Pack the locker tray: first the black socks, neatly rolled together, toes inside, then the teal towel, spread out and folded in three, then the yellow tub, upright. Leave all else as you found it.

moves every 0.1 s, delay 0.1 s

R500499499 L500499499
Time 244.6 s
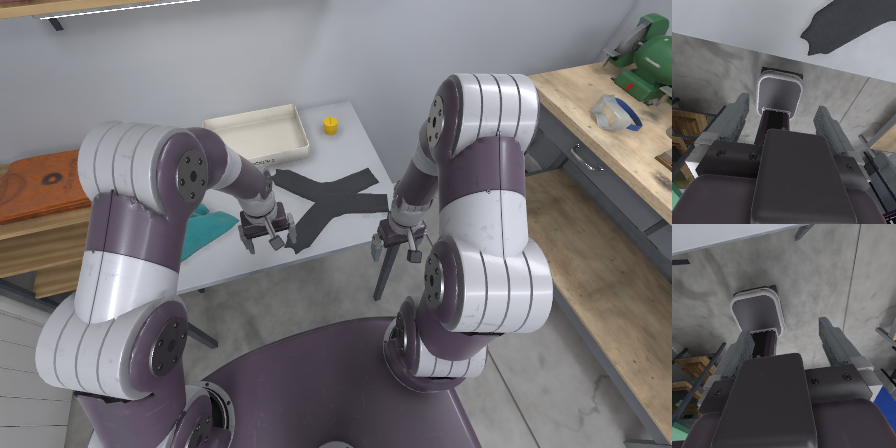C557 R537674343500600500595500530094e538552316 L461668346500600500595500530094e455556303

R500496499 L500497499
R499489499e500491500 L499490499e500491500
R499481499e500482500 L499481499e500482500
R499477499e500478500 L499476499e500478500
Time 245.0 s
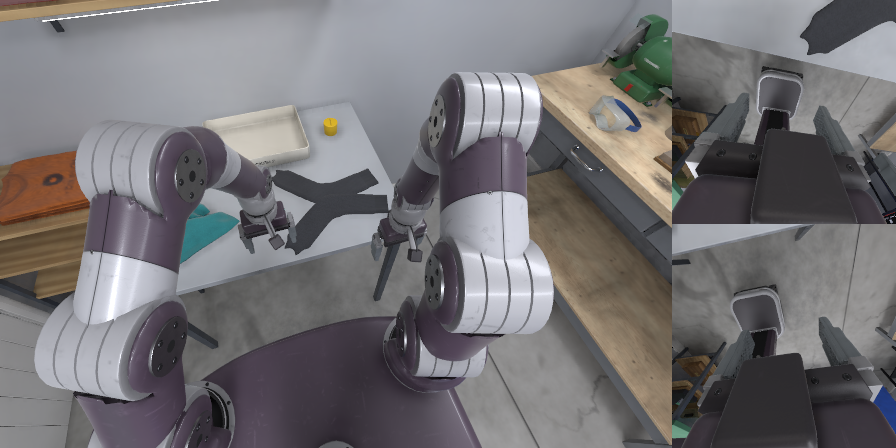C557 R537673343500600500595500530094e538551315 L461667346500600500595500530094e455556302

R500476498e500478499 L500476498e500478499
R500479498e500479500 L500479498e500479500
R500485499e500484504 L500485499e500484503
hold
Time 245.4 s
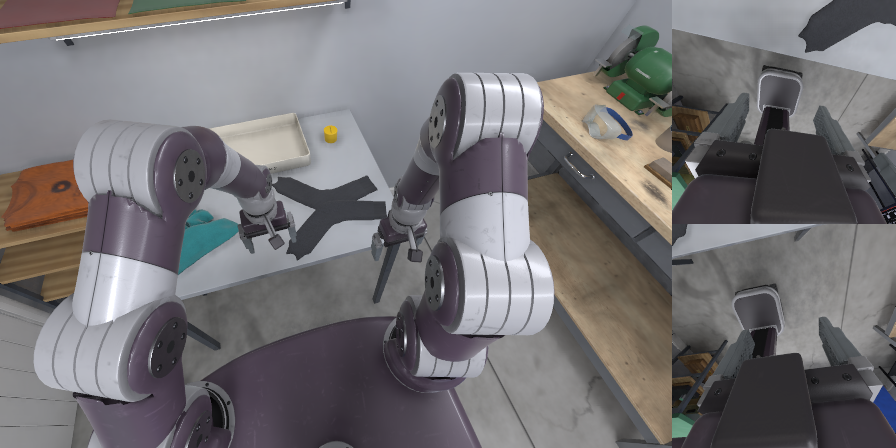C557 R537674343500600500595500530094e538552315 L461667346500600500595500530094e455556302

hold
R499499499
hold
hold
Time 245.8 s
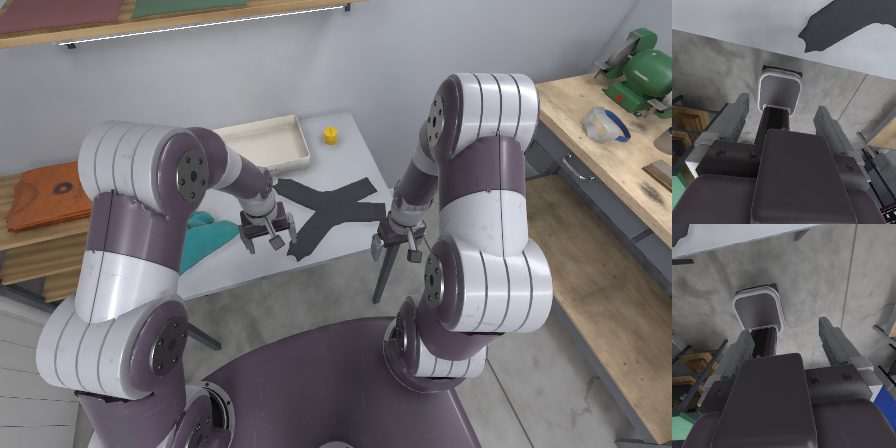C557 R537674343500600500595500530094e538552316 L461668346500600500595500530094e455556303

B501499499
L499499499 B507495495
B517488488
B528480480
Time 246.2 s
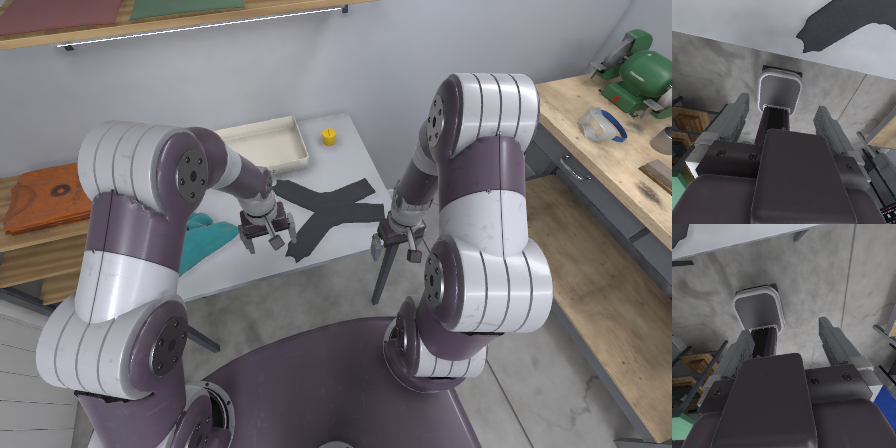C556 R537674344500600500595500530094e538552317 L461667347500600500595500530094e455556304

B537473472
B544468467
B548465465
B548465465
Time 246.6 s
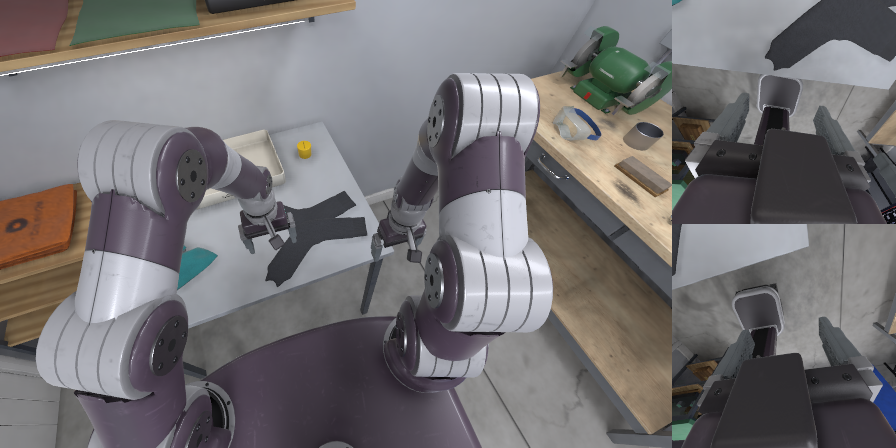C557 R537674343500600500596500530094e536552314 L461667346500600500595500530094e454556299

B545467467
B540471470
B533476476
B523484483
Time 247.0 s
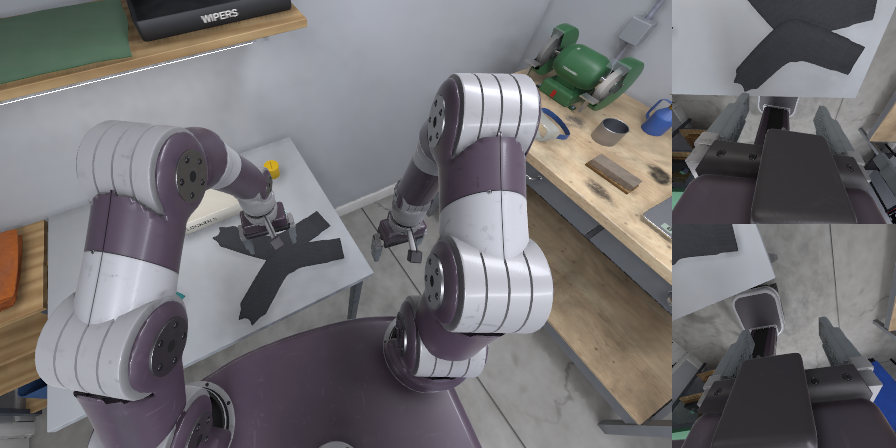C557 R537674342500600500595501530094e538551314 L461668345500600500595501530094e455556301

B511492492
hold
hold
hold
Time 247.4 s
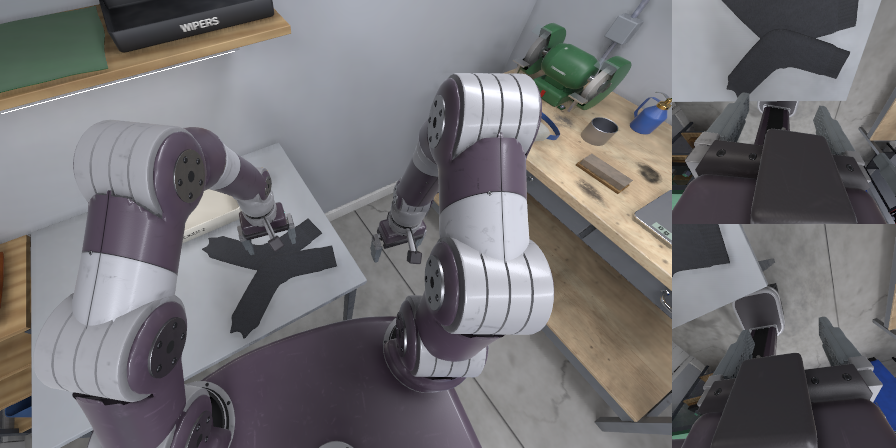C557 R537674342500600500595500530094e537551315 L461667345500600500595500530094e455555301

hold
hold
hold
hold
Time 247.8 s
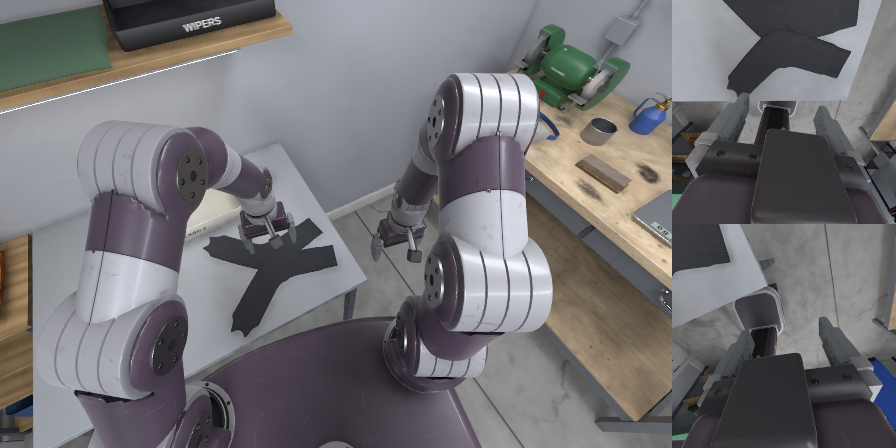C557 R537674343500600500595500530094e538552316 L461668346500600500595500530094e455556302

hold
R499496519506517500491 L490508490500519500496
R500494542512533501481 L481517484500537500492
R499494550515538504500 L478520482500543499500
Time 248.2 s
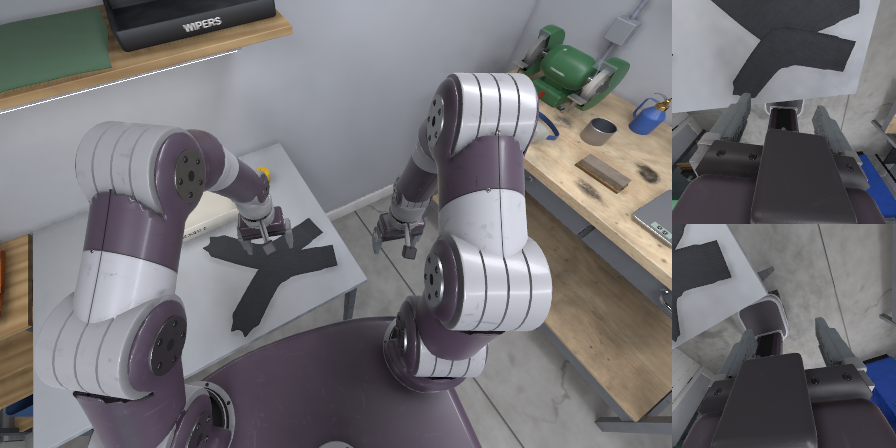C557 R537673350500600506599499513075e537552317 L458670344500600500599500511086e454556303

R499493549515539506491 L478519482500544500497
R500492549515539508500 L478519480500544500500
R500492549516538510490 L478519479500544500496
R500492549516537512500 L478519480501544500500
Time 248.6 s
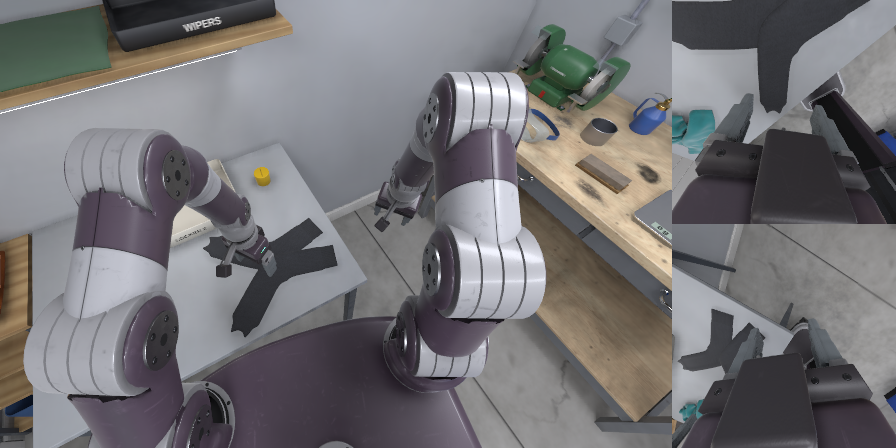C557 R537671371500596527589513457056e538554320 L449679336501600499585499447079e449559305

R499491549516536514500 L479519481501544500496
R499491549515536516500 L479519481500544500500
R499491546514533517500 L478519481500544501497
R499493528510520511500 L478519481501543501500
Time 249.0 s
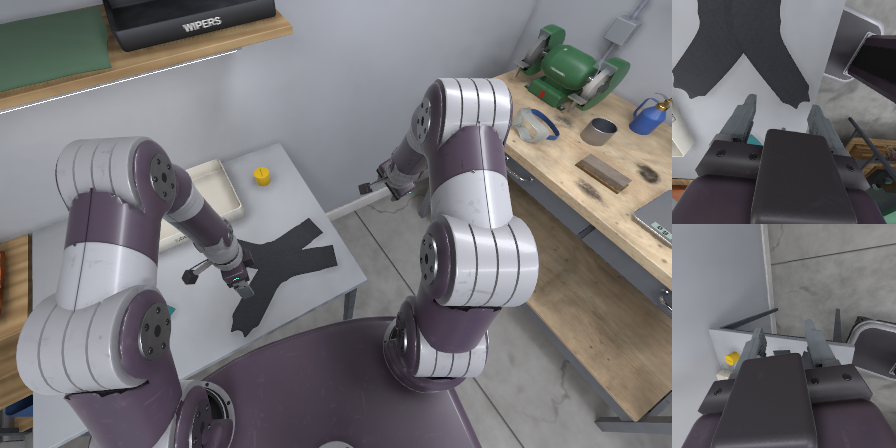C557 R537668393500588547549541423056e538558325 L439688328501600499533499406072e442564307

L478519481501544500496
L479519480500544500500
R499499499501500500500 L479519481500544500496
L479520482501544500500
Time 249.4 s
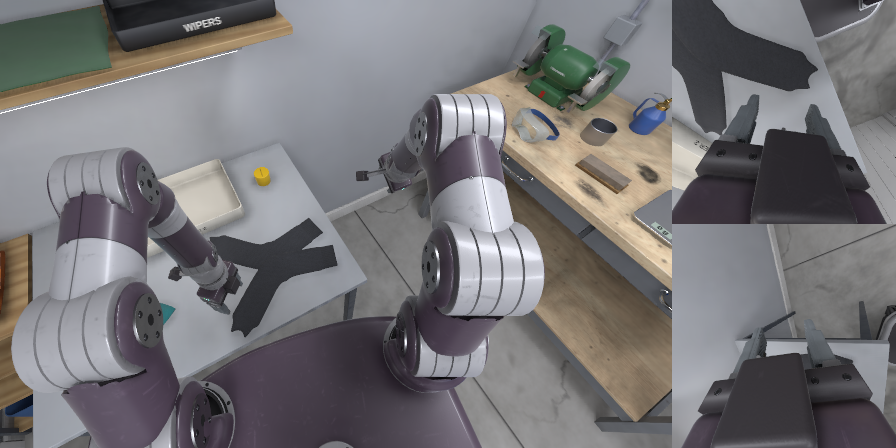C557 R537667398500585553537549421056e538562324 L430697320500600499468499405064e434570309

L480518484501541500500
L488510490500525500500
L496501496500509501500
hold
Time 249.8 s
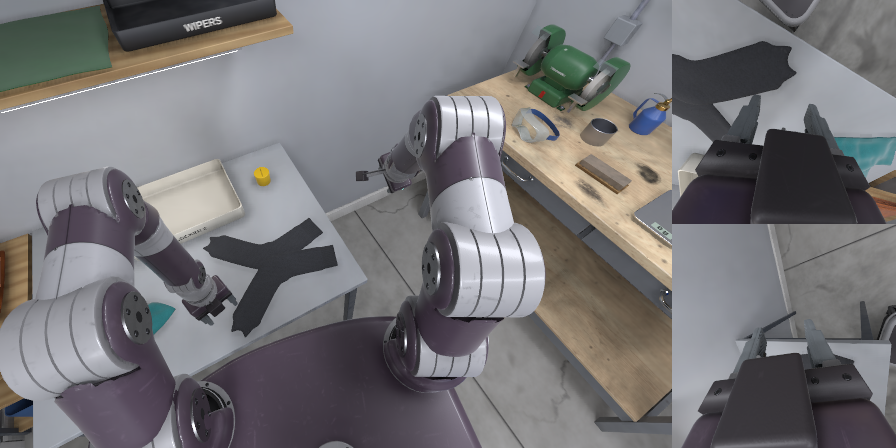C557 R537667398500585553537549421056e538563323 L424704314501600499428500430064e426577307

hold
hold
hold
hold
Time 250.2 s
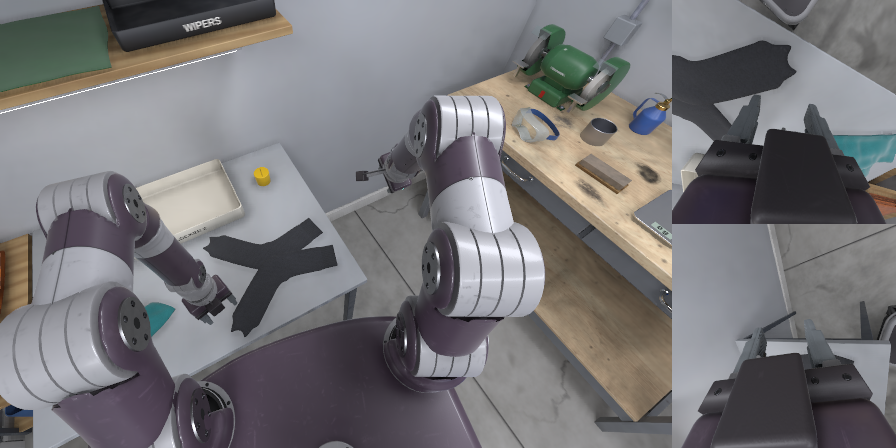C557 R537667398500585553537549421056e538563324 L423704314500600499428499431064e427577305

R500498498 L500499498
R500498497
hold
hold
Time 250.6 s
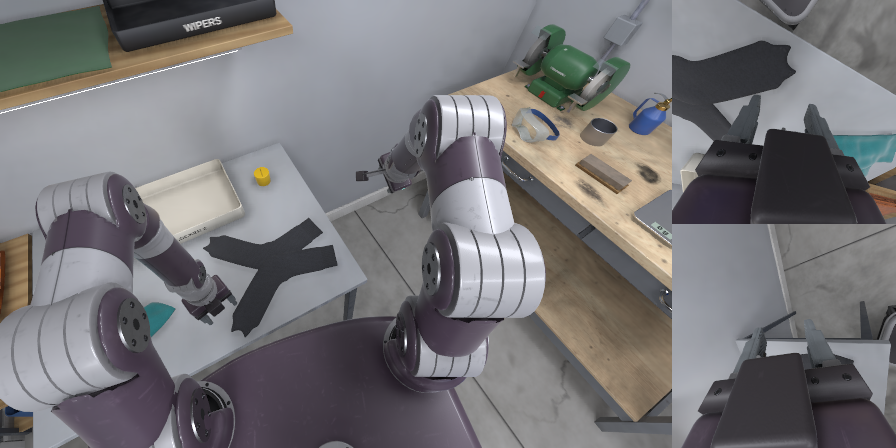C557 R537667398500585553537549421056e538562323 L423703314500600499428499431064e427577305

hold
L502521499502500498476
L503541499503499496500e486540523
L503542499503499497500e487542520
L502532500503500498500
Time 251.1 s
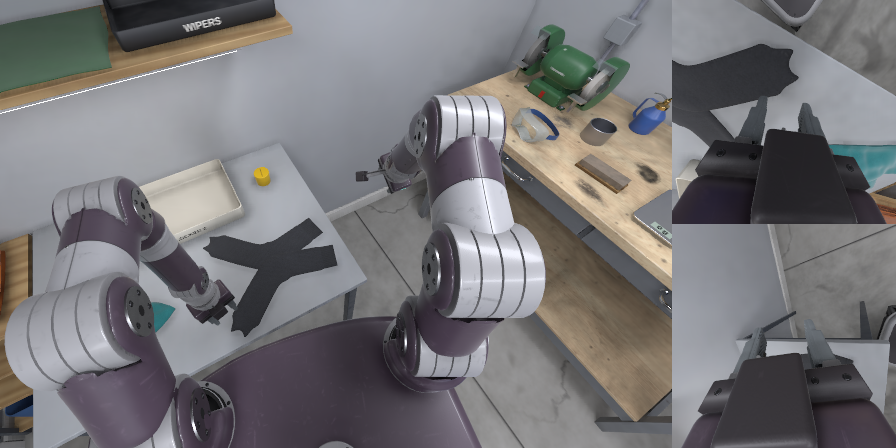C557 R537667398500585553537549421056e537563324 L424713314502600501428503430040e424586310

L501517499
hold
hold
R501499499
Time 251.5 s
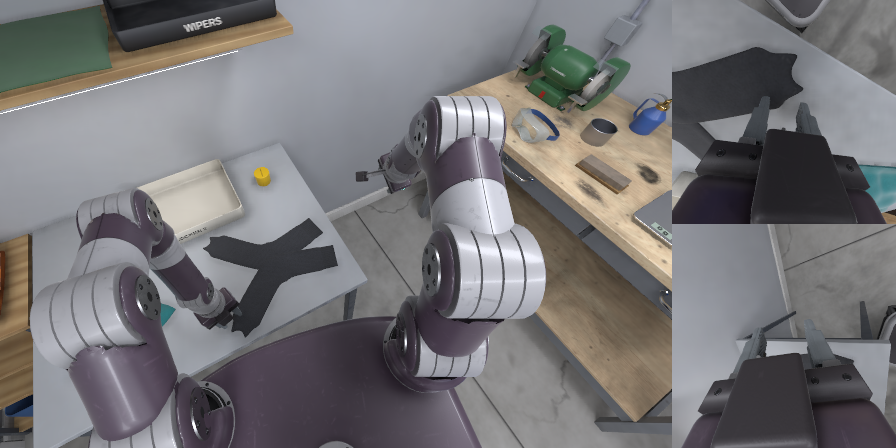C557 R537667397500585553537549421056e538563323 L425722314504600504428506431040e422595312

L500500500
L500501500
L500501499
L500501498
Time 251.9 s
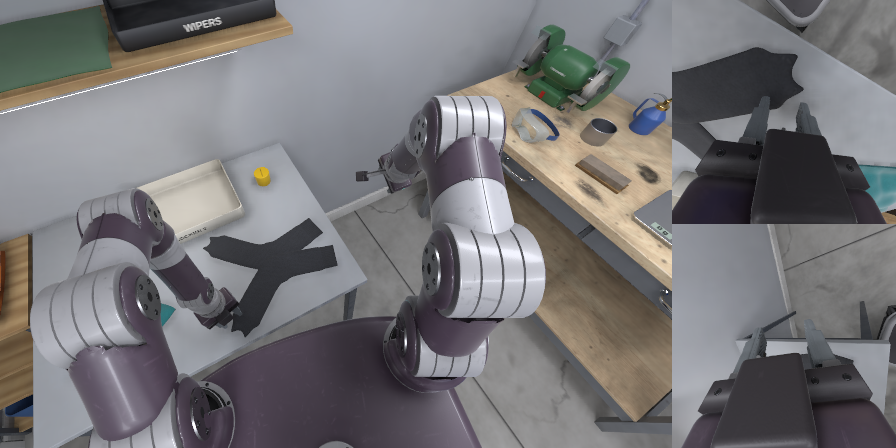C557 R537667398500585553537549421056e538563323 L425722314504600504428506431040e422595313

L500501499
L500502499
hold
hold
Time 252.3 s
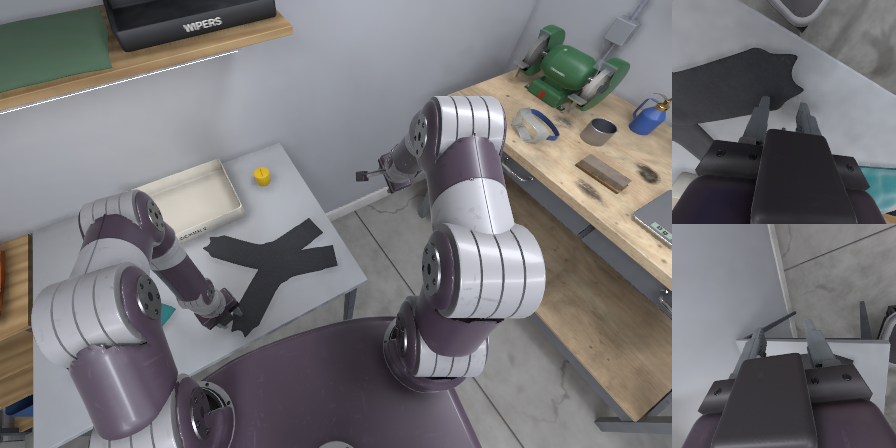C557 R537667398500585553537549421056e538563323 L425723314504600504428506431040e422596313

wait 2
L500500499
L500501499
L500502499
hold
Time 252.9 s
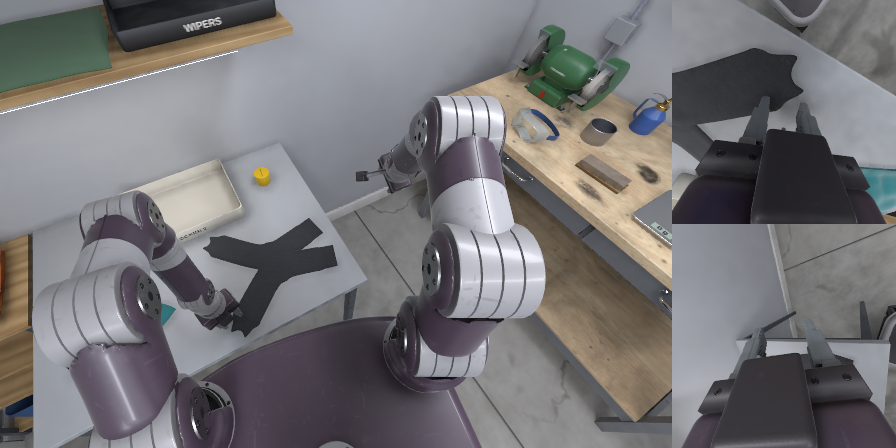C557 R537667398500585553537549421056e538563323 L425723314504600504428506431040e422596313

L500501499
L500501499
L500501499
hold
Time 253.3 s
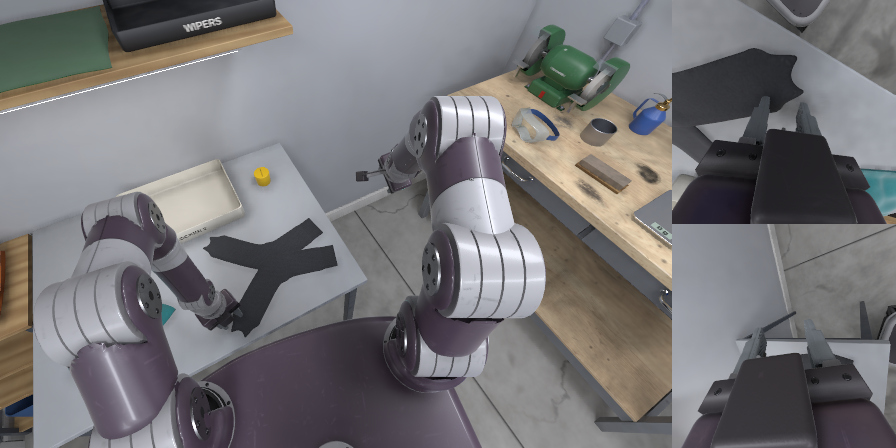C557 R537667398500585553537549421056e538563323 L425724314504600504428506431040e422597313

hold
hold
L500500499
L500501499
L500501499
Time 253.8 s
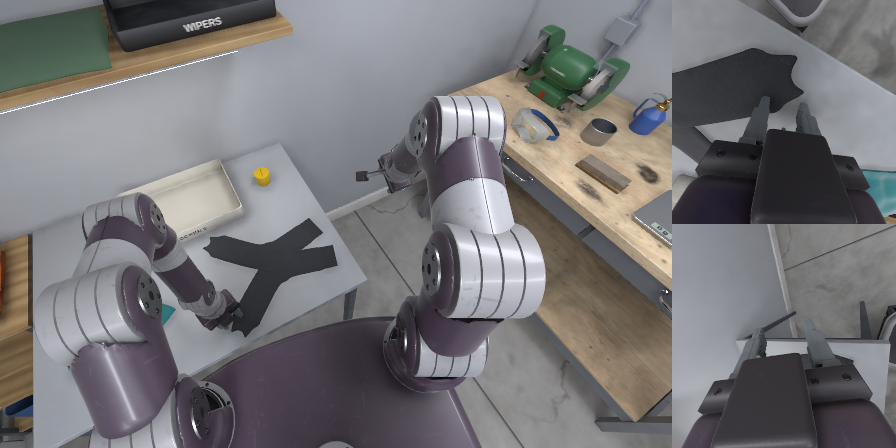C557 R537667398500585553537549421056e538563323 L425725314504600504428506431040e422598313

L501501499
L501501499
L500501499
L500501499
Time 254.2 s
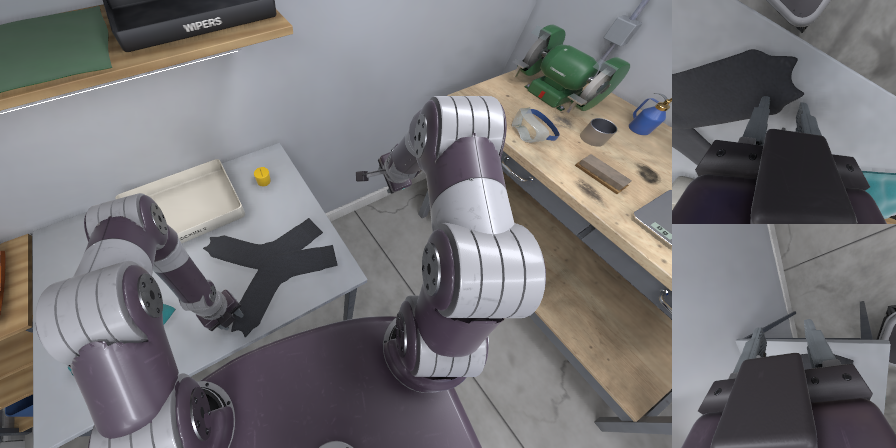C557 R537667398500585553537549421056e538563323 L425725314504600504428506431040e422598313

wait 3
L500500500
hold
L500501499
L500502499
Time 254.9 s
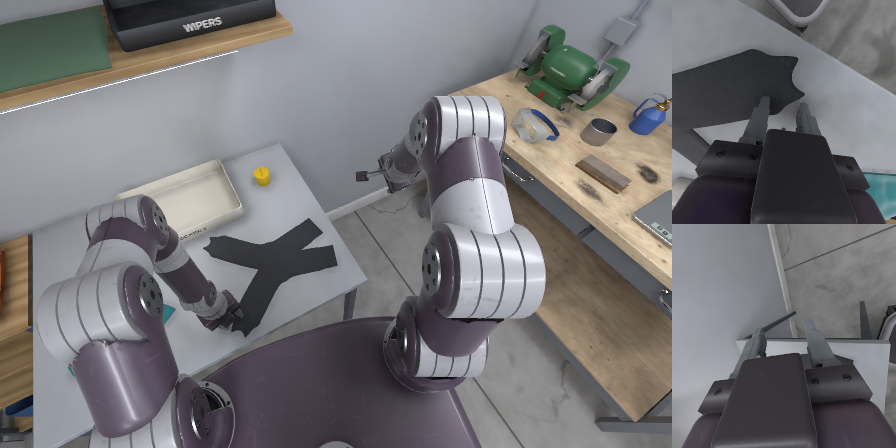C557 R537667398500585553537549421056e538563323 L425726314504600504428506431040e422599313

L500502499
L500502499
hold
hold
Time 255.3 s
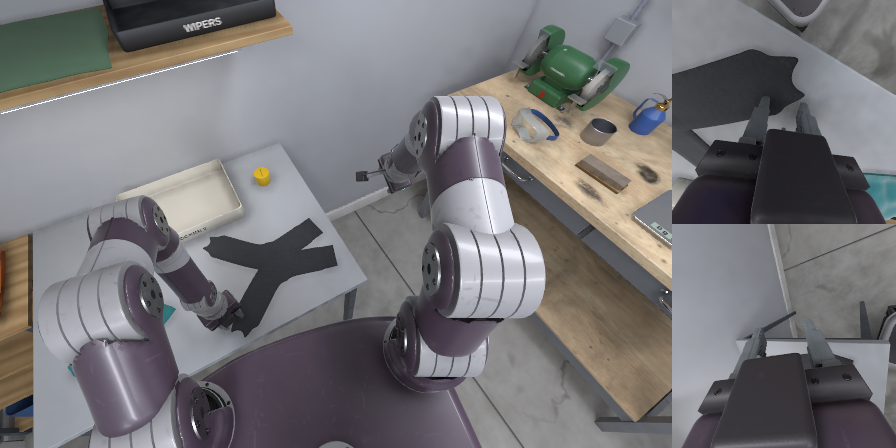C557 R537667398500585553537549421056e537563323 L424726314504600504428505430040e422600313

R499499499500518512500 L500502500501500498490
R499499499500537524500 L501502501502500498480
R500499499501544527500 L502502502502500498500
R500499500501544527500 L503501503502500497490
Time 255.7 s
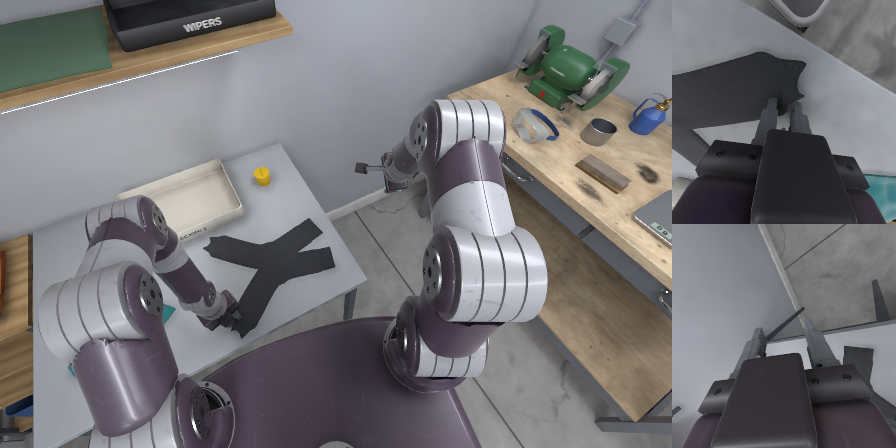C557 R537667398500585553505552415056e538563323 L425726315505600504428507430021e421600314

R500499500500544528500 L503501504503500497500
R500499500500543528500 L503501503503500498495
R500498499501543527500 L503502502502500498494
R500498499501543527500 L503499502502500498500
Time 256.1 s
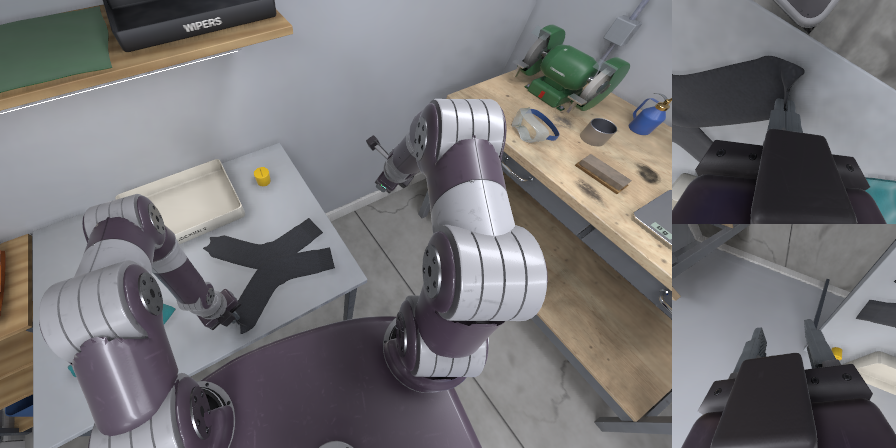C557 R537667398500585553432538438056e538563322 L425726316508599508429511431004e420600314

R500499499500543527500 L506484506502499503500
R500499500500543527500 L510467511502498508500
R501499500501544527500 L517455515502495507500
R501499499501544527500 L521450519502491504500
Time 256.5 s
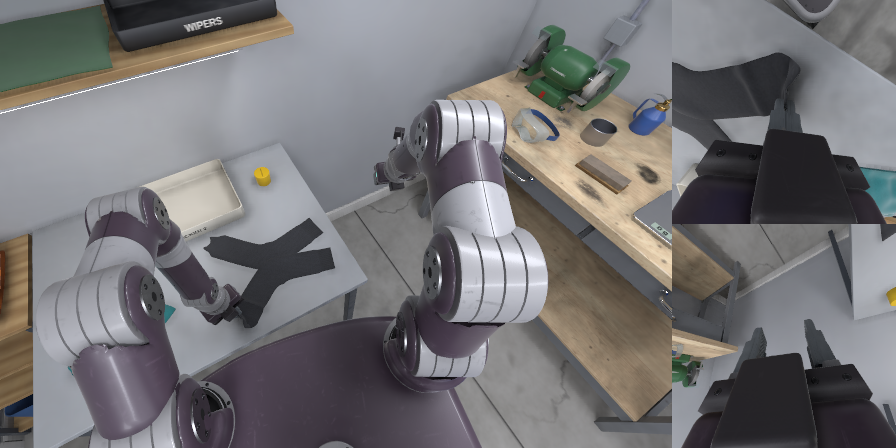C557 R537667398500585553400502497056e538563322 L429719319503599511429510430003e427593313

R500498499500543527500 L524446523502487501500
R499499499500540526500 L526446525502485498500
R500499499501529519500 L521460519501488497500
R500499499501518511500 L513476511501491498500
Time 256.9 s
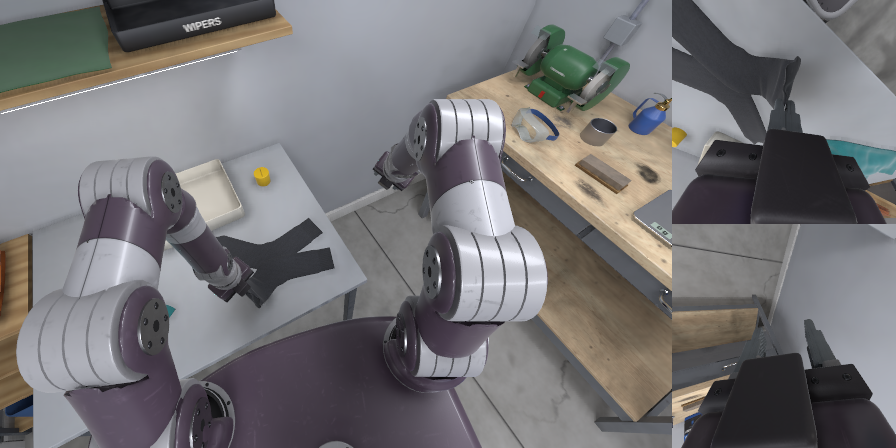C557 R537667398501585553421468552056e537563323 L437699328498599514440510421003e440571308

R499499499500512507500 L509483508500492498500
R499499498500511507500 L509484507500493498500
R500499499500511507500 L509485507500493498500
R500499499500511507500 L509485507501493498500
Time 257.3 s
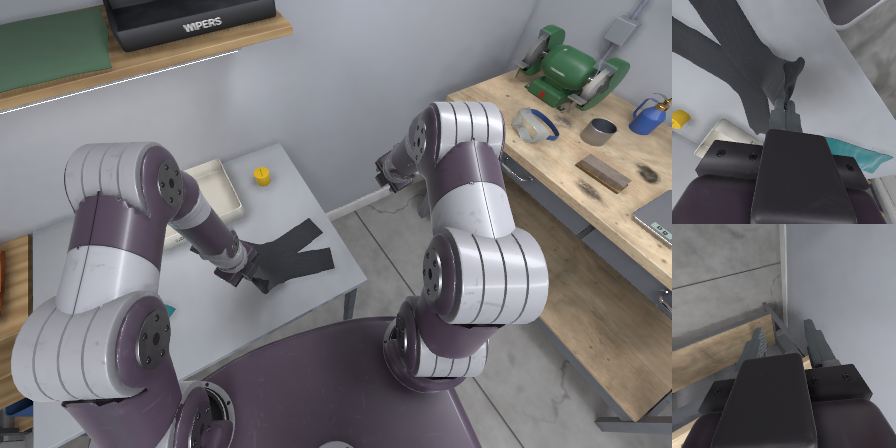C557 R537667398501585553448455572056e538564322 L443687334499599515453513412003e445564305

R500499498500511507500 L509484507501493498500
R500498499500511507500 L508484507501493498500
R500499499500511507500 L508484508501491498500
R499499499500512508500 L509485508500490498500
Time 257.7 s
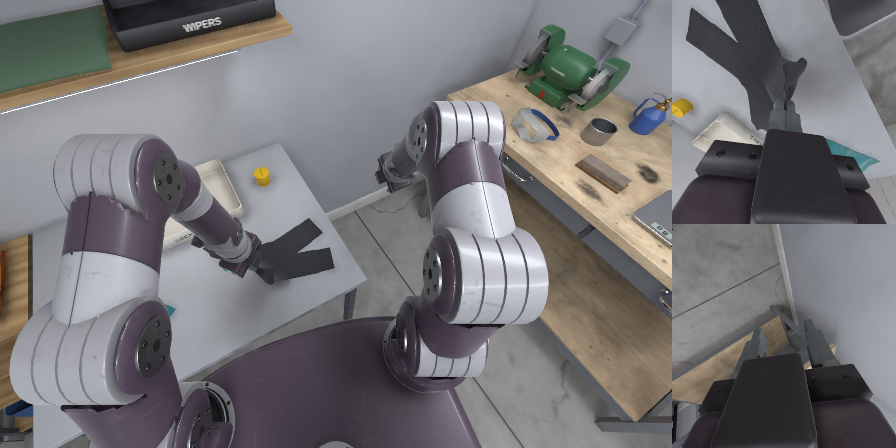C557 R537667398501585553466451580056e537563322 L447681337500599516464515408003e447559303

R499499499500512508500 L509485508500490498500
R500499499501512507500 L509485508500489497500
R500499499501512507500 L509484508501489497500
R500498498500512508500 L509484507501490498500
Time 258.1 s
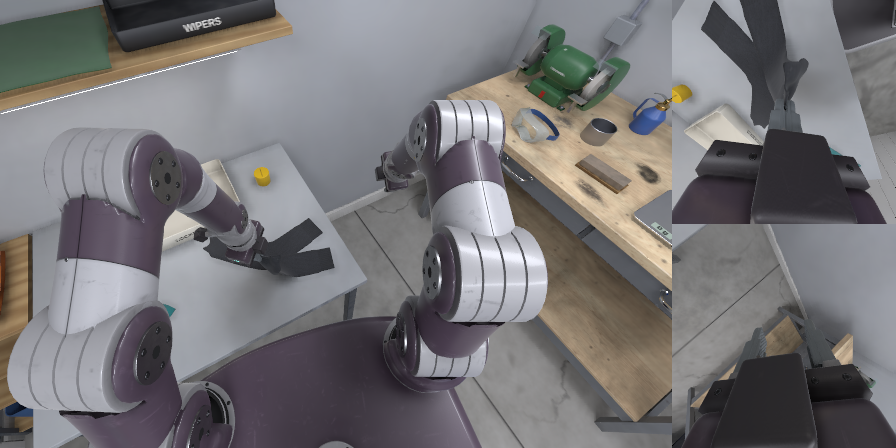C557 R537667398501585553487448584056e537564322 L451674341501599516479516403003e449555300

R500499498500516510500 L512480510500486497500
R500499499500528518500 L521466521501473494500
R499499500500533521500 L528454528501462491500
R500499499500520513500 L530451529501458490500
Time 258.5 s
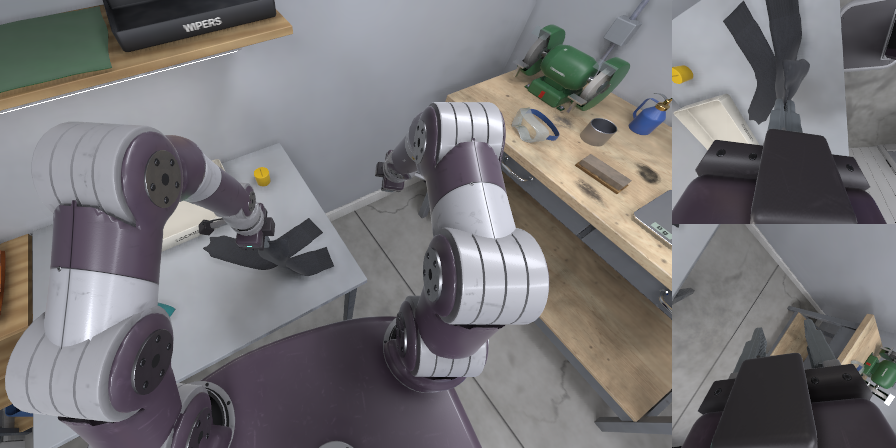C557 R537667398501585553514448584056e538563322 L455666346501598517500517402003e452551297

R500499499501506504500 L528454527501457490500
L524460525501457489500
L521466522502457488500
L519470521502458488500
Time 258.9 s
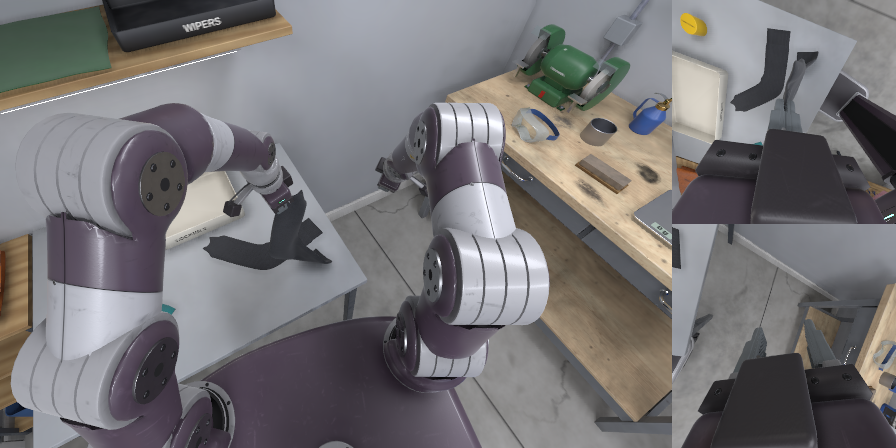C557 R537667398501585553543452576056e537564322 L469644360503598521567514427003e456546293

R499499498 L518472519502458487500
L518472518501458486500
L515475516501464488500
L508486508501480493500
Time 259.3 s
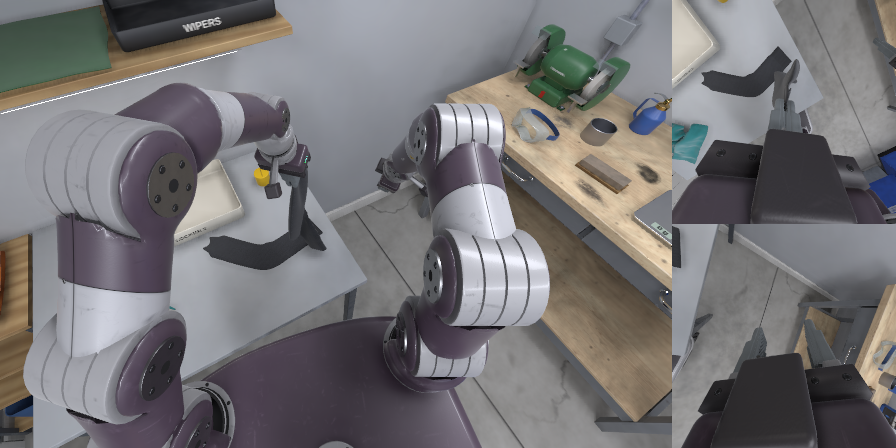C557 R537667397501585553543452577056e537564321 L477631369506596527599499483003e459546292

hold
L499499499
hold
hold
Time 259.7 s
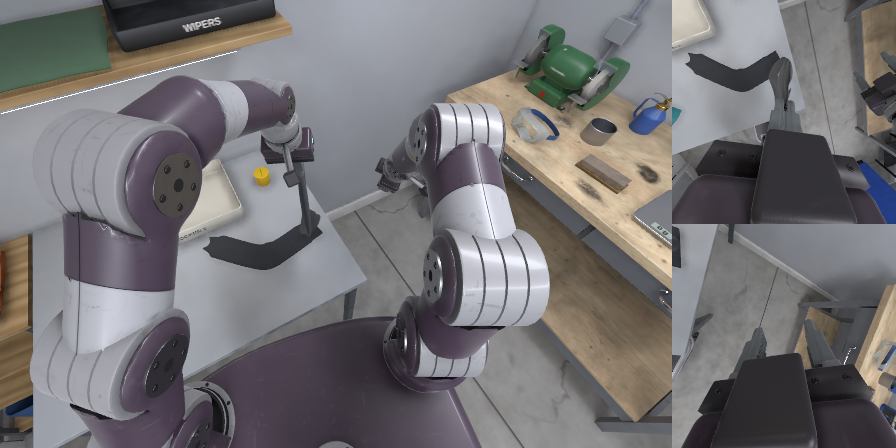C557 R537667397501585553543452577056e537564321 L479628371507596529600493501003e459546293

hold
hold
hold
hold
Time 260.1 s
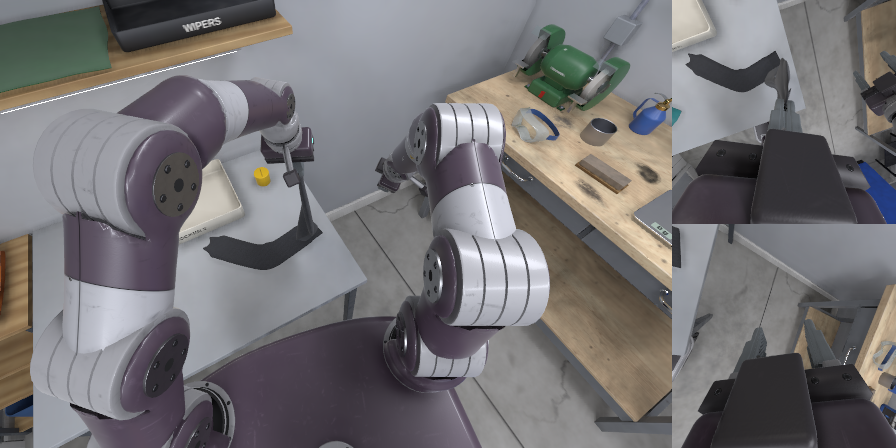C557 R537667397501585553543452577056e537564321 L479628371507596529600493500003e459546293

hold
hold
L499499498500499500500
hold
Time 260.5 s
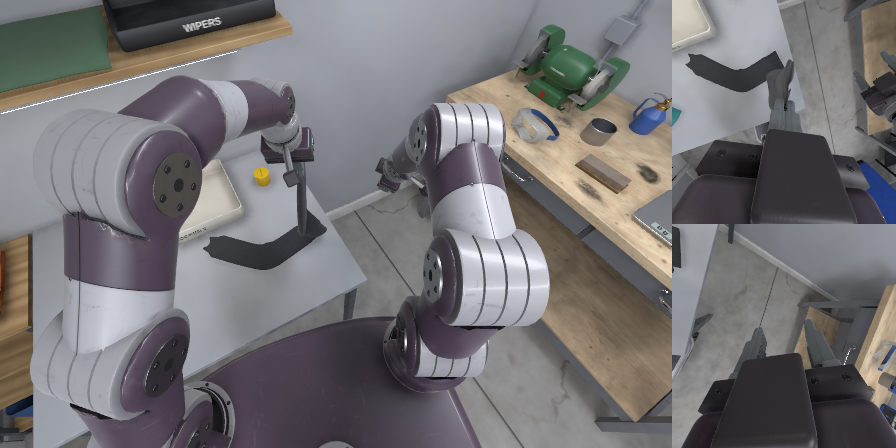C557 R537667397501585553543452577056e537564322 L479628371507596529600493500003e459546293

hold
hold
hold
hold
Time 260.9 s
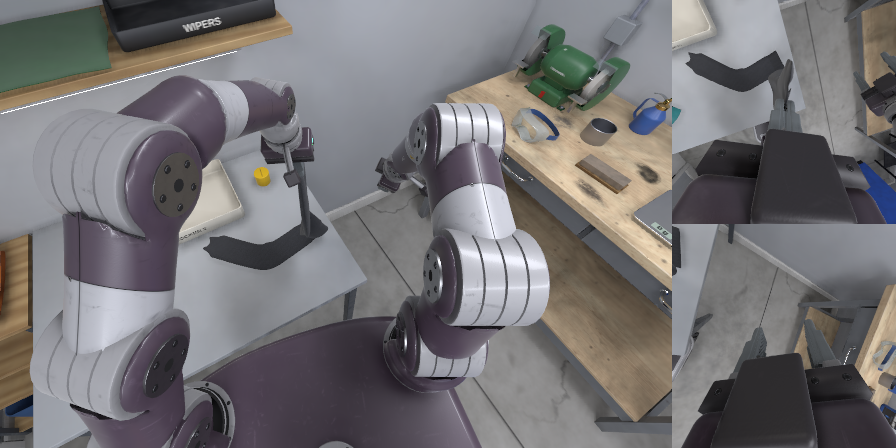C557 R537667397501585553543452577056e537564322 L479628371507596529600493501003e459546293

hold
hold
hold
hold
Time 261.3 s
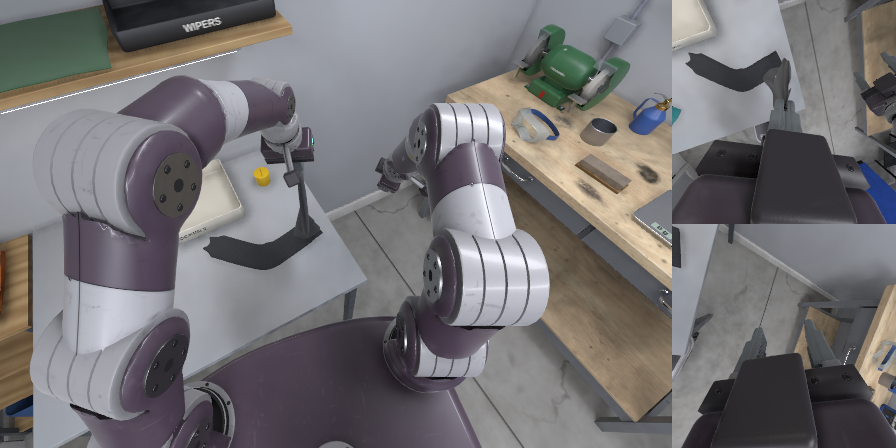C557 R537667397501585553543452577056e537564322 L479628371507596529600493501003e459546293

hold
hold
hold
hold
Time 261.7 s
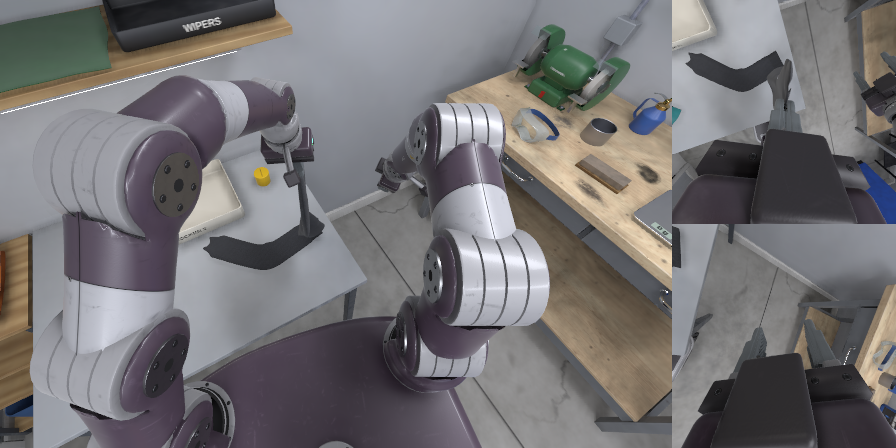C557 R537667397501585553543452577056e537564322 L479628371507596529600493501003e459546293

hold
hold
hold
hold
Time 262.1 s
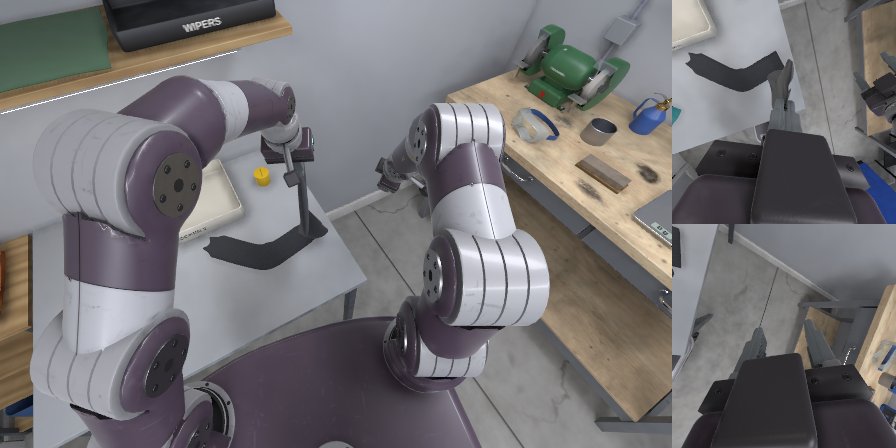C557 R537667397501585553543452577056e537564322 L479628371507596529600493501003e459546293

hold
hold
hold
hold
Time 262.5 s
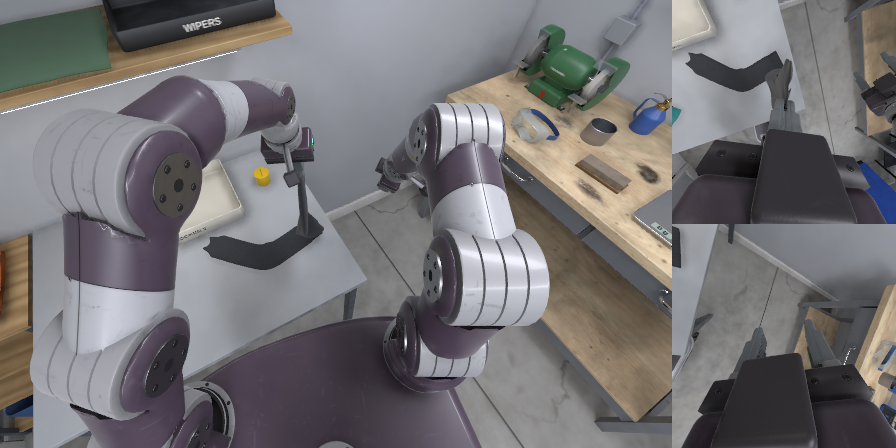C557 R537667397501585553543452577056e537564322 L479628371507596529600493501003e459546293

hold
hold
hold
hold
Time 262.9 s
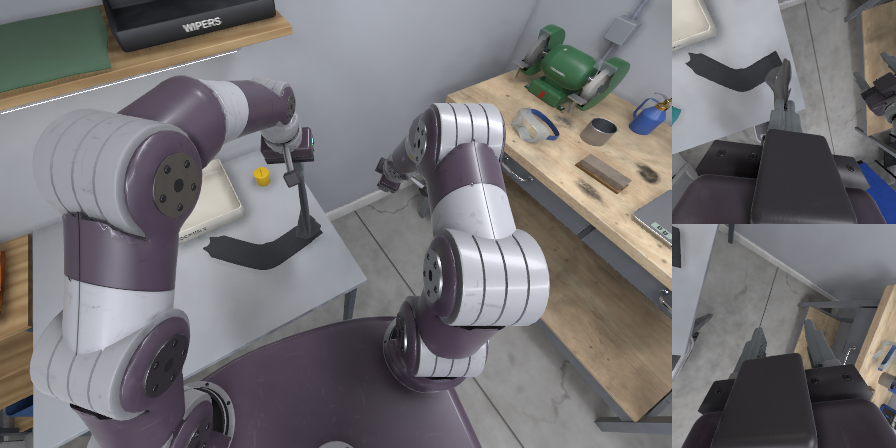C557 R537667397501585553543452577056e537564322 L479628371507596529600493501003e459546293

hold
hold
hold
hold
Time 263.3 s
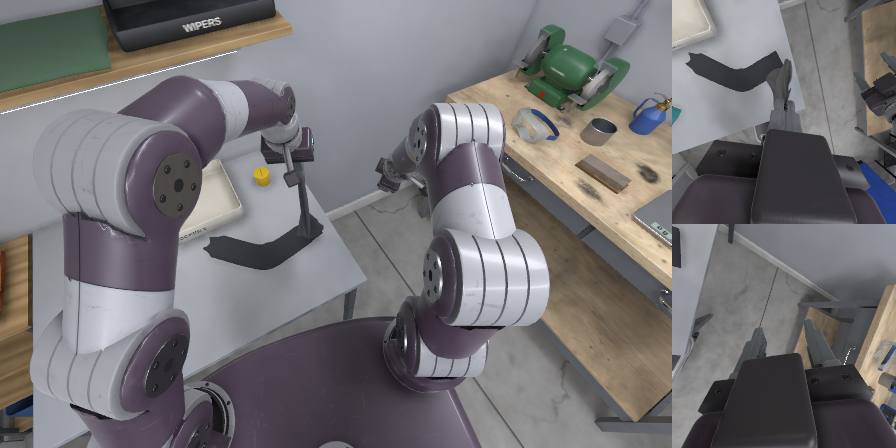C557 R537667397501585553543452577056e537564322 L479628371507596529600493501003e459546293

hold
L489515500497500501500
L477532501493500503500
L469541500492500503500
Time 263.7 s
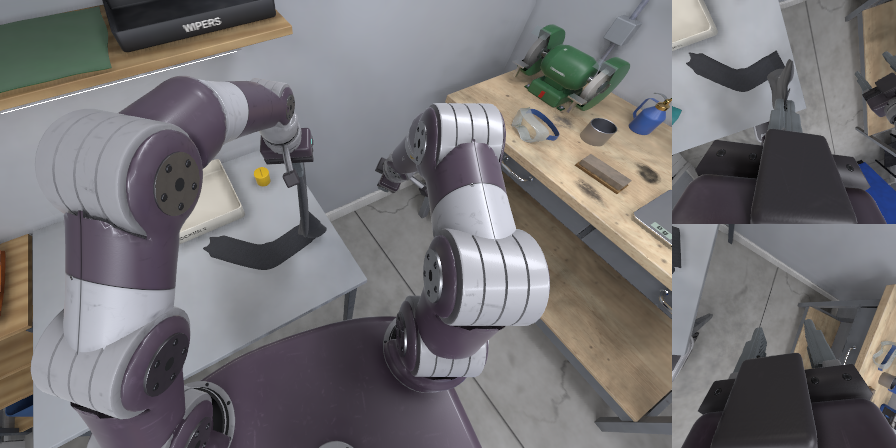C557 R537667398500585553543452577056e537564322 L477631372506596527600494501003e459547295

L465544499492500503500
L461546497493500503500
L458547496493500502500
L456547496494500502500
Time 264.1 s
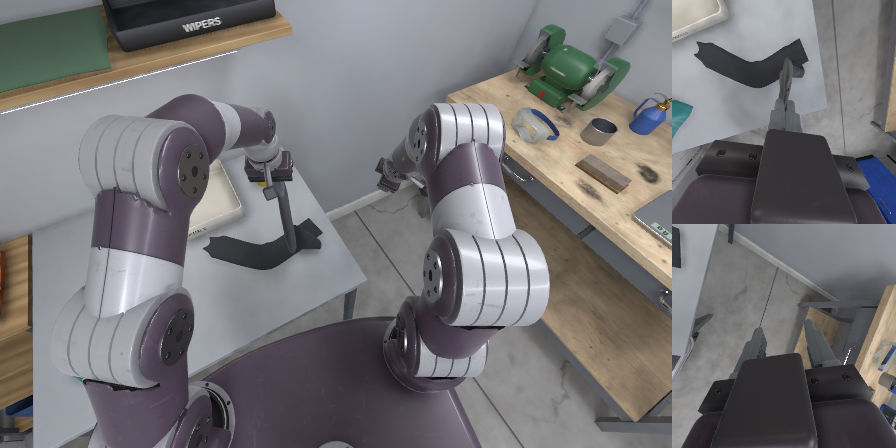C557 R537667397500585553543452577056e537564321 L463650371502599514600498501003e455556305

L455548497494500502500
L454548497495500501500
L454548498497500501500
L454547498498500501500
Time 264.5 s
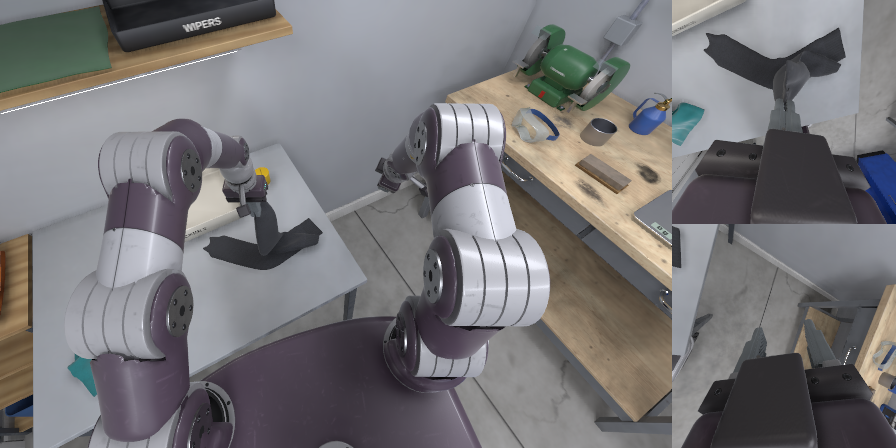C557 R537667397500585553543452577056e537564321 L444672371500600504600500501003e445570315

L455547497499499500500
L455547497499499500500
L455546498
L456544498
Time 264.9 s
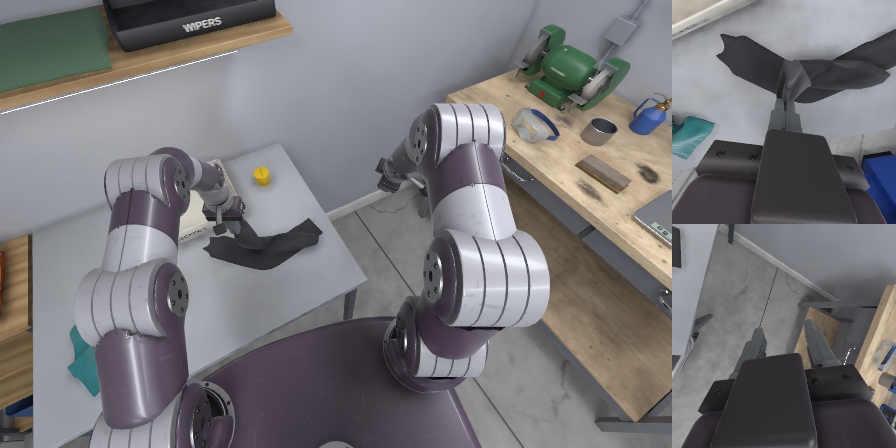C557 R537667397500585553543452577056e538564321 L426690370501600501600499502003e433587321

L458543498501500501500
L461540498
L464536499
L468531499
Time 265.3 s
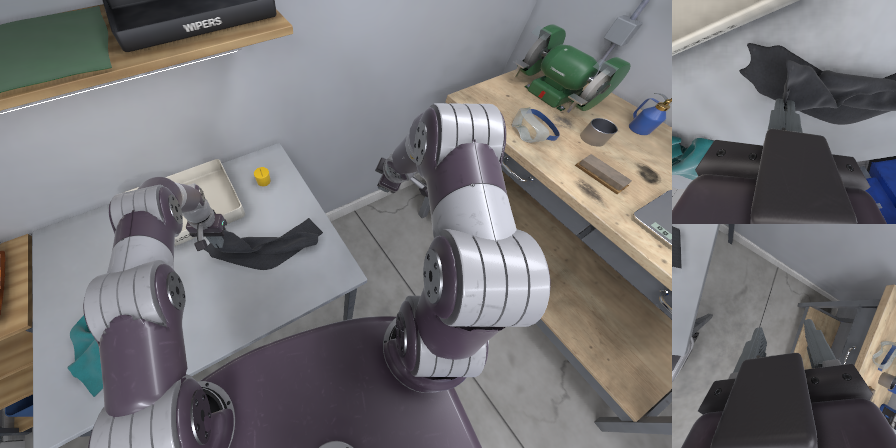C557 R537667397501585553542452577056e538564321 L406712369501600499600499501003e422607322

L472526499501500501514
L482515499502500501500
L492505500503500502532
L497500500503500502500
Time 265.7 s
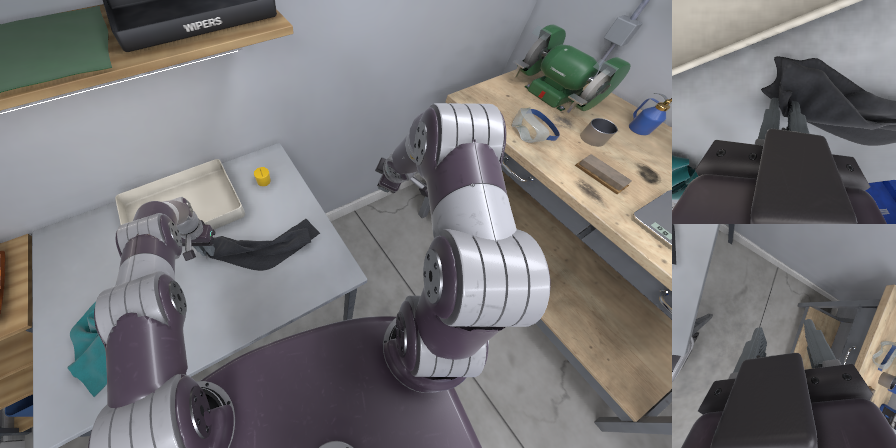C557 R537667397501585553542452577056e538564321 L395724368501600500600499501017e416622319

L498499499502500502517
L497498500502500501500
L498496499502502501518
L500486499499510500500
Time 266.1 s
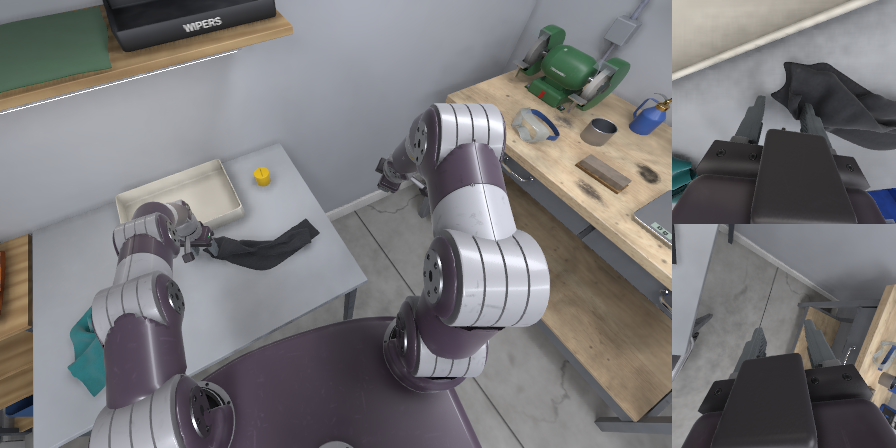C557 R537667397501585553543452577056e538564321 L393724369499600503600501501052e415621319

L503476500496517499500
L503481500497512499500
L502492499499504499500
hold
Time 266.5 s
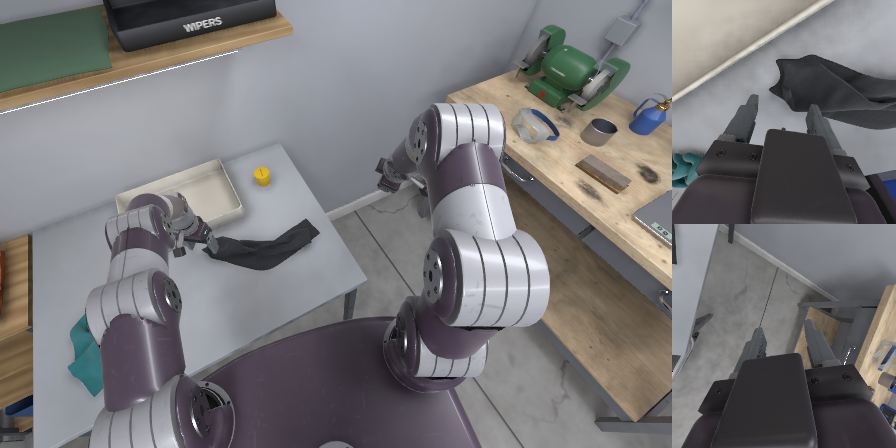C557 R537667397501585553542452577056e538564321 L393717369499600501599501484070e416615320

hold
L500507504499490500482
L501515508499481500476
L502518506500483500500
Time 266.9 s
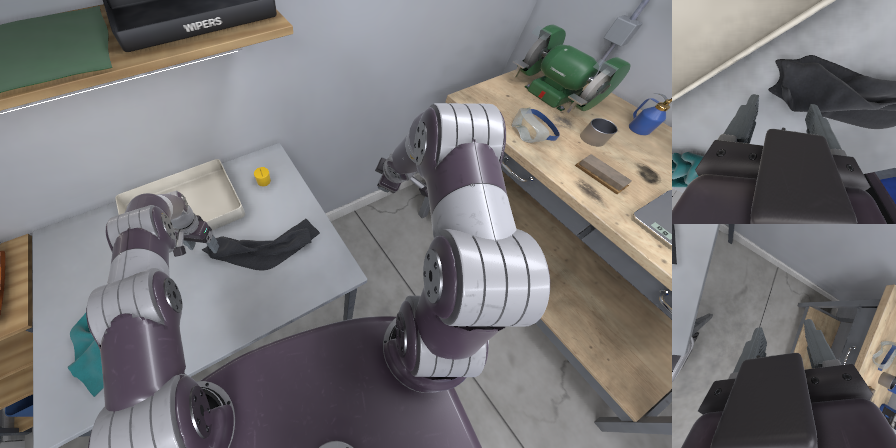C557 R537667397501585553542452577056e538564321 L394718370500600500599500490055e416618320

L502516503500489500489
L501509501501494500500
L500502499501498500488
hold
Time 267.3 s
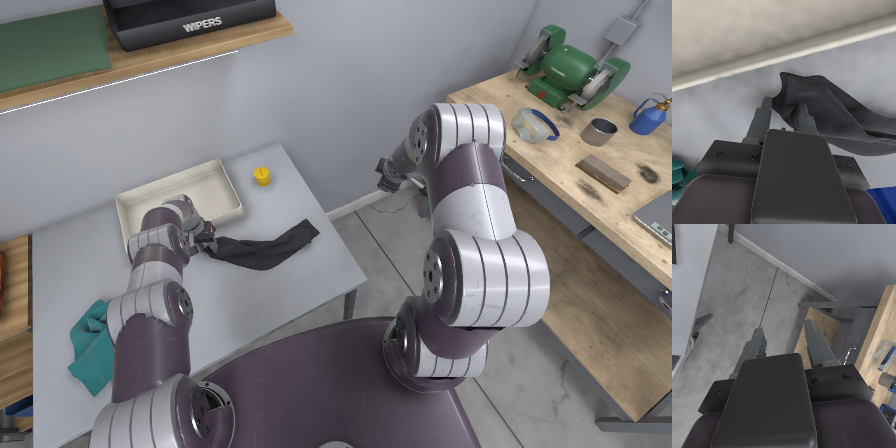C557 R537667397501585553542452577056e538564321 L394725372500600499600500509035e417629319

L501500497500500501489
hold
hold
L500499498
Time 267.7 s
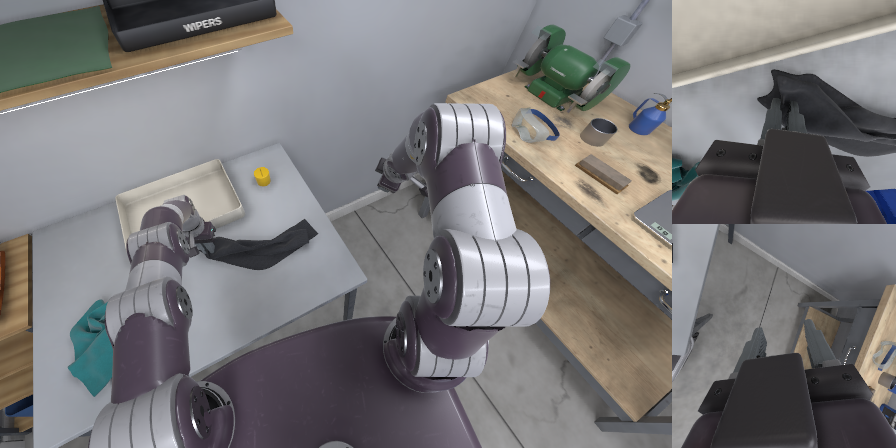C557 R537667397501585553542452577056e538564321 L394725371500600500600500509012e417628319

hold
hold
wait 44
L500499498500500500494
L500499498500500500494
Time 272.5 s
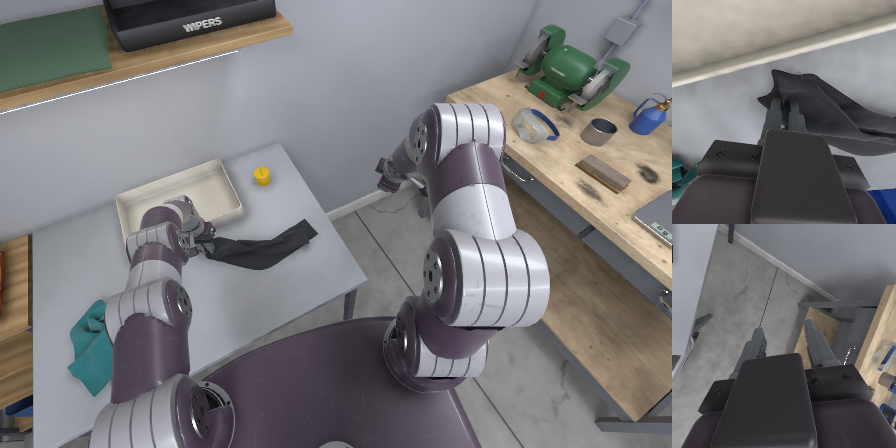C557 R537667397501585553542452577056e538564321 L394725371500600499600500509012e417628319

hold
L501499498
hold
hold
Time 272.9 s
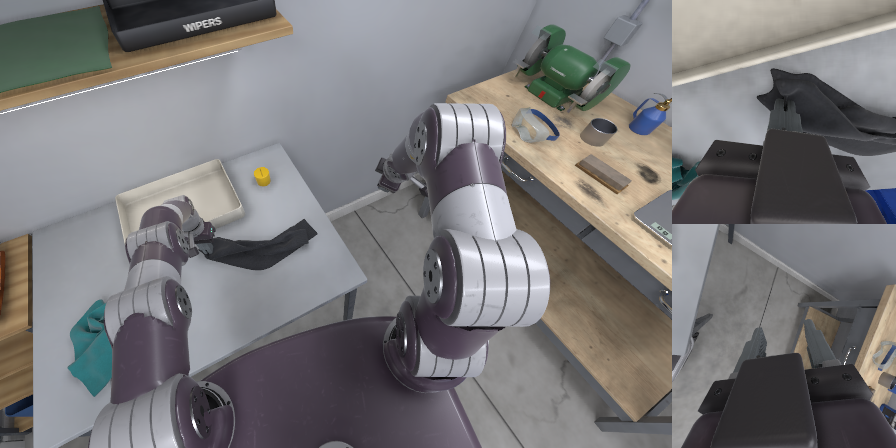C557 R537667397501585553542452577056e538564321 L394725371500600499600500509004e417627319

hold
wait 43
L501497498
L505484495500501500500
L510468493
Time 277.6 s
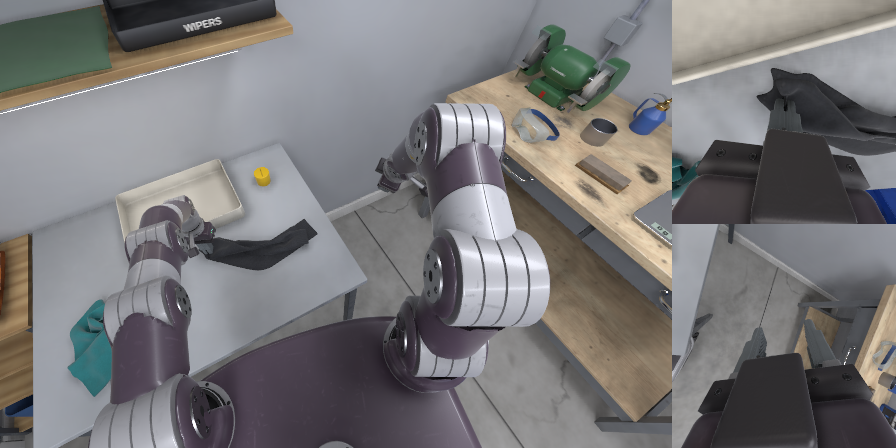C557 R537667397501585553542452577056e538564321 L394725371500600499600500509004e417627319

L517459493500501500500
L524456494
L532453497500501499500
L537452500500502499500
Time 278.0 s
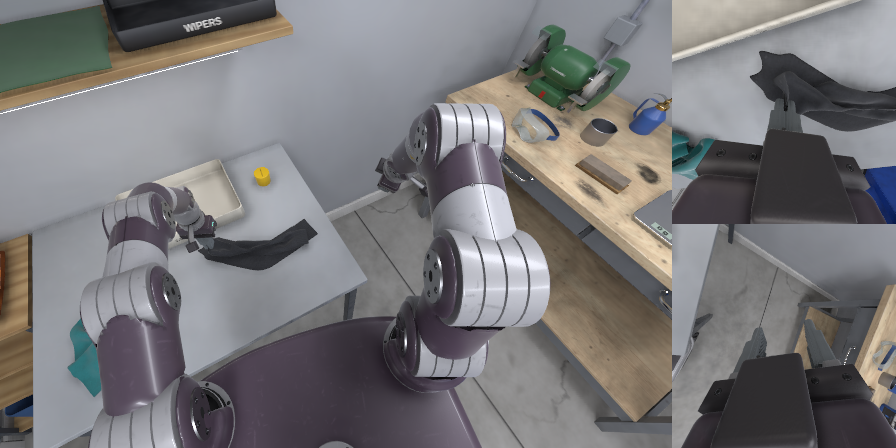C557 R537667397501585553542452577056e538564321 L401709369499600500600501507004e420604321

L540451501
L541449501500501500500
L542448501502501500500
L543447502503501500500
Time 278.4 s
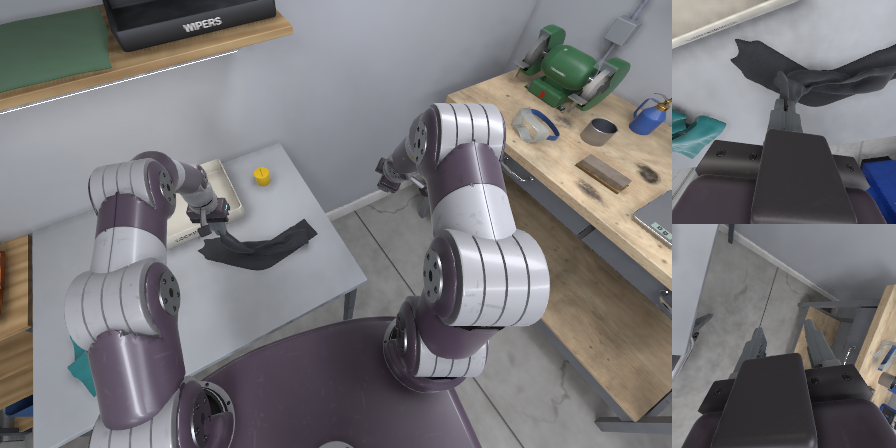C557 R537667397501585553542452577056e538564321 L416691369499600501600501506004e431583319

L543447502503501499500
L543447502503501499500
L542447502504501499500
L542448502505500499500
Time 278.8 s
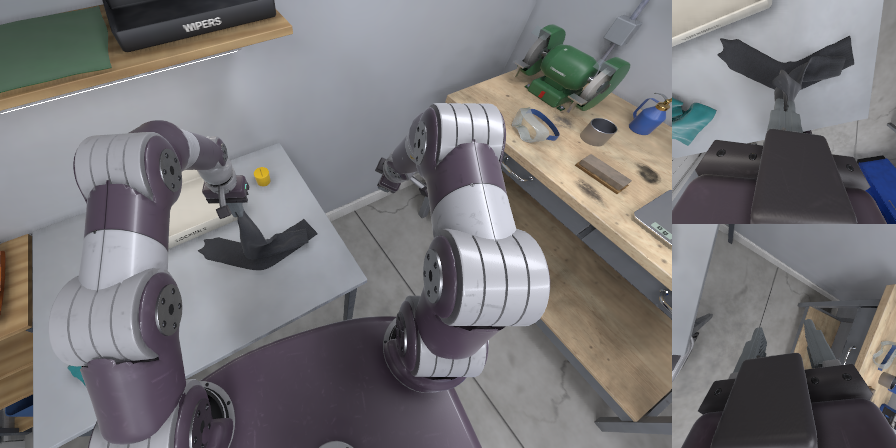C557 R537667397501585553543452577056e537564321 L434669370499600506600501504004e442566312

L543450501507500498500
L542451501508501497500
L541451501508501497500
L540452502508500497500
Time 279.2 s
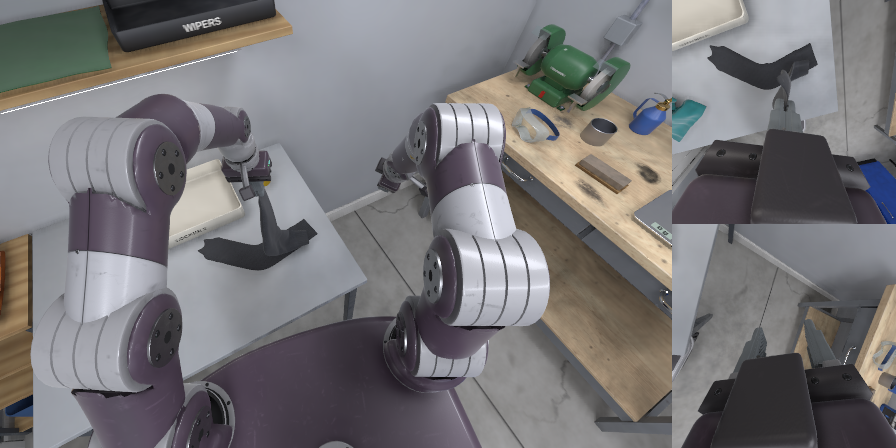C557 R537667397501585553543452577056e537564321 L455644372501598518600499503004e451553301

L537453502508500496500
L533454502509501495500
L528456501509501495500
L522460500508500496500
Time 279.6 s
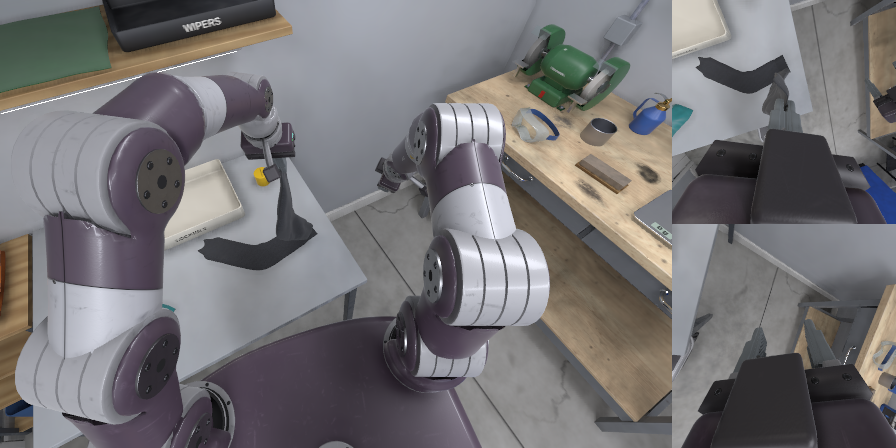C557 R537667397501585553543452577056e537564321 L471624373505595530600494503004e456545291

L512475499505500498500
L504491499
hold
L499500499500500499500
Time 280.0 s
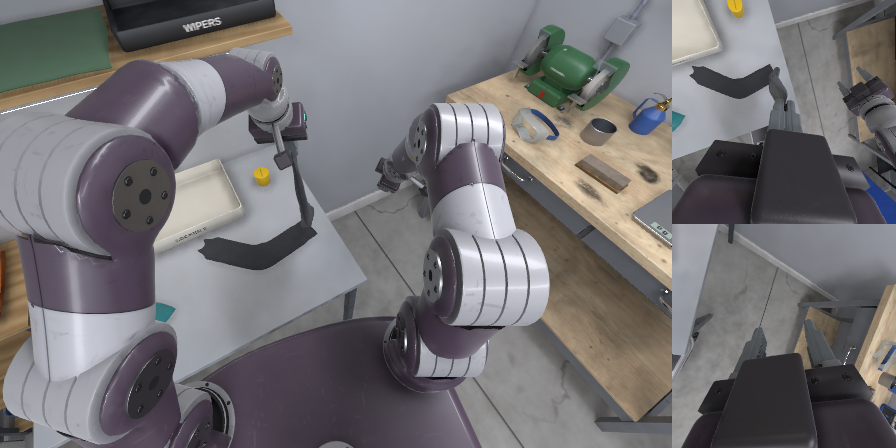C557 R537667398501585553543452577056e537564322 L477613373508592538600490502004e457542287

hold
hold
hold
hold
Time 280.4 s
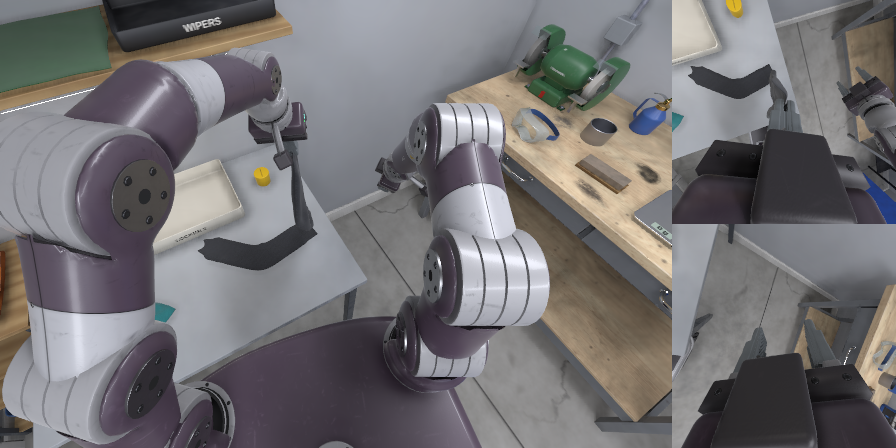C557 R537667397501585553543452577056e537564321 L477614373509592537599490502004e457542286

L499499499
hold
hold
hold
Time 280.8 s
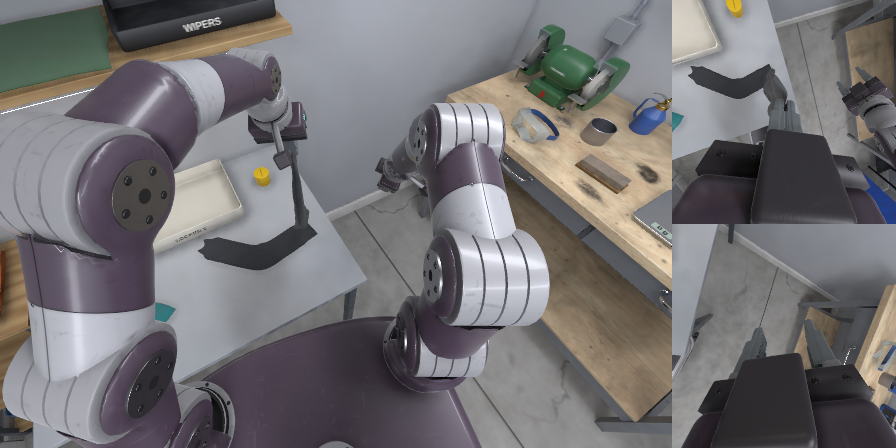C557 R537667398501585553543452577056e537564322 L477614373509592537599490502004e457542287

hold
hold
hold
hold
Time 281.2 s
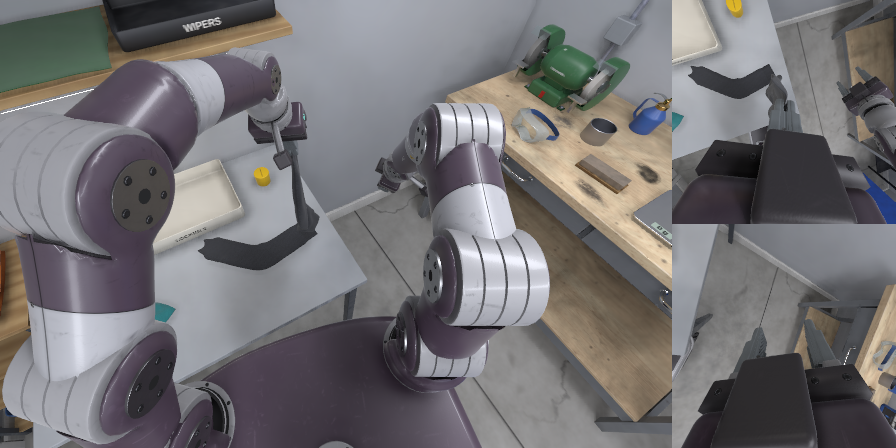C557 R537667398501585553543452577056e537564322 L477614373509592537599490502004e457542287

hold
hold
hold
hold
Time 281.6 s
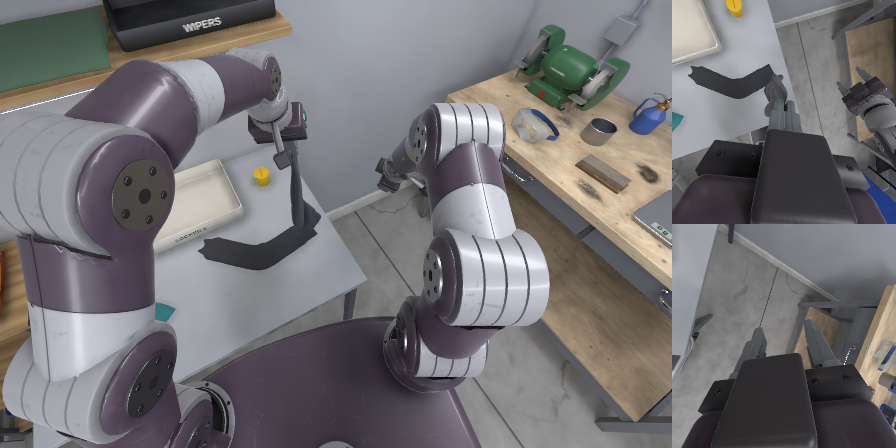C557 R537667398501585553543452577056e537564322 L477614373509592537599490502004e457542287

hold
hold
hold
hold
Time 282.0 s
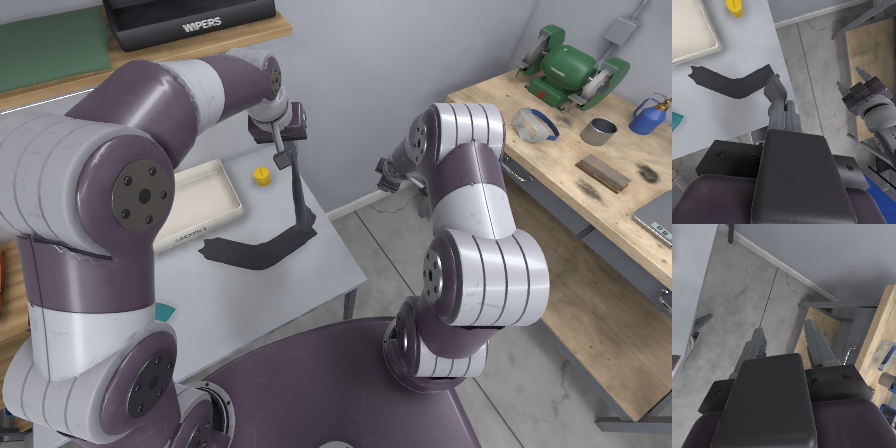C557 R537667398501585553543452577056e537564322 L477614373509592537599490502004e457542287

hold
hold
hold
hold
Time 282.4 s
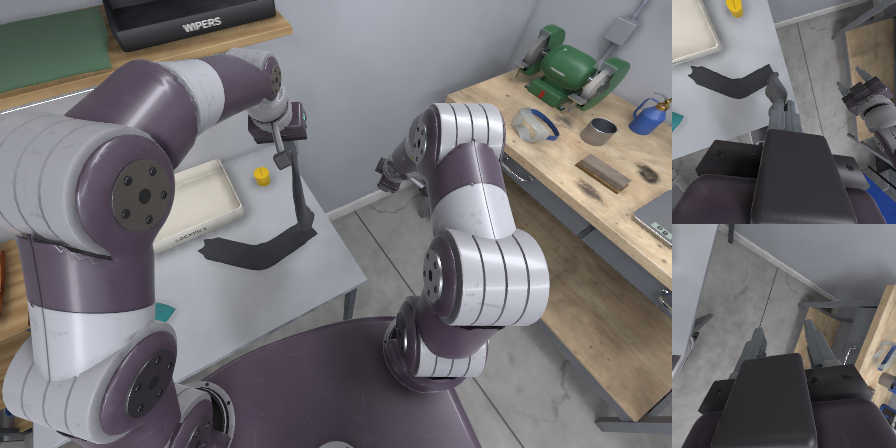C557 R537667398501585553543452577056e537564322 L477614373509592537599490502004e457542287

hold
hold
hold
hold
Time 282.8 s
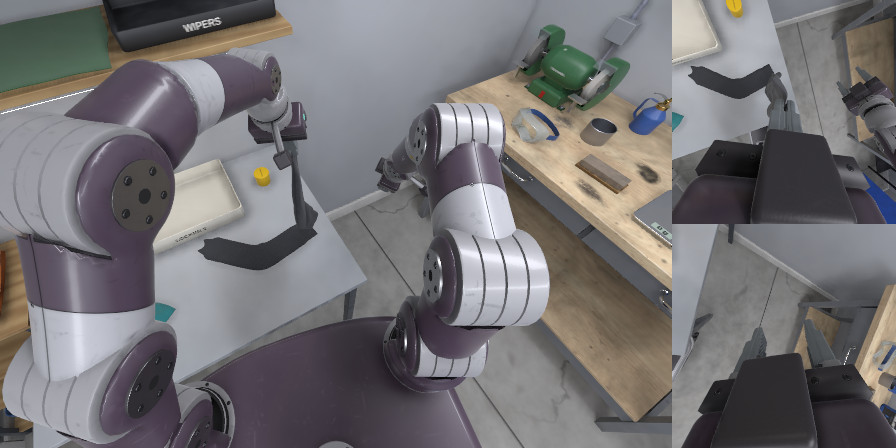C557 R537667398501585553543452577056e537564322 L477614373509592537599490502004e457542287

hold
hold
hold
hold
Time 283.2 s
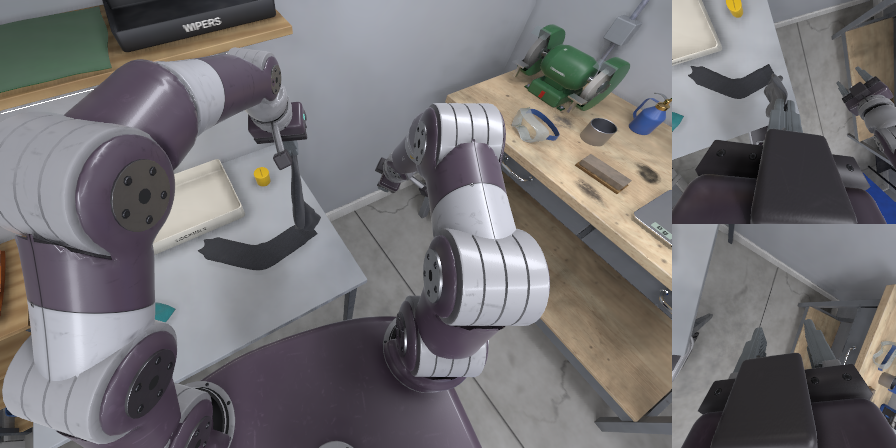C557 R537667398501585553543452577056e537564322 L477614373509592537599490502004e457542287

hold
hold
hold
hold
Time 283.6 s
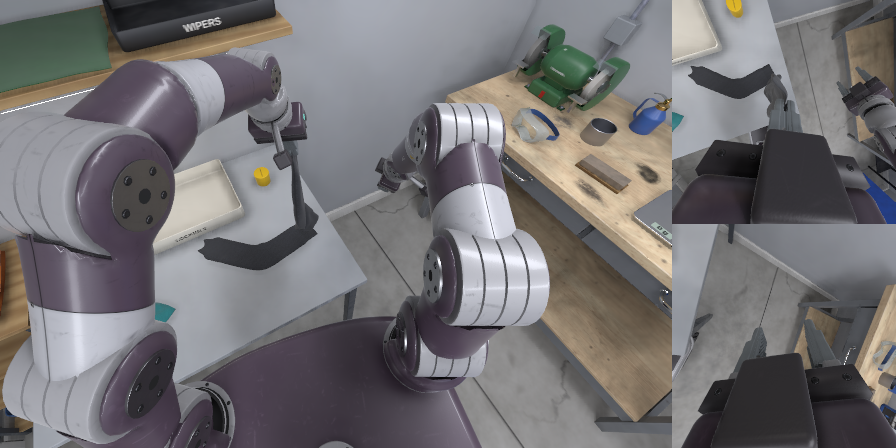C557 R537667398501585553543452577056e537564322 L477614373509592537599490502004e457542287

hold
hold
hold
L498503499
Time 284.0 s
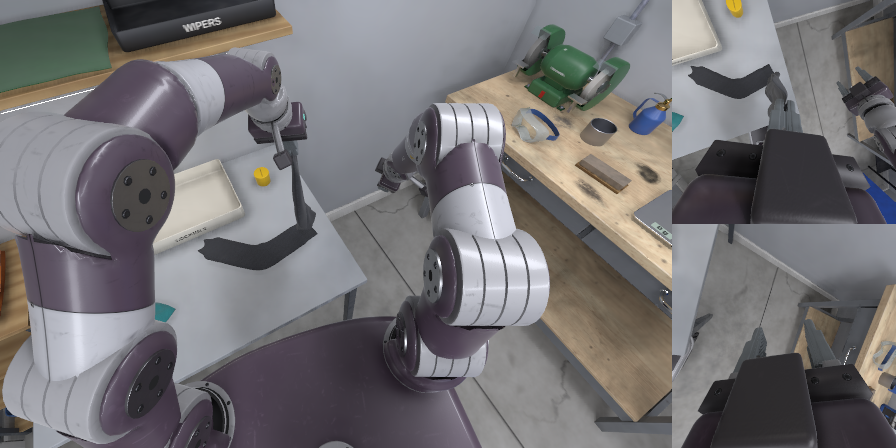C557 R537667398501585553543452577056e537564322 L477614373509592537599490502004e457542287

L492521499496500501500
L486540499492499503500
L481548500490499503500
L478548499490499503500
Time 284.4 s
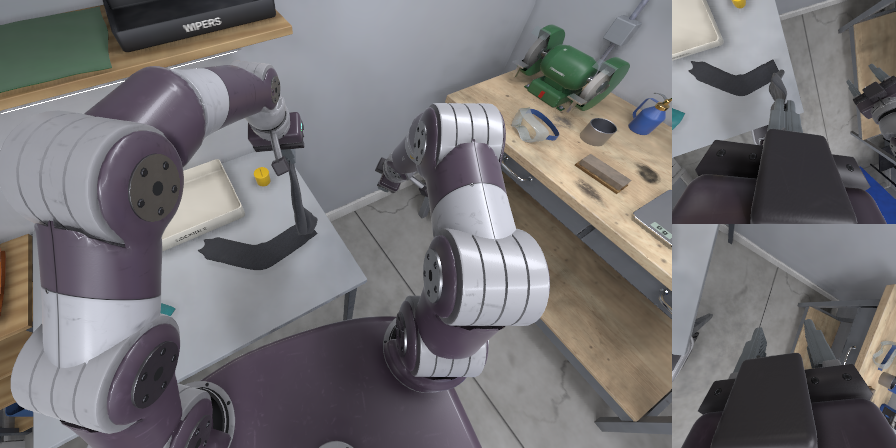C557 R537667398501585553543452577056e537564322 L474623374507595532600492503004e457545292

L472546497491499503500
L467545495492500503500
L461546495493500503500
L457547495493500503500
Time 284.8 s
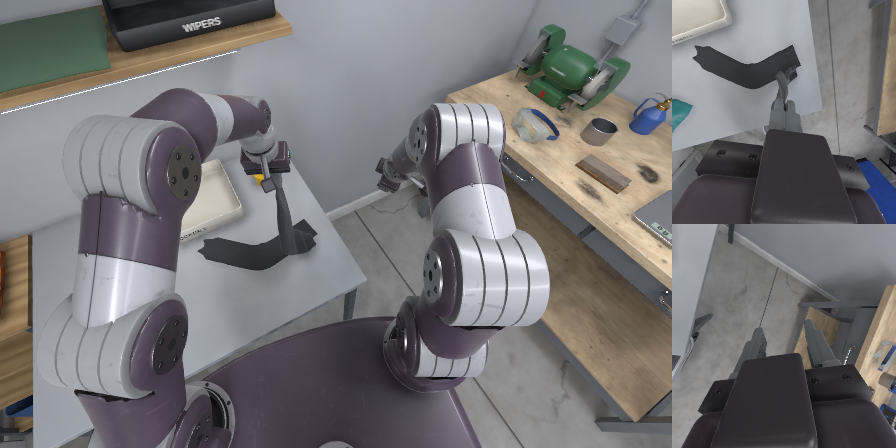C557 R537667397500585553543452577056e537564321 L463644373502599517600497505004e454554302

L455548495494500502500
L455548496495500501500
L455548496495500501500
L454548495496500501500
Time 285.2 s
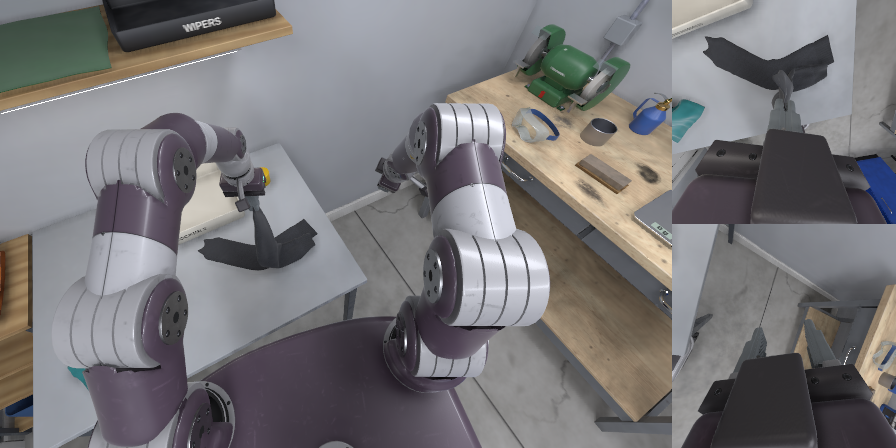C557 R537667397500585553543452577056e537564321 L446663372500600508600499505004e445567312

L454548495498500501500
L454547496499500500500
L455546496499500500500
L455546496
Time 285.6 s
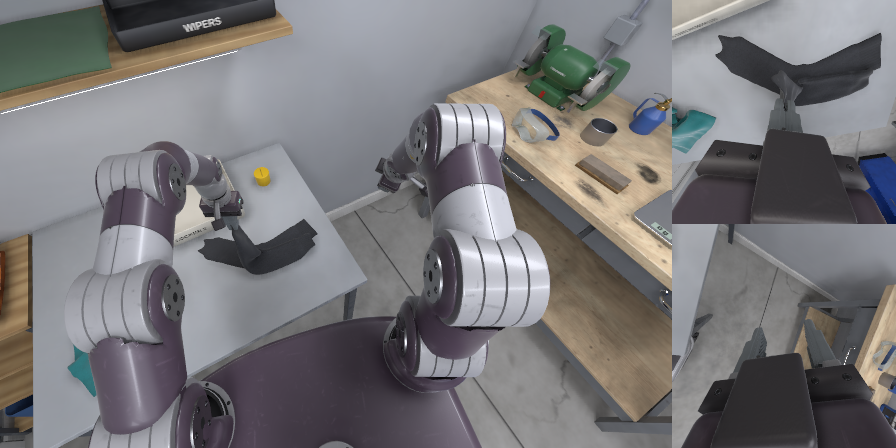C557 R537667397500585553543452577056e538564321 L424687370500600501600499505004e434583319

L456545496500500501500
L458543496
L460539497
L463536497
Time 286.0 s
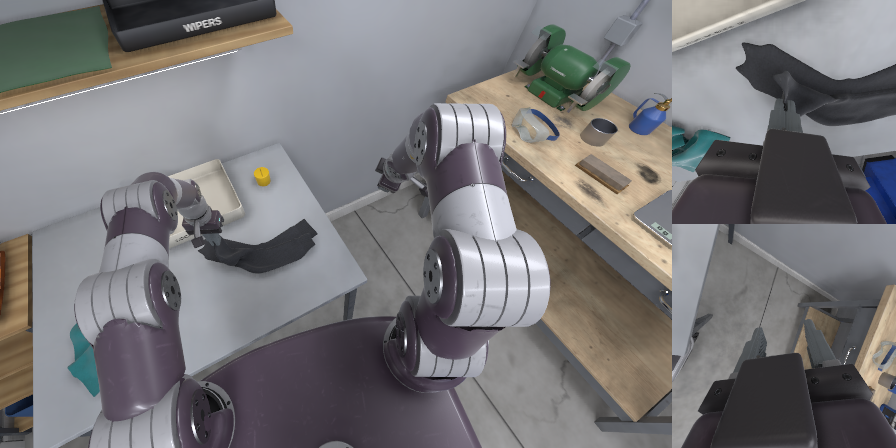C557 R537667397501585553542452577056e538564321 L405708368501600499600499505004e422603321

L467532498
L472527499502500501514
L483515499
L492504500503500502520
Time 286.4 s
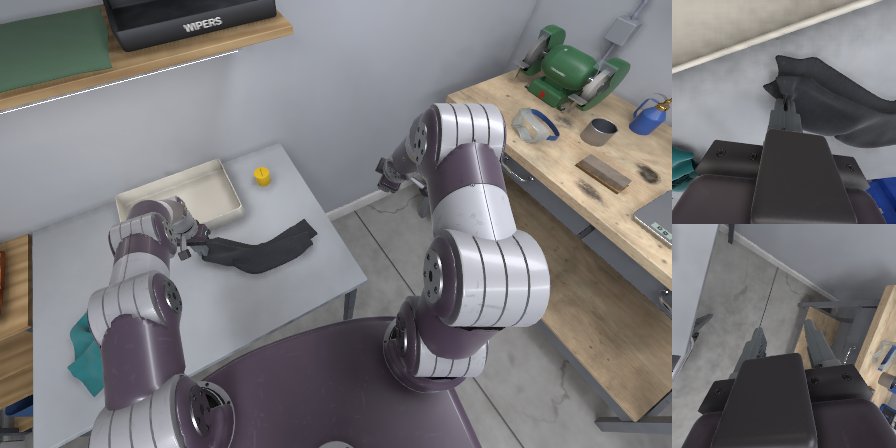C557 R537667397501585553542452577056e538564321 L392721367501600499600499505004e414622318

L496499500
L498498499503500502517
L497499499
L497496499502501501518
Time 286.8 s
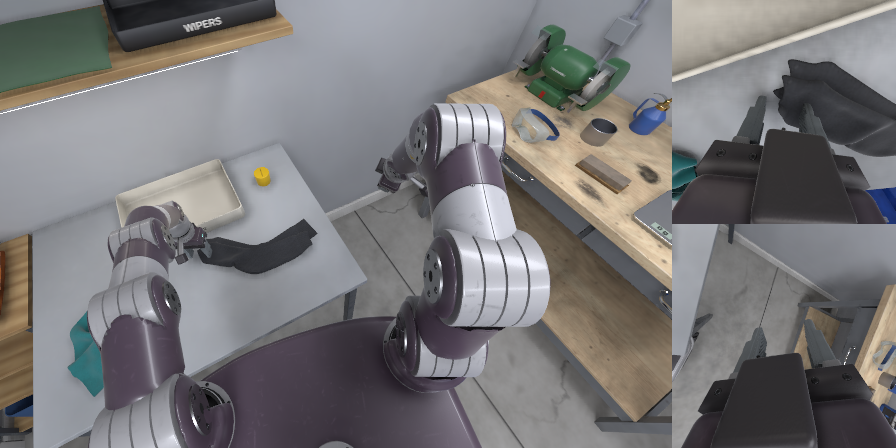C557 R537667397501585553542452577056e538564321 L388724367499600503600501505052e413622318

L500486499499509500500
L503475500496517499500
L504481500496513499500
L502492500498505499500
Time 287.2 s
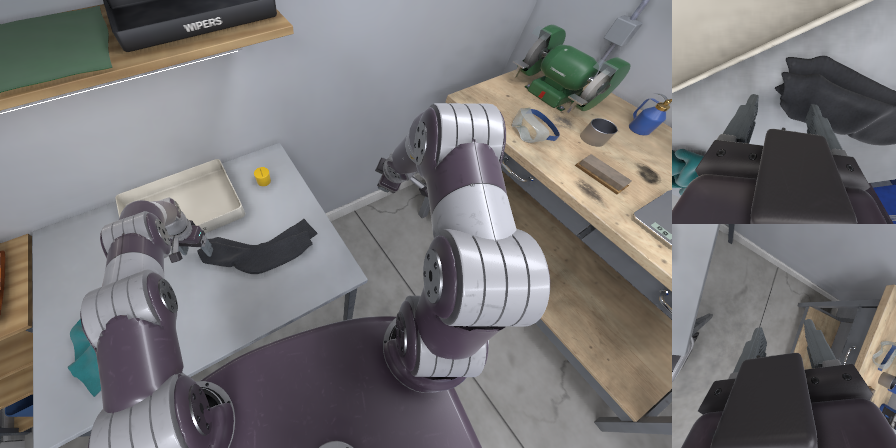C557 R537667397501585553542452577056e538564321 L388719367499600501600501492070e413617318

hold
hold
L501508500505501496492
L501516501509502493500
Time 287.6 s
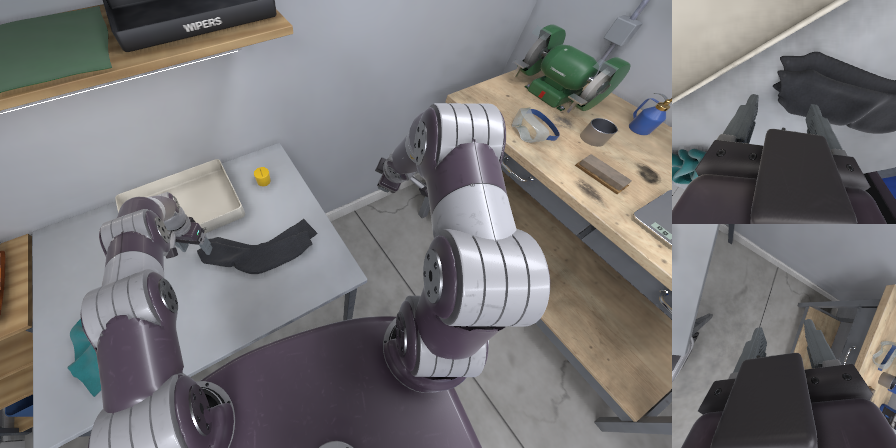C557 R537667397501585553542452577056e538564321 L388717367500600500599500487070e413617318

L500518500509501494500
L500516500506501496500
L501510500
hold
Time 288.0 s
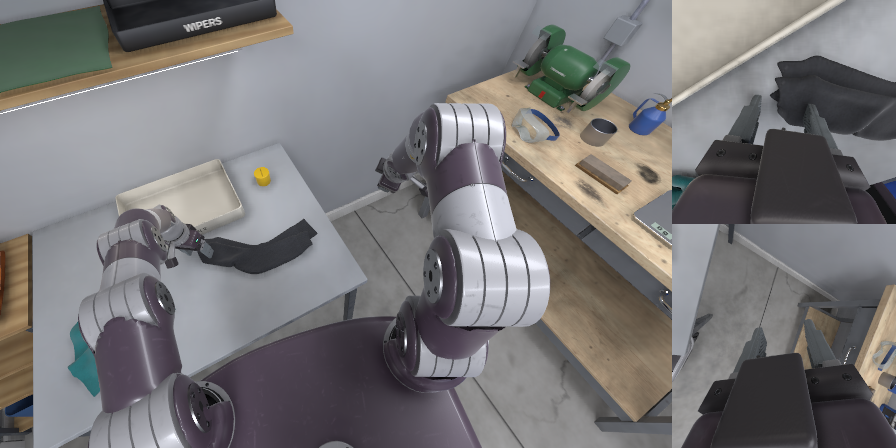C557 R537667397501585553542452577056e538564321 L389724368509599510599493484062e410622316

L500500499501500500500
hold
hold
hold
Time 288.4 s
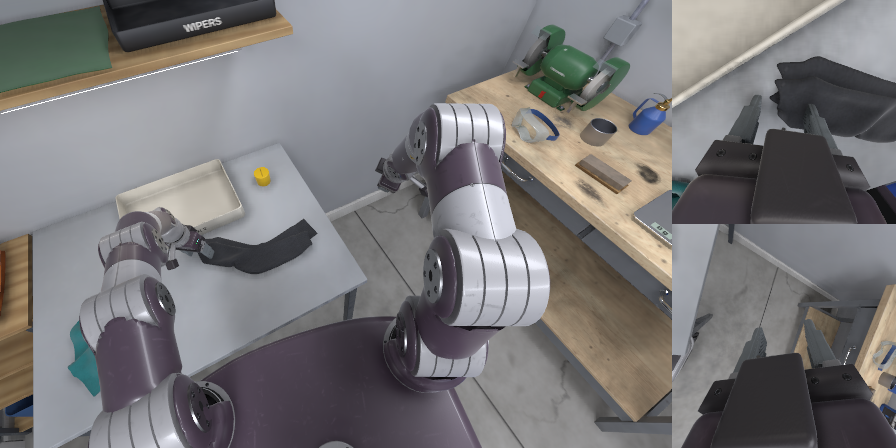C557 R537667397501585553542452577056e538564322 L388725368509599511599493484062e409623316

hold
L501501499
hold
hold
hold
L500502499
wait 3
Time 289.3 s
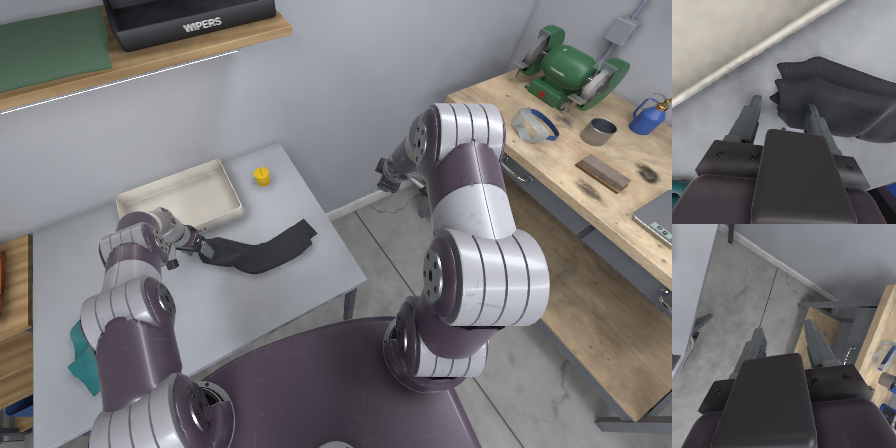C557 R537667398501585553543452577056e537564322 L388725368508599511599493484062e409623316

L501502499500500498485
L501501498500500496469
L501502498500501495500
L501501497499501496490
L501501497499500497490
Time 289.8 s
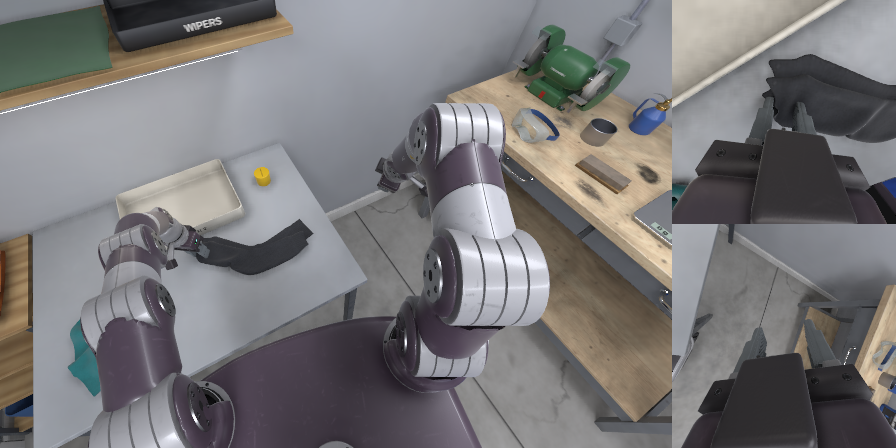C557 R537667398501585553542452577056e538564322 L389725368512599511598489484031e409625315

L500501497500500496490
L500501497500501496490
L501498497499501498495
L507483497497499503495
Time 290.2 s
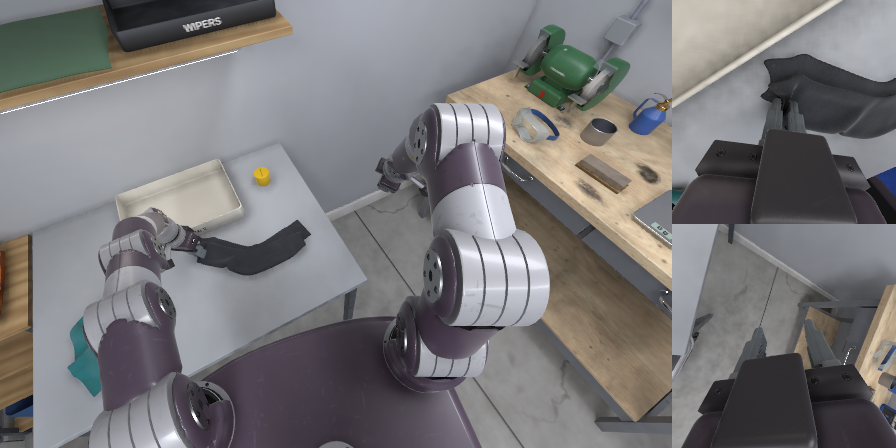C557 R537667397501585553542452577056e538564321 L388725367518598510597484483011e407628314

L514465497495499509500
L518456496494499512500
L518457496494500512500
L511472497496500507500
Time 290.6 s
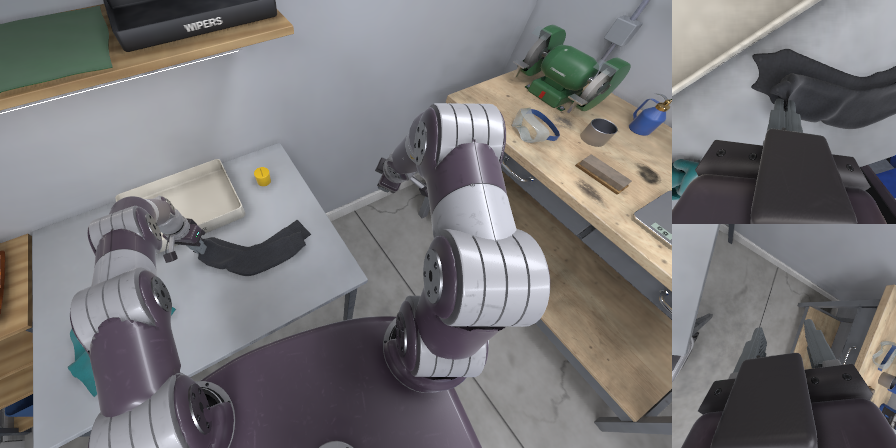C557 R537667397501585553542452577056e538564321 L393714366507600504599493485004e413610318

hold
L500498499499500500500
hold
hold
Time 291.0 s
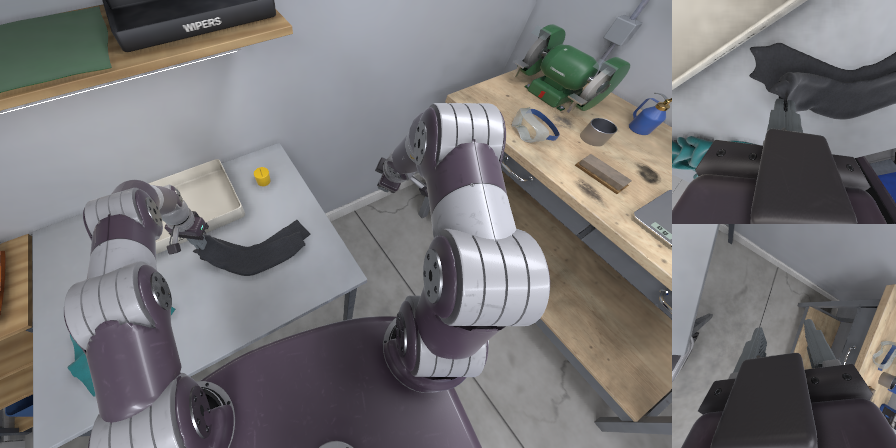C557 R537667397501585553542452577056e538564321 L396707366501600501599499486004e416602319

hold
hold
hold
L501500498 B501500500
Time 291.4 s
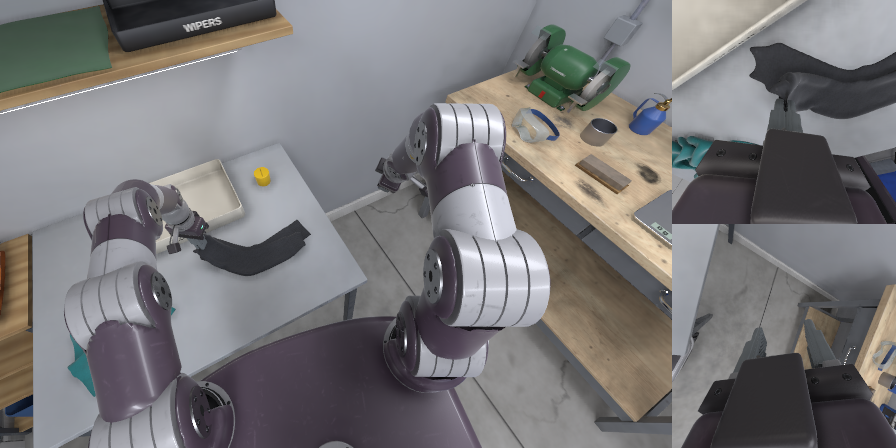C557 R537667397501585553543452577056e538564321 L396707366501600501599499486004e416602319

L502500495 B504501500
L504499492 B508502500
L505499490 B511502500
L505500489 B512502500
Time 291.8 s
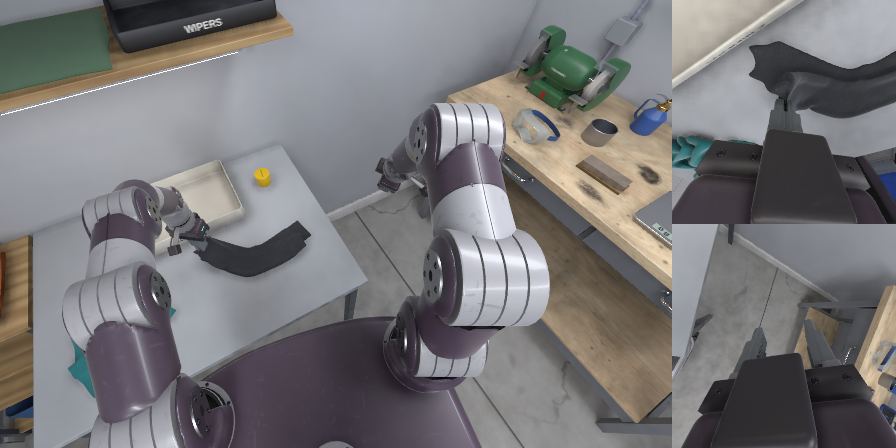C557 R537667398500585553543452577056e537564322 L397707365501600501599499486004e416601319

L506500488 B513503500
L507498488 B512503500
L506498489 B511502500
L504499490 B509502500
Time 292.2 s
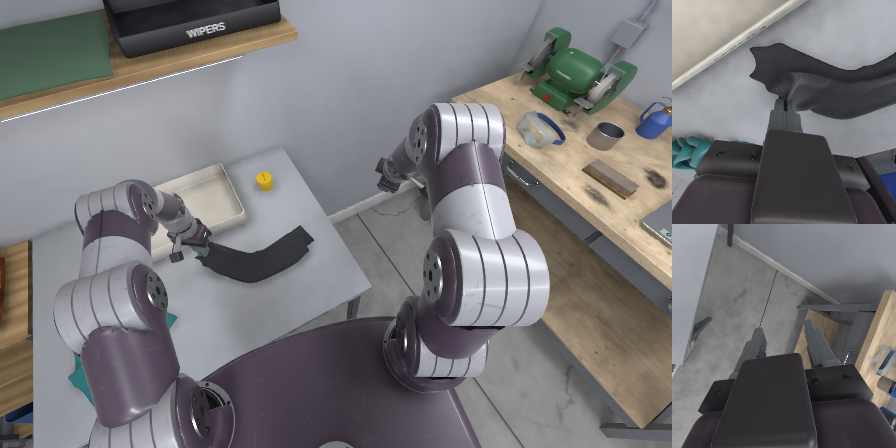C557 R537667397501585553542452577056e538564321 L400707359501600501599499486004e417597317

L503499494 B505501500
hold
hold
L501498498
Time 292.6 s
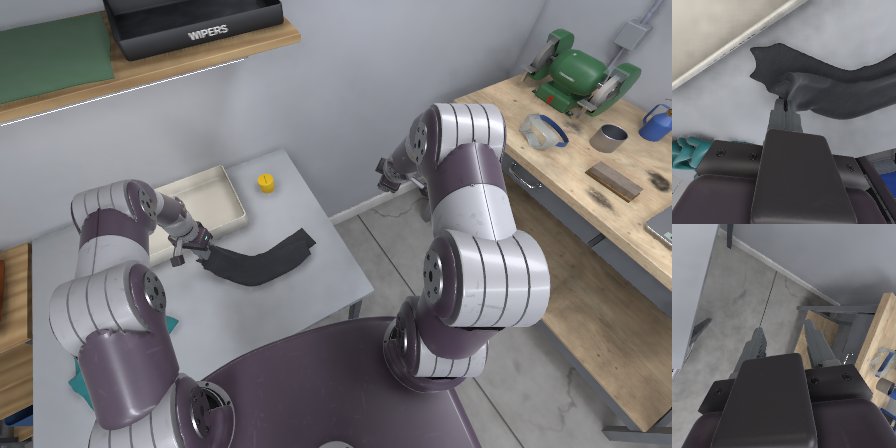C557 R537667397501585553542452577056e538564320 L401707357501600501599499486004e418595316

hold
hold
hold
hold
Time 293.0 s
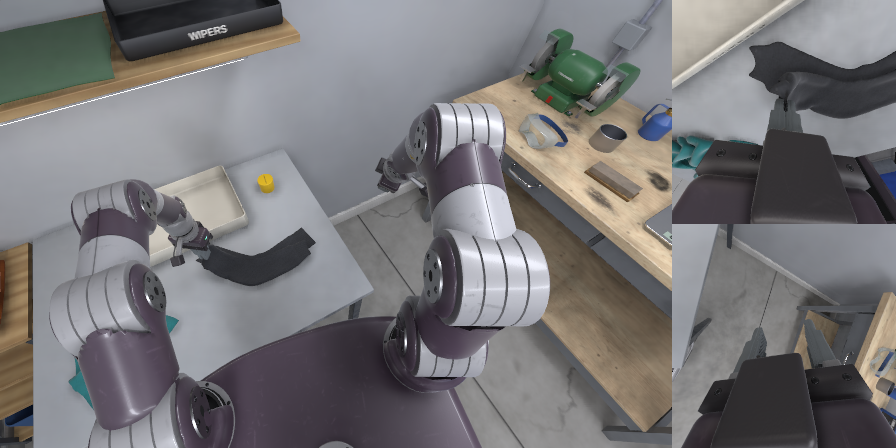C557 R537667397501585553542452577056e538564321 L401707357501600500599499486004e418595317

hold
L496516505500497500500
L491532511500495501500
L491538510500495501500
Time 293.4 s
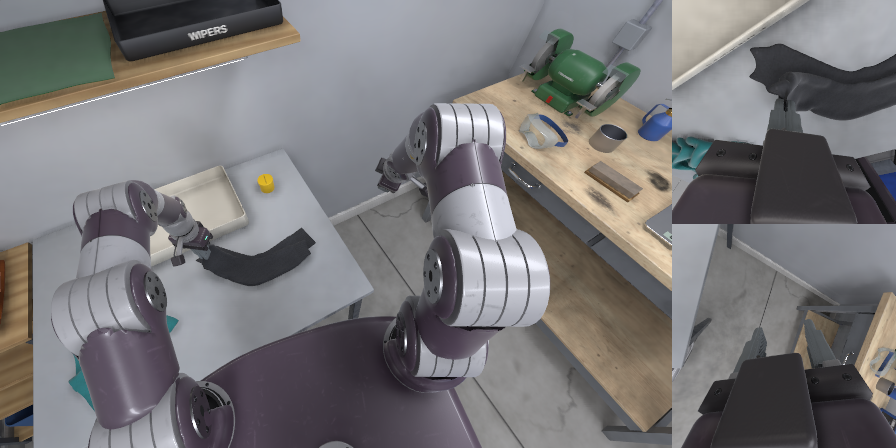C557 R537667397501585553543452577056e538564322 L400710359501600500599499487004e417599318

L492533506500497501512
L493520502501499500500
L492506499501499498519
L491500498501499497500
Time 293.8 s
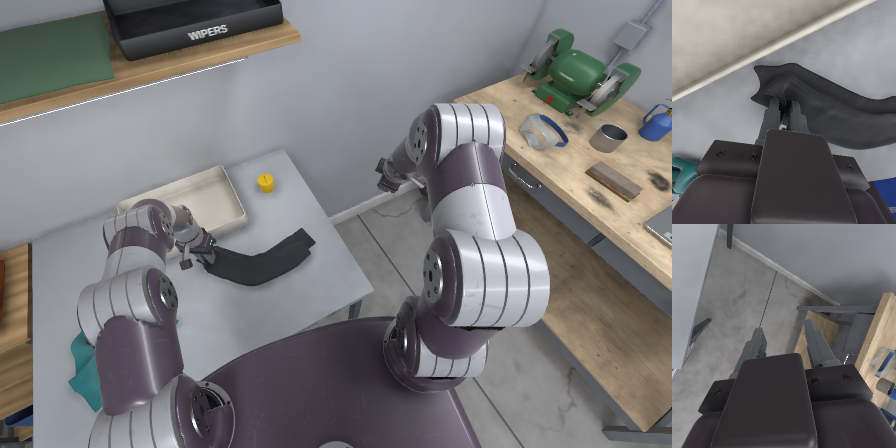C557 R537667397501585553542452577056e538564321 L397723361501600500600499492016e416614318

L492499498500500497515
L492500498500501497500
L491500499500500497516
L492499499500500498500
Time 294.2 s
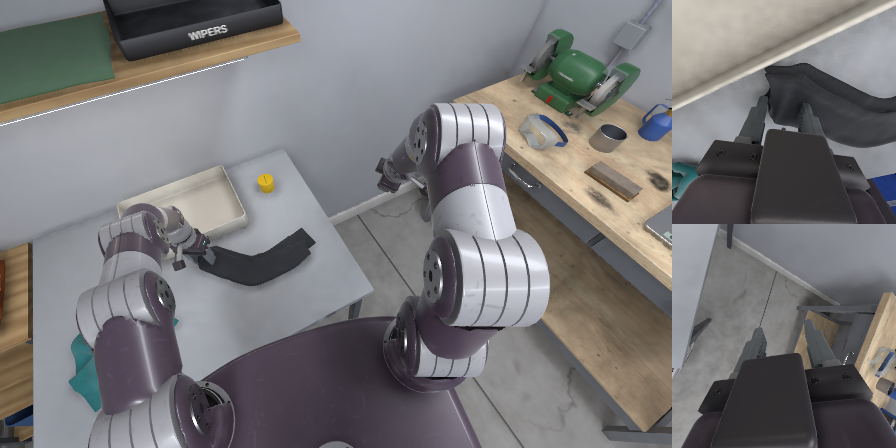C557 R537667397501585553542452577056e538564321 L393723361506600500600494492046e412617317

L493499498500500498500
L495499498
hold
hold
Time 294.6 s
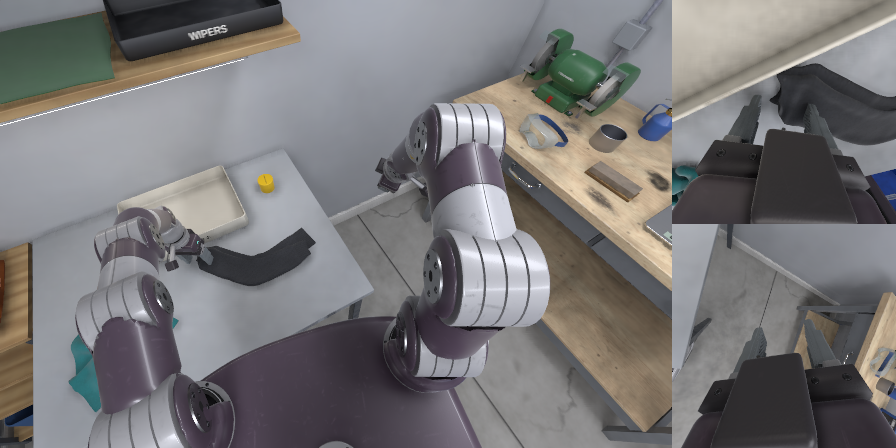C557 R537667397501585553542452577056e538564321 L390724361509600499599491492062e410620316

hold
L501500499
L501501499
L500502499
L500502499
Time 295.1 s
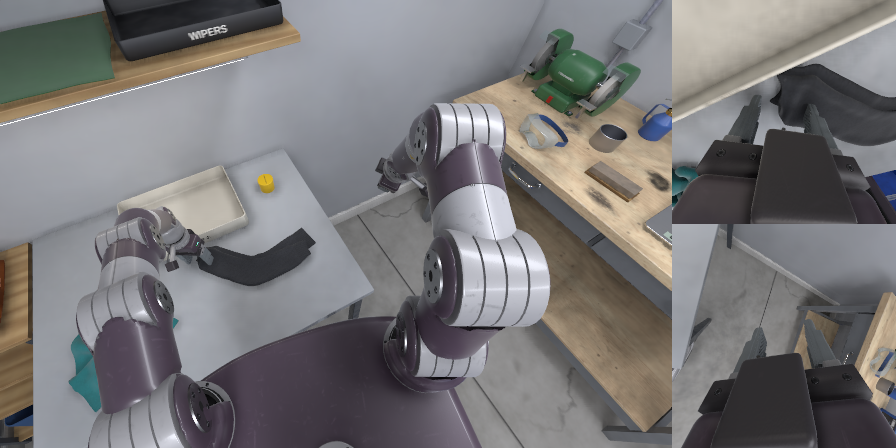C557 R537667397501585553542452577056e538564321 L390724361509600499599491492062e410620316

L500502499
L501502499
hold
hold
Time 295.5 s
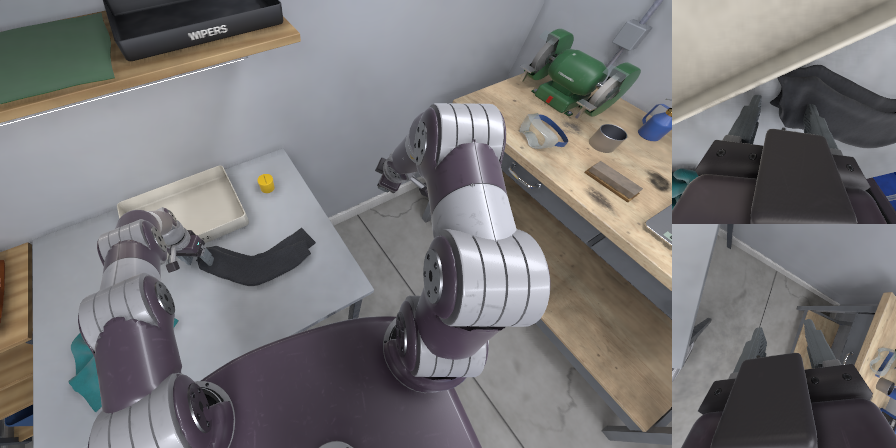C557 R537667397501585553542452577056e538564321 L390725361509600499599491492063e410622316

L500501499
hold
hold
L500502499
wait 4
L502502499500500498488
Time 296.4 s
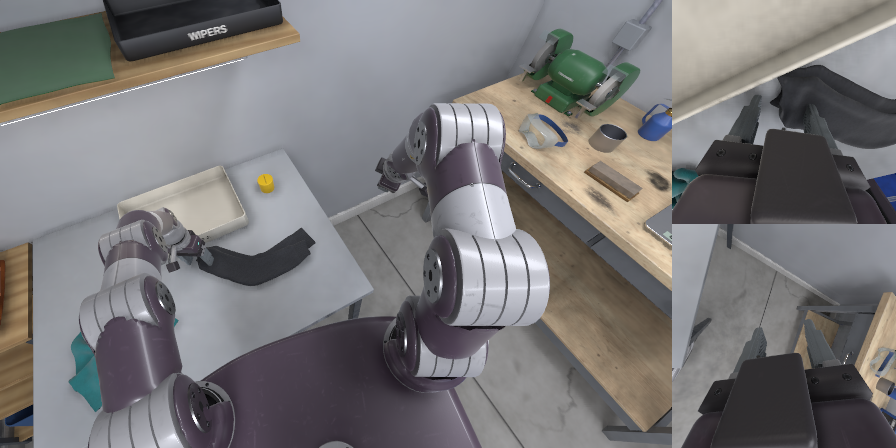C557 R537667398501585553543452577056e537564322 L389725361508600499599492492062e410622316

L504502498500500497475
L504502498500500497500
L505501497499500496490
L507502496499500496490
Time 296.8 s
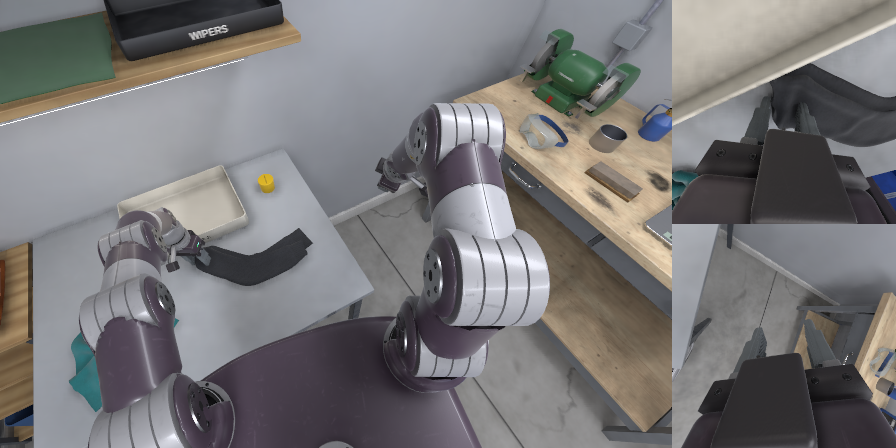C557 R537667397501585553542452577056e538564322 L391726361511599499599489492027e410622316

L506502497500500497490
L506502496500500497490
L505501497499500497491
L505502496499500496491
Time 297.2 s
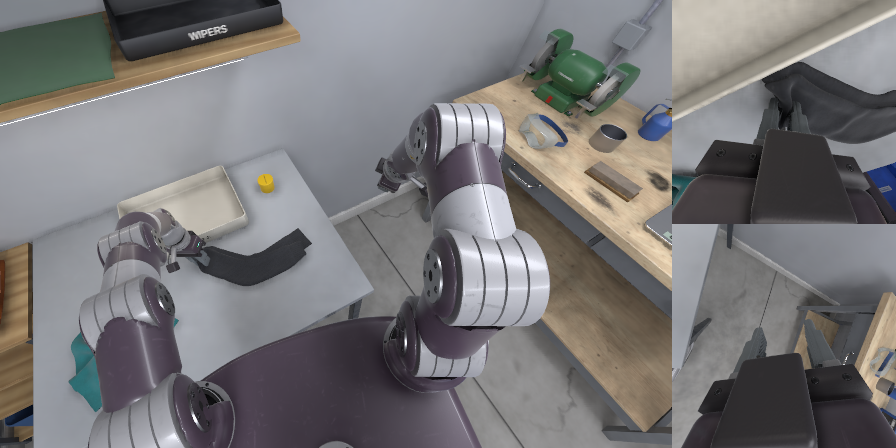C557 R537667397501585553542452577056e538564322 L392725360515599499599485492018e409623316

L505499497500500497495
L510484497501500502500
L515466496501500509500
L518456497501500512500
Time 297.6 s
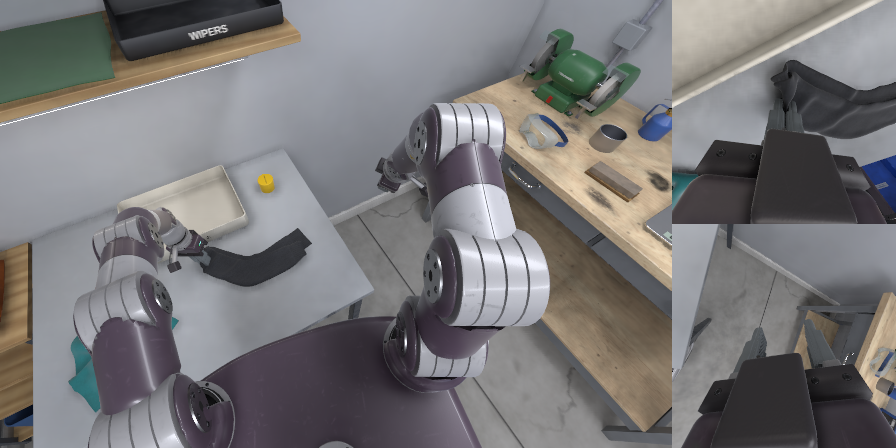C557 R537667397501585553542452577056e538564321 L396721359514599499599486492007e410619316

L518457497501500511500
L511473498500500507500
L503490499
hold
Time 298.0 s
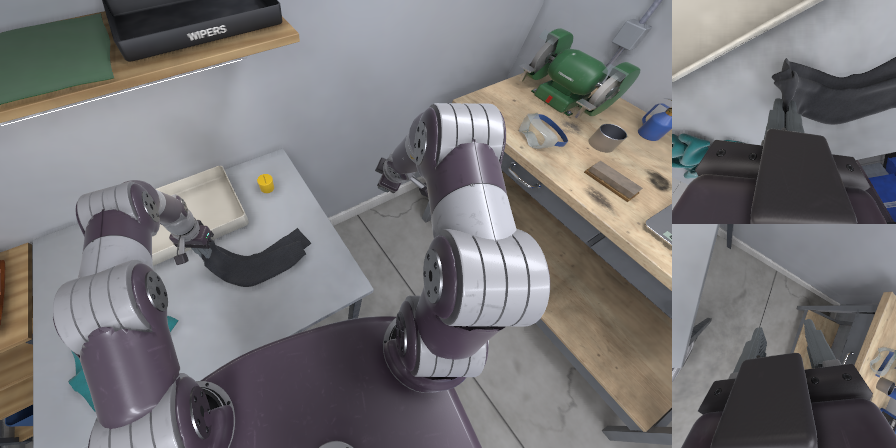C557 R537667397500585553543452577056e537564322 L401707359501600500600499493007e417597318

hold
L500499499
hold
hold
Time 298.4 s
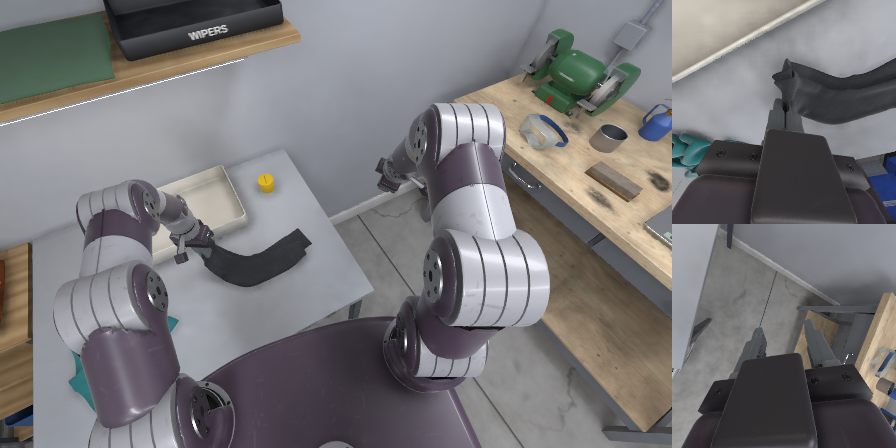C557 R537667397501585553542452577056e538564321 L401708359501600500600499492007e418597317

hold
hold
hold
hold
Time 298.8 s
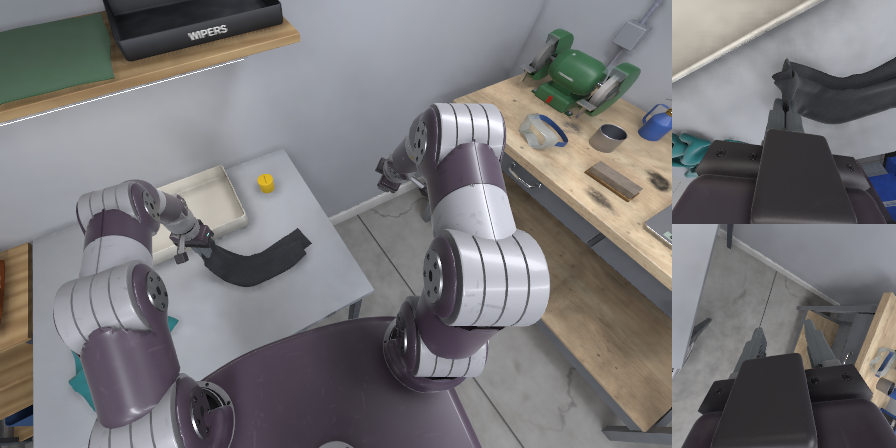C557 R537667397501585553542452577056e538564321 L401707359501600500600499492006e418597317

hold
B499500500
B497499500
B495499500
B493499500
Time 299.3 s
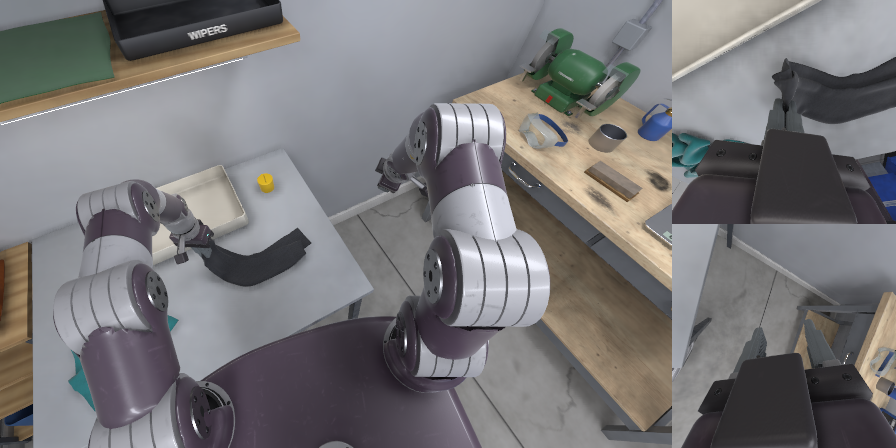C557 R537667397501585553542452577056e538564321 L401708359501600500600499492007e418597317

B492498500
B491498500
B491498500
B491498500
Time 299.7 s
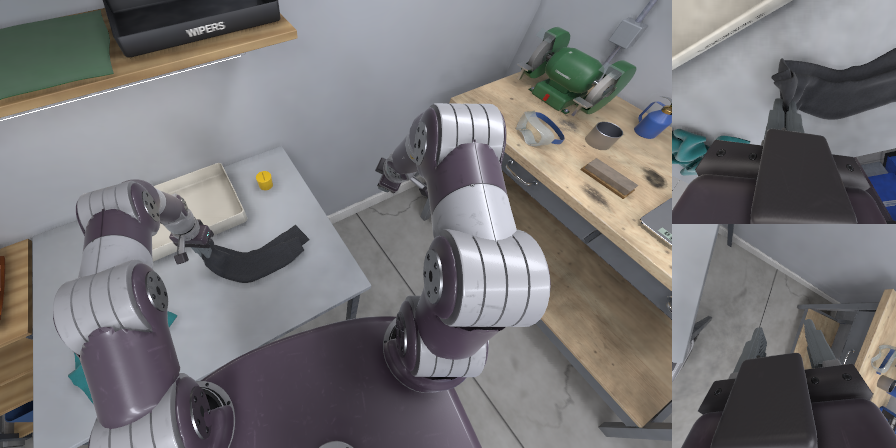C557 R537667397501585553543452577056e537564322 L401707359501600500600499492007e418597318

B492498500
B493499500
B494499500
B496499500
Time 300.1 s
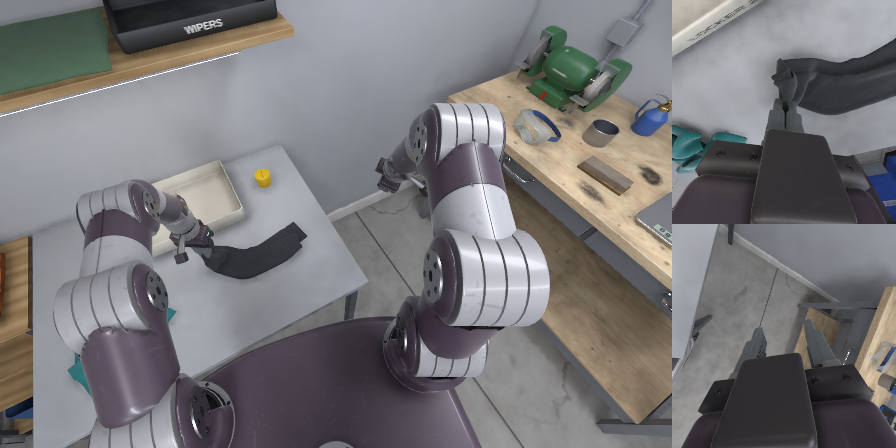C557 R537667397501585553543452577056e537564322 L401707359501600500600499492007e418597318

hold
hold
hold
hold
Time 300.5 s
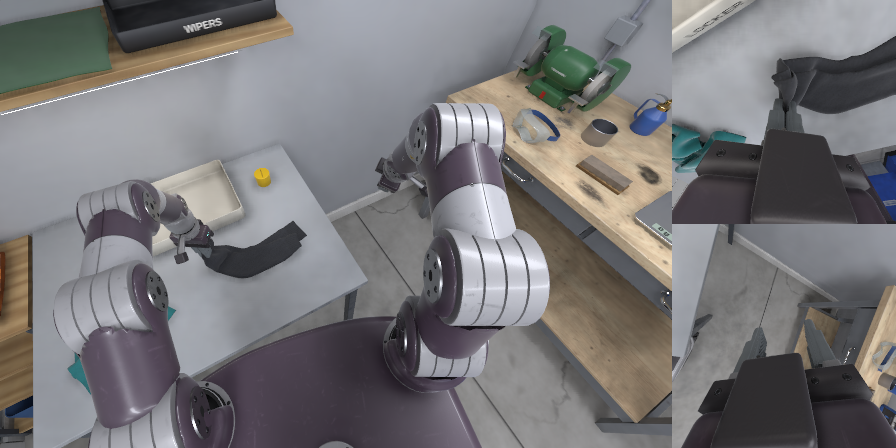C557 R537667397501585553542452577056e538564321 L401708359501600500600499492007e418597318

hold
L492470497507502504500
L483441496514504508500
L481429495516504510500
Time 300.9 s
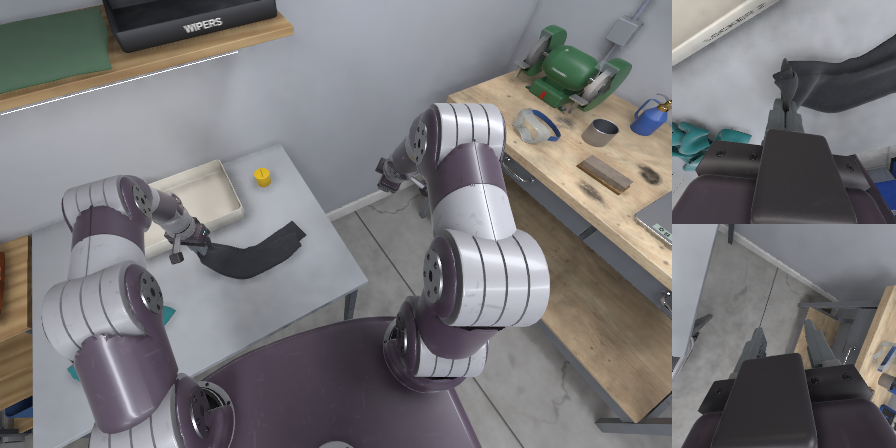C557 R537667397501585553542452577056e538564321 L399699358497600508599504491006e418591315

L481429495516504510500
L479430495515505511500
L476431496516505513500
L472432497517506516500
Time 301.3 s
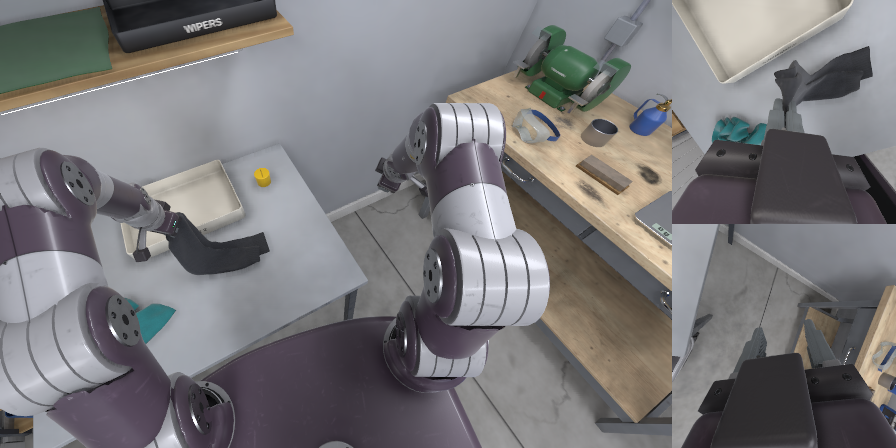C557 R537667398501585553543452577056e538564322 L390669357483593533596523487006e420564301

R495497502501499500500 L468431498517507519500
R470486514505493501500 L464432497517507522500
R442475527509487501500 L461432495516506525500
R426470529510484501500 L459432493514504527500
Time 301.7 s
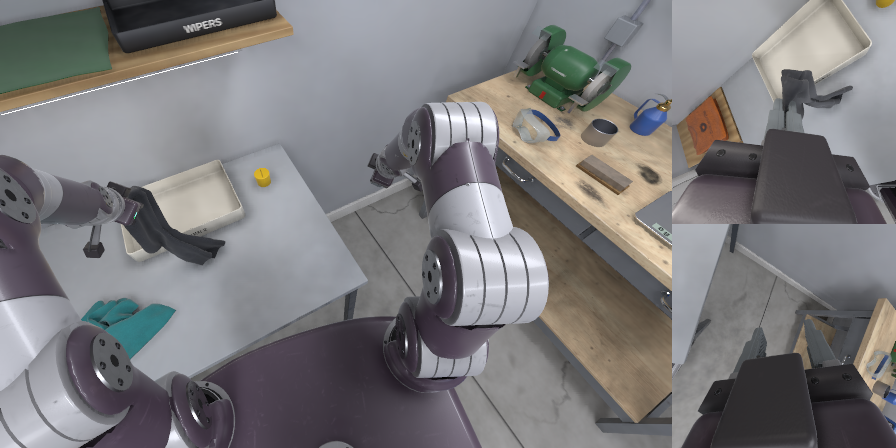C557 R528663402496582557537448577056e535564322 L376639357463573557584553487006e424549284

R420468524511484502500 L461431491512503527500
R418467515511484504500 L466430489510502527500
R418465506511484504500 L471429486508501526500
R419464496511484504500 L474428484505500525500
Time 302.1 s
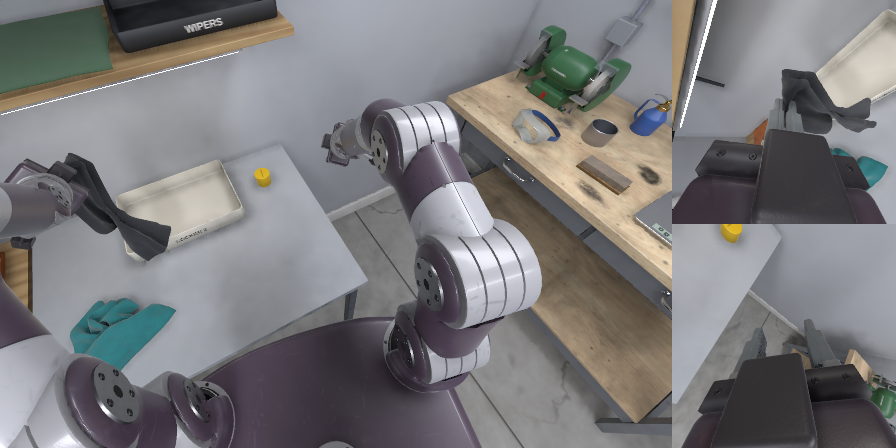C557 R494650411479572566521438575056e525564321 L361609353443543569556583494006e429543271

R422463488511484505500 L478431486503501523500
R432467483509486506500 L488451494501509516500
R441472482507488505500 L499472502499518508500
R444474481507488505500 L504484505497523504500
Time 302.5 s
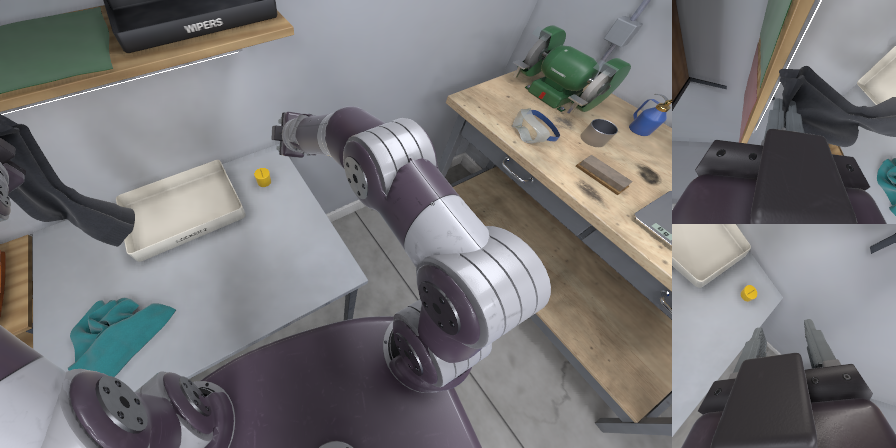C557 R462636406461561569511428569056e517566315 L353585349440524576530595493006e433539263

R440471475508487506500 L506486505495526502500
R435465469508486507500 L507484504494529502500
R433461462508485507500 L507482502493531503500
R433458457509485508500 L507481501493532504500
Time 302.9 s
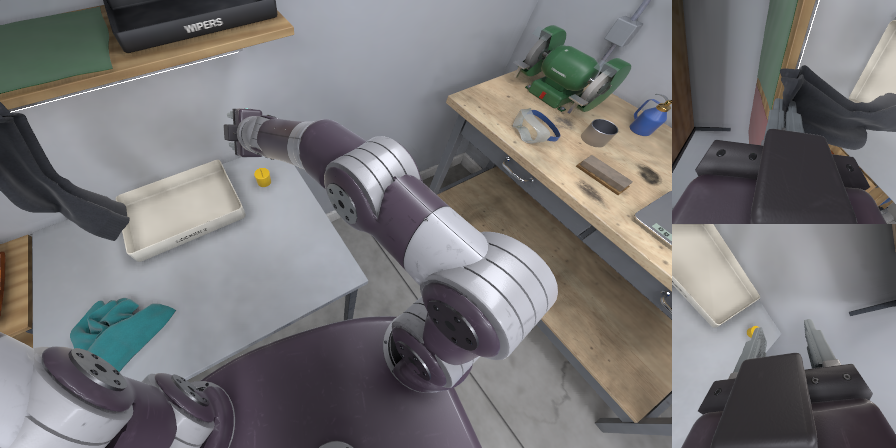C557 R435622395443549566504422562056e512568309 L355578351472528592518595476006e427536262

R436455454509485509500 L507481501494532504500
R441453451508486510500 L507480501494533503500
R446450450508486511500 L507480500494533504500
R450446449508487512500 L506481499494531504500
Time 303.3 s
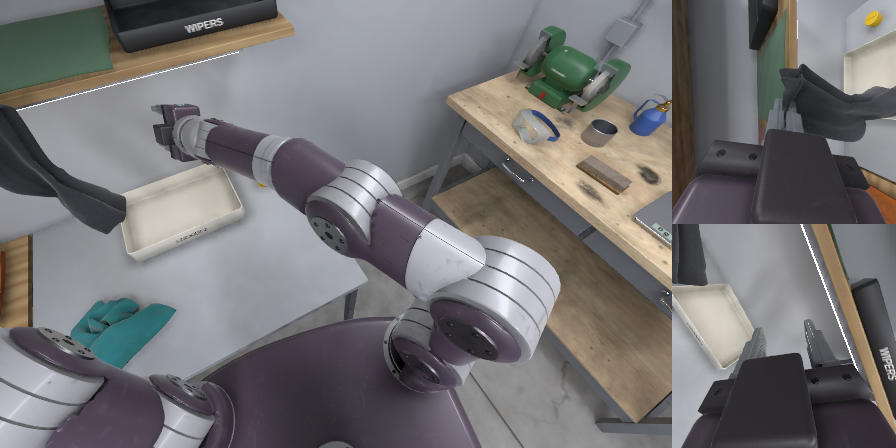C557 R408603375425533558503415552056e507570302 L358569352515539591497592462006e413541267

R454441447508487512500 L505488498496520502500
R459439447507487512500 L504497499499508500500
R464436446507488513500
R469438447506489513500
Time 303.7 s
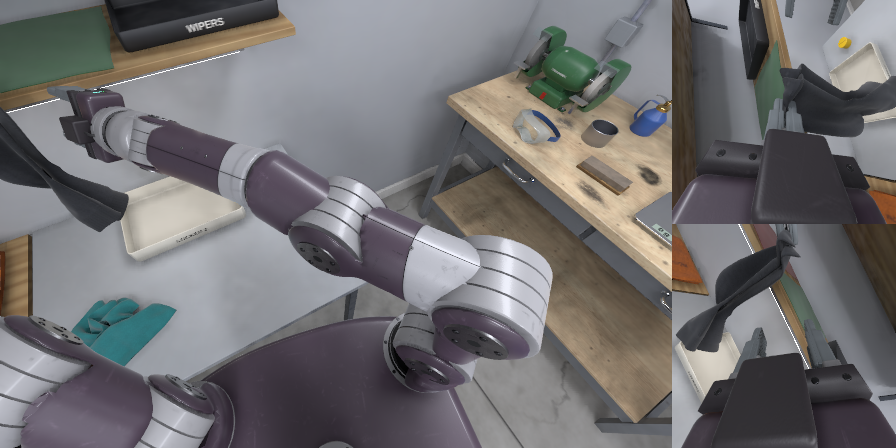C557 R388578353412513545510411544056e503570296 L359566352534543583485590460006e400551272

R481459465504493509500 L503498499
R493485486502497504500
hold
hold
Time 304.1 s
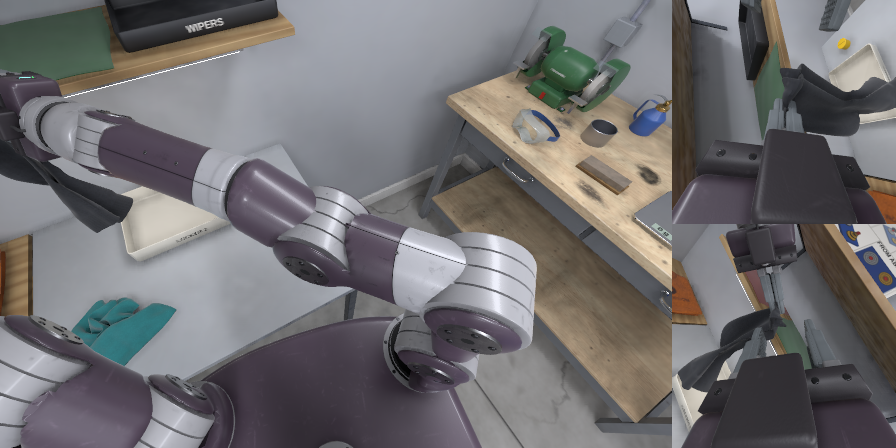C557 R380564341408502538515410541056e499571294 L359566352534544583485590459006e400551273

hold
hold
R503498498 L502498498
R503498498 L503498498
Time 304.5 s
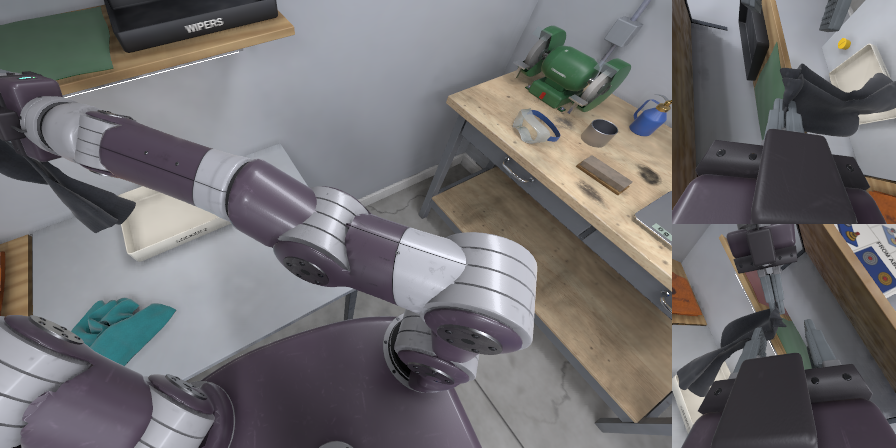C557 R380564341407501538516410541056e499571293 L359566352534544583485590459006e400551273

R503499499 L504498498
hold
hold
hold
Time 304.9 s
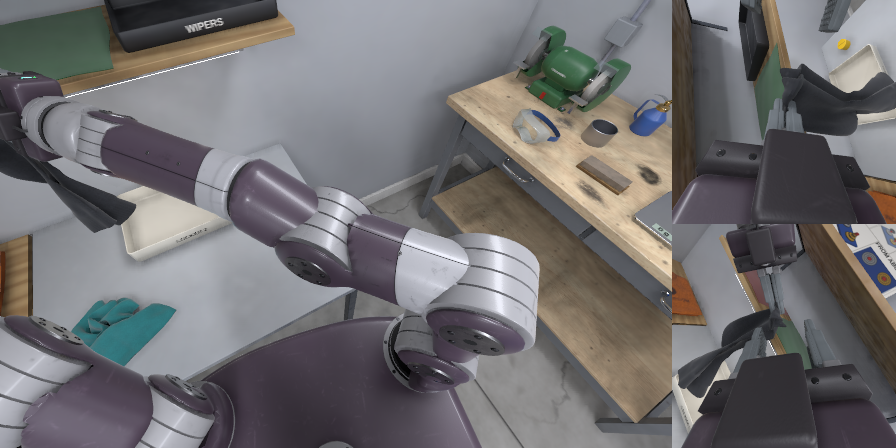C557 R381564341407501538516410541056e499571293 L360565352534544583485590459006e400551272

R502499499
hold
hold
hold
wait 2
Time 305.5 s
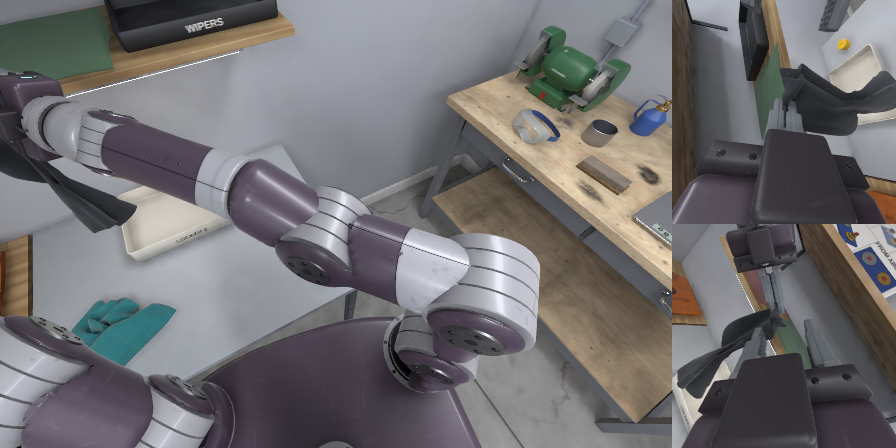C557 R381564341407501538516410541056e499571293 L360565352534544583485590459006e400551272

hold
hold
hold
hold
hold
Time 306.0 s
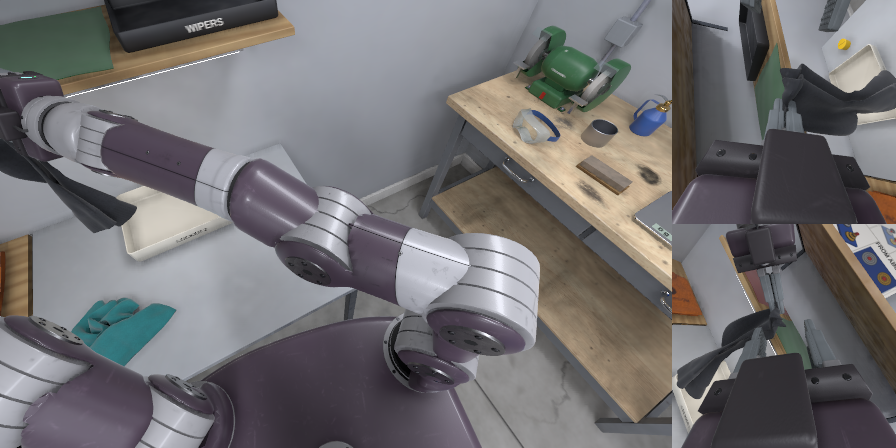C557 R381564341407501538516410541056e499571293 L360565352534543583485590459006e400551272

hold
hold
hold
hold
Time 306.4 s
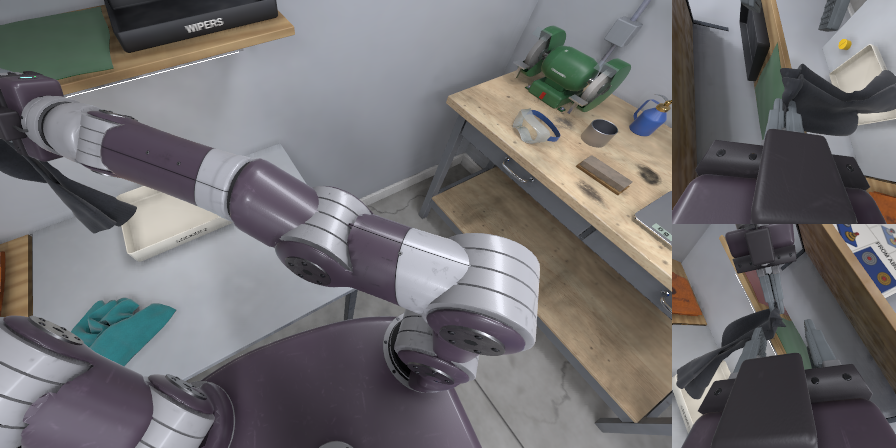C557 R381564341407501538516410541056e499571293 L359565352534543583485590459006e400551272

hold
hold
hold
hold
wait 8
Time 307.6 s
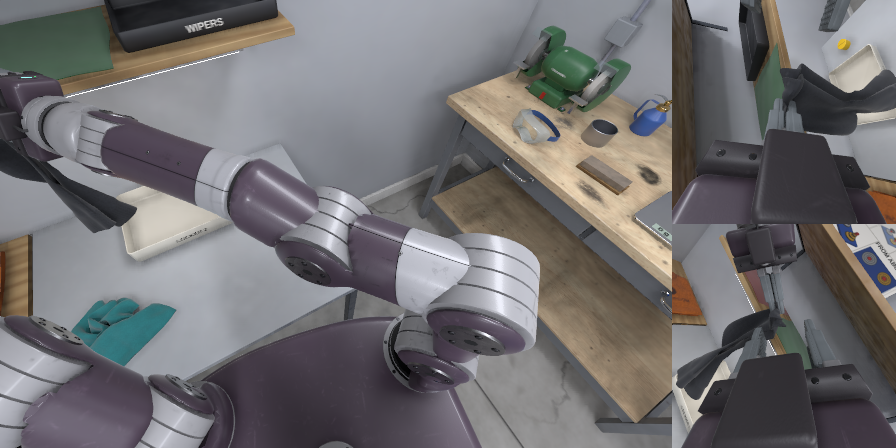C557 R381564341407501538516410541056e499571293 L360565352534544583485590459006e400551272

hold
hold
hold
hold
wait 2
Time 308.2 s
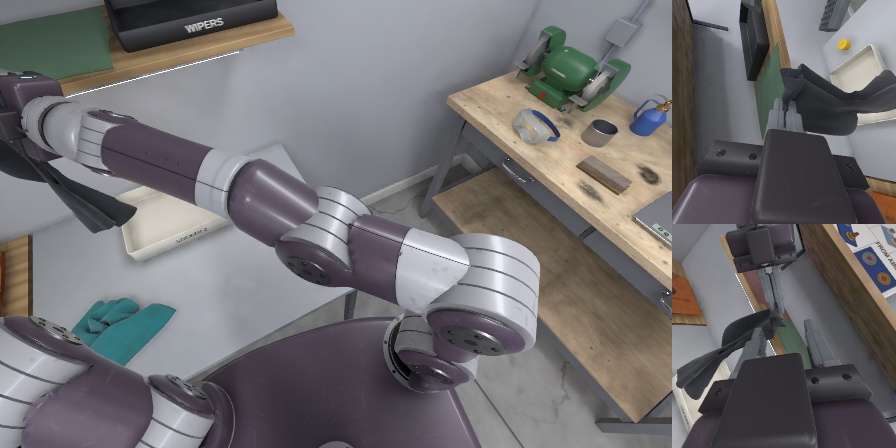C557 R381564341407501538516410541056e499571293 L360565352534543583485590459006e400551272

hold
hold
hold
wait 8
L515499493
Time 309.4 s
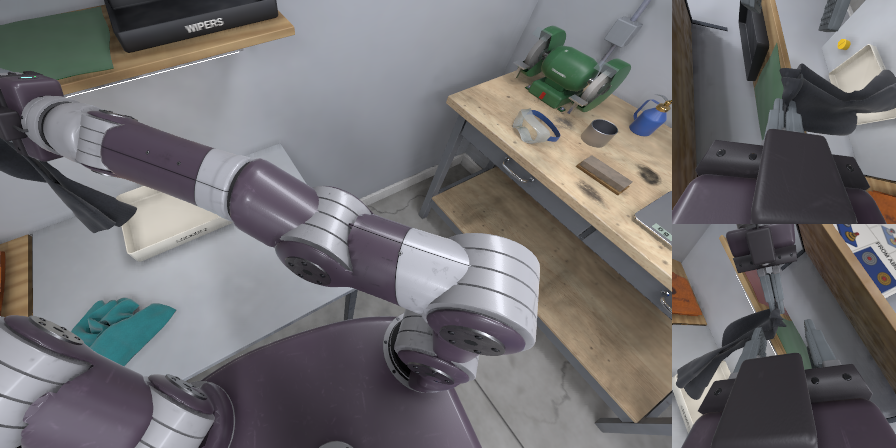C557 R381564341407501538516410541056e499571293 L360565352534544583485590459006e400551272

L528499487
L533498485
L531498486
L526499489
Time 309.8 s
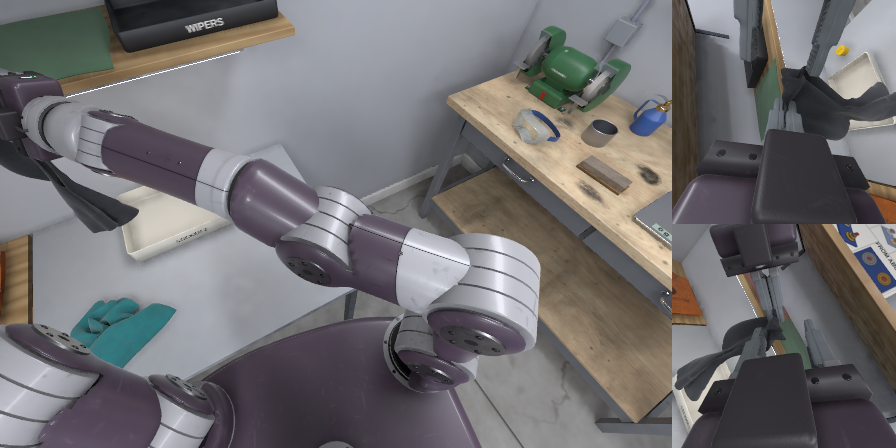C557 R381564341407501538516410541056e499571293 L370565347534543584485590460006e410543268

L520499492500501500500
L511499495
hold
L502499499
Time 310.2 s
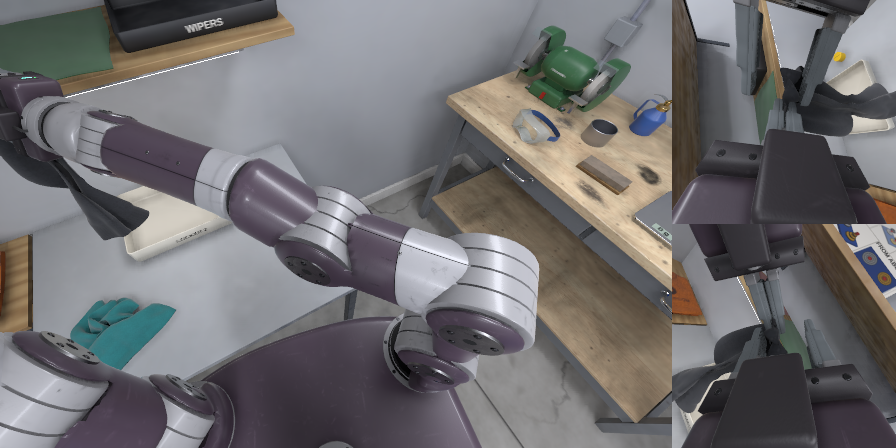C557 R381564341407501538515410541056e499571293 L376565344534543583485590460006e417538264

R502498499500500500486
hold
R502499500
R501499500
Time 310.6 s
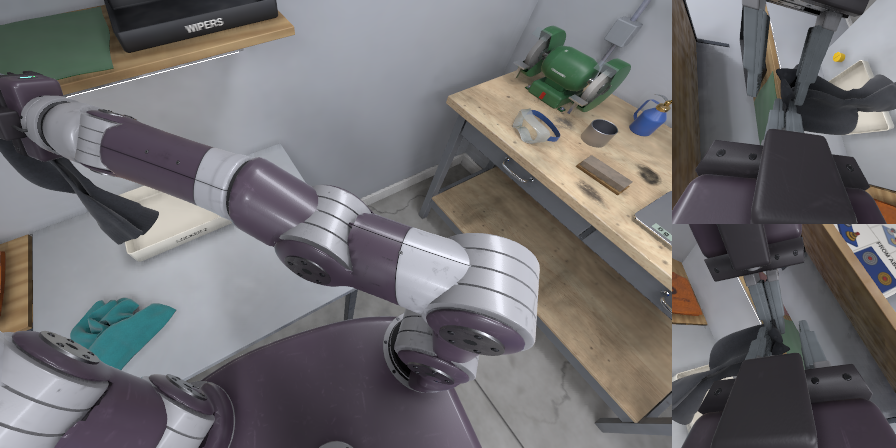C557 R381564341407502538515410541042e499570293 L376566344535543583485590460006e417538264

hold
hold
hold
hold
R502499499500500500486
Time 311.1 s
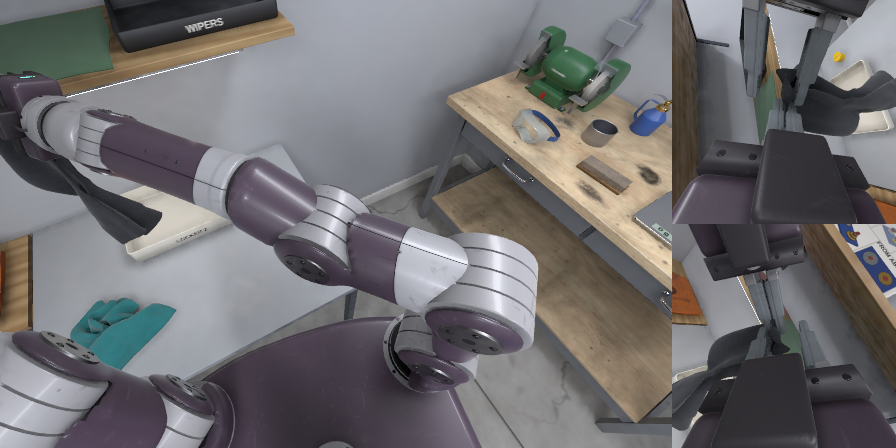C557 R380564341407502538515410541042e499571293 L376566344534543583485590459006e417538264

hold
hold
hold
R501498500500500501486
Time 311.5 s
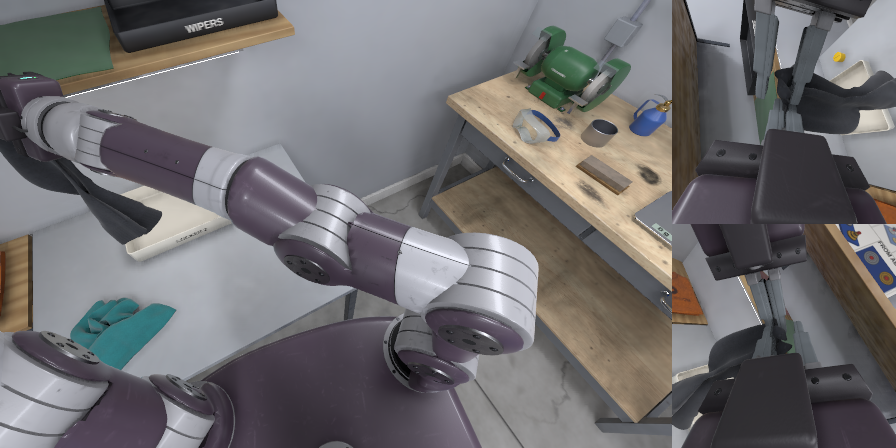C557 R380565341407502538515410541029e499570293 L376565345534543583485590460006e417538264

hold
R502495501501500501500
hold
hold
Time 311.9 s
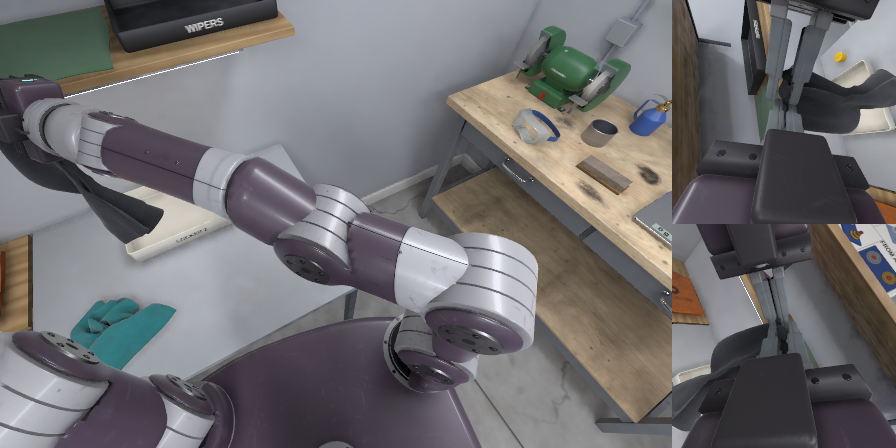C557 R380566341407502537514410541016e499570293 L376565345534542584485591461006e417538264

hold
R502495501501501501492
R502495501501501501492
R502492502
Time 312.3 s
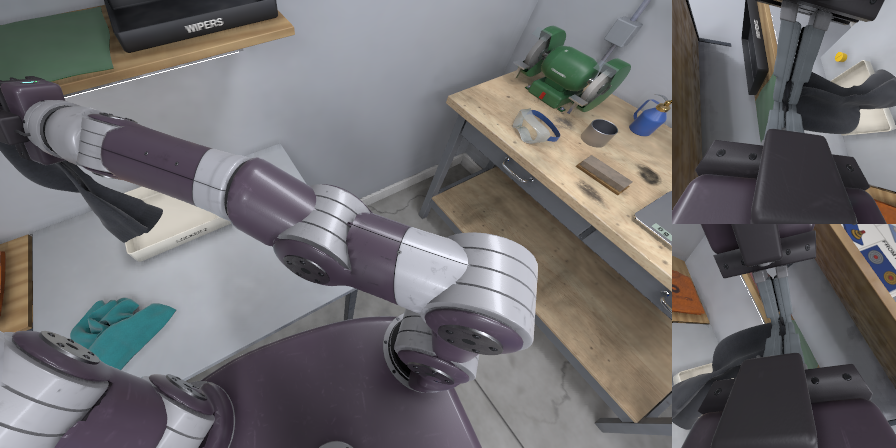C557 R380566341407503537514410541007e499570293 L376565345534542584486591460006e417538264

hold
hold
hold
hold
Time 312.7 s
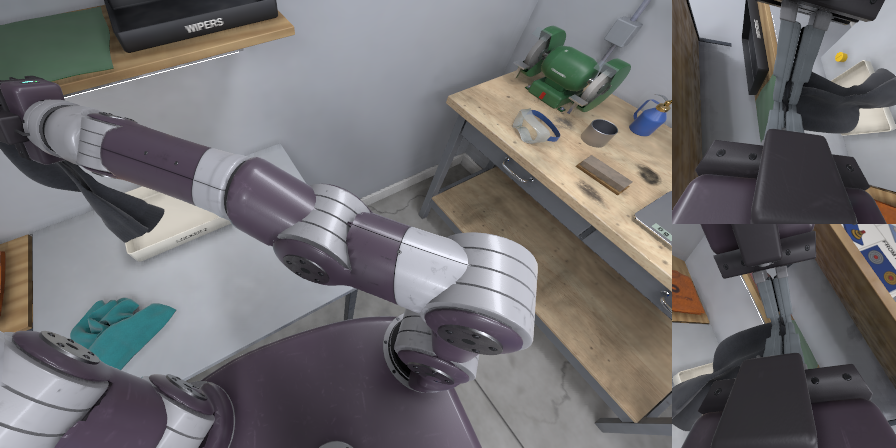C557 R380566341407503537514410541007e499570293 L376565345534542584486591460006e417538264

hold
hold
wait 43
L501503496498501501514
L499503495498501501534
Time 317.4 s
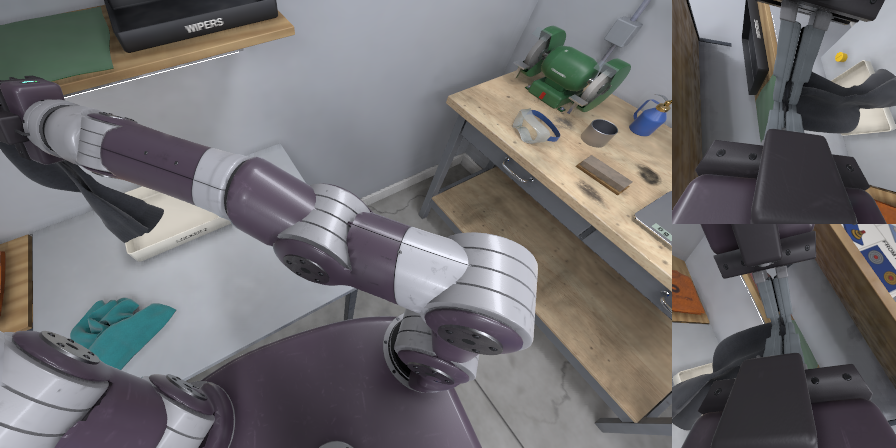C557 R380566341407503537514410541007e499570293 L376565345534542584486591460006e417538264

L497501495
R501499500500500501500 L495498494499501501510
L484490485
L472483475500500501510
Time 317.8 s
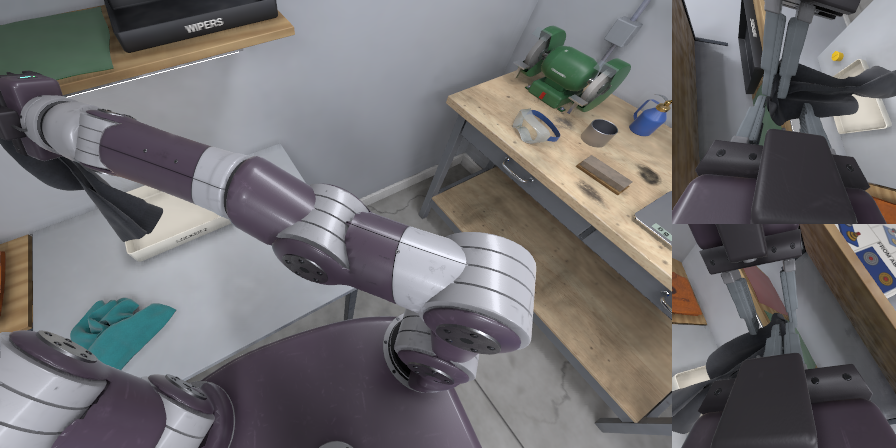C557 R380565341407501538515410541007e498571294 L375566343535544583485590459051e416539264

L466480470
R501499498503500499500 L466482471501498500506
R502499499520500492500 L469498482503487500500
R503499499539499484500 L474515492505475500505
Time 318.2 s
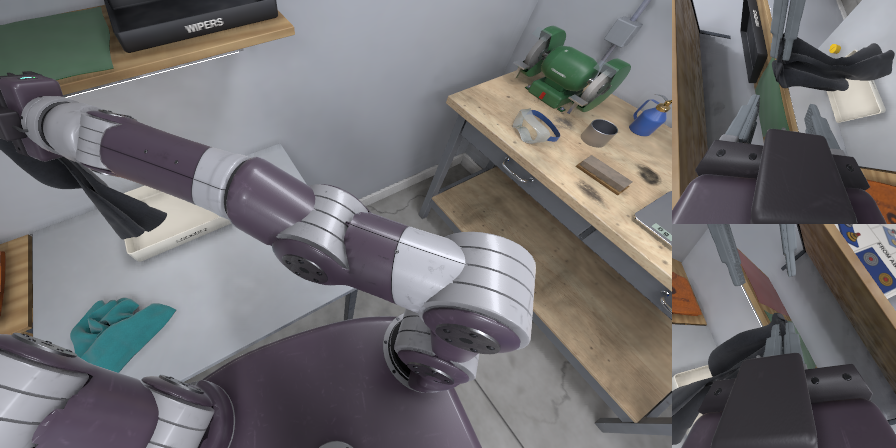C557 R380565341407501537515409539007e499571294 L360558331533545583484589458066e405544262

R504498499547499481500 L478522494505469501500
R504498499548499481500 L478523493505467501506
R502499499548499480500 L474525492505466501500
R500500499548499480500 L472526490504466501505
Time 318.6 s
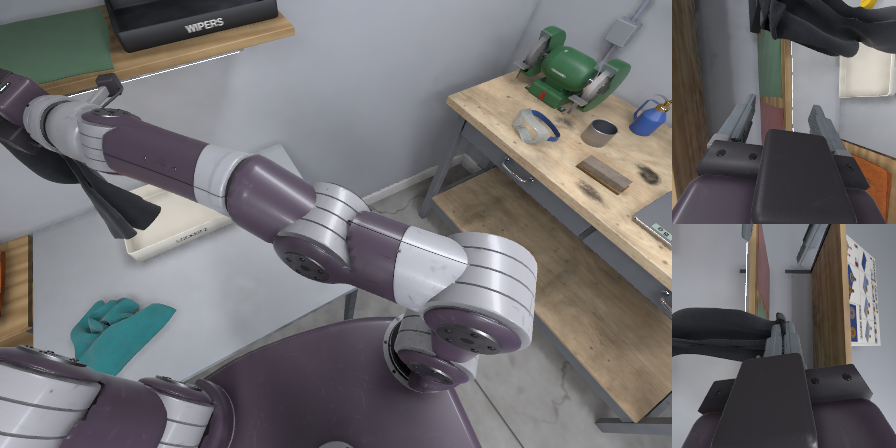C557 R380564341407501536489404475007e498570294 L348567329497537593501593463077e416538257

R500501499547499481500 L472526489504467501500e520493499
R501500499547499481500 L474525488505467501506e515495502
R502499499547499481500 L476525488505467501500e510499505
R503499499545499482500 L477524486504467500506
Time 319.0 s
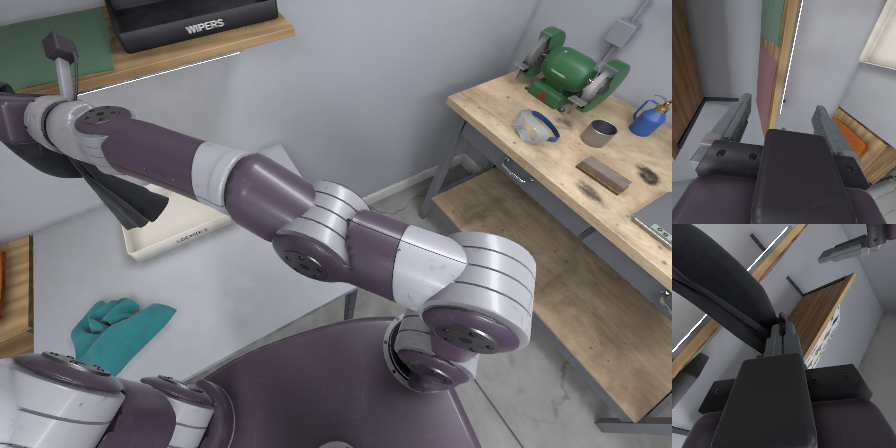C557 R380565341407503536468452419007e499570294 L336578325453529583515596475089e424536256

R503500500542499483500 L479523486503469500500
R502499500538499484500 L482522486503472500500
R501500499538499484500 L487525483501477499500
R501499499542499483500 L494532477497485496500
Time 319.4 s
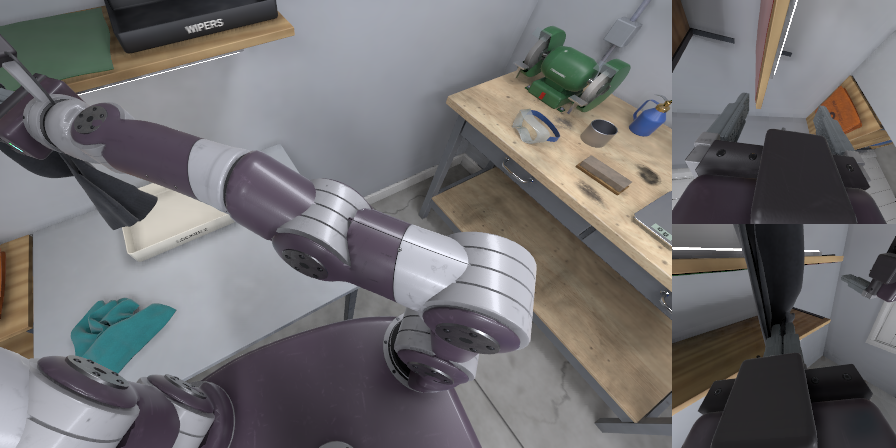C557 R380565341407504536466520408007e498569294 L326588320421524557522597491094e425539260

R502500499546499481500 L501537472493492494500
R502499499547498480500 L504538470492495493500
R502499499547498480500 L505537472492496493500
R503499500548499481500 L505537474492497493500
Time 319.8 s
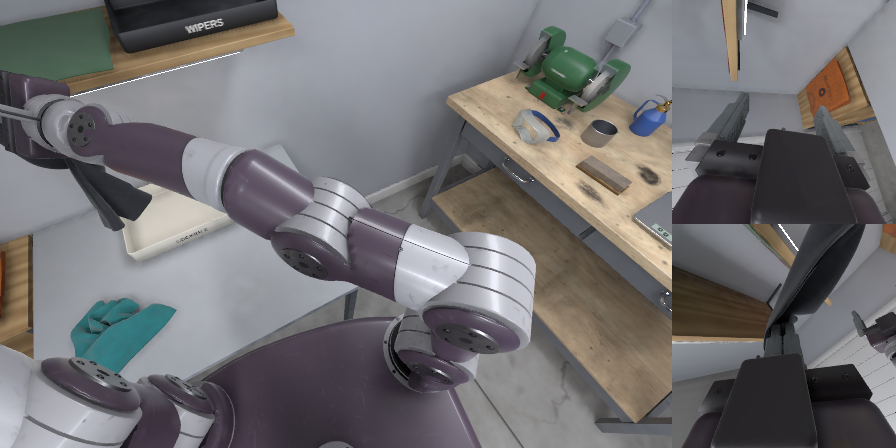C557 R380565341407505536482581444007e498568294 L324603309416534543531594487094e422541261

R503500500548499481500 L507538478490498492500
R502499500547499480500 L509540484487501490500
R502502500546498479500 L512541491483506489500
R503511499545498478500 L515542498479510488500
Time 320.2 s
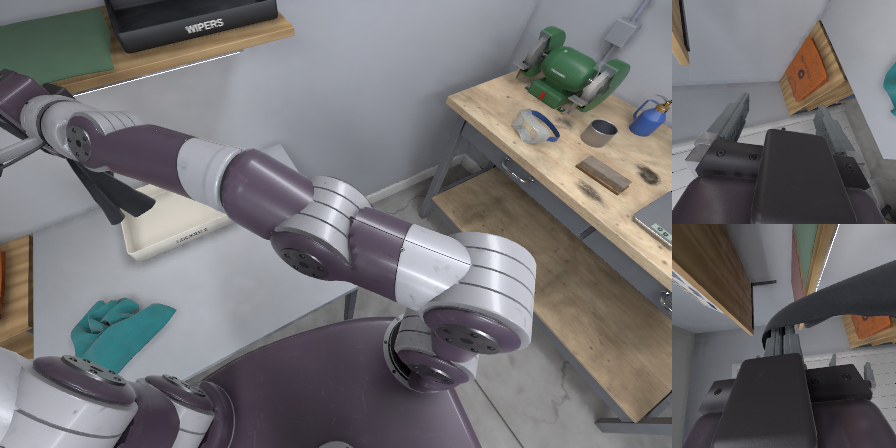C557 R380565342408505538510599513007e498567294 L327621300421550535543587474094e418543261

R505517499545498477500 L518543503478513486500
R505519499545497477500 L520543506478517485500
R505519499544496477500 L518536505481516487500
R505520499544495476500 L510518502490508493500
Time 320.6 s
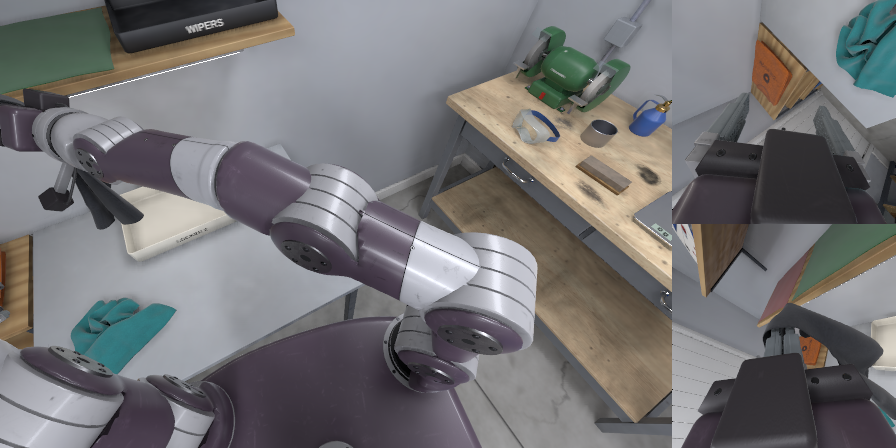C557 R381572341408509539537558573007e499562293 L333640301440575529549563439094e412547265

R505520498544494476500 L504504501497502498500
R506519498544493477500 L503499500
R506518498544492477500
R505519498543492476500
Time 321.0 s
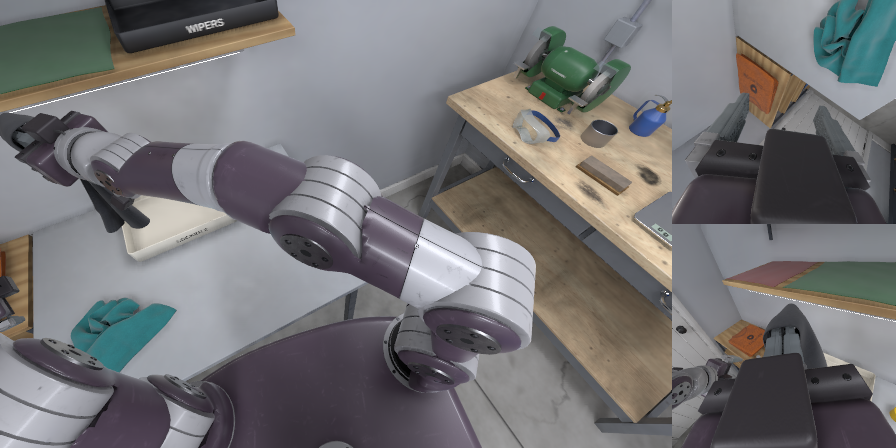C557 R382581340409514538537486592007e500560293 L336645301447581525548553430094e410548267

R504520499543491476500
R504520499544489477500
R505520498544489477500e499500501
R506520498543488477500e498500501
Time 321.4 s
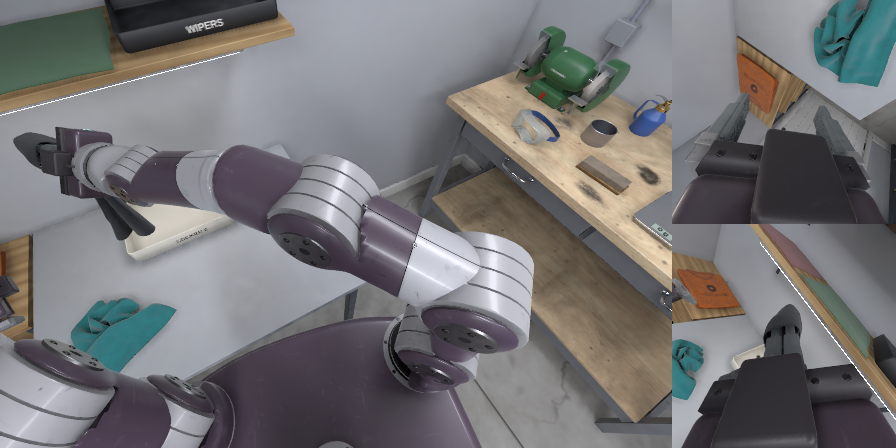C557 R384590340409521537508423563007e500560293 L336645301447581525548553430094e410548267

R506518499543487477500e499502501
R507516501543487477500e499504502
R507514503543486478500e500504502
R508513504543485478500e501504502
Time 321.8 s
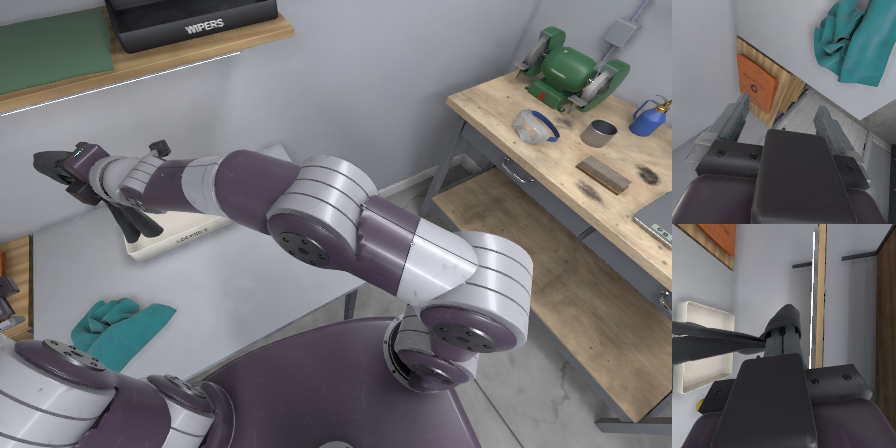C557 R385599340411528536470404500007e499560294 L336645301447581525548553430094e410548267

R508513503543485477500e502505501
R508513503543484477500
R508512503543483478500
R509513503542483478500
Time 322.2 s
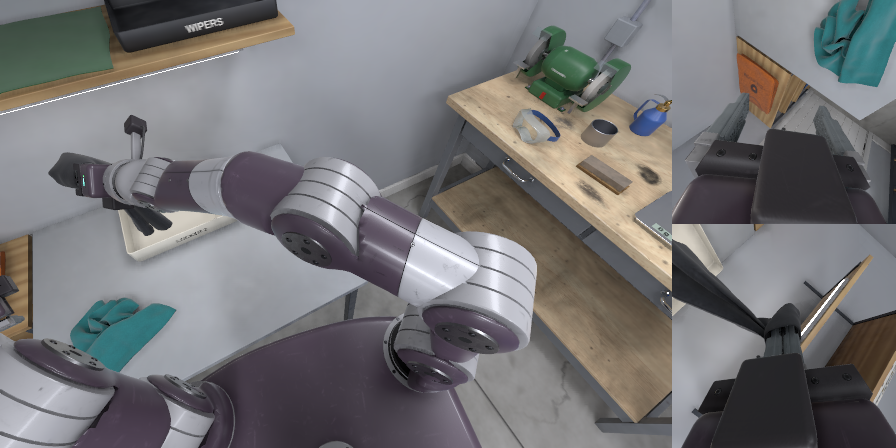C557 R388604341413534535451440436007e500562294 L336645301447581525548553430094e410547266

R509513503541483477500
R508513503541482477500
R507510503534484481500
R505505501518492490500
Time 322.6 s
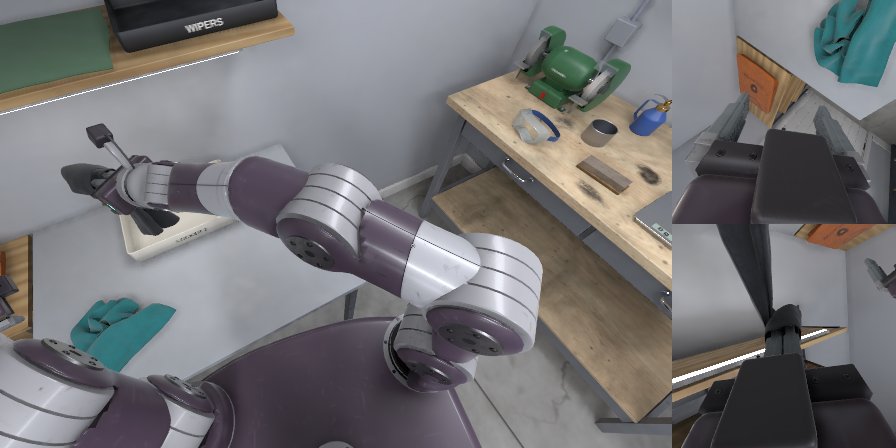C557 R391611343416540536465509407007e501564295 L336645301447581525548553430094e410547267

hold
R501499499500500500500
R501498499
hold
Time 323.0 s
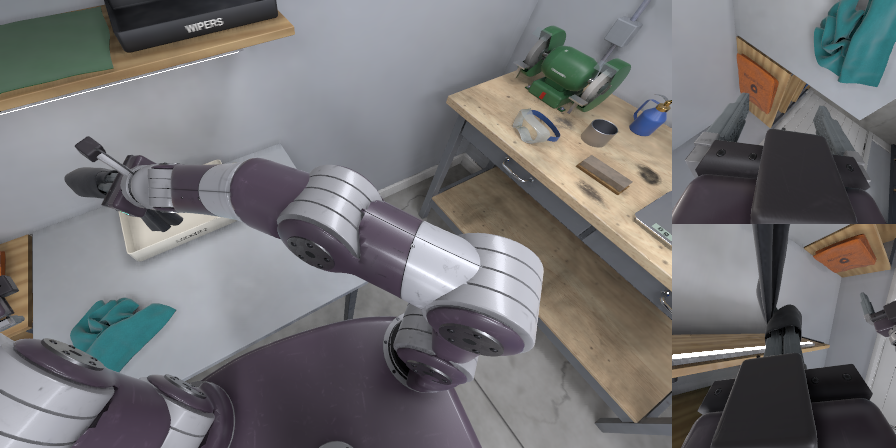C557 R392612343417542536473527407007e501565295 L336645301447581525548553430094e410547266

hold
hold
L501499501
R501499500 L501499502
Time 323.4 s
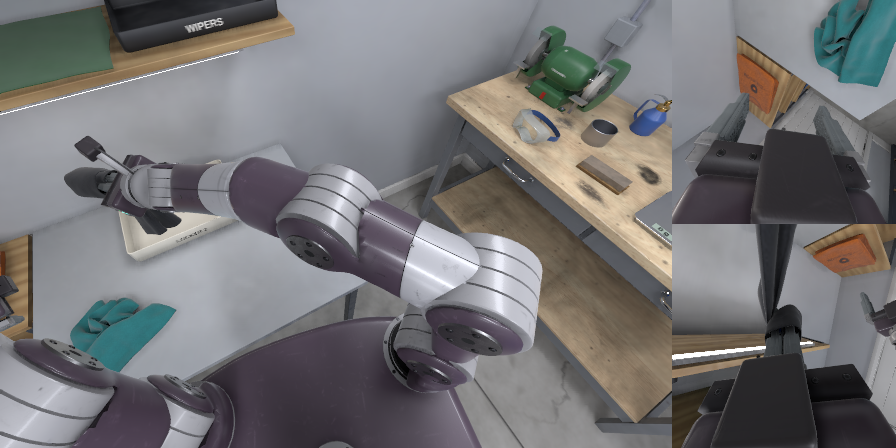C557 R392612343417542536473526407007e501564295 L336645301447581525548553430094e410547266

L502499501
hold
hold
hold
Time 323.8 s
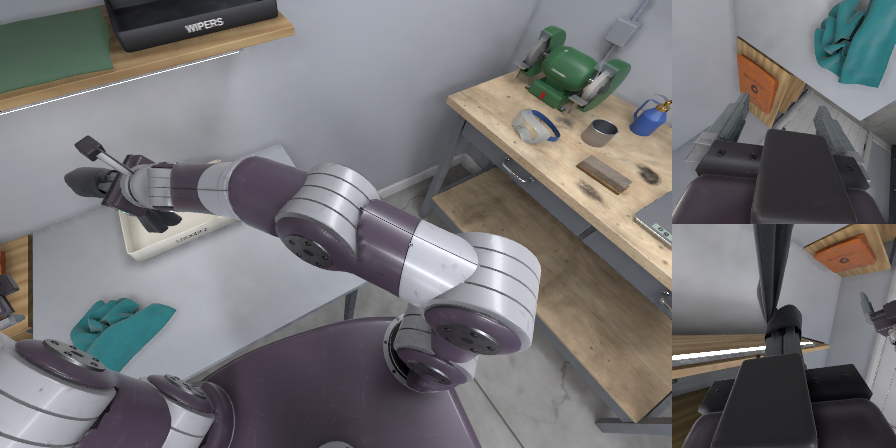C557 R392612344417542536473526407007e500564295 L336645302447581525548553430094e410548267

hold
hold
hold
R502499499
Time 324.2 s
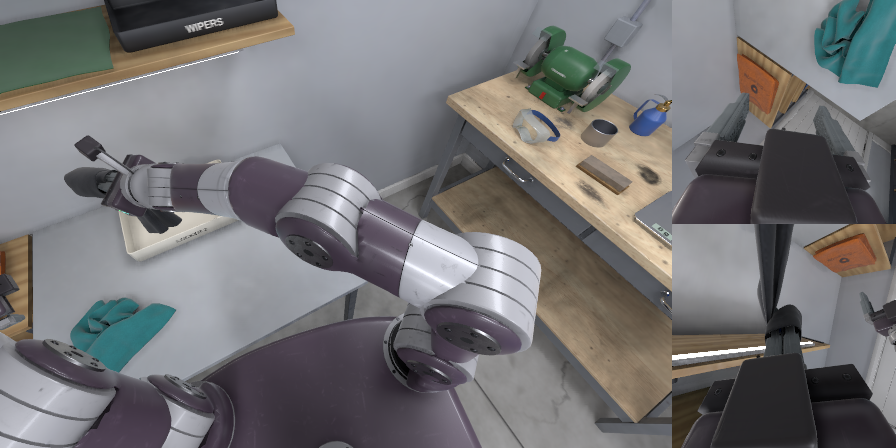C557 R392612344417542536473526407007e500564295 L336645302447581525548553430094e410548267

hold
hold
hold
hold
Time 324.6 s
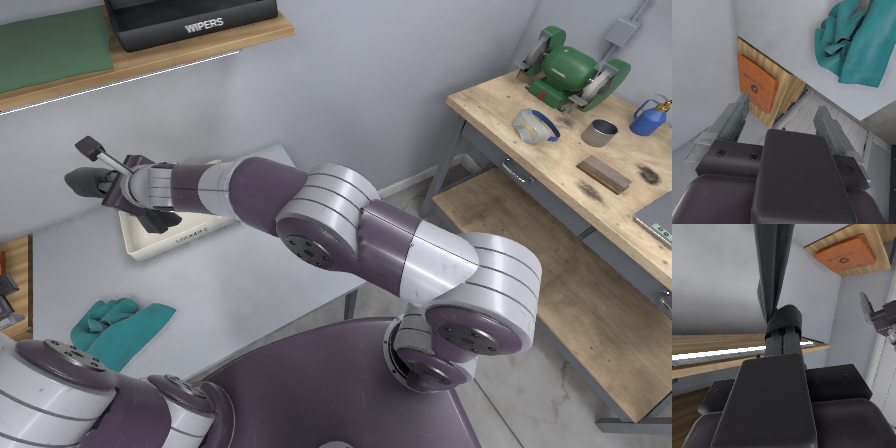C557 R392612343417542536473526407007e500565295 L336645302447581525548553430094e410548267

hold
hold
hold
hold
R501521504501504500500
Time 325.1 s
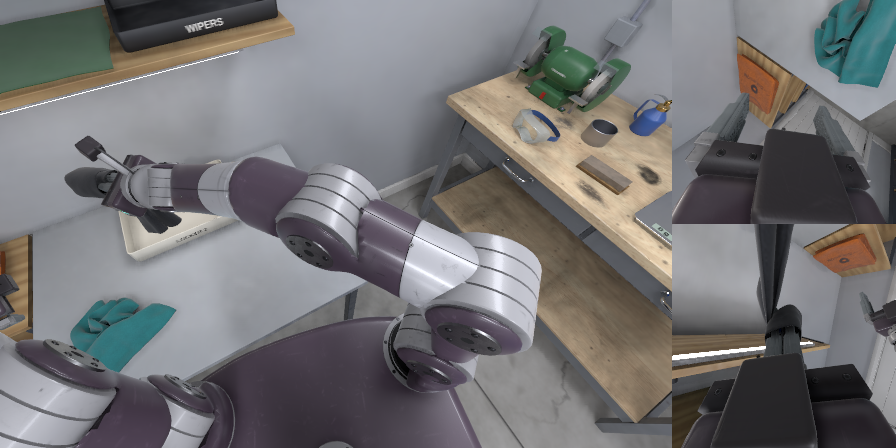C557 R392612343417542536473526407007e500565295 L336645302447581525548553430094e410548267

R501543510501508501500
R503545510501508501500e500561498
R505534508501507501500e498537499
R504527506501506501500e496522500
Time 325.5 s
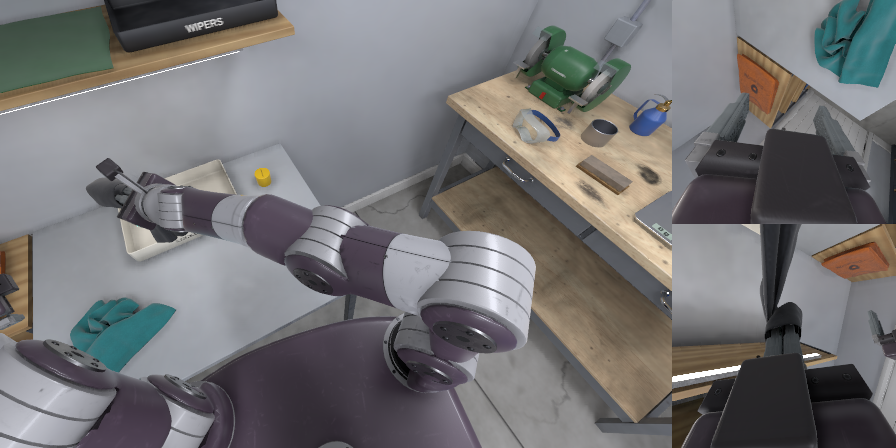C557 R392626347420542543466527410007e500583295 L336644302447581525548553430094e410548267

R502525504501505501500e494517501
R502529504501505501500e492519501
R503542505501508501500e490527501
R504555506501510501500e485533501
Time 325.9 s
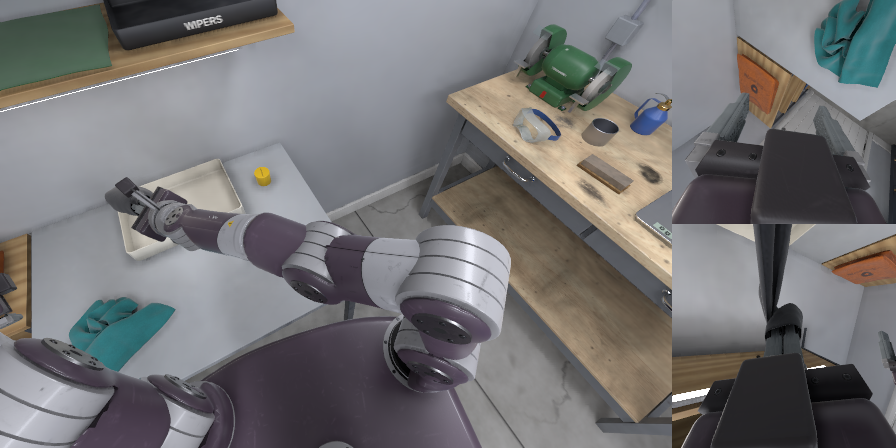C557 R393639349424542549459527413007e498591295 L336643302447581525548553430094e410547267

R505561504501511501500e481532501
R507561501501511502500e477528501
R510560501501511501500e476526502
R513558503500510501500e477526504
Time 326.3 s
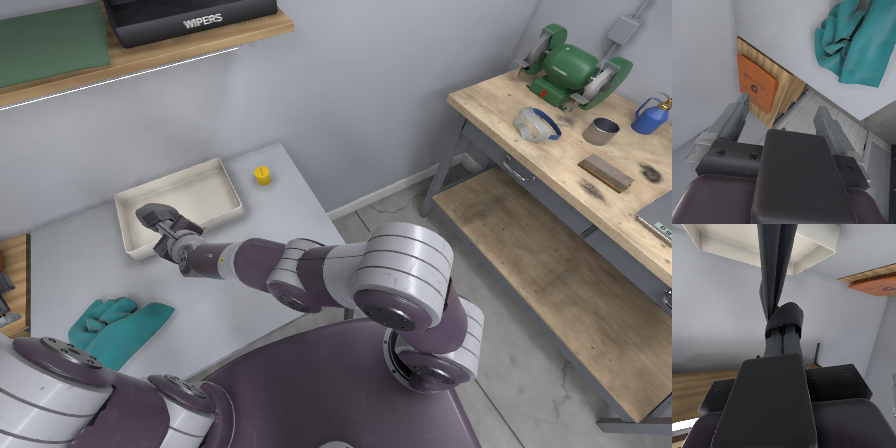C557 R395664351433541561445528421007e490604295 L336643302447581525548553430094e410546266

R517554508500507501500e483527507
R522548514500505500500e492527510
R527543519e501526513
R530537522e508525515 L504501503499502500500e493497504
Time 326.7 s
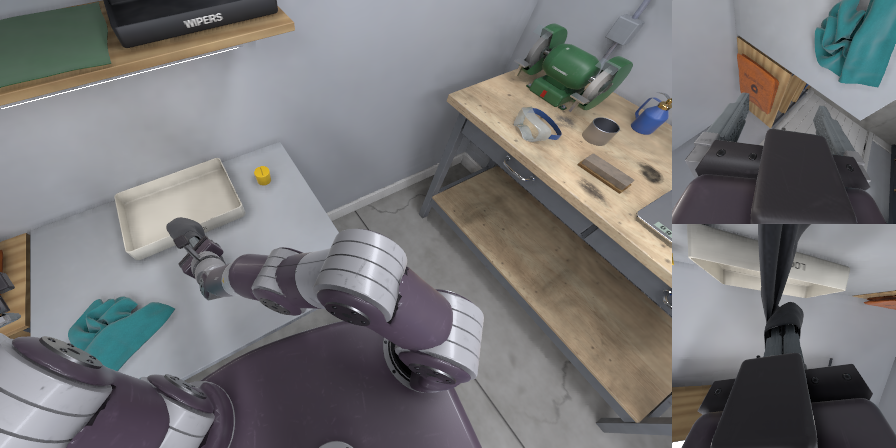C557 R401688355440541569436528428007e483615299 L336642302447581525548553430094e411546267

R530531522e508520516 L511509514495509498500e489498512
R528527521 L517518526492517497500
R522522516501500499500 L517518526492517498500
R514512510 L514512517495512498500
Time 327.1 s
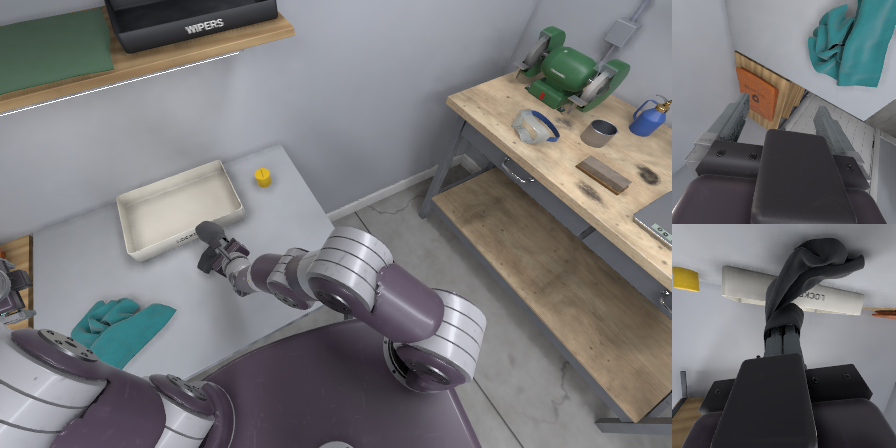C557 R413705365440541569436528429007e486627305 L339649308452584526539547421094e407548271

R510506506 L511508510496508499500
R509505505501499500500 L509507508497507499500
R509505506502499499500 L509506509497507499500
R509506506 L510506510497508499500
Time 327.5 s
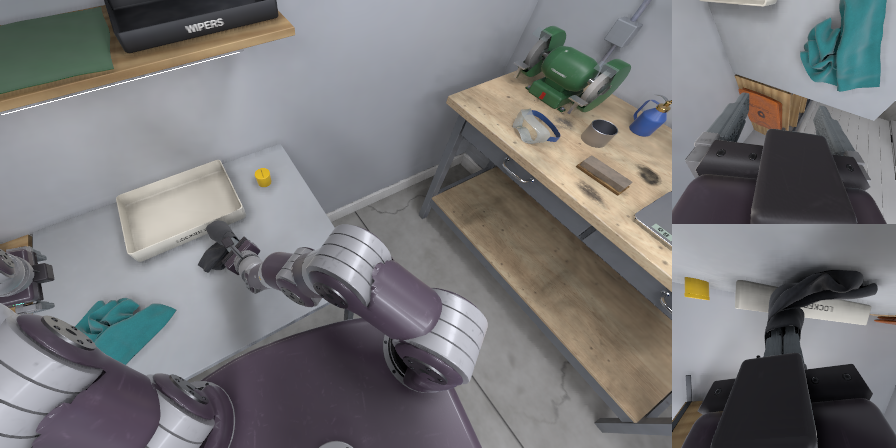C557 R417709369440540569437529428007e489631307 L343654313457587526528540413094e405550276

R509505506e500503505 L509507510497508499500e499502505
R511506508502499499500 L513511514496510498500
R516511512504498497500e504509511 L522518523493518497500e497505509
R516512512509495492500 L529524531490525497500e497516526
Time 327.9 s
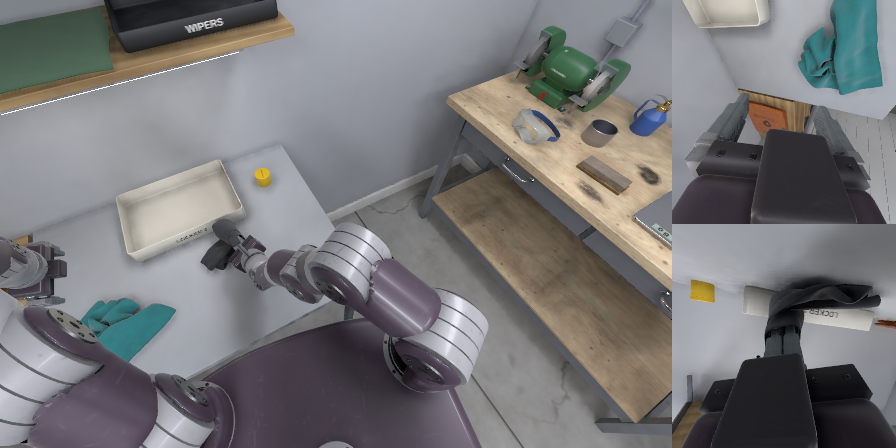C557 R421712372440540570438532428007e490633309 L347658319462589526517534407094e404552279

R506506503517490481500 L533527534489527497500e499519530
R496501495524485472500 L534527532489527497500e502520530
R491499491527484468500 L535526529490528497500e503522528
R491498490527484468500 L536526528490528497500e505523528
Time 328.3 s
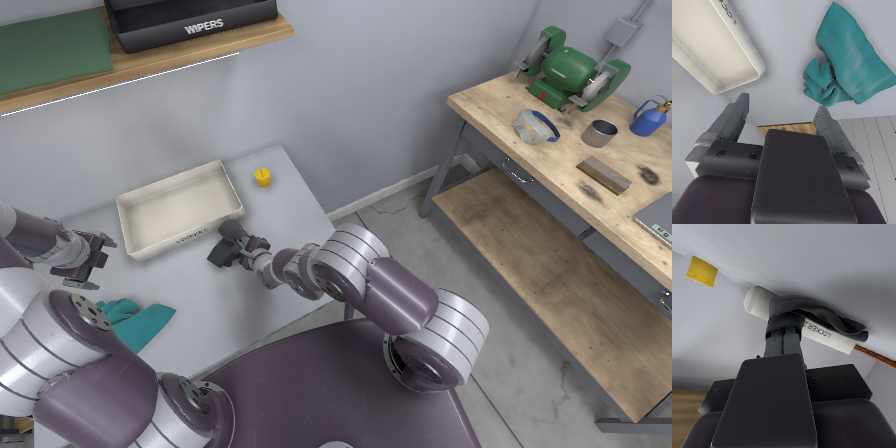C557 R423716374440539570461562432007e490636311 L360670332476595522481518403094e403560291

R491498491526483468500 L538526527490528497500e507524528
R492499492526483468500 L539526526491527497500e509525527
R492499491527483469500e494502495 L539525525492525496500e510526526
R491498491527483469500e497504493 L538524525493521496500e512527526
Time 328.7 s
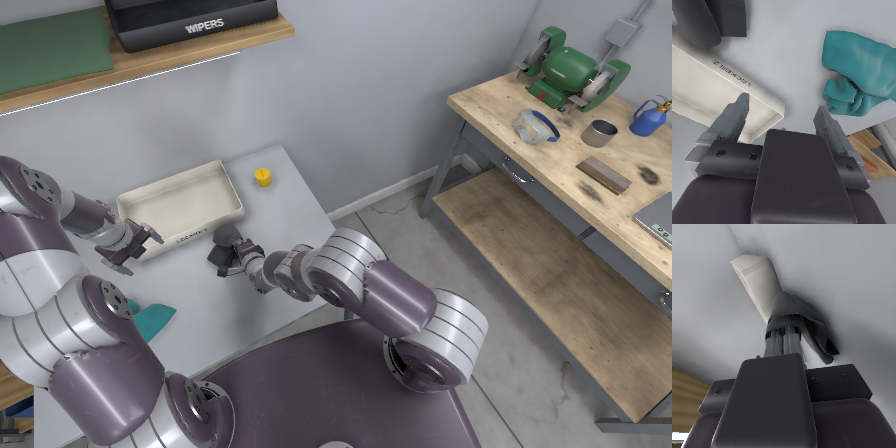C557 R419716370440539570514591461007e486634310 L375682345489598514443505418094e407569303

R491498491527483468500e496502494 L537522526494516496500e514527525
R491499491526483468500 L537521527495510497500e518527523
R492500491526484468500 L538520529497505497500e520528522
R493499493523486473500 L539519529497501497500e521530521
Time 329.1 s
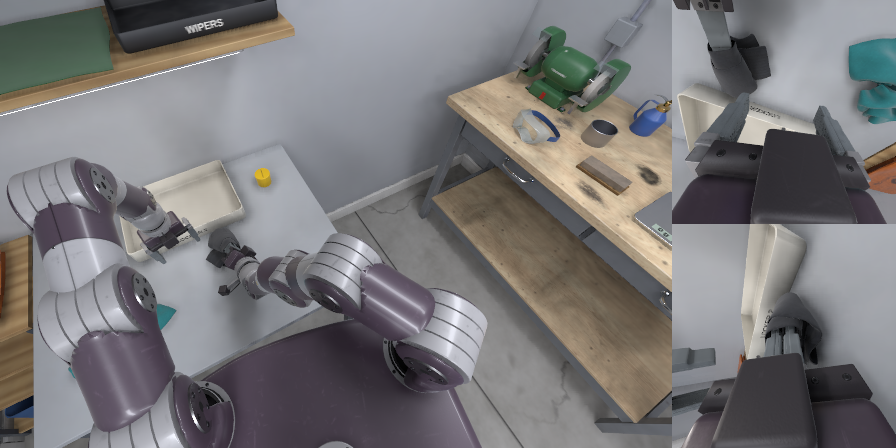C557 R415716366440539570561579508007e484635308 L391693356497600505425501434094e414581314

R497498496512492486500 L540518528497500498500e522531520
R500498499503498496500 L534515523497500499500
L519508512
R501499499
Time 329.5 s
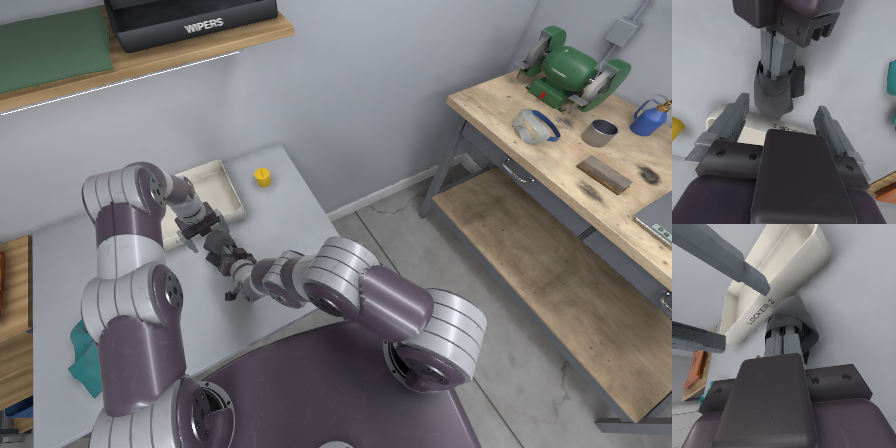C557 R413716365440540570575558532007e481634307 L407701368500600499424500436094e423593322

hold
hold
hold
hold
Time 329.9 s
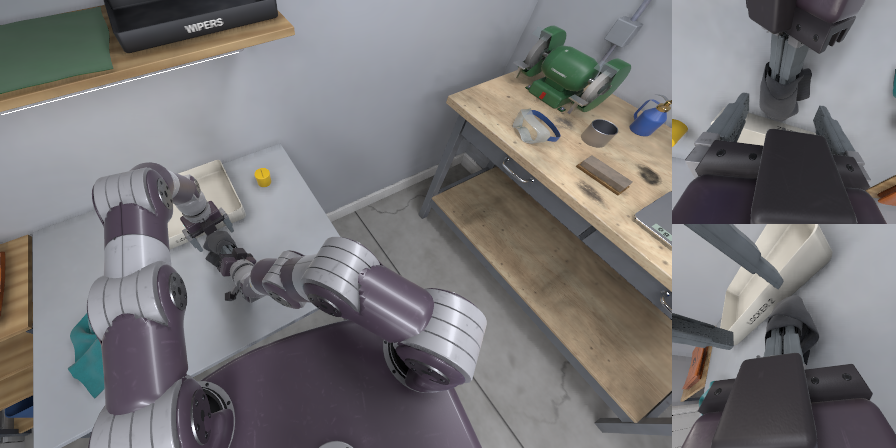C557 R413716365440540570575558532007e481634307 L408701369500600500424500435094e424594323

hold
R501499500
hold
hold
L502517498
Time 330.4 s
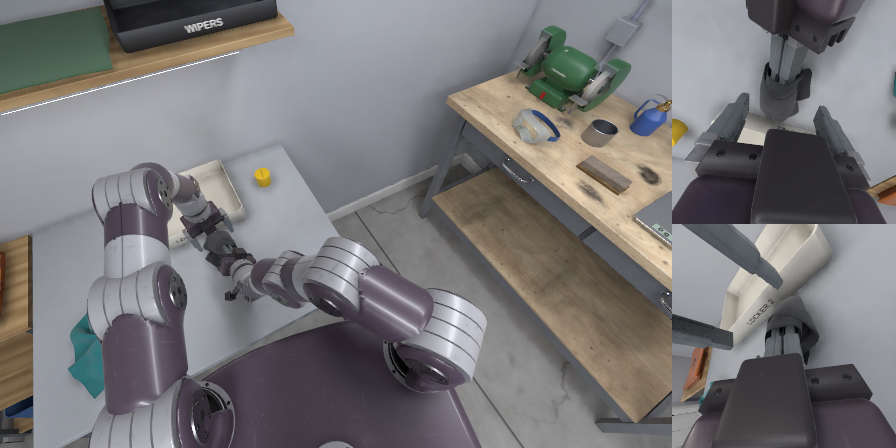C557 R413716365440540570575558532007e481634307 L408701369500600500424500435094e424594323

L502536496
L501541495
L500538495
L500534496
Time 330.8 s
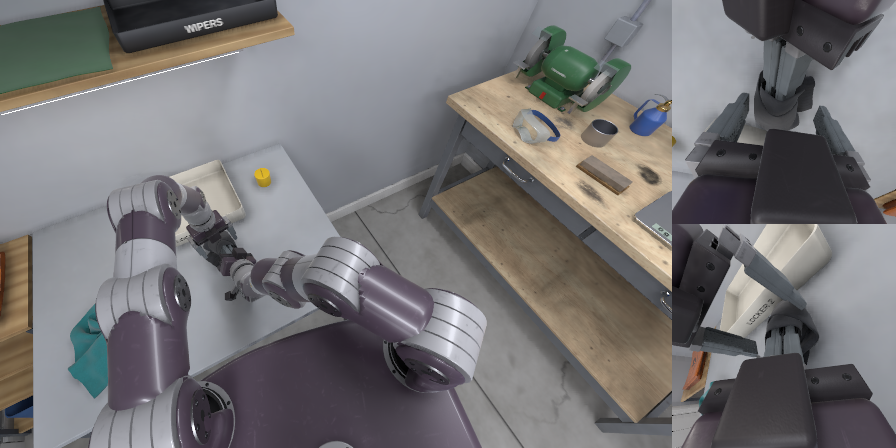C557 R413716365440540570575558532007e481634307 L408714368500600499424500435094e423604324

L500529497501500500481
L501517499
L501505500501499500463
L502500501
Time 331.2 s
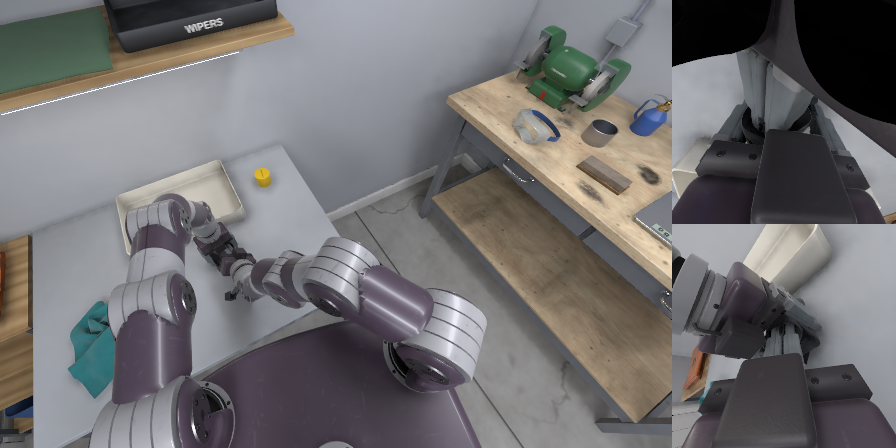C557 R413716365440540570575558532007e481634307 L408726367501600500424500435076e423616324

L500502499500500500490
L500501499500501500490
L500501499500501500490
L500501499500500500490
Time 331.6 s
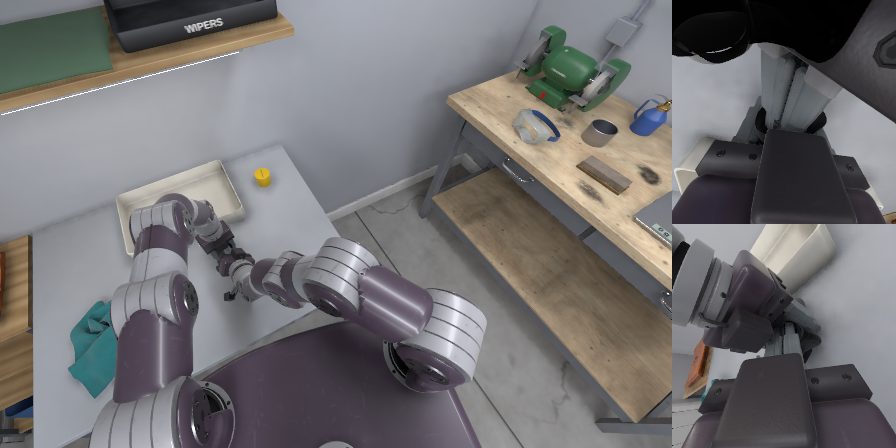C557 R411716364439540569574558532006e481635307 L409726369500600500424500435050e424617324

R505498501501501500495 L500501500500500500490
L500501499500500499490
R504497500501501500508 L499499499500500499490
R504490500 L498492499500500500500
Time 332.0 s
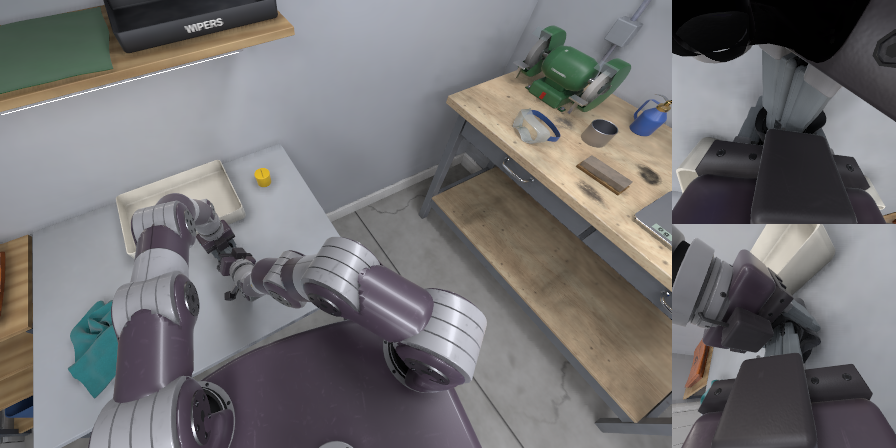C557 R412716365439539569574558532005e481635307 L409726369500600500424500435048e424617324

R503481501 L498484500
R504473501 L498477500
R504468499500502499500 L497473500
R506465498 L496471501
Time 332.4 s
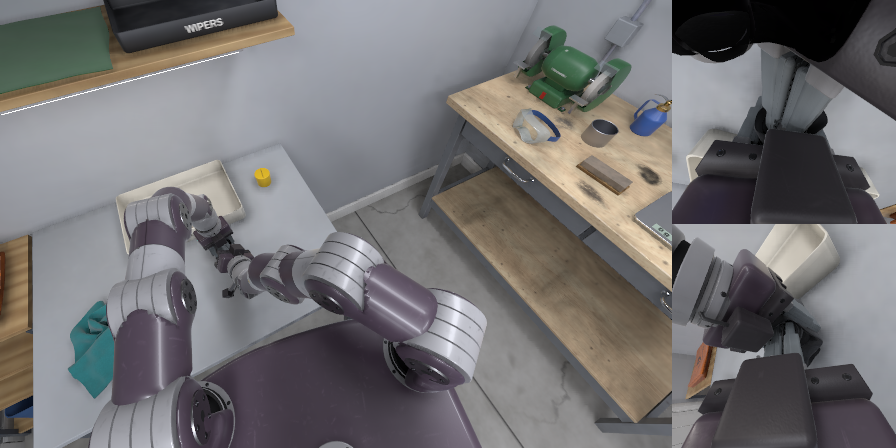C557 R412710365439540569574558533007e481628307 L409719369500600500424500435049e424611324

R507465496 L495473503
R510468494 L494478505
R507471494 L496481504500500500490
R507475492 L496485505500500500490
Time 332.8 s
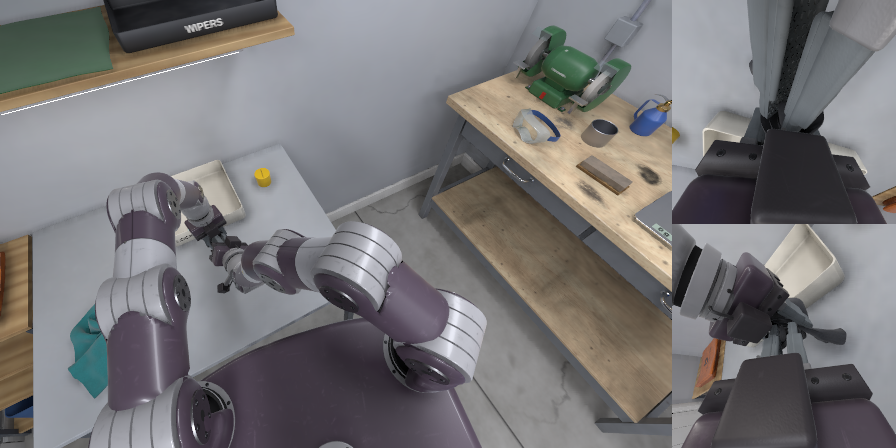C557 R413696364440540569575558532013e481614307 L407708371501600500424500435038e423602324

R508478491 L496487506500500500490
R509479491500500500500 L495489507500500500490
R508481491 L495490506501500500490
R505488494 L498493503
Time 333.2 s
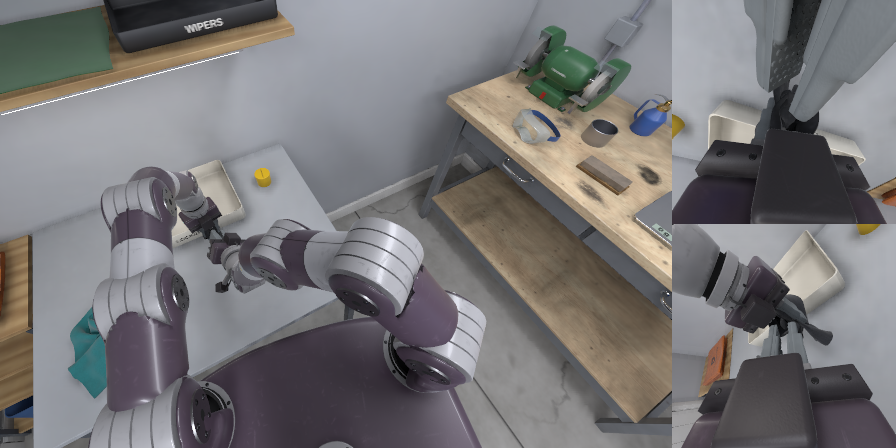C557 R416686360440540569575558531013e484603304 L405702374501600500424500435022e422601323

hold
hold
L501499499
L501499499500500500490
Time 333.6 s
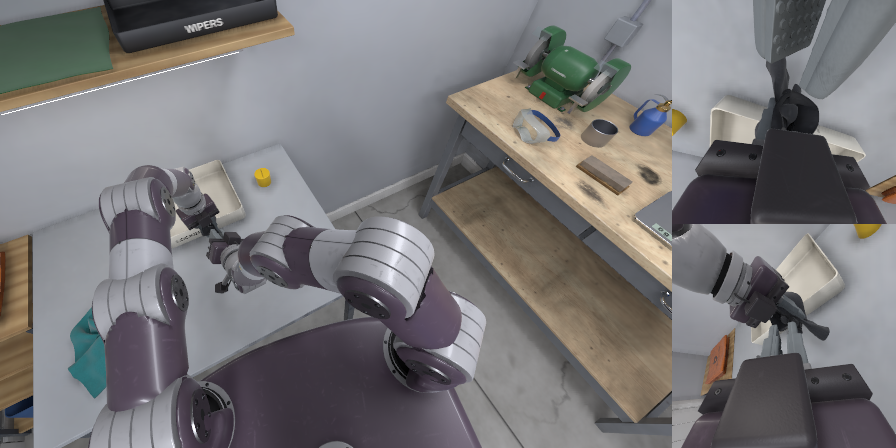C557 R417684359440540569576558531013e484600303 L404701375501600500424501435020e422600323

hold
hold
hold
hold
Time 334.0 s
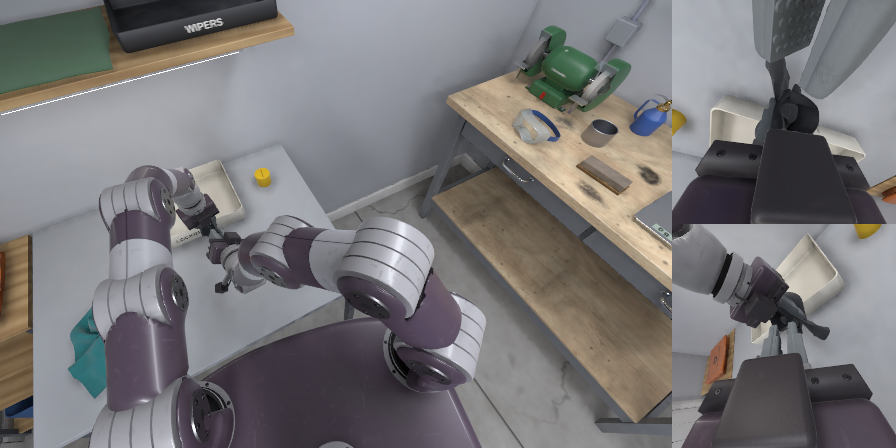C557 R417684359440540569576558531013e484600303 L404701375501600500424501435019e422600323

hold
hold
hold
hold
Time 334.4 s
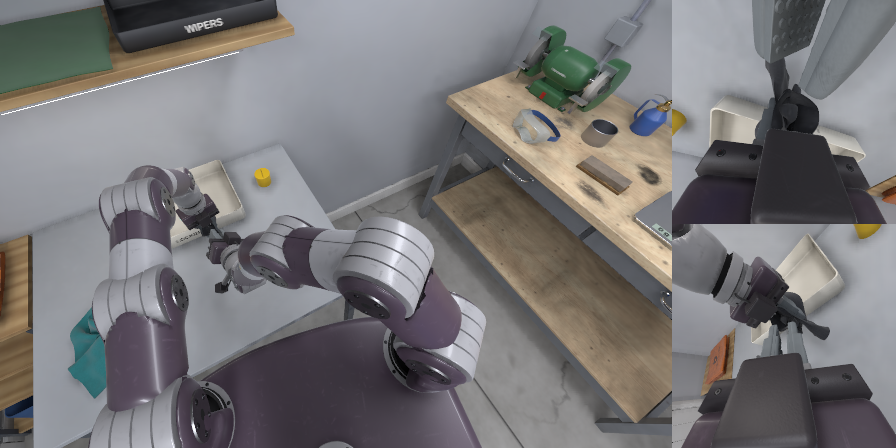C557 R417684359440540569576558531013e484600303 L404701375501600500424501435019e422600323

hold
hold
hold
hold
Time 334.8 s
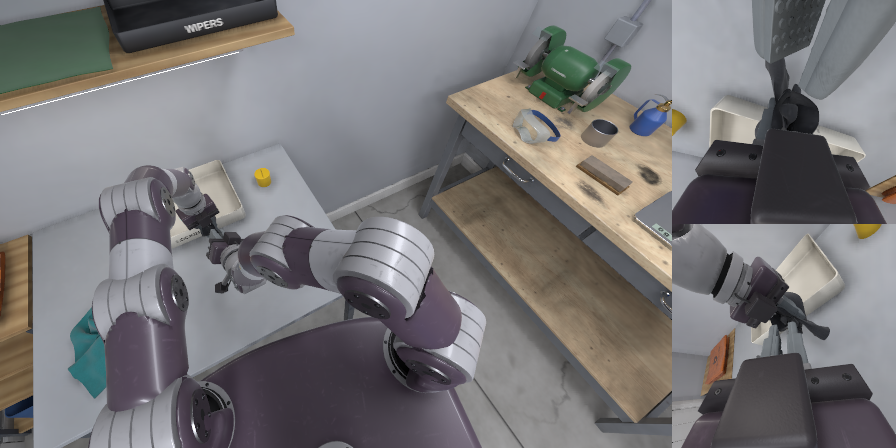C557 R417684359440540569576558531013e484600303 L404701375501600500424501435019e422600323

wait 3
R518491509486512509511 L483497492501490501500
R534484519472524519521 L464496485502480502500
R540482521469529522500 L458496482503476502500
R541482521470531522511 L459496480503476502500
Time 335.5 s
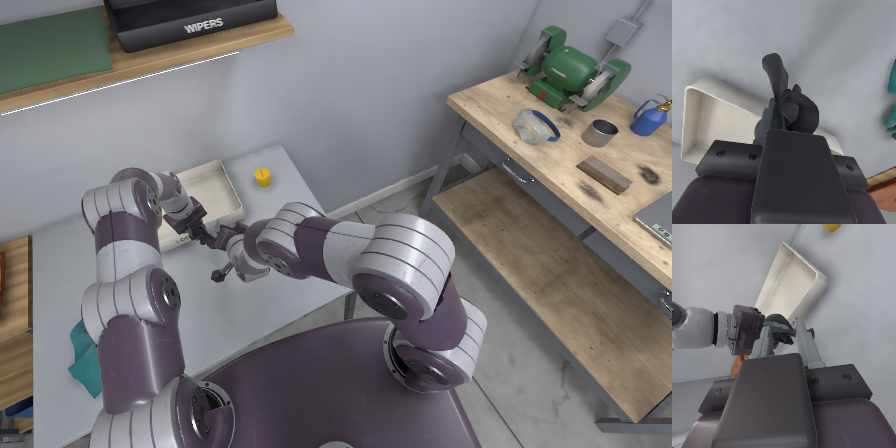C557 R426680364449549570567574497034e488594304 L394700371499600502438501422019e417599321

R541483521471533523500 L460495478504475502500
R542486521473534524511 L461495477504475501500
R543488521477536524500 L462496475503475501500
R543490521479537524500 L462496474503475501500
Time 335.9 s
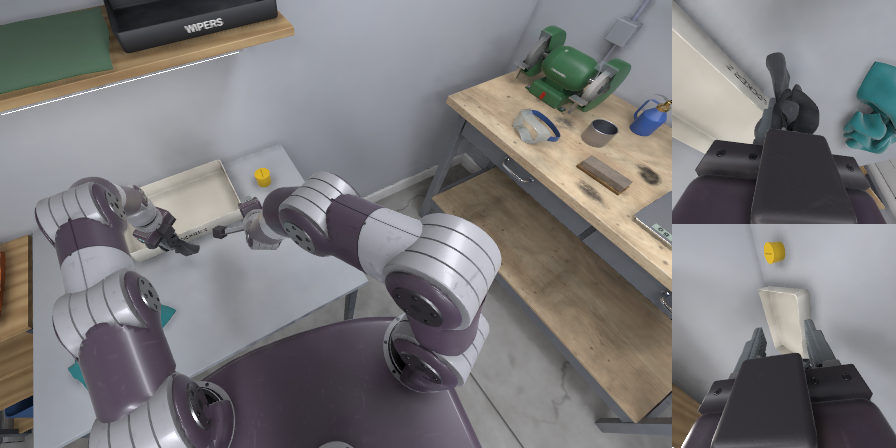C557 R443673373464564568523577441056e497581308 L376699361496600507471506405019e407595315

R544492521481538524500 L463495473503476502500
R544493521483538524500 L464495471503476502500
R545493519483536524500 L466496469504475501500
R545494516482533525500 L467495468504475501500
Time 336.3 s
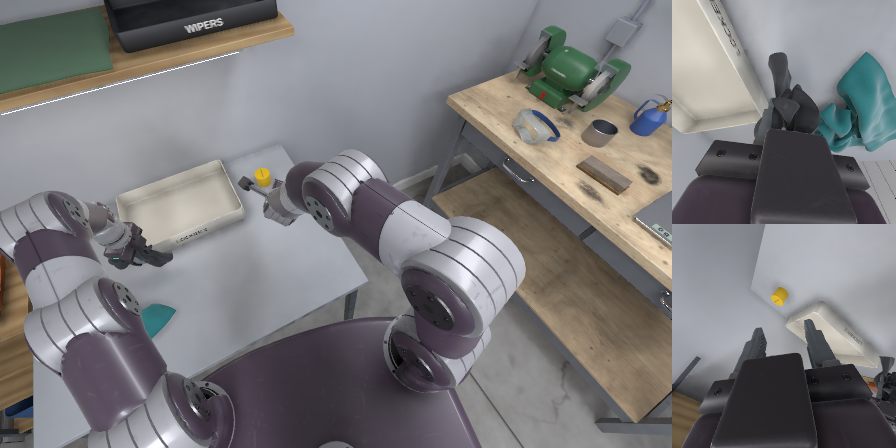C557 R461670383477572565460554426056e505575311 L359698349491599510506511401019e398592307

R544494514482532524500 L468495467503476501500
R543494512482532523500 L470495466503476501500
R542496511483533523500 L471496465504476502500
R541498510485534522500 L471496464504476502500
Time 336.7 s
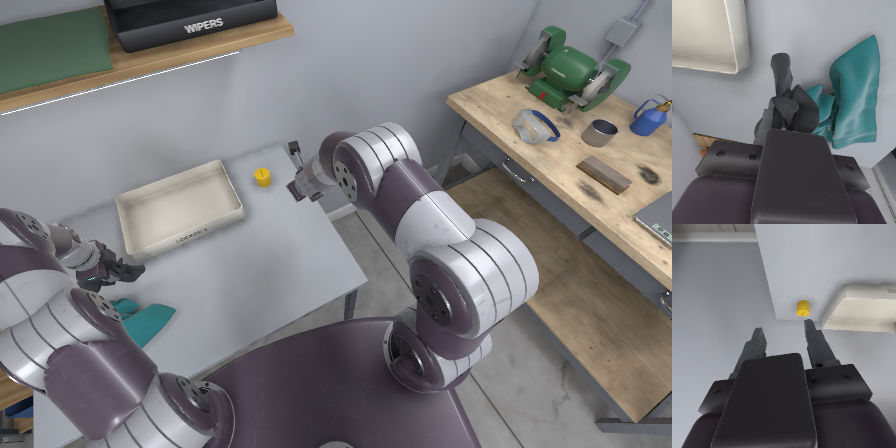C557 R479667390479581554415512448056e514569316 L345696335486598512541517410019e390589299

R541499509488536521500 L473496462504476501500
R541499509491539520500 L475495461505475501500
R540499508492542520500 L476495460505475502500
R540500507493542521500 L477495460504476502500
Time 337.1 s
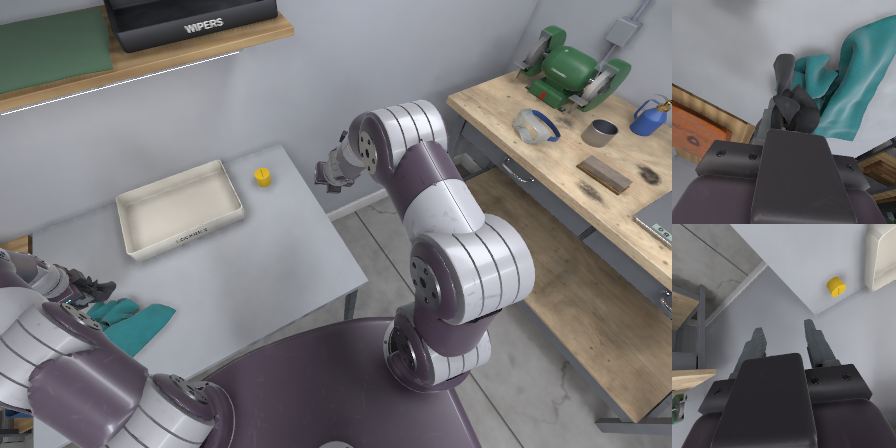C557 R496667394482584551403477503056e522564322 L333695318480597513570523433019e384586288

R540500506494542521500 L479495459504476502500
R540500505495542520500 L482496461504477502500
R539500503495543520500 L490497475503486501500
R539499502496543520500
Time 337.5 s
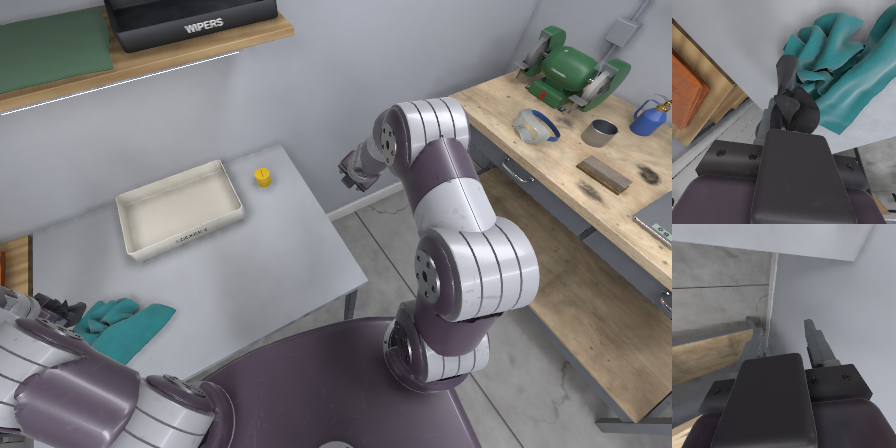C557 R512667398488584553437453562056e528564323 L324694302474596512587529461018e379584279

R540500501497542520500 L501498499
R540500500498542521500 L501498500500499500500
R539499498498542521500
R536499497499539519500
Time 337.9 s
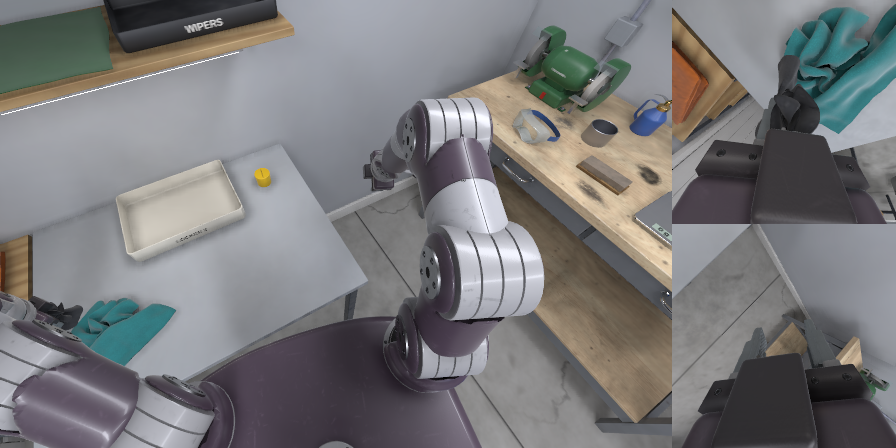C557 R529667398496585553504447585056e535563323 L323694301474596511588529462018e379584277

R523499497500524511500
R508499499500508504500
R501499499
hold
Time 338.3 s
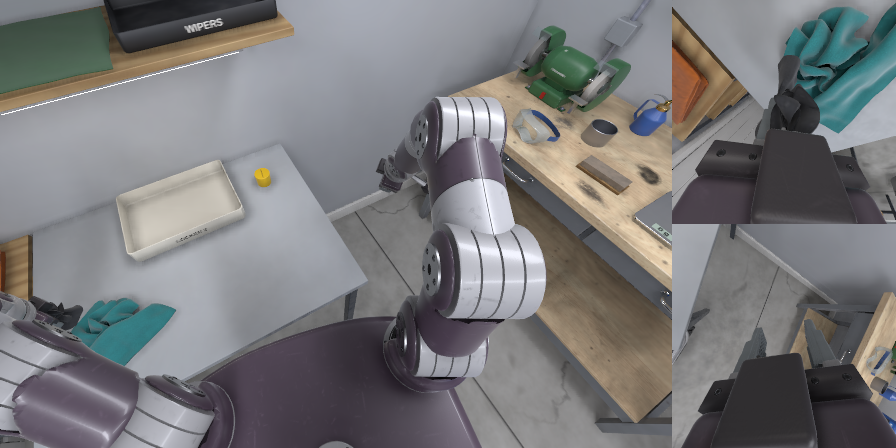C557 R537667398499585553537451579056e538563323 L323694301474596511588529462018e379584277

R501499500
L502499499
hold
B500504493
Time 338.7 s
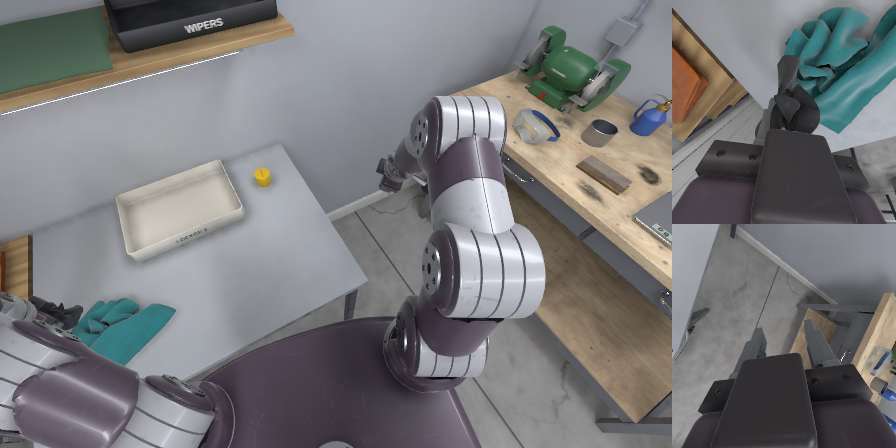C557 R537667398499585553536451579056e538563323 L323694301474596511588529462018e379584277

B499510482
B499517469
L498500498500499500500 B499523457
B499529447
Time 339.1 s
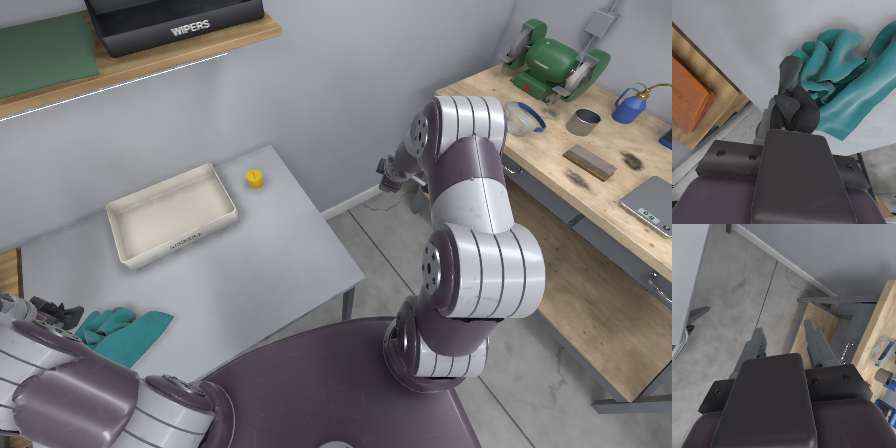C557 R536667398499585553536451579056e537563323 L323693301473596511588529462018e378584277

B499534439
B499538432
B499540427
L501499500 B499541424
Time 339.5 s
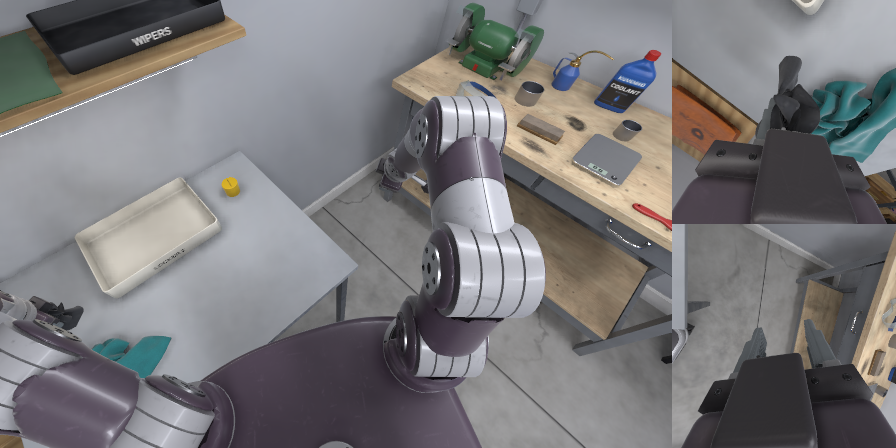C557 R537667398499585553536451579056e538563326 L323694301474596511588529463019e380584275

B499541424
B499540428
B499537433
B499533439
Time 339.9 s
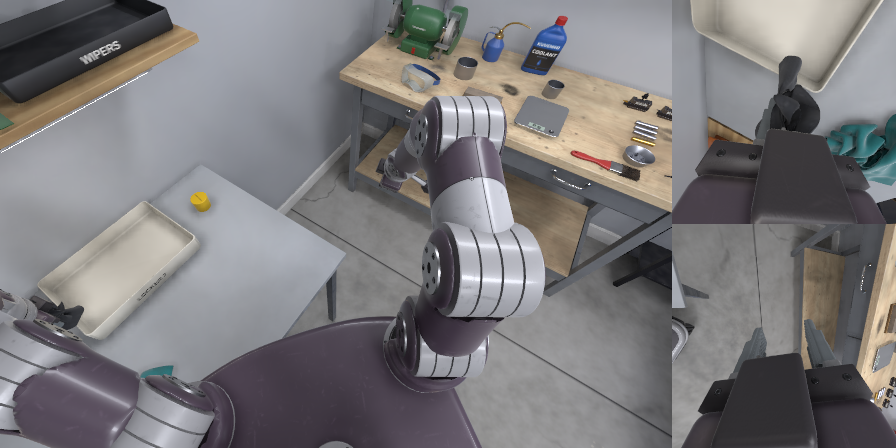C557 R537667398499585553536451579056e539563326 L323694301474596511588529463018e380584276

B499528448
L502498500500501501500 B499522459
B499516471
L502498499500501500500 B499509484
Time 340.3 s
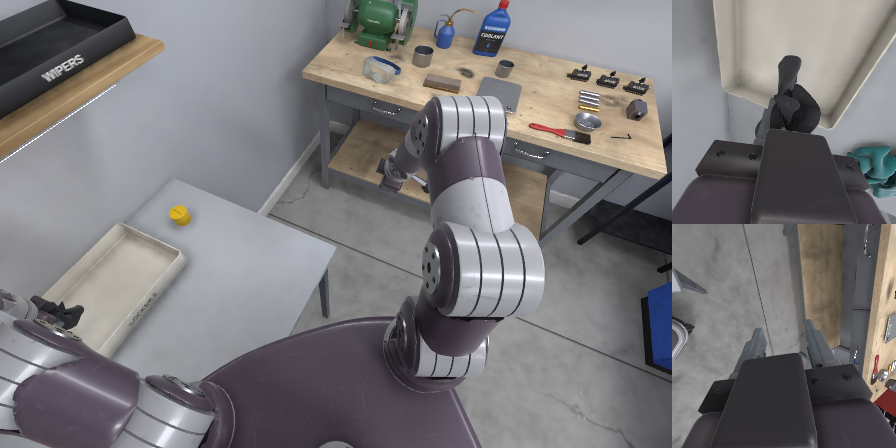C557 R537667398499585553536451579056e539563324 L324694301473596511588529463018e380584278

hold
hold
hold
hold
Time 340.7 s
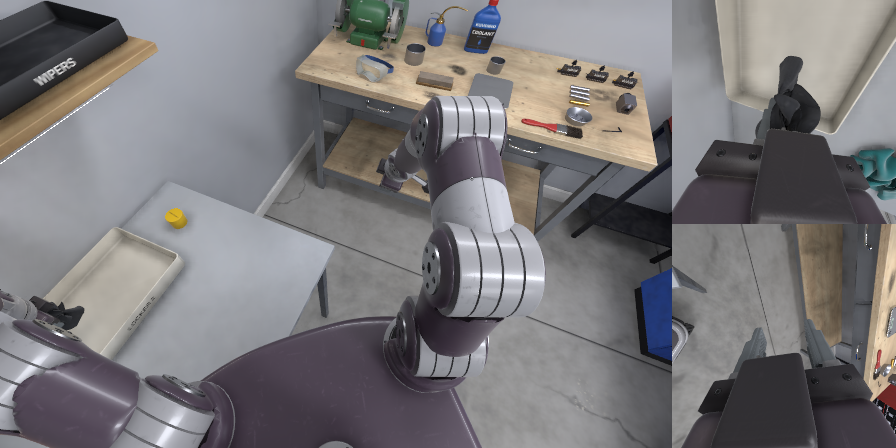C557 R537667398499585553536451579056e538563324 L323694301474596511588529463018e379584278

L500499499
hold
hold
hold
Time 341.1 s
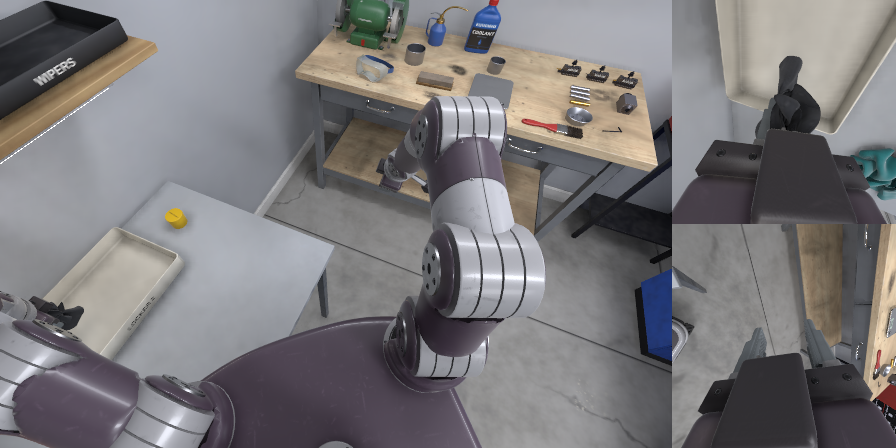C557 R537667398499585553536451579056e539563323 L323694301474596511588529463018e379584277

hold
hold
hold
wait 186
L498513509499502498500
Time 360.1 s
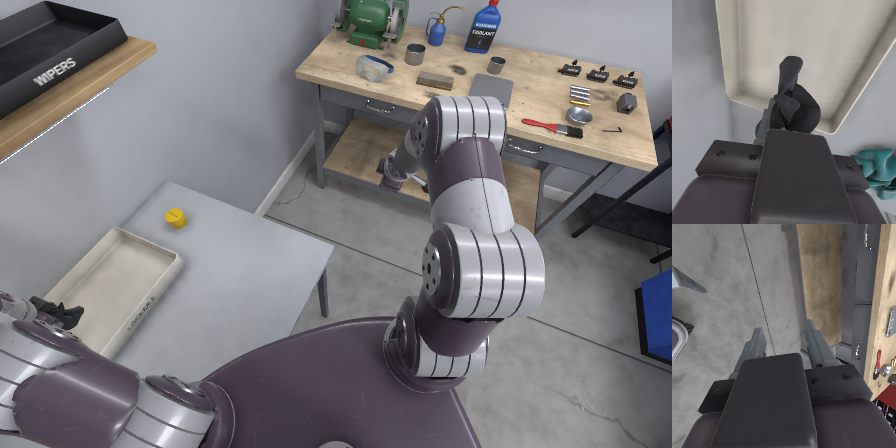C557 R537667398499585553536451579056e538563323 L323694301474596511588529463018e379584277

L495528518498504497500
L492534521499504499500
L488532520501503502500
L483529519503503506500
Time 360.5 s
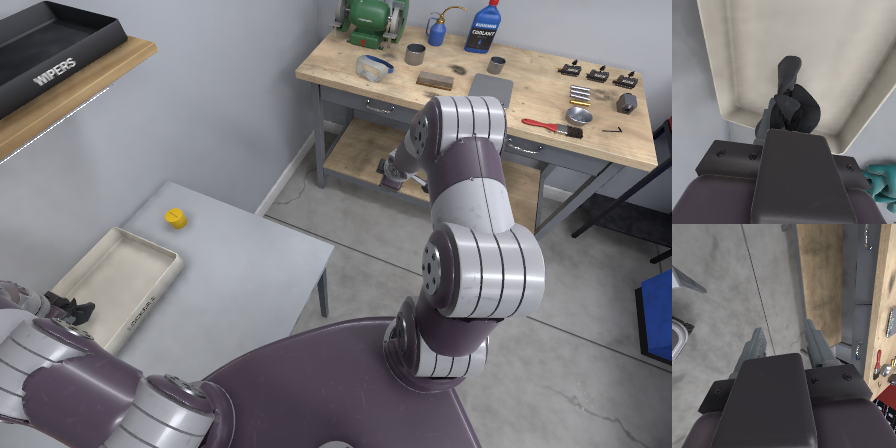C557 R537667398499585553536451579056e539563323 L320706308477597510588525459018e377597281

L478526518505502510500
L472523517507501514500
L467520517509501517500
L464517518509501519500
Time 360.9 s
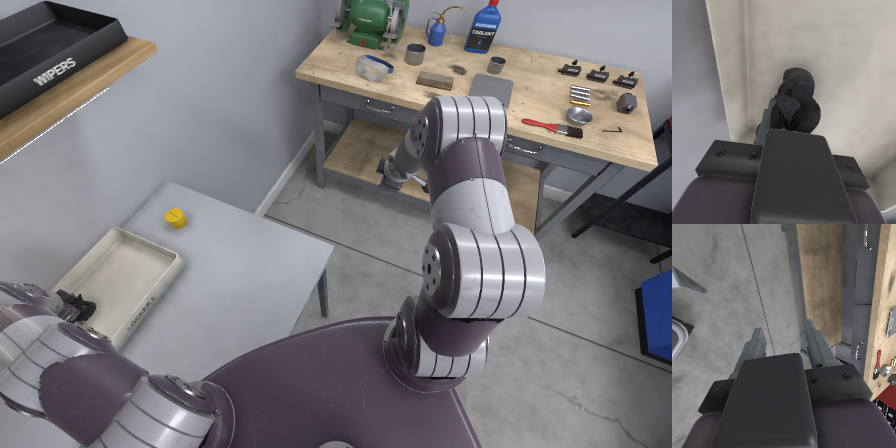C557 R537667398499585553536451579056e538563323 L309717316464591518582540460018e376615283

L465513517509500519513
L478505511506500513500
L493498503503500506530
L499500500
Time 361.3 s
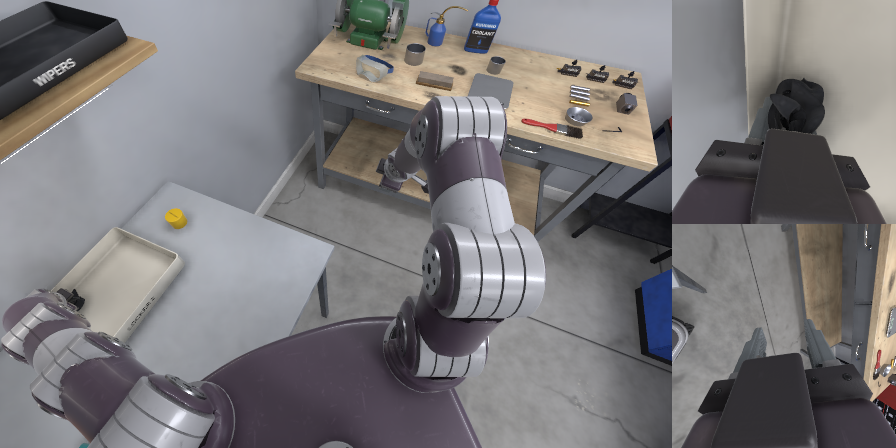C557 R537667398499585553536451579056e538563323 L297721322447581526573559464031e379634282

L502501498500500500506
L508491495
R495500497499499500500 L514480492501500500504
R475508486496491499500 L517470491
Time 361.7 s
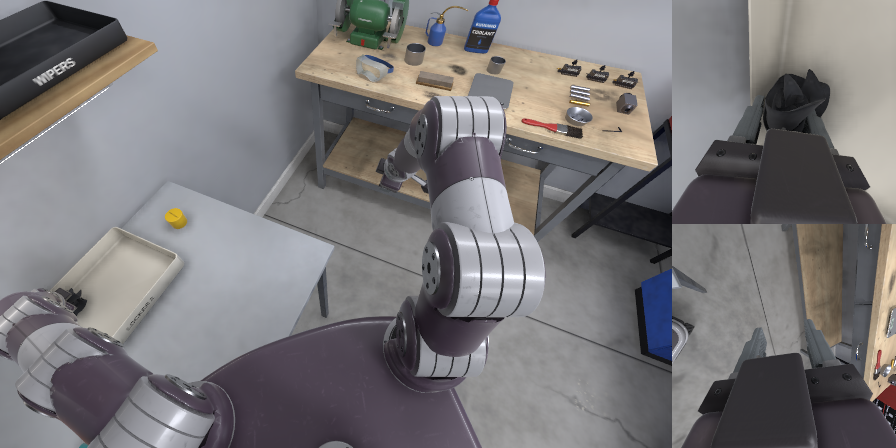C557 R537667398499585553536451580056e539563323 L299717321446580526571560464058e378627282

R454518474492484497504 L522466489500500499500
R443523469490480496500 L534464483498500496500
R440524468490479497500 L546462477496500492500
R439524468490479497500 L552460474495500491500
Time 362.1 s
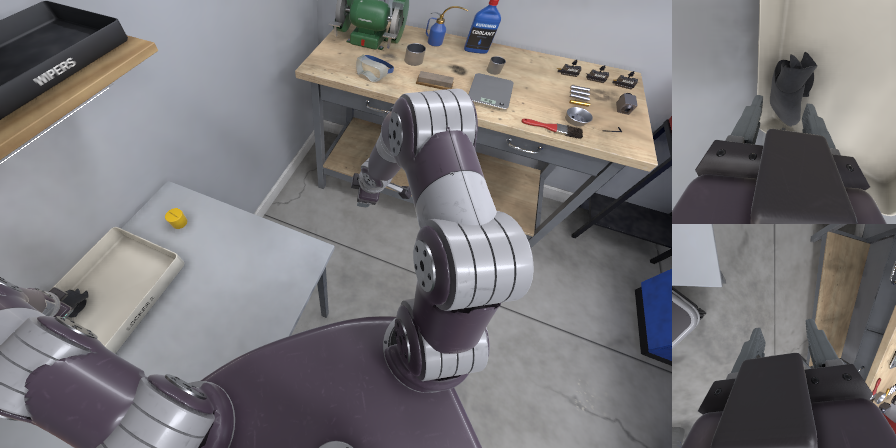C557 R516674388493591541513460591060e531563326 L311702315448582525573558464058e377603283

R444522469491480497500 L550463475496500491500
R466514479494487498500 L532477484497500493500
R488506491497495500503
hold
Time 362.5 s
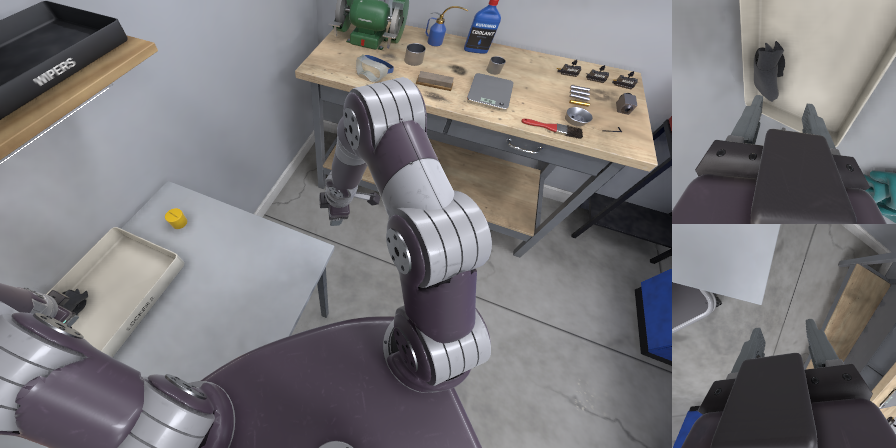C557 R497682378489595529490470595060e517563332 L327690307456588521579548462058e383580280

R501501498
R501500498 L502498499
R499500497 L504498498500501500503
R480507488497493499500 L524502498498503497500
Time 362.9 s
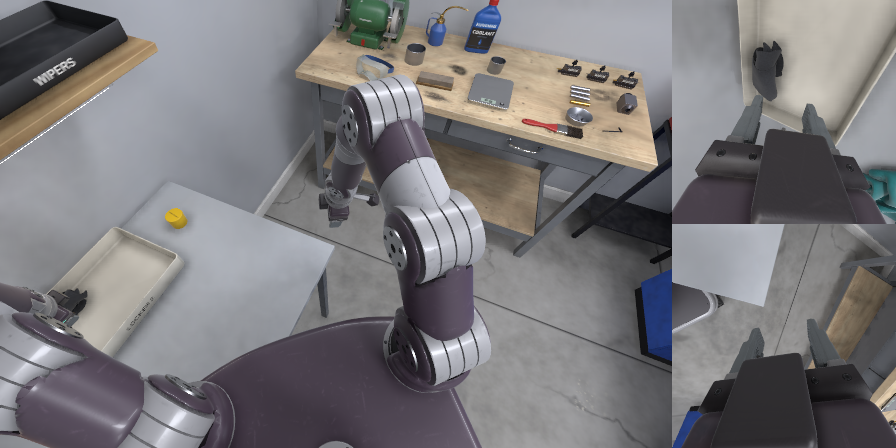C557 R497682377488595528490470595063e516563333 L328690307457588521579548461058e383579280

R456517476493484497503e465511505 L550507499495507492500
R443523470491480495500e457520497 L563510500493509489500
R432526464490476494500e452526492 L567510499493509488504
R435524464491477494500e454529490 L568510498493509488500
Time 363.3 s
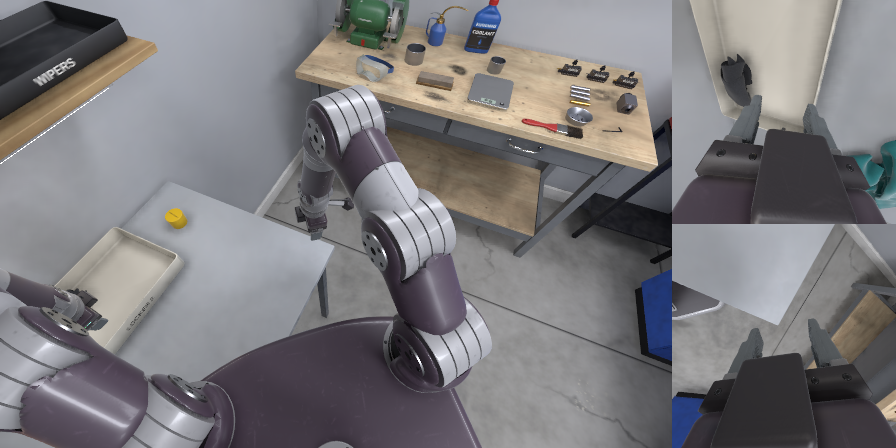C557 R478690367490598517467481593066e505567333 L348694307470594518579535450065e387576282

R440522467492479494504e456531487 L568510498492510489500
R440522468493479494500e458534485 L569510499492510489500
R442521470493479494500 L569510499492510489505
R461514480495486496500 L568510499491510489500
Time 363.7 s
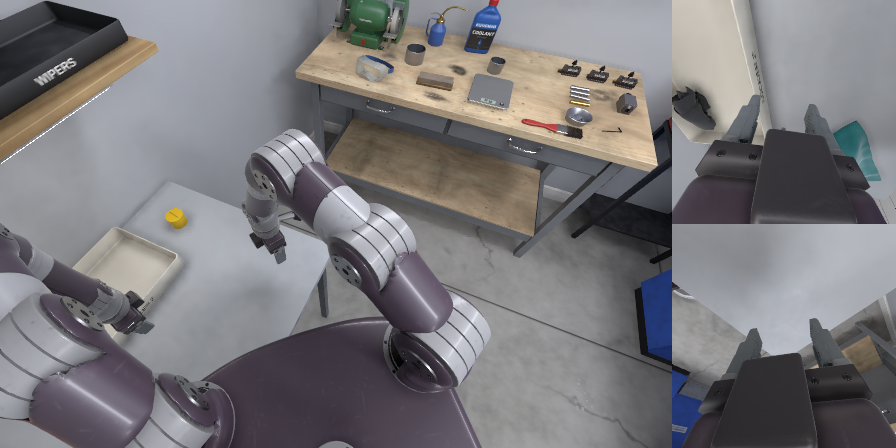C557 R452700353498600503438496578070e485581328 L377699307487599510575516436070e395574291

R486505492 L565509499491509490500
R500500499500499501500 L546505499494506493500
L520501500
hold
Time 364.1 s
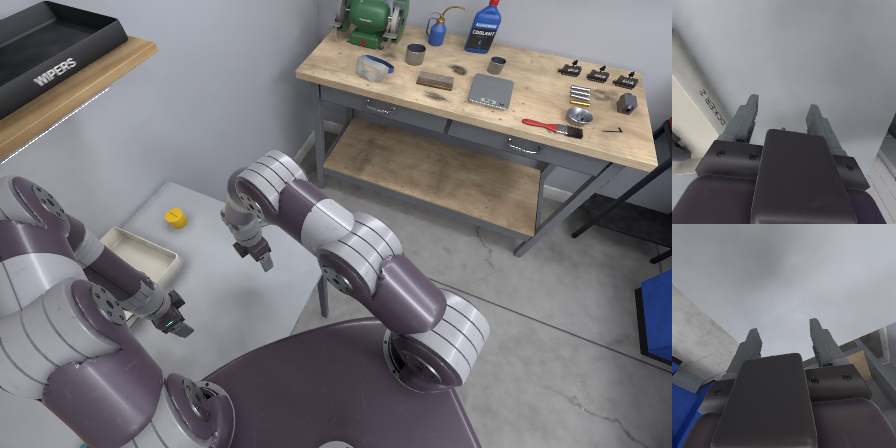C557 R445703349500600500431500573070e478588324 L399703306499600500569501428070e404576300

hold
R500499499
hold
B500500501
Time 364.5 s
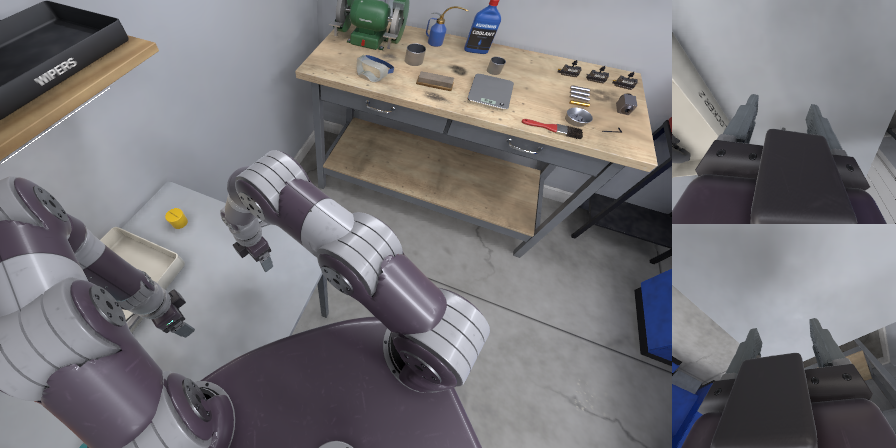C557 R445703349500600500431500573070e479588324 L399703307500600500569500428070e405576301

B500500507
B499499517
B498498528
L501499498 B497498538
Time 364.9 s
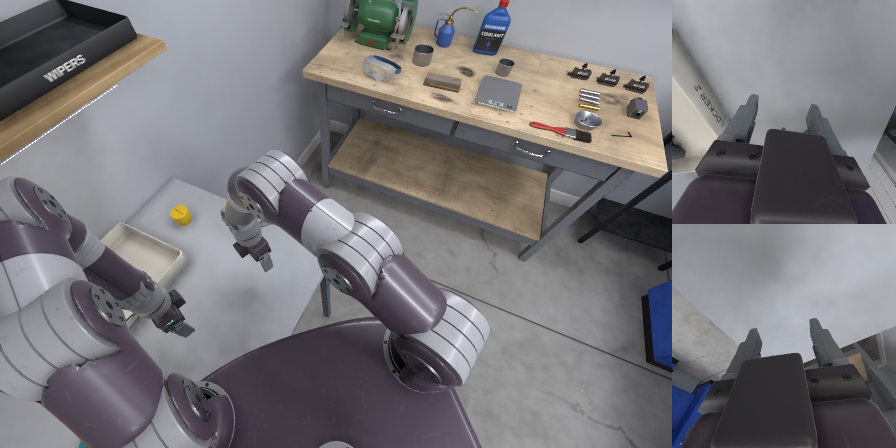C557 R445703349500600500431500573070e479588324 L399703306500600500569500428070e405576301

B497497547
B496497555
B495496562
B495496567
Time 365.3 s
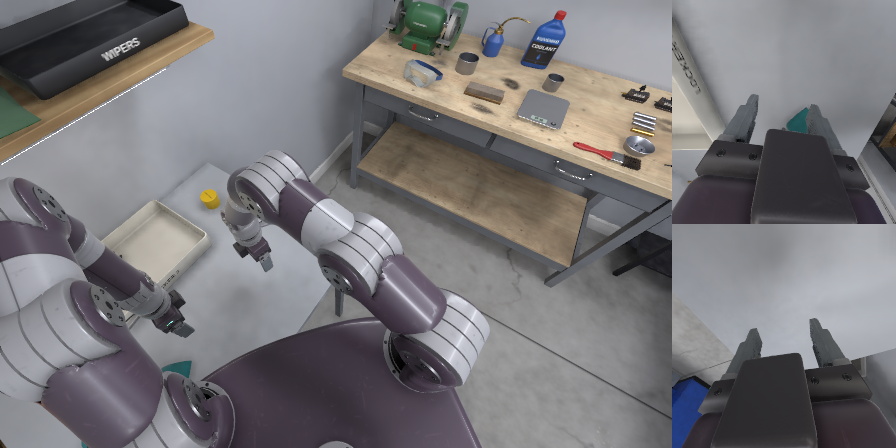C557 R445703349500600500431500573070e480588325 L399703306500600500569500428070e406576303

B495496573
B495495577
B495495579
B495495579
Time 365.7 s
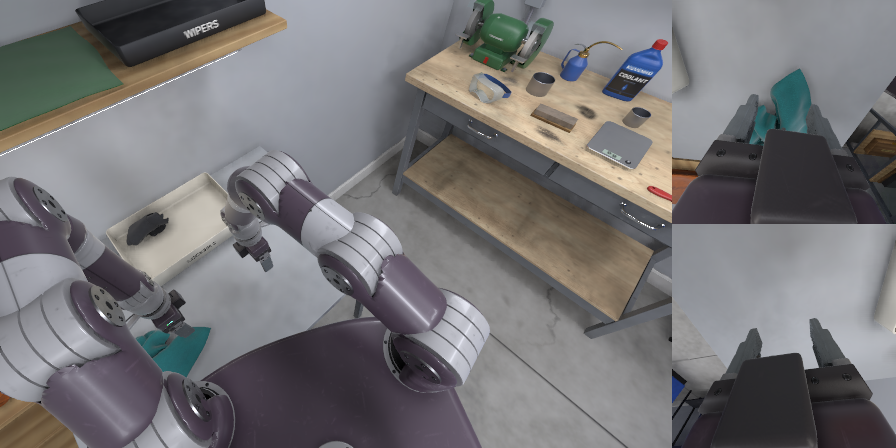C557 R445703349500600500431500573070e481588325 L400703306500600500569500428070e406576303

B495495579
B495495577
B495496574
B495496569
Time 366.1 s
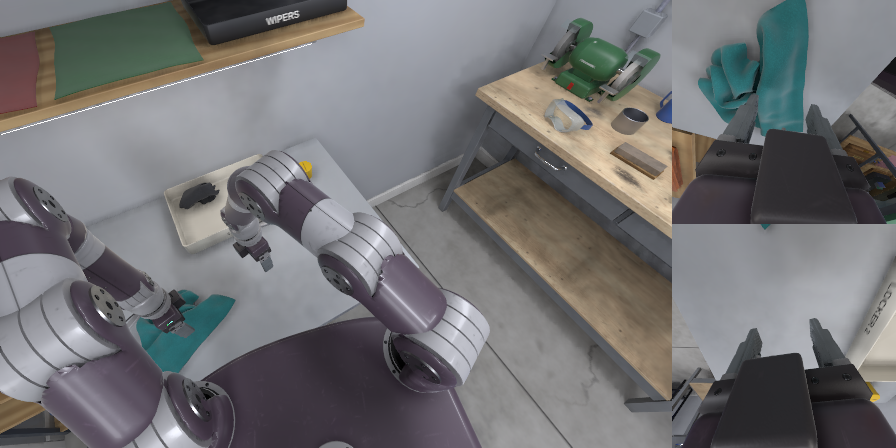C557 R445703349500600500431500573070e481588325 L399703306500600500569500428070e406576303

B495496563
B496497556
B497497548
B497497540
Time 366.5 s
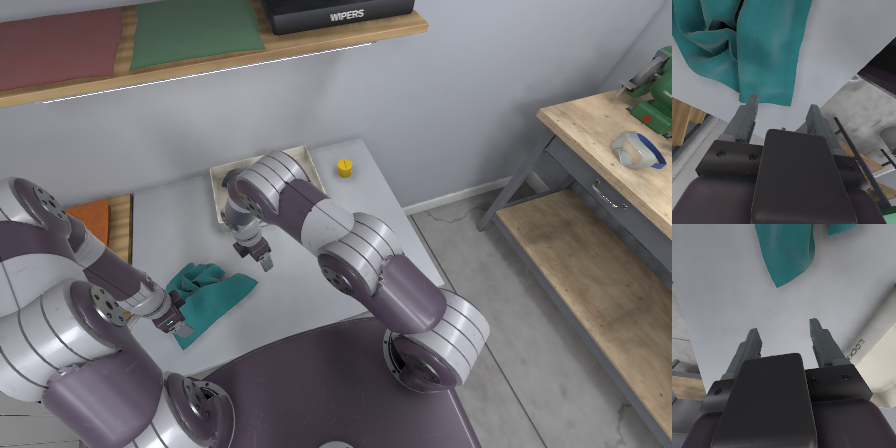C557 R445703349500600500431500573070e480588325 L399702307500600500569500428070e406576302

B498498530
B499499520
B499500510
hold
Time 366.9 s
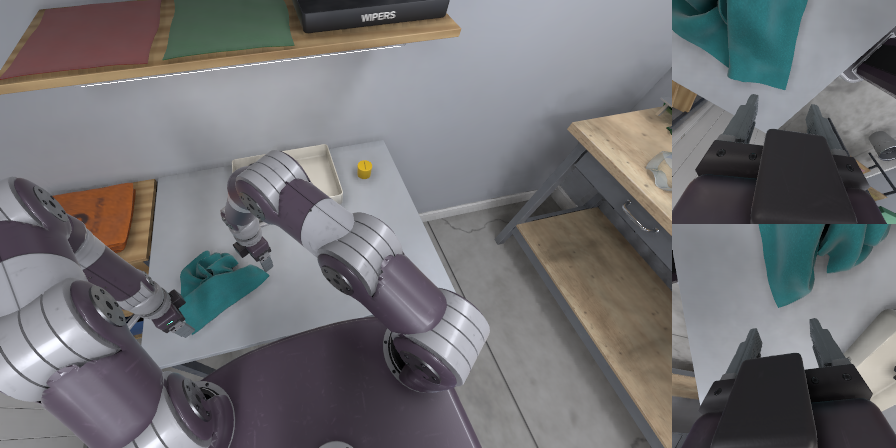C557 R445703349500600500431500573070e478588325 L399703307500600500569500428070e405576301

hold
hold
R498520495501499501481 L502520504501501501481
R494540490502498502466 L502540508502501502466
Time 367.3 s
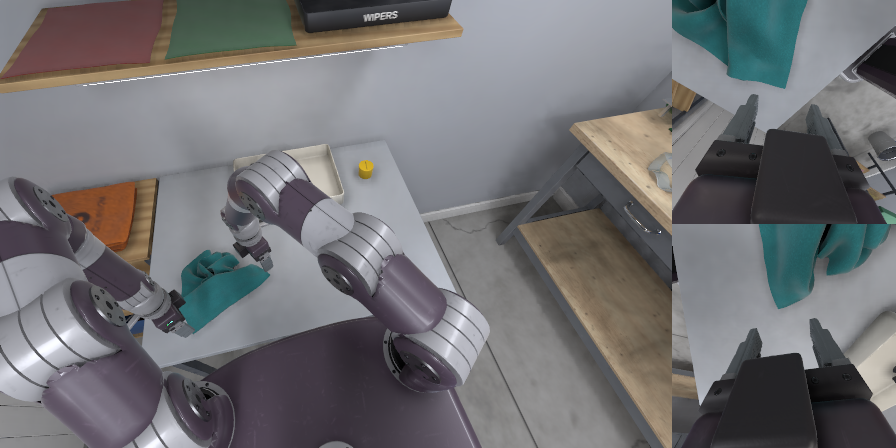C557 R444704349499600500431499573070e478588324 L399704307500600500569501427065e405576301

R493544490503498503500 L502543508503501503500
R495537492503498503500 L502537506
R498529493 L502529504502500502500
R500521496501499501500 L502521502
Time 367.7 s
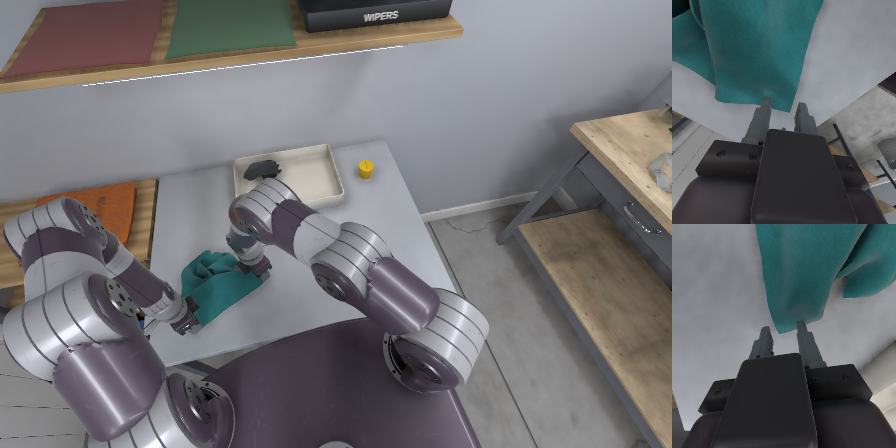C557 R443722345497600503429496570036e475602323 L400722310497600503568504427036e404593306

R500511498 L502511500
hold
hold
hold
hold
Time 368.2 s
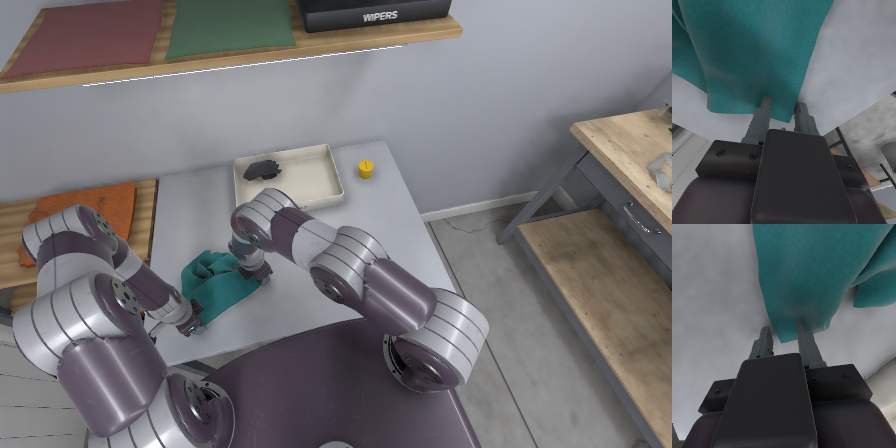C557 R442726345496600504429495570036e474608323 L400726310496600504568505427036e403599308

hold
L500499499
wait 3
R501500499 L501500499
R500501499 L501501499
R500502500 L501501499
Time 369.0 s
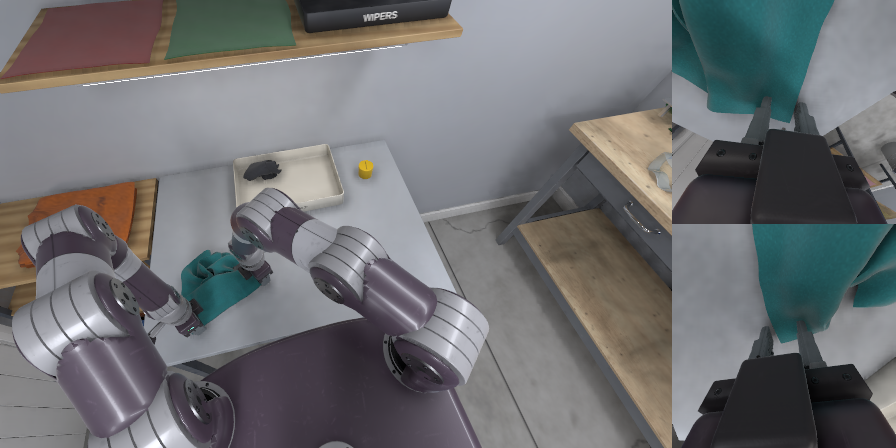C557 R442726345496600504429495570036e474608323 L400726310496600504568505427036e403599307

R501502500 L501501499
hold
R501502499
L501501499
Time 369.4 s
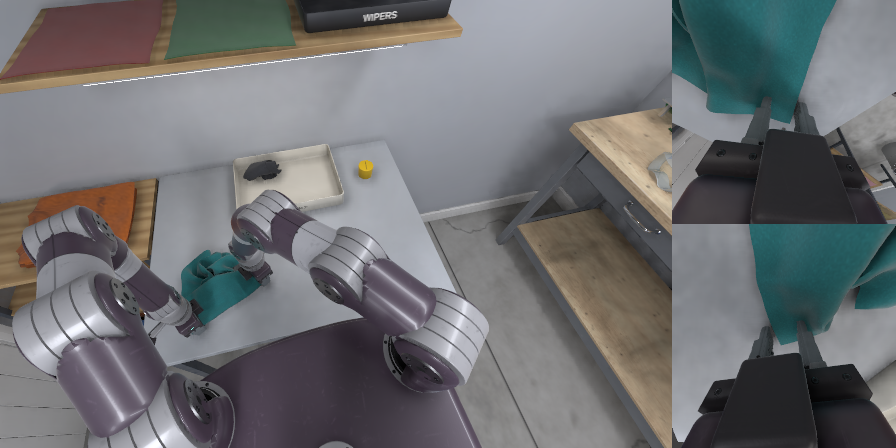C557 R442727345496600504429495570036e474609323 L400727310496600504568506427036e403600307

hold
hold
hold
R501501500
hold
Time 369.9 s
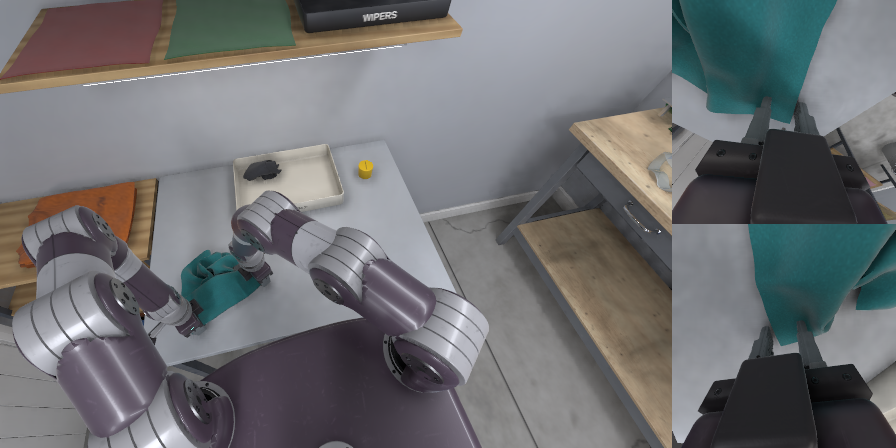C557 R442728345496600504429495570036e473609323 L400727310496600504568506427036e403600307

R501501499
R501502499
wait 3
R502501500501500501490 L501501499501501500490
R502501500501500502490 L500501499501501501490
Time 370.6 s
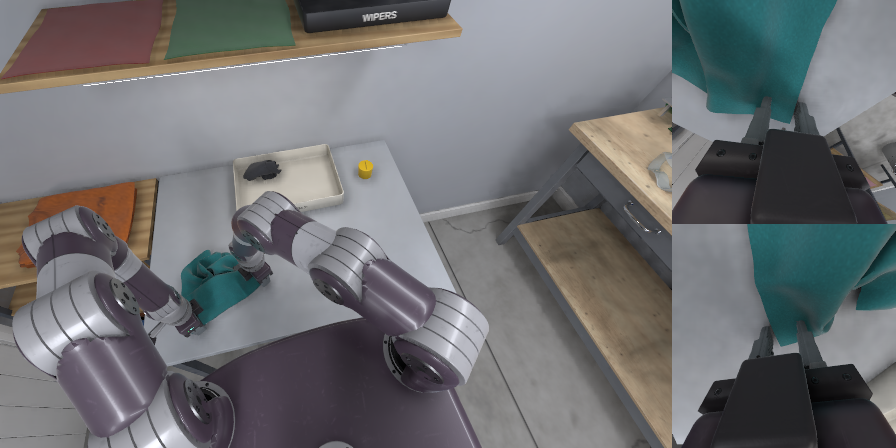C557 R441728345496600504429494570036e473610323 L399727311496600504568506427036e403600308

R502501500501500501490 L500501498501500501490
R503501500501500501490 L501501498501500502490
R503501500502500502490 L501501498502500502491
R503502500502500502492 L501501498502500501492
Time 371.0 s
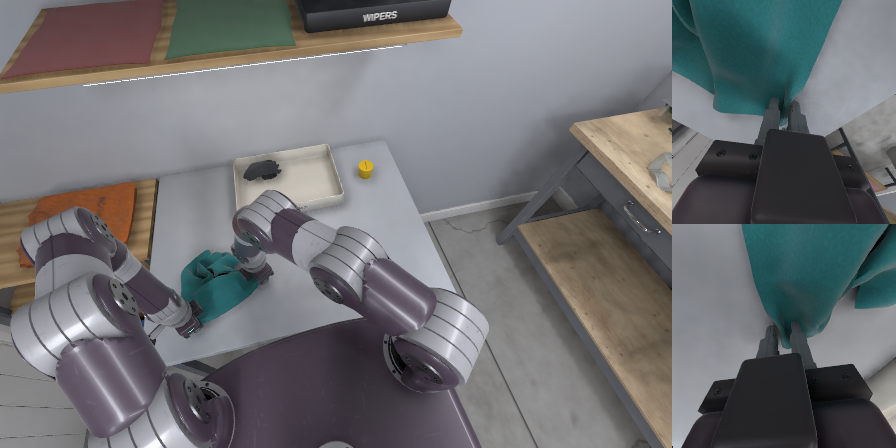C557 R442728345493600506429491570017e474609323 L399726310494600507567509426017e403600307

R502502500501500501492 L501501498501500501495
R502498500501500500492 L500498498
R503483500498500498500 L501485499498500498500
R502465500495500496500 L501468499495500496500
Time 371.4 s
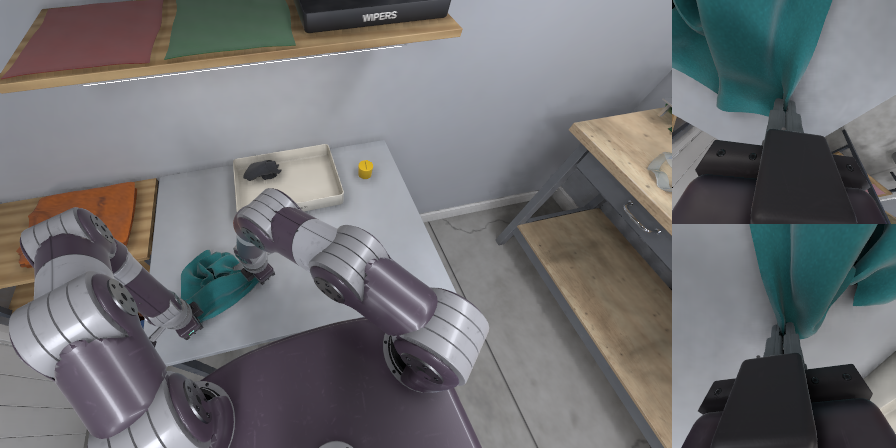C557 R442728346491599509429488569007e474608323 L399726310492599509567512427005e402599307

R502452500495500495500 L502456500494500495500
R504447500495500495500 L504451500495500495490
R505443501496500496500 L505446501496500497500
R506439502 L506441502497499498500
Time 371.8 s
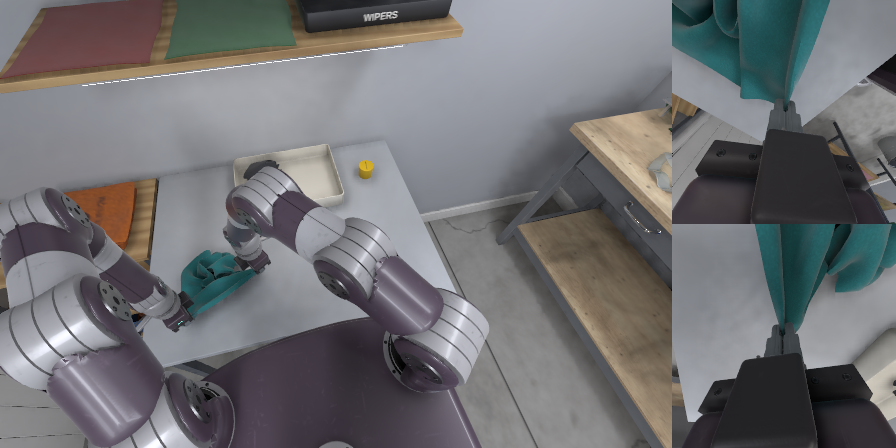C557 R443710346497600502429497570006e476593322 L400709310498600502567503426004e405582303

R507436503e508473497 L507437502e520444481
R508434503e519455491 L508435502e524445475
R510432504501499500500e521451490 L511435503499499499500e529450470
R511433506502499501500 L513435505500499499500
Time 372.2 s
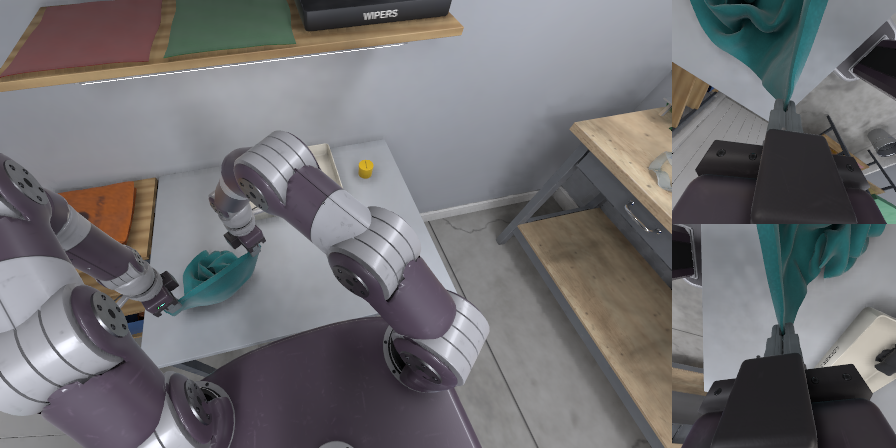C557 R445683347499600500429499570006e484572319 L402682311499600501568501427004e415558294

R515436508503499503500 L516437506501499500500
R517437510504499505500 L520437508502498500500
R520438512506499506500 L524438510502498500500
R522438514508499507500 L525439511502498500500
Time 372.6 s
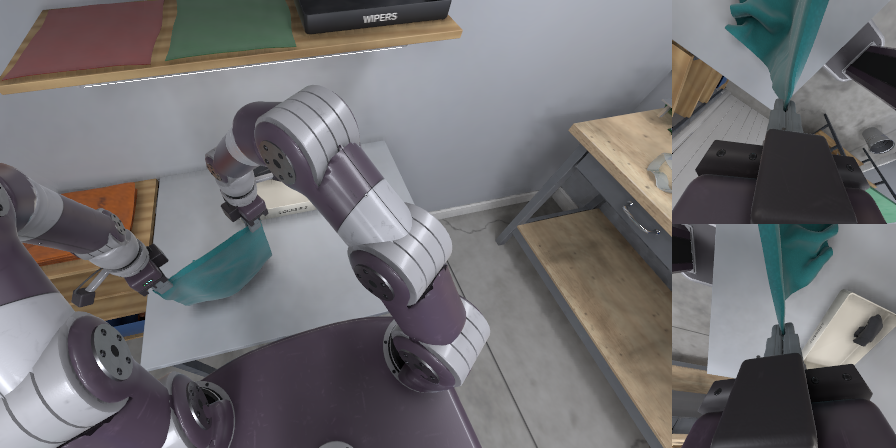C557 R450656351493600505428492569006e496554313 L408655314498600503570504428004e430540279

R524440515509498507500 L527441512503498500500
R526443516509498505500 L530444513504498499500
R531449520509498503500 L536449516506497499500
R537455525509498502500 L543455519507496498500
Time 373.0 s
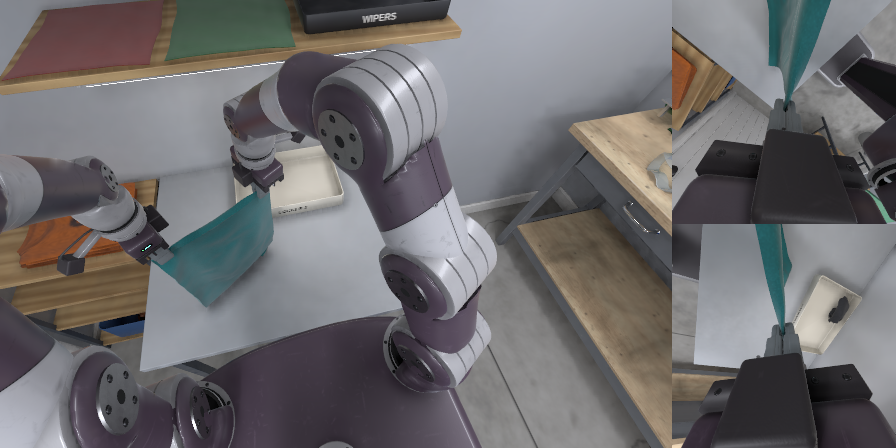C557 R459630358483597517428476565006e512540304 L419630319496600508572508431004e442532263

R543462530508498500500 L551463522509496497500
R547467533508498498500 L556468525510496496500
R550470535509498496500 L559470527510495494500
R548473533508498496500 L557473525510496492500
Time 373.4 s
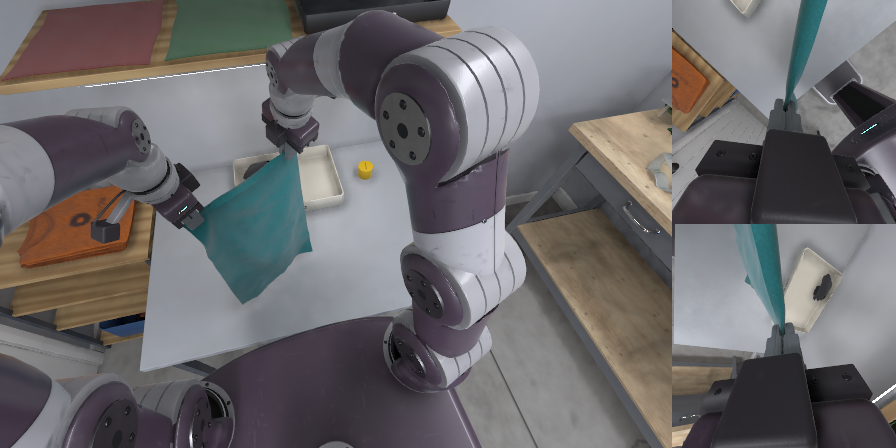C557 R476613372481594528426467559006e523535300 L439613329497598520576515437004e447530254

R530483520505499497500 L536484515507498494500
R511493507 L513494504
L501498499
hold
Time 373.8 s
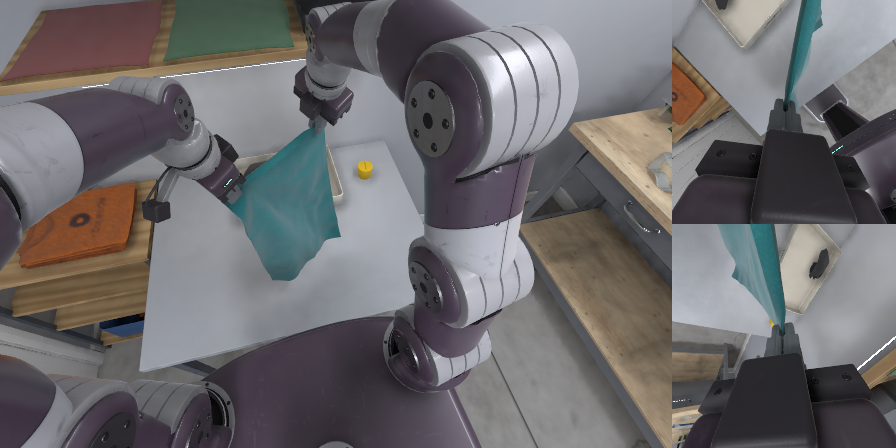C557 R489606381483592535424465555006e527534299 L455606336503596529579516441004e447530253

hold
hold
hold
L501499499500499500500
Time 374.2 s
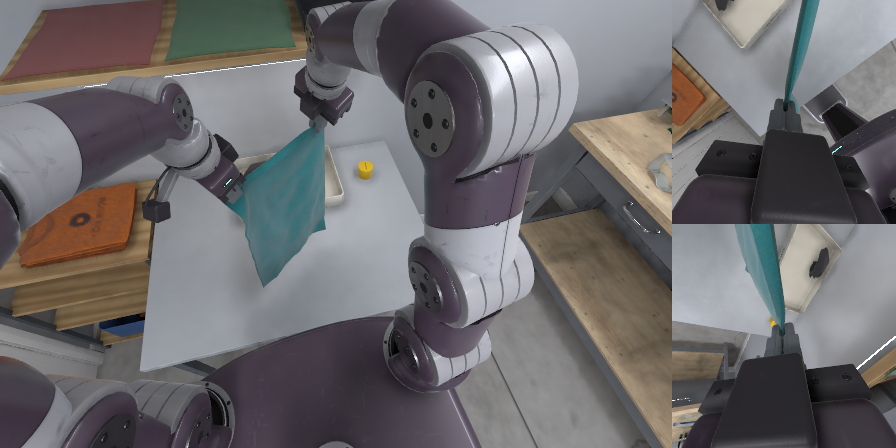C557 R489606381484592535424466555006e528534299 L455606336503596529579516441004e448530254

L500499499
hold
hold
hold
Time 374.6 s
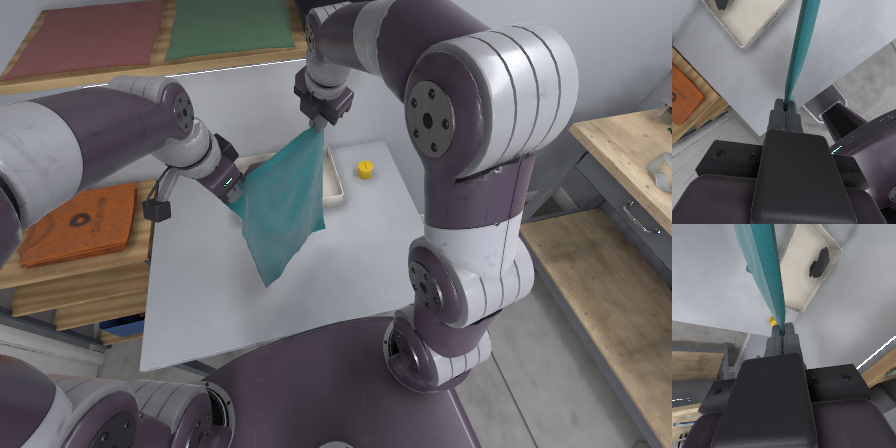C557 R489606381484592535424466555006e527534299 L455606336503596529579515441004e448530254

hold
hold
hold
hold
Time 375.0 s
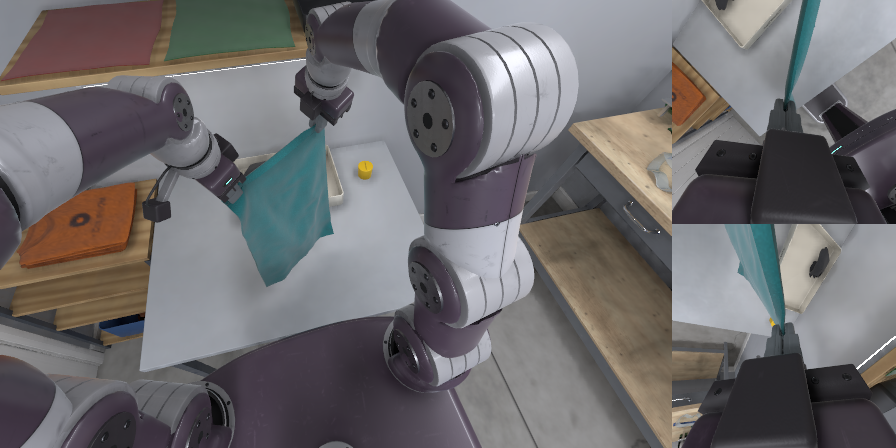C557 R489606381484592535424466555006e527534299 L455606336503596529579515441004e448530254

hold
hold
hold
B500500501
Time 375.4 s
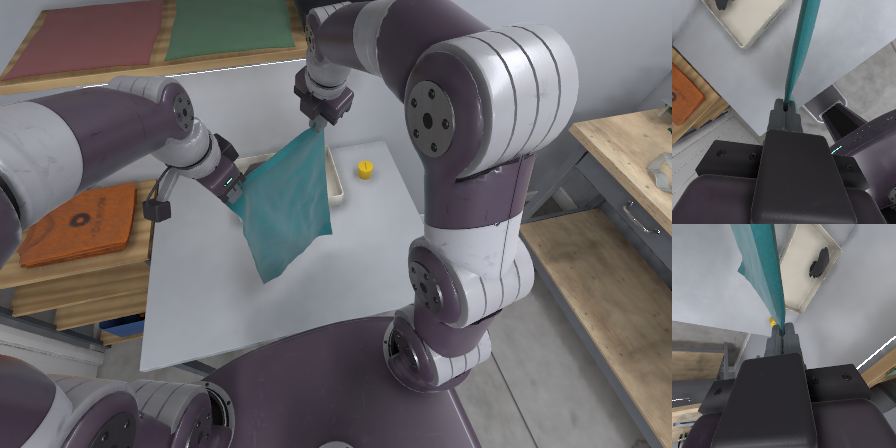C557 R489606381484592535424466555006e527534299 L455606336503596529579515441004e448530254

B499498506
B498495515
B497491525
B495487535
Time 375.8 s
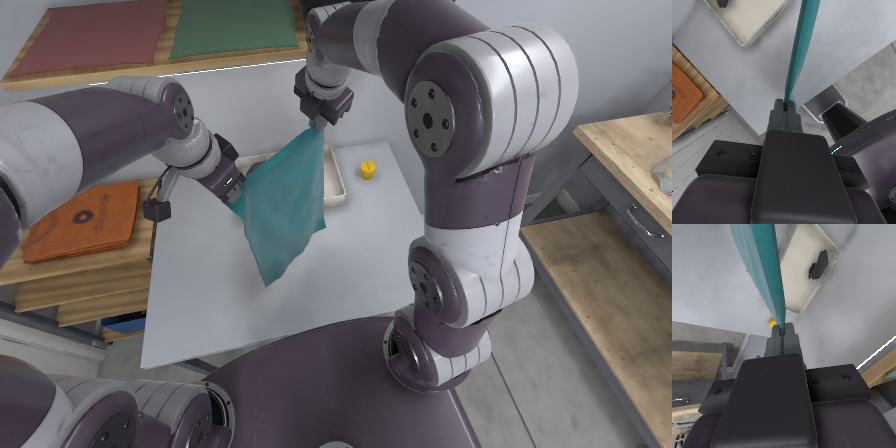C557 R489606381484592535424466555006e528534299 L455606336503596529579515441004e448530254

B494483545
B493480554
B492477561
B492475567
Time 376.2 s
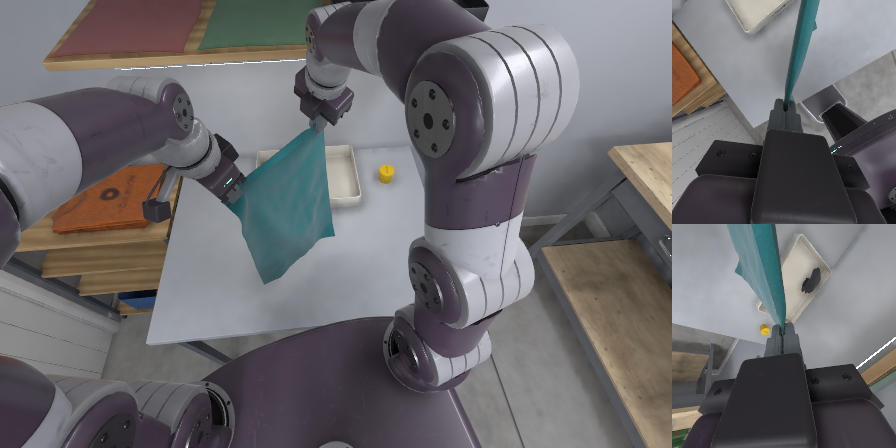C557 R489606381484592535424466555006e528534299 L455606336503596529579515441004e448530254

B492473573
B491471577
B491470578
B491471579
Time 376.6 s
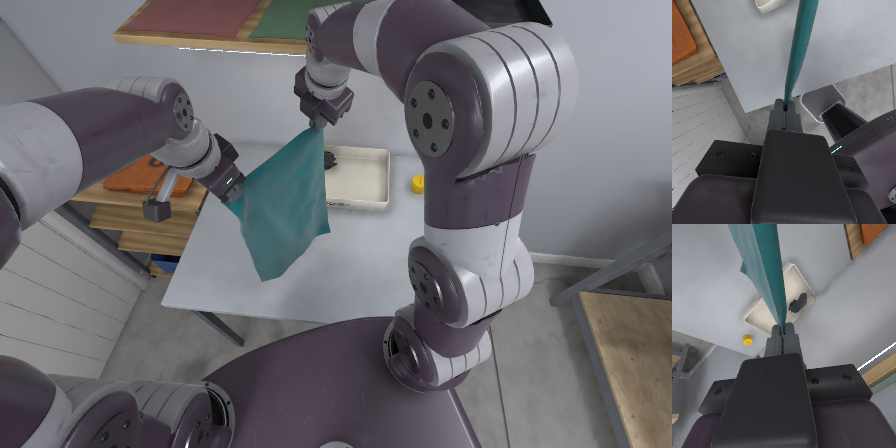C557 R489606381484592535424466555006e528534300 L455606336503596529579515441004e450530252

B491471578
B491472576
B491473572
B492475567
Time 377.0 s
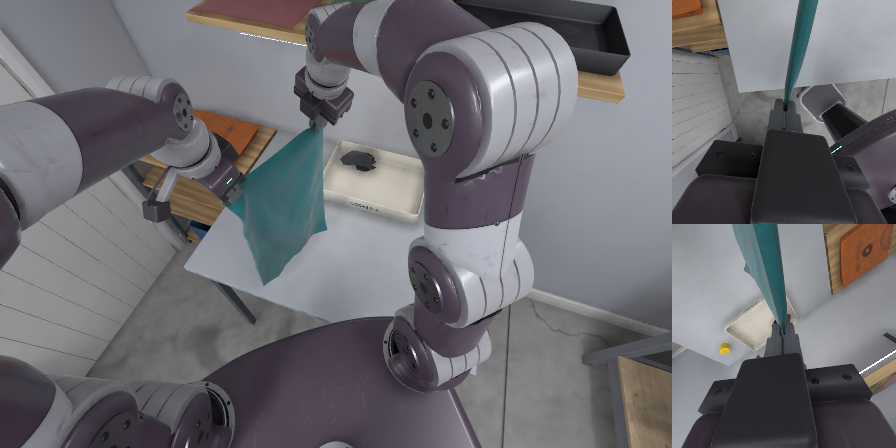C557 R489606381484592535424466555006e527534300 L455606336503596529579515441004e449530252

B492477560
B493481553
B494484544
B496487535
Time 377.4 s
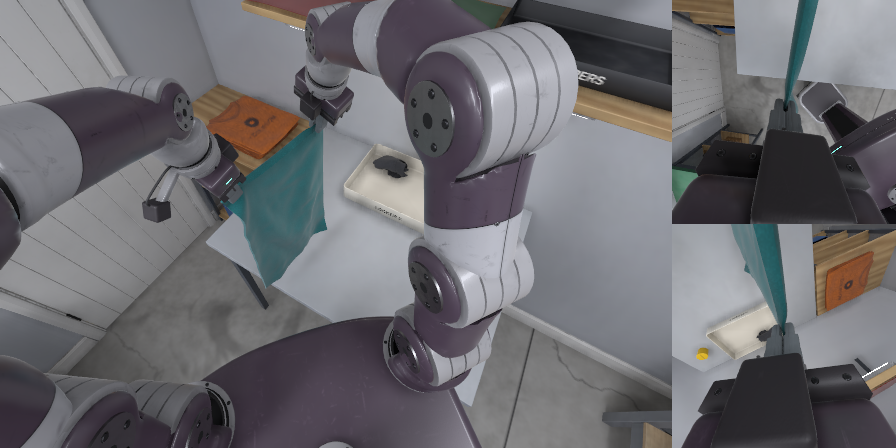C557 R489606381483592535424466555006e527534299 L455606336503596529579516441004e447530254

B497491525
B498495514
hold
hold
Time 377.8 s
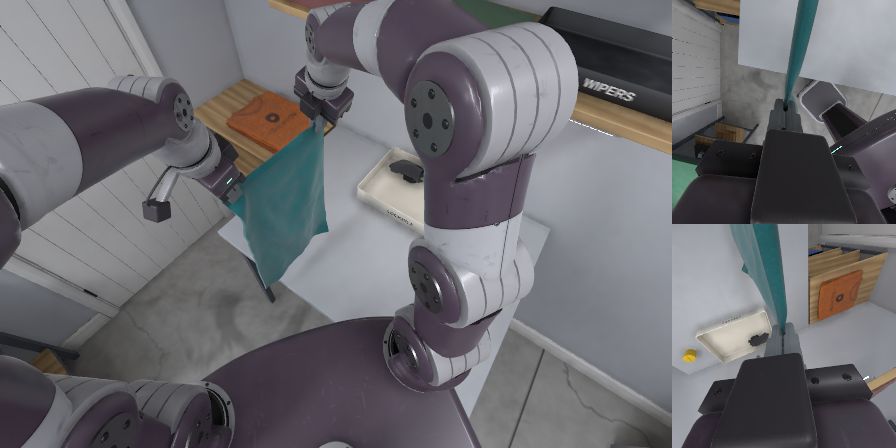C557 R489606381483592535424466555006e527534299 L455606336503596529579515441004e447530254

B500500500
hold
hold
hold
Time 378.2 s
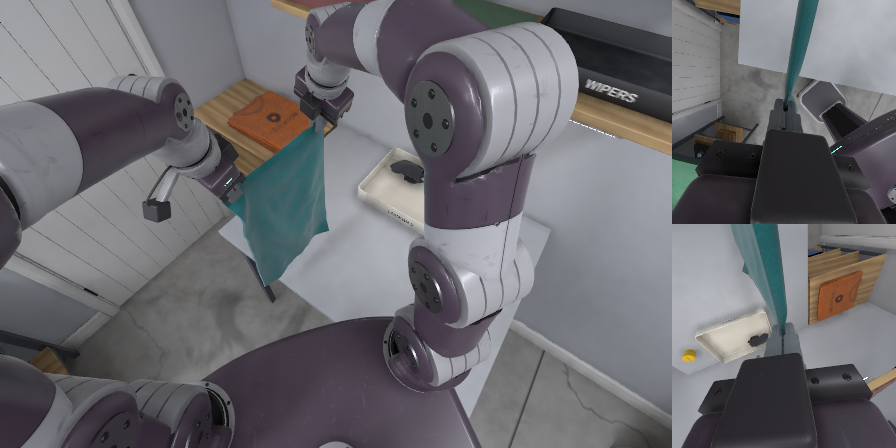C557 R489606381484592535424466555006e528534299 L455606336503596529579515441004e448530254

hold
hold
hold
hold
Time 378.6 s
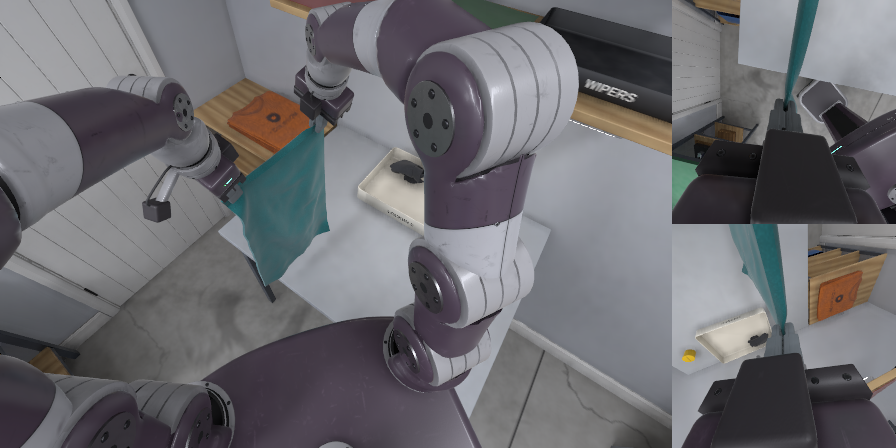C557 R489606381483592535424466555006e527534299 L455606336503596529579515441004e448530254

hold
R487501519504500502500 L487501519502499501500
R473503540508500504500 L473503539505499503500
R467504550509499505500 L466506549506499503500
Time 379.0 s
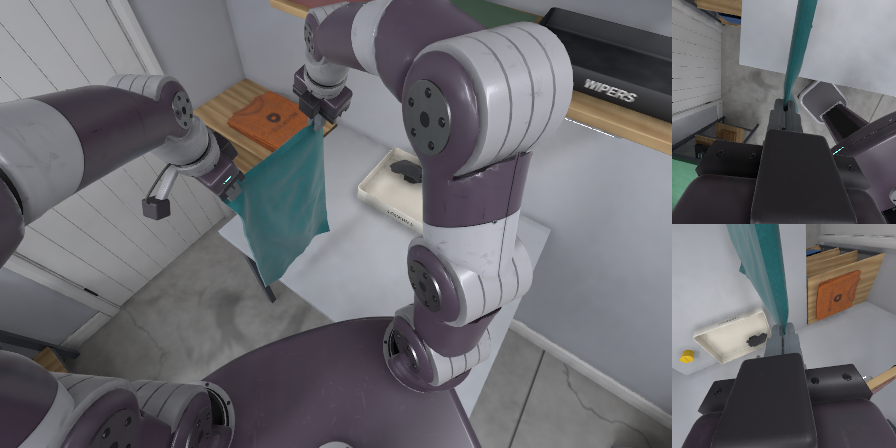C556 R487606385482591537424463554006e526535303 L453606340502595530579516442004e447531257

R466504551509499505500 L466506550506498504500
R467503549510500505500 L467504548506498504500
R468502547510500506500 L468503546506499504500
R469501546510499506500 L468503545507499504500
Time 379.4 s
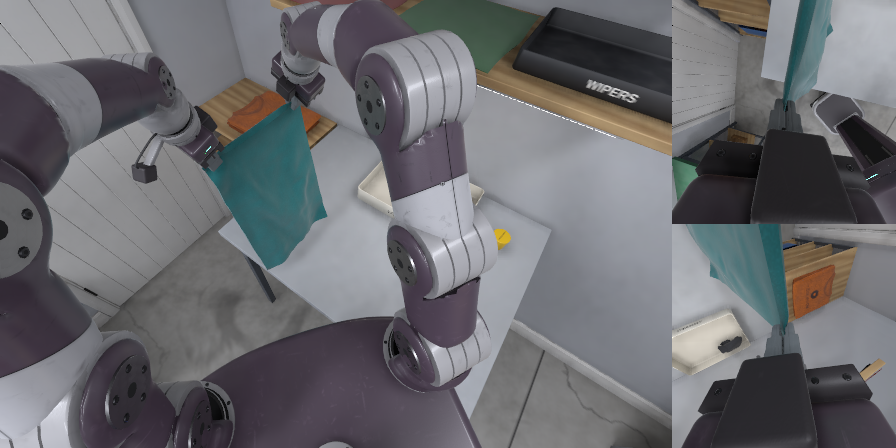C557 R473609405476585547427452549006e518544316 L439609360498593536579523444004e446534273

R469502546511499505500 L468504546507498504500
R470506544510500505500 L470507544505498504500
R474510540507500504500 L474511539503499503500
R485516528 L483516527501500502500
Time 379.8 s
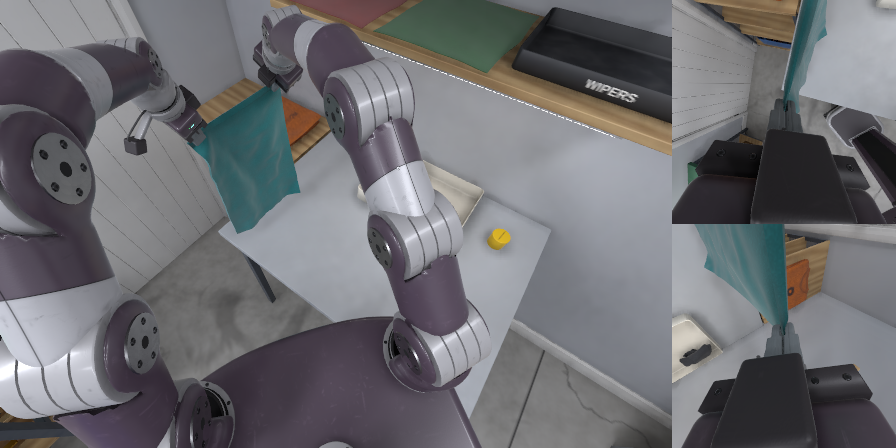C557 R459611425470576557430442541006e510558331 L425611380493590542579531447004e441542289

R496521514500500500500 L495522513499499501500
R510524498495500497500 L510525496496499499500
R522526485491500494500 L523526484494500498500
R531527476489501493500 L531527476493501497500
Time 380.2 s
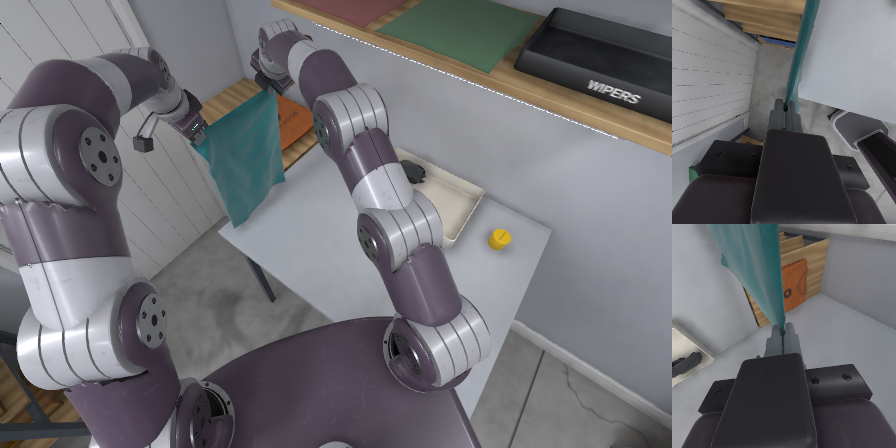C557 R457621432471578556429443542006e507570337 L423621386493592539579529447004e439549297

R535529472488501492500 L534529473492501497500
R535534472487500492500 L535533472490500497500
R534538473487500492500 L534538473488500497500
R534541474487501492500 L534541474488500497500
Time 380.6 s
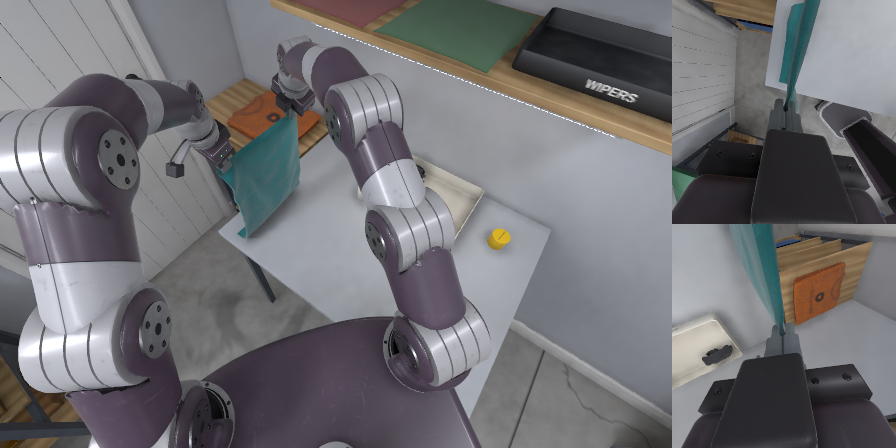C557 R470634422480589541424459551006e511565337 L436634377497596528580519443004e444549298

R534543474487501493495 L534542473489500497500
R533543473488500494500 L533542473491500498500
R533542473489500494500 L533543472492500499500
R533543473490500495500 L533542473494500499500
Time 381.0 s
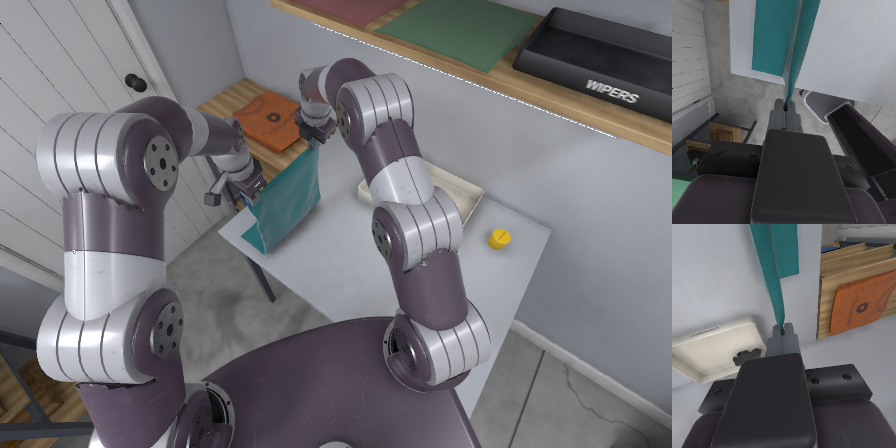C557 R483650412489596527422475557004e515566338 L449651367500599514580509441004e450554303

R533544473491500496500 L532542474496500499500
R532543473491500496500 L532543474496500499500
R531543474492500496500 L532543474496500499500
R532543475493500497500 L532543473497500499500
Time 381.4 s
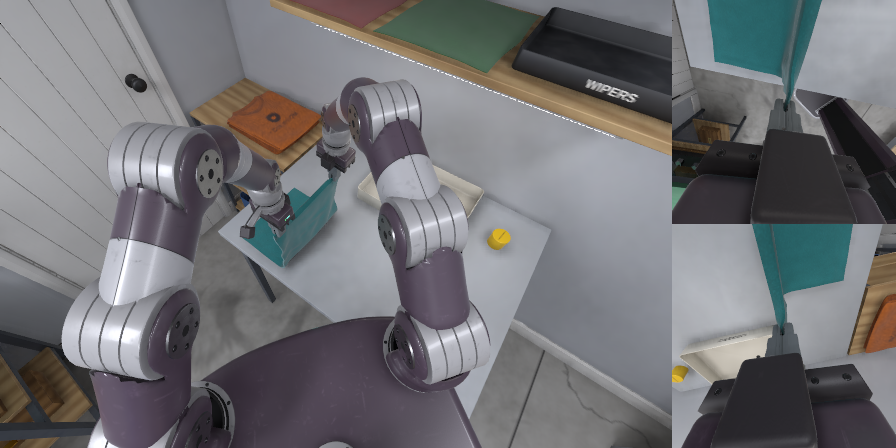C557 R499672400496599511420490559004e518570341 L465672355500600505580503441004e458562308

R532542474494500498500 L532542473498500499500
R533541472495500498500 L533541473
R533540472497500499500 L534541473499501500500
R534539473 L534540472
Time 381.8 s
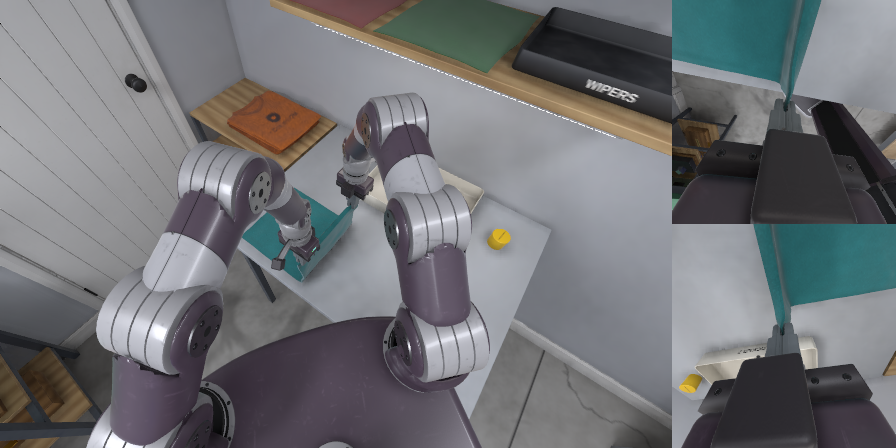C557 R514692389499600501420499560004e524578346 L480691344500600501580501441004e470573311

R534539472 L535539472
R534537472500500499500 L535537473
R534535472 L534535473
R533531473 L533532473
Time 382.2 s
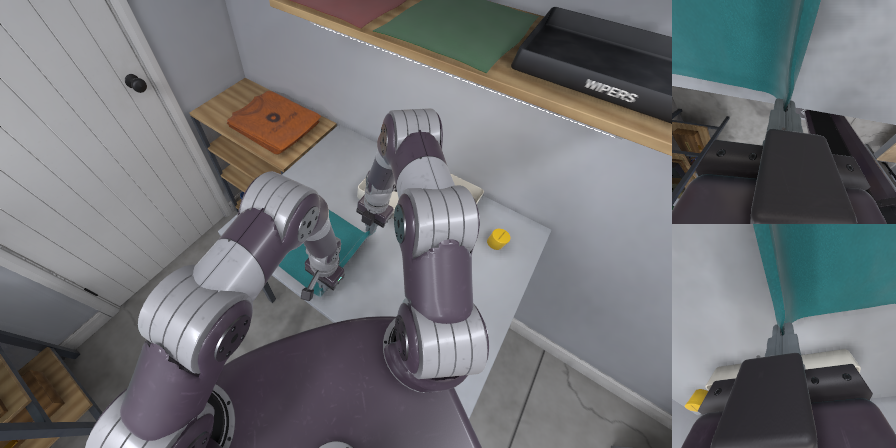C557 R529709378499600500420499560004e533587349 L495709332498600500580501440004e484586311

R532527474 L533528473
R532522474 L533523474
R529518475 L530518476
R517510485 L519510485
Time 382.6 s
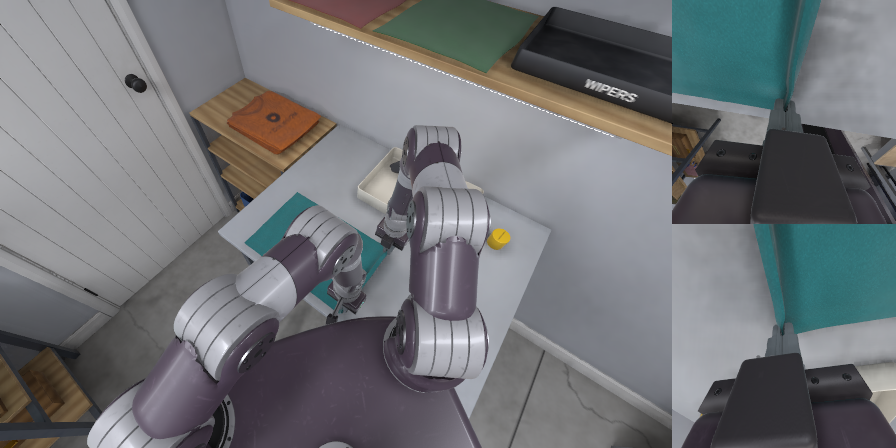C557 R544722366499600500420499560004e544596350 L510722321499600500580501440004e497598304

R505502495
hold
hold
R500499499
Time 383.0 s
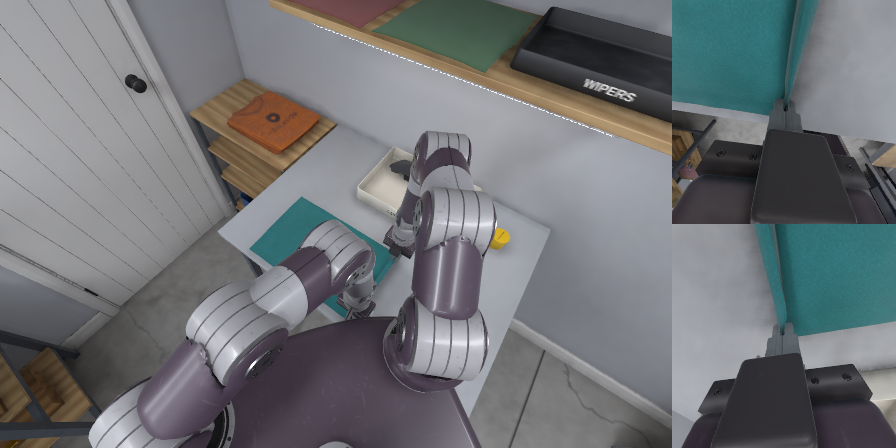C557 R548725363500600500420500560004e547598349 L514725318499600500580501440004e500601302

hold
R500499498500500500511 L501500499500500499511
R500499498
R501500499500500500515 L500500498500500500522
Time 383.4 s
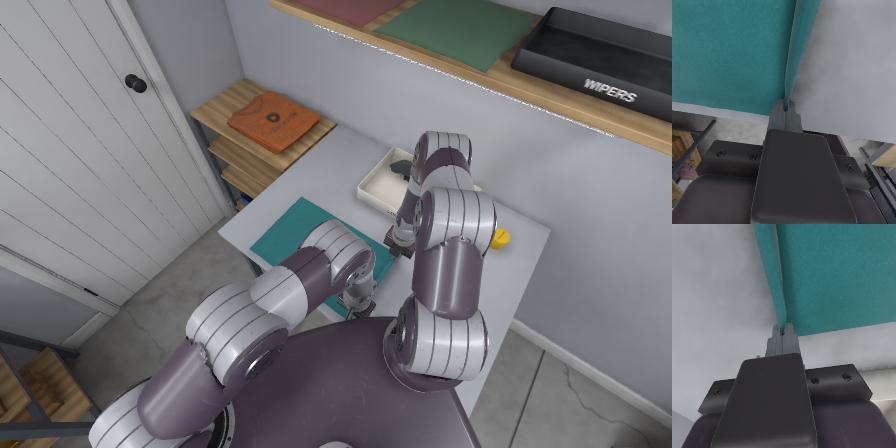C557 R548725363500600500420500560015e547598349 L515725318500600500580500440008e500601302

R501500498 L501500498
R501500498500500500514 L501501498500500500515
R501500498 L501501498
R498491500 L498491499500500499500
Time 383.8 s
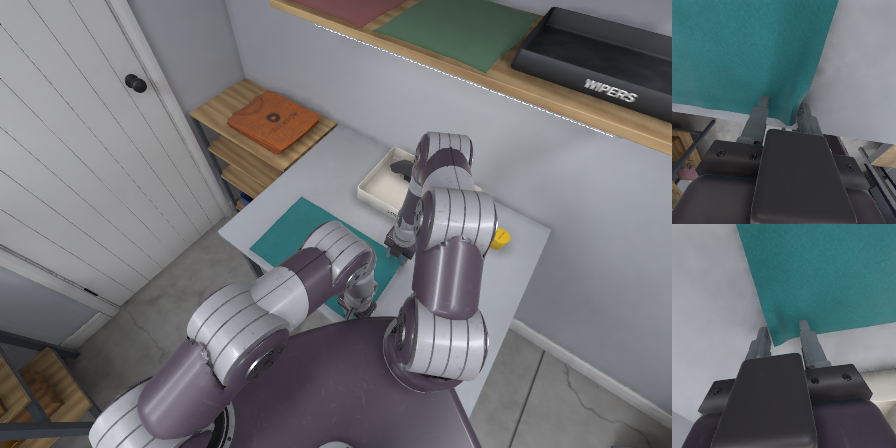C557 R549725363500600500420500560044e548598349 L515725317500600500580500440045e500602302

R494474504 L493474503
R485466511500500500505 L484467509500500500504
R475470520 L472471516
R465478532499500499507 L460479526499500500508
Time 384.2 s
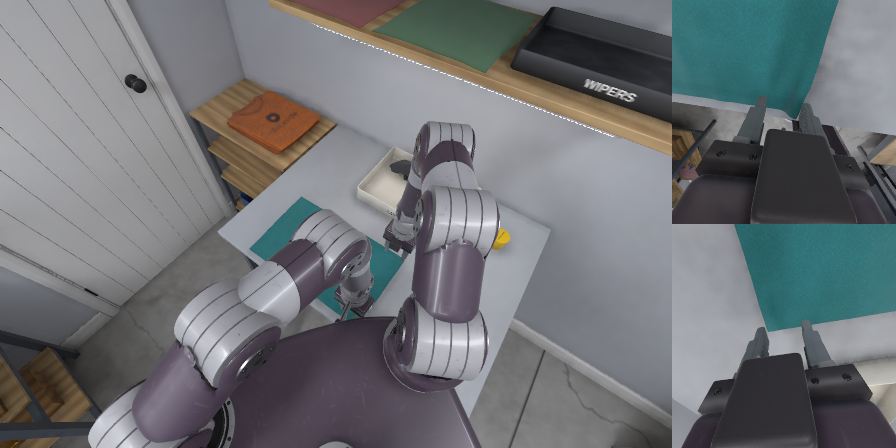C557 R546717365500600500420499560049e545590348 L512717319501600500580500440049e497593303

R455486542 L449486534
R448490548500500500507 L441491538500500501507
R445491550 L438492540
R445491550500500501507 L438492540501499501507
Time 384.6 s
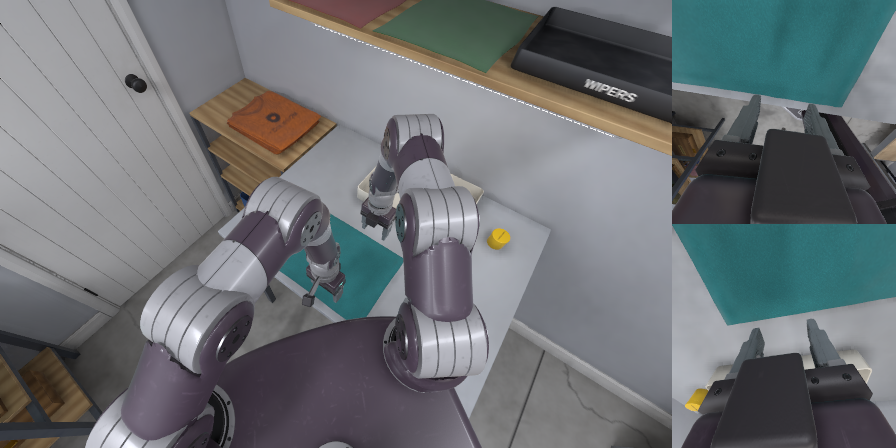C557 R528710382501600499420501560063e531590350 L492710333501600499580499440064e480587312

R446492549 L438493539
R458493538501500501500 L451495530500500501500
R479496517 L476497515
hold
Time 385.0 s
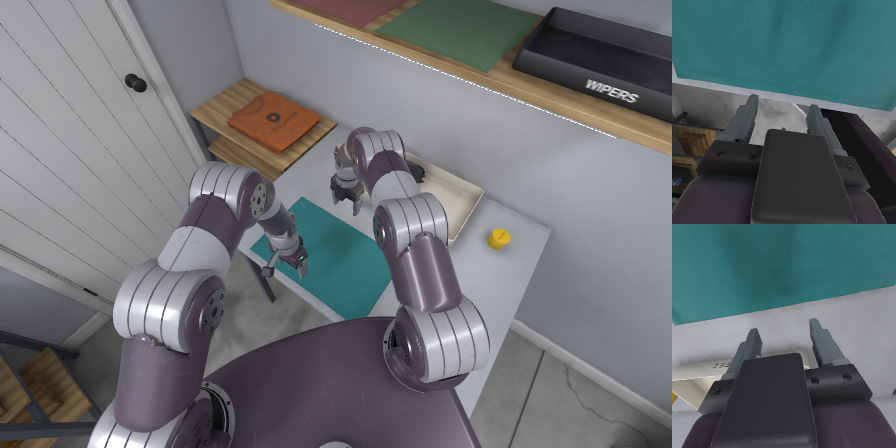C557 R507707402501600498420501560070e520602352 L468707349502600499580498440071e462587319

R501499499 L500498499
hold
hold
hold
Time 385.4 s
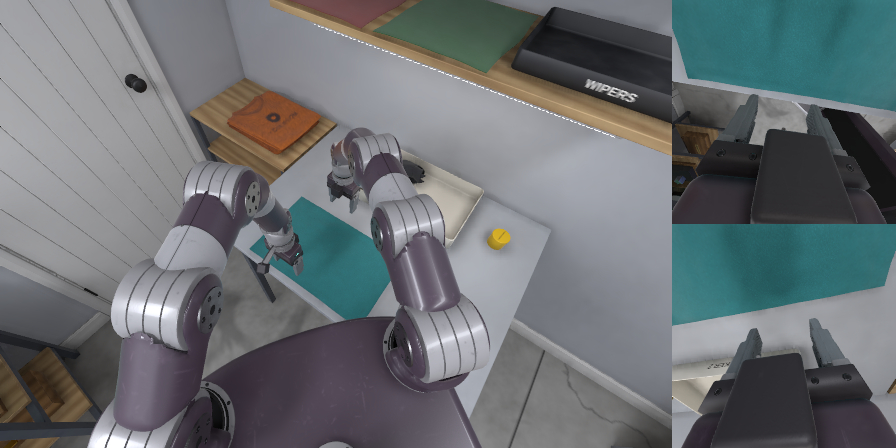C557 R505707403500600499420500560070e519603353 L465707350501600500580499440071e460587320

R499499499
R498499499 L499500499
hold
L499499499
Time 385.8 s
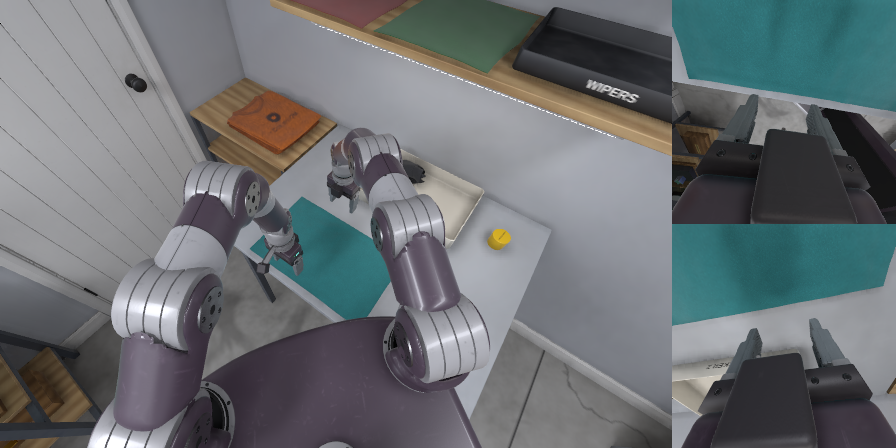C557 R505707403500600499420500560070e519603352 L466707350500600499580499440071e460587320

hold
L499499499
B501500500
B507505500
B518513501
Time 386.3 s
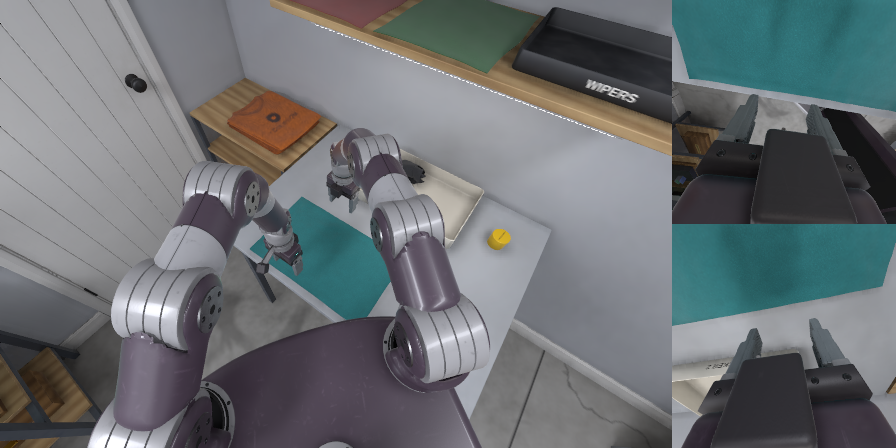C557 R504707403500600500420500560070e519603353 L465707350500600500580499440071e460587320

B530521502
B539527502
B545531502
B546532502
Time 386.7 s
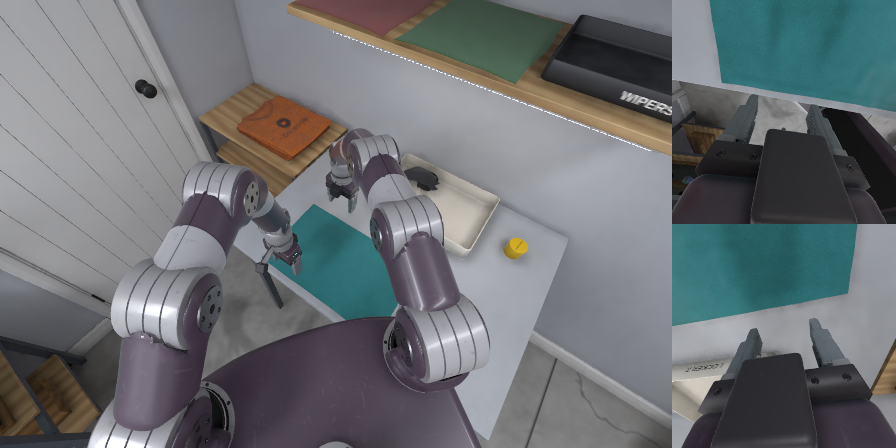C557 R504707403500600500420500560070e520603351 L464707351500600500580499440071e461588319

B543529502
B535524502
B525517501
B513509500
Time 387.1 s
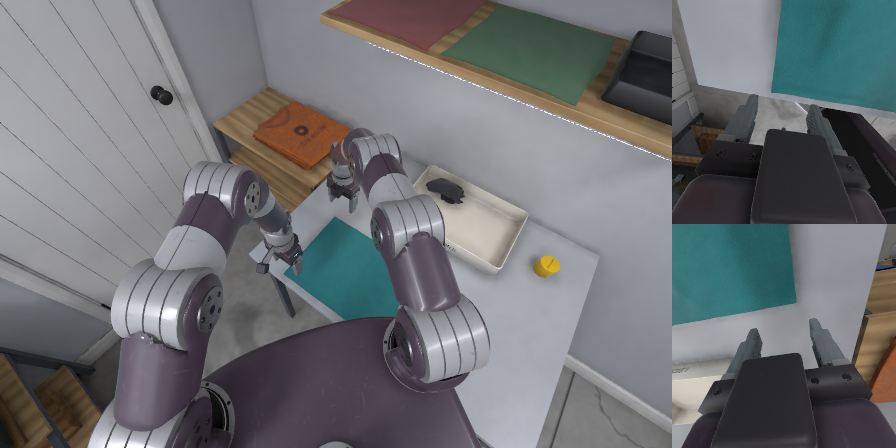C557 R505708402500600499420501560070e520603351 L466708349501600499580499440071e462587318

hold
hold
hold
hold
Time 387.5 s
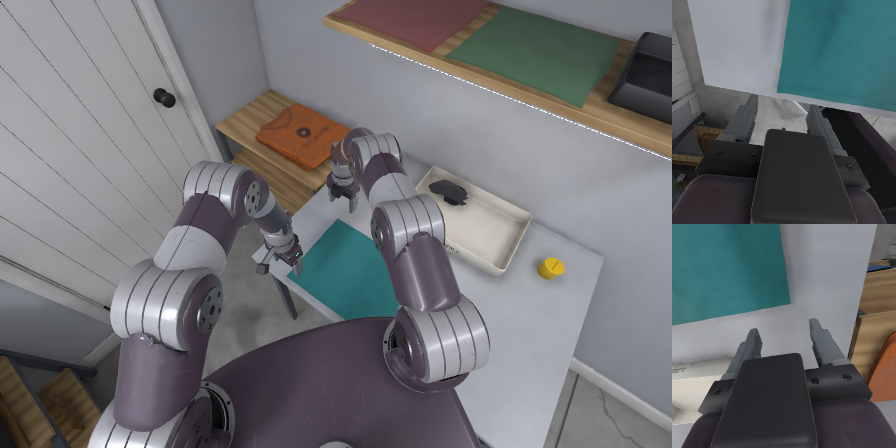C557 R504707403500600500420500560070e518602353 L465707350500600500580500440071e460587320

hold
hold
hold
hold
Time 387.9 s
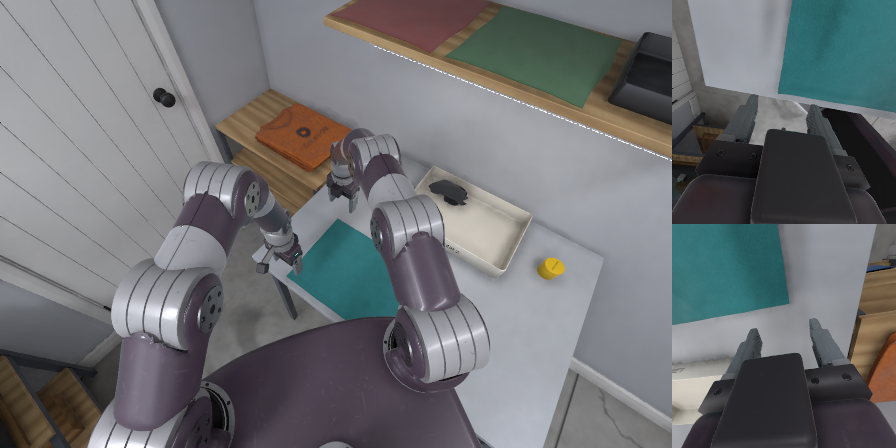C557 R505707403500600499420500560070e519603352 L465707350501600499580499440071e460587320

R494516492500501498480 L501516502499500499479
R488533487500501496466 L501533506498500498466
R487537487500501496500 L501537506499500497500
R490530490500501497500 L501531504499500497500
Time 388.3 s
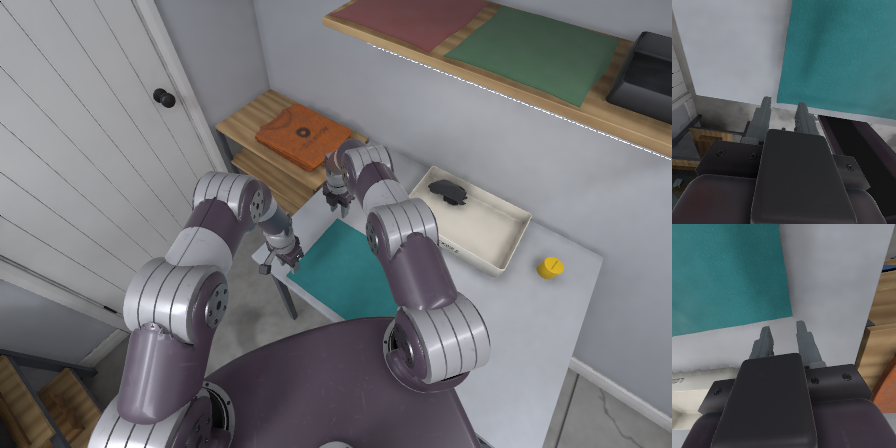C557 R501717400503600499420503560036e516609352 L466716352502600497580497440037e460595322

R494523492 L501524501
R497517494501500499500 L501517500
R499509496 L501509499
R500502498
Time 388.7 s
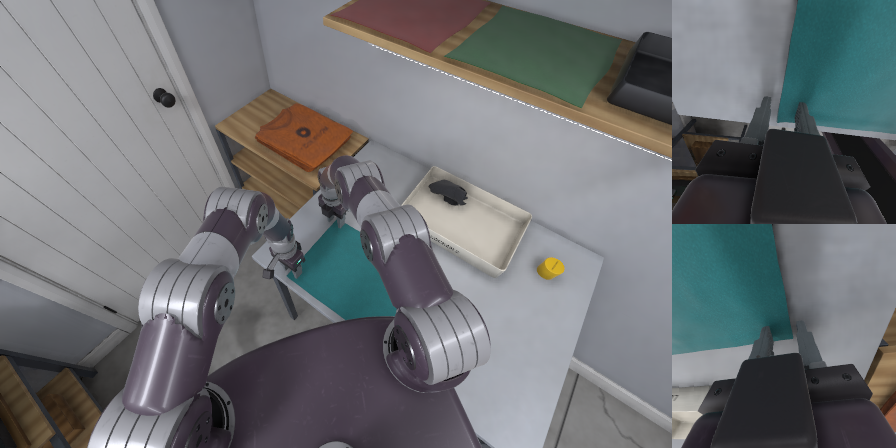C557 R499727397506600499421505561036e513619351 L466726353504600496580494440037e459606324

hold
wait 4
R500498498
hold
hold
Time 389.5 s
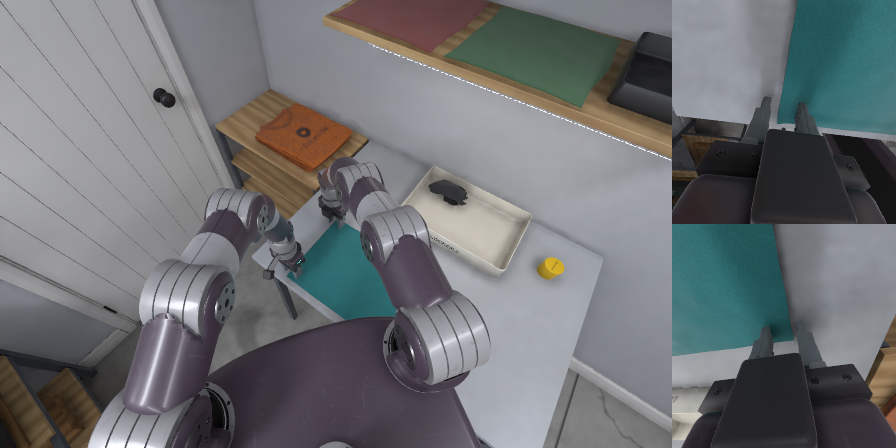C557 R499727397506600499421505561036e513619351 L466727353504600497580494440037e459607324

hold
R500499499 L499500499
R500501499 L499501499
R500502499 L500501499
R500502499 L500501499
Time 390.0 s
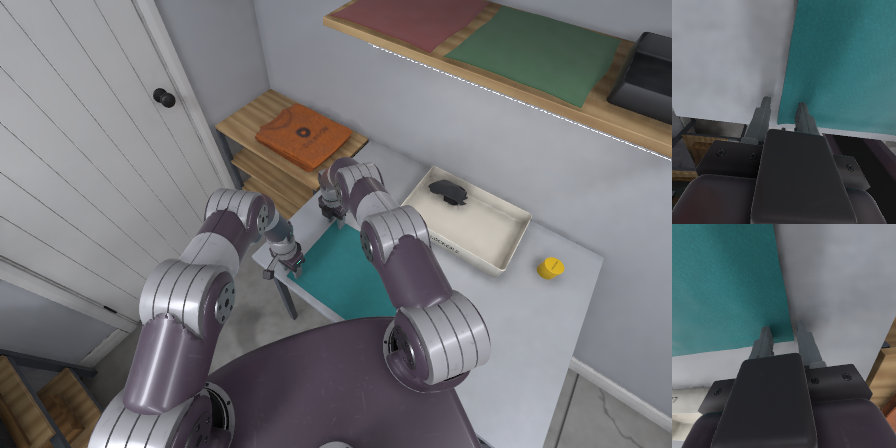C557 R499727397506600499421505561036e513619351 L466727353504600497580494440037e459607324

R500502499
R500502498
R500501499
R500500499
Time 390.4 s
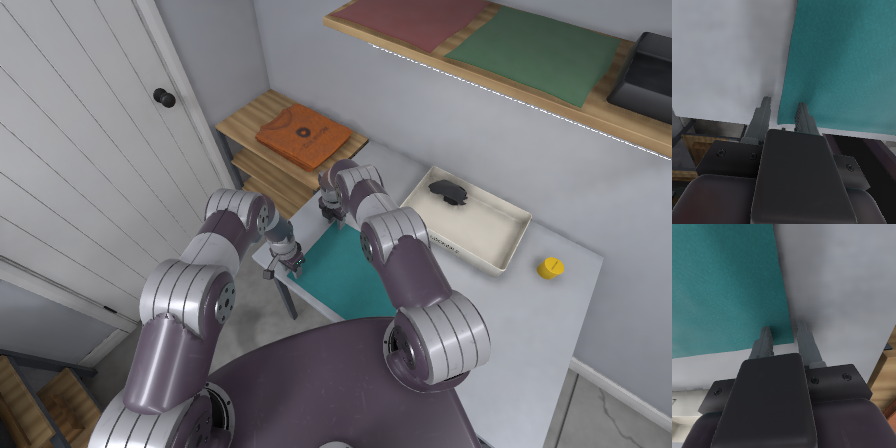C557 R499728397506600499421505561036e513621351 L466727353505600496580494440037e459607324

hold
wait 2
R500500499
R500502499
R500502499
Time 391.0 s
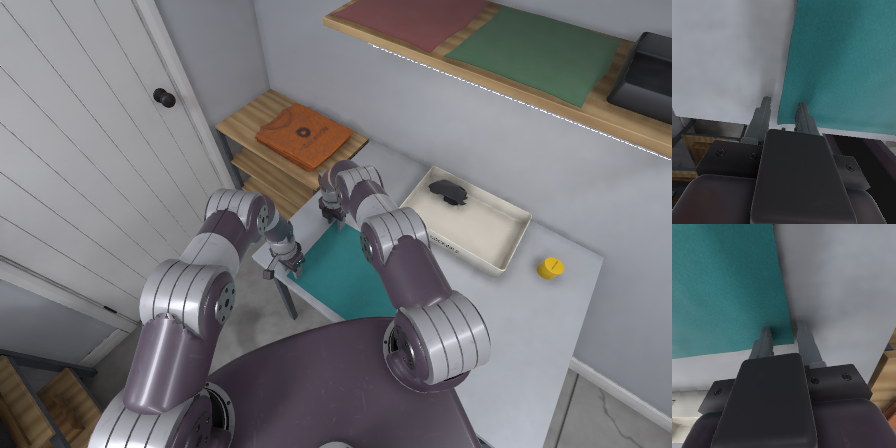C557 R500729397506600499421505561036e513622351 L466727353505600496580494440037e459607324

R500502499
hold
hold
hold
R500502499499500499491 L499501499500500500491
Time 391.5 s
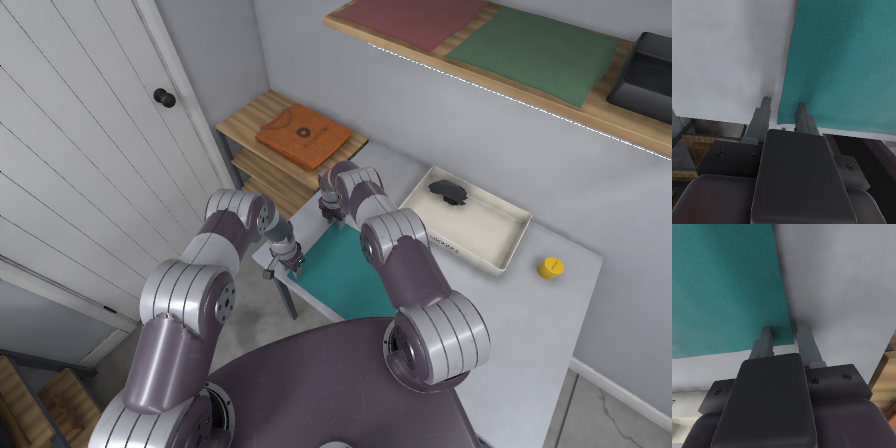C557 R499729397506600499421505561036e513622351 L466727354505600497580494440037e459607324

R501502500499500498482 L499501498499500499482
R501502500499500498500 L499501498499500498500
R501502500499500498491 L499502498499499498491
R501502500499500498500 L498502498498499498500
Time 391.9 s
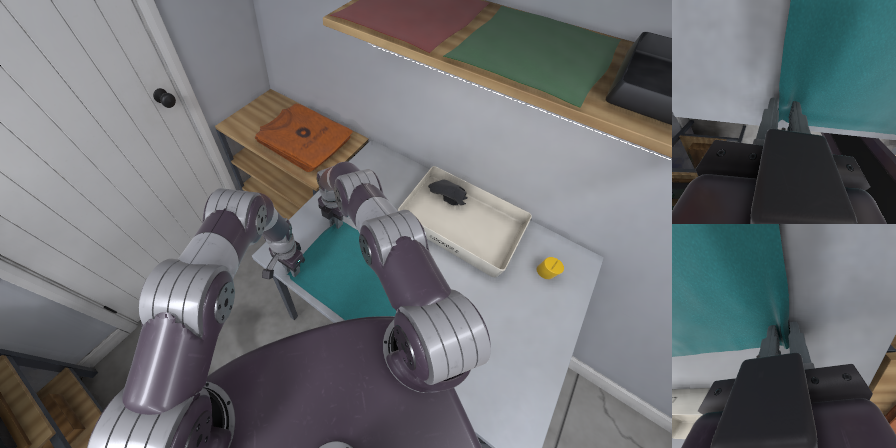C557 R500729398508600497421508561018e513625351 L466727354506600496580492440019e458608325

R501502500499500498495 L498502497498500498495
R501502500499500498500 L499502497498500499495
R502500499499500499500 L500500496
R506489495501499504500 L506491492502500503500
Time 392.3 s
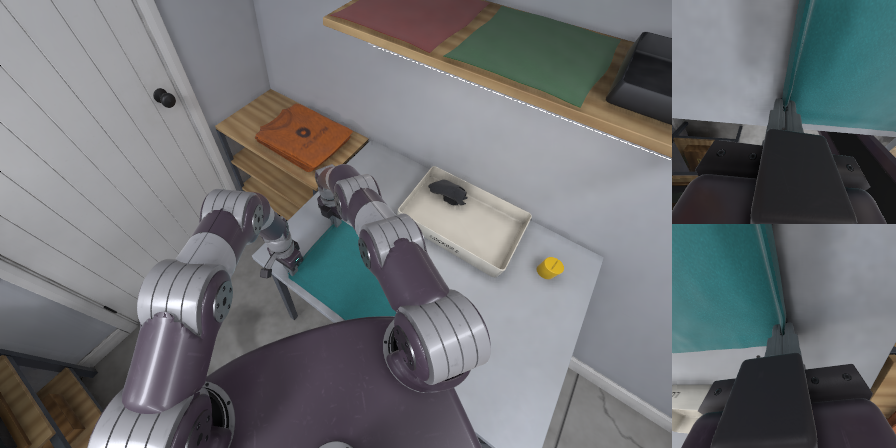C557 R500729398511599495422512561005e512628350 L466727354509599493580489441005e457608325

R513475488504499508500 L513480488505500506500
R519465482505500508500 L519471484505500507490
R523463477503500506500 L524468480503500505500
R528466475 L528469478501500503500
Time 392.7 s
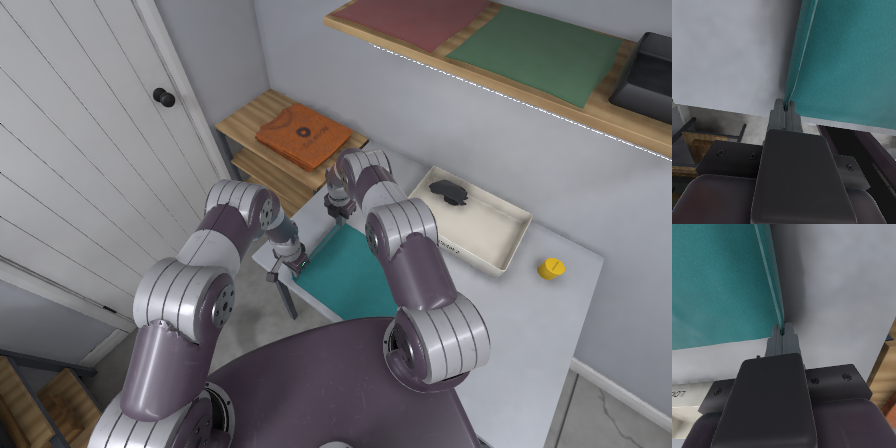C557 R505720393503600499421503561005e517608351 L471719348502600499581497441004e464598321

R532470473 L531473476
R535477471499500500500 L535478473
R537484469 L537484471
R538493468 L538494469
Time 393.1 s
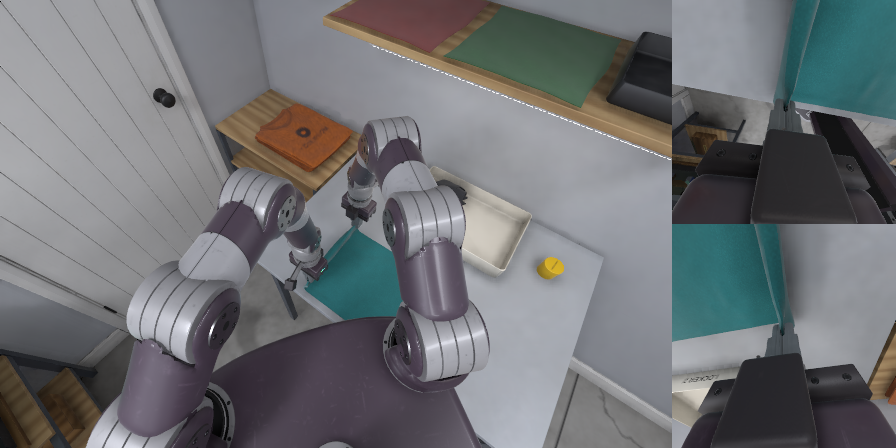C557 R516709385500600501421500561005e525589349 L483708341499600501581501441004e475586314

R538503468 L538504470
R536513471 L536513472
R532520473 L532520475
R527525477 L527525478
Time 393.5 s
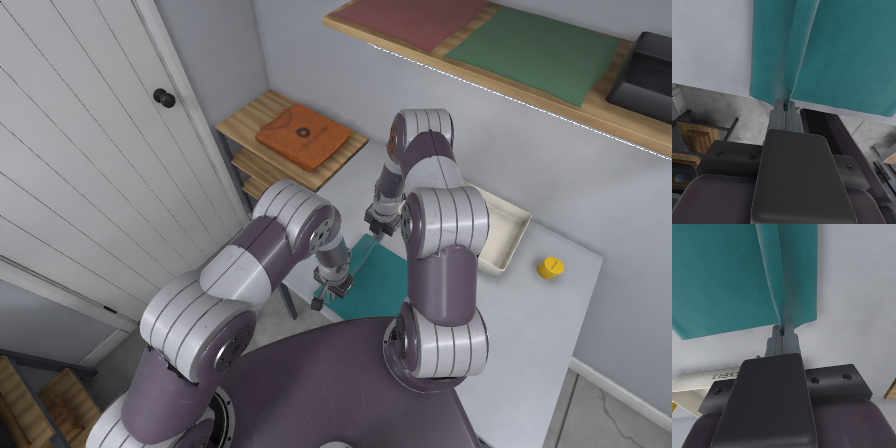C557 R535709371500600500421500561005e536585347 L501708327499600500581501441004e488586307

R523526480 L523527481
R520526484 L520528484
R516525486501500500500 L516527486
R509516491 L509517492
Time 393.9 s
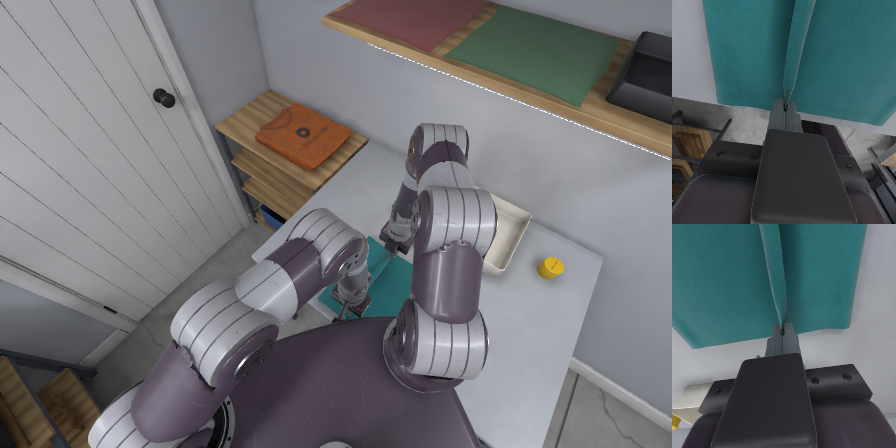C557 R546720362500600499421500561005e545594348 L512720318499600500581500441004e498596302

hold
hold
hold
hold
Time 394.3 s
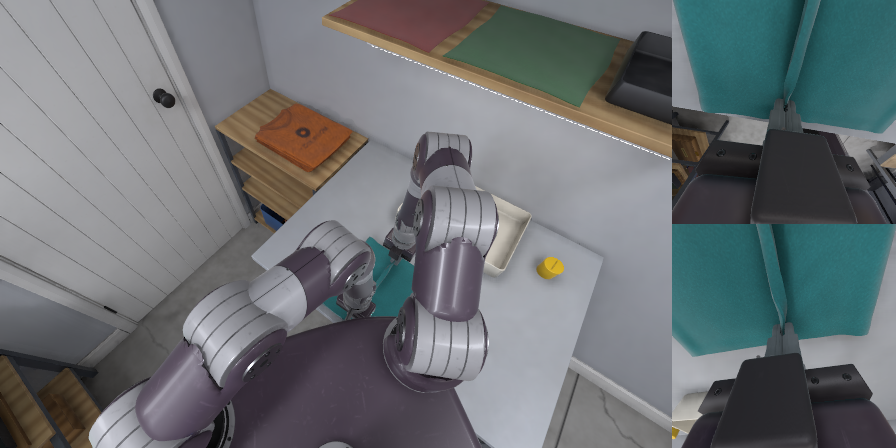C557 R548725360500600500421500561005e547597348 L514724316500600500581500441004e500601301

L500500499
L500500498
R499499499 L501500498
L500500499501500500500
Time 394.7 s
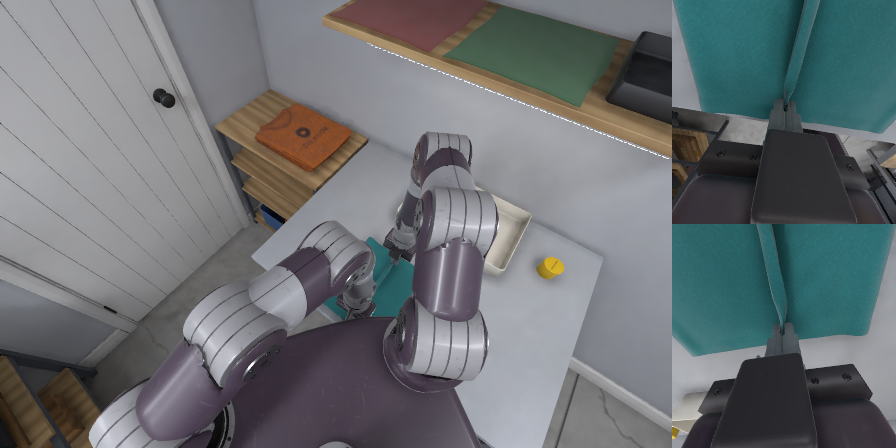C557 R548725360500600500421500561005e547597348 L514724316500600500581500441004e500601301

hold
hold
R501499498500500500510 L501499497500500500510
R503499496500500500522 L503499496500500500523
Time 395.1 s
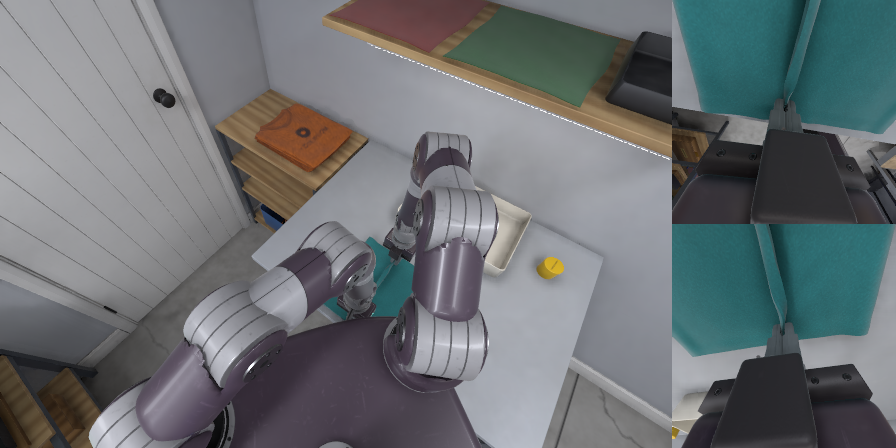C557 R548725360500600500421500561005e547597348 L515725316500600500581500441004e500601301

R504499495 L504500496
R504499496500500500514 L504500496500500500513
R504500496 L503500496
R503497496 L503497496
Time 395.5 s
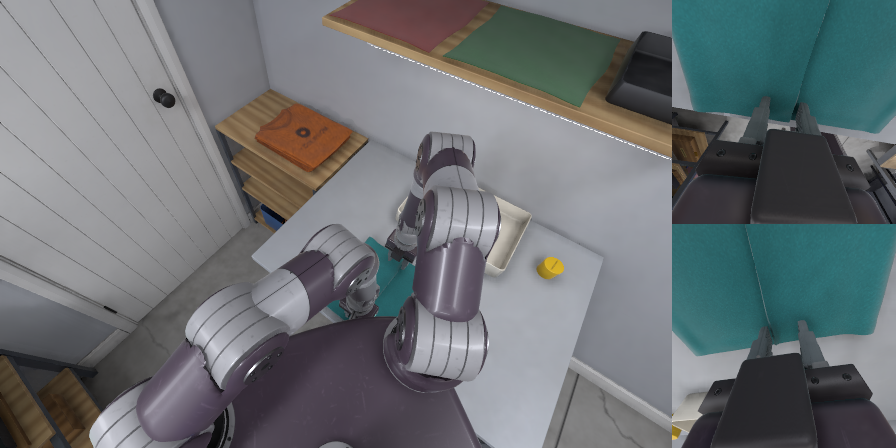C557 R550725359500600500421500561040e549597348 L516725315500600500581500441040e501601300

R501482499 L499482497
R499466504501499500530 L494466497500501500530
R497459511 L486460495
R497460515 L481462494500501500500
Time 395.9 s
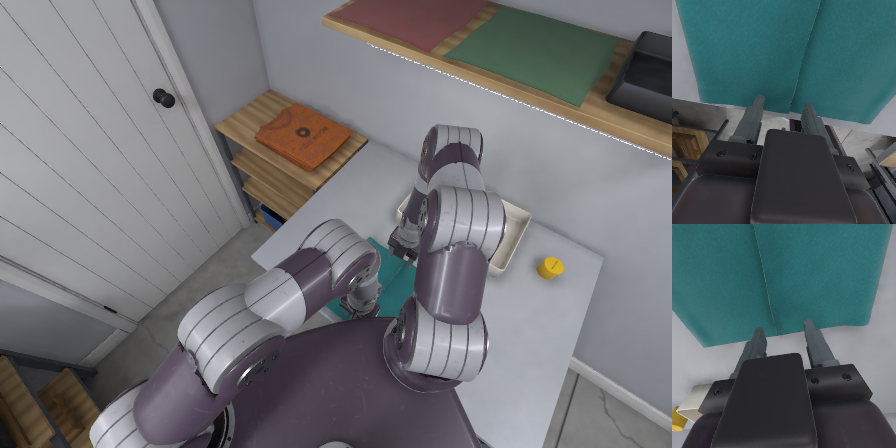C557 R550718359500600500420500560070e549590346 L516717314500600500580500440070e500594298

R498475511 L486476496
R499491504499500500500 L494492498
hold
L500499499
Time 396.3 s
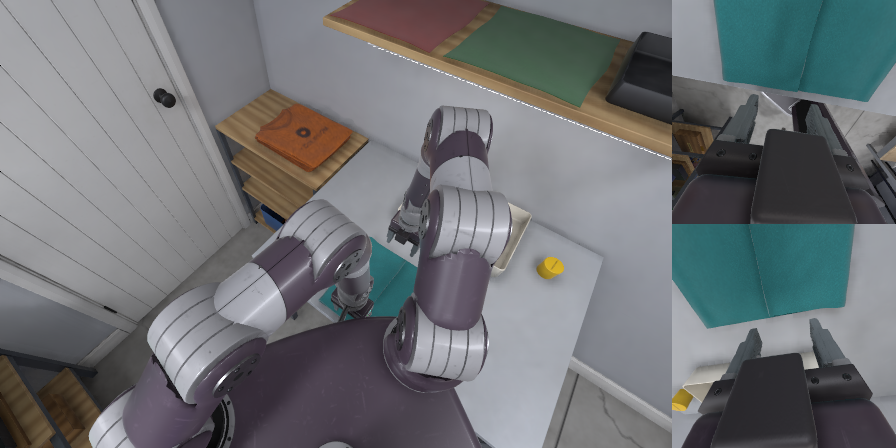C557 R550707365500600500420500560071e548582345 L511707313500600500580500440070e497583298

B499499500
B493495500
B482487500
B470479500
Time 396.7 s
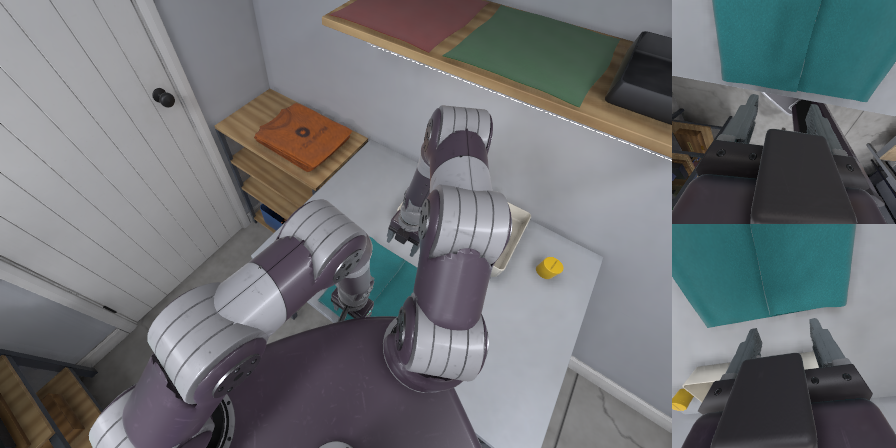C557 R551707364500600500420500560071e549582343 L512707312500600500580500440070e498583297

B461472499
B456468499
B455468499
B459471499
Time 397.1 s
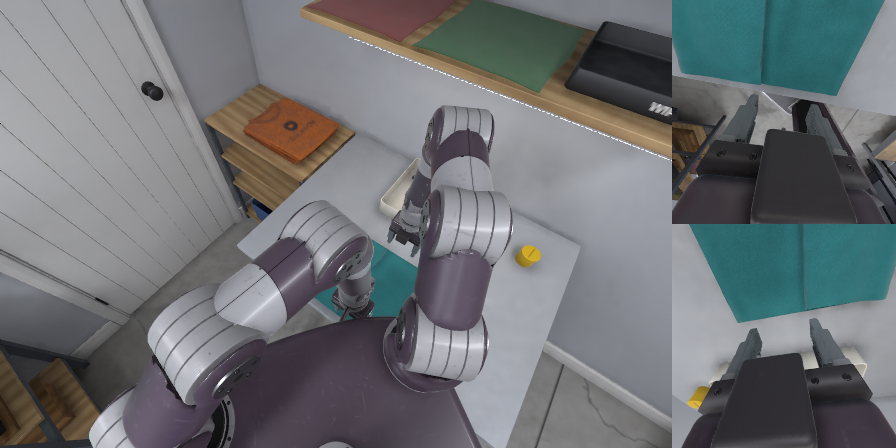C557 R550707364500600500420500560071e548581344 L512707312500600500580500440070e497583297

B467476499
B477483500
B489492500
hold
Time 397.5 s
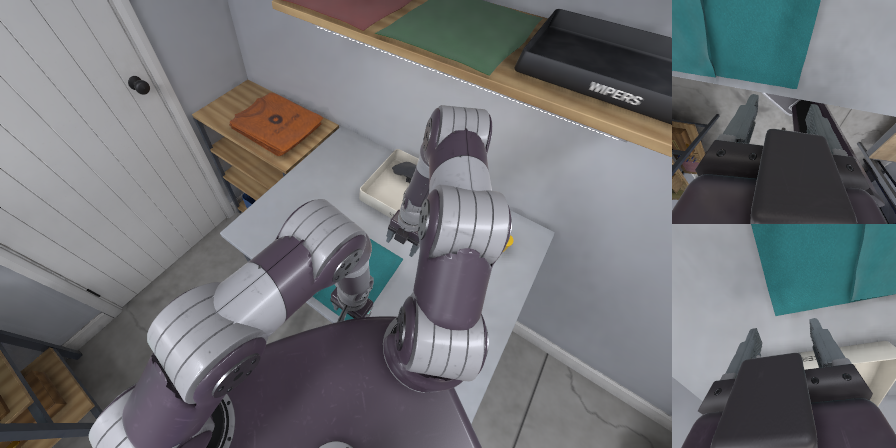C556 R549707365499600500420499560071e546581346 L510707313500600500580501440070e495583299

hold
hold
hold
hold
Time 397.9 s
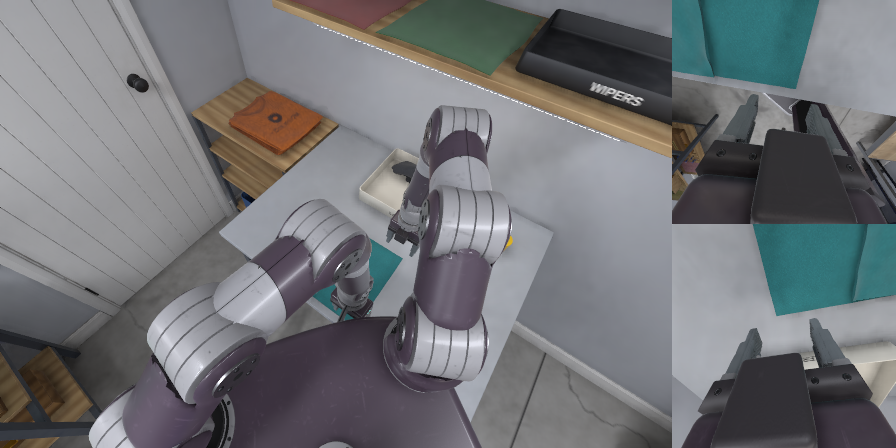C557 R550707364500600500420500560071e548581344 L511707312500600500580500440070e497583297

hold
hold
hold
R498517496501499501479 L505517504501500501480
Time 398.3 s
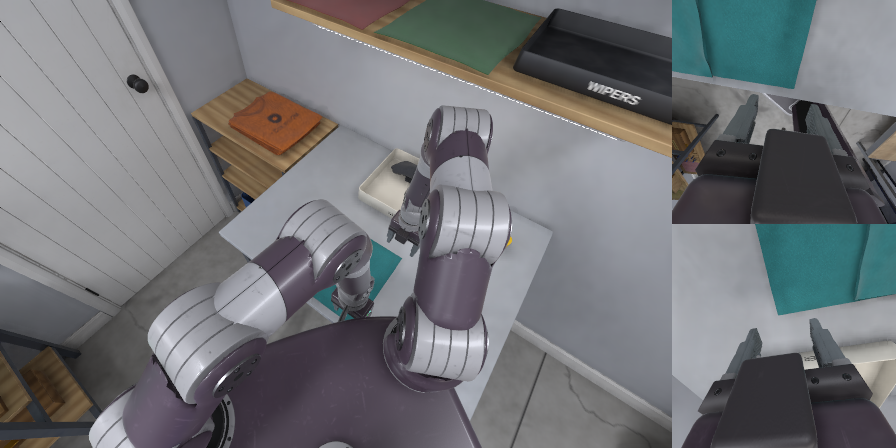C557 R550707365500600500420500560071e547582345 L511707313500600500580500440070e496583298

R497534493502498503466 L512534508502500502466
R498537493502498503500 L513537508502500503500
R499531495502498502500 L509532506502500502500
R498523495502499501500 L505525503
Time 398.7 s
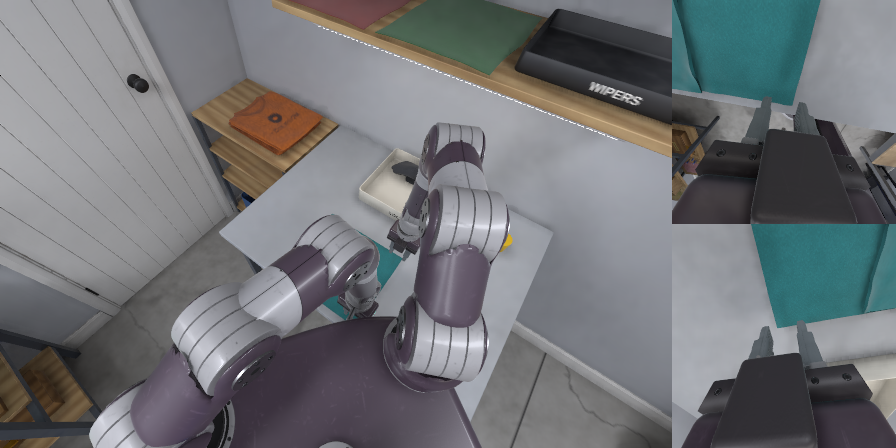C557 R549719362497600501419497558037e549592345 L515718315496600501580504440036e501595299

R498516496 L502517500
R498508498501500500500 L500509500501501500500
R499502499 L500503500
hold
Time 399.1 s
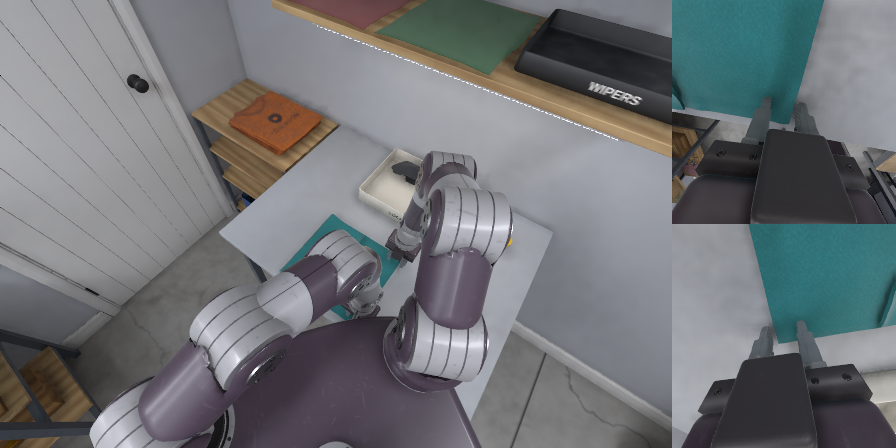C557 R549727361496600503418495558037e549601340 L517727317496600503579505439036e502604299

R500499499
hold
R500500499
R499501499 L499501499
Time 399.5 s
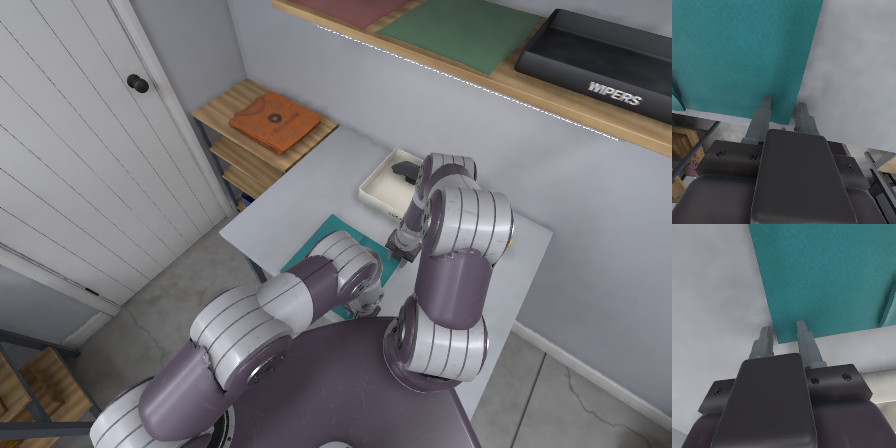C557 R549727361496600503418495558037e549602340 L517727317495600503579506439036e502604299

R499501499
R500501499 L499501499
R500501499
R499501499
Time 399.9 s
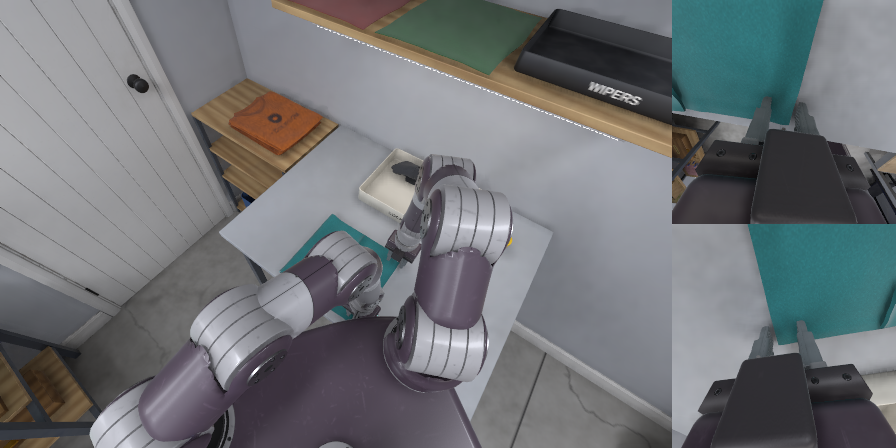C557 R549728362496600503418495558037e549603340 L517727317495600503579506439036e502604299

R499501499
hold
hold
hold
hold
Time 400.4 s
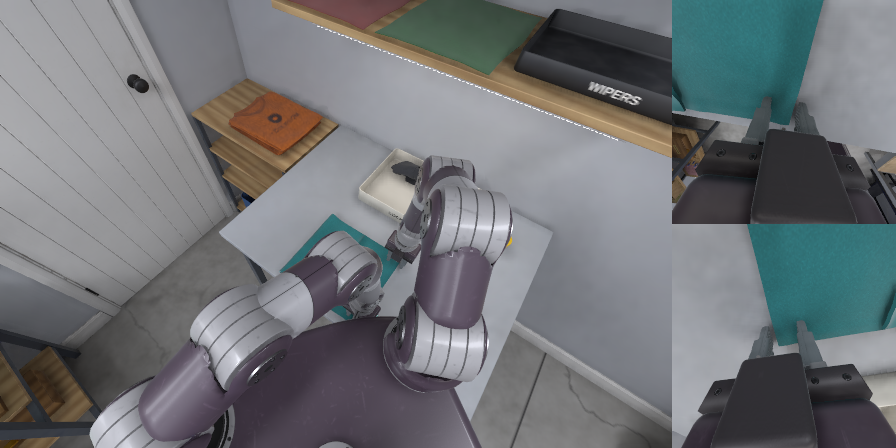C557 R549728362496600503418495558037e549603340 L517727317495600503579506439036e502604299

R500501499
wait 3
R499501499
hold
hold
R500501500500500501491 L499502498501500500491
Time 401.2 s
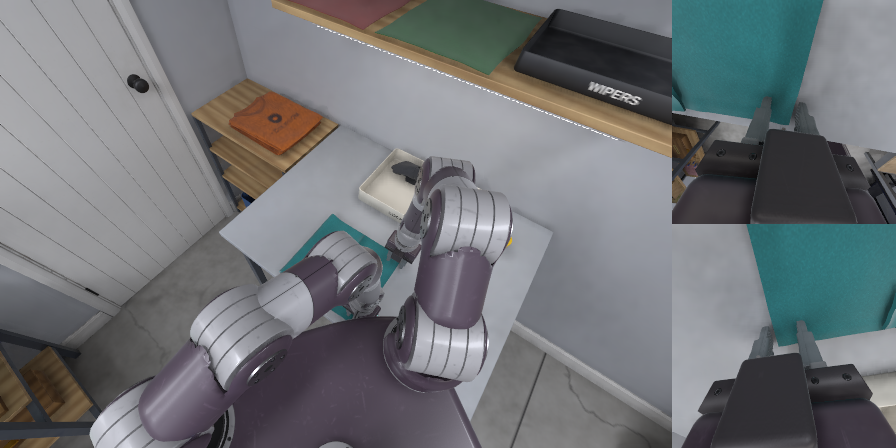C557 R549728362495600503418494558036e549603340 L517727317495600503579506439036e502604299

R500501500501500501482 L499501498501500501482
R501501500502499501500 L499501498501500502500
R501502499501499502491 L498502498501500502491
R501502499501500502500 L498501497501500502500
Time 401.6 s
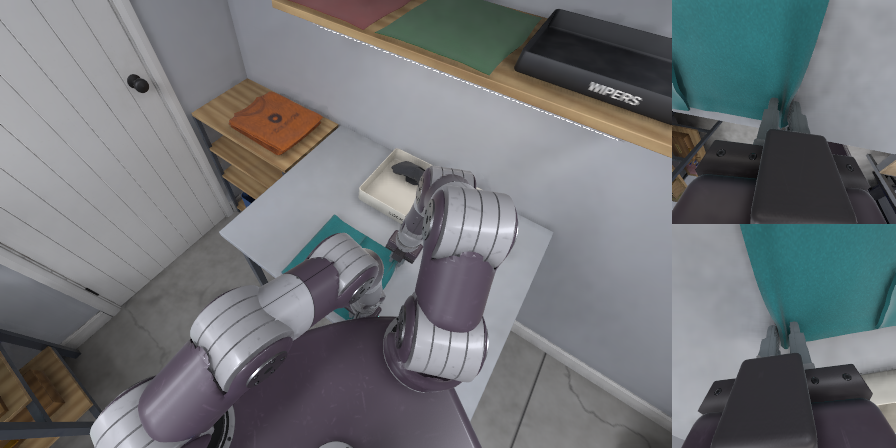C557 R549728362494600505418492557019e549606334 L517727317494600505579508440018e503604298

R501502499501500501495 L498502497501500502495
R500502500501500501495 L498502497501500502500
R499499502e497508487 L496500498
R492486506498500497500 L490488504498499497500
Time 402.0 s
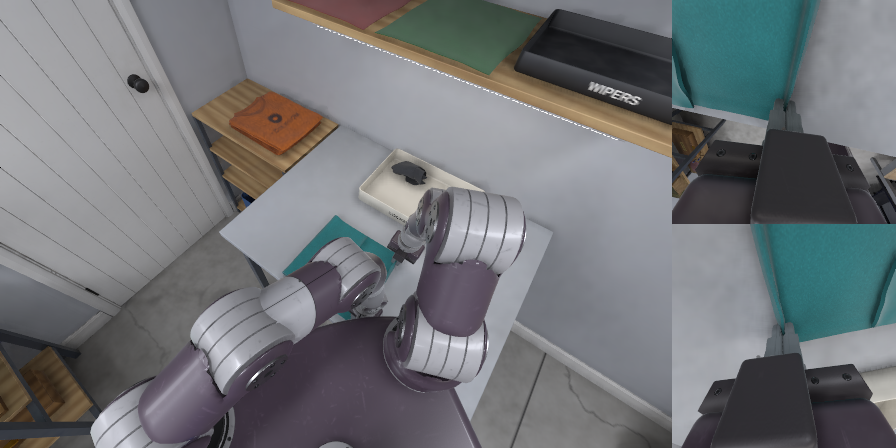C557 R549728362490599506419489557005e548610326 L517727317491599507579512440005e504605297

R483471511495500493500 L482475512495499493500
R474462517495500492490 L474467519495500493500
R468462520496500494500 L469466522496500495500
R464465525e478477517 L465468525e482483510
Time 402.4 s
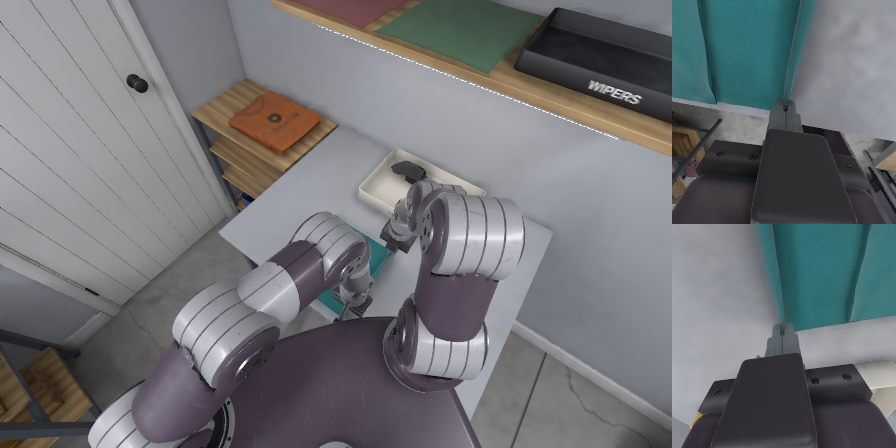C557 R543718366497600502418497557004e541602326 L509717321498600502580503440005e496594303

R461471528 L462473528499500500500
R458481531500500500500 L458482531
R455492533 L455493532
R455504533 L456505532
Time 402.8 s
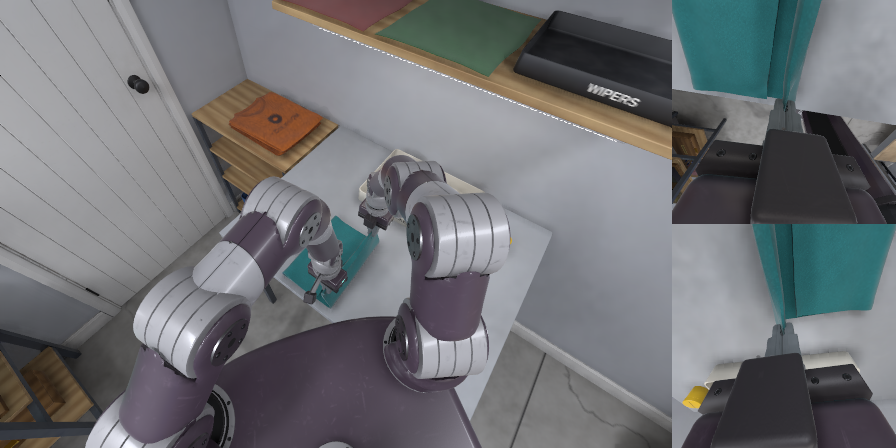C557 R526707379500600500418500557004e532598332 L493707334501600500580499440005e481585311

R458513531 L458515529
R463521527 L463523526
R468526523e481538518 L468527522e487517510
R473529520e483536518 L473530518e490516511
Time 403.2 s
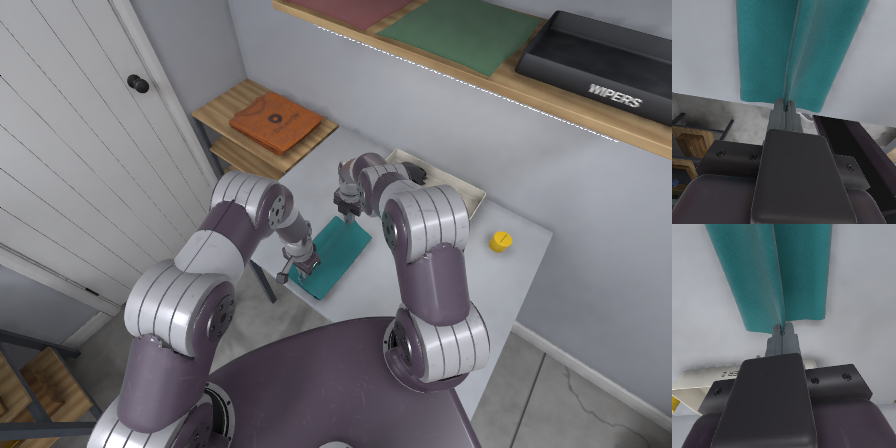C557 R509713391500600499418501557004e522610340 L476713347501600499580499440005e468592319

R478527516 L478529514
R487516509 L487518508
R495505502e497506503 L495506502
hold
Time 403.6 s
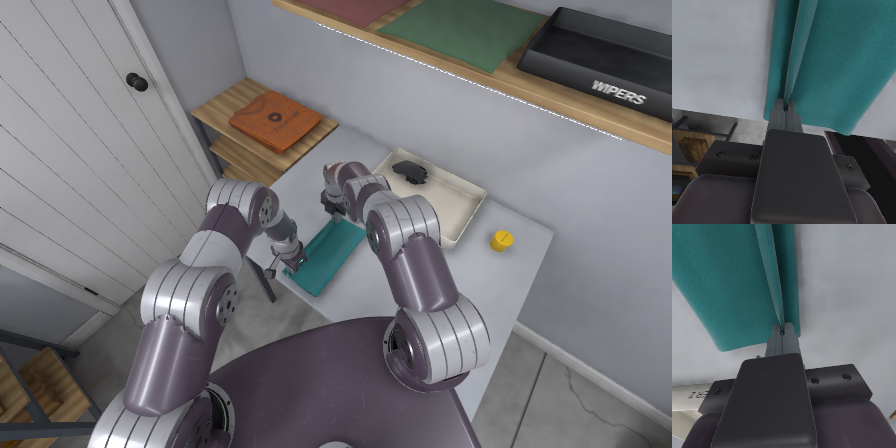C557 R500722397500600499418501557004e517622345 L467722353501600500580499440005e462602323

hold
hold
hold
R498500501500500499510 L498500501500500500510
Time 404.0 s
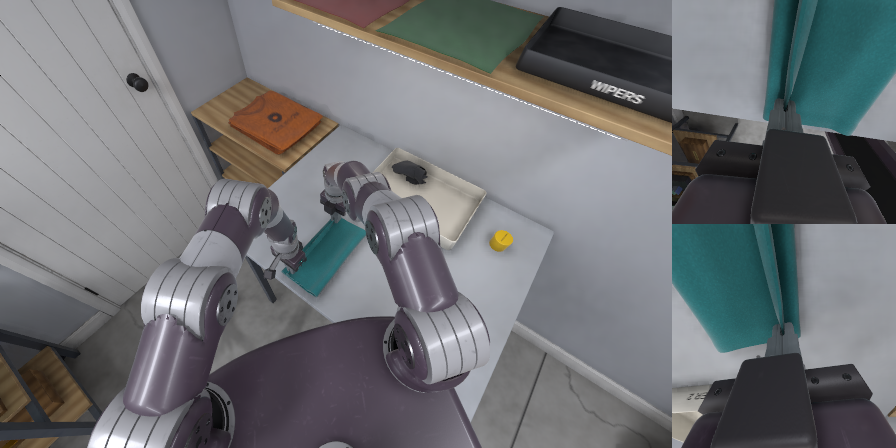C557 R499722398500600500418500557004e517621346 L467722353500600500580500440005e461602324

R496499502500500499523 L496500502500500500522
R495499502 L495500502
R495500502500500500513 L495500502500500500514
R495499503 L494500502
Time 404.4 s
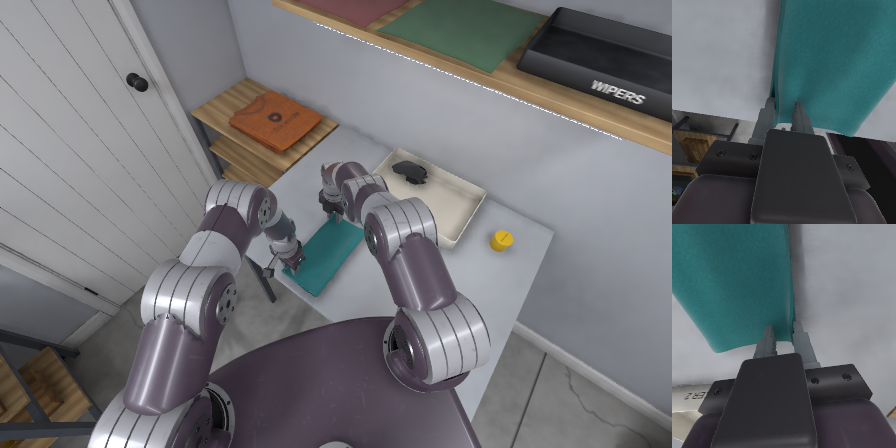C557 R498723399500600500418500557027e516623346 L465723354500600500580500440027e461602324

R495498502501500500500 L495498503
R497487500e496479509 L498487501
R500475498e497465508 L500475499e499482493
R501468497 L501470498
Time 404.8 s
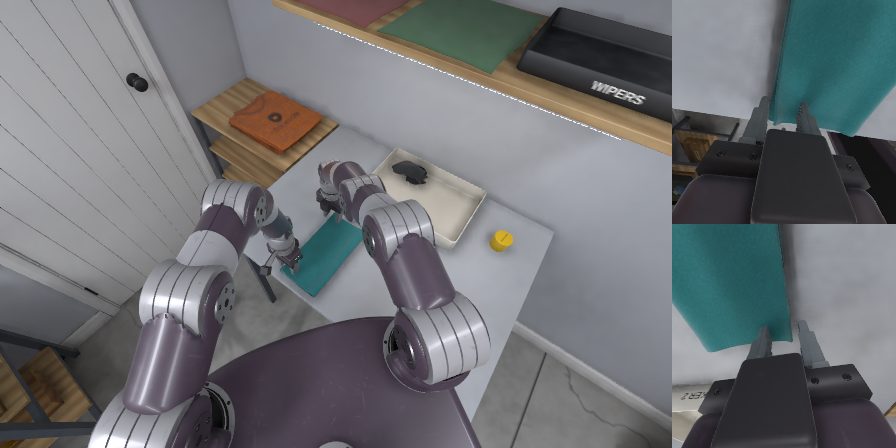C557 R496722400500600500418500557040e515622347 L464722355500600500580500440041e459602324

R501471496 L501472498
R501481499 L500482499
R500494499
hold
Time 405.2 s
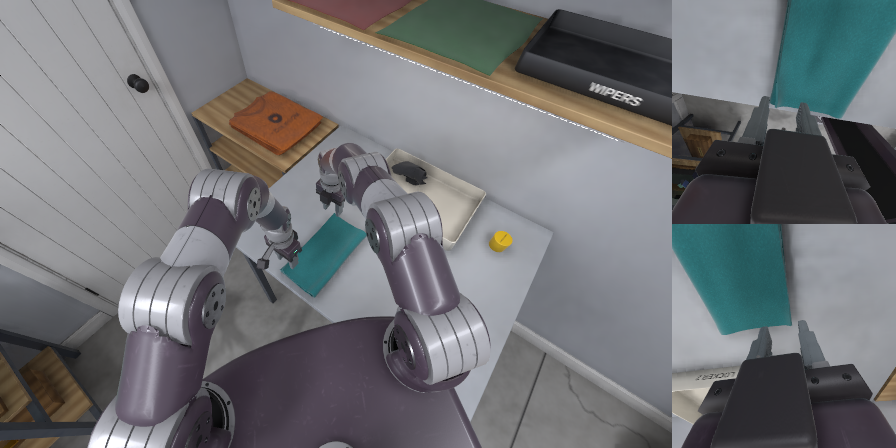C557 R497711400500600501418499557040e515610348 L464711355500600501580500440041e459593322

R500499499 L500499500
R501498498500503500503 L501499498500497500503
R504499494500518500500 L504499496500483500500
R507500490500534500500 L507500494500468500500
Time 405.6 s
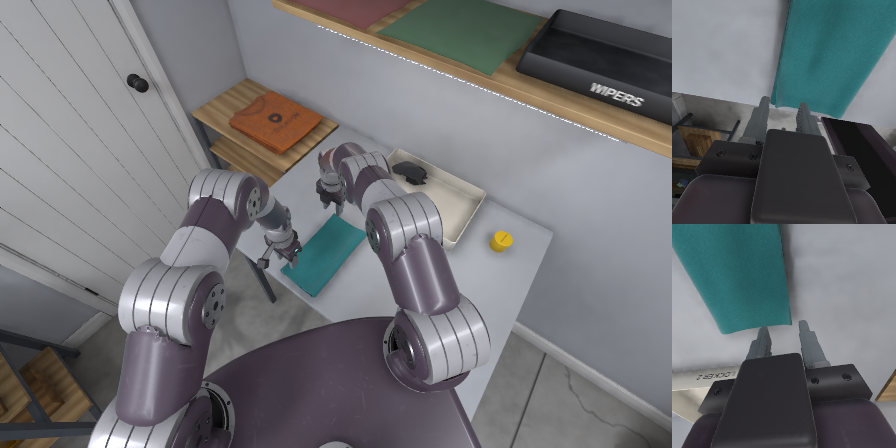C557 R497711400500600500419500559043e515610348 L464711355500600500581500441044e459593321

R508500489500541500500 L509501494500462500500
R508501488500542500504 L509501494500461500504
R508501488500542500500 L509501493500460500500
R508500489500542500500 L509500493500460500500
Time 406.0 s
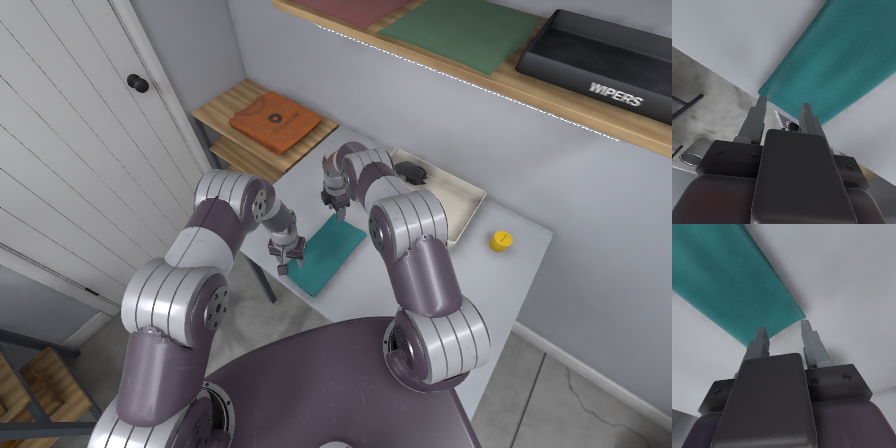C557 R500712396500600500464500593047e516606347 L468712353500600500600500490048e462593321

R508500489500542500500 L509500494500460500500
R509502488500541500505 L509502494500461499504
R508505489500537500500 L508505494500465499500
R506509491500532500500 L507509495500469500500
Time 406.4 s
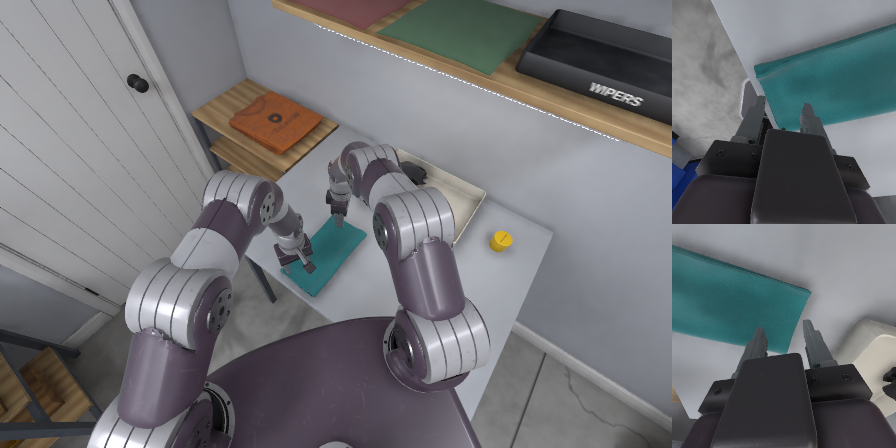C557 R504713392500600500527500596052e518603346 L472713351500600500587500549052e465593320

R504515493500524500500 L505514496500477500500
R503519495500516500500 L503519497500485500500
R501521497500509500500 L502521498501492500500
R500520499 L500521498
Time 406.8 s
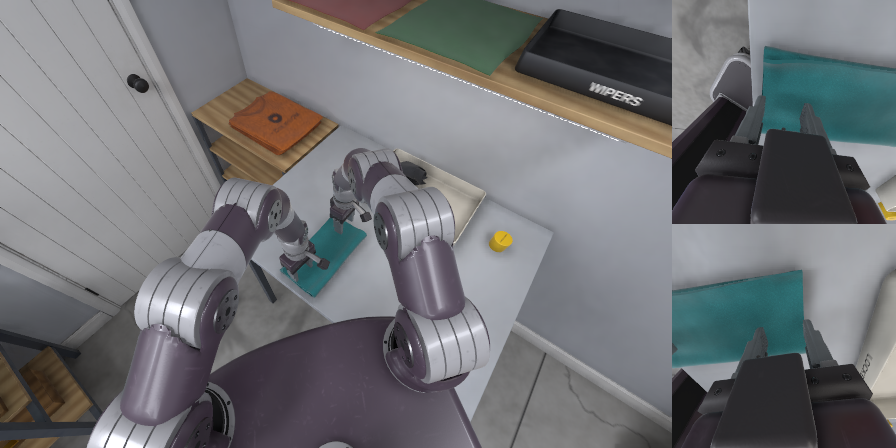C557 R506719389500600500561500580052e519607346 L474719350500600499564500577052e467599321

R500512499 L499512499
L499503499
hold
hold
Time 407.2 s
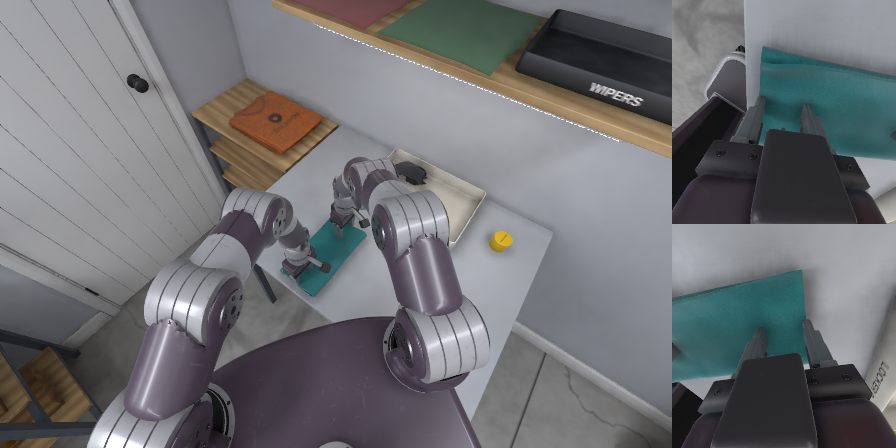C557 R507725389500600500563500578052e519612347 L475725349500600500562500578052e467604321

R499499499
R499500499
R499501499 L500501498
R500502499
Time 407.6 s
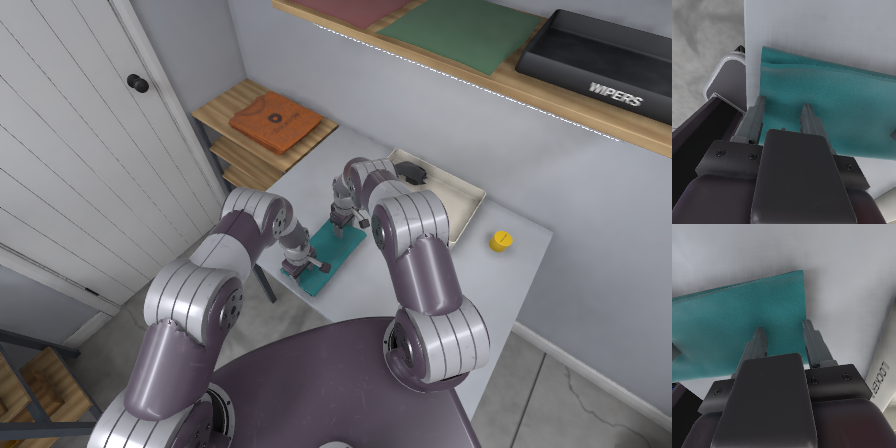C557 R506725389500600500563500578052e519612347 L475725350500600500562500578052e467604321

R500502499 L499501498
R500502499
R499502499
hold
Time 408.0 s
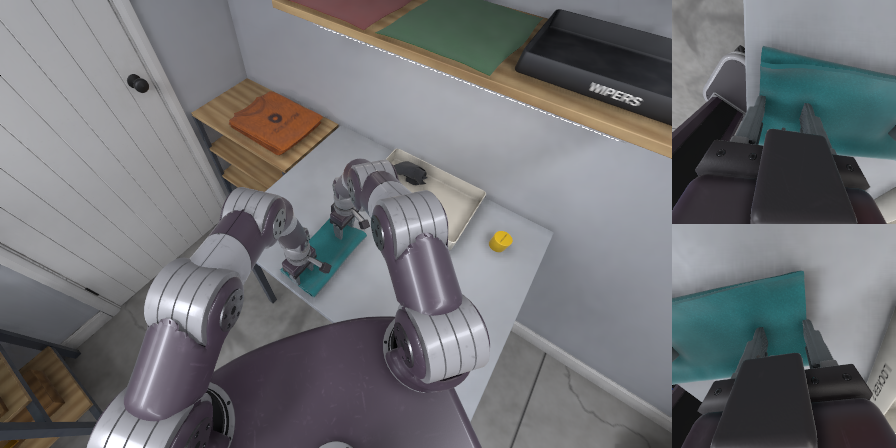C557 R506726389500600500563500578052e519614347 L475725350500600501562500578051e467604321

R500500499 L499502498
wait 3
R500501499
hold
R500501499
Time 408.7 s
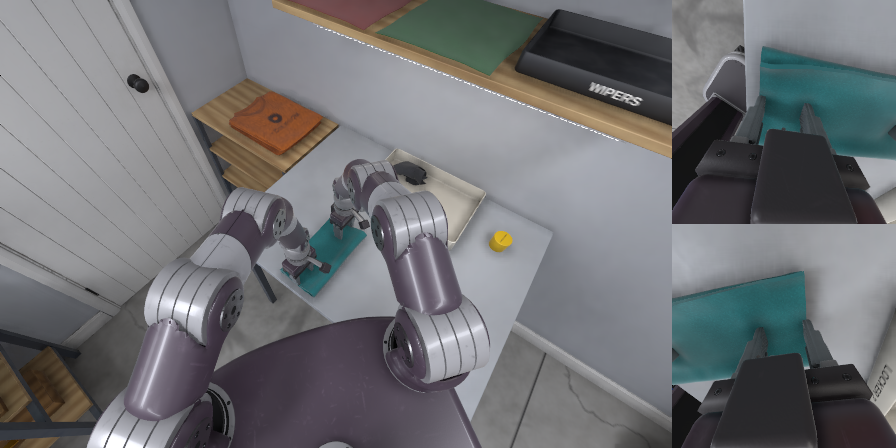C557 R506727389500600500563500578052e519614347 L475725350500600501562499578051e467604322

R500502499
hold
hold
hold
R498501497500500500490 L501501500499500500490
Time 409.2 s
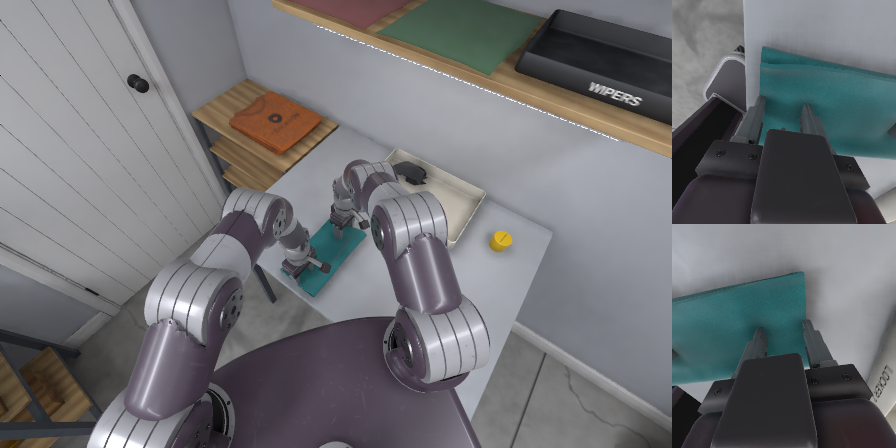C557 R506727389500600500563500578052e519615347 L475725350500600501562499578051e467604322

R497501496500500500490 L502501501499500500490
R497501495500500500490 L502501501499500500490
R497501494500500500490 L502501502500501500490
R497501495500500500490 L502501502500501500490
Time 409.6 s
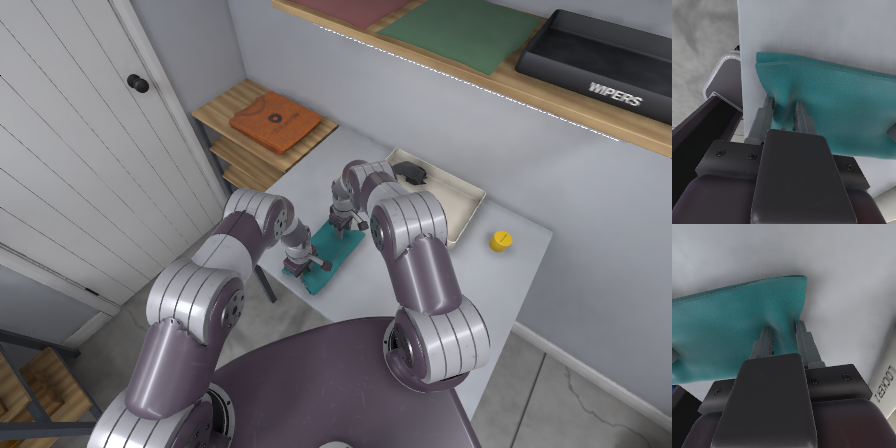C557 R505727388499600500563501578034e518614347 L475725351500600500562500578032e468605322

R497501495500500499490 L503501502500500500490
R497501495500500499490 L503502502499500500490
R496502494500500500490 L503501502499500500490
R496502494500500500492 L502501502500501500492
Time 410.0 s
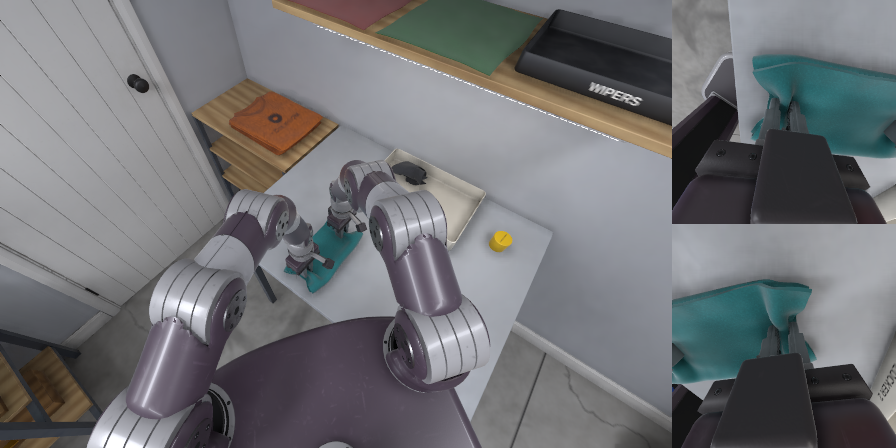C557 R504727387500600500563500578016e517613346 L477725353500600499562500578015e468606322

R497499494500500500492 L502499502500501500493
R498489495500500500494 L502489501500500500494
R499477497500500500494 L500477500500500500494
R498470498500501500494 L497471500500502500495
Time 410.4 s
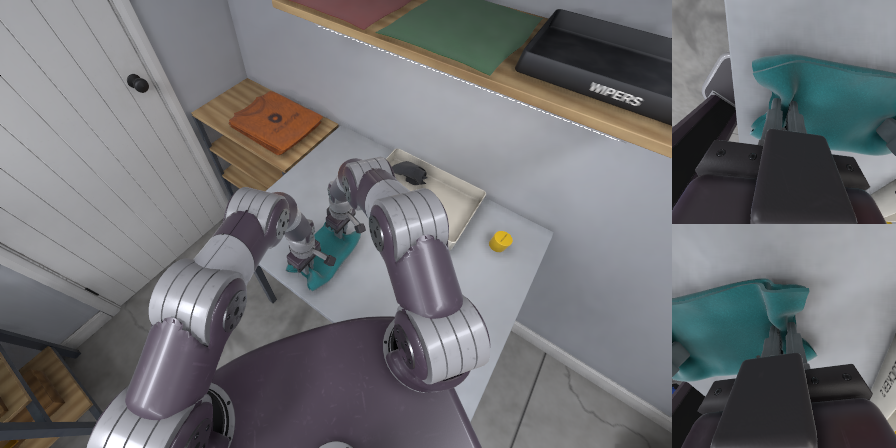C557 R503724385500600500563500578011e517610345 L478722353500600499563501578011e469604321

R495470497499503500500 L493471501500503500495
R490473498499506500500 L486474504500506500495
R485476498500509499500 L478477509500509500500
R479479499500512499500 L470481513500512500500
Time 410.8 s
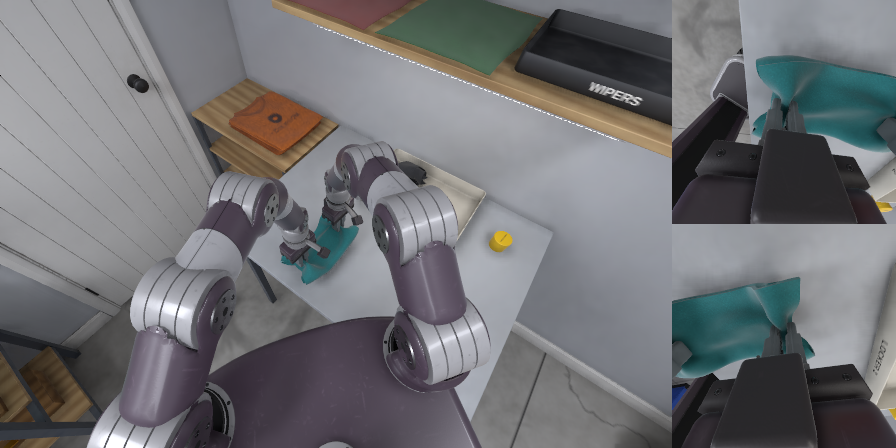C557 R500712385500600500568500574011e515600344 L473710355500600500568500573011e466594321

R476482499500514500500 L464484514500514500500
R474482499500516501500 L461485515500516500500
R474482497500516501500 L461485515500516501500
R474483497500516500500 L461484515500516501500
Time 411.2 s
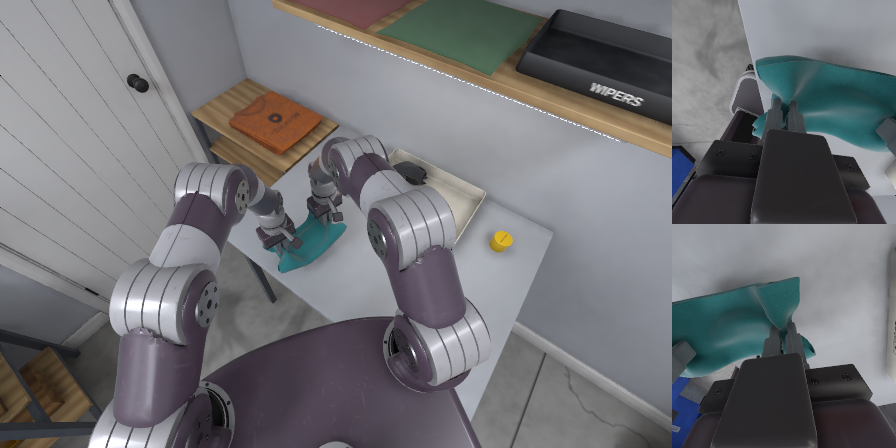C557 R490704384500600500582500557011e511594341 L458703362501600499582500557011e456589321

R474483498500516500500 L461485515500516501500
R474483499500516500500 L461485516500516500500
R476484498500515500500 L464486515500515500500
R486490498500509501500 L478491509501510501500
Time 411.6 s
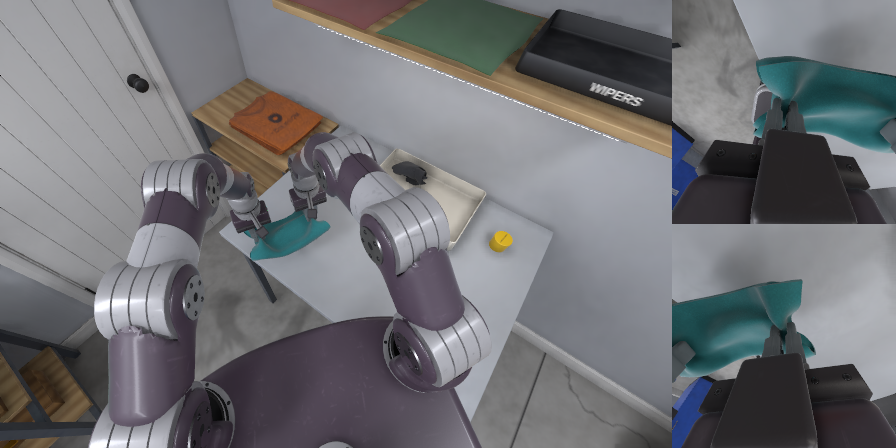C557 R479697384500600501593499536010e505592339 L441696369501600499593500537011e445588322

R496496499
L501499499500501501500
R501499499500501500500
hold
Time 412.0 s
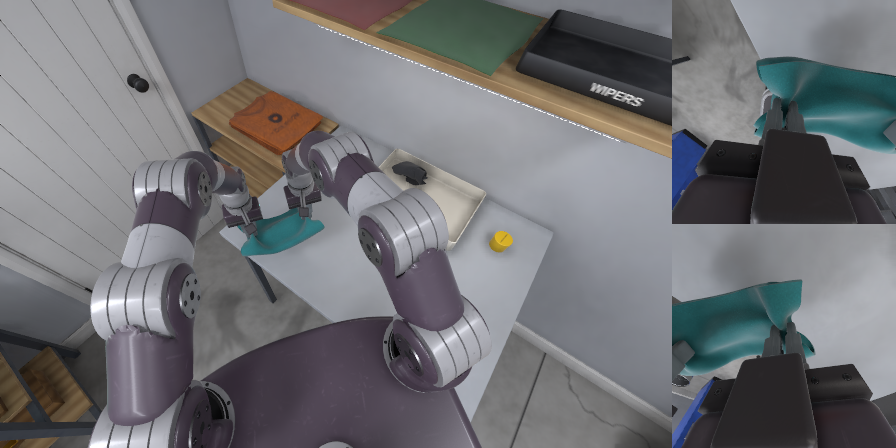C557 R476695383500600500595500531010e503591338 L437695370500600499595501531011e442588322

R500499499
hold
L500499499500501500500
R501499499
R502499499
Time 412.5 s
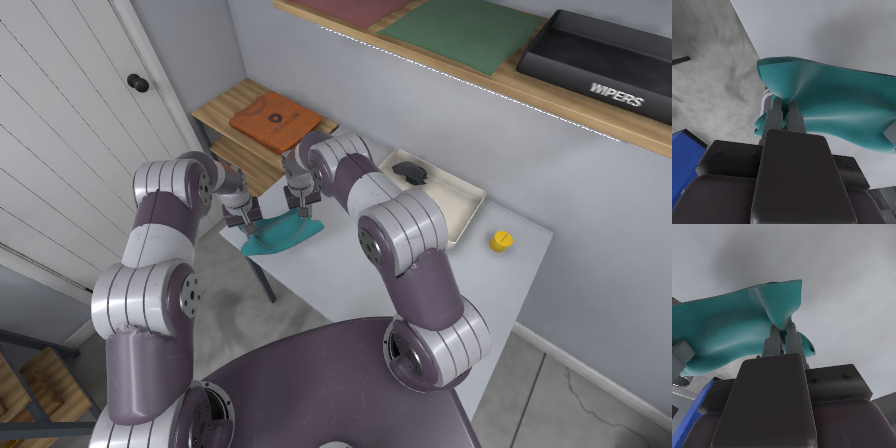C557 R476695383500600500595500531010e503591338 L437695370500600499595501531011e442588322

hold
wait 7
B500500499
B501501494
B503504485
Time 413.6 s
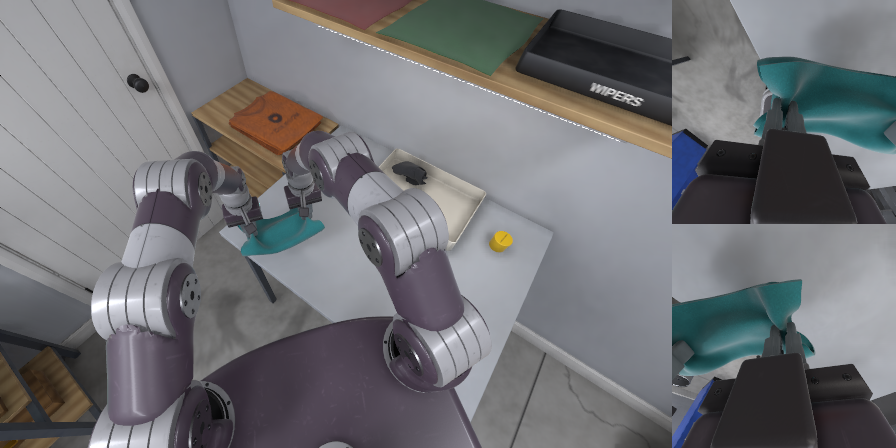C557 R477695383500600500595500531010e503591338 L437695370500600499595501531011e442588322

B505507476
B507509466
B508511457
B510513449
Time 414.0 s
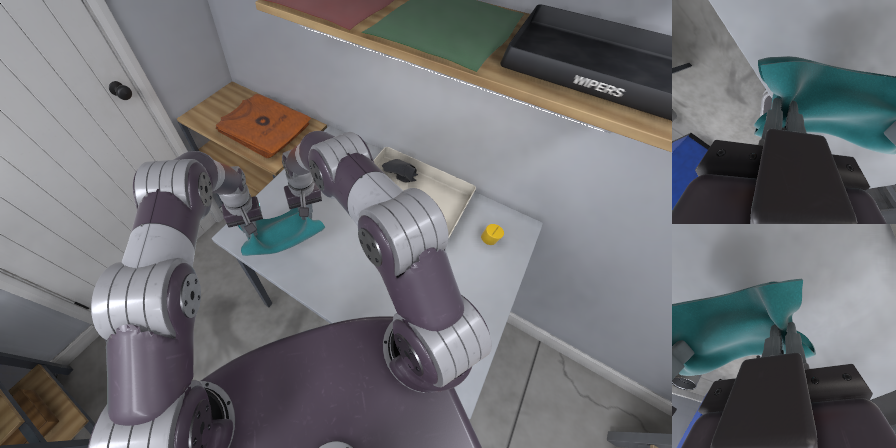C557 R476695384500600500595500531010e503591338 L437695371500600499595501531010e441588323

B512514441
B513516434
B514517429
B516518426
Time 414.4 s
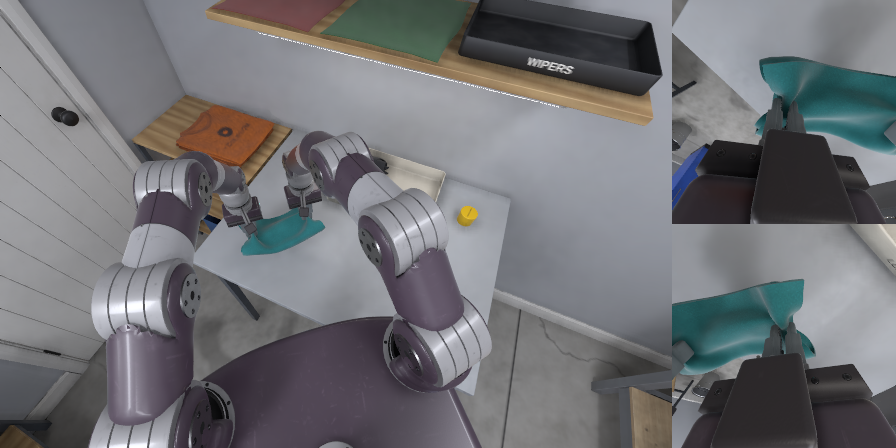C557 R476695384500600500595500531010e505591338 L437695371500600499595501531010e442588324

R500499499 B516519423
B516520420
B516520420
B517519421
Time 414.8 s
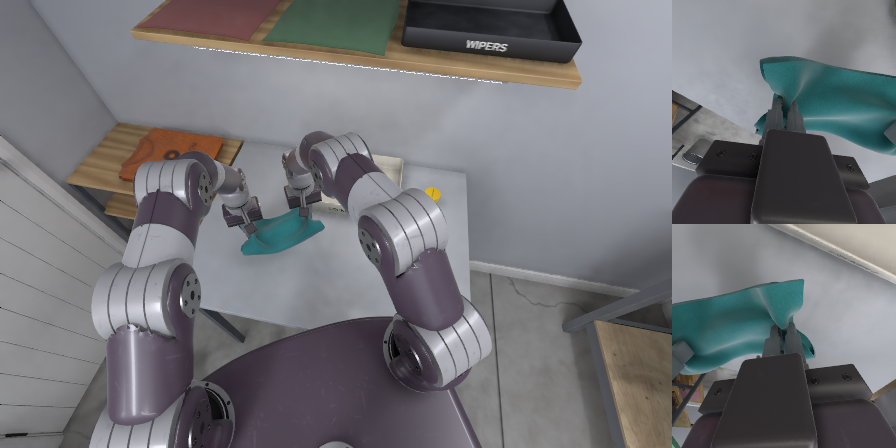C557 R477695383500600500595500531010e503591338 L437695371500600499595501531010e442588322

B516518423
B515518426
B514517431
B513516437
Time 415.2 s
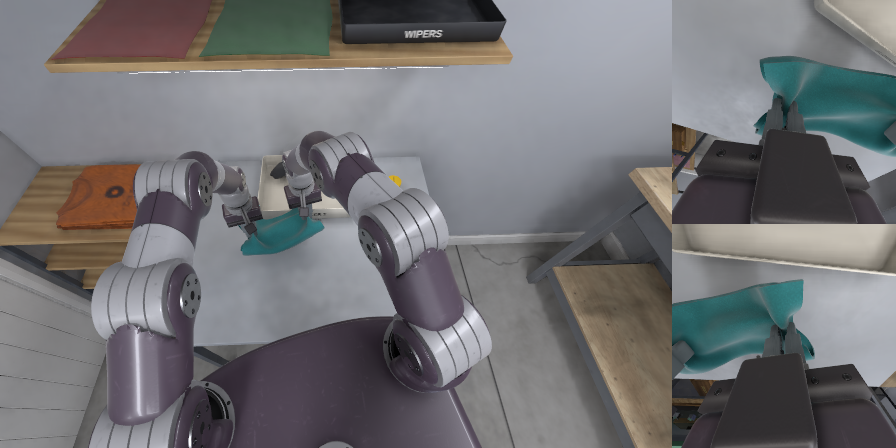C557 R477695383500600500595500531010e503591338 L437695370500600499595501531010e442588322

B511514444
B510512451
B508510459
B506508468
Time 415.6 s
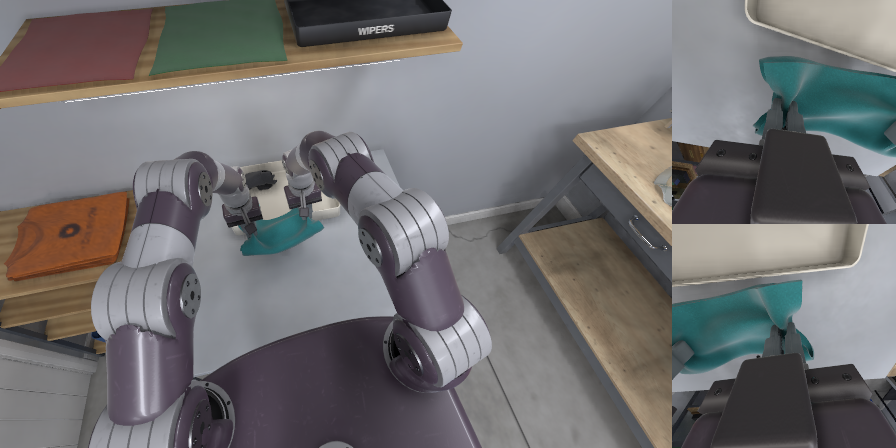C557 R477695383500600500595500531010e505591338 L437695370500600499595501531010e443588323

R501499499 B504506478
B502503488
hold
hold
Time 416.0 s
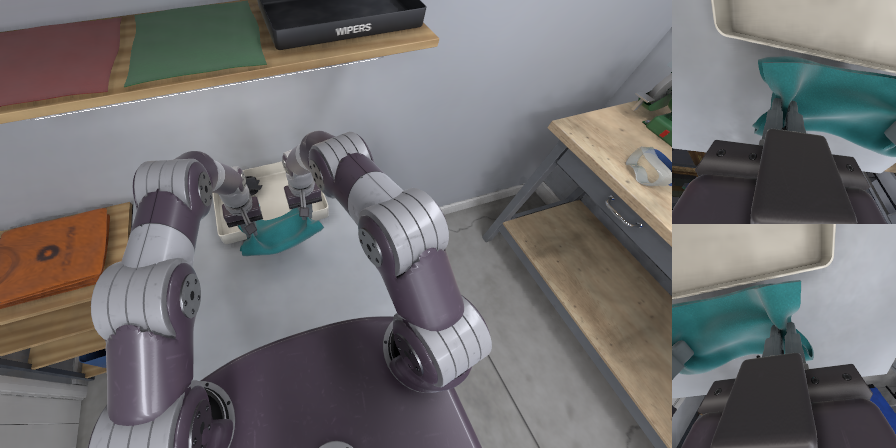C557 R477695383500600500595500531009e504591338 L437695370500600499595501531010e442588322

hold
hold
R491501518504500502500 L492501518505500500500
R483502537509500504500 L483503537510500501500
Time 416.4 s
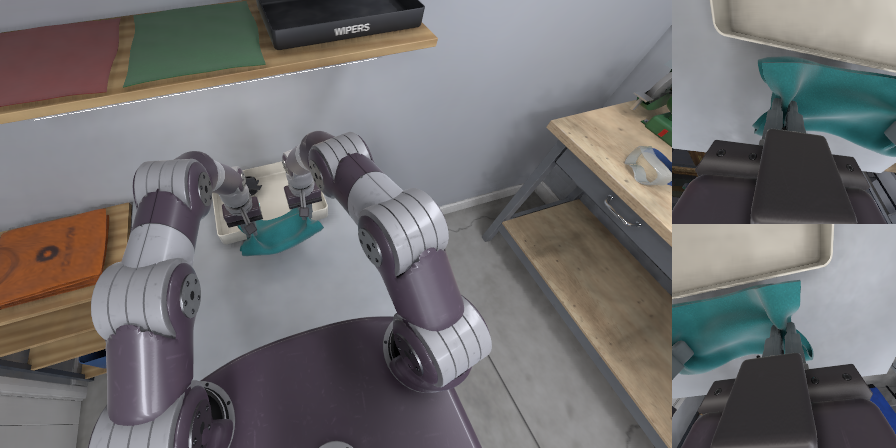C557 R476695383500600500595500531009e503591338 L437695371500600499595501531010e442588322

R480504544510500505500 L480504544512501501500
R480504544511500506500 L480504544513501502500
R482505542511500506500 L481505541513500502500
R483506539512501506500 L483507538513500502500
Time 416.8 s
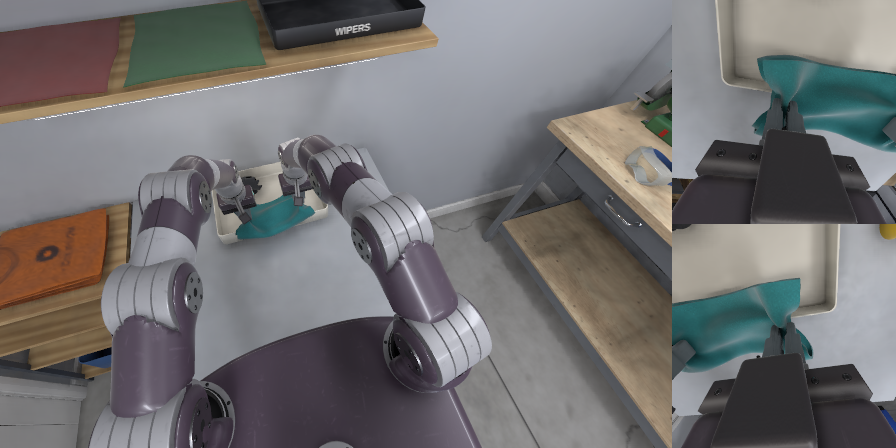C557 R469697398494599511595502532009e502602342 L430697385499599512595498531010e438598325

R486513531512501506500 L486512532514500502500
R489520523512500507500 L490519523514500503500
R493526513512500507500 L494526513514500503500
R497530505511500506500 L498530505513500502500
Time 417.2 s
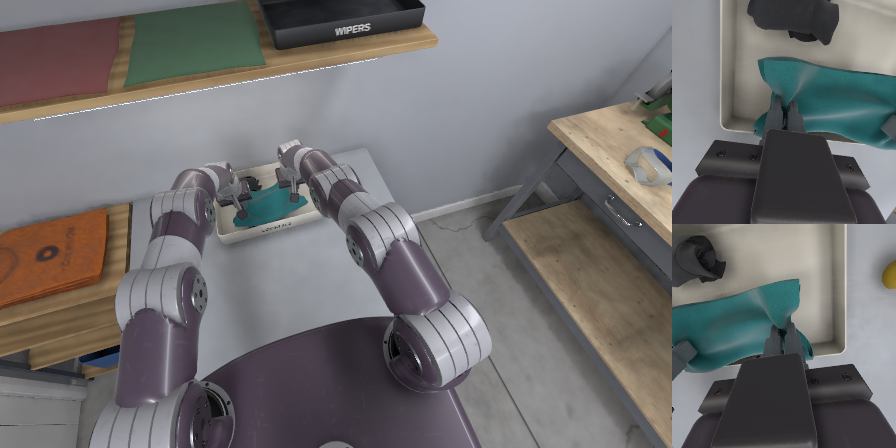C557 R462702414486596526594505532009e501617344 L423702401496595529595495531010e435611326

R499529500509500504500 L500529500510500501500
R500527497506500503500 L501527497506501501500
R500524497 L501524496504501501500
R502521497501500501510 L501520496502500500510
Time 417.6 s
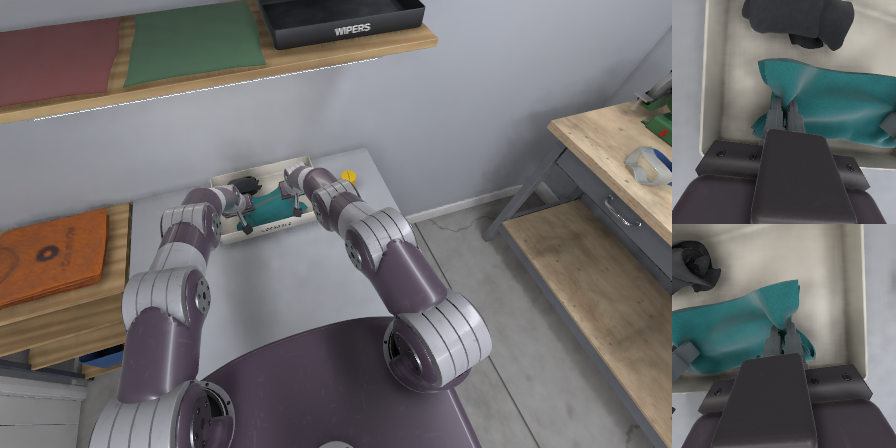C557 R461716417479589539594507533009e502626343 L422716403493590544595493530010e435620325

R504512498501500501504 L499511496501499500504
R505503499501500500511 L497503497500500500507
R506499499 L495500496500500500500
R507499500501500500518 L494500496500500501518
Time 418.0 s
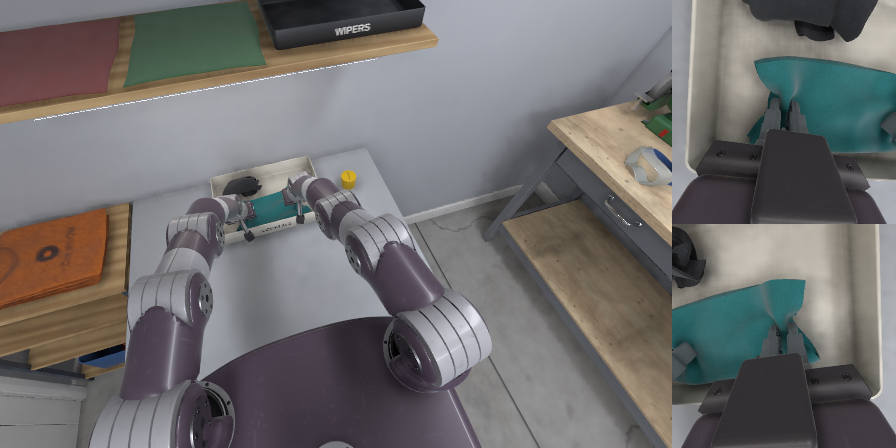C557 R462722416478589540594507534023e503632342 L421722403493589545595493530023e435625324

R507499501 L494500497
R507500501500500500514 L494500497500500500513
R507499500500500499500 L495500496
R506496499 L495498496500500501500
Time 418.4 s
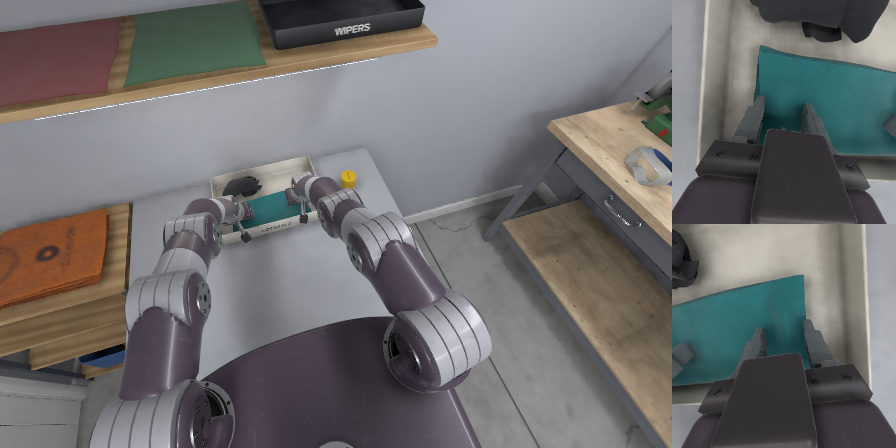C557 R465722417479589541594507534055e504631343 L418722402492589545595493530054e433625324

R505483496 L498485493
R505470490499500499500 L502470489499500500500
R506463485496500498500 L503463485495499499500
R509464481491500496500 L504464481491500498500
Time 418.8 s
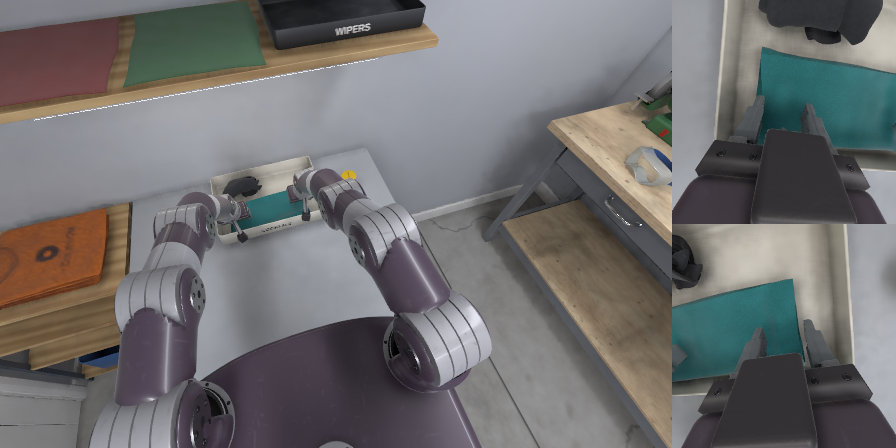C557 R467718416479589541594506534055e505621342 L418718399491589545595494530054e433616323

R512466478486500493500 L504465477485500497500
R515468475482500491500 L503467473480500496500
R517468474479501490500 L502469470477500496500
R521468474480501490500 L498471469478499496510
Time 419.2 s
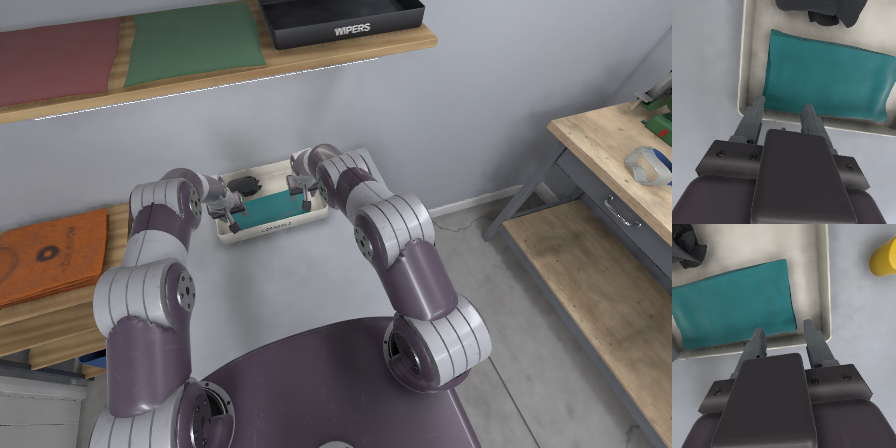C557 R472701408488596524594504533055e505604343 L419701390495596527595496532054e432599323

R538469485492504496500 L475483473490495498500
R557470496506507502503 L449496478503490501512
R564469498514508504500 L439503476508488503500
R565468496516509504504 L438503473510488504510
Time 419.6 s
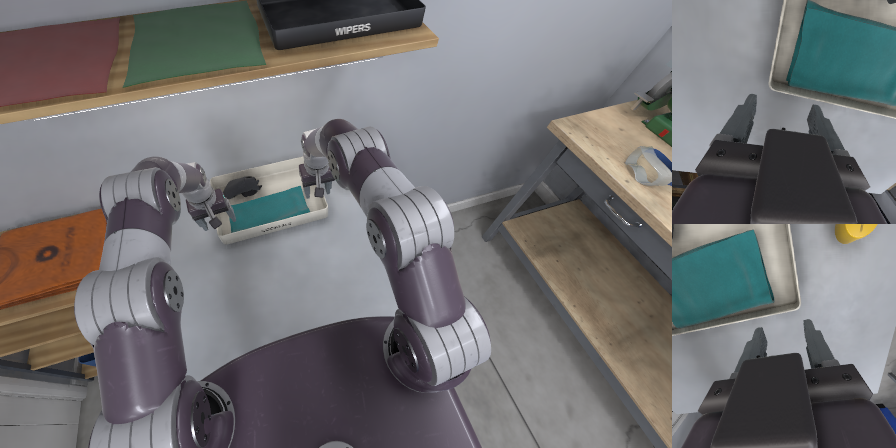C557 R488689402494599515596502527055e513588341 L408695378496599512592498539075e426592320

R564469494515509502500 L439503471510488505500
R562469491515509501500 L440503469510488507510
R561469488516510500500 L442504466509488507500
R556471487516509499500 L444503463509488507500
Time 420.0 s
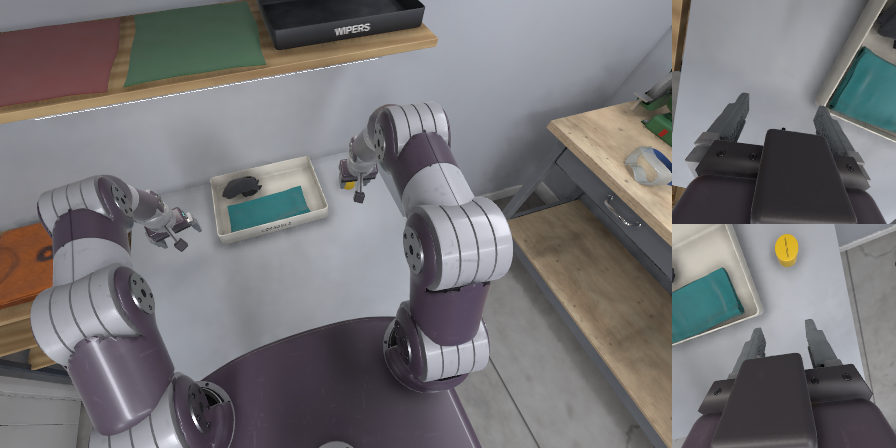C557 R515675401493592539599502514059e529570331 L381697366487596525584497555094e411589312

R535482490510506499500 L446503459509487508500
R515493496 L448503455508487509500
Re503503497 L449503453508488509500e471500478
L451504449507488510500
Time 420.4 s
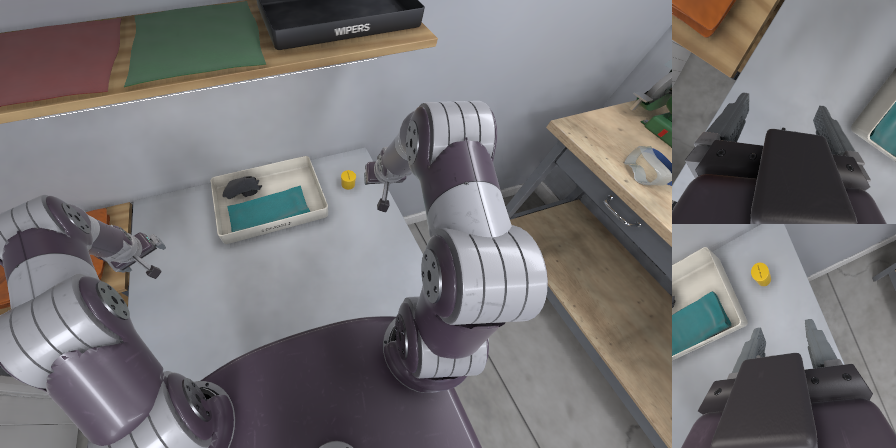C557 R530667398497585553600500506059e535564322 L358699350471590533572498569094e400589303

L455503447506487510500
L461502449506488510500
L477500467504492507500
L493499487
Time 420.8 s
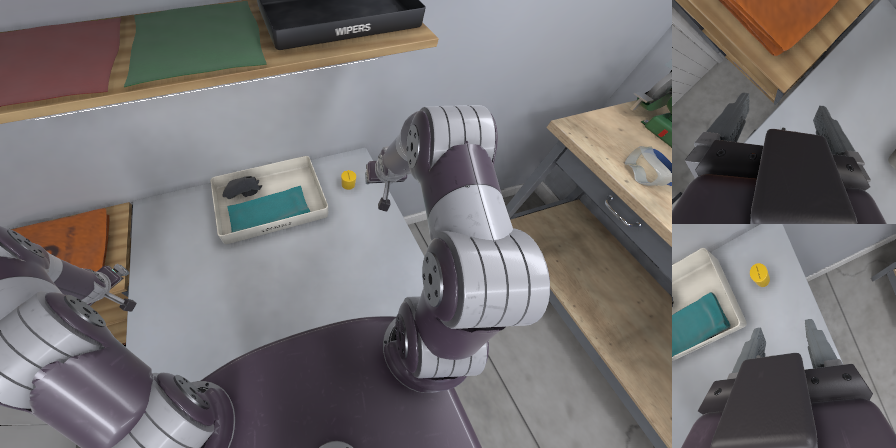C557 R531667398497585553600500506059e536564321 L341701330456582535561499579094e389590291

hold
hold
hold
hold
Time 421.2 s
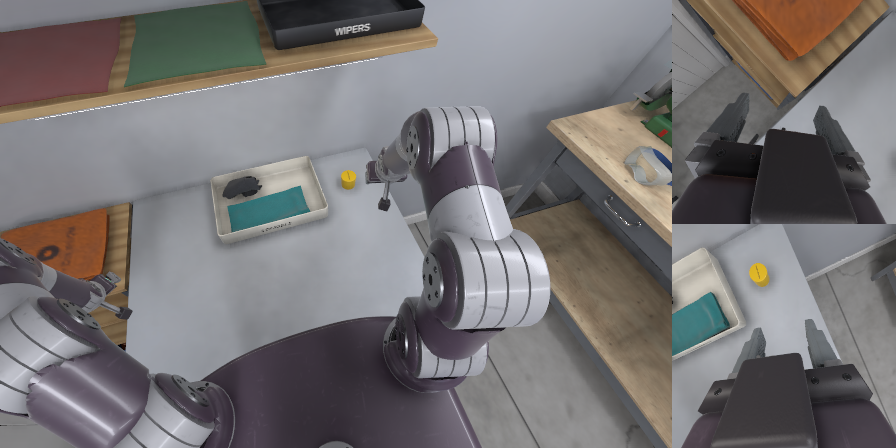C557 R531667398497585553600500505059e536565321 L337701325451580535557500582094e388591290

L500498499
L501497500
hold
hold
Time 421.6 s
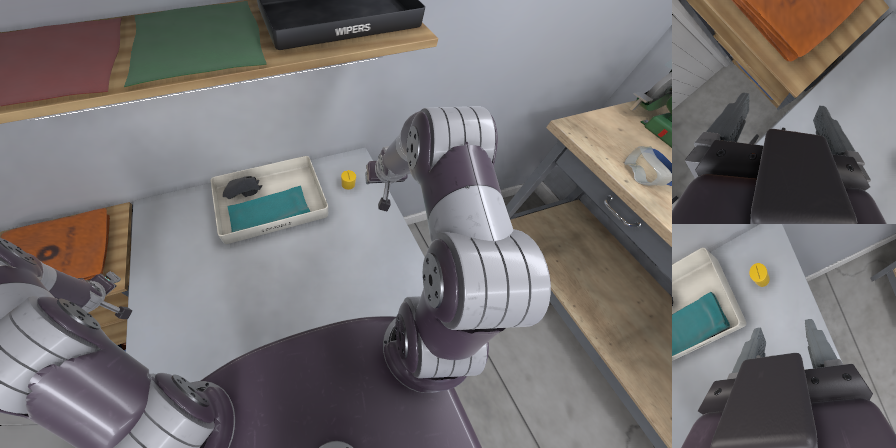C557 R531667398497585553600500505059e536565321 L337700325450580535557500582094e388591290

hold
L500499499 B500500499
B500500495
B501499488
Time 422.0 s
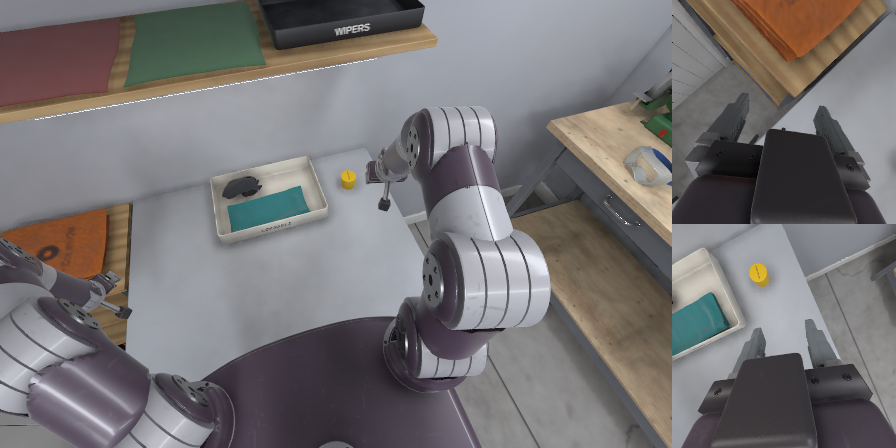C557 R531667398497585553600500505059e536565321 L337700325450580535557500582094e388591289

B501497479
B501496470
B502496462
B502495455
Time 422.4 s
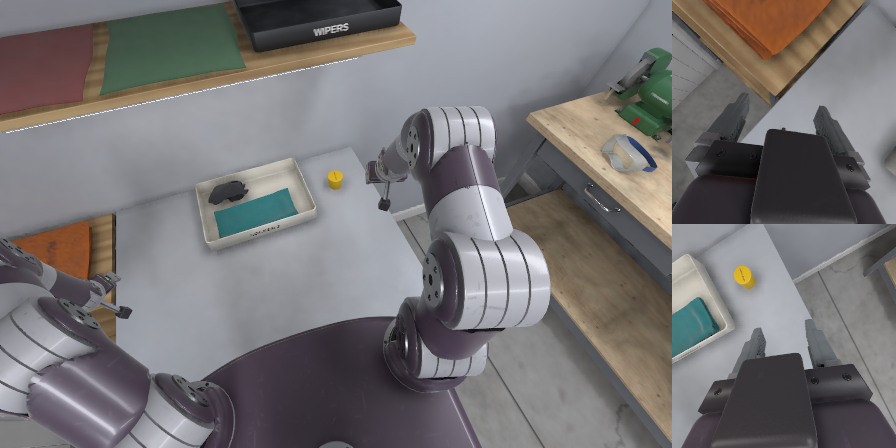C557 R531667398497585553600500505059e535565322 L337701325450580535557500582094e388591288

B502494448
B503493441
B503492435
B503492430
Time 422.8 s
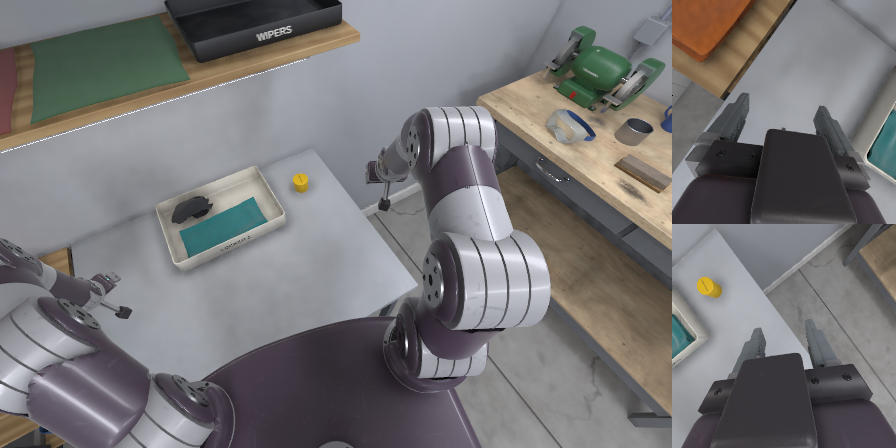C557 R531667398497585553600500505059e534565322 L337701325450580535557500582094e387591287

B503491426
B503491422
B503491420
B503490419
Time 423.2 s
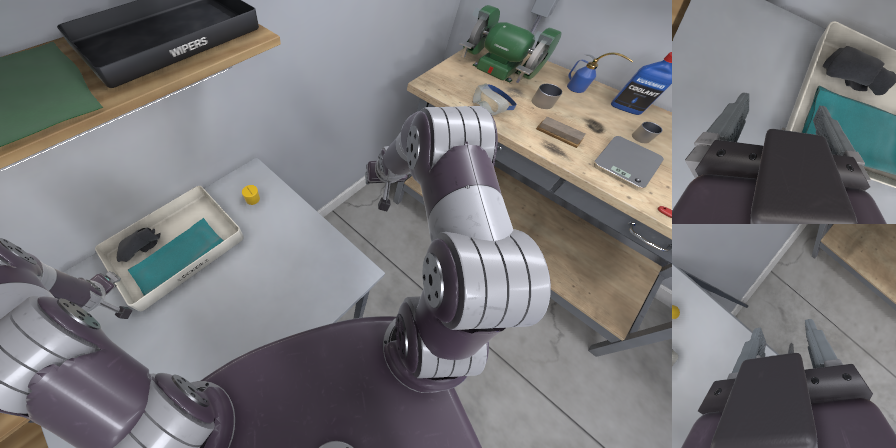C557 R531667398497585553600500505059e533565322 L337701325450580534557500582094e387591286

B503490419
B503491419
B503491421
B503491424
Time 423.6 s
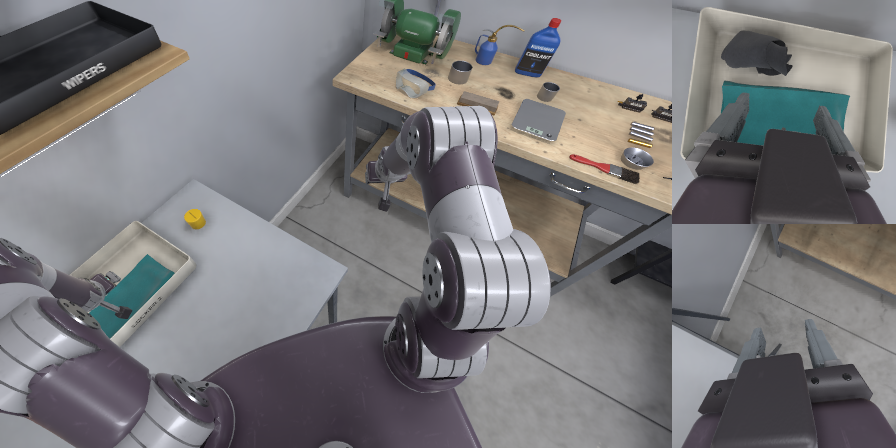C557 R531667398497585553600500505059e533565322 L337700325450580534557500582094e386591286

R501499499 B503491427
Re500498505 B503492431
B503493436
B503493443
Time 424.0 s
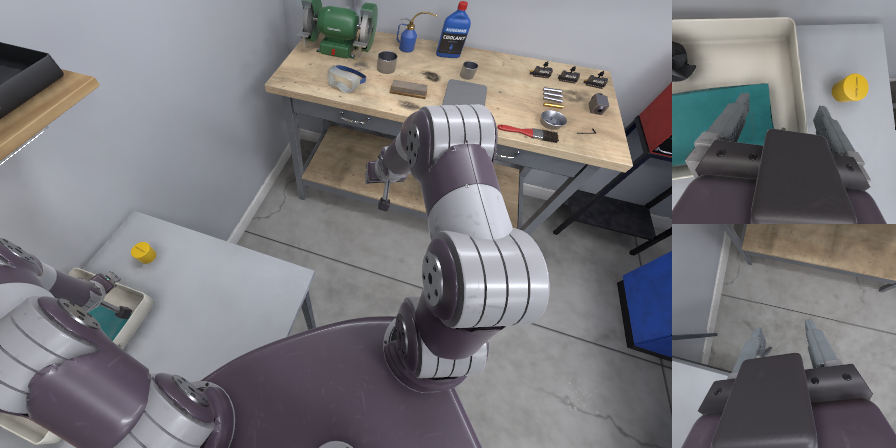C557 R531667398497585553600500506059e533564322 L337700325450580534557500582094e387591286

B502494450
B502495456
B501496464
B501497473
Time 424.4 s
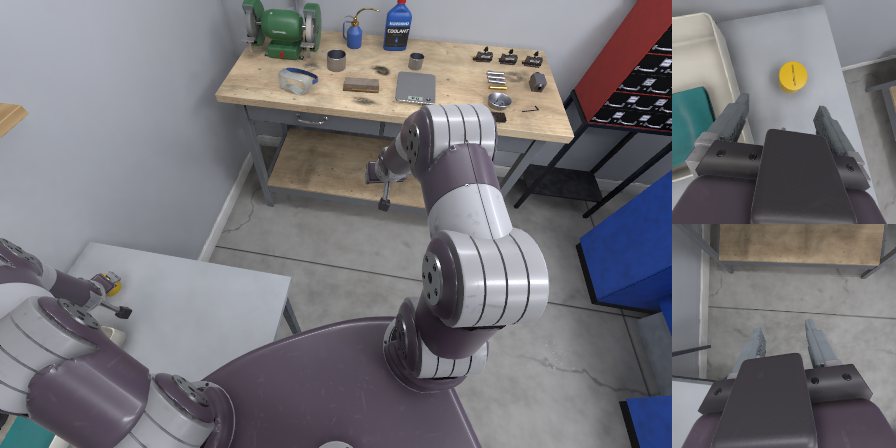C557 R531667398497585553600500506059e534564322 L337700325450580534557500582094e387591288

B501498481
B501499490
hold
hold
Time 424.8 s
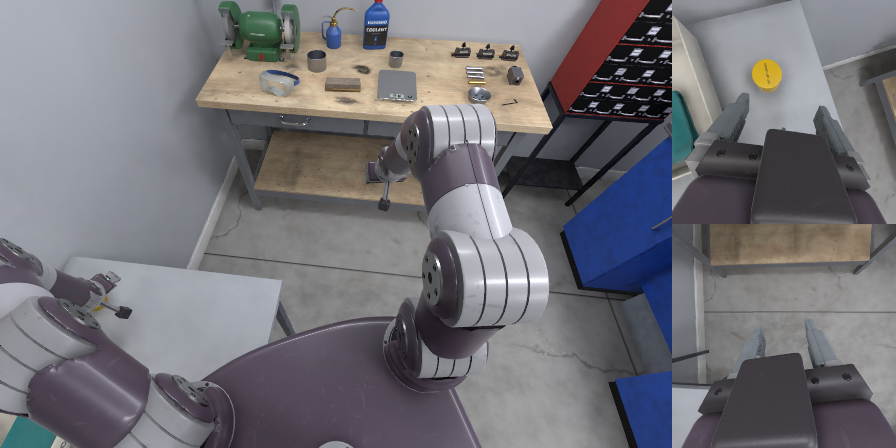C557 R531667398497585553600500506059e535564321 L337700325450580534557500582094e388591289

hold
hold
hold
hold
L488510500500499500497
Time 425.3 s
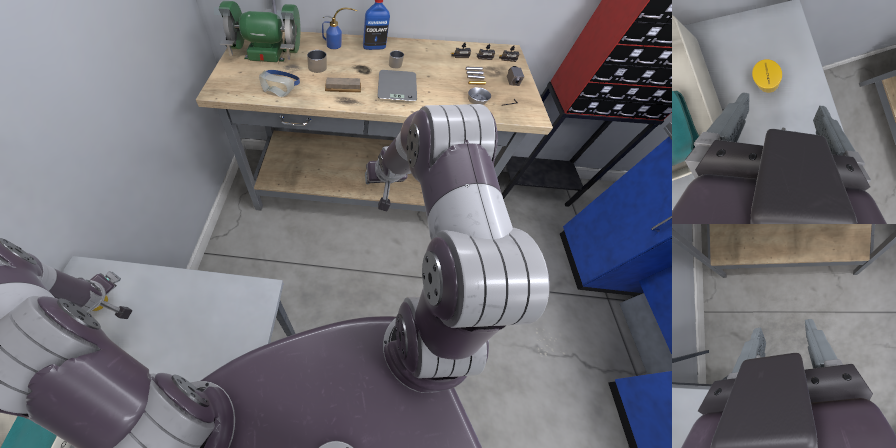C557 R531667398497585553600500506059e536564322 L337700325450580535557500582094e388591290

L476521501500497500494
L472526500500497500496
L471525500500497500495
L473526501
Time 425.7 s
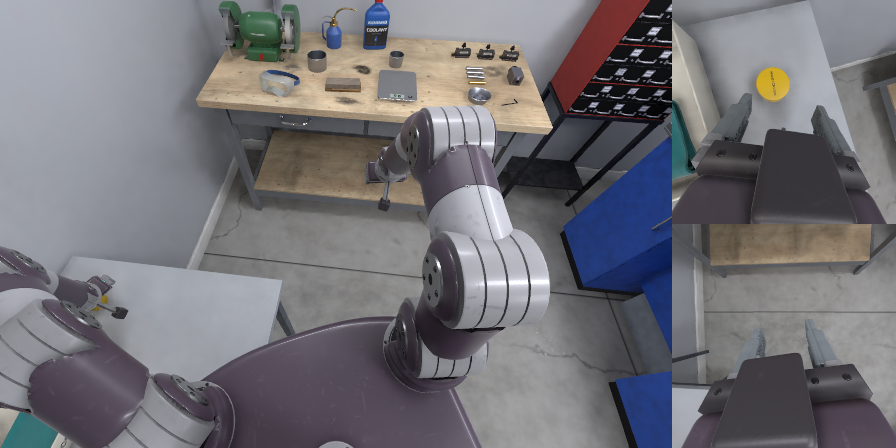C557 R531667398497585553600500505059e536565321 L328708326450580533554500584087e385601289

L475526503500498501497
L476527506
L479526508
L489516505
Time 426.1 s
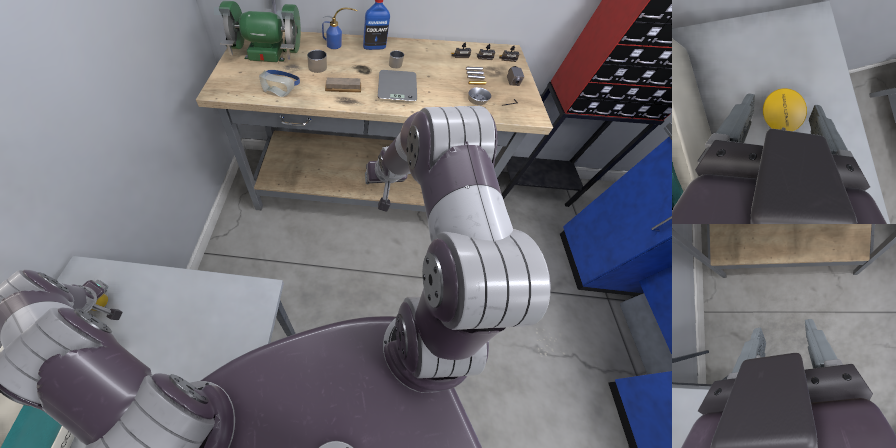C557 R531667398497585553600500505059e536565321 L316720328449580531552500585080e382618288

hold
hold
L501498499501500500494
hold
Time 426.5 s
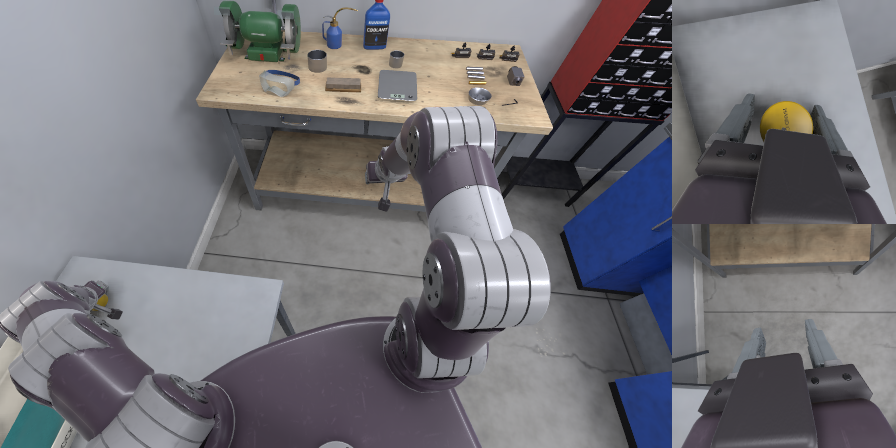C557 R531667398497585553600500505059e536565321 L313725329448580531552500585080e382626288

L500499499500500500494
hold
L501499499500500500494
hold
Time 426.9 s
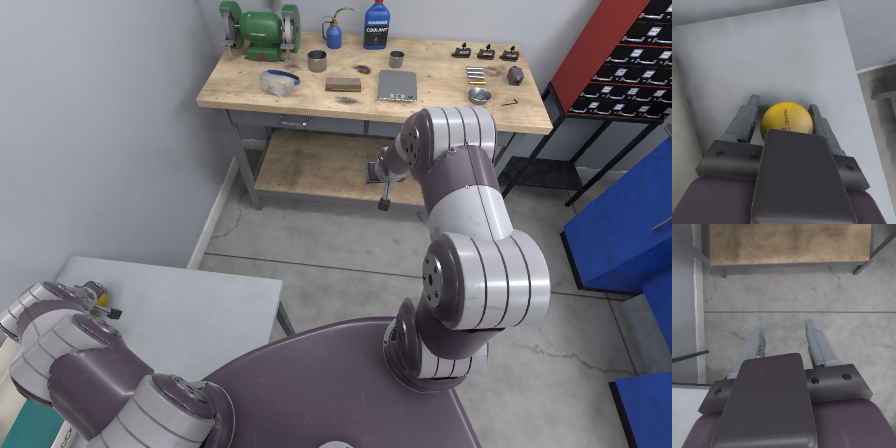C557 R531667398497585553600500505059e536565321 L313725329448580531552500586068e382626288

L501499499500500500494
hold
L501499499500500500494
hold
hold
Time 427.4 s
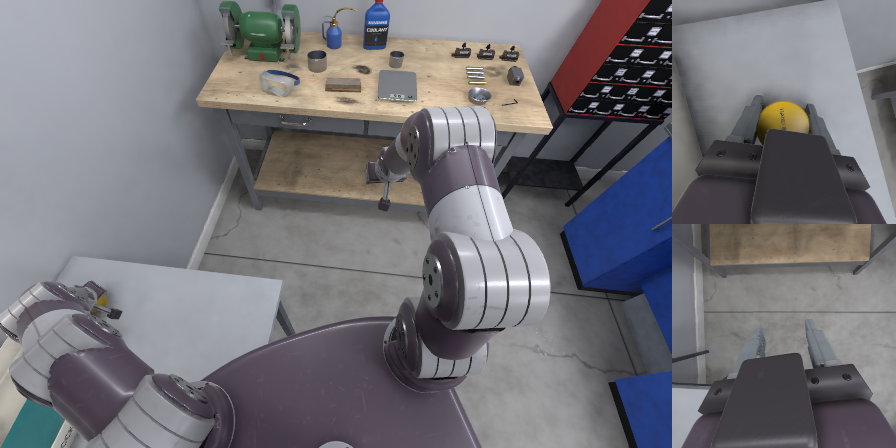C557 R531667398497585553600500505059e536565321 L313725329448580531552500586059e382626288

hold
hold
hold
L502499499
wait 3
L500476498
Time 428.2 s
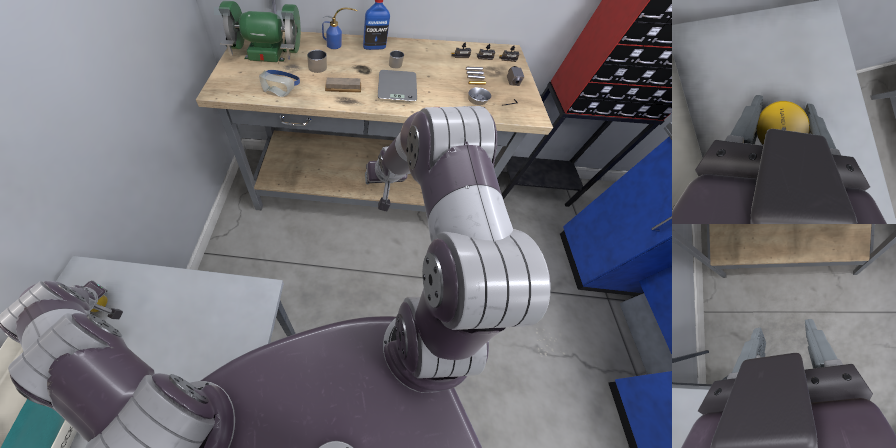C557 R531667398497585553600500505059e536565321 L313725329448580531552500586059e382626288

L499454495500499501500
L497450486500497500500
L496461475499496500500
L495474461500494500500
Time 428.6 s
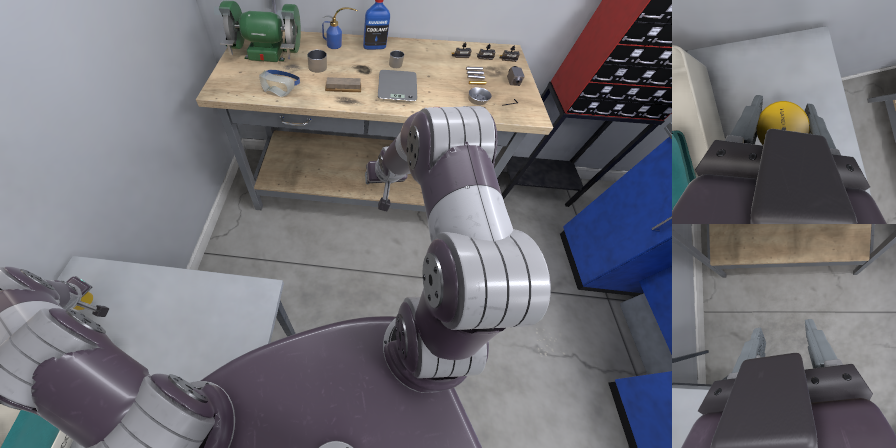C557 R531667398497585553600500505059e536565321 L313709325447579530549500587059e381610287

L494484450500491500500
L495490443500490500500
L498493440500489500500
L502495440499488500500
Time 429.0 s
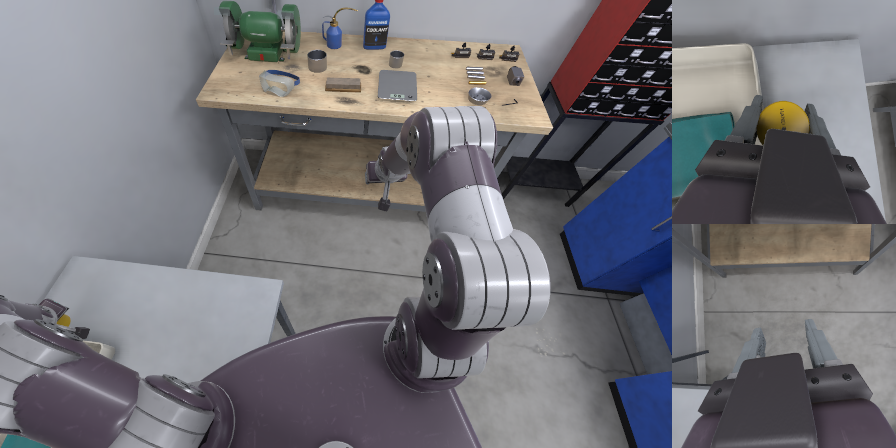C557 R531667398497585553600500505059e536565321 L311703304444579523538500592059e378599278

L504495440499488500500
L507495441500489500500
L508495447500490500500
L506496467499493500500
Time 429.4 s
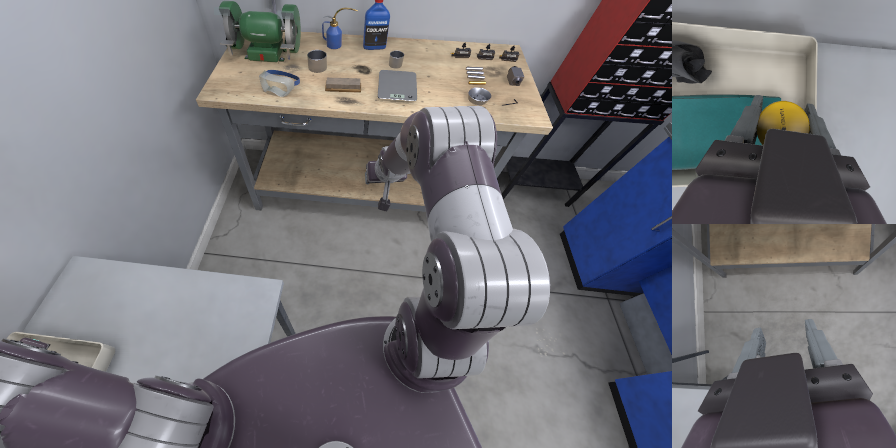C557 R531667398497585553600500505059e536565321 L313702279441580514523500597059e377594266

L502497487
hold
L501498500
hold
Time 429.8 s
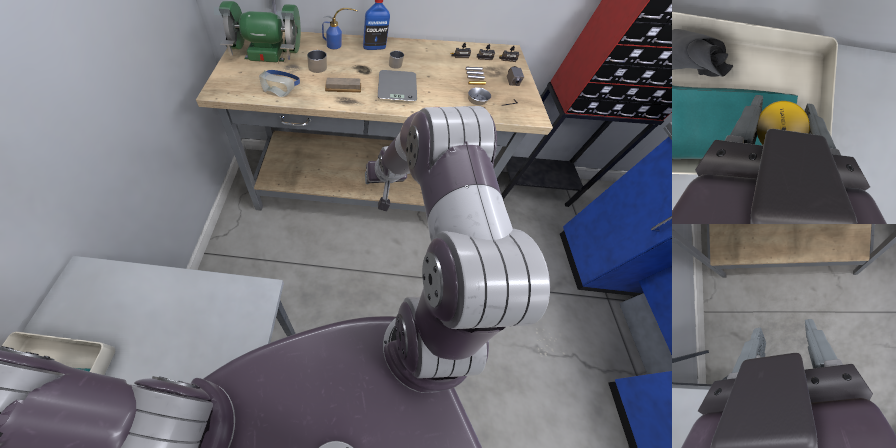C557 R531667398497585553600500505059e536565322 L314701273441580511518501598059e376592262

hold
hold
L501498499
hold
hold
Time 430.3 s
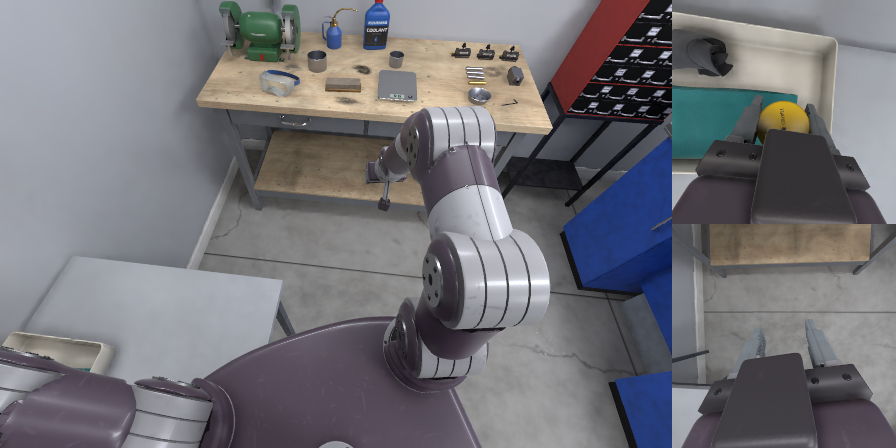C557 R531667398497585553600500505059e536565322 L314701273441580511519501598059e377592262

L483500503
L465502507501500500500
L460504508
L461506507
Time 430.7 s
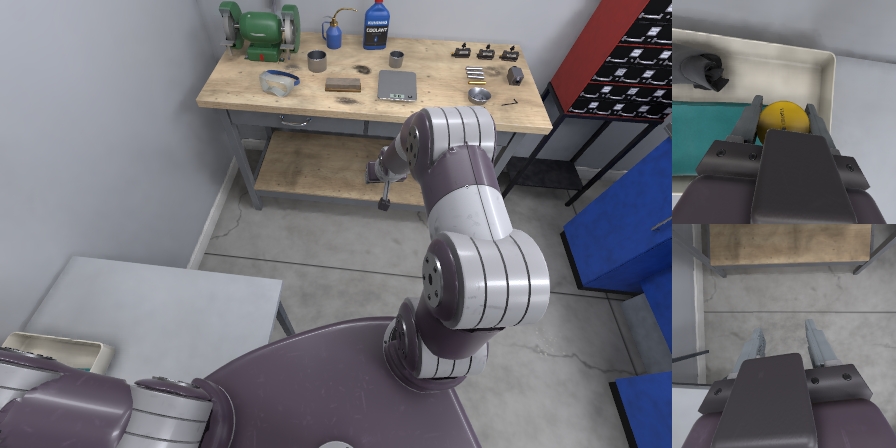C557 R531667398497585553600500505059e536565322 L306702275441580511519500598059e374596262

L466510506
L472516505
L480525503
L487531502e505553499
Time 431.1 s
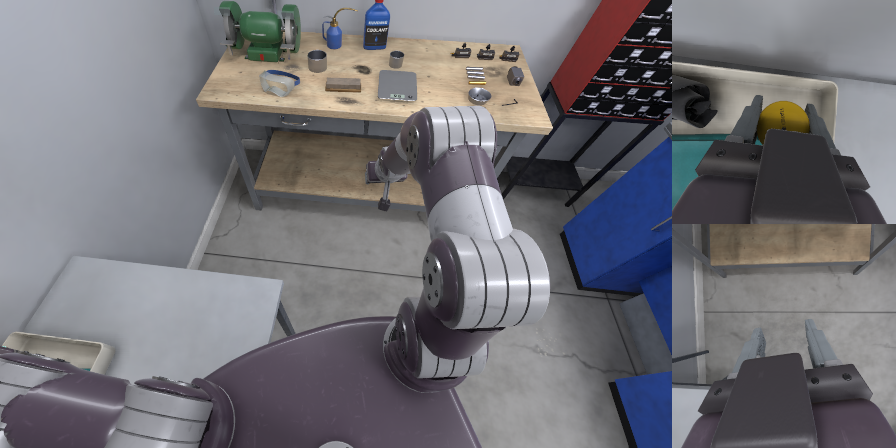C557 R531667398497585553600500505059e536565322 L291708278441580511518500598059e372611263

L494526501
L500518500
L501513499
L502513499500500501500
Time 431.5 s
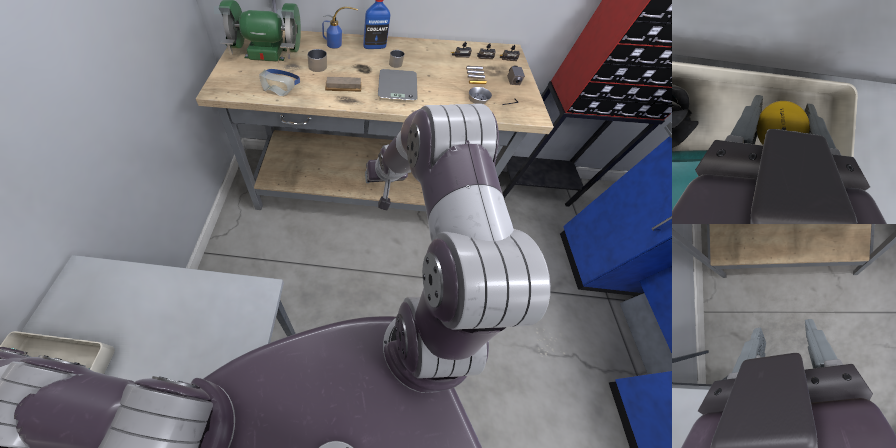C557 R531666398497585553600500505059e536564321 L287719278441580511518500598059e373627262

L501507499
hold
hold
hold
hold
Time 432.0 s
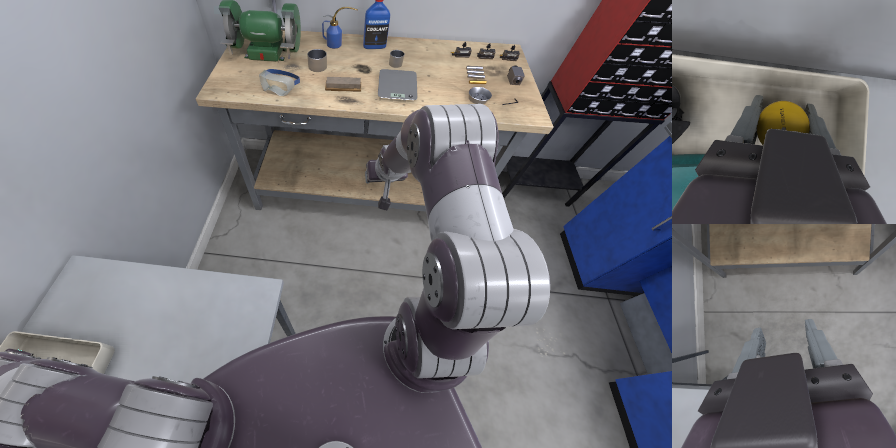C557 R531666398497585553600500505059e536564321 L287722278440580511518500598059e374632262

hold
L501499500500500500528
hold
hold
hold
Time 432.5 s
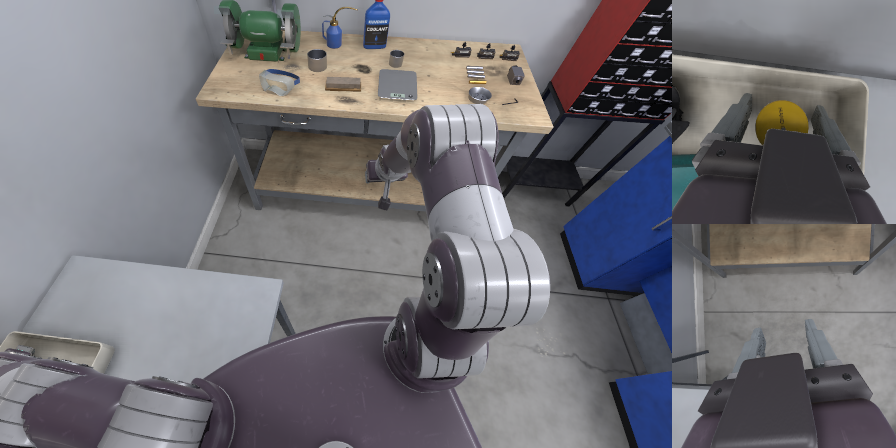C557 R531666398497585553600500505059e536564321 L287722278440580511518500598087e374632262

L506487498
L515467497
L524455495500500499500
L532455493500500498500e522452495
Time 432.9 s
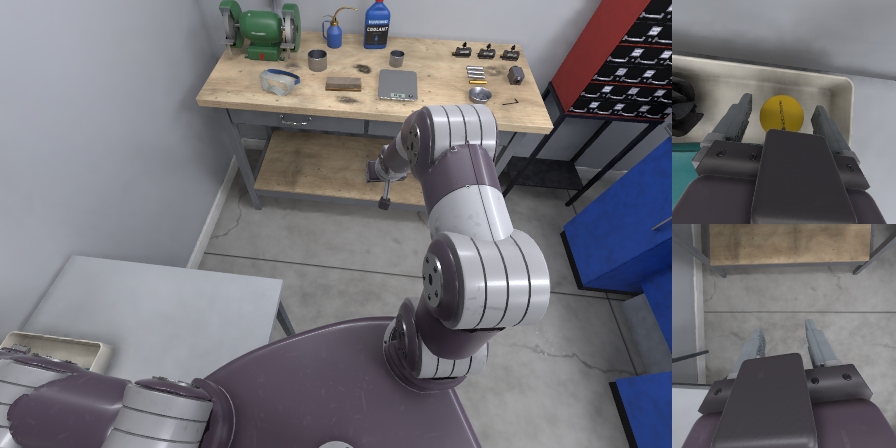C557 R531666398498585553600499505059e536564321 L291714278440579511518500598087e374622262

L538460492500500497500
L544464491499500496500e536461493
Re500501498 L547468491499500495500e537465493
L547469491499500495500
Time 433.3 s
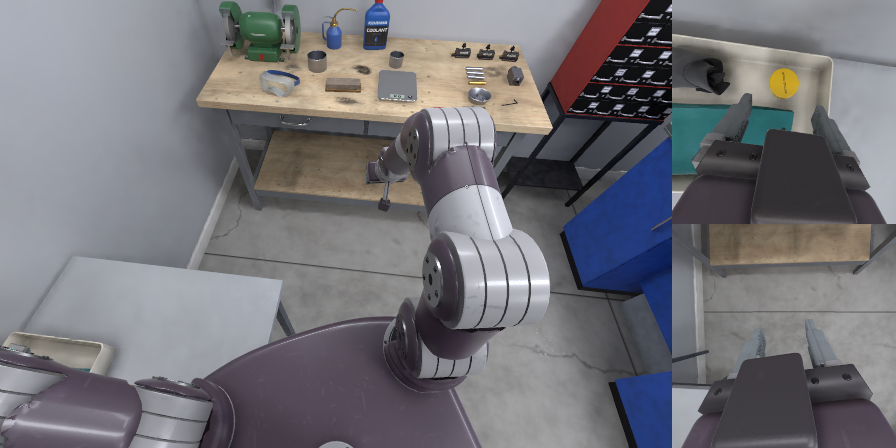C557 R531667398498585553600500505059e536565322 L307698274443582510518500598087e384601260

Re500500499 L547470490499500496500e533462494
L547471490499500496500
L536477493500500496500
L518489497
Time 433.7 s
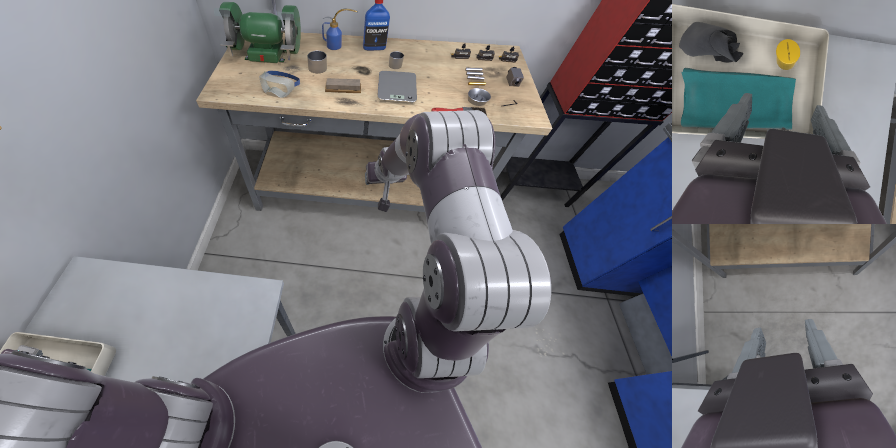C557 R531668398497585553600500505059e536566321 L326686271447584510518500598087e399586257

L505498499
L500500499500500499500
L500500499e502502499
hold
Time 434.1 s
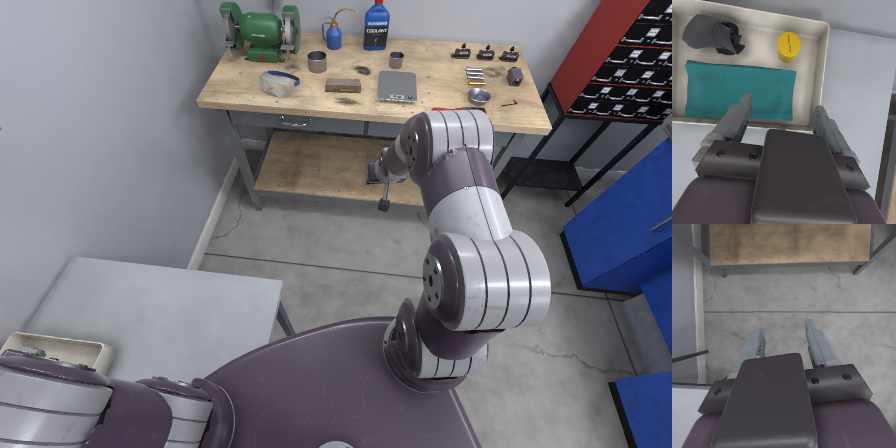C557 R531668398497585553600500505059e536566321 L329685270449585509518500598087e402581257

hold
hold
hold
hold
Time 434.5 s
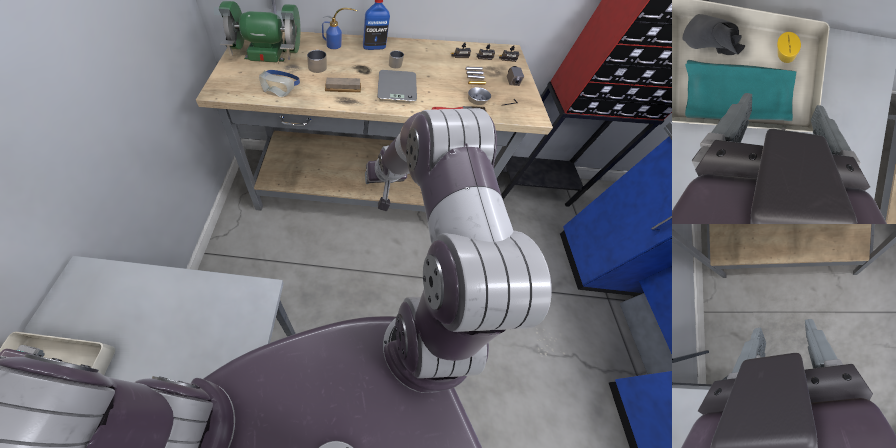C557 R531667398497585553600500505059e536565321 L329684270449585509518500598087e402581257

L500500500
hold
hold
hold
Re500500499 Le497497501
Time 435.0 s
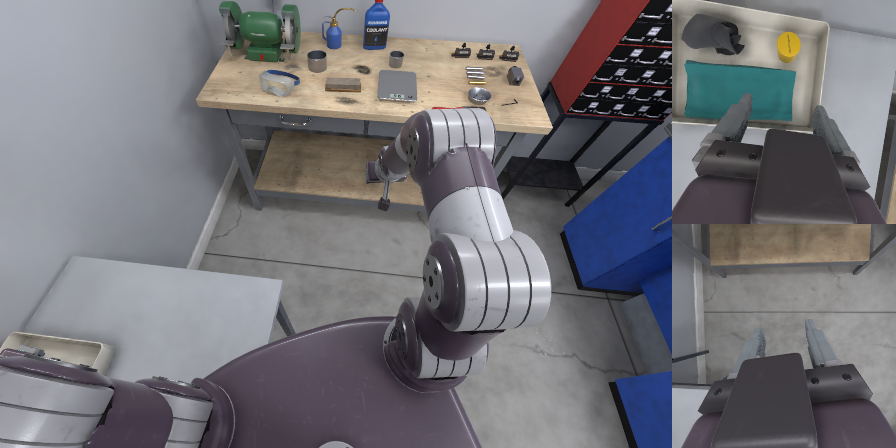C557 R531667398497585553600500505059e536565321 L329684271449585509518500598087e402581257

hold
hold
hold
hold
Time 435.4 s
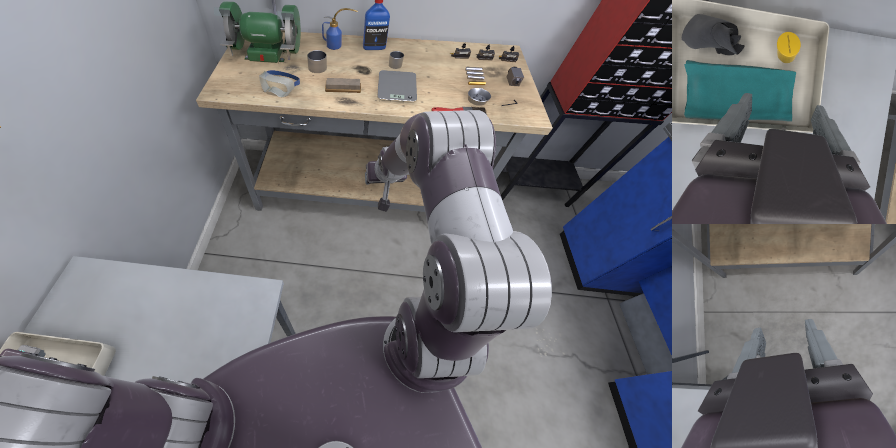C557 R531667398497585553600500505059e536566321 L329684271449585509518500598087e401581257

hold
hold
hold
hold
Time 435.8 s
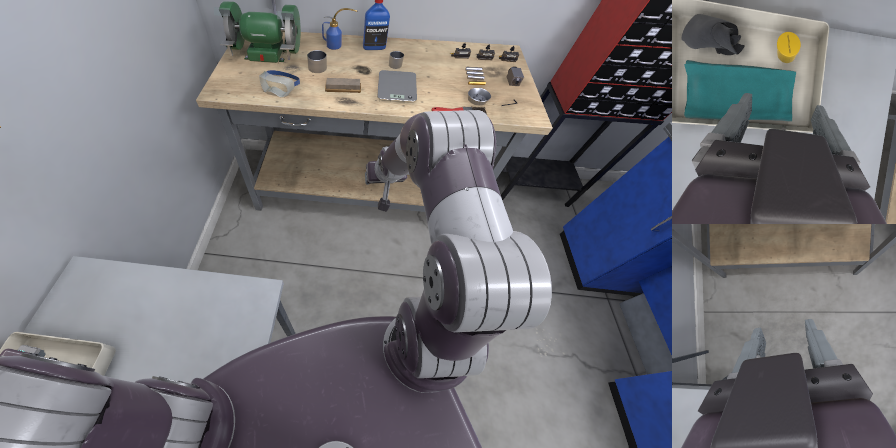C557 R531667398497585553600500505059e536566321 L329684271449585509518500598087e401581257

hold
hold
hold
hold
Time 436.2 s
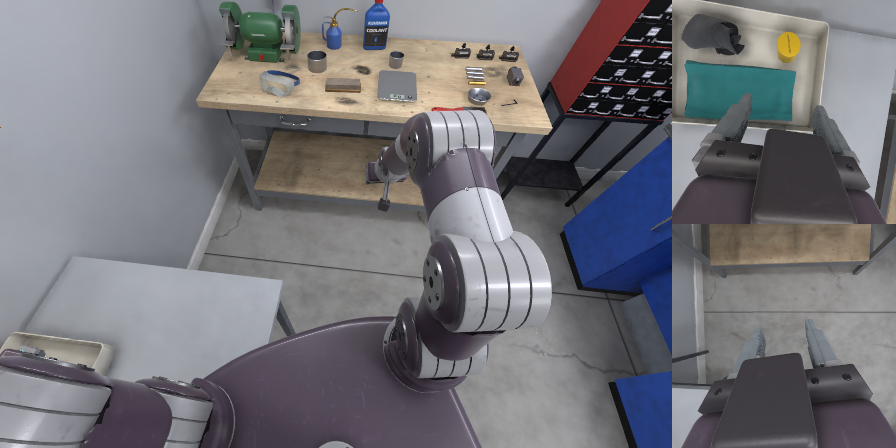C557 R531667398497585553600500505059e536566321 L329684271449585509518500598087e401581257

done
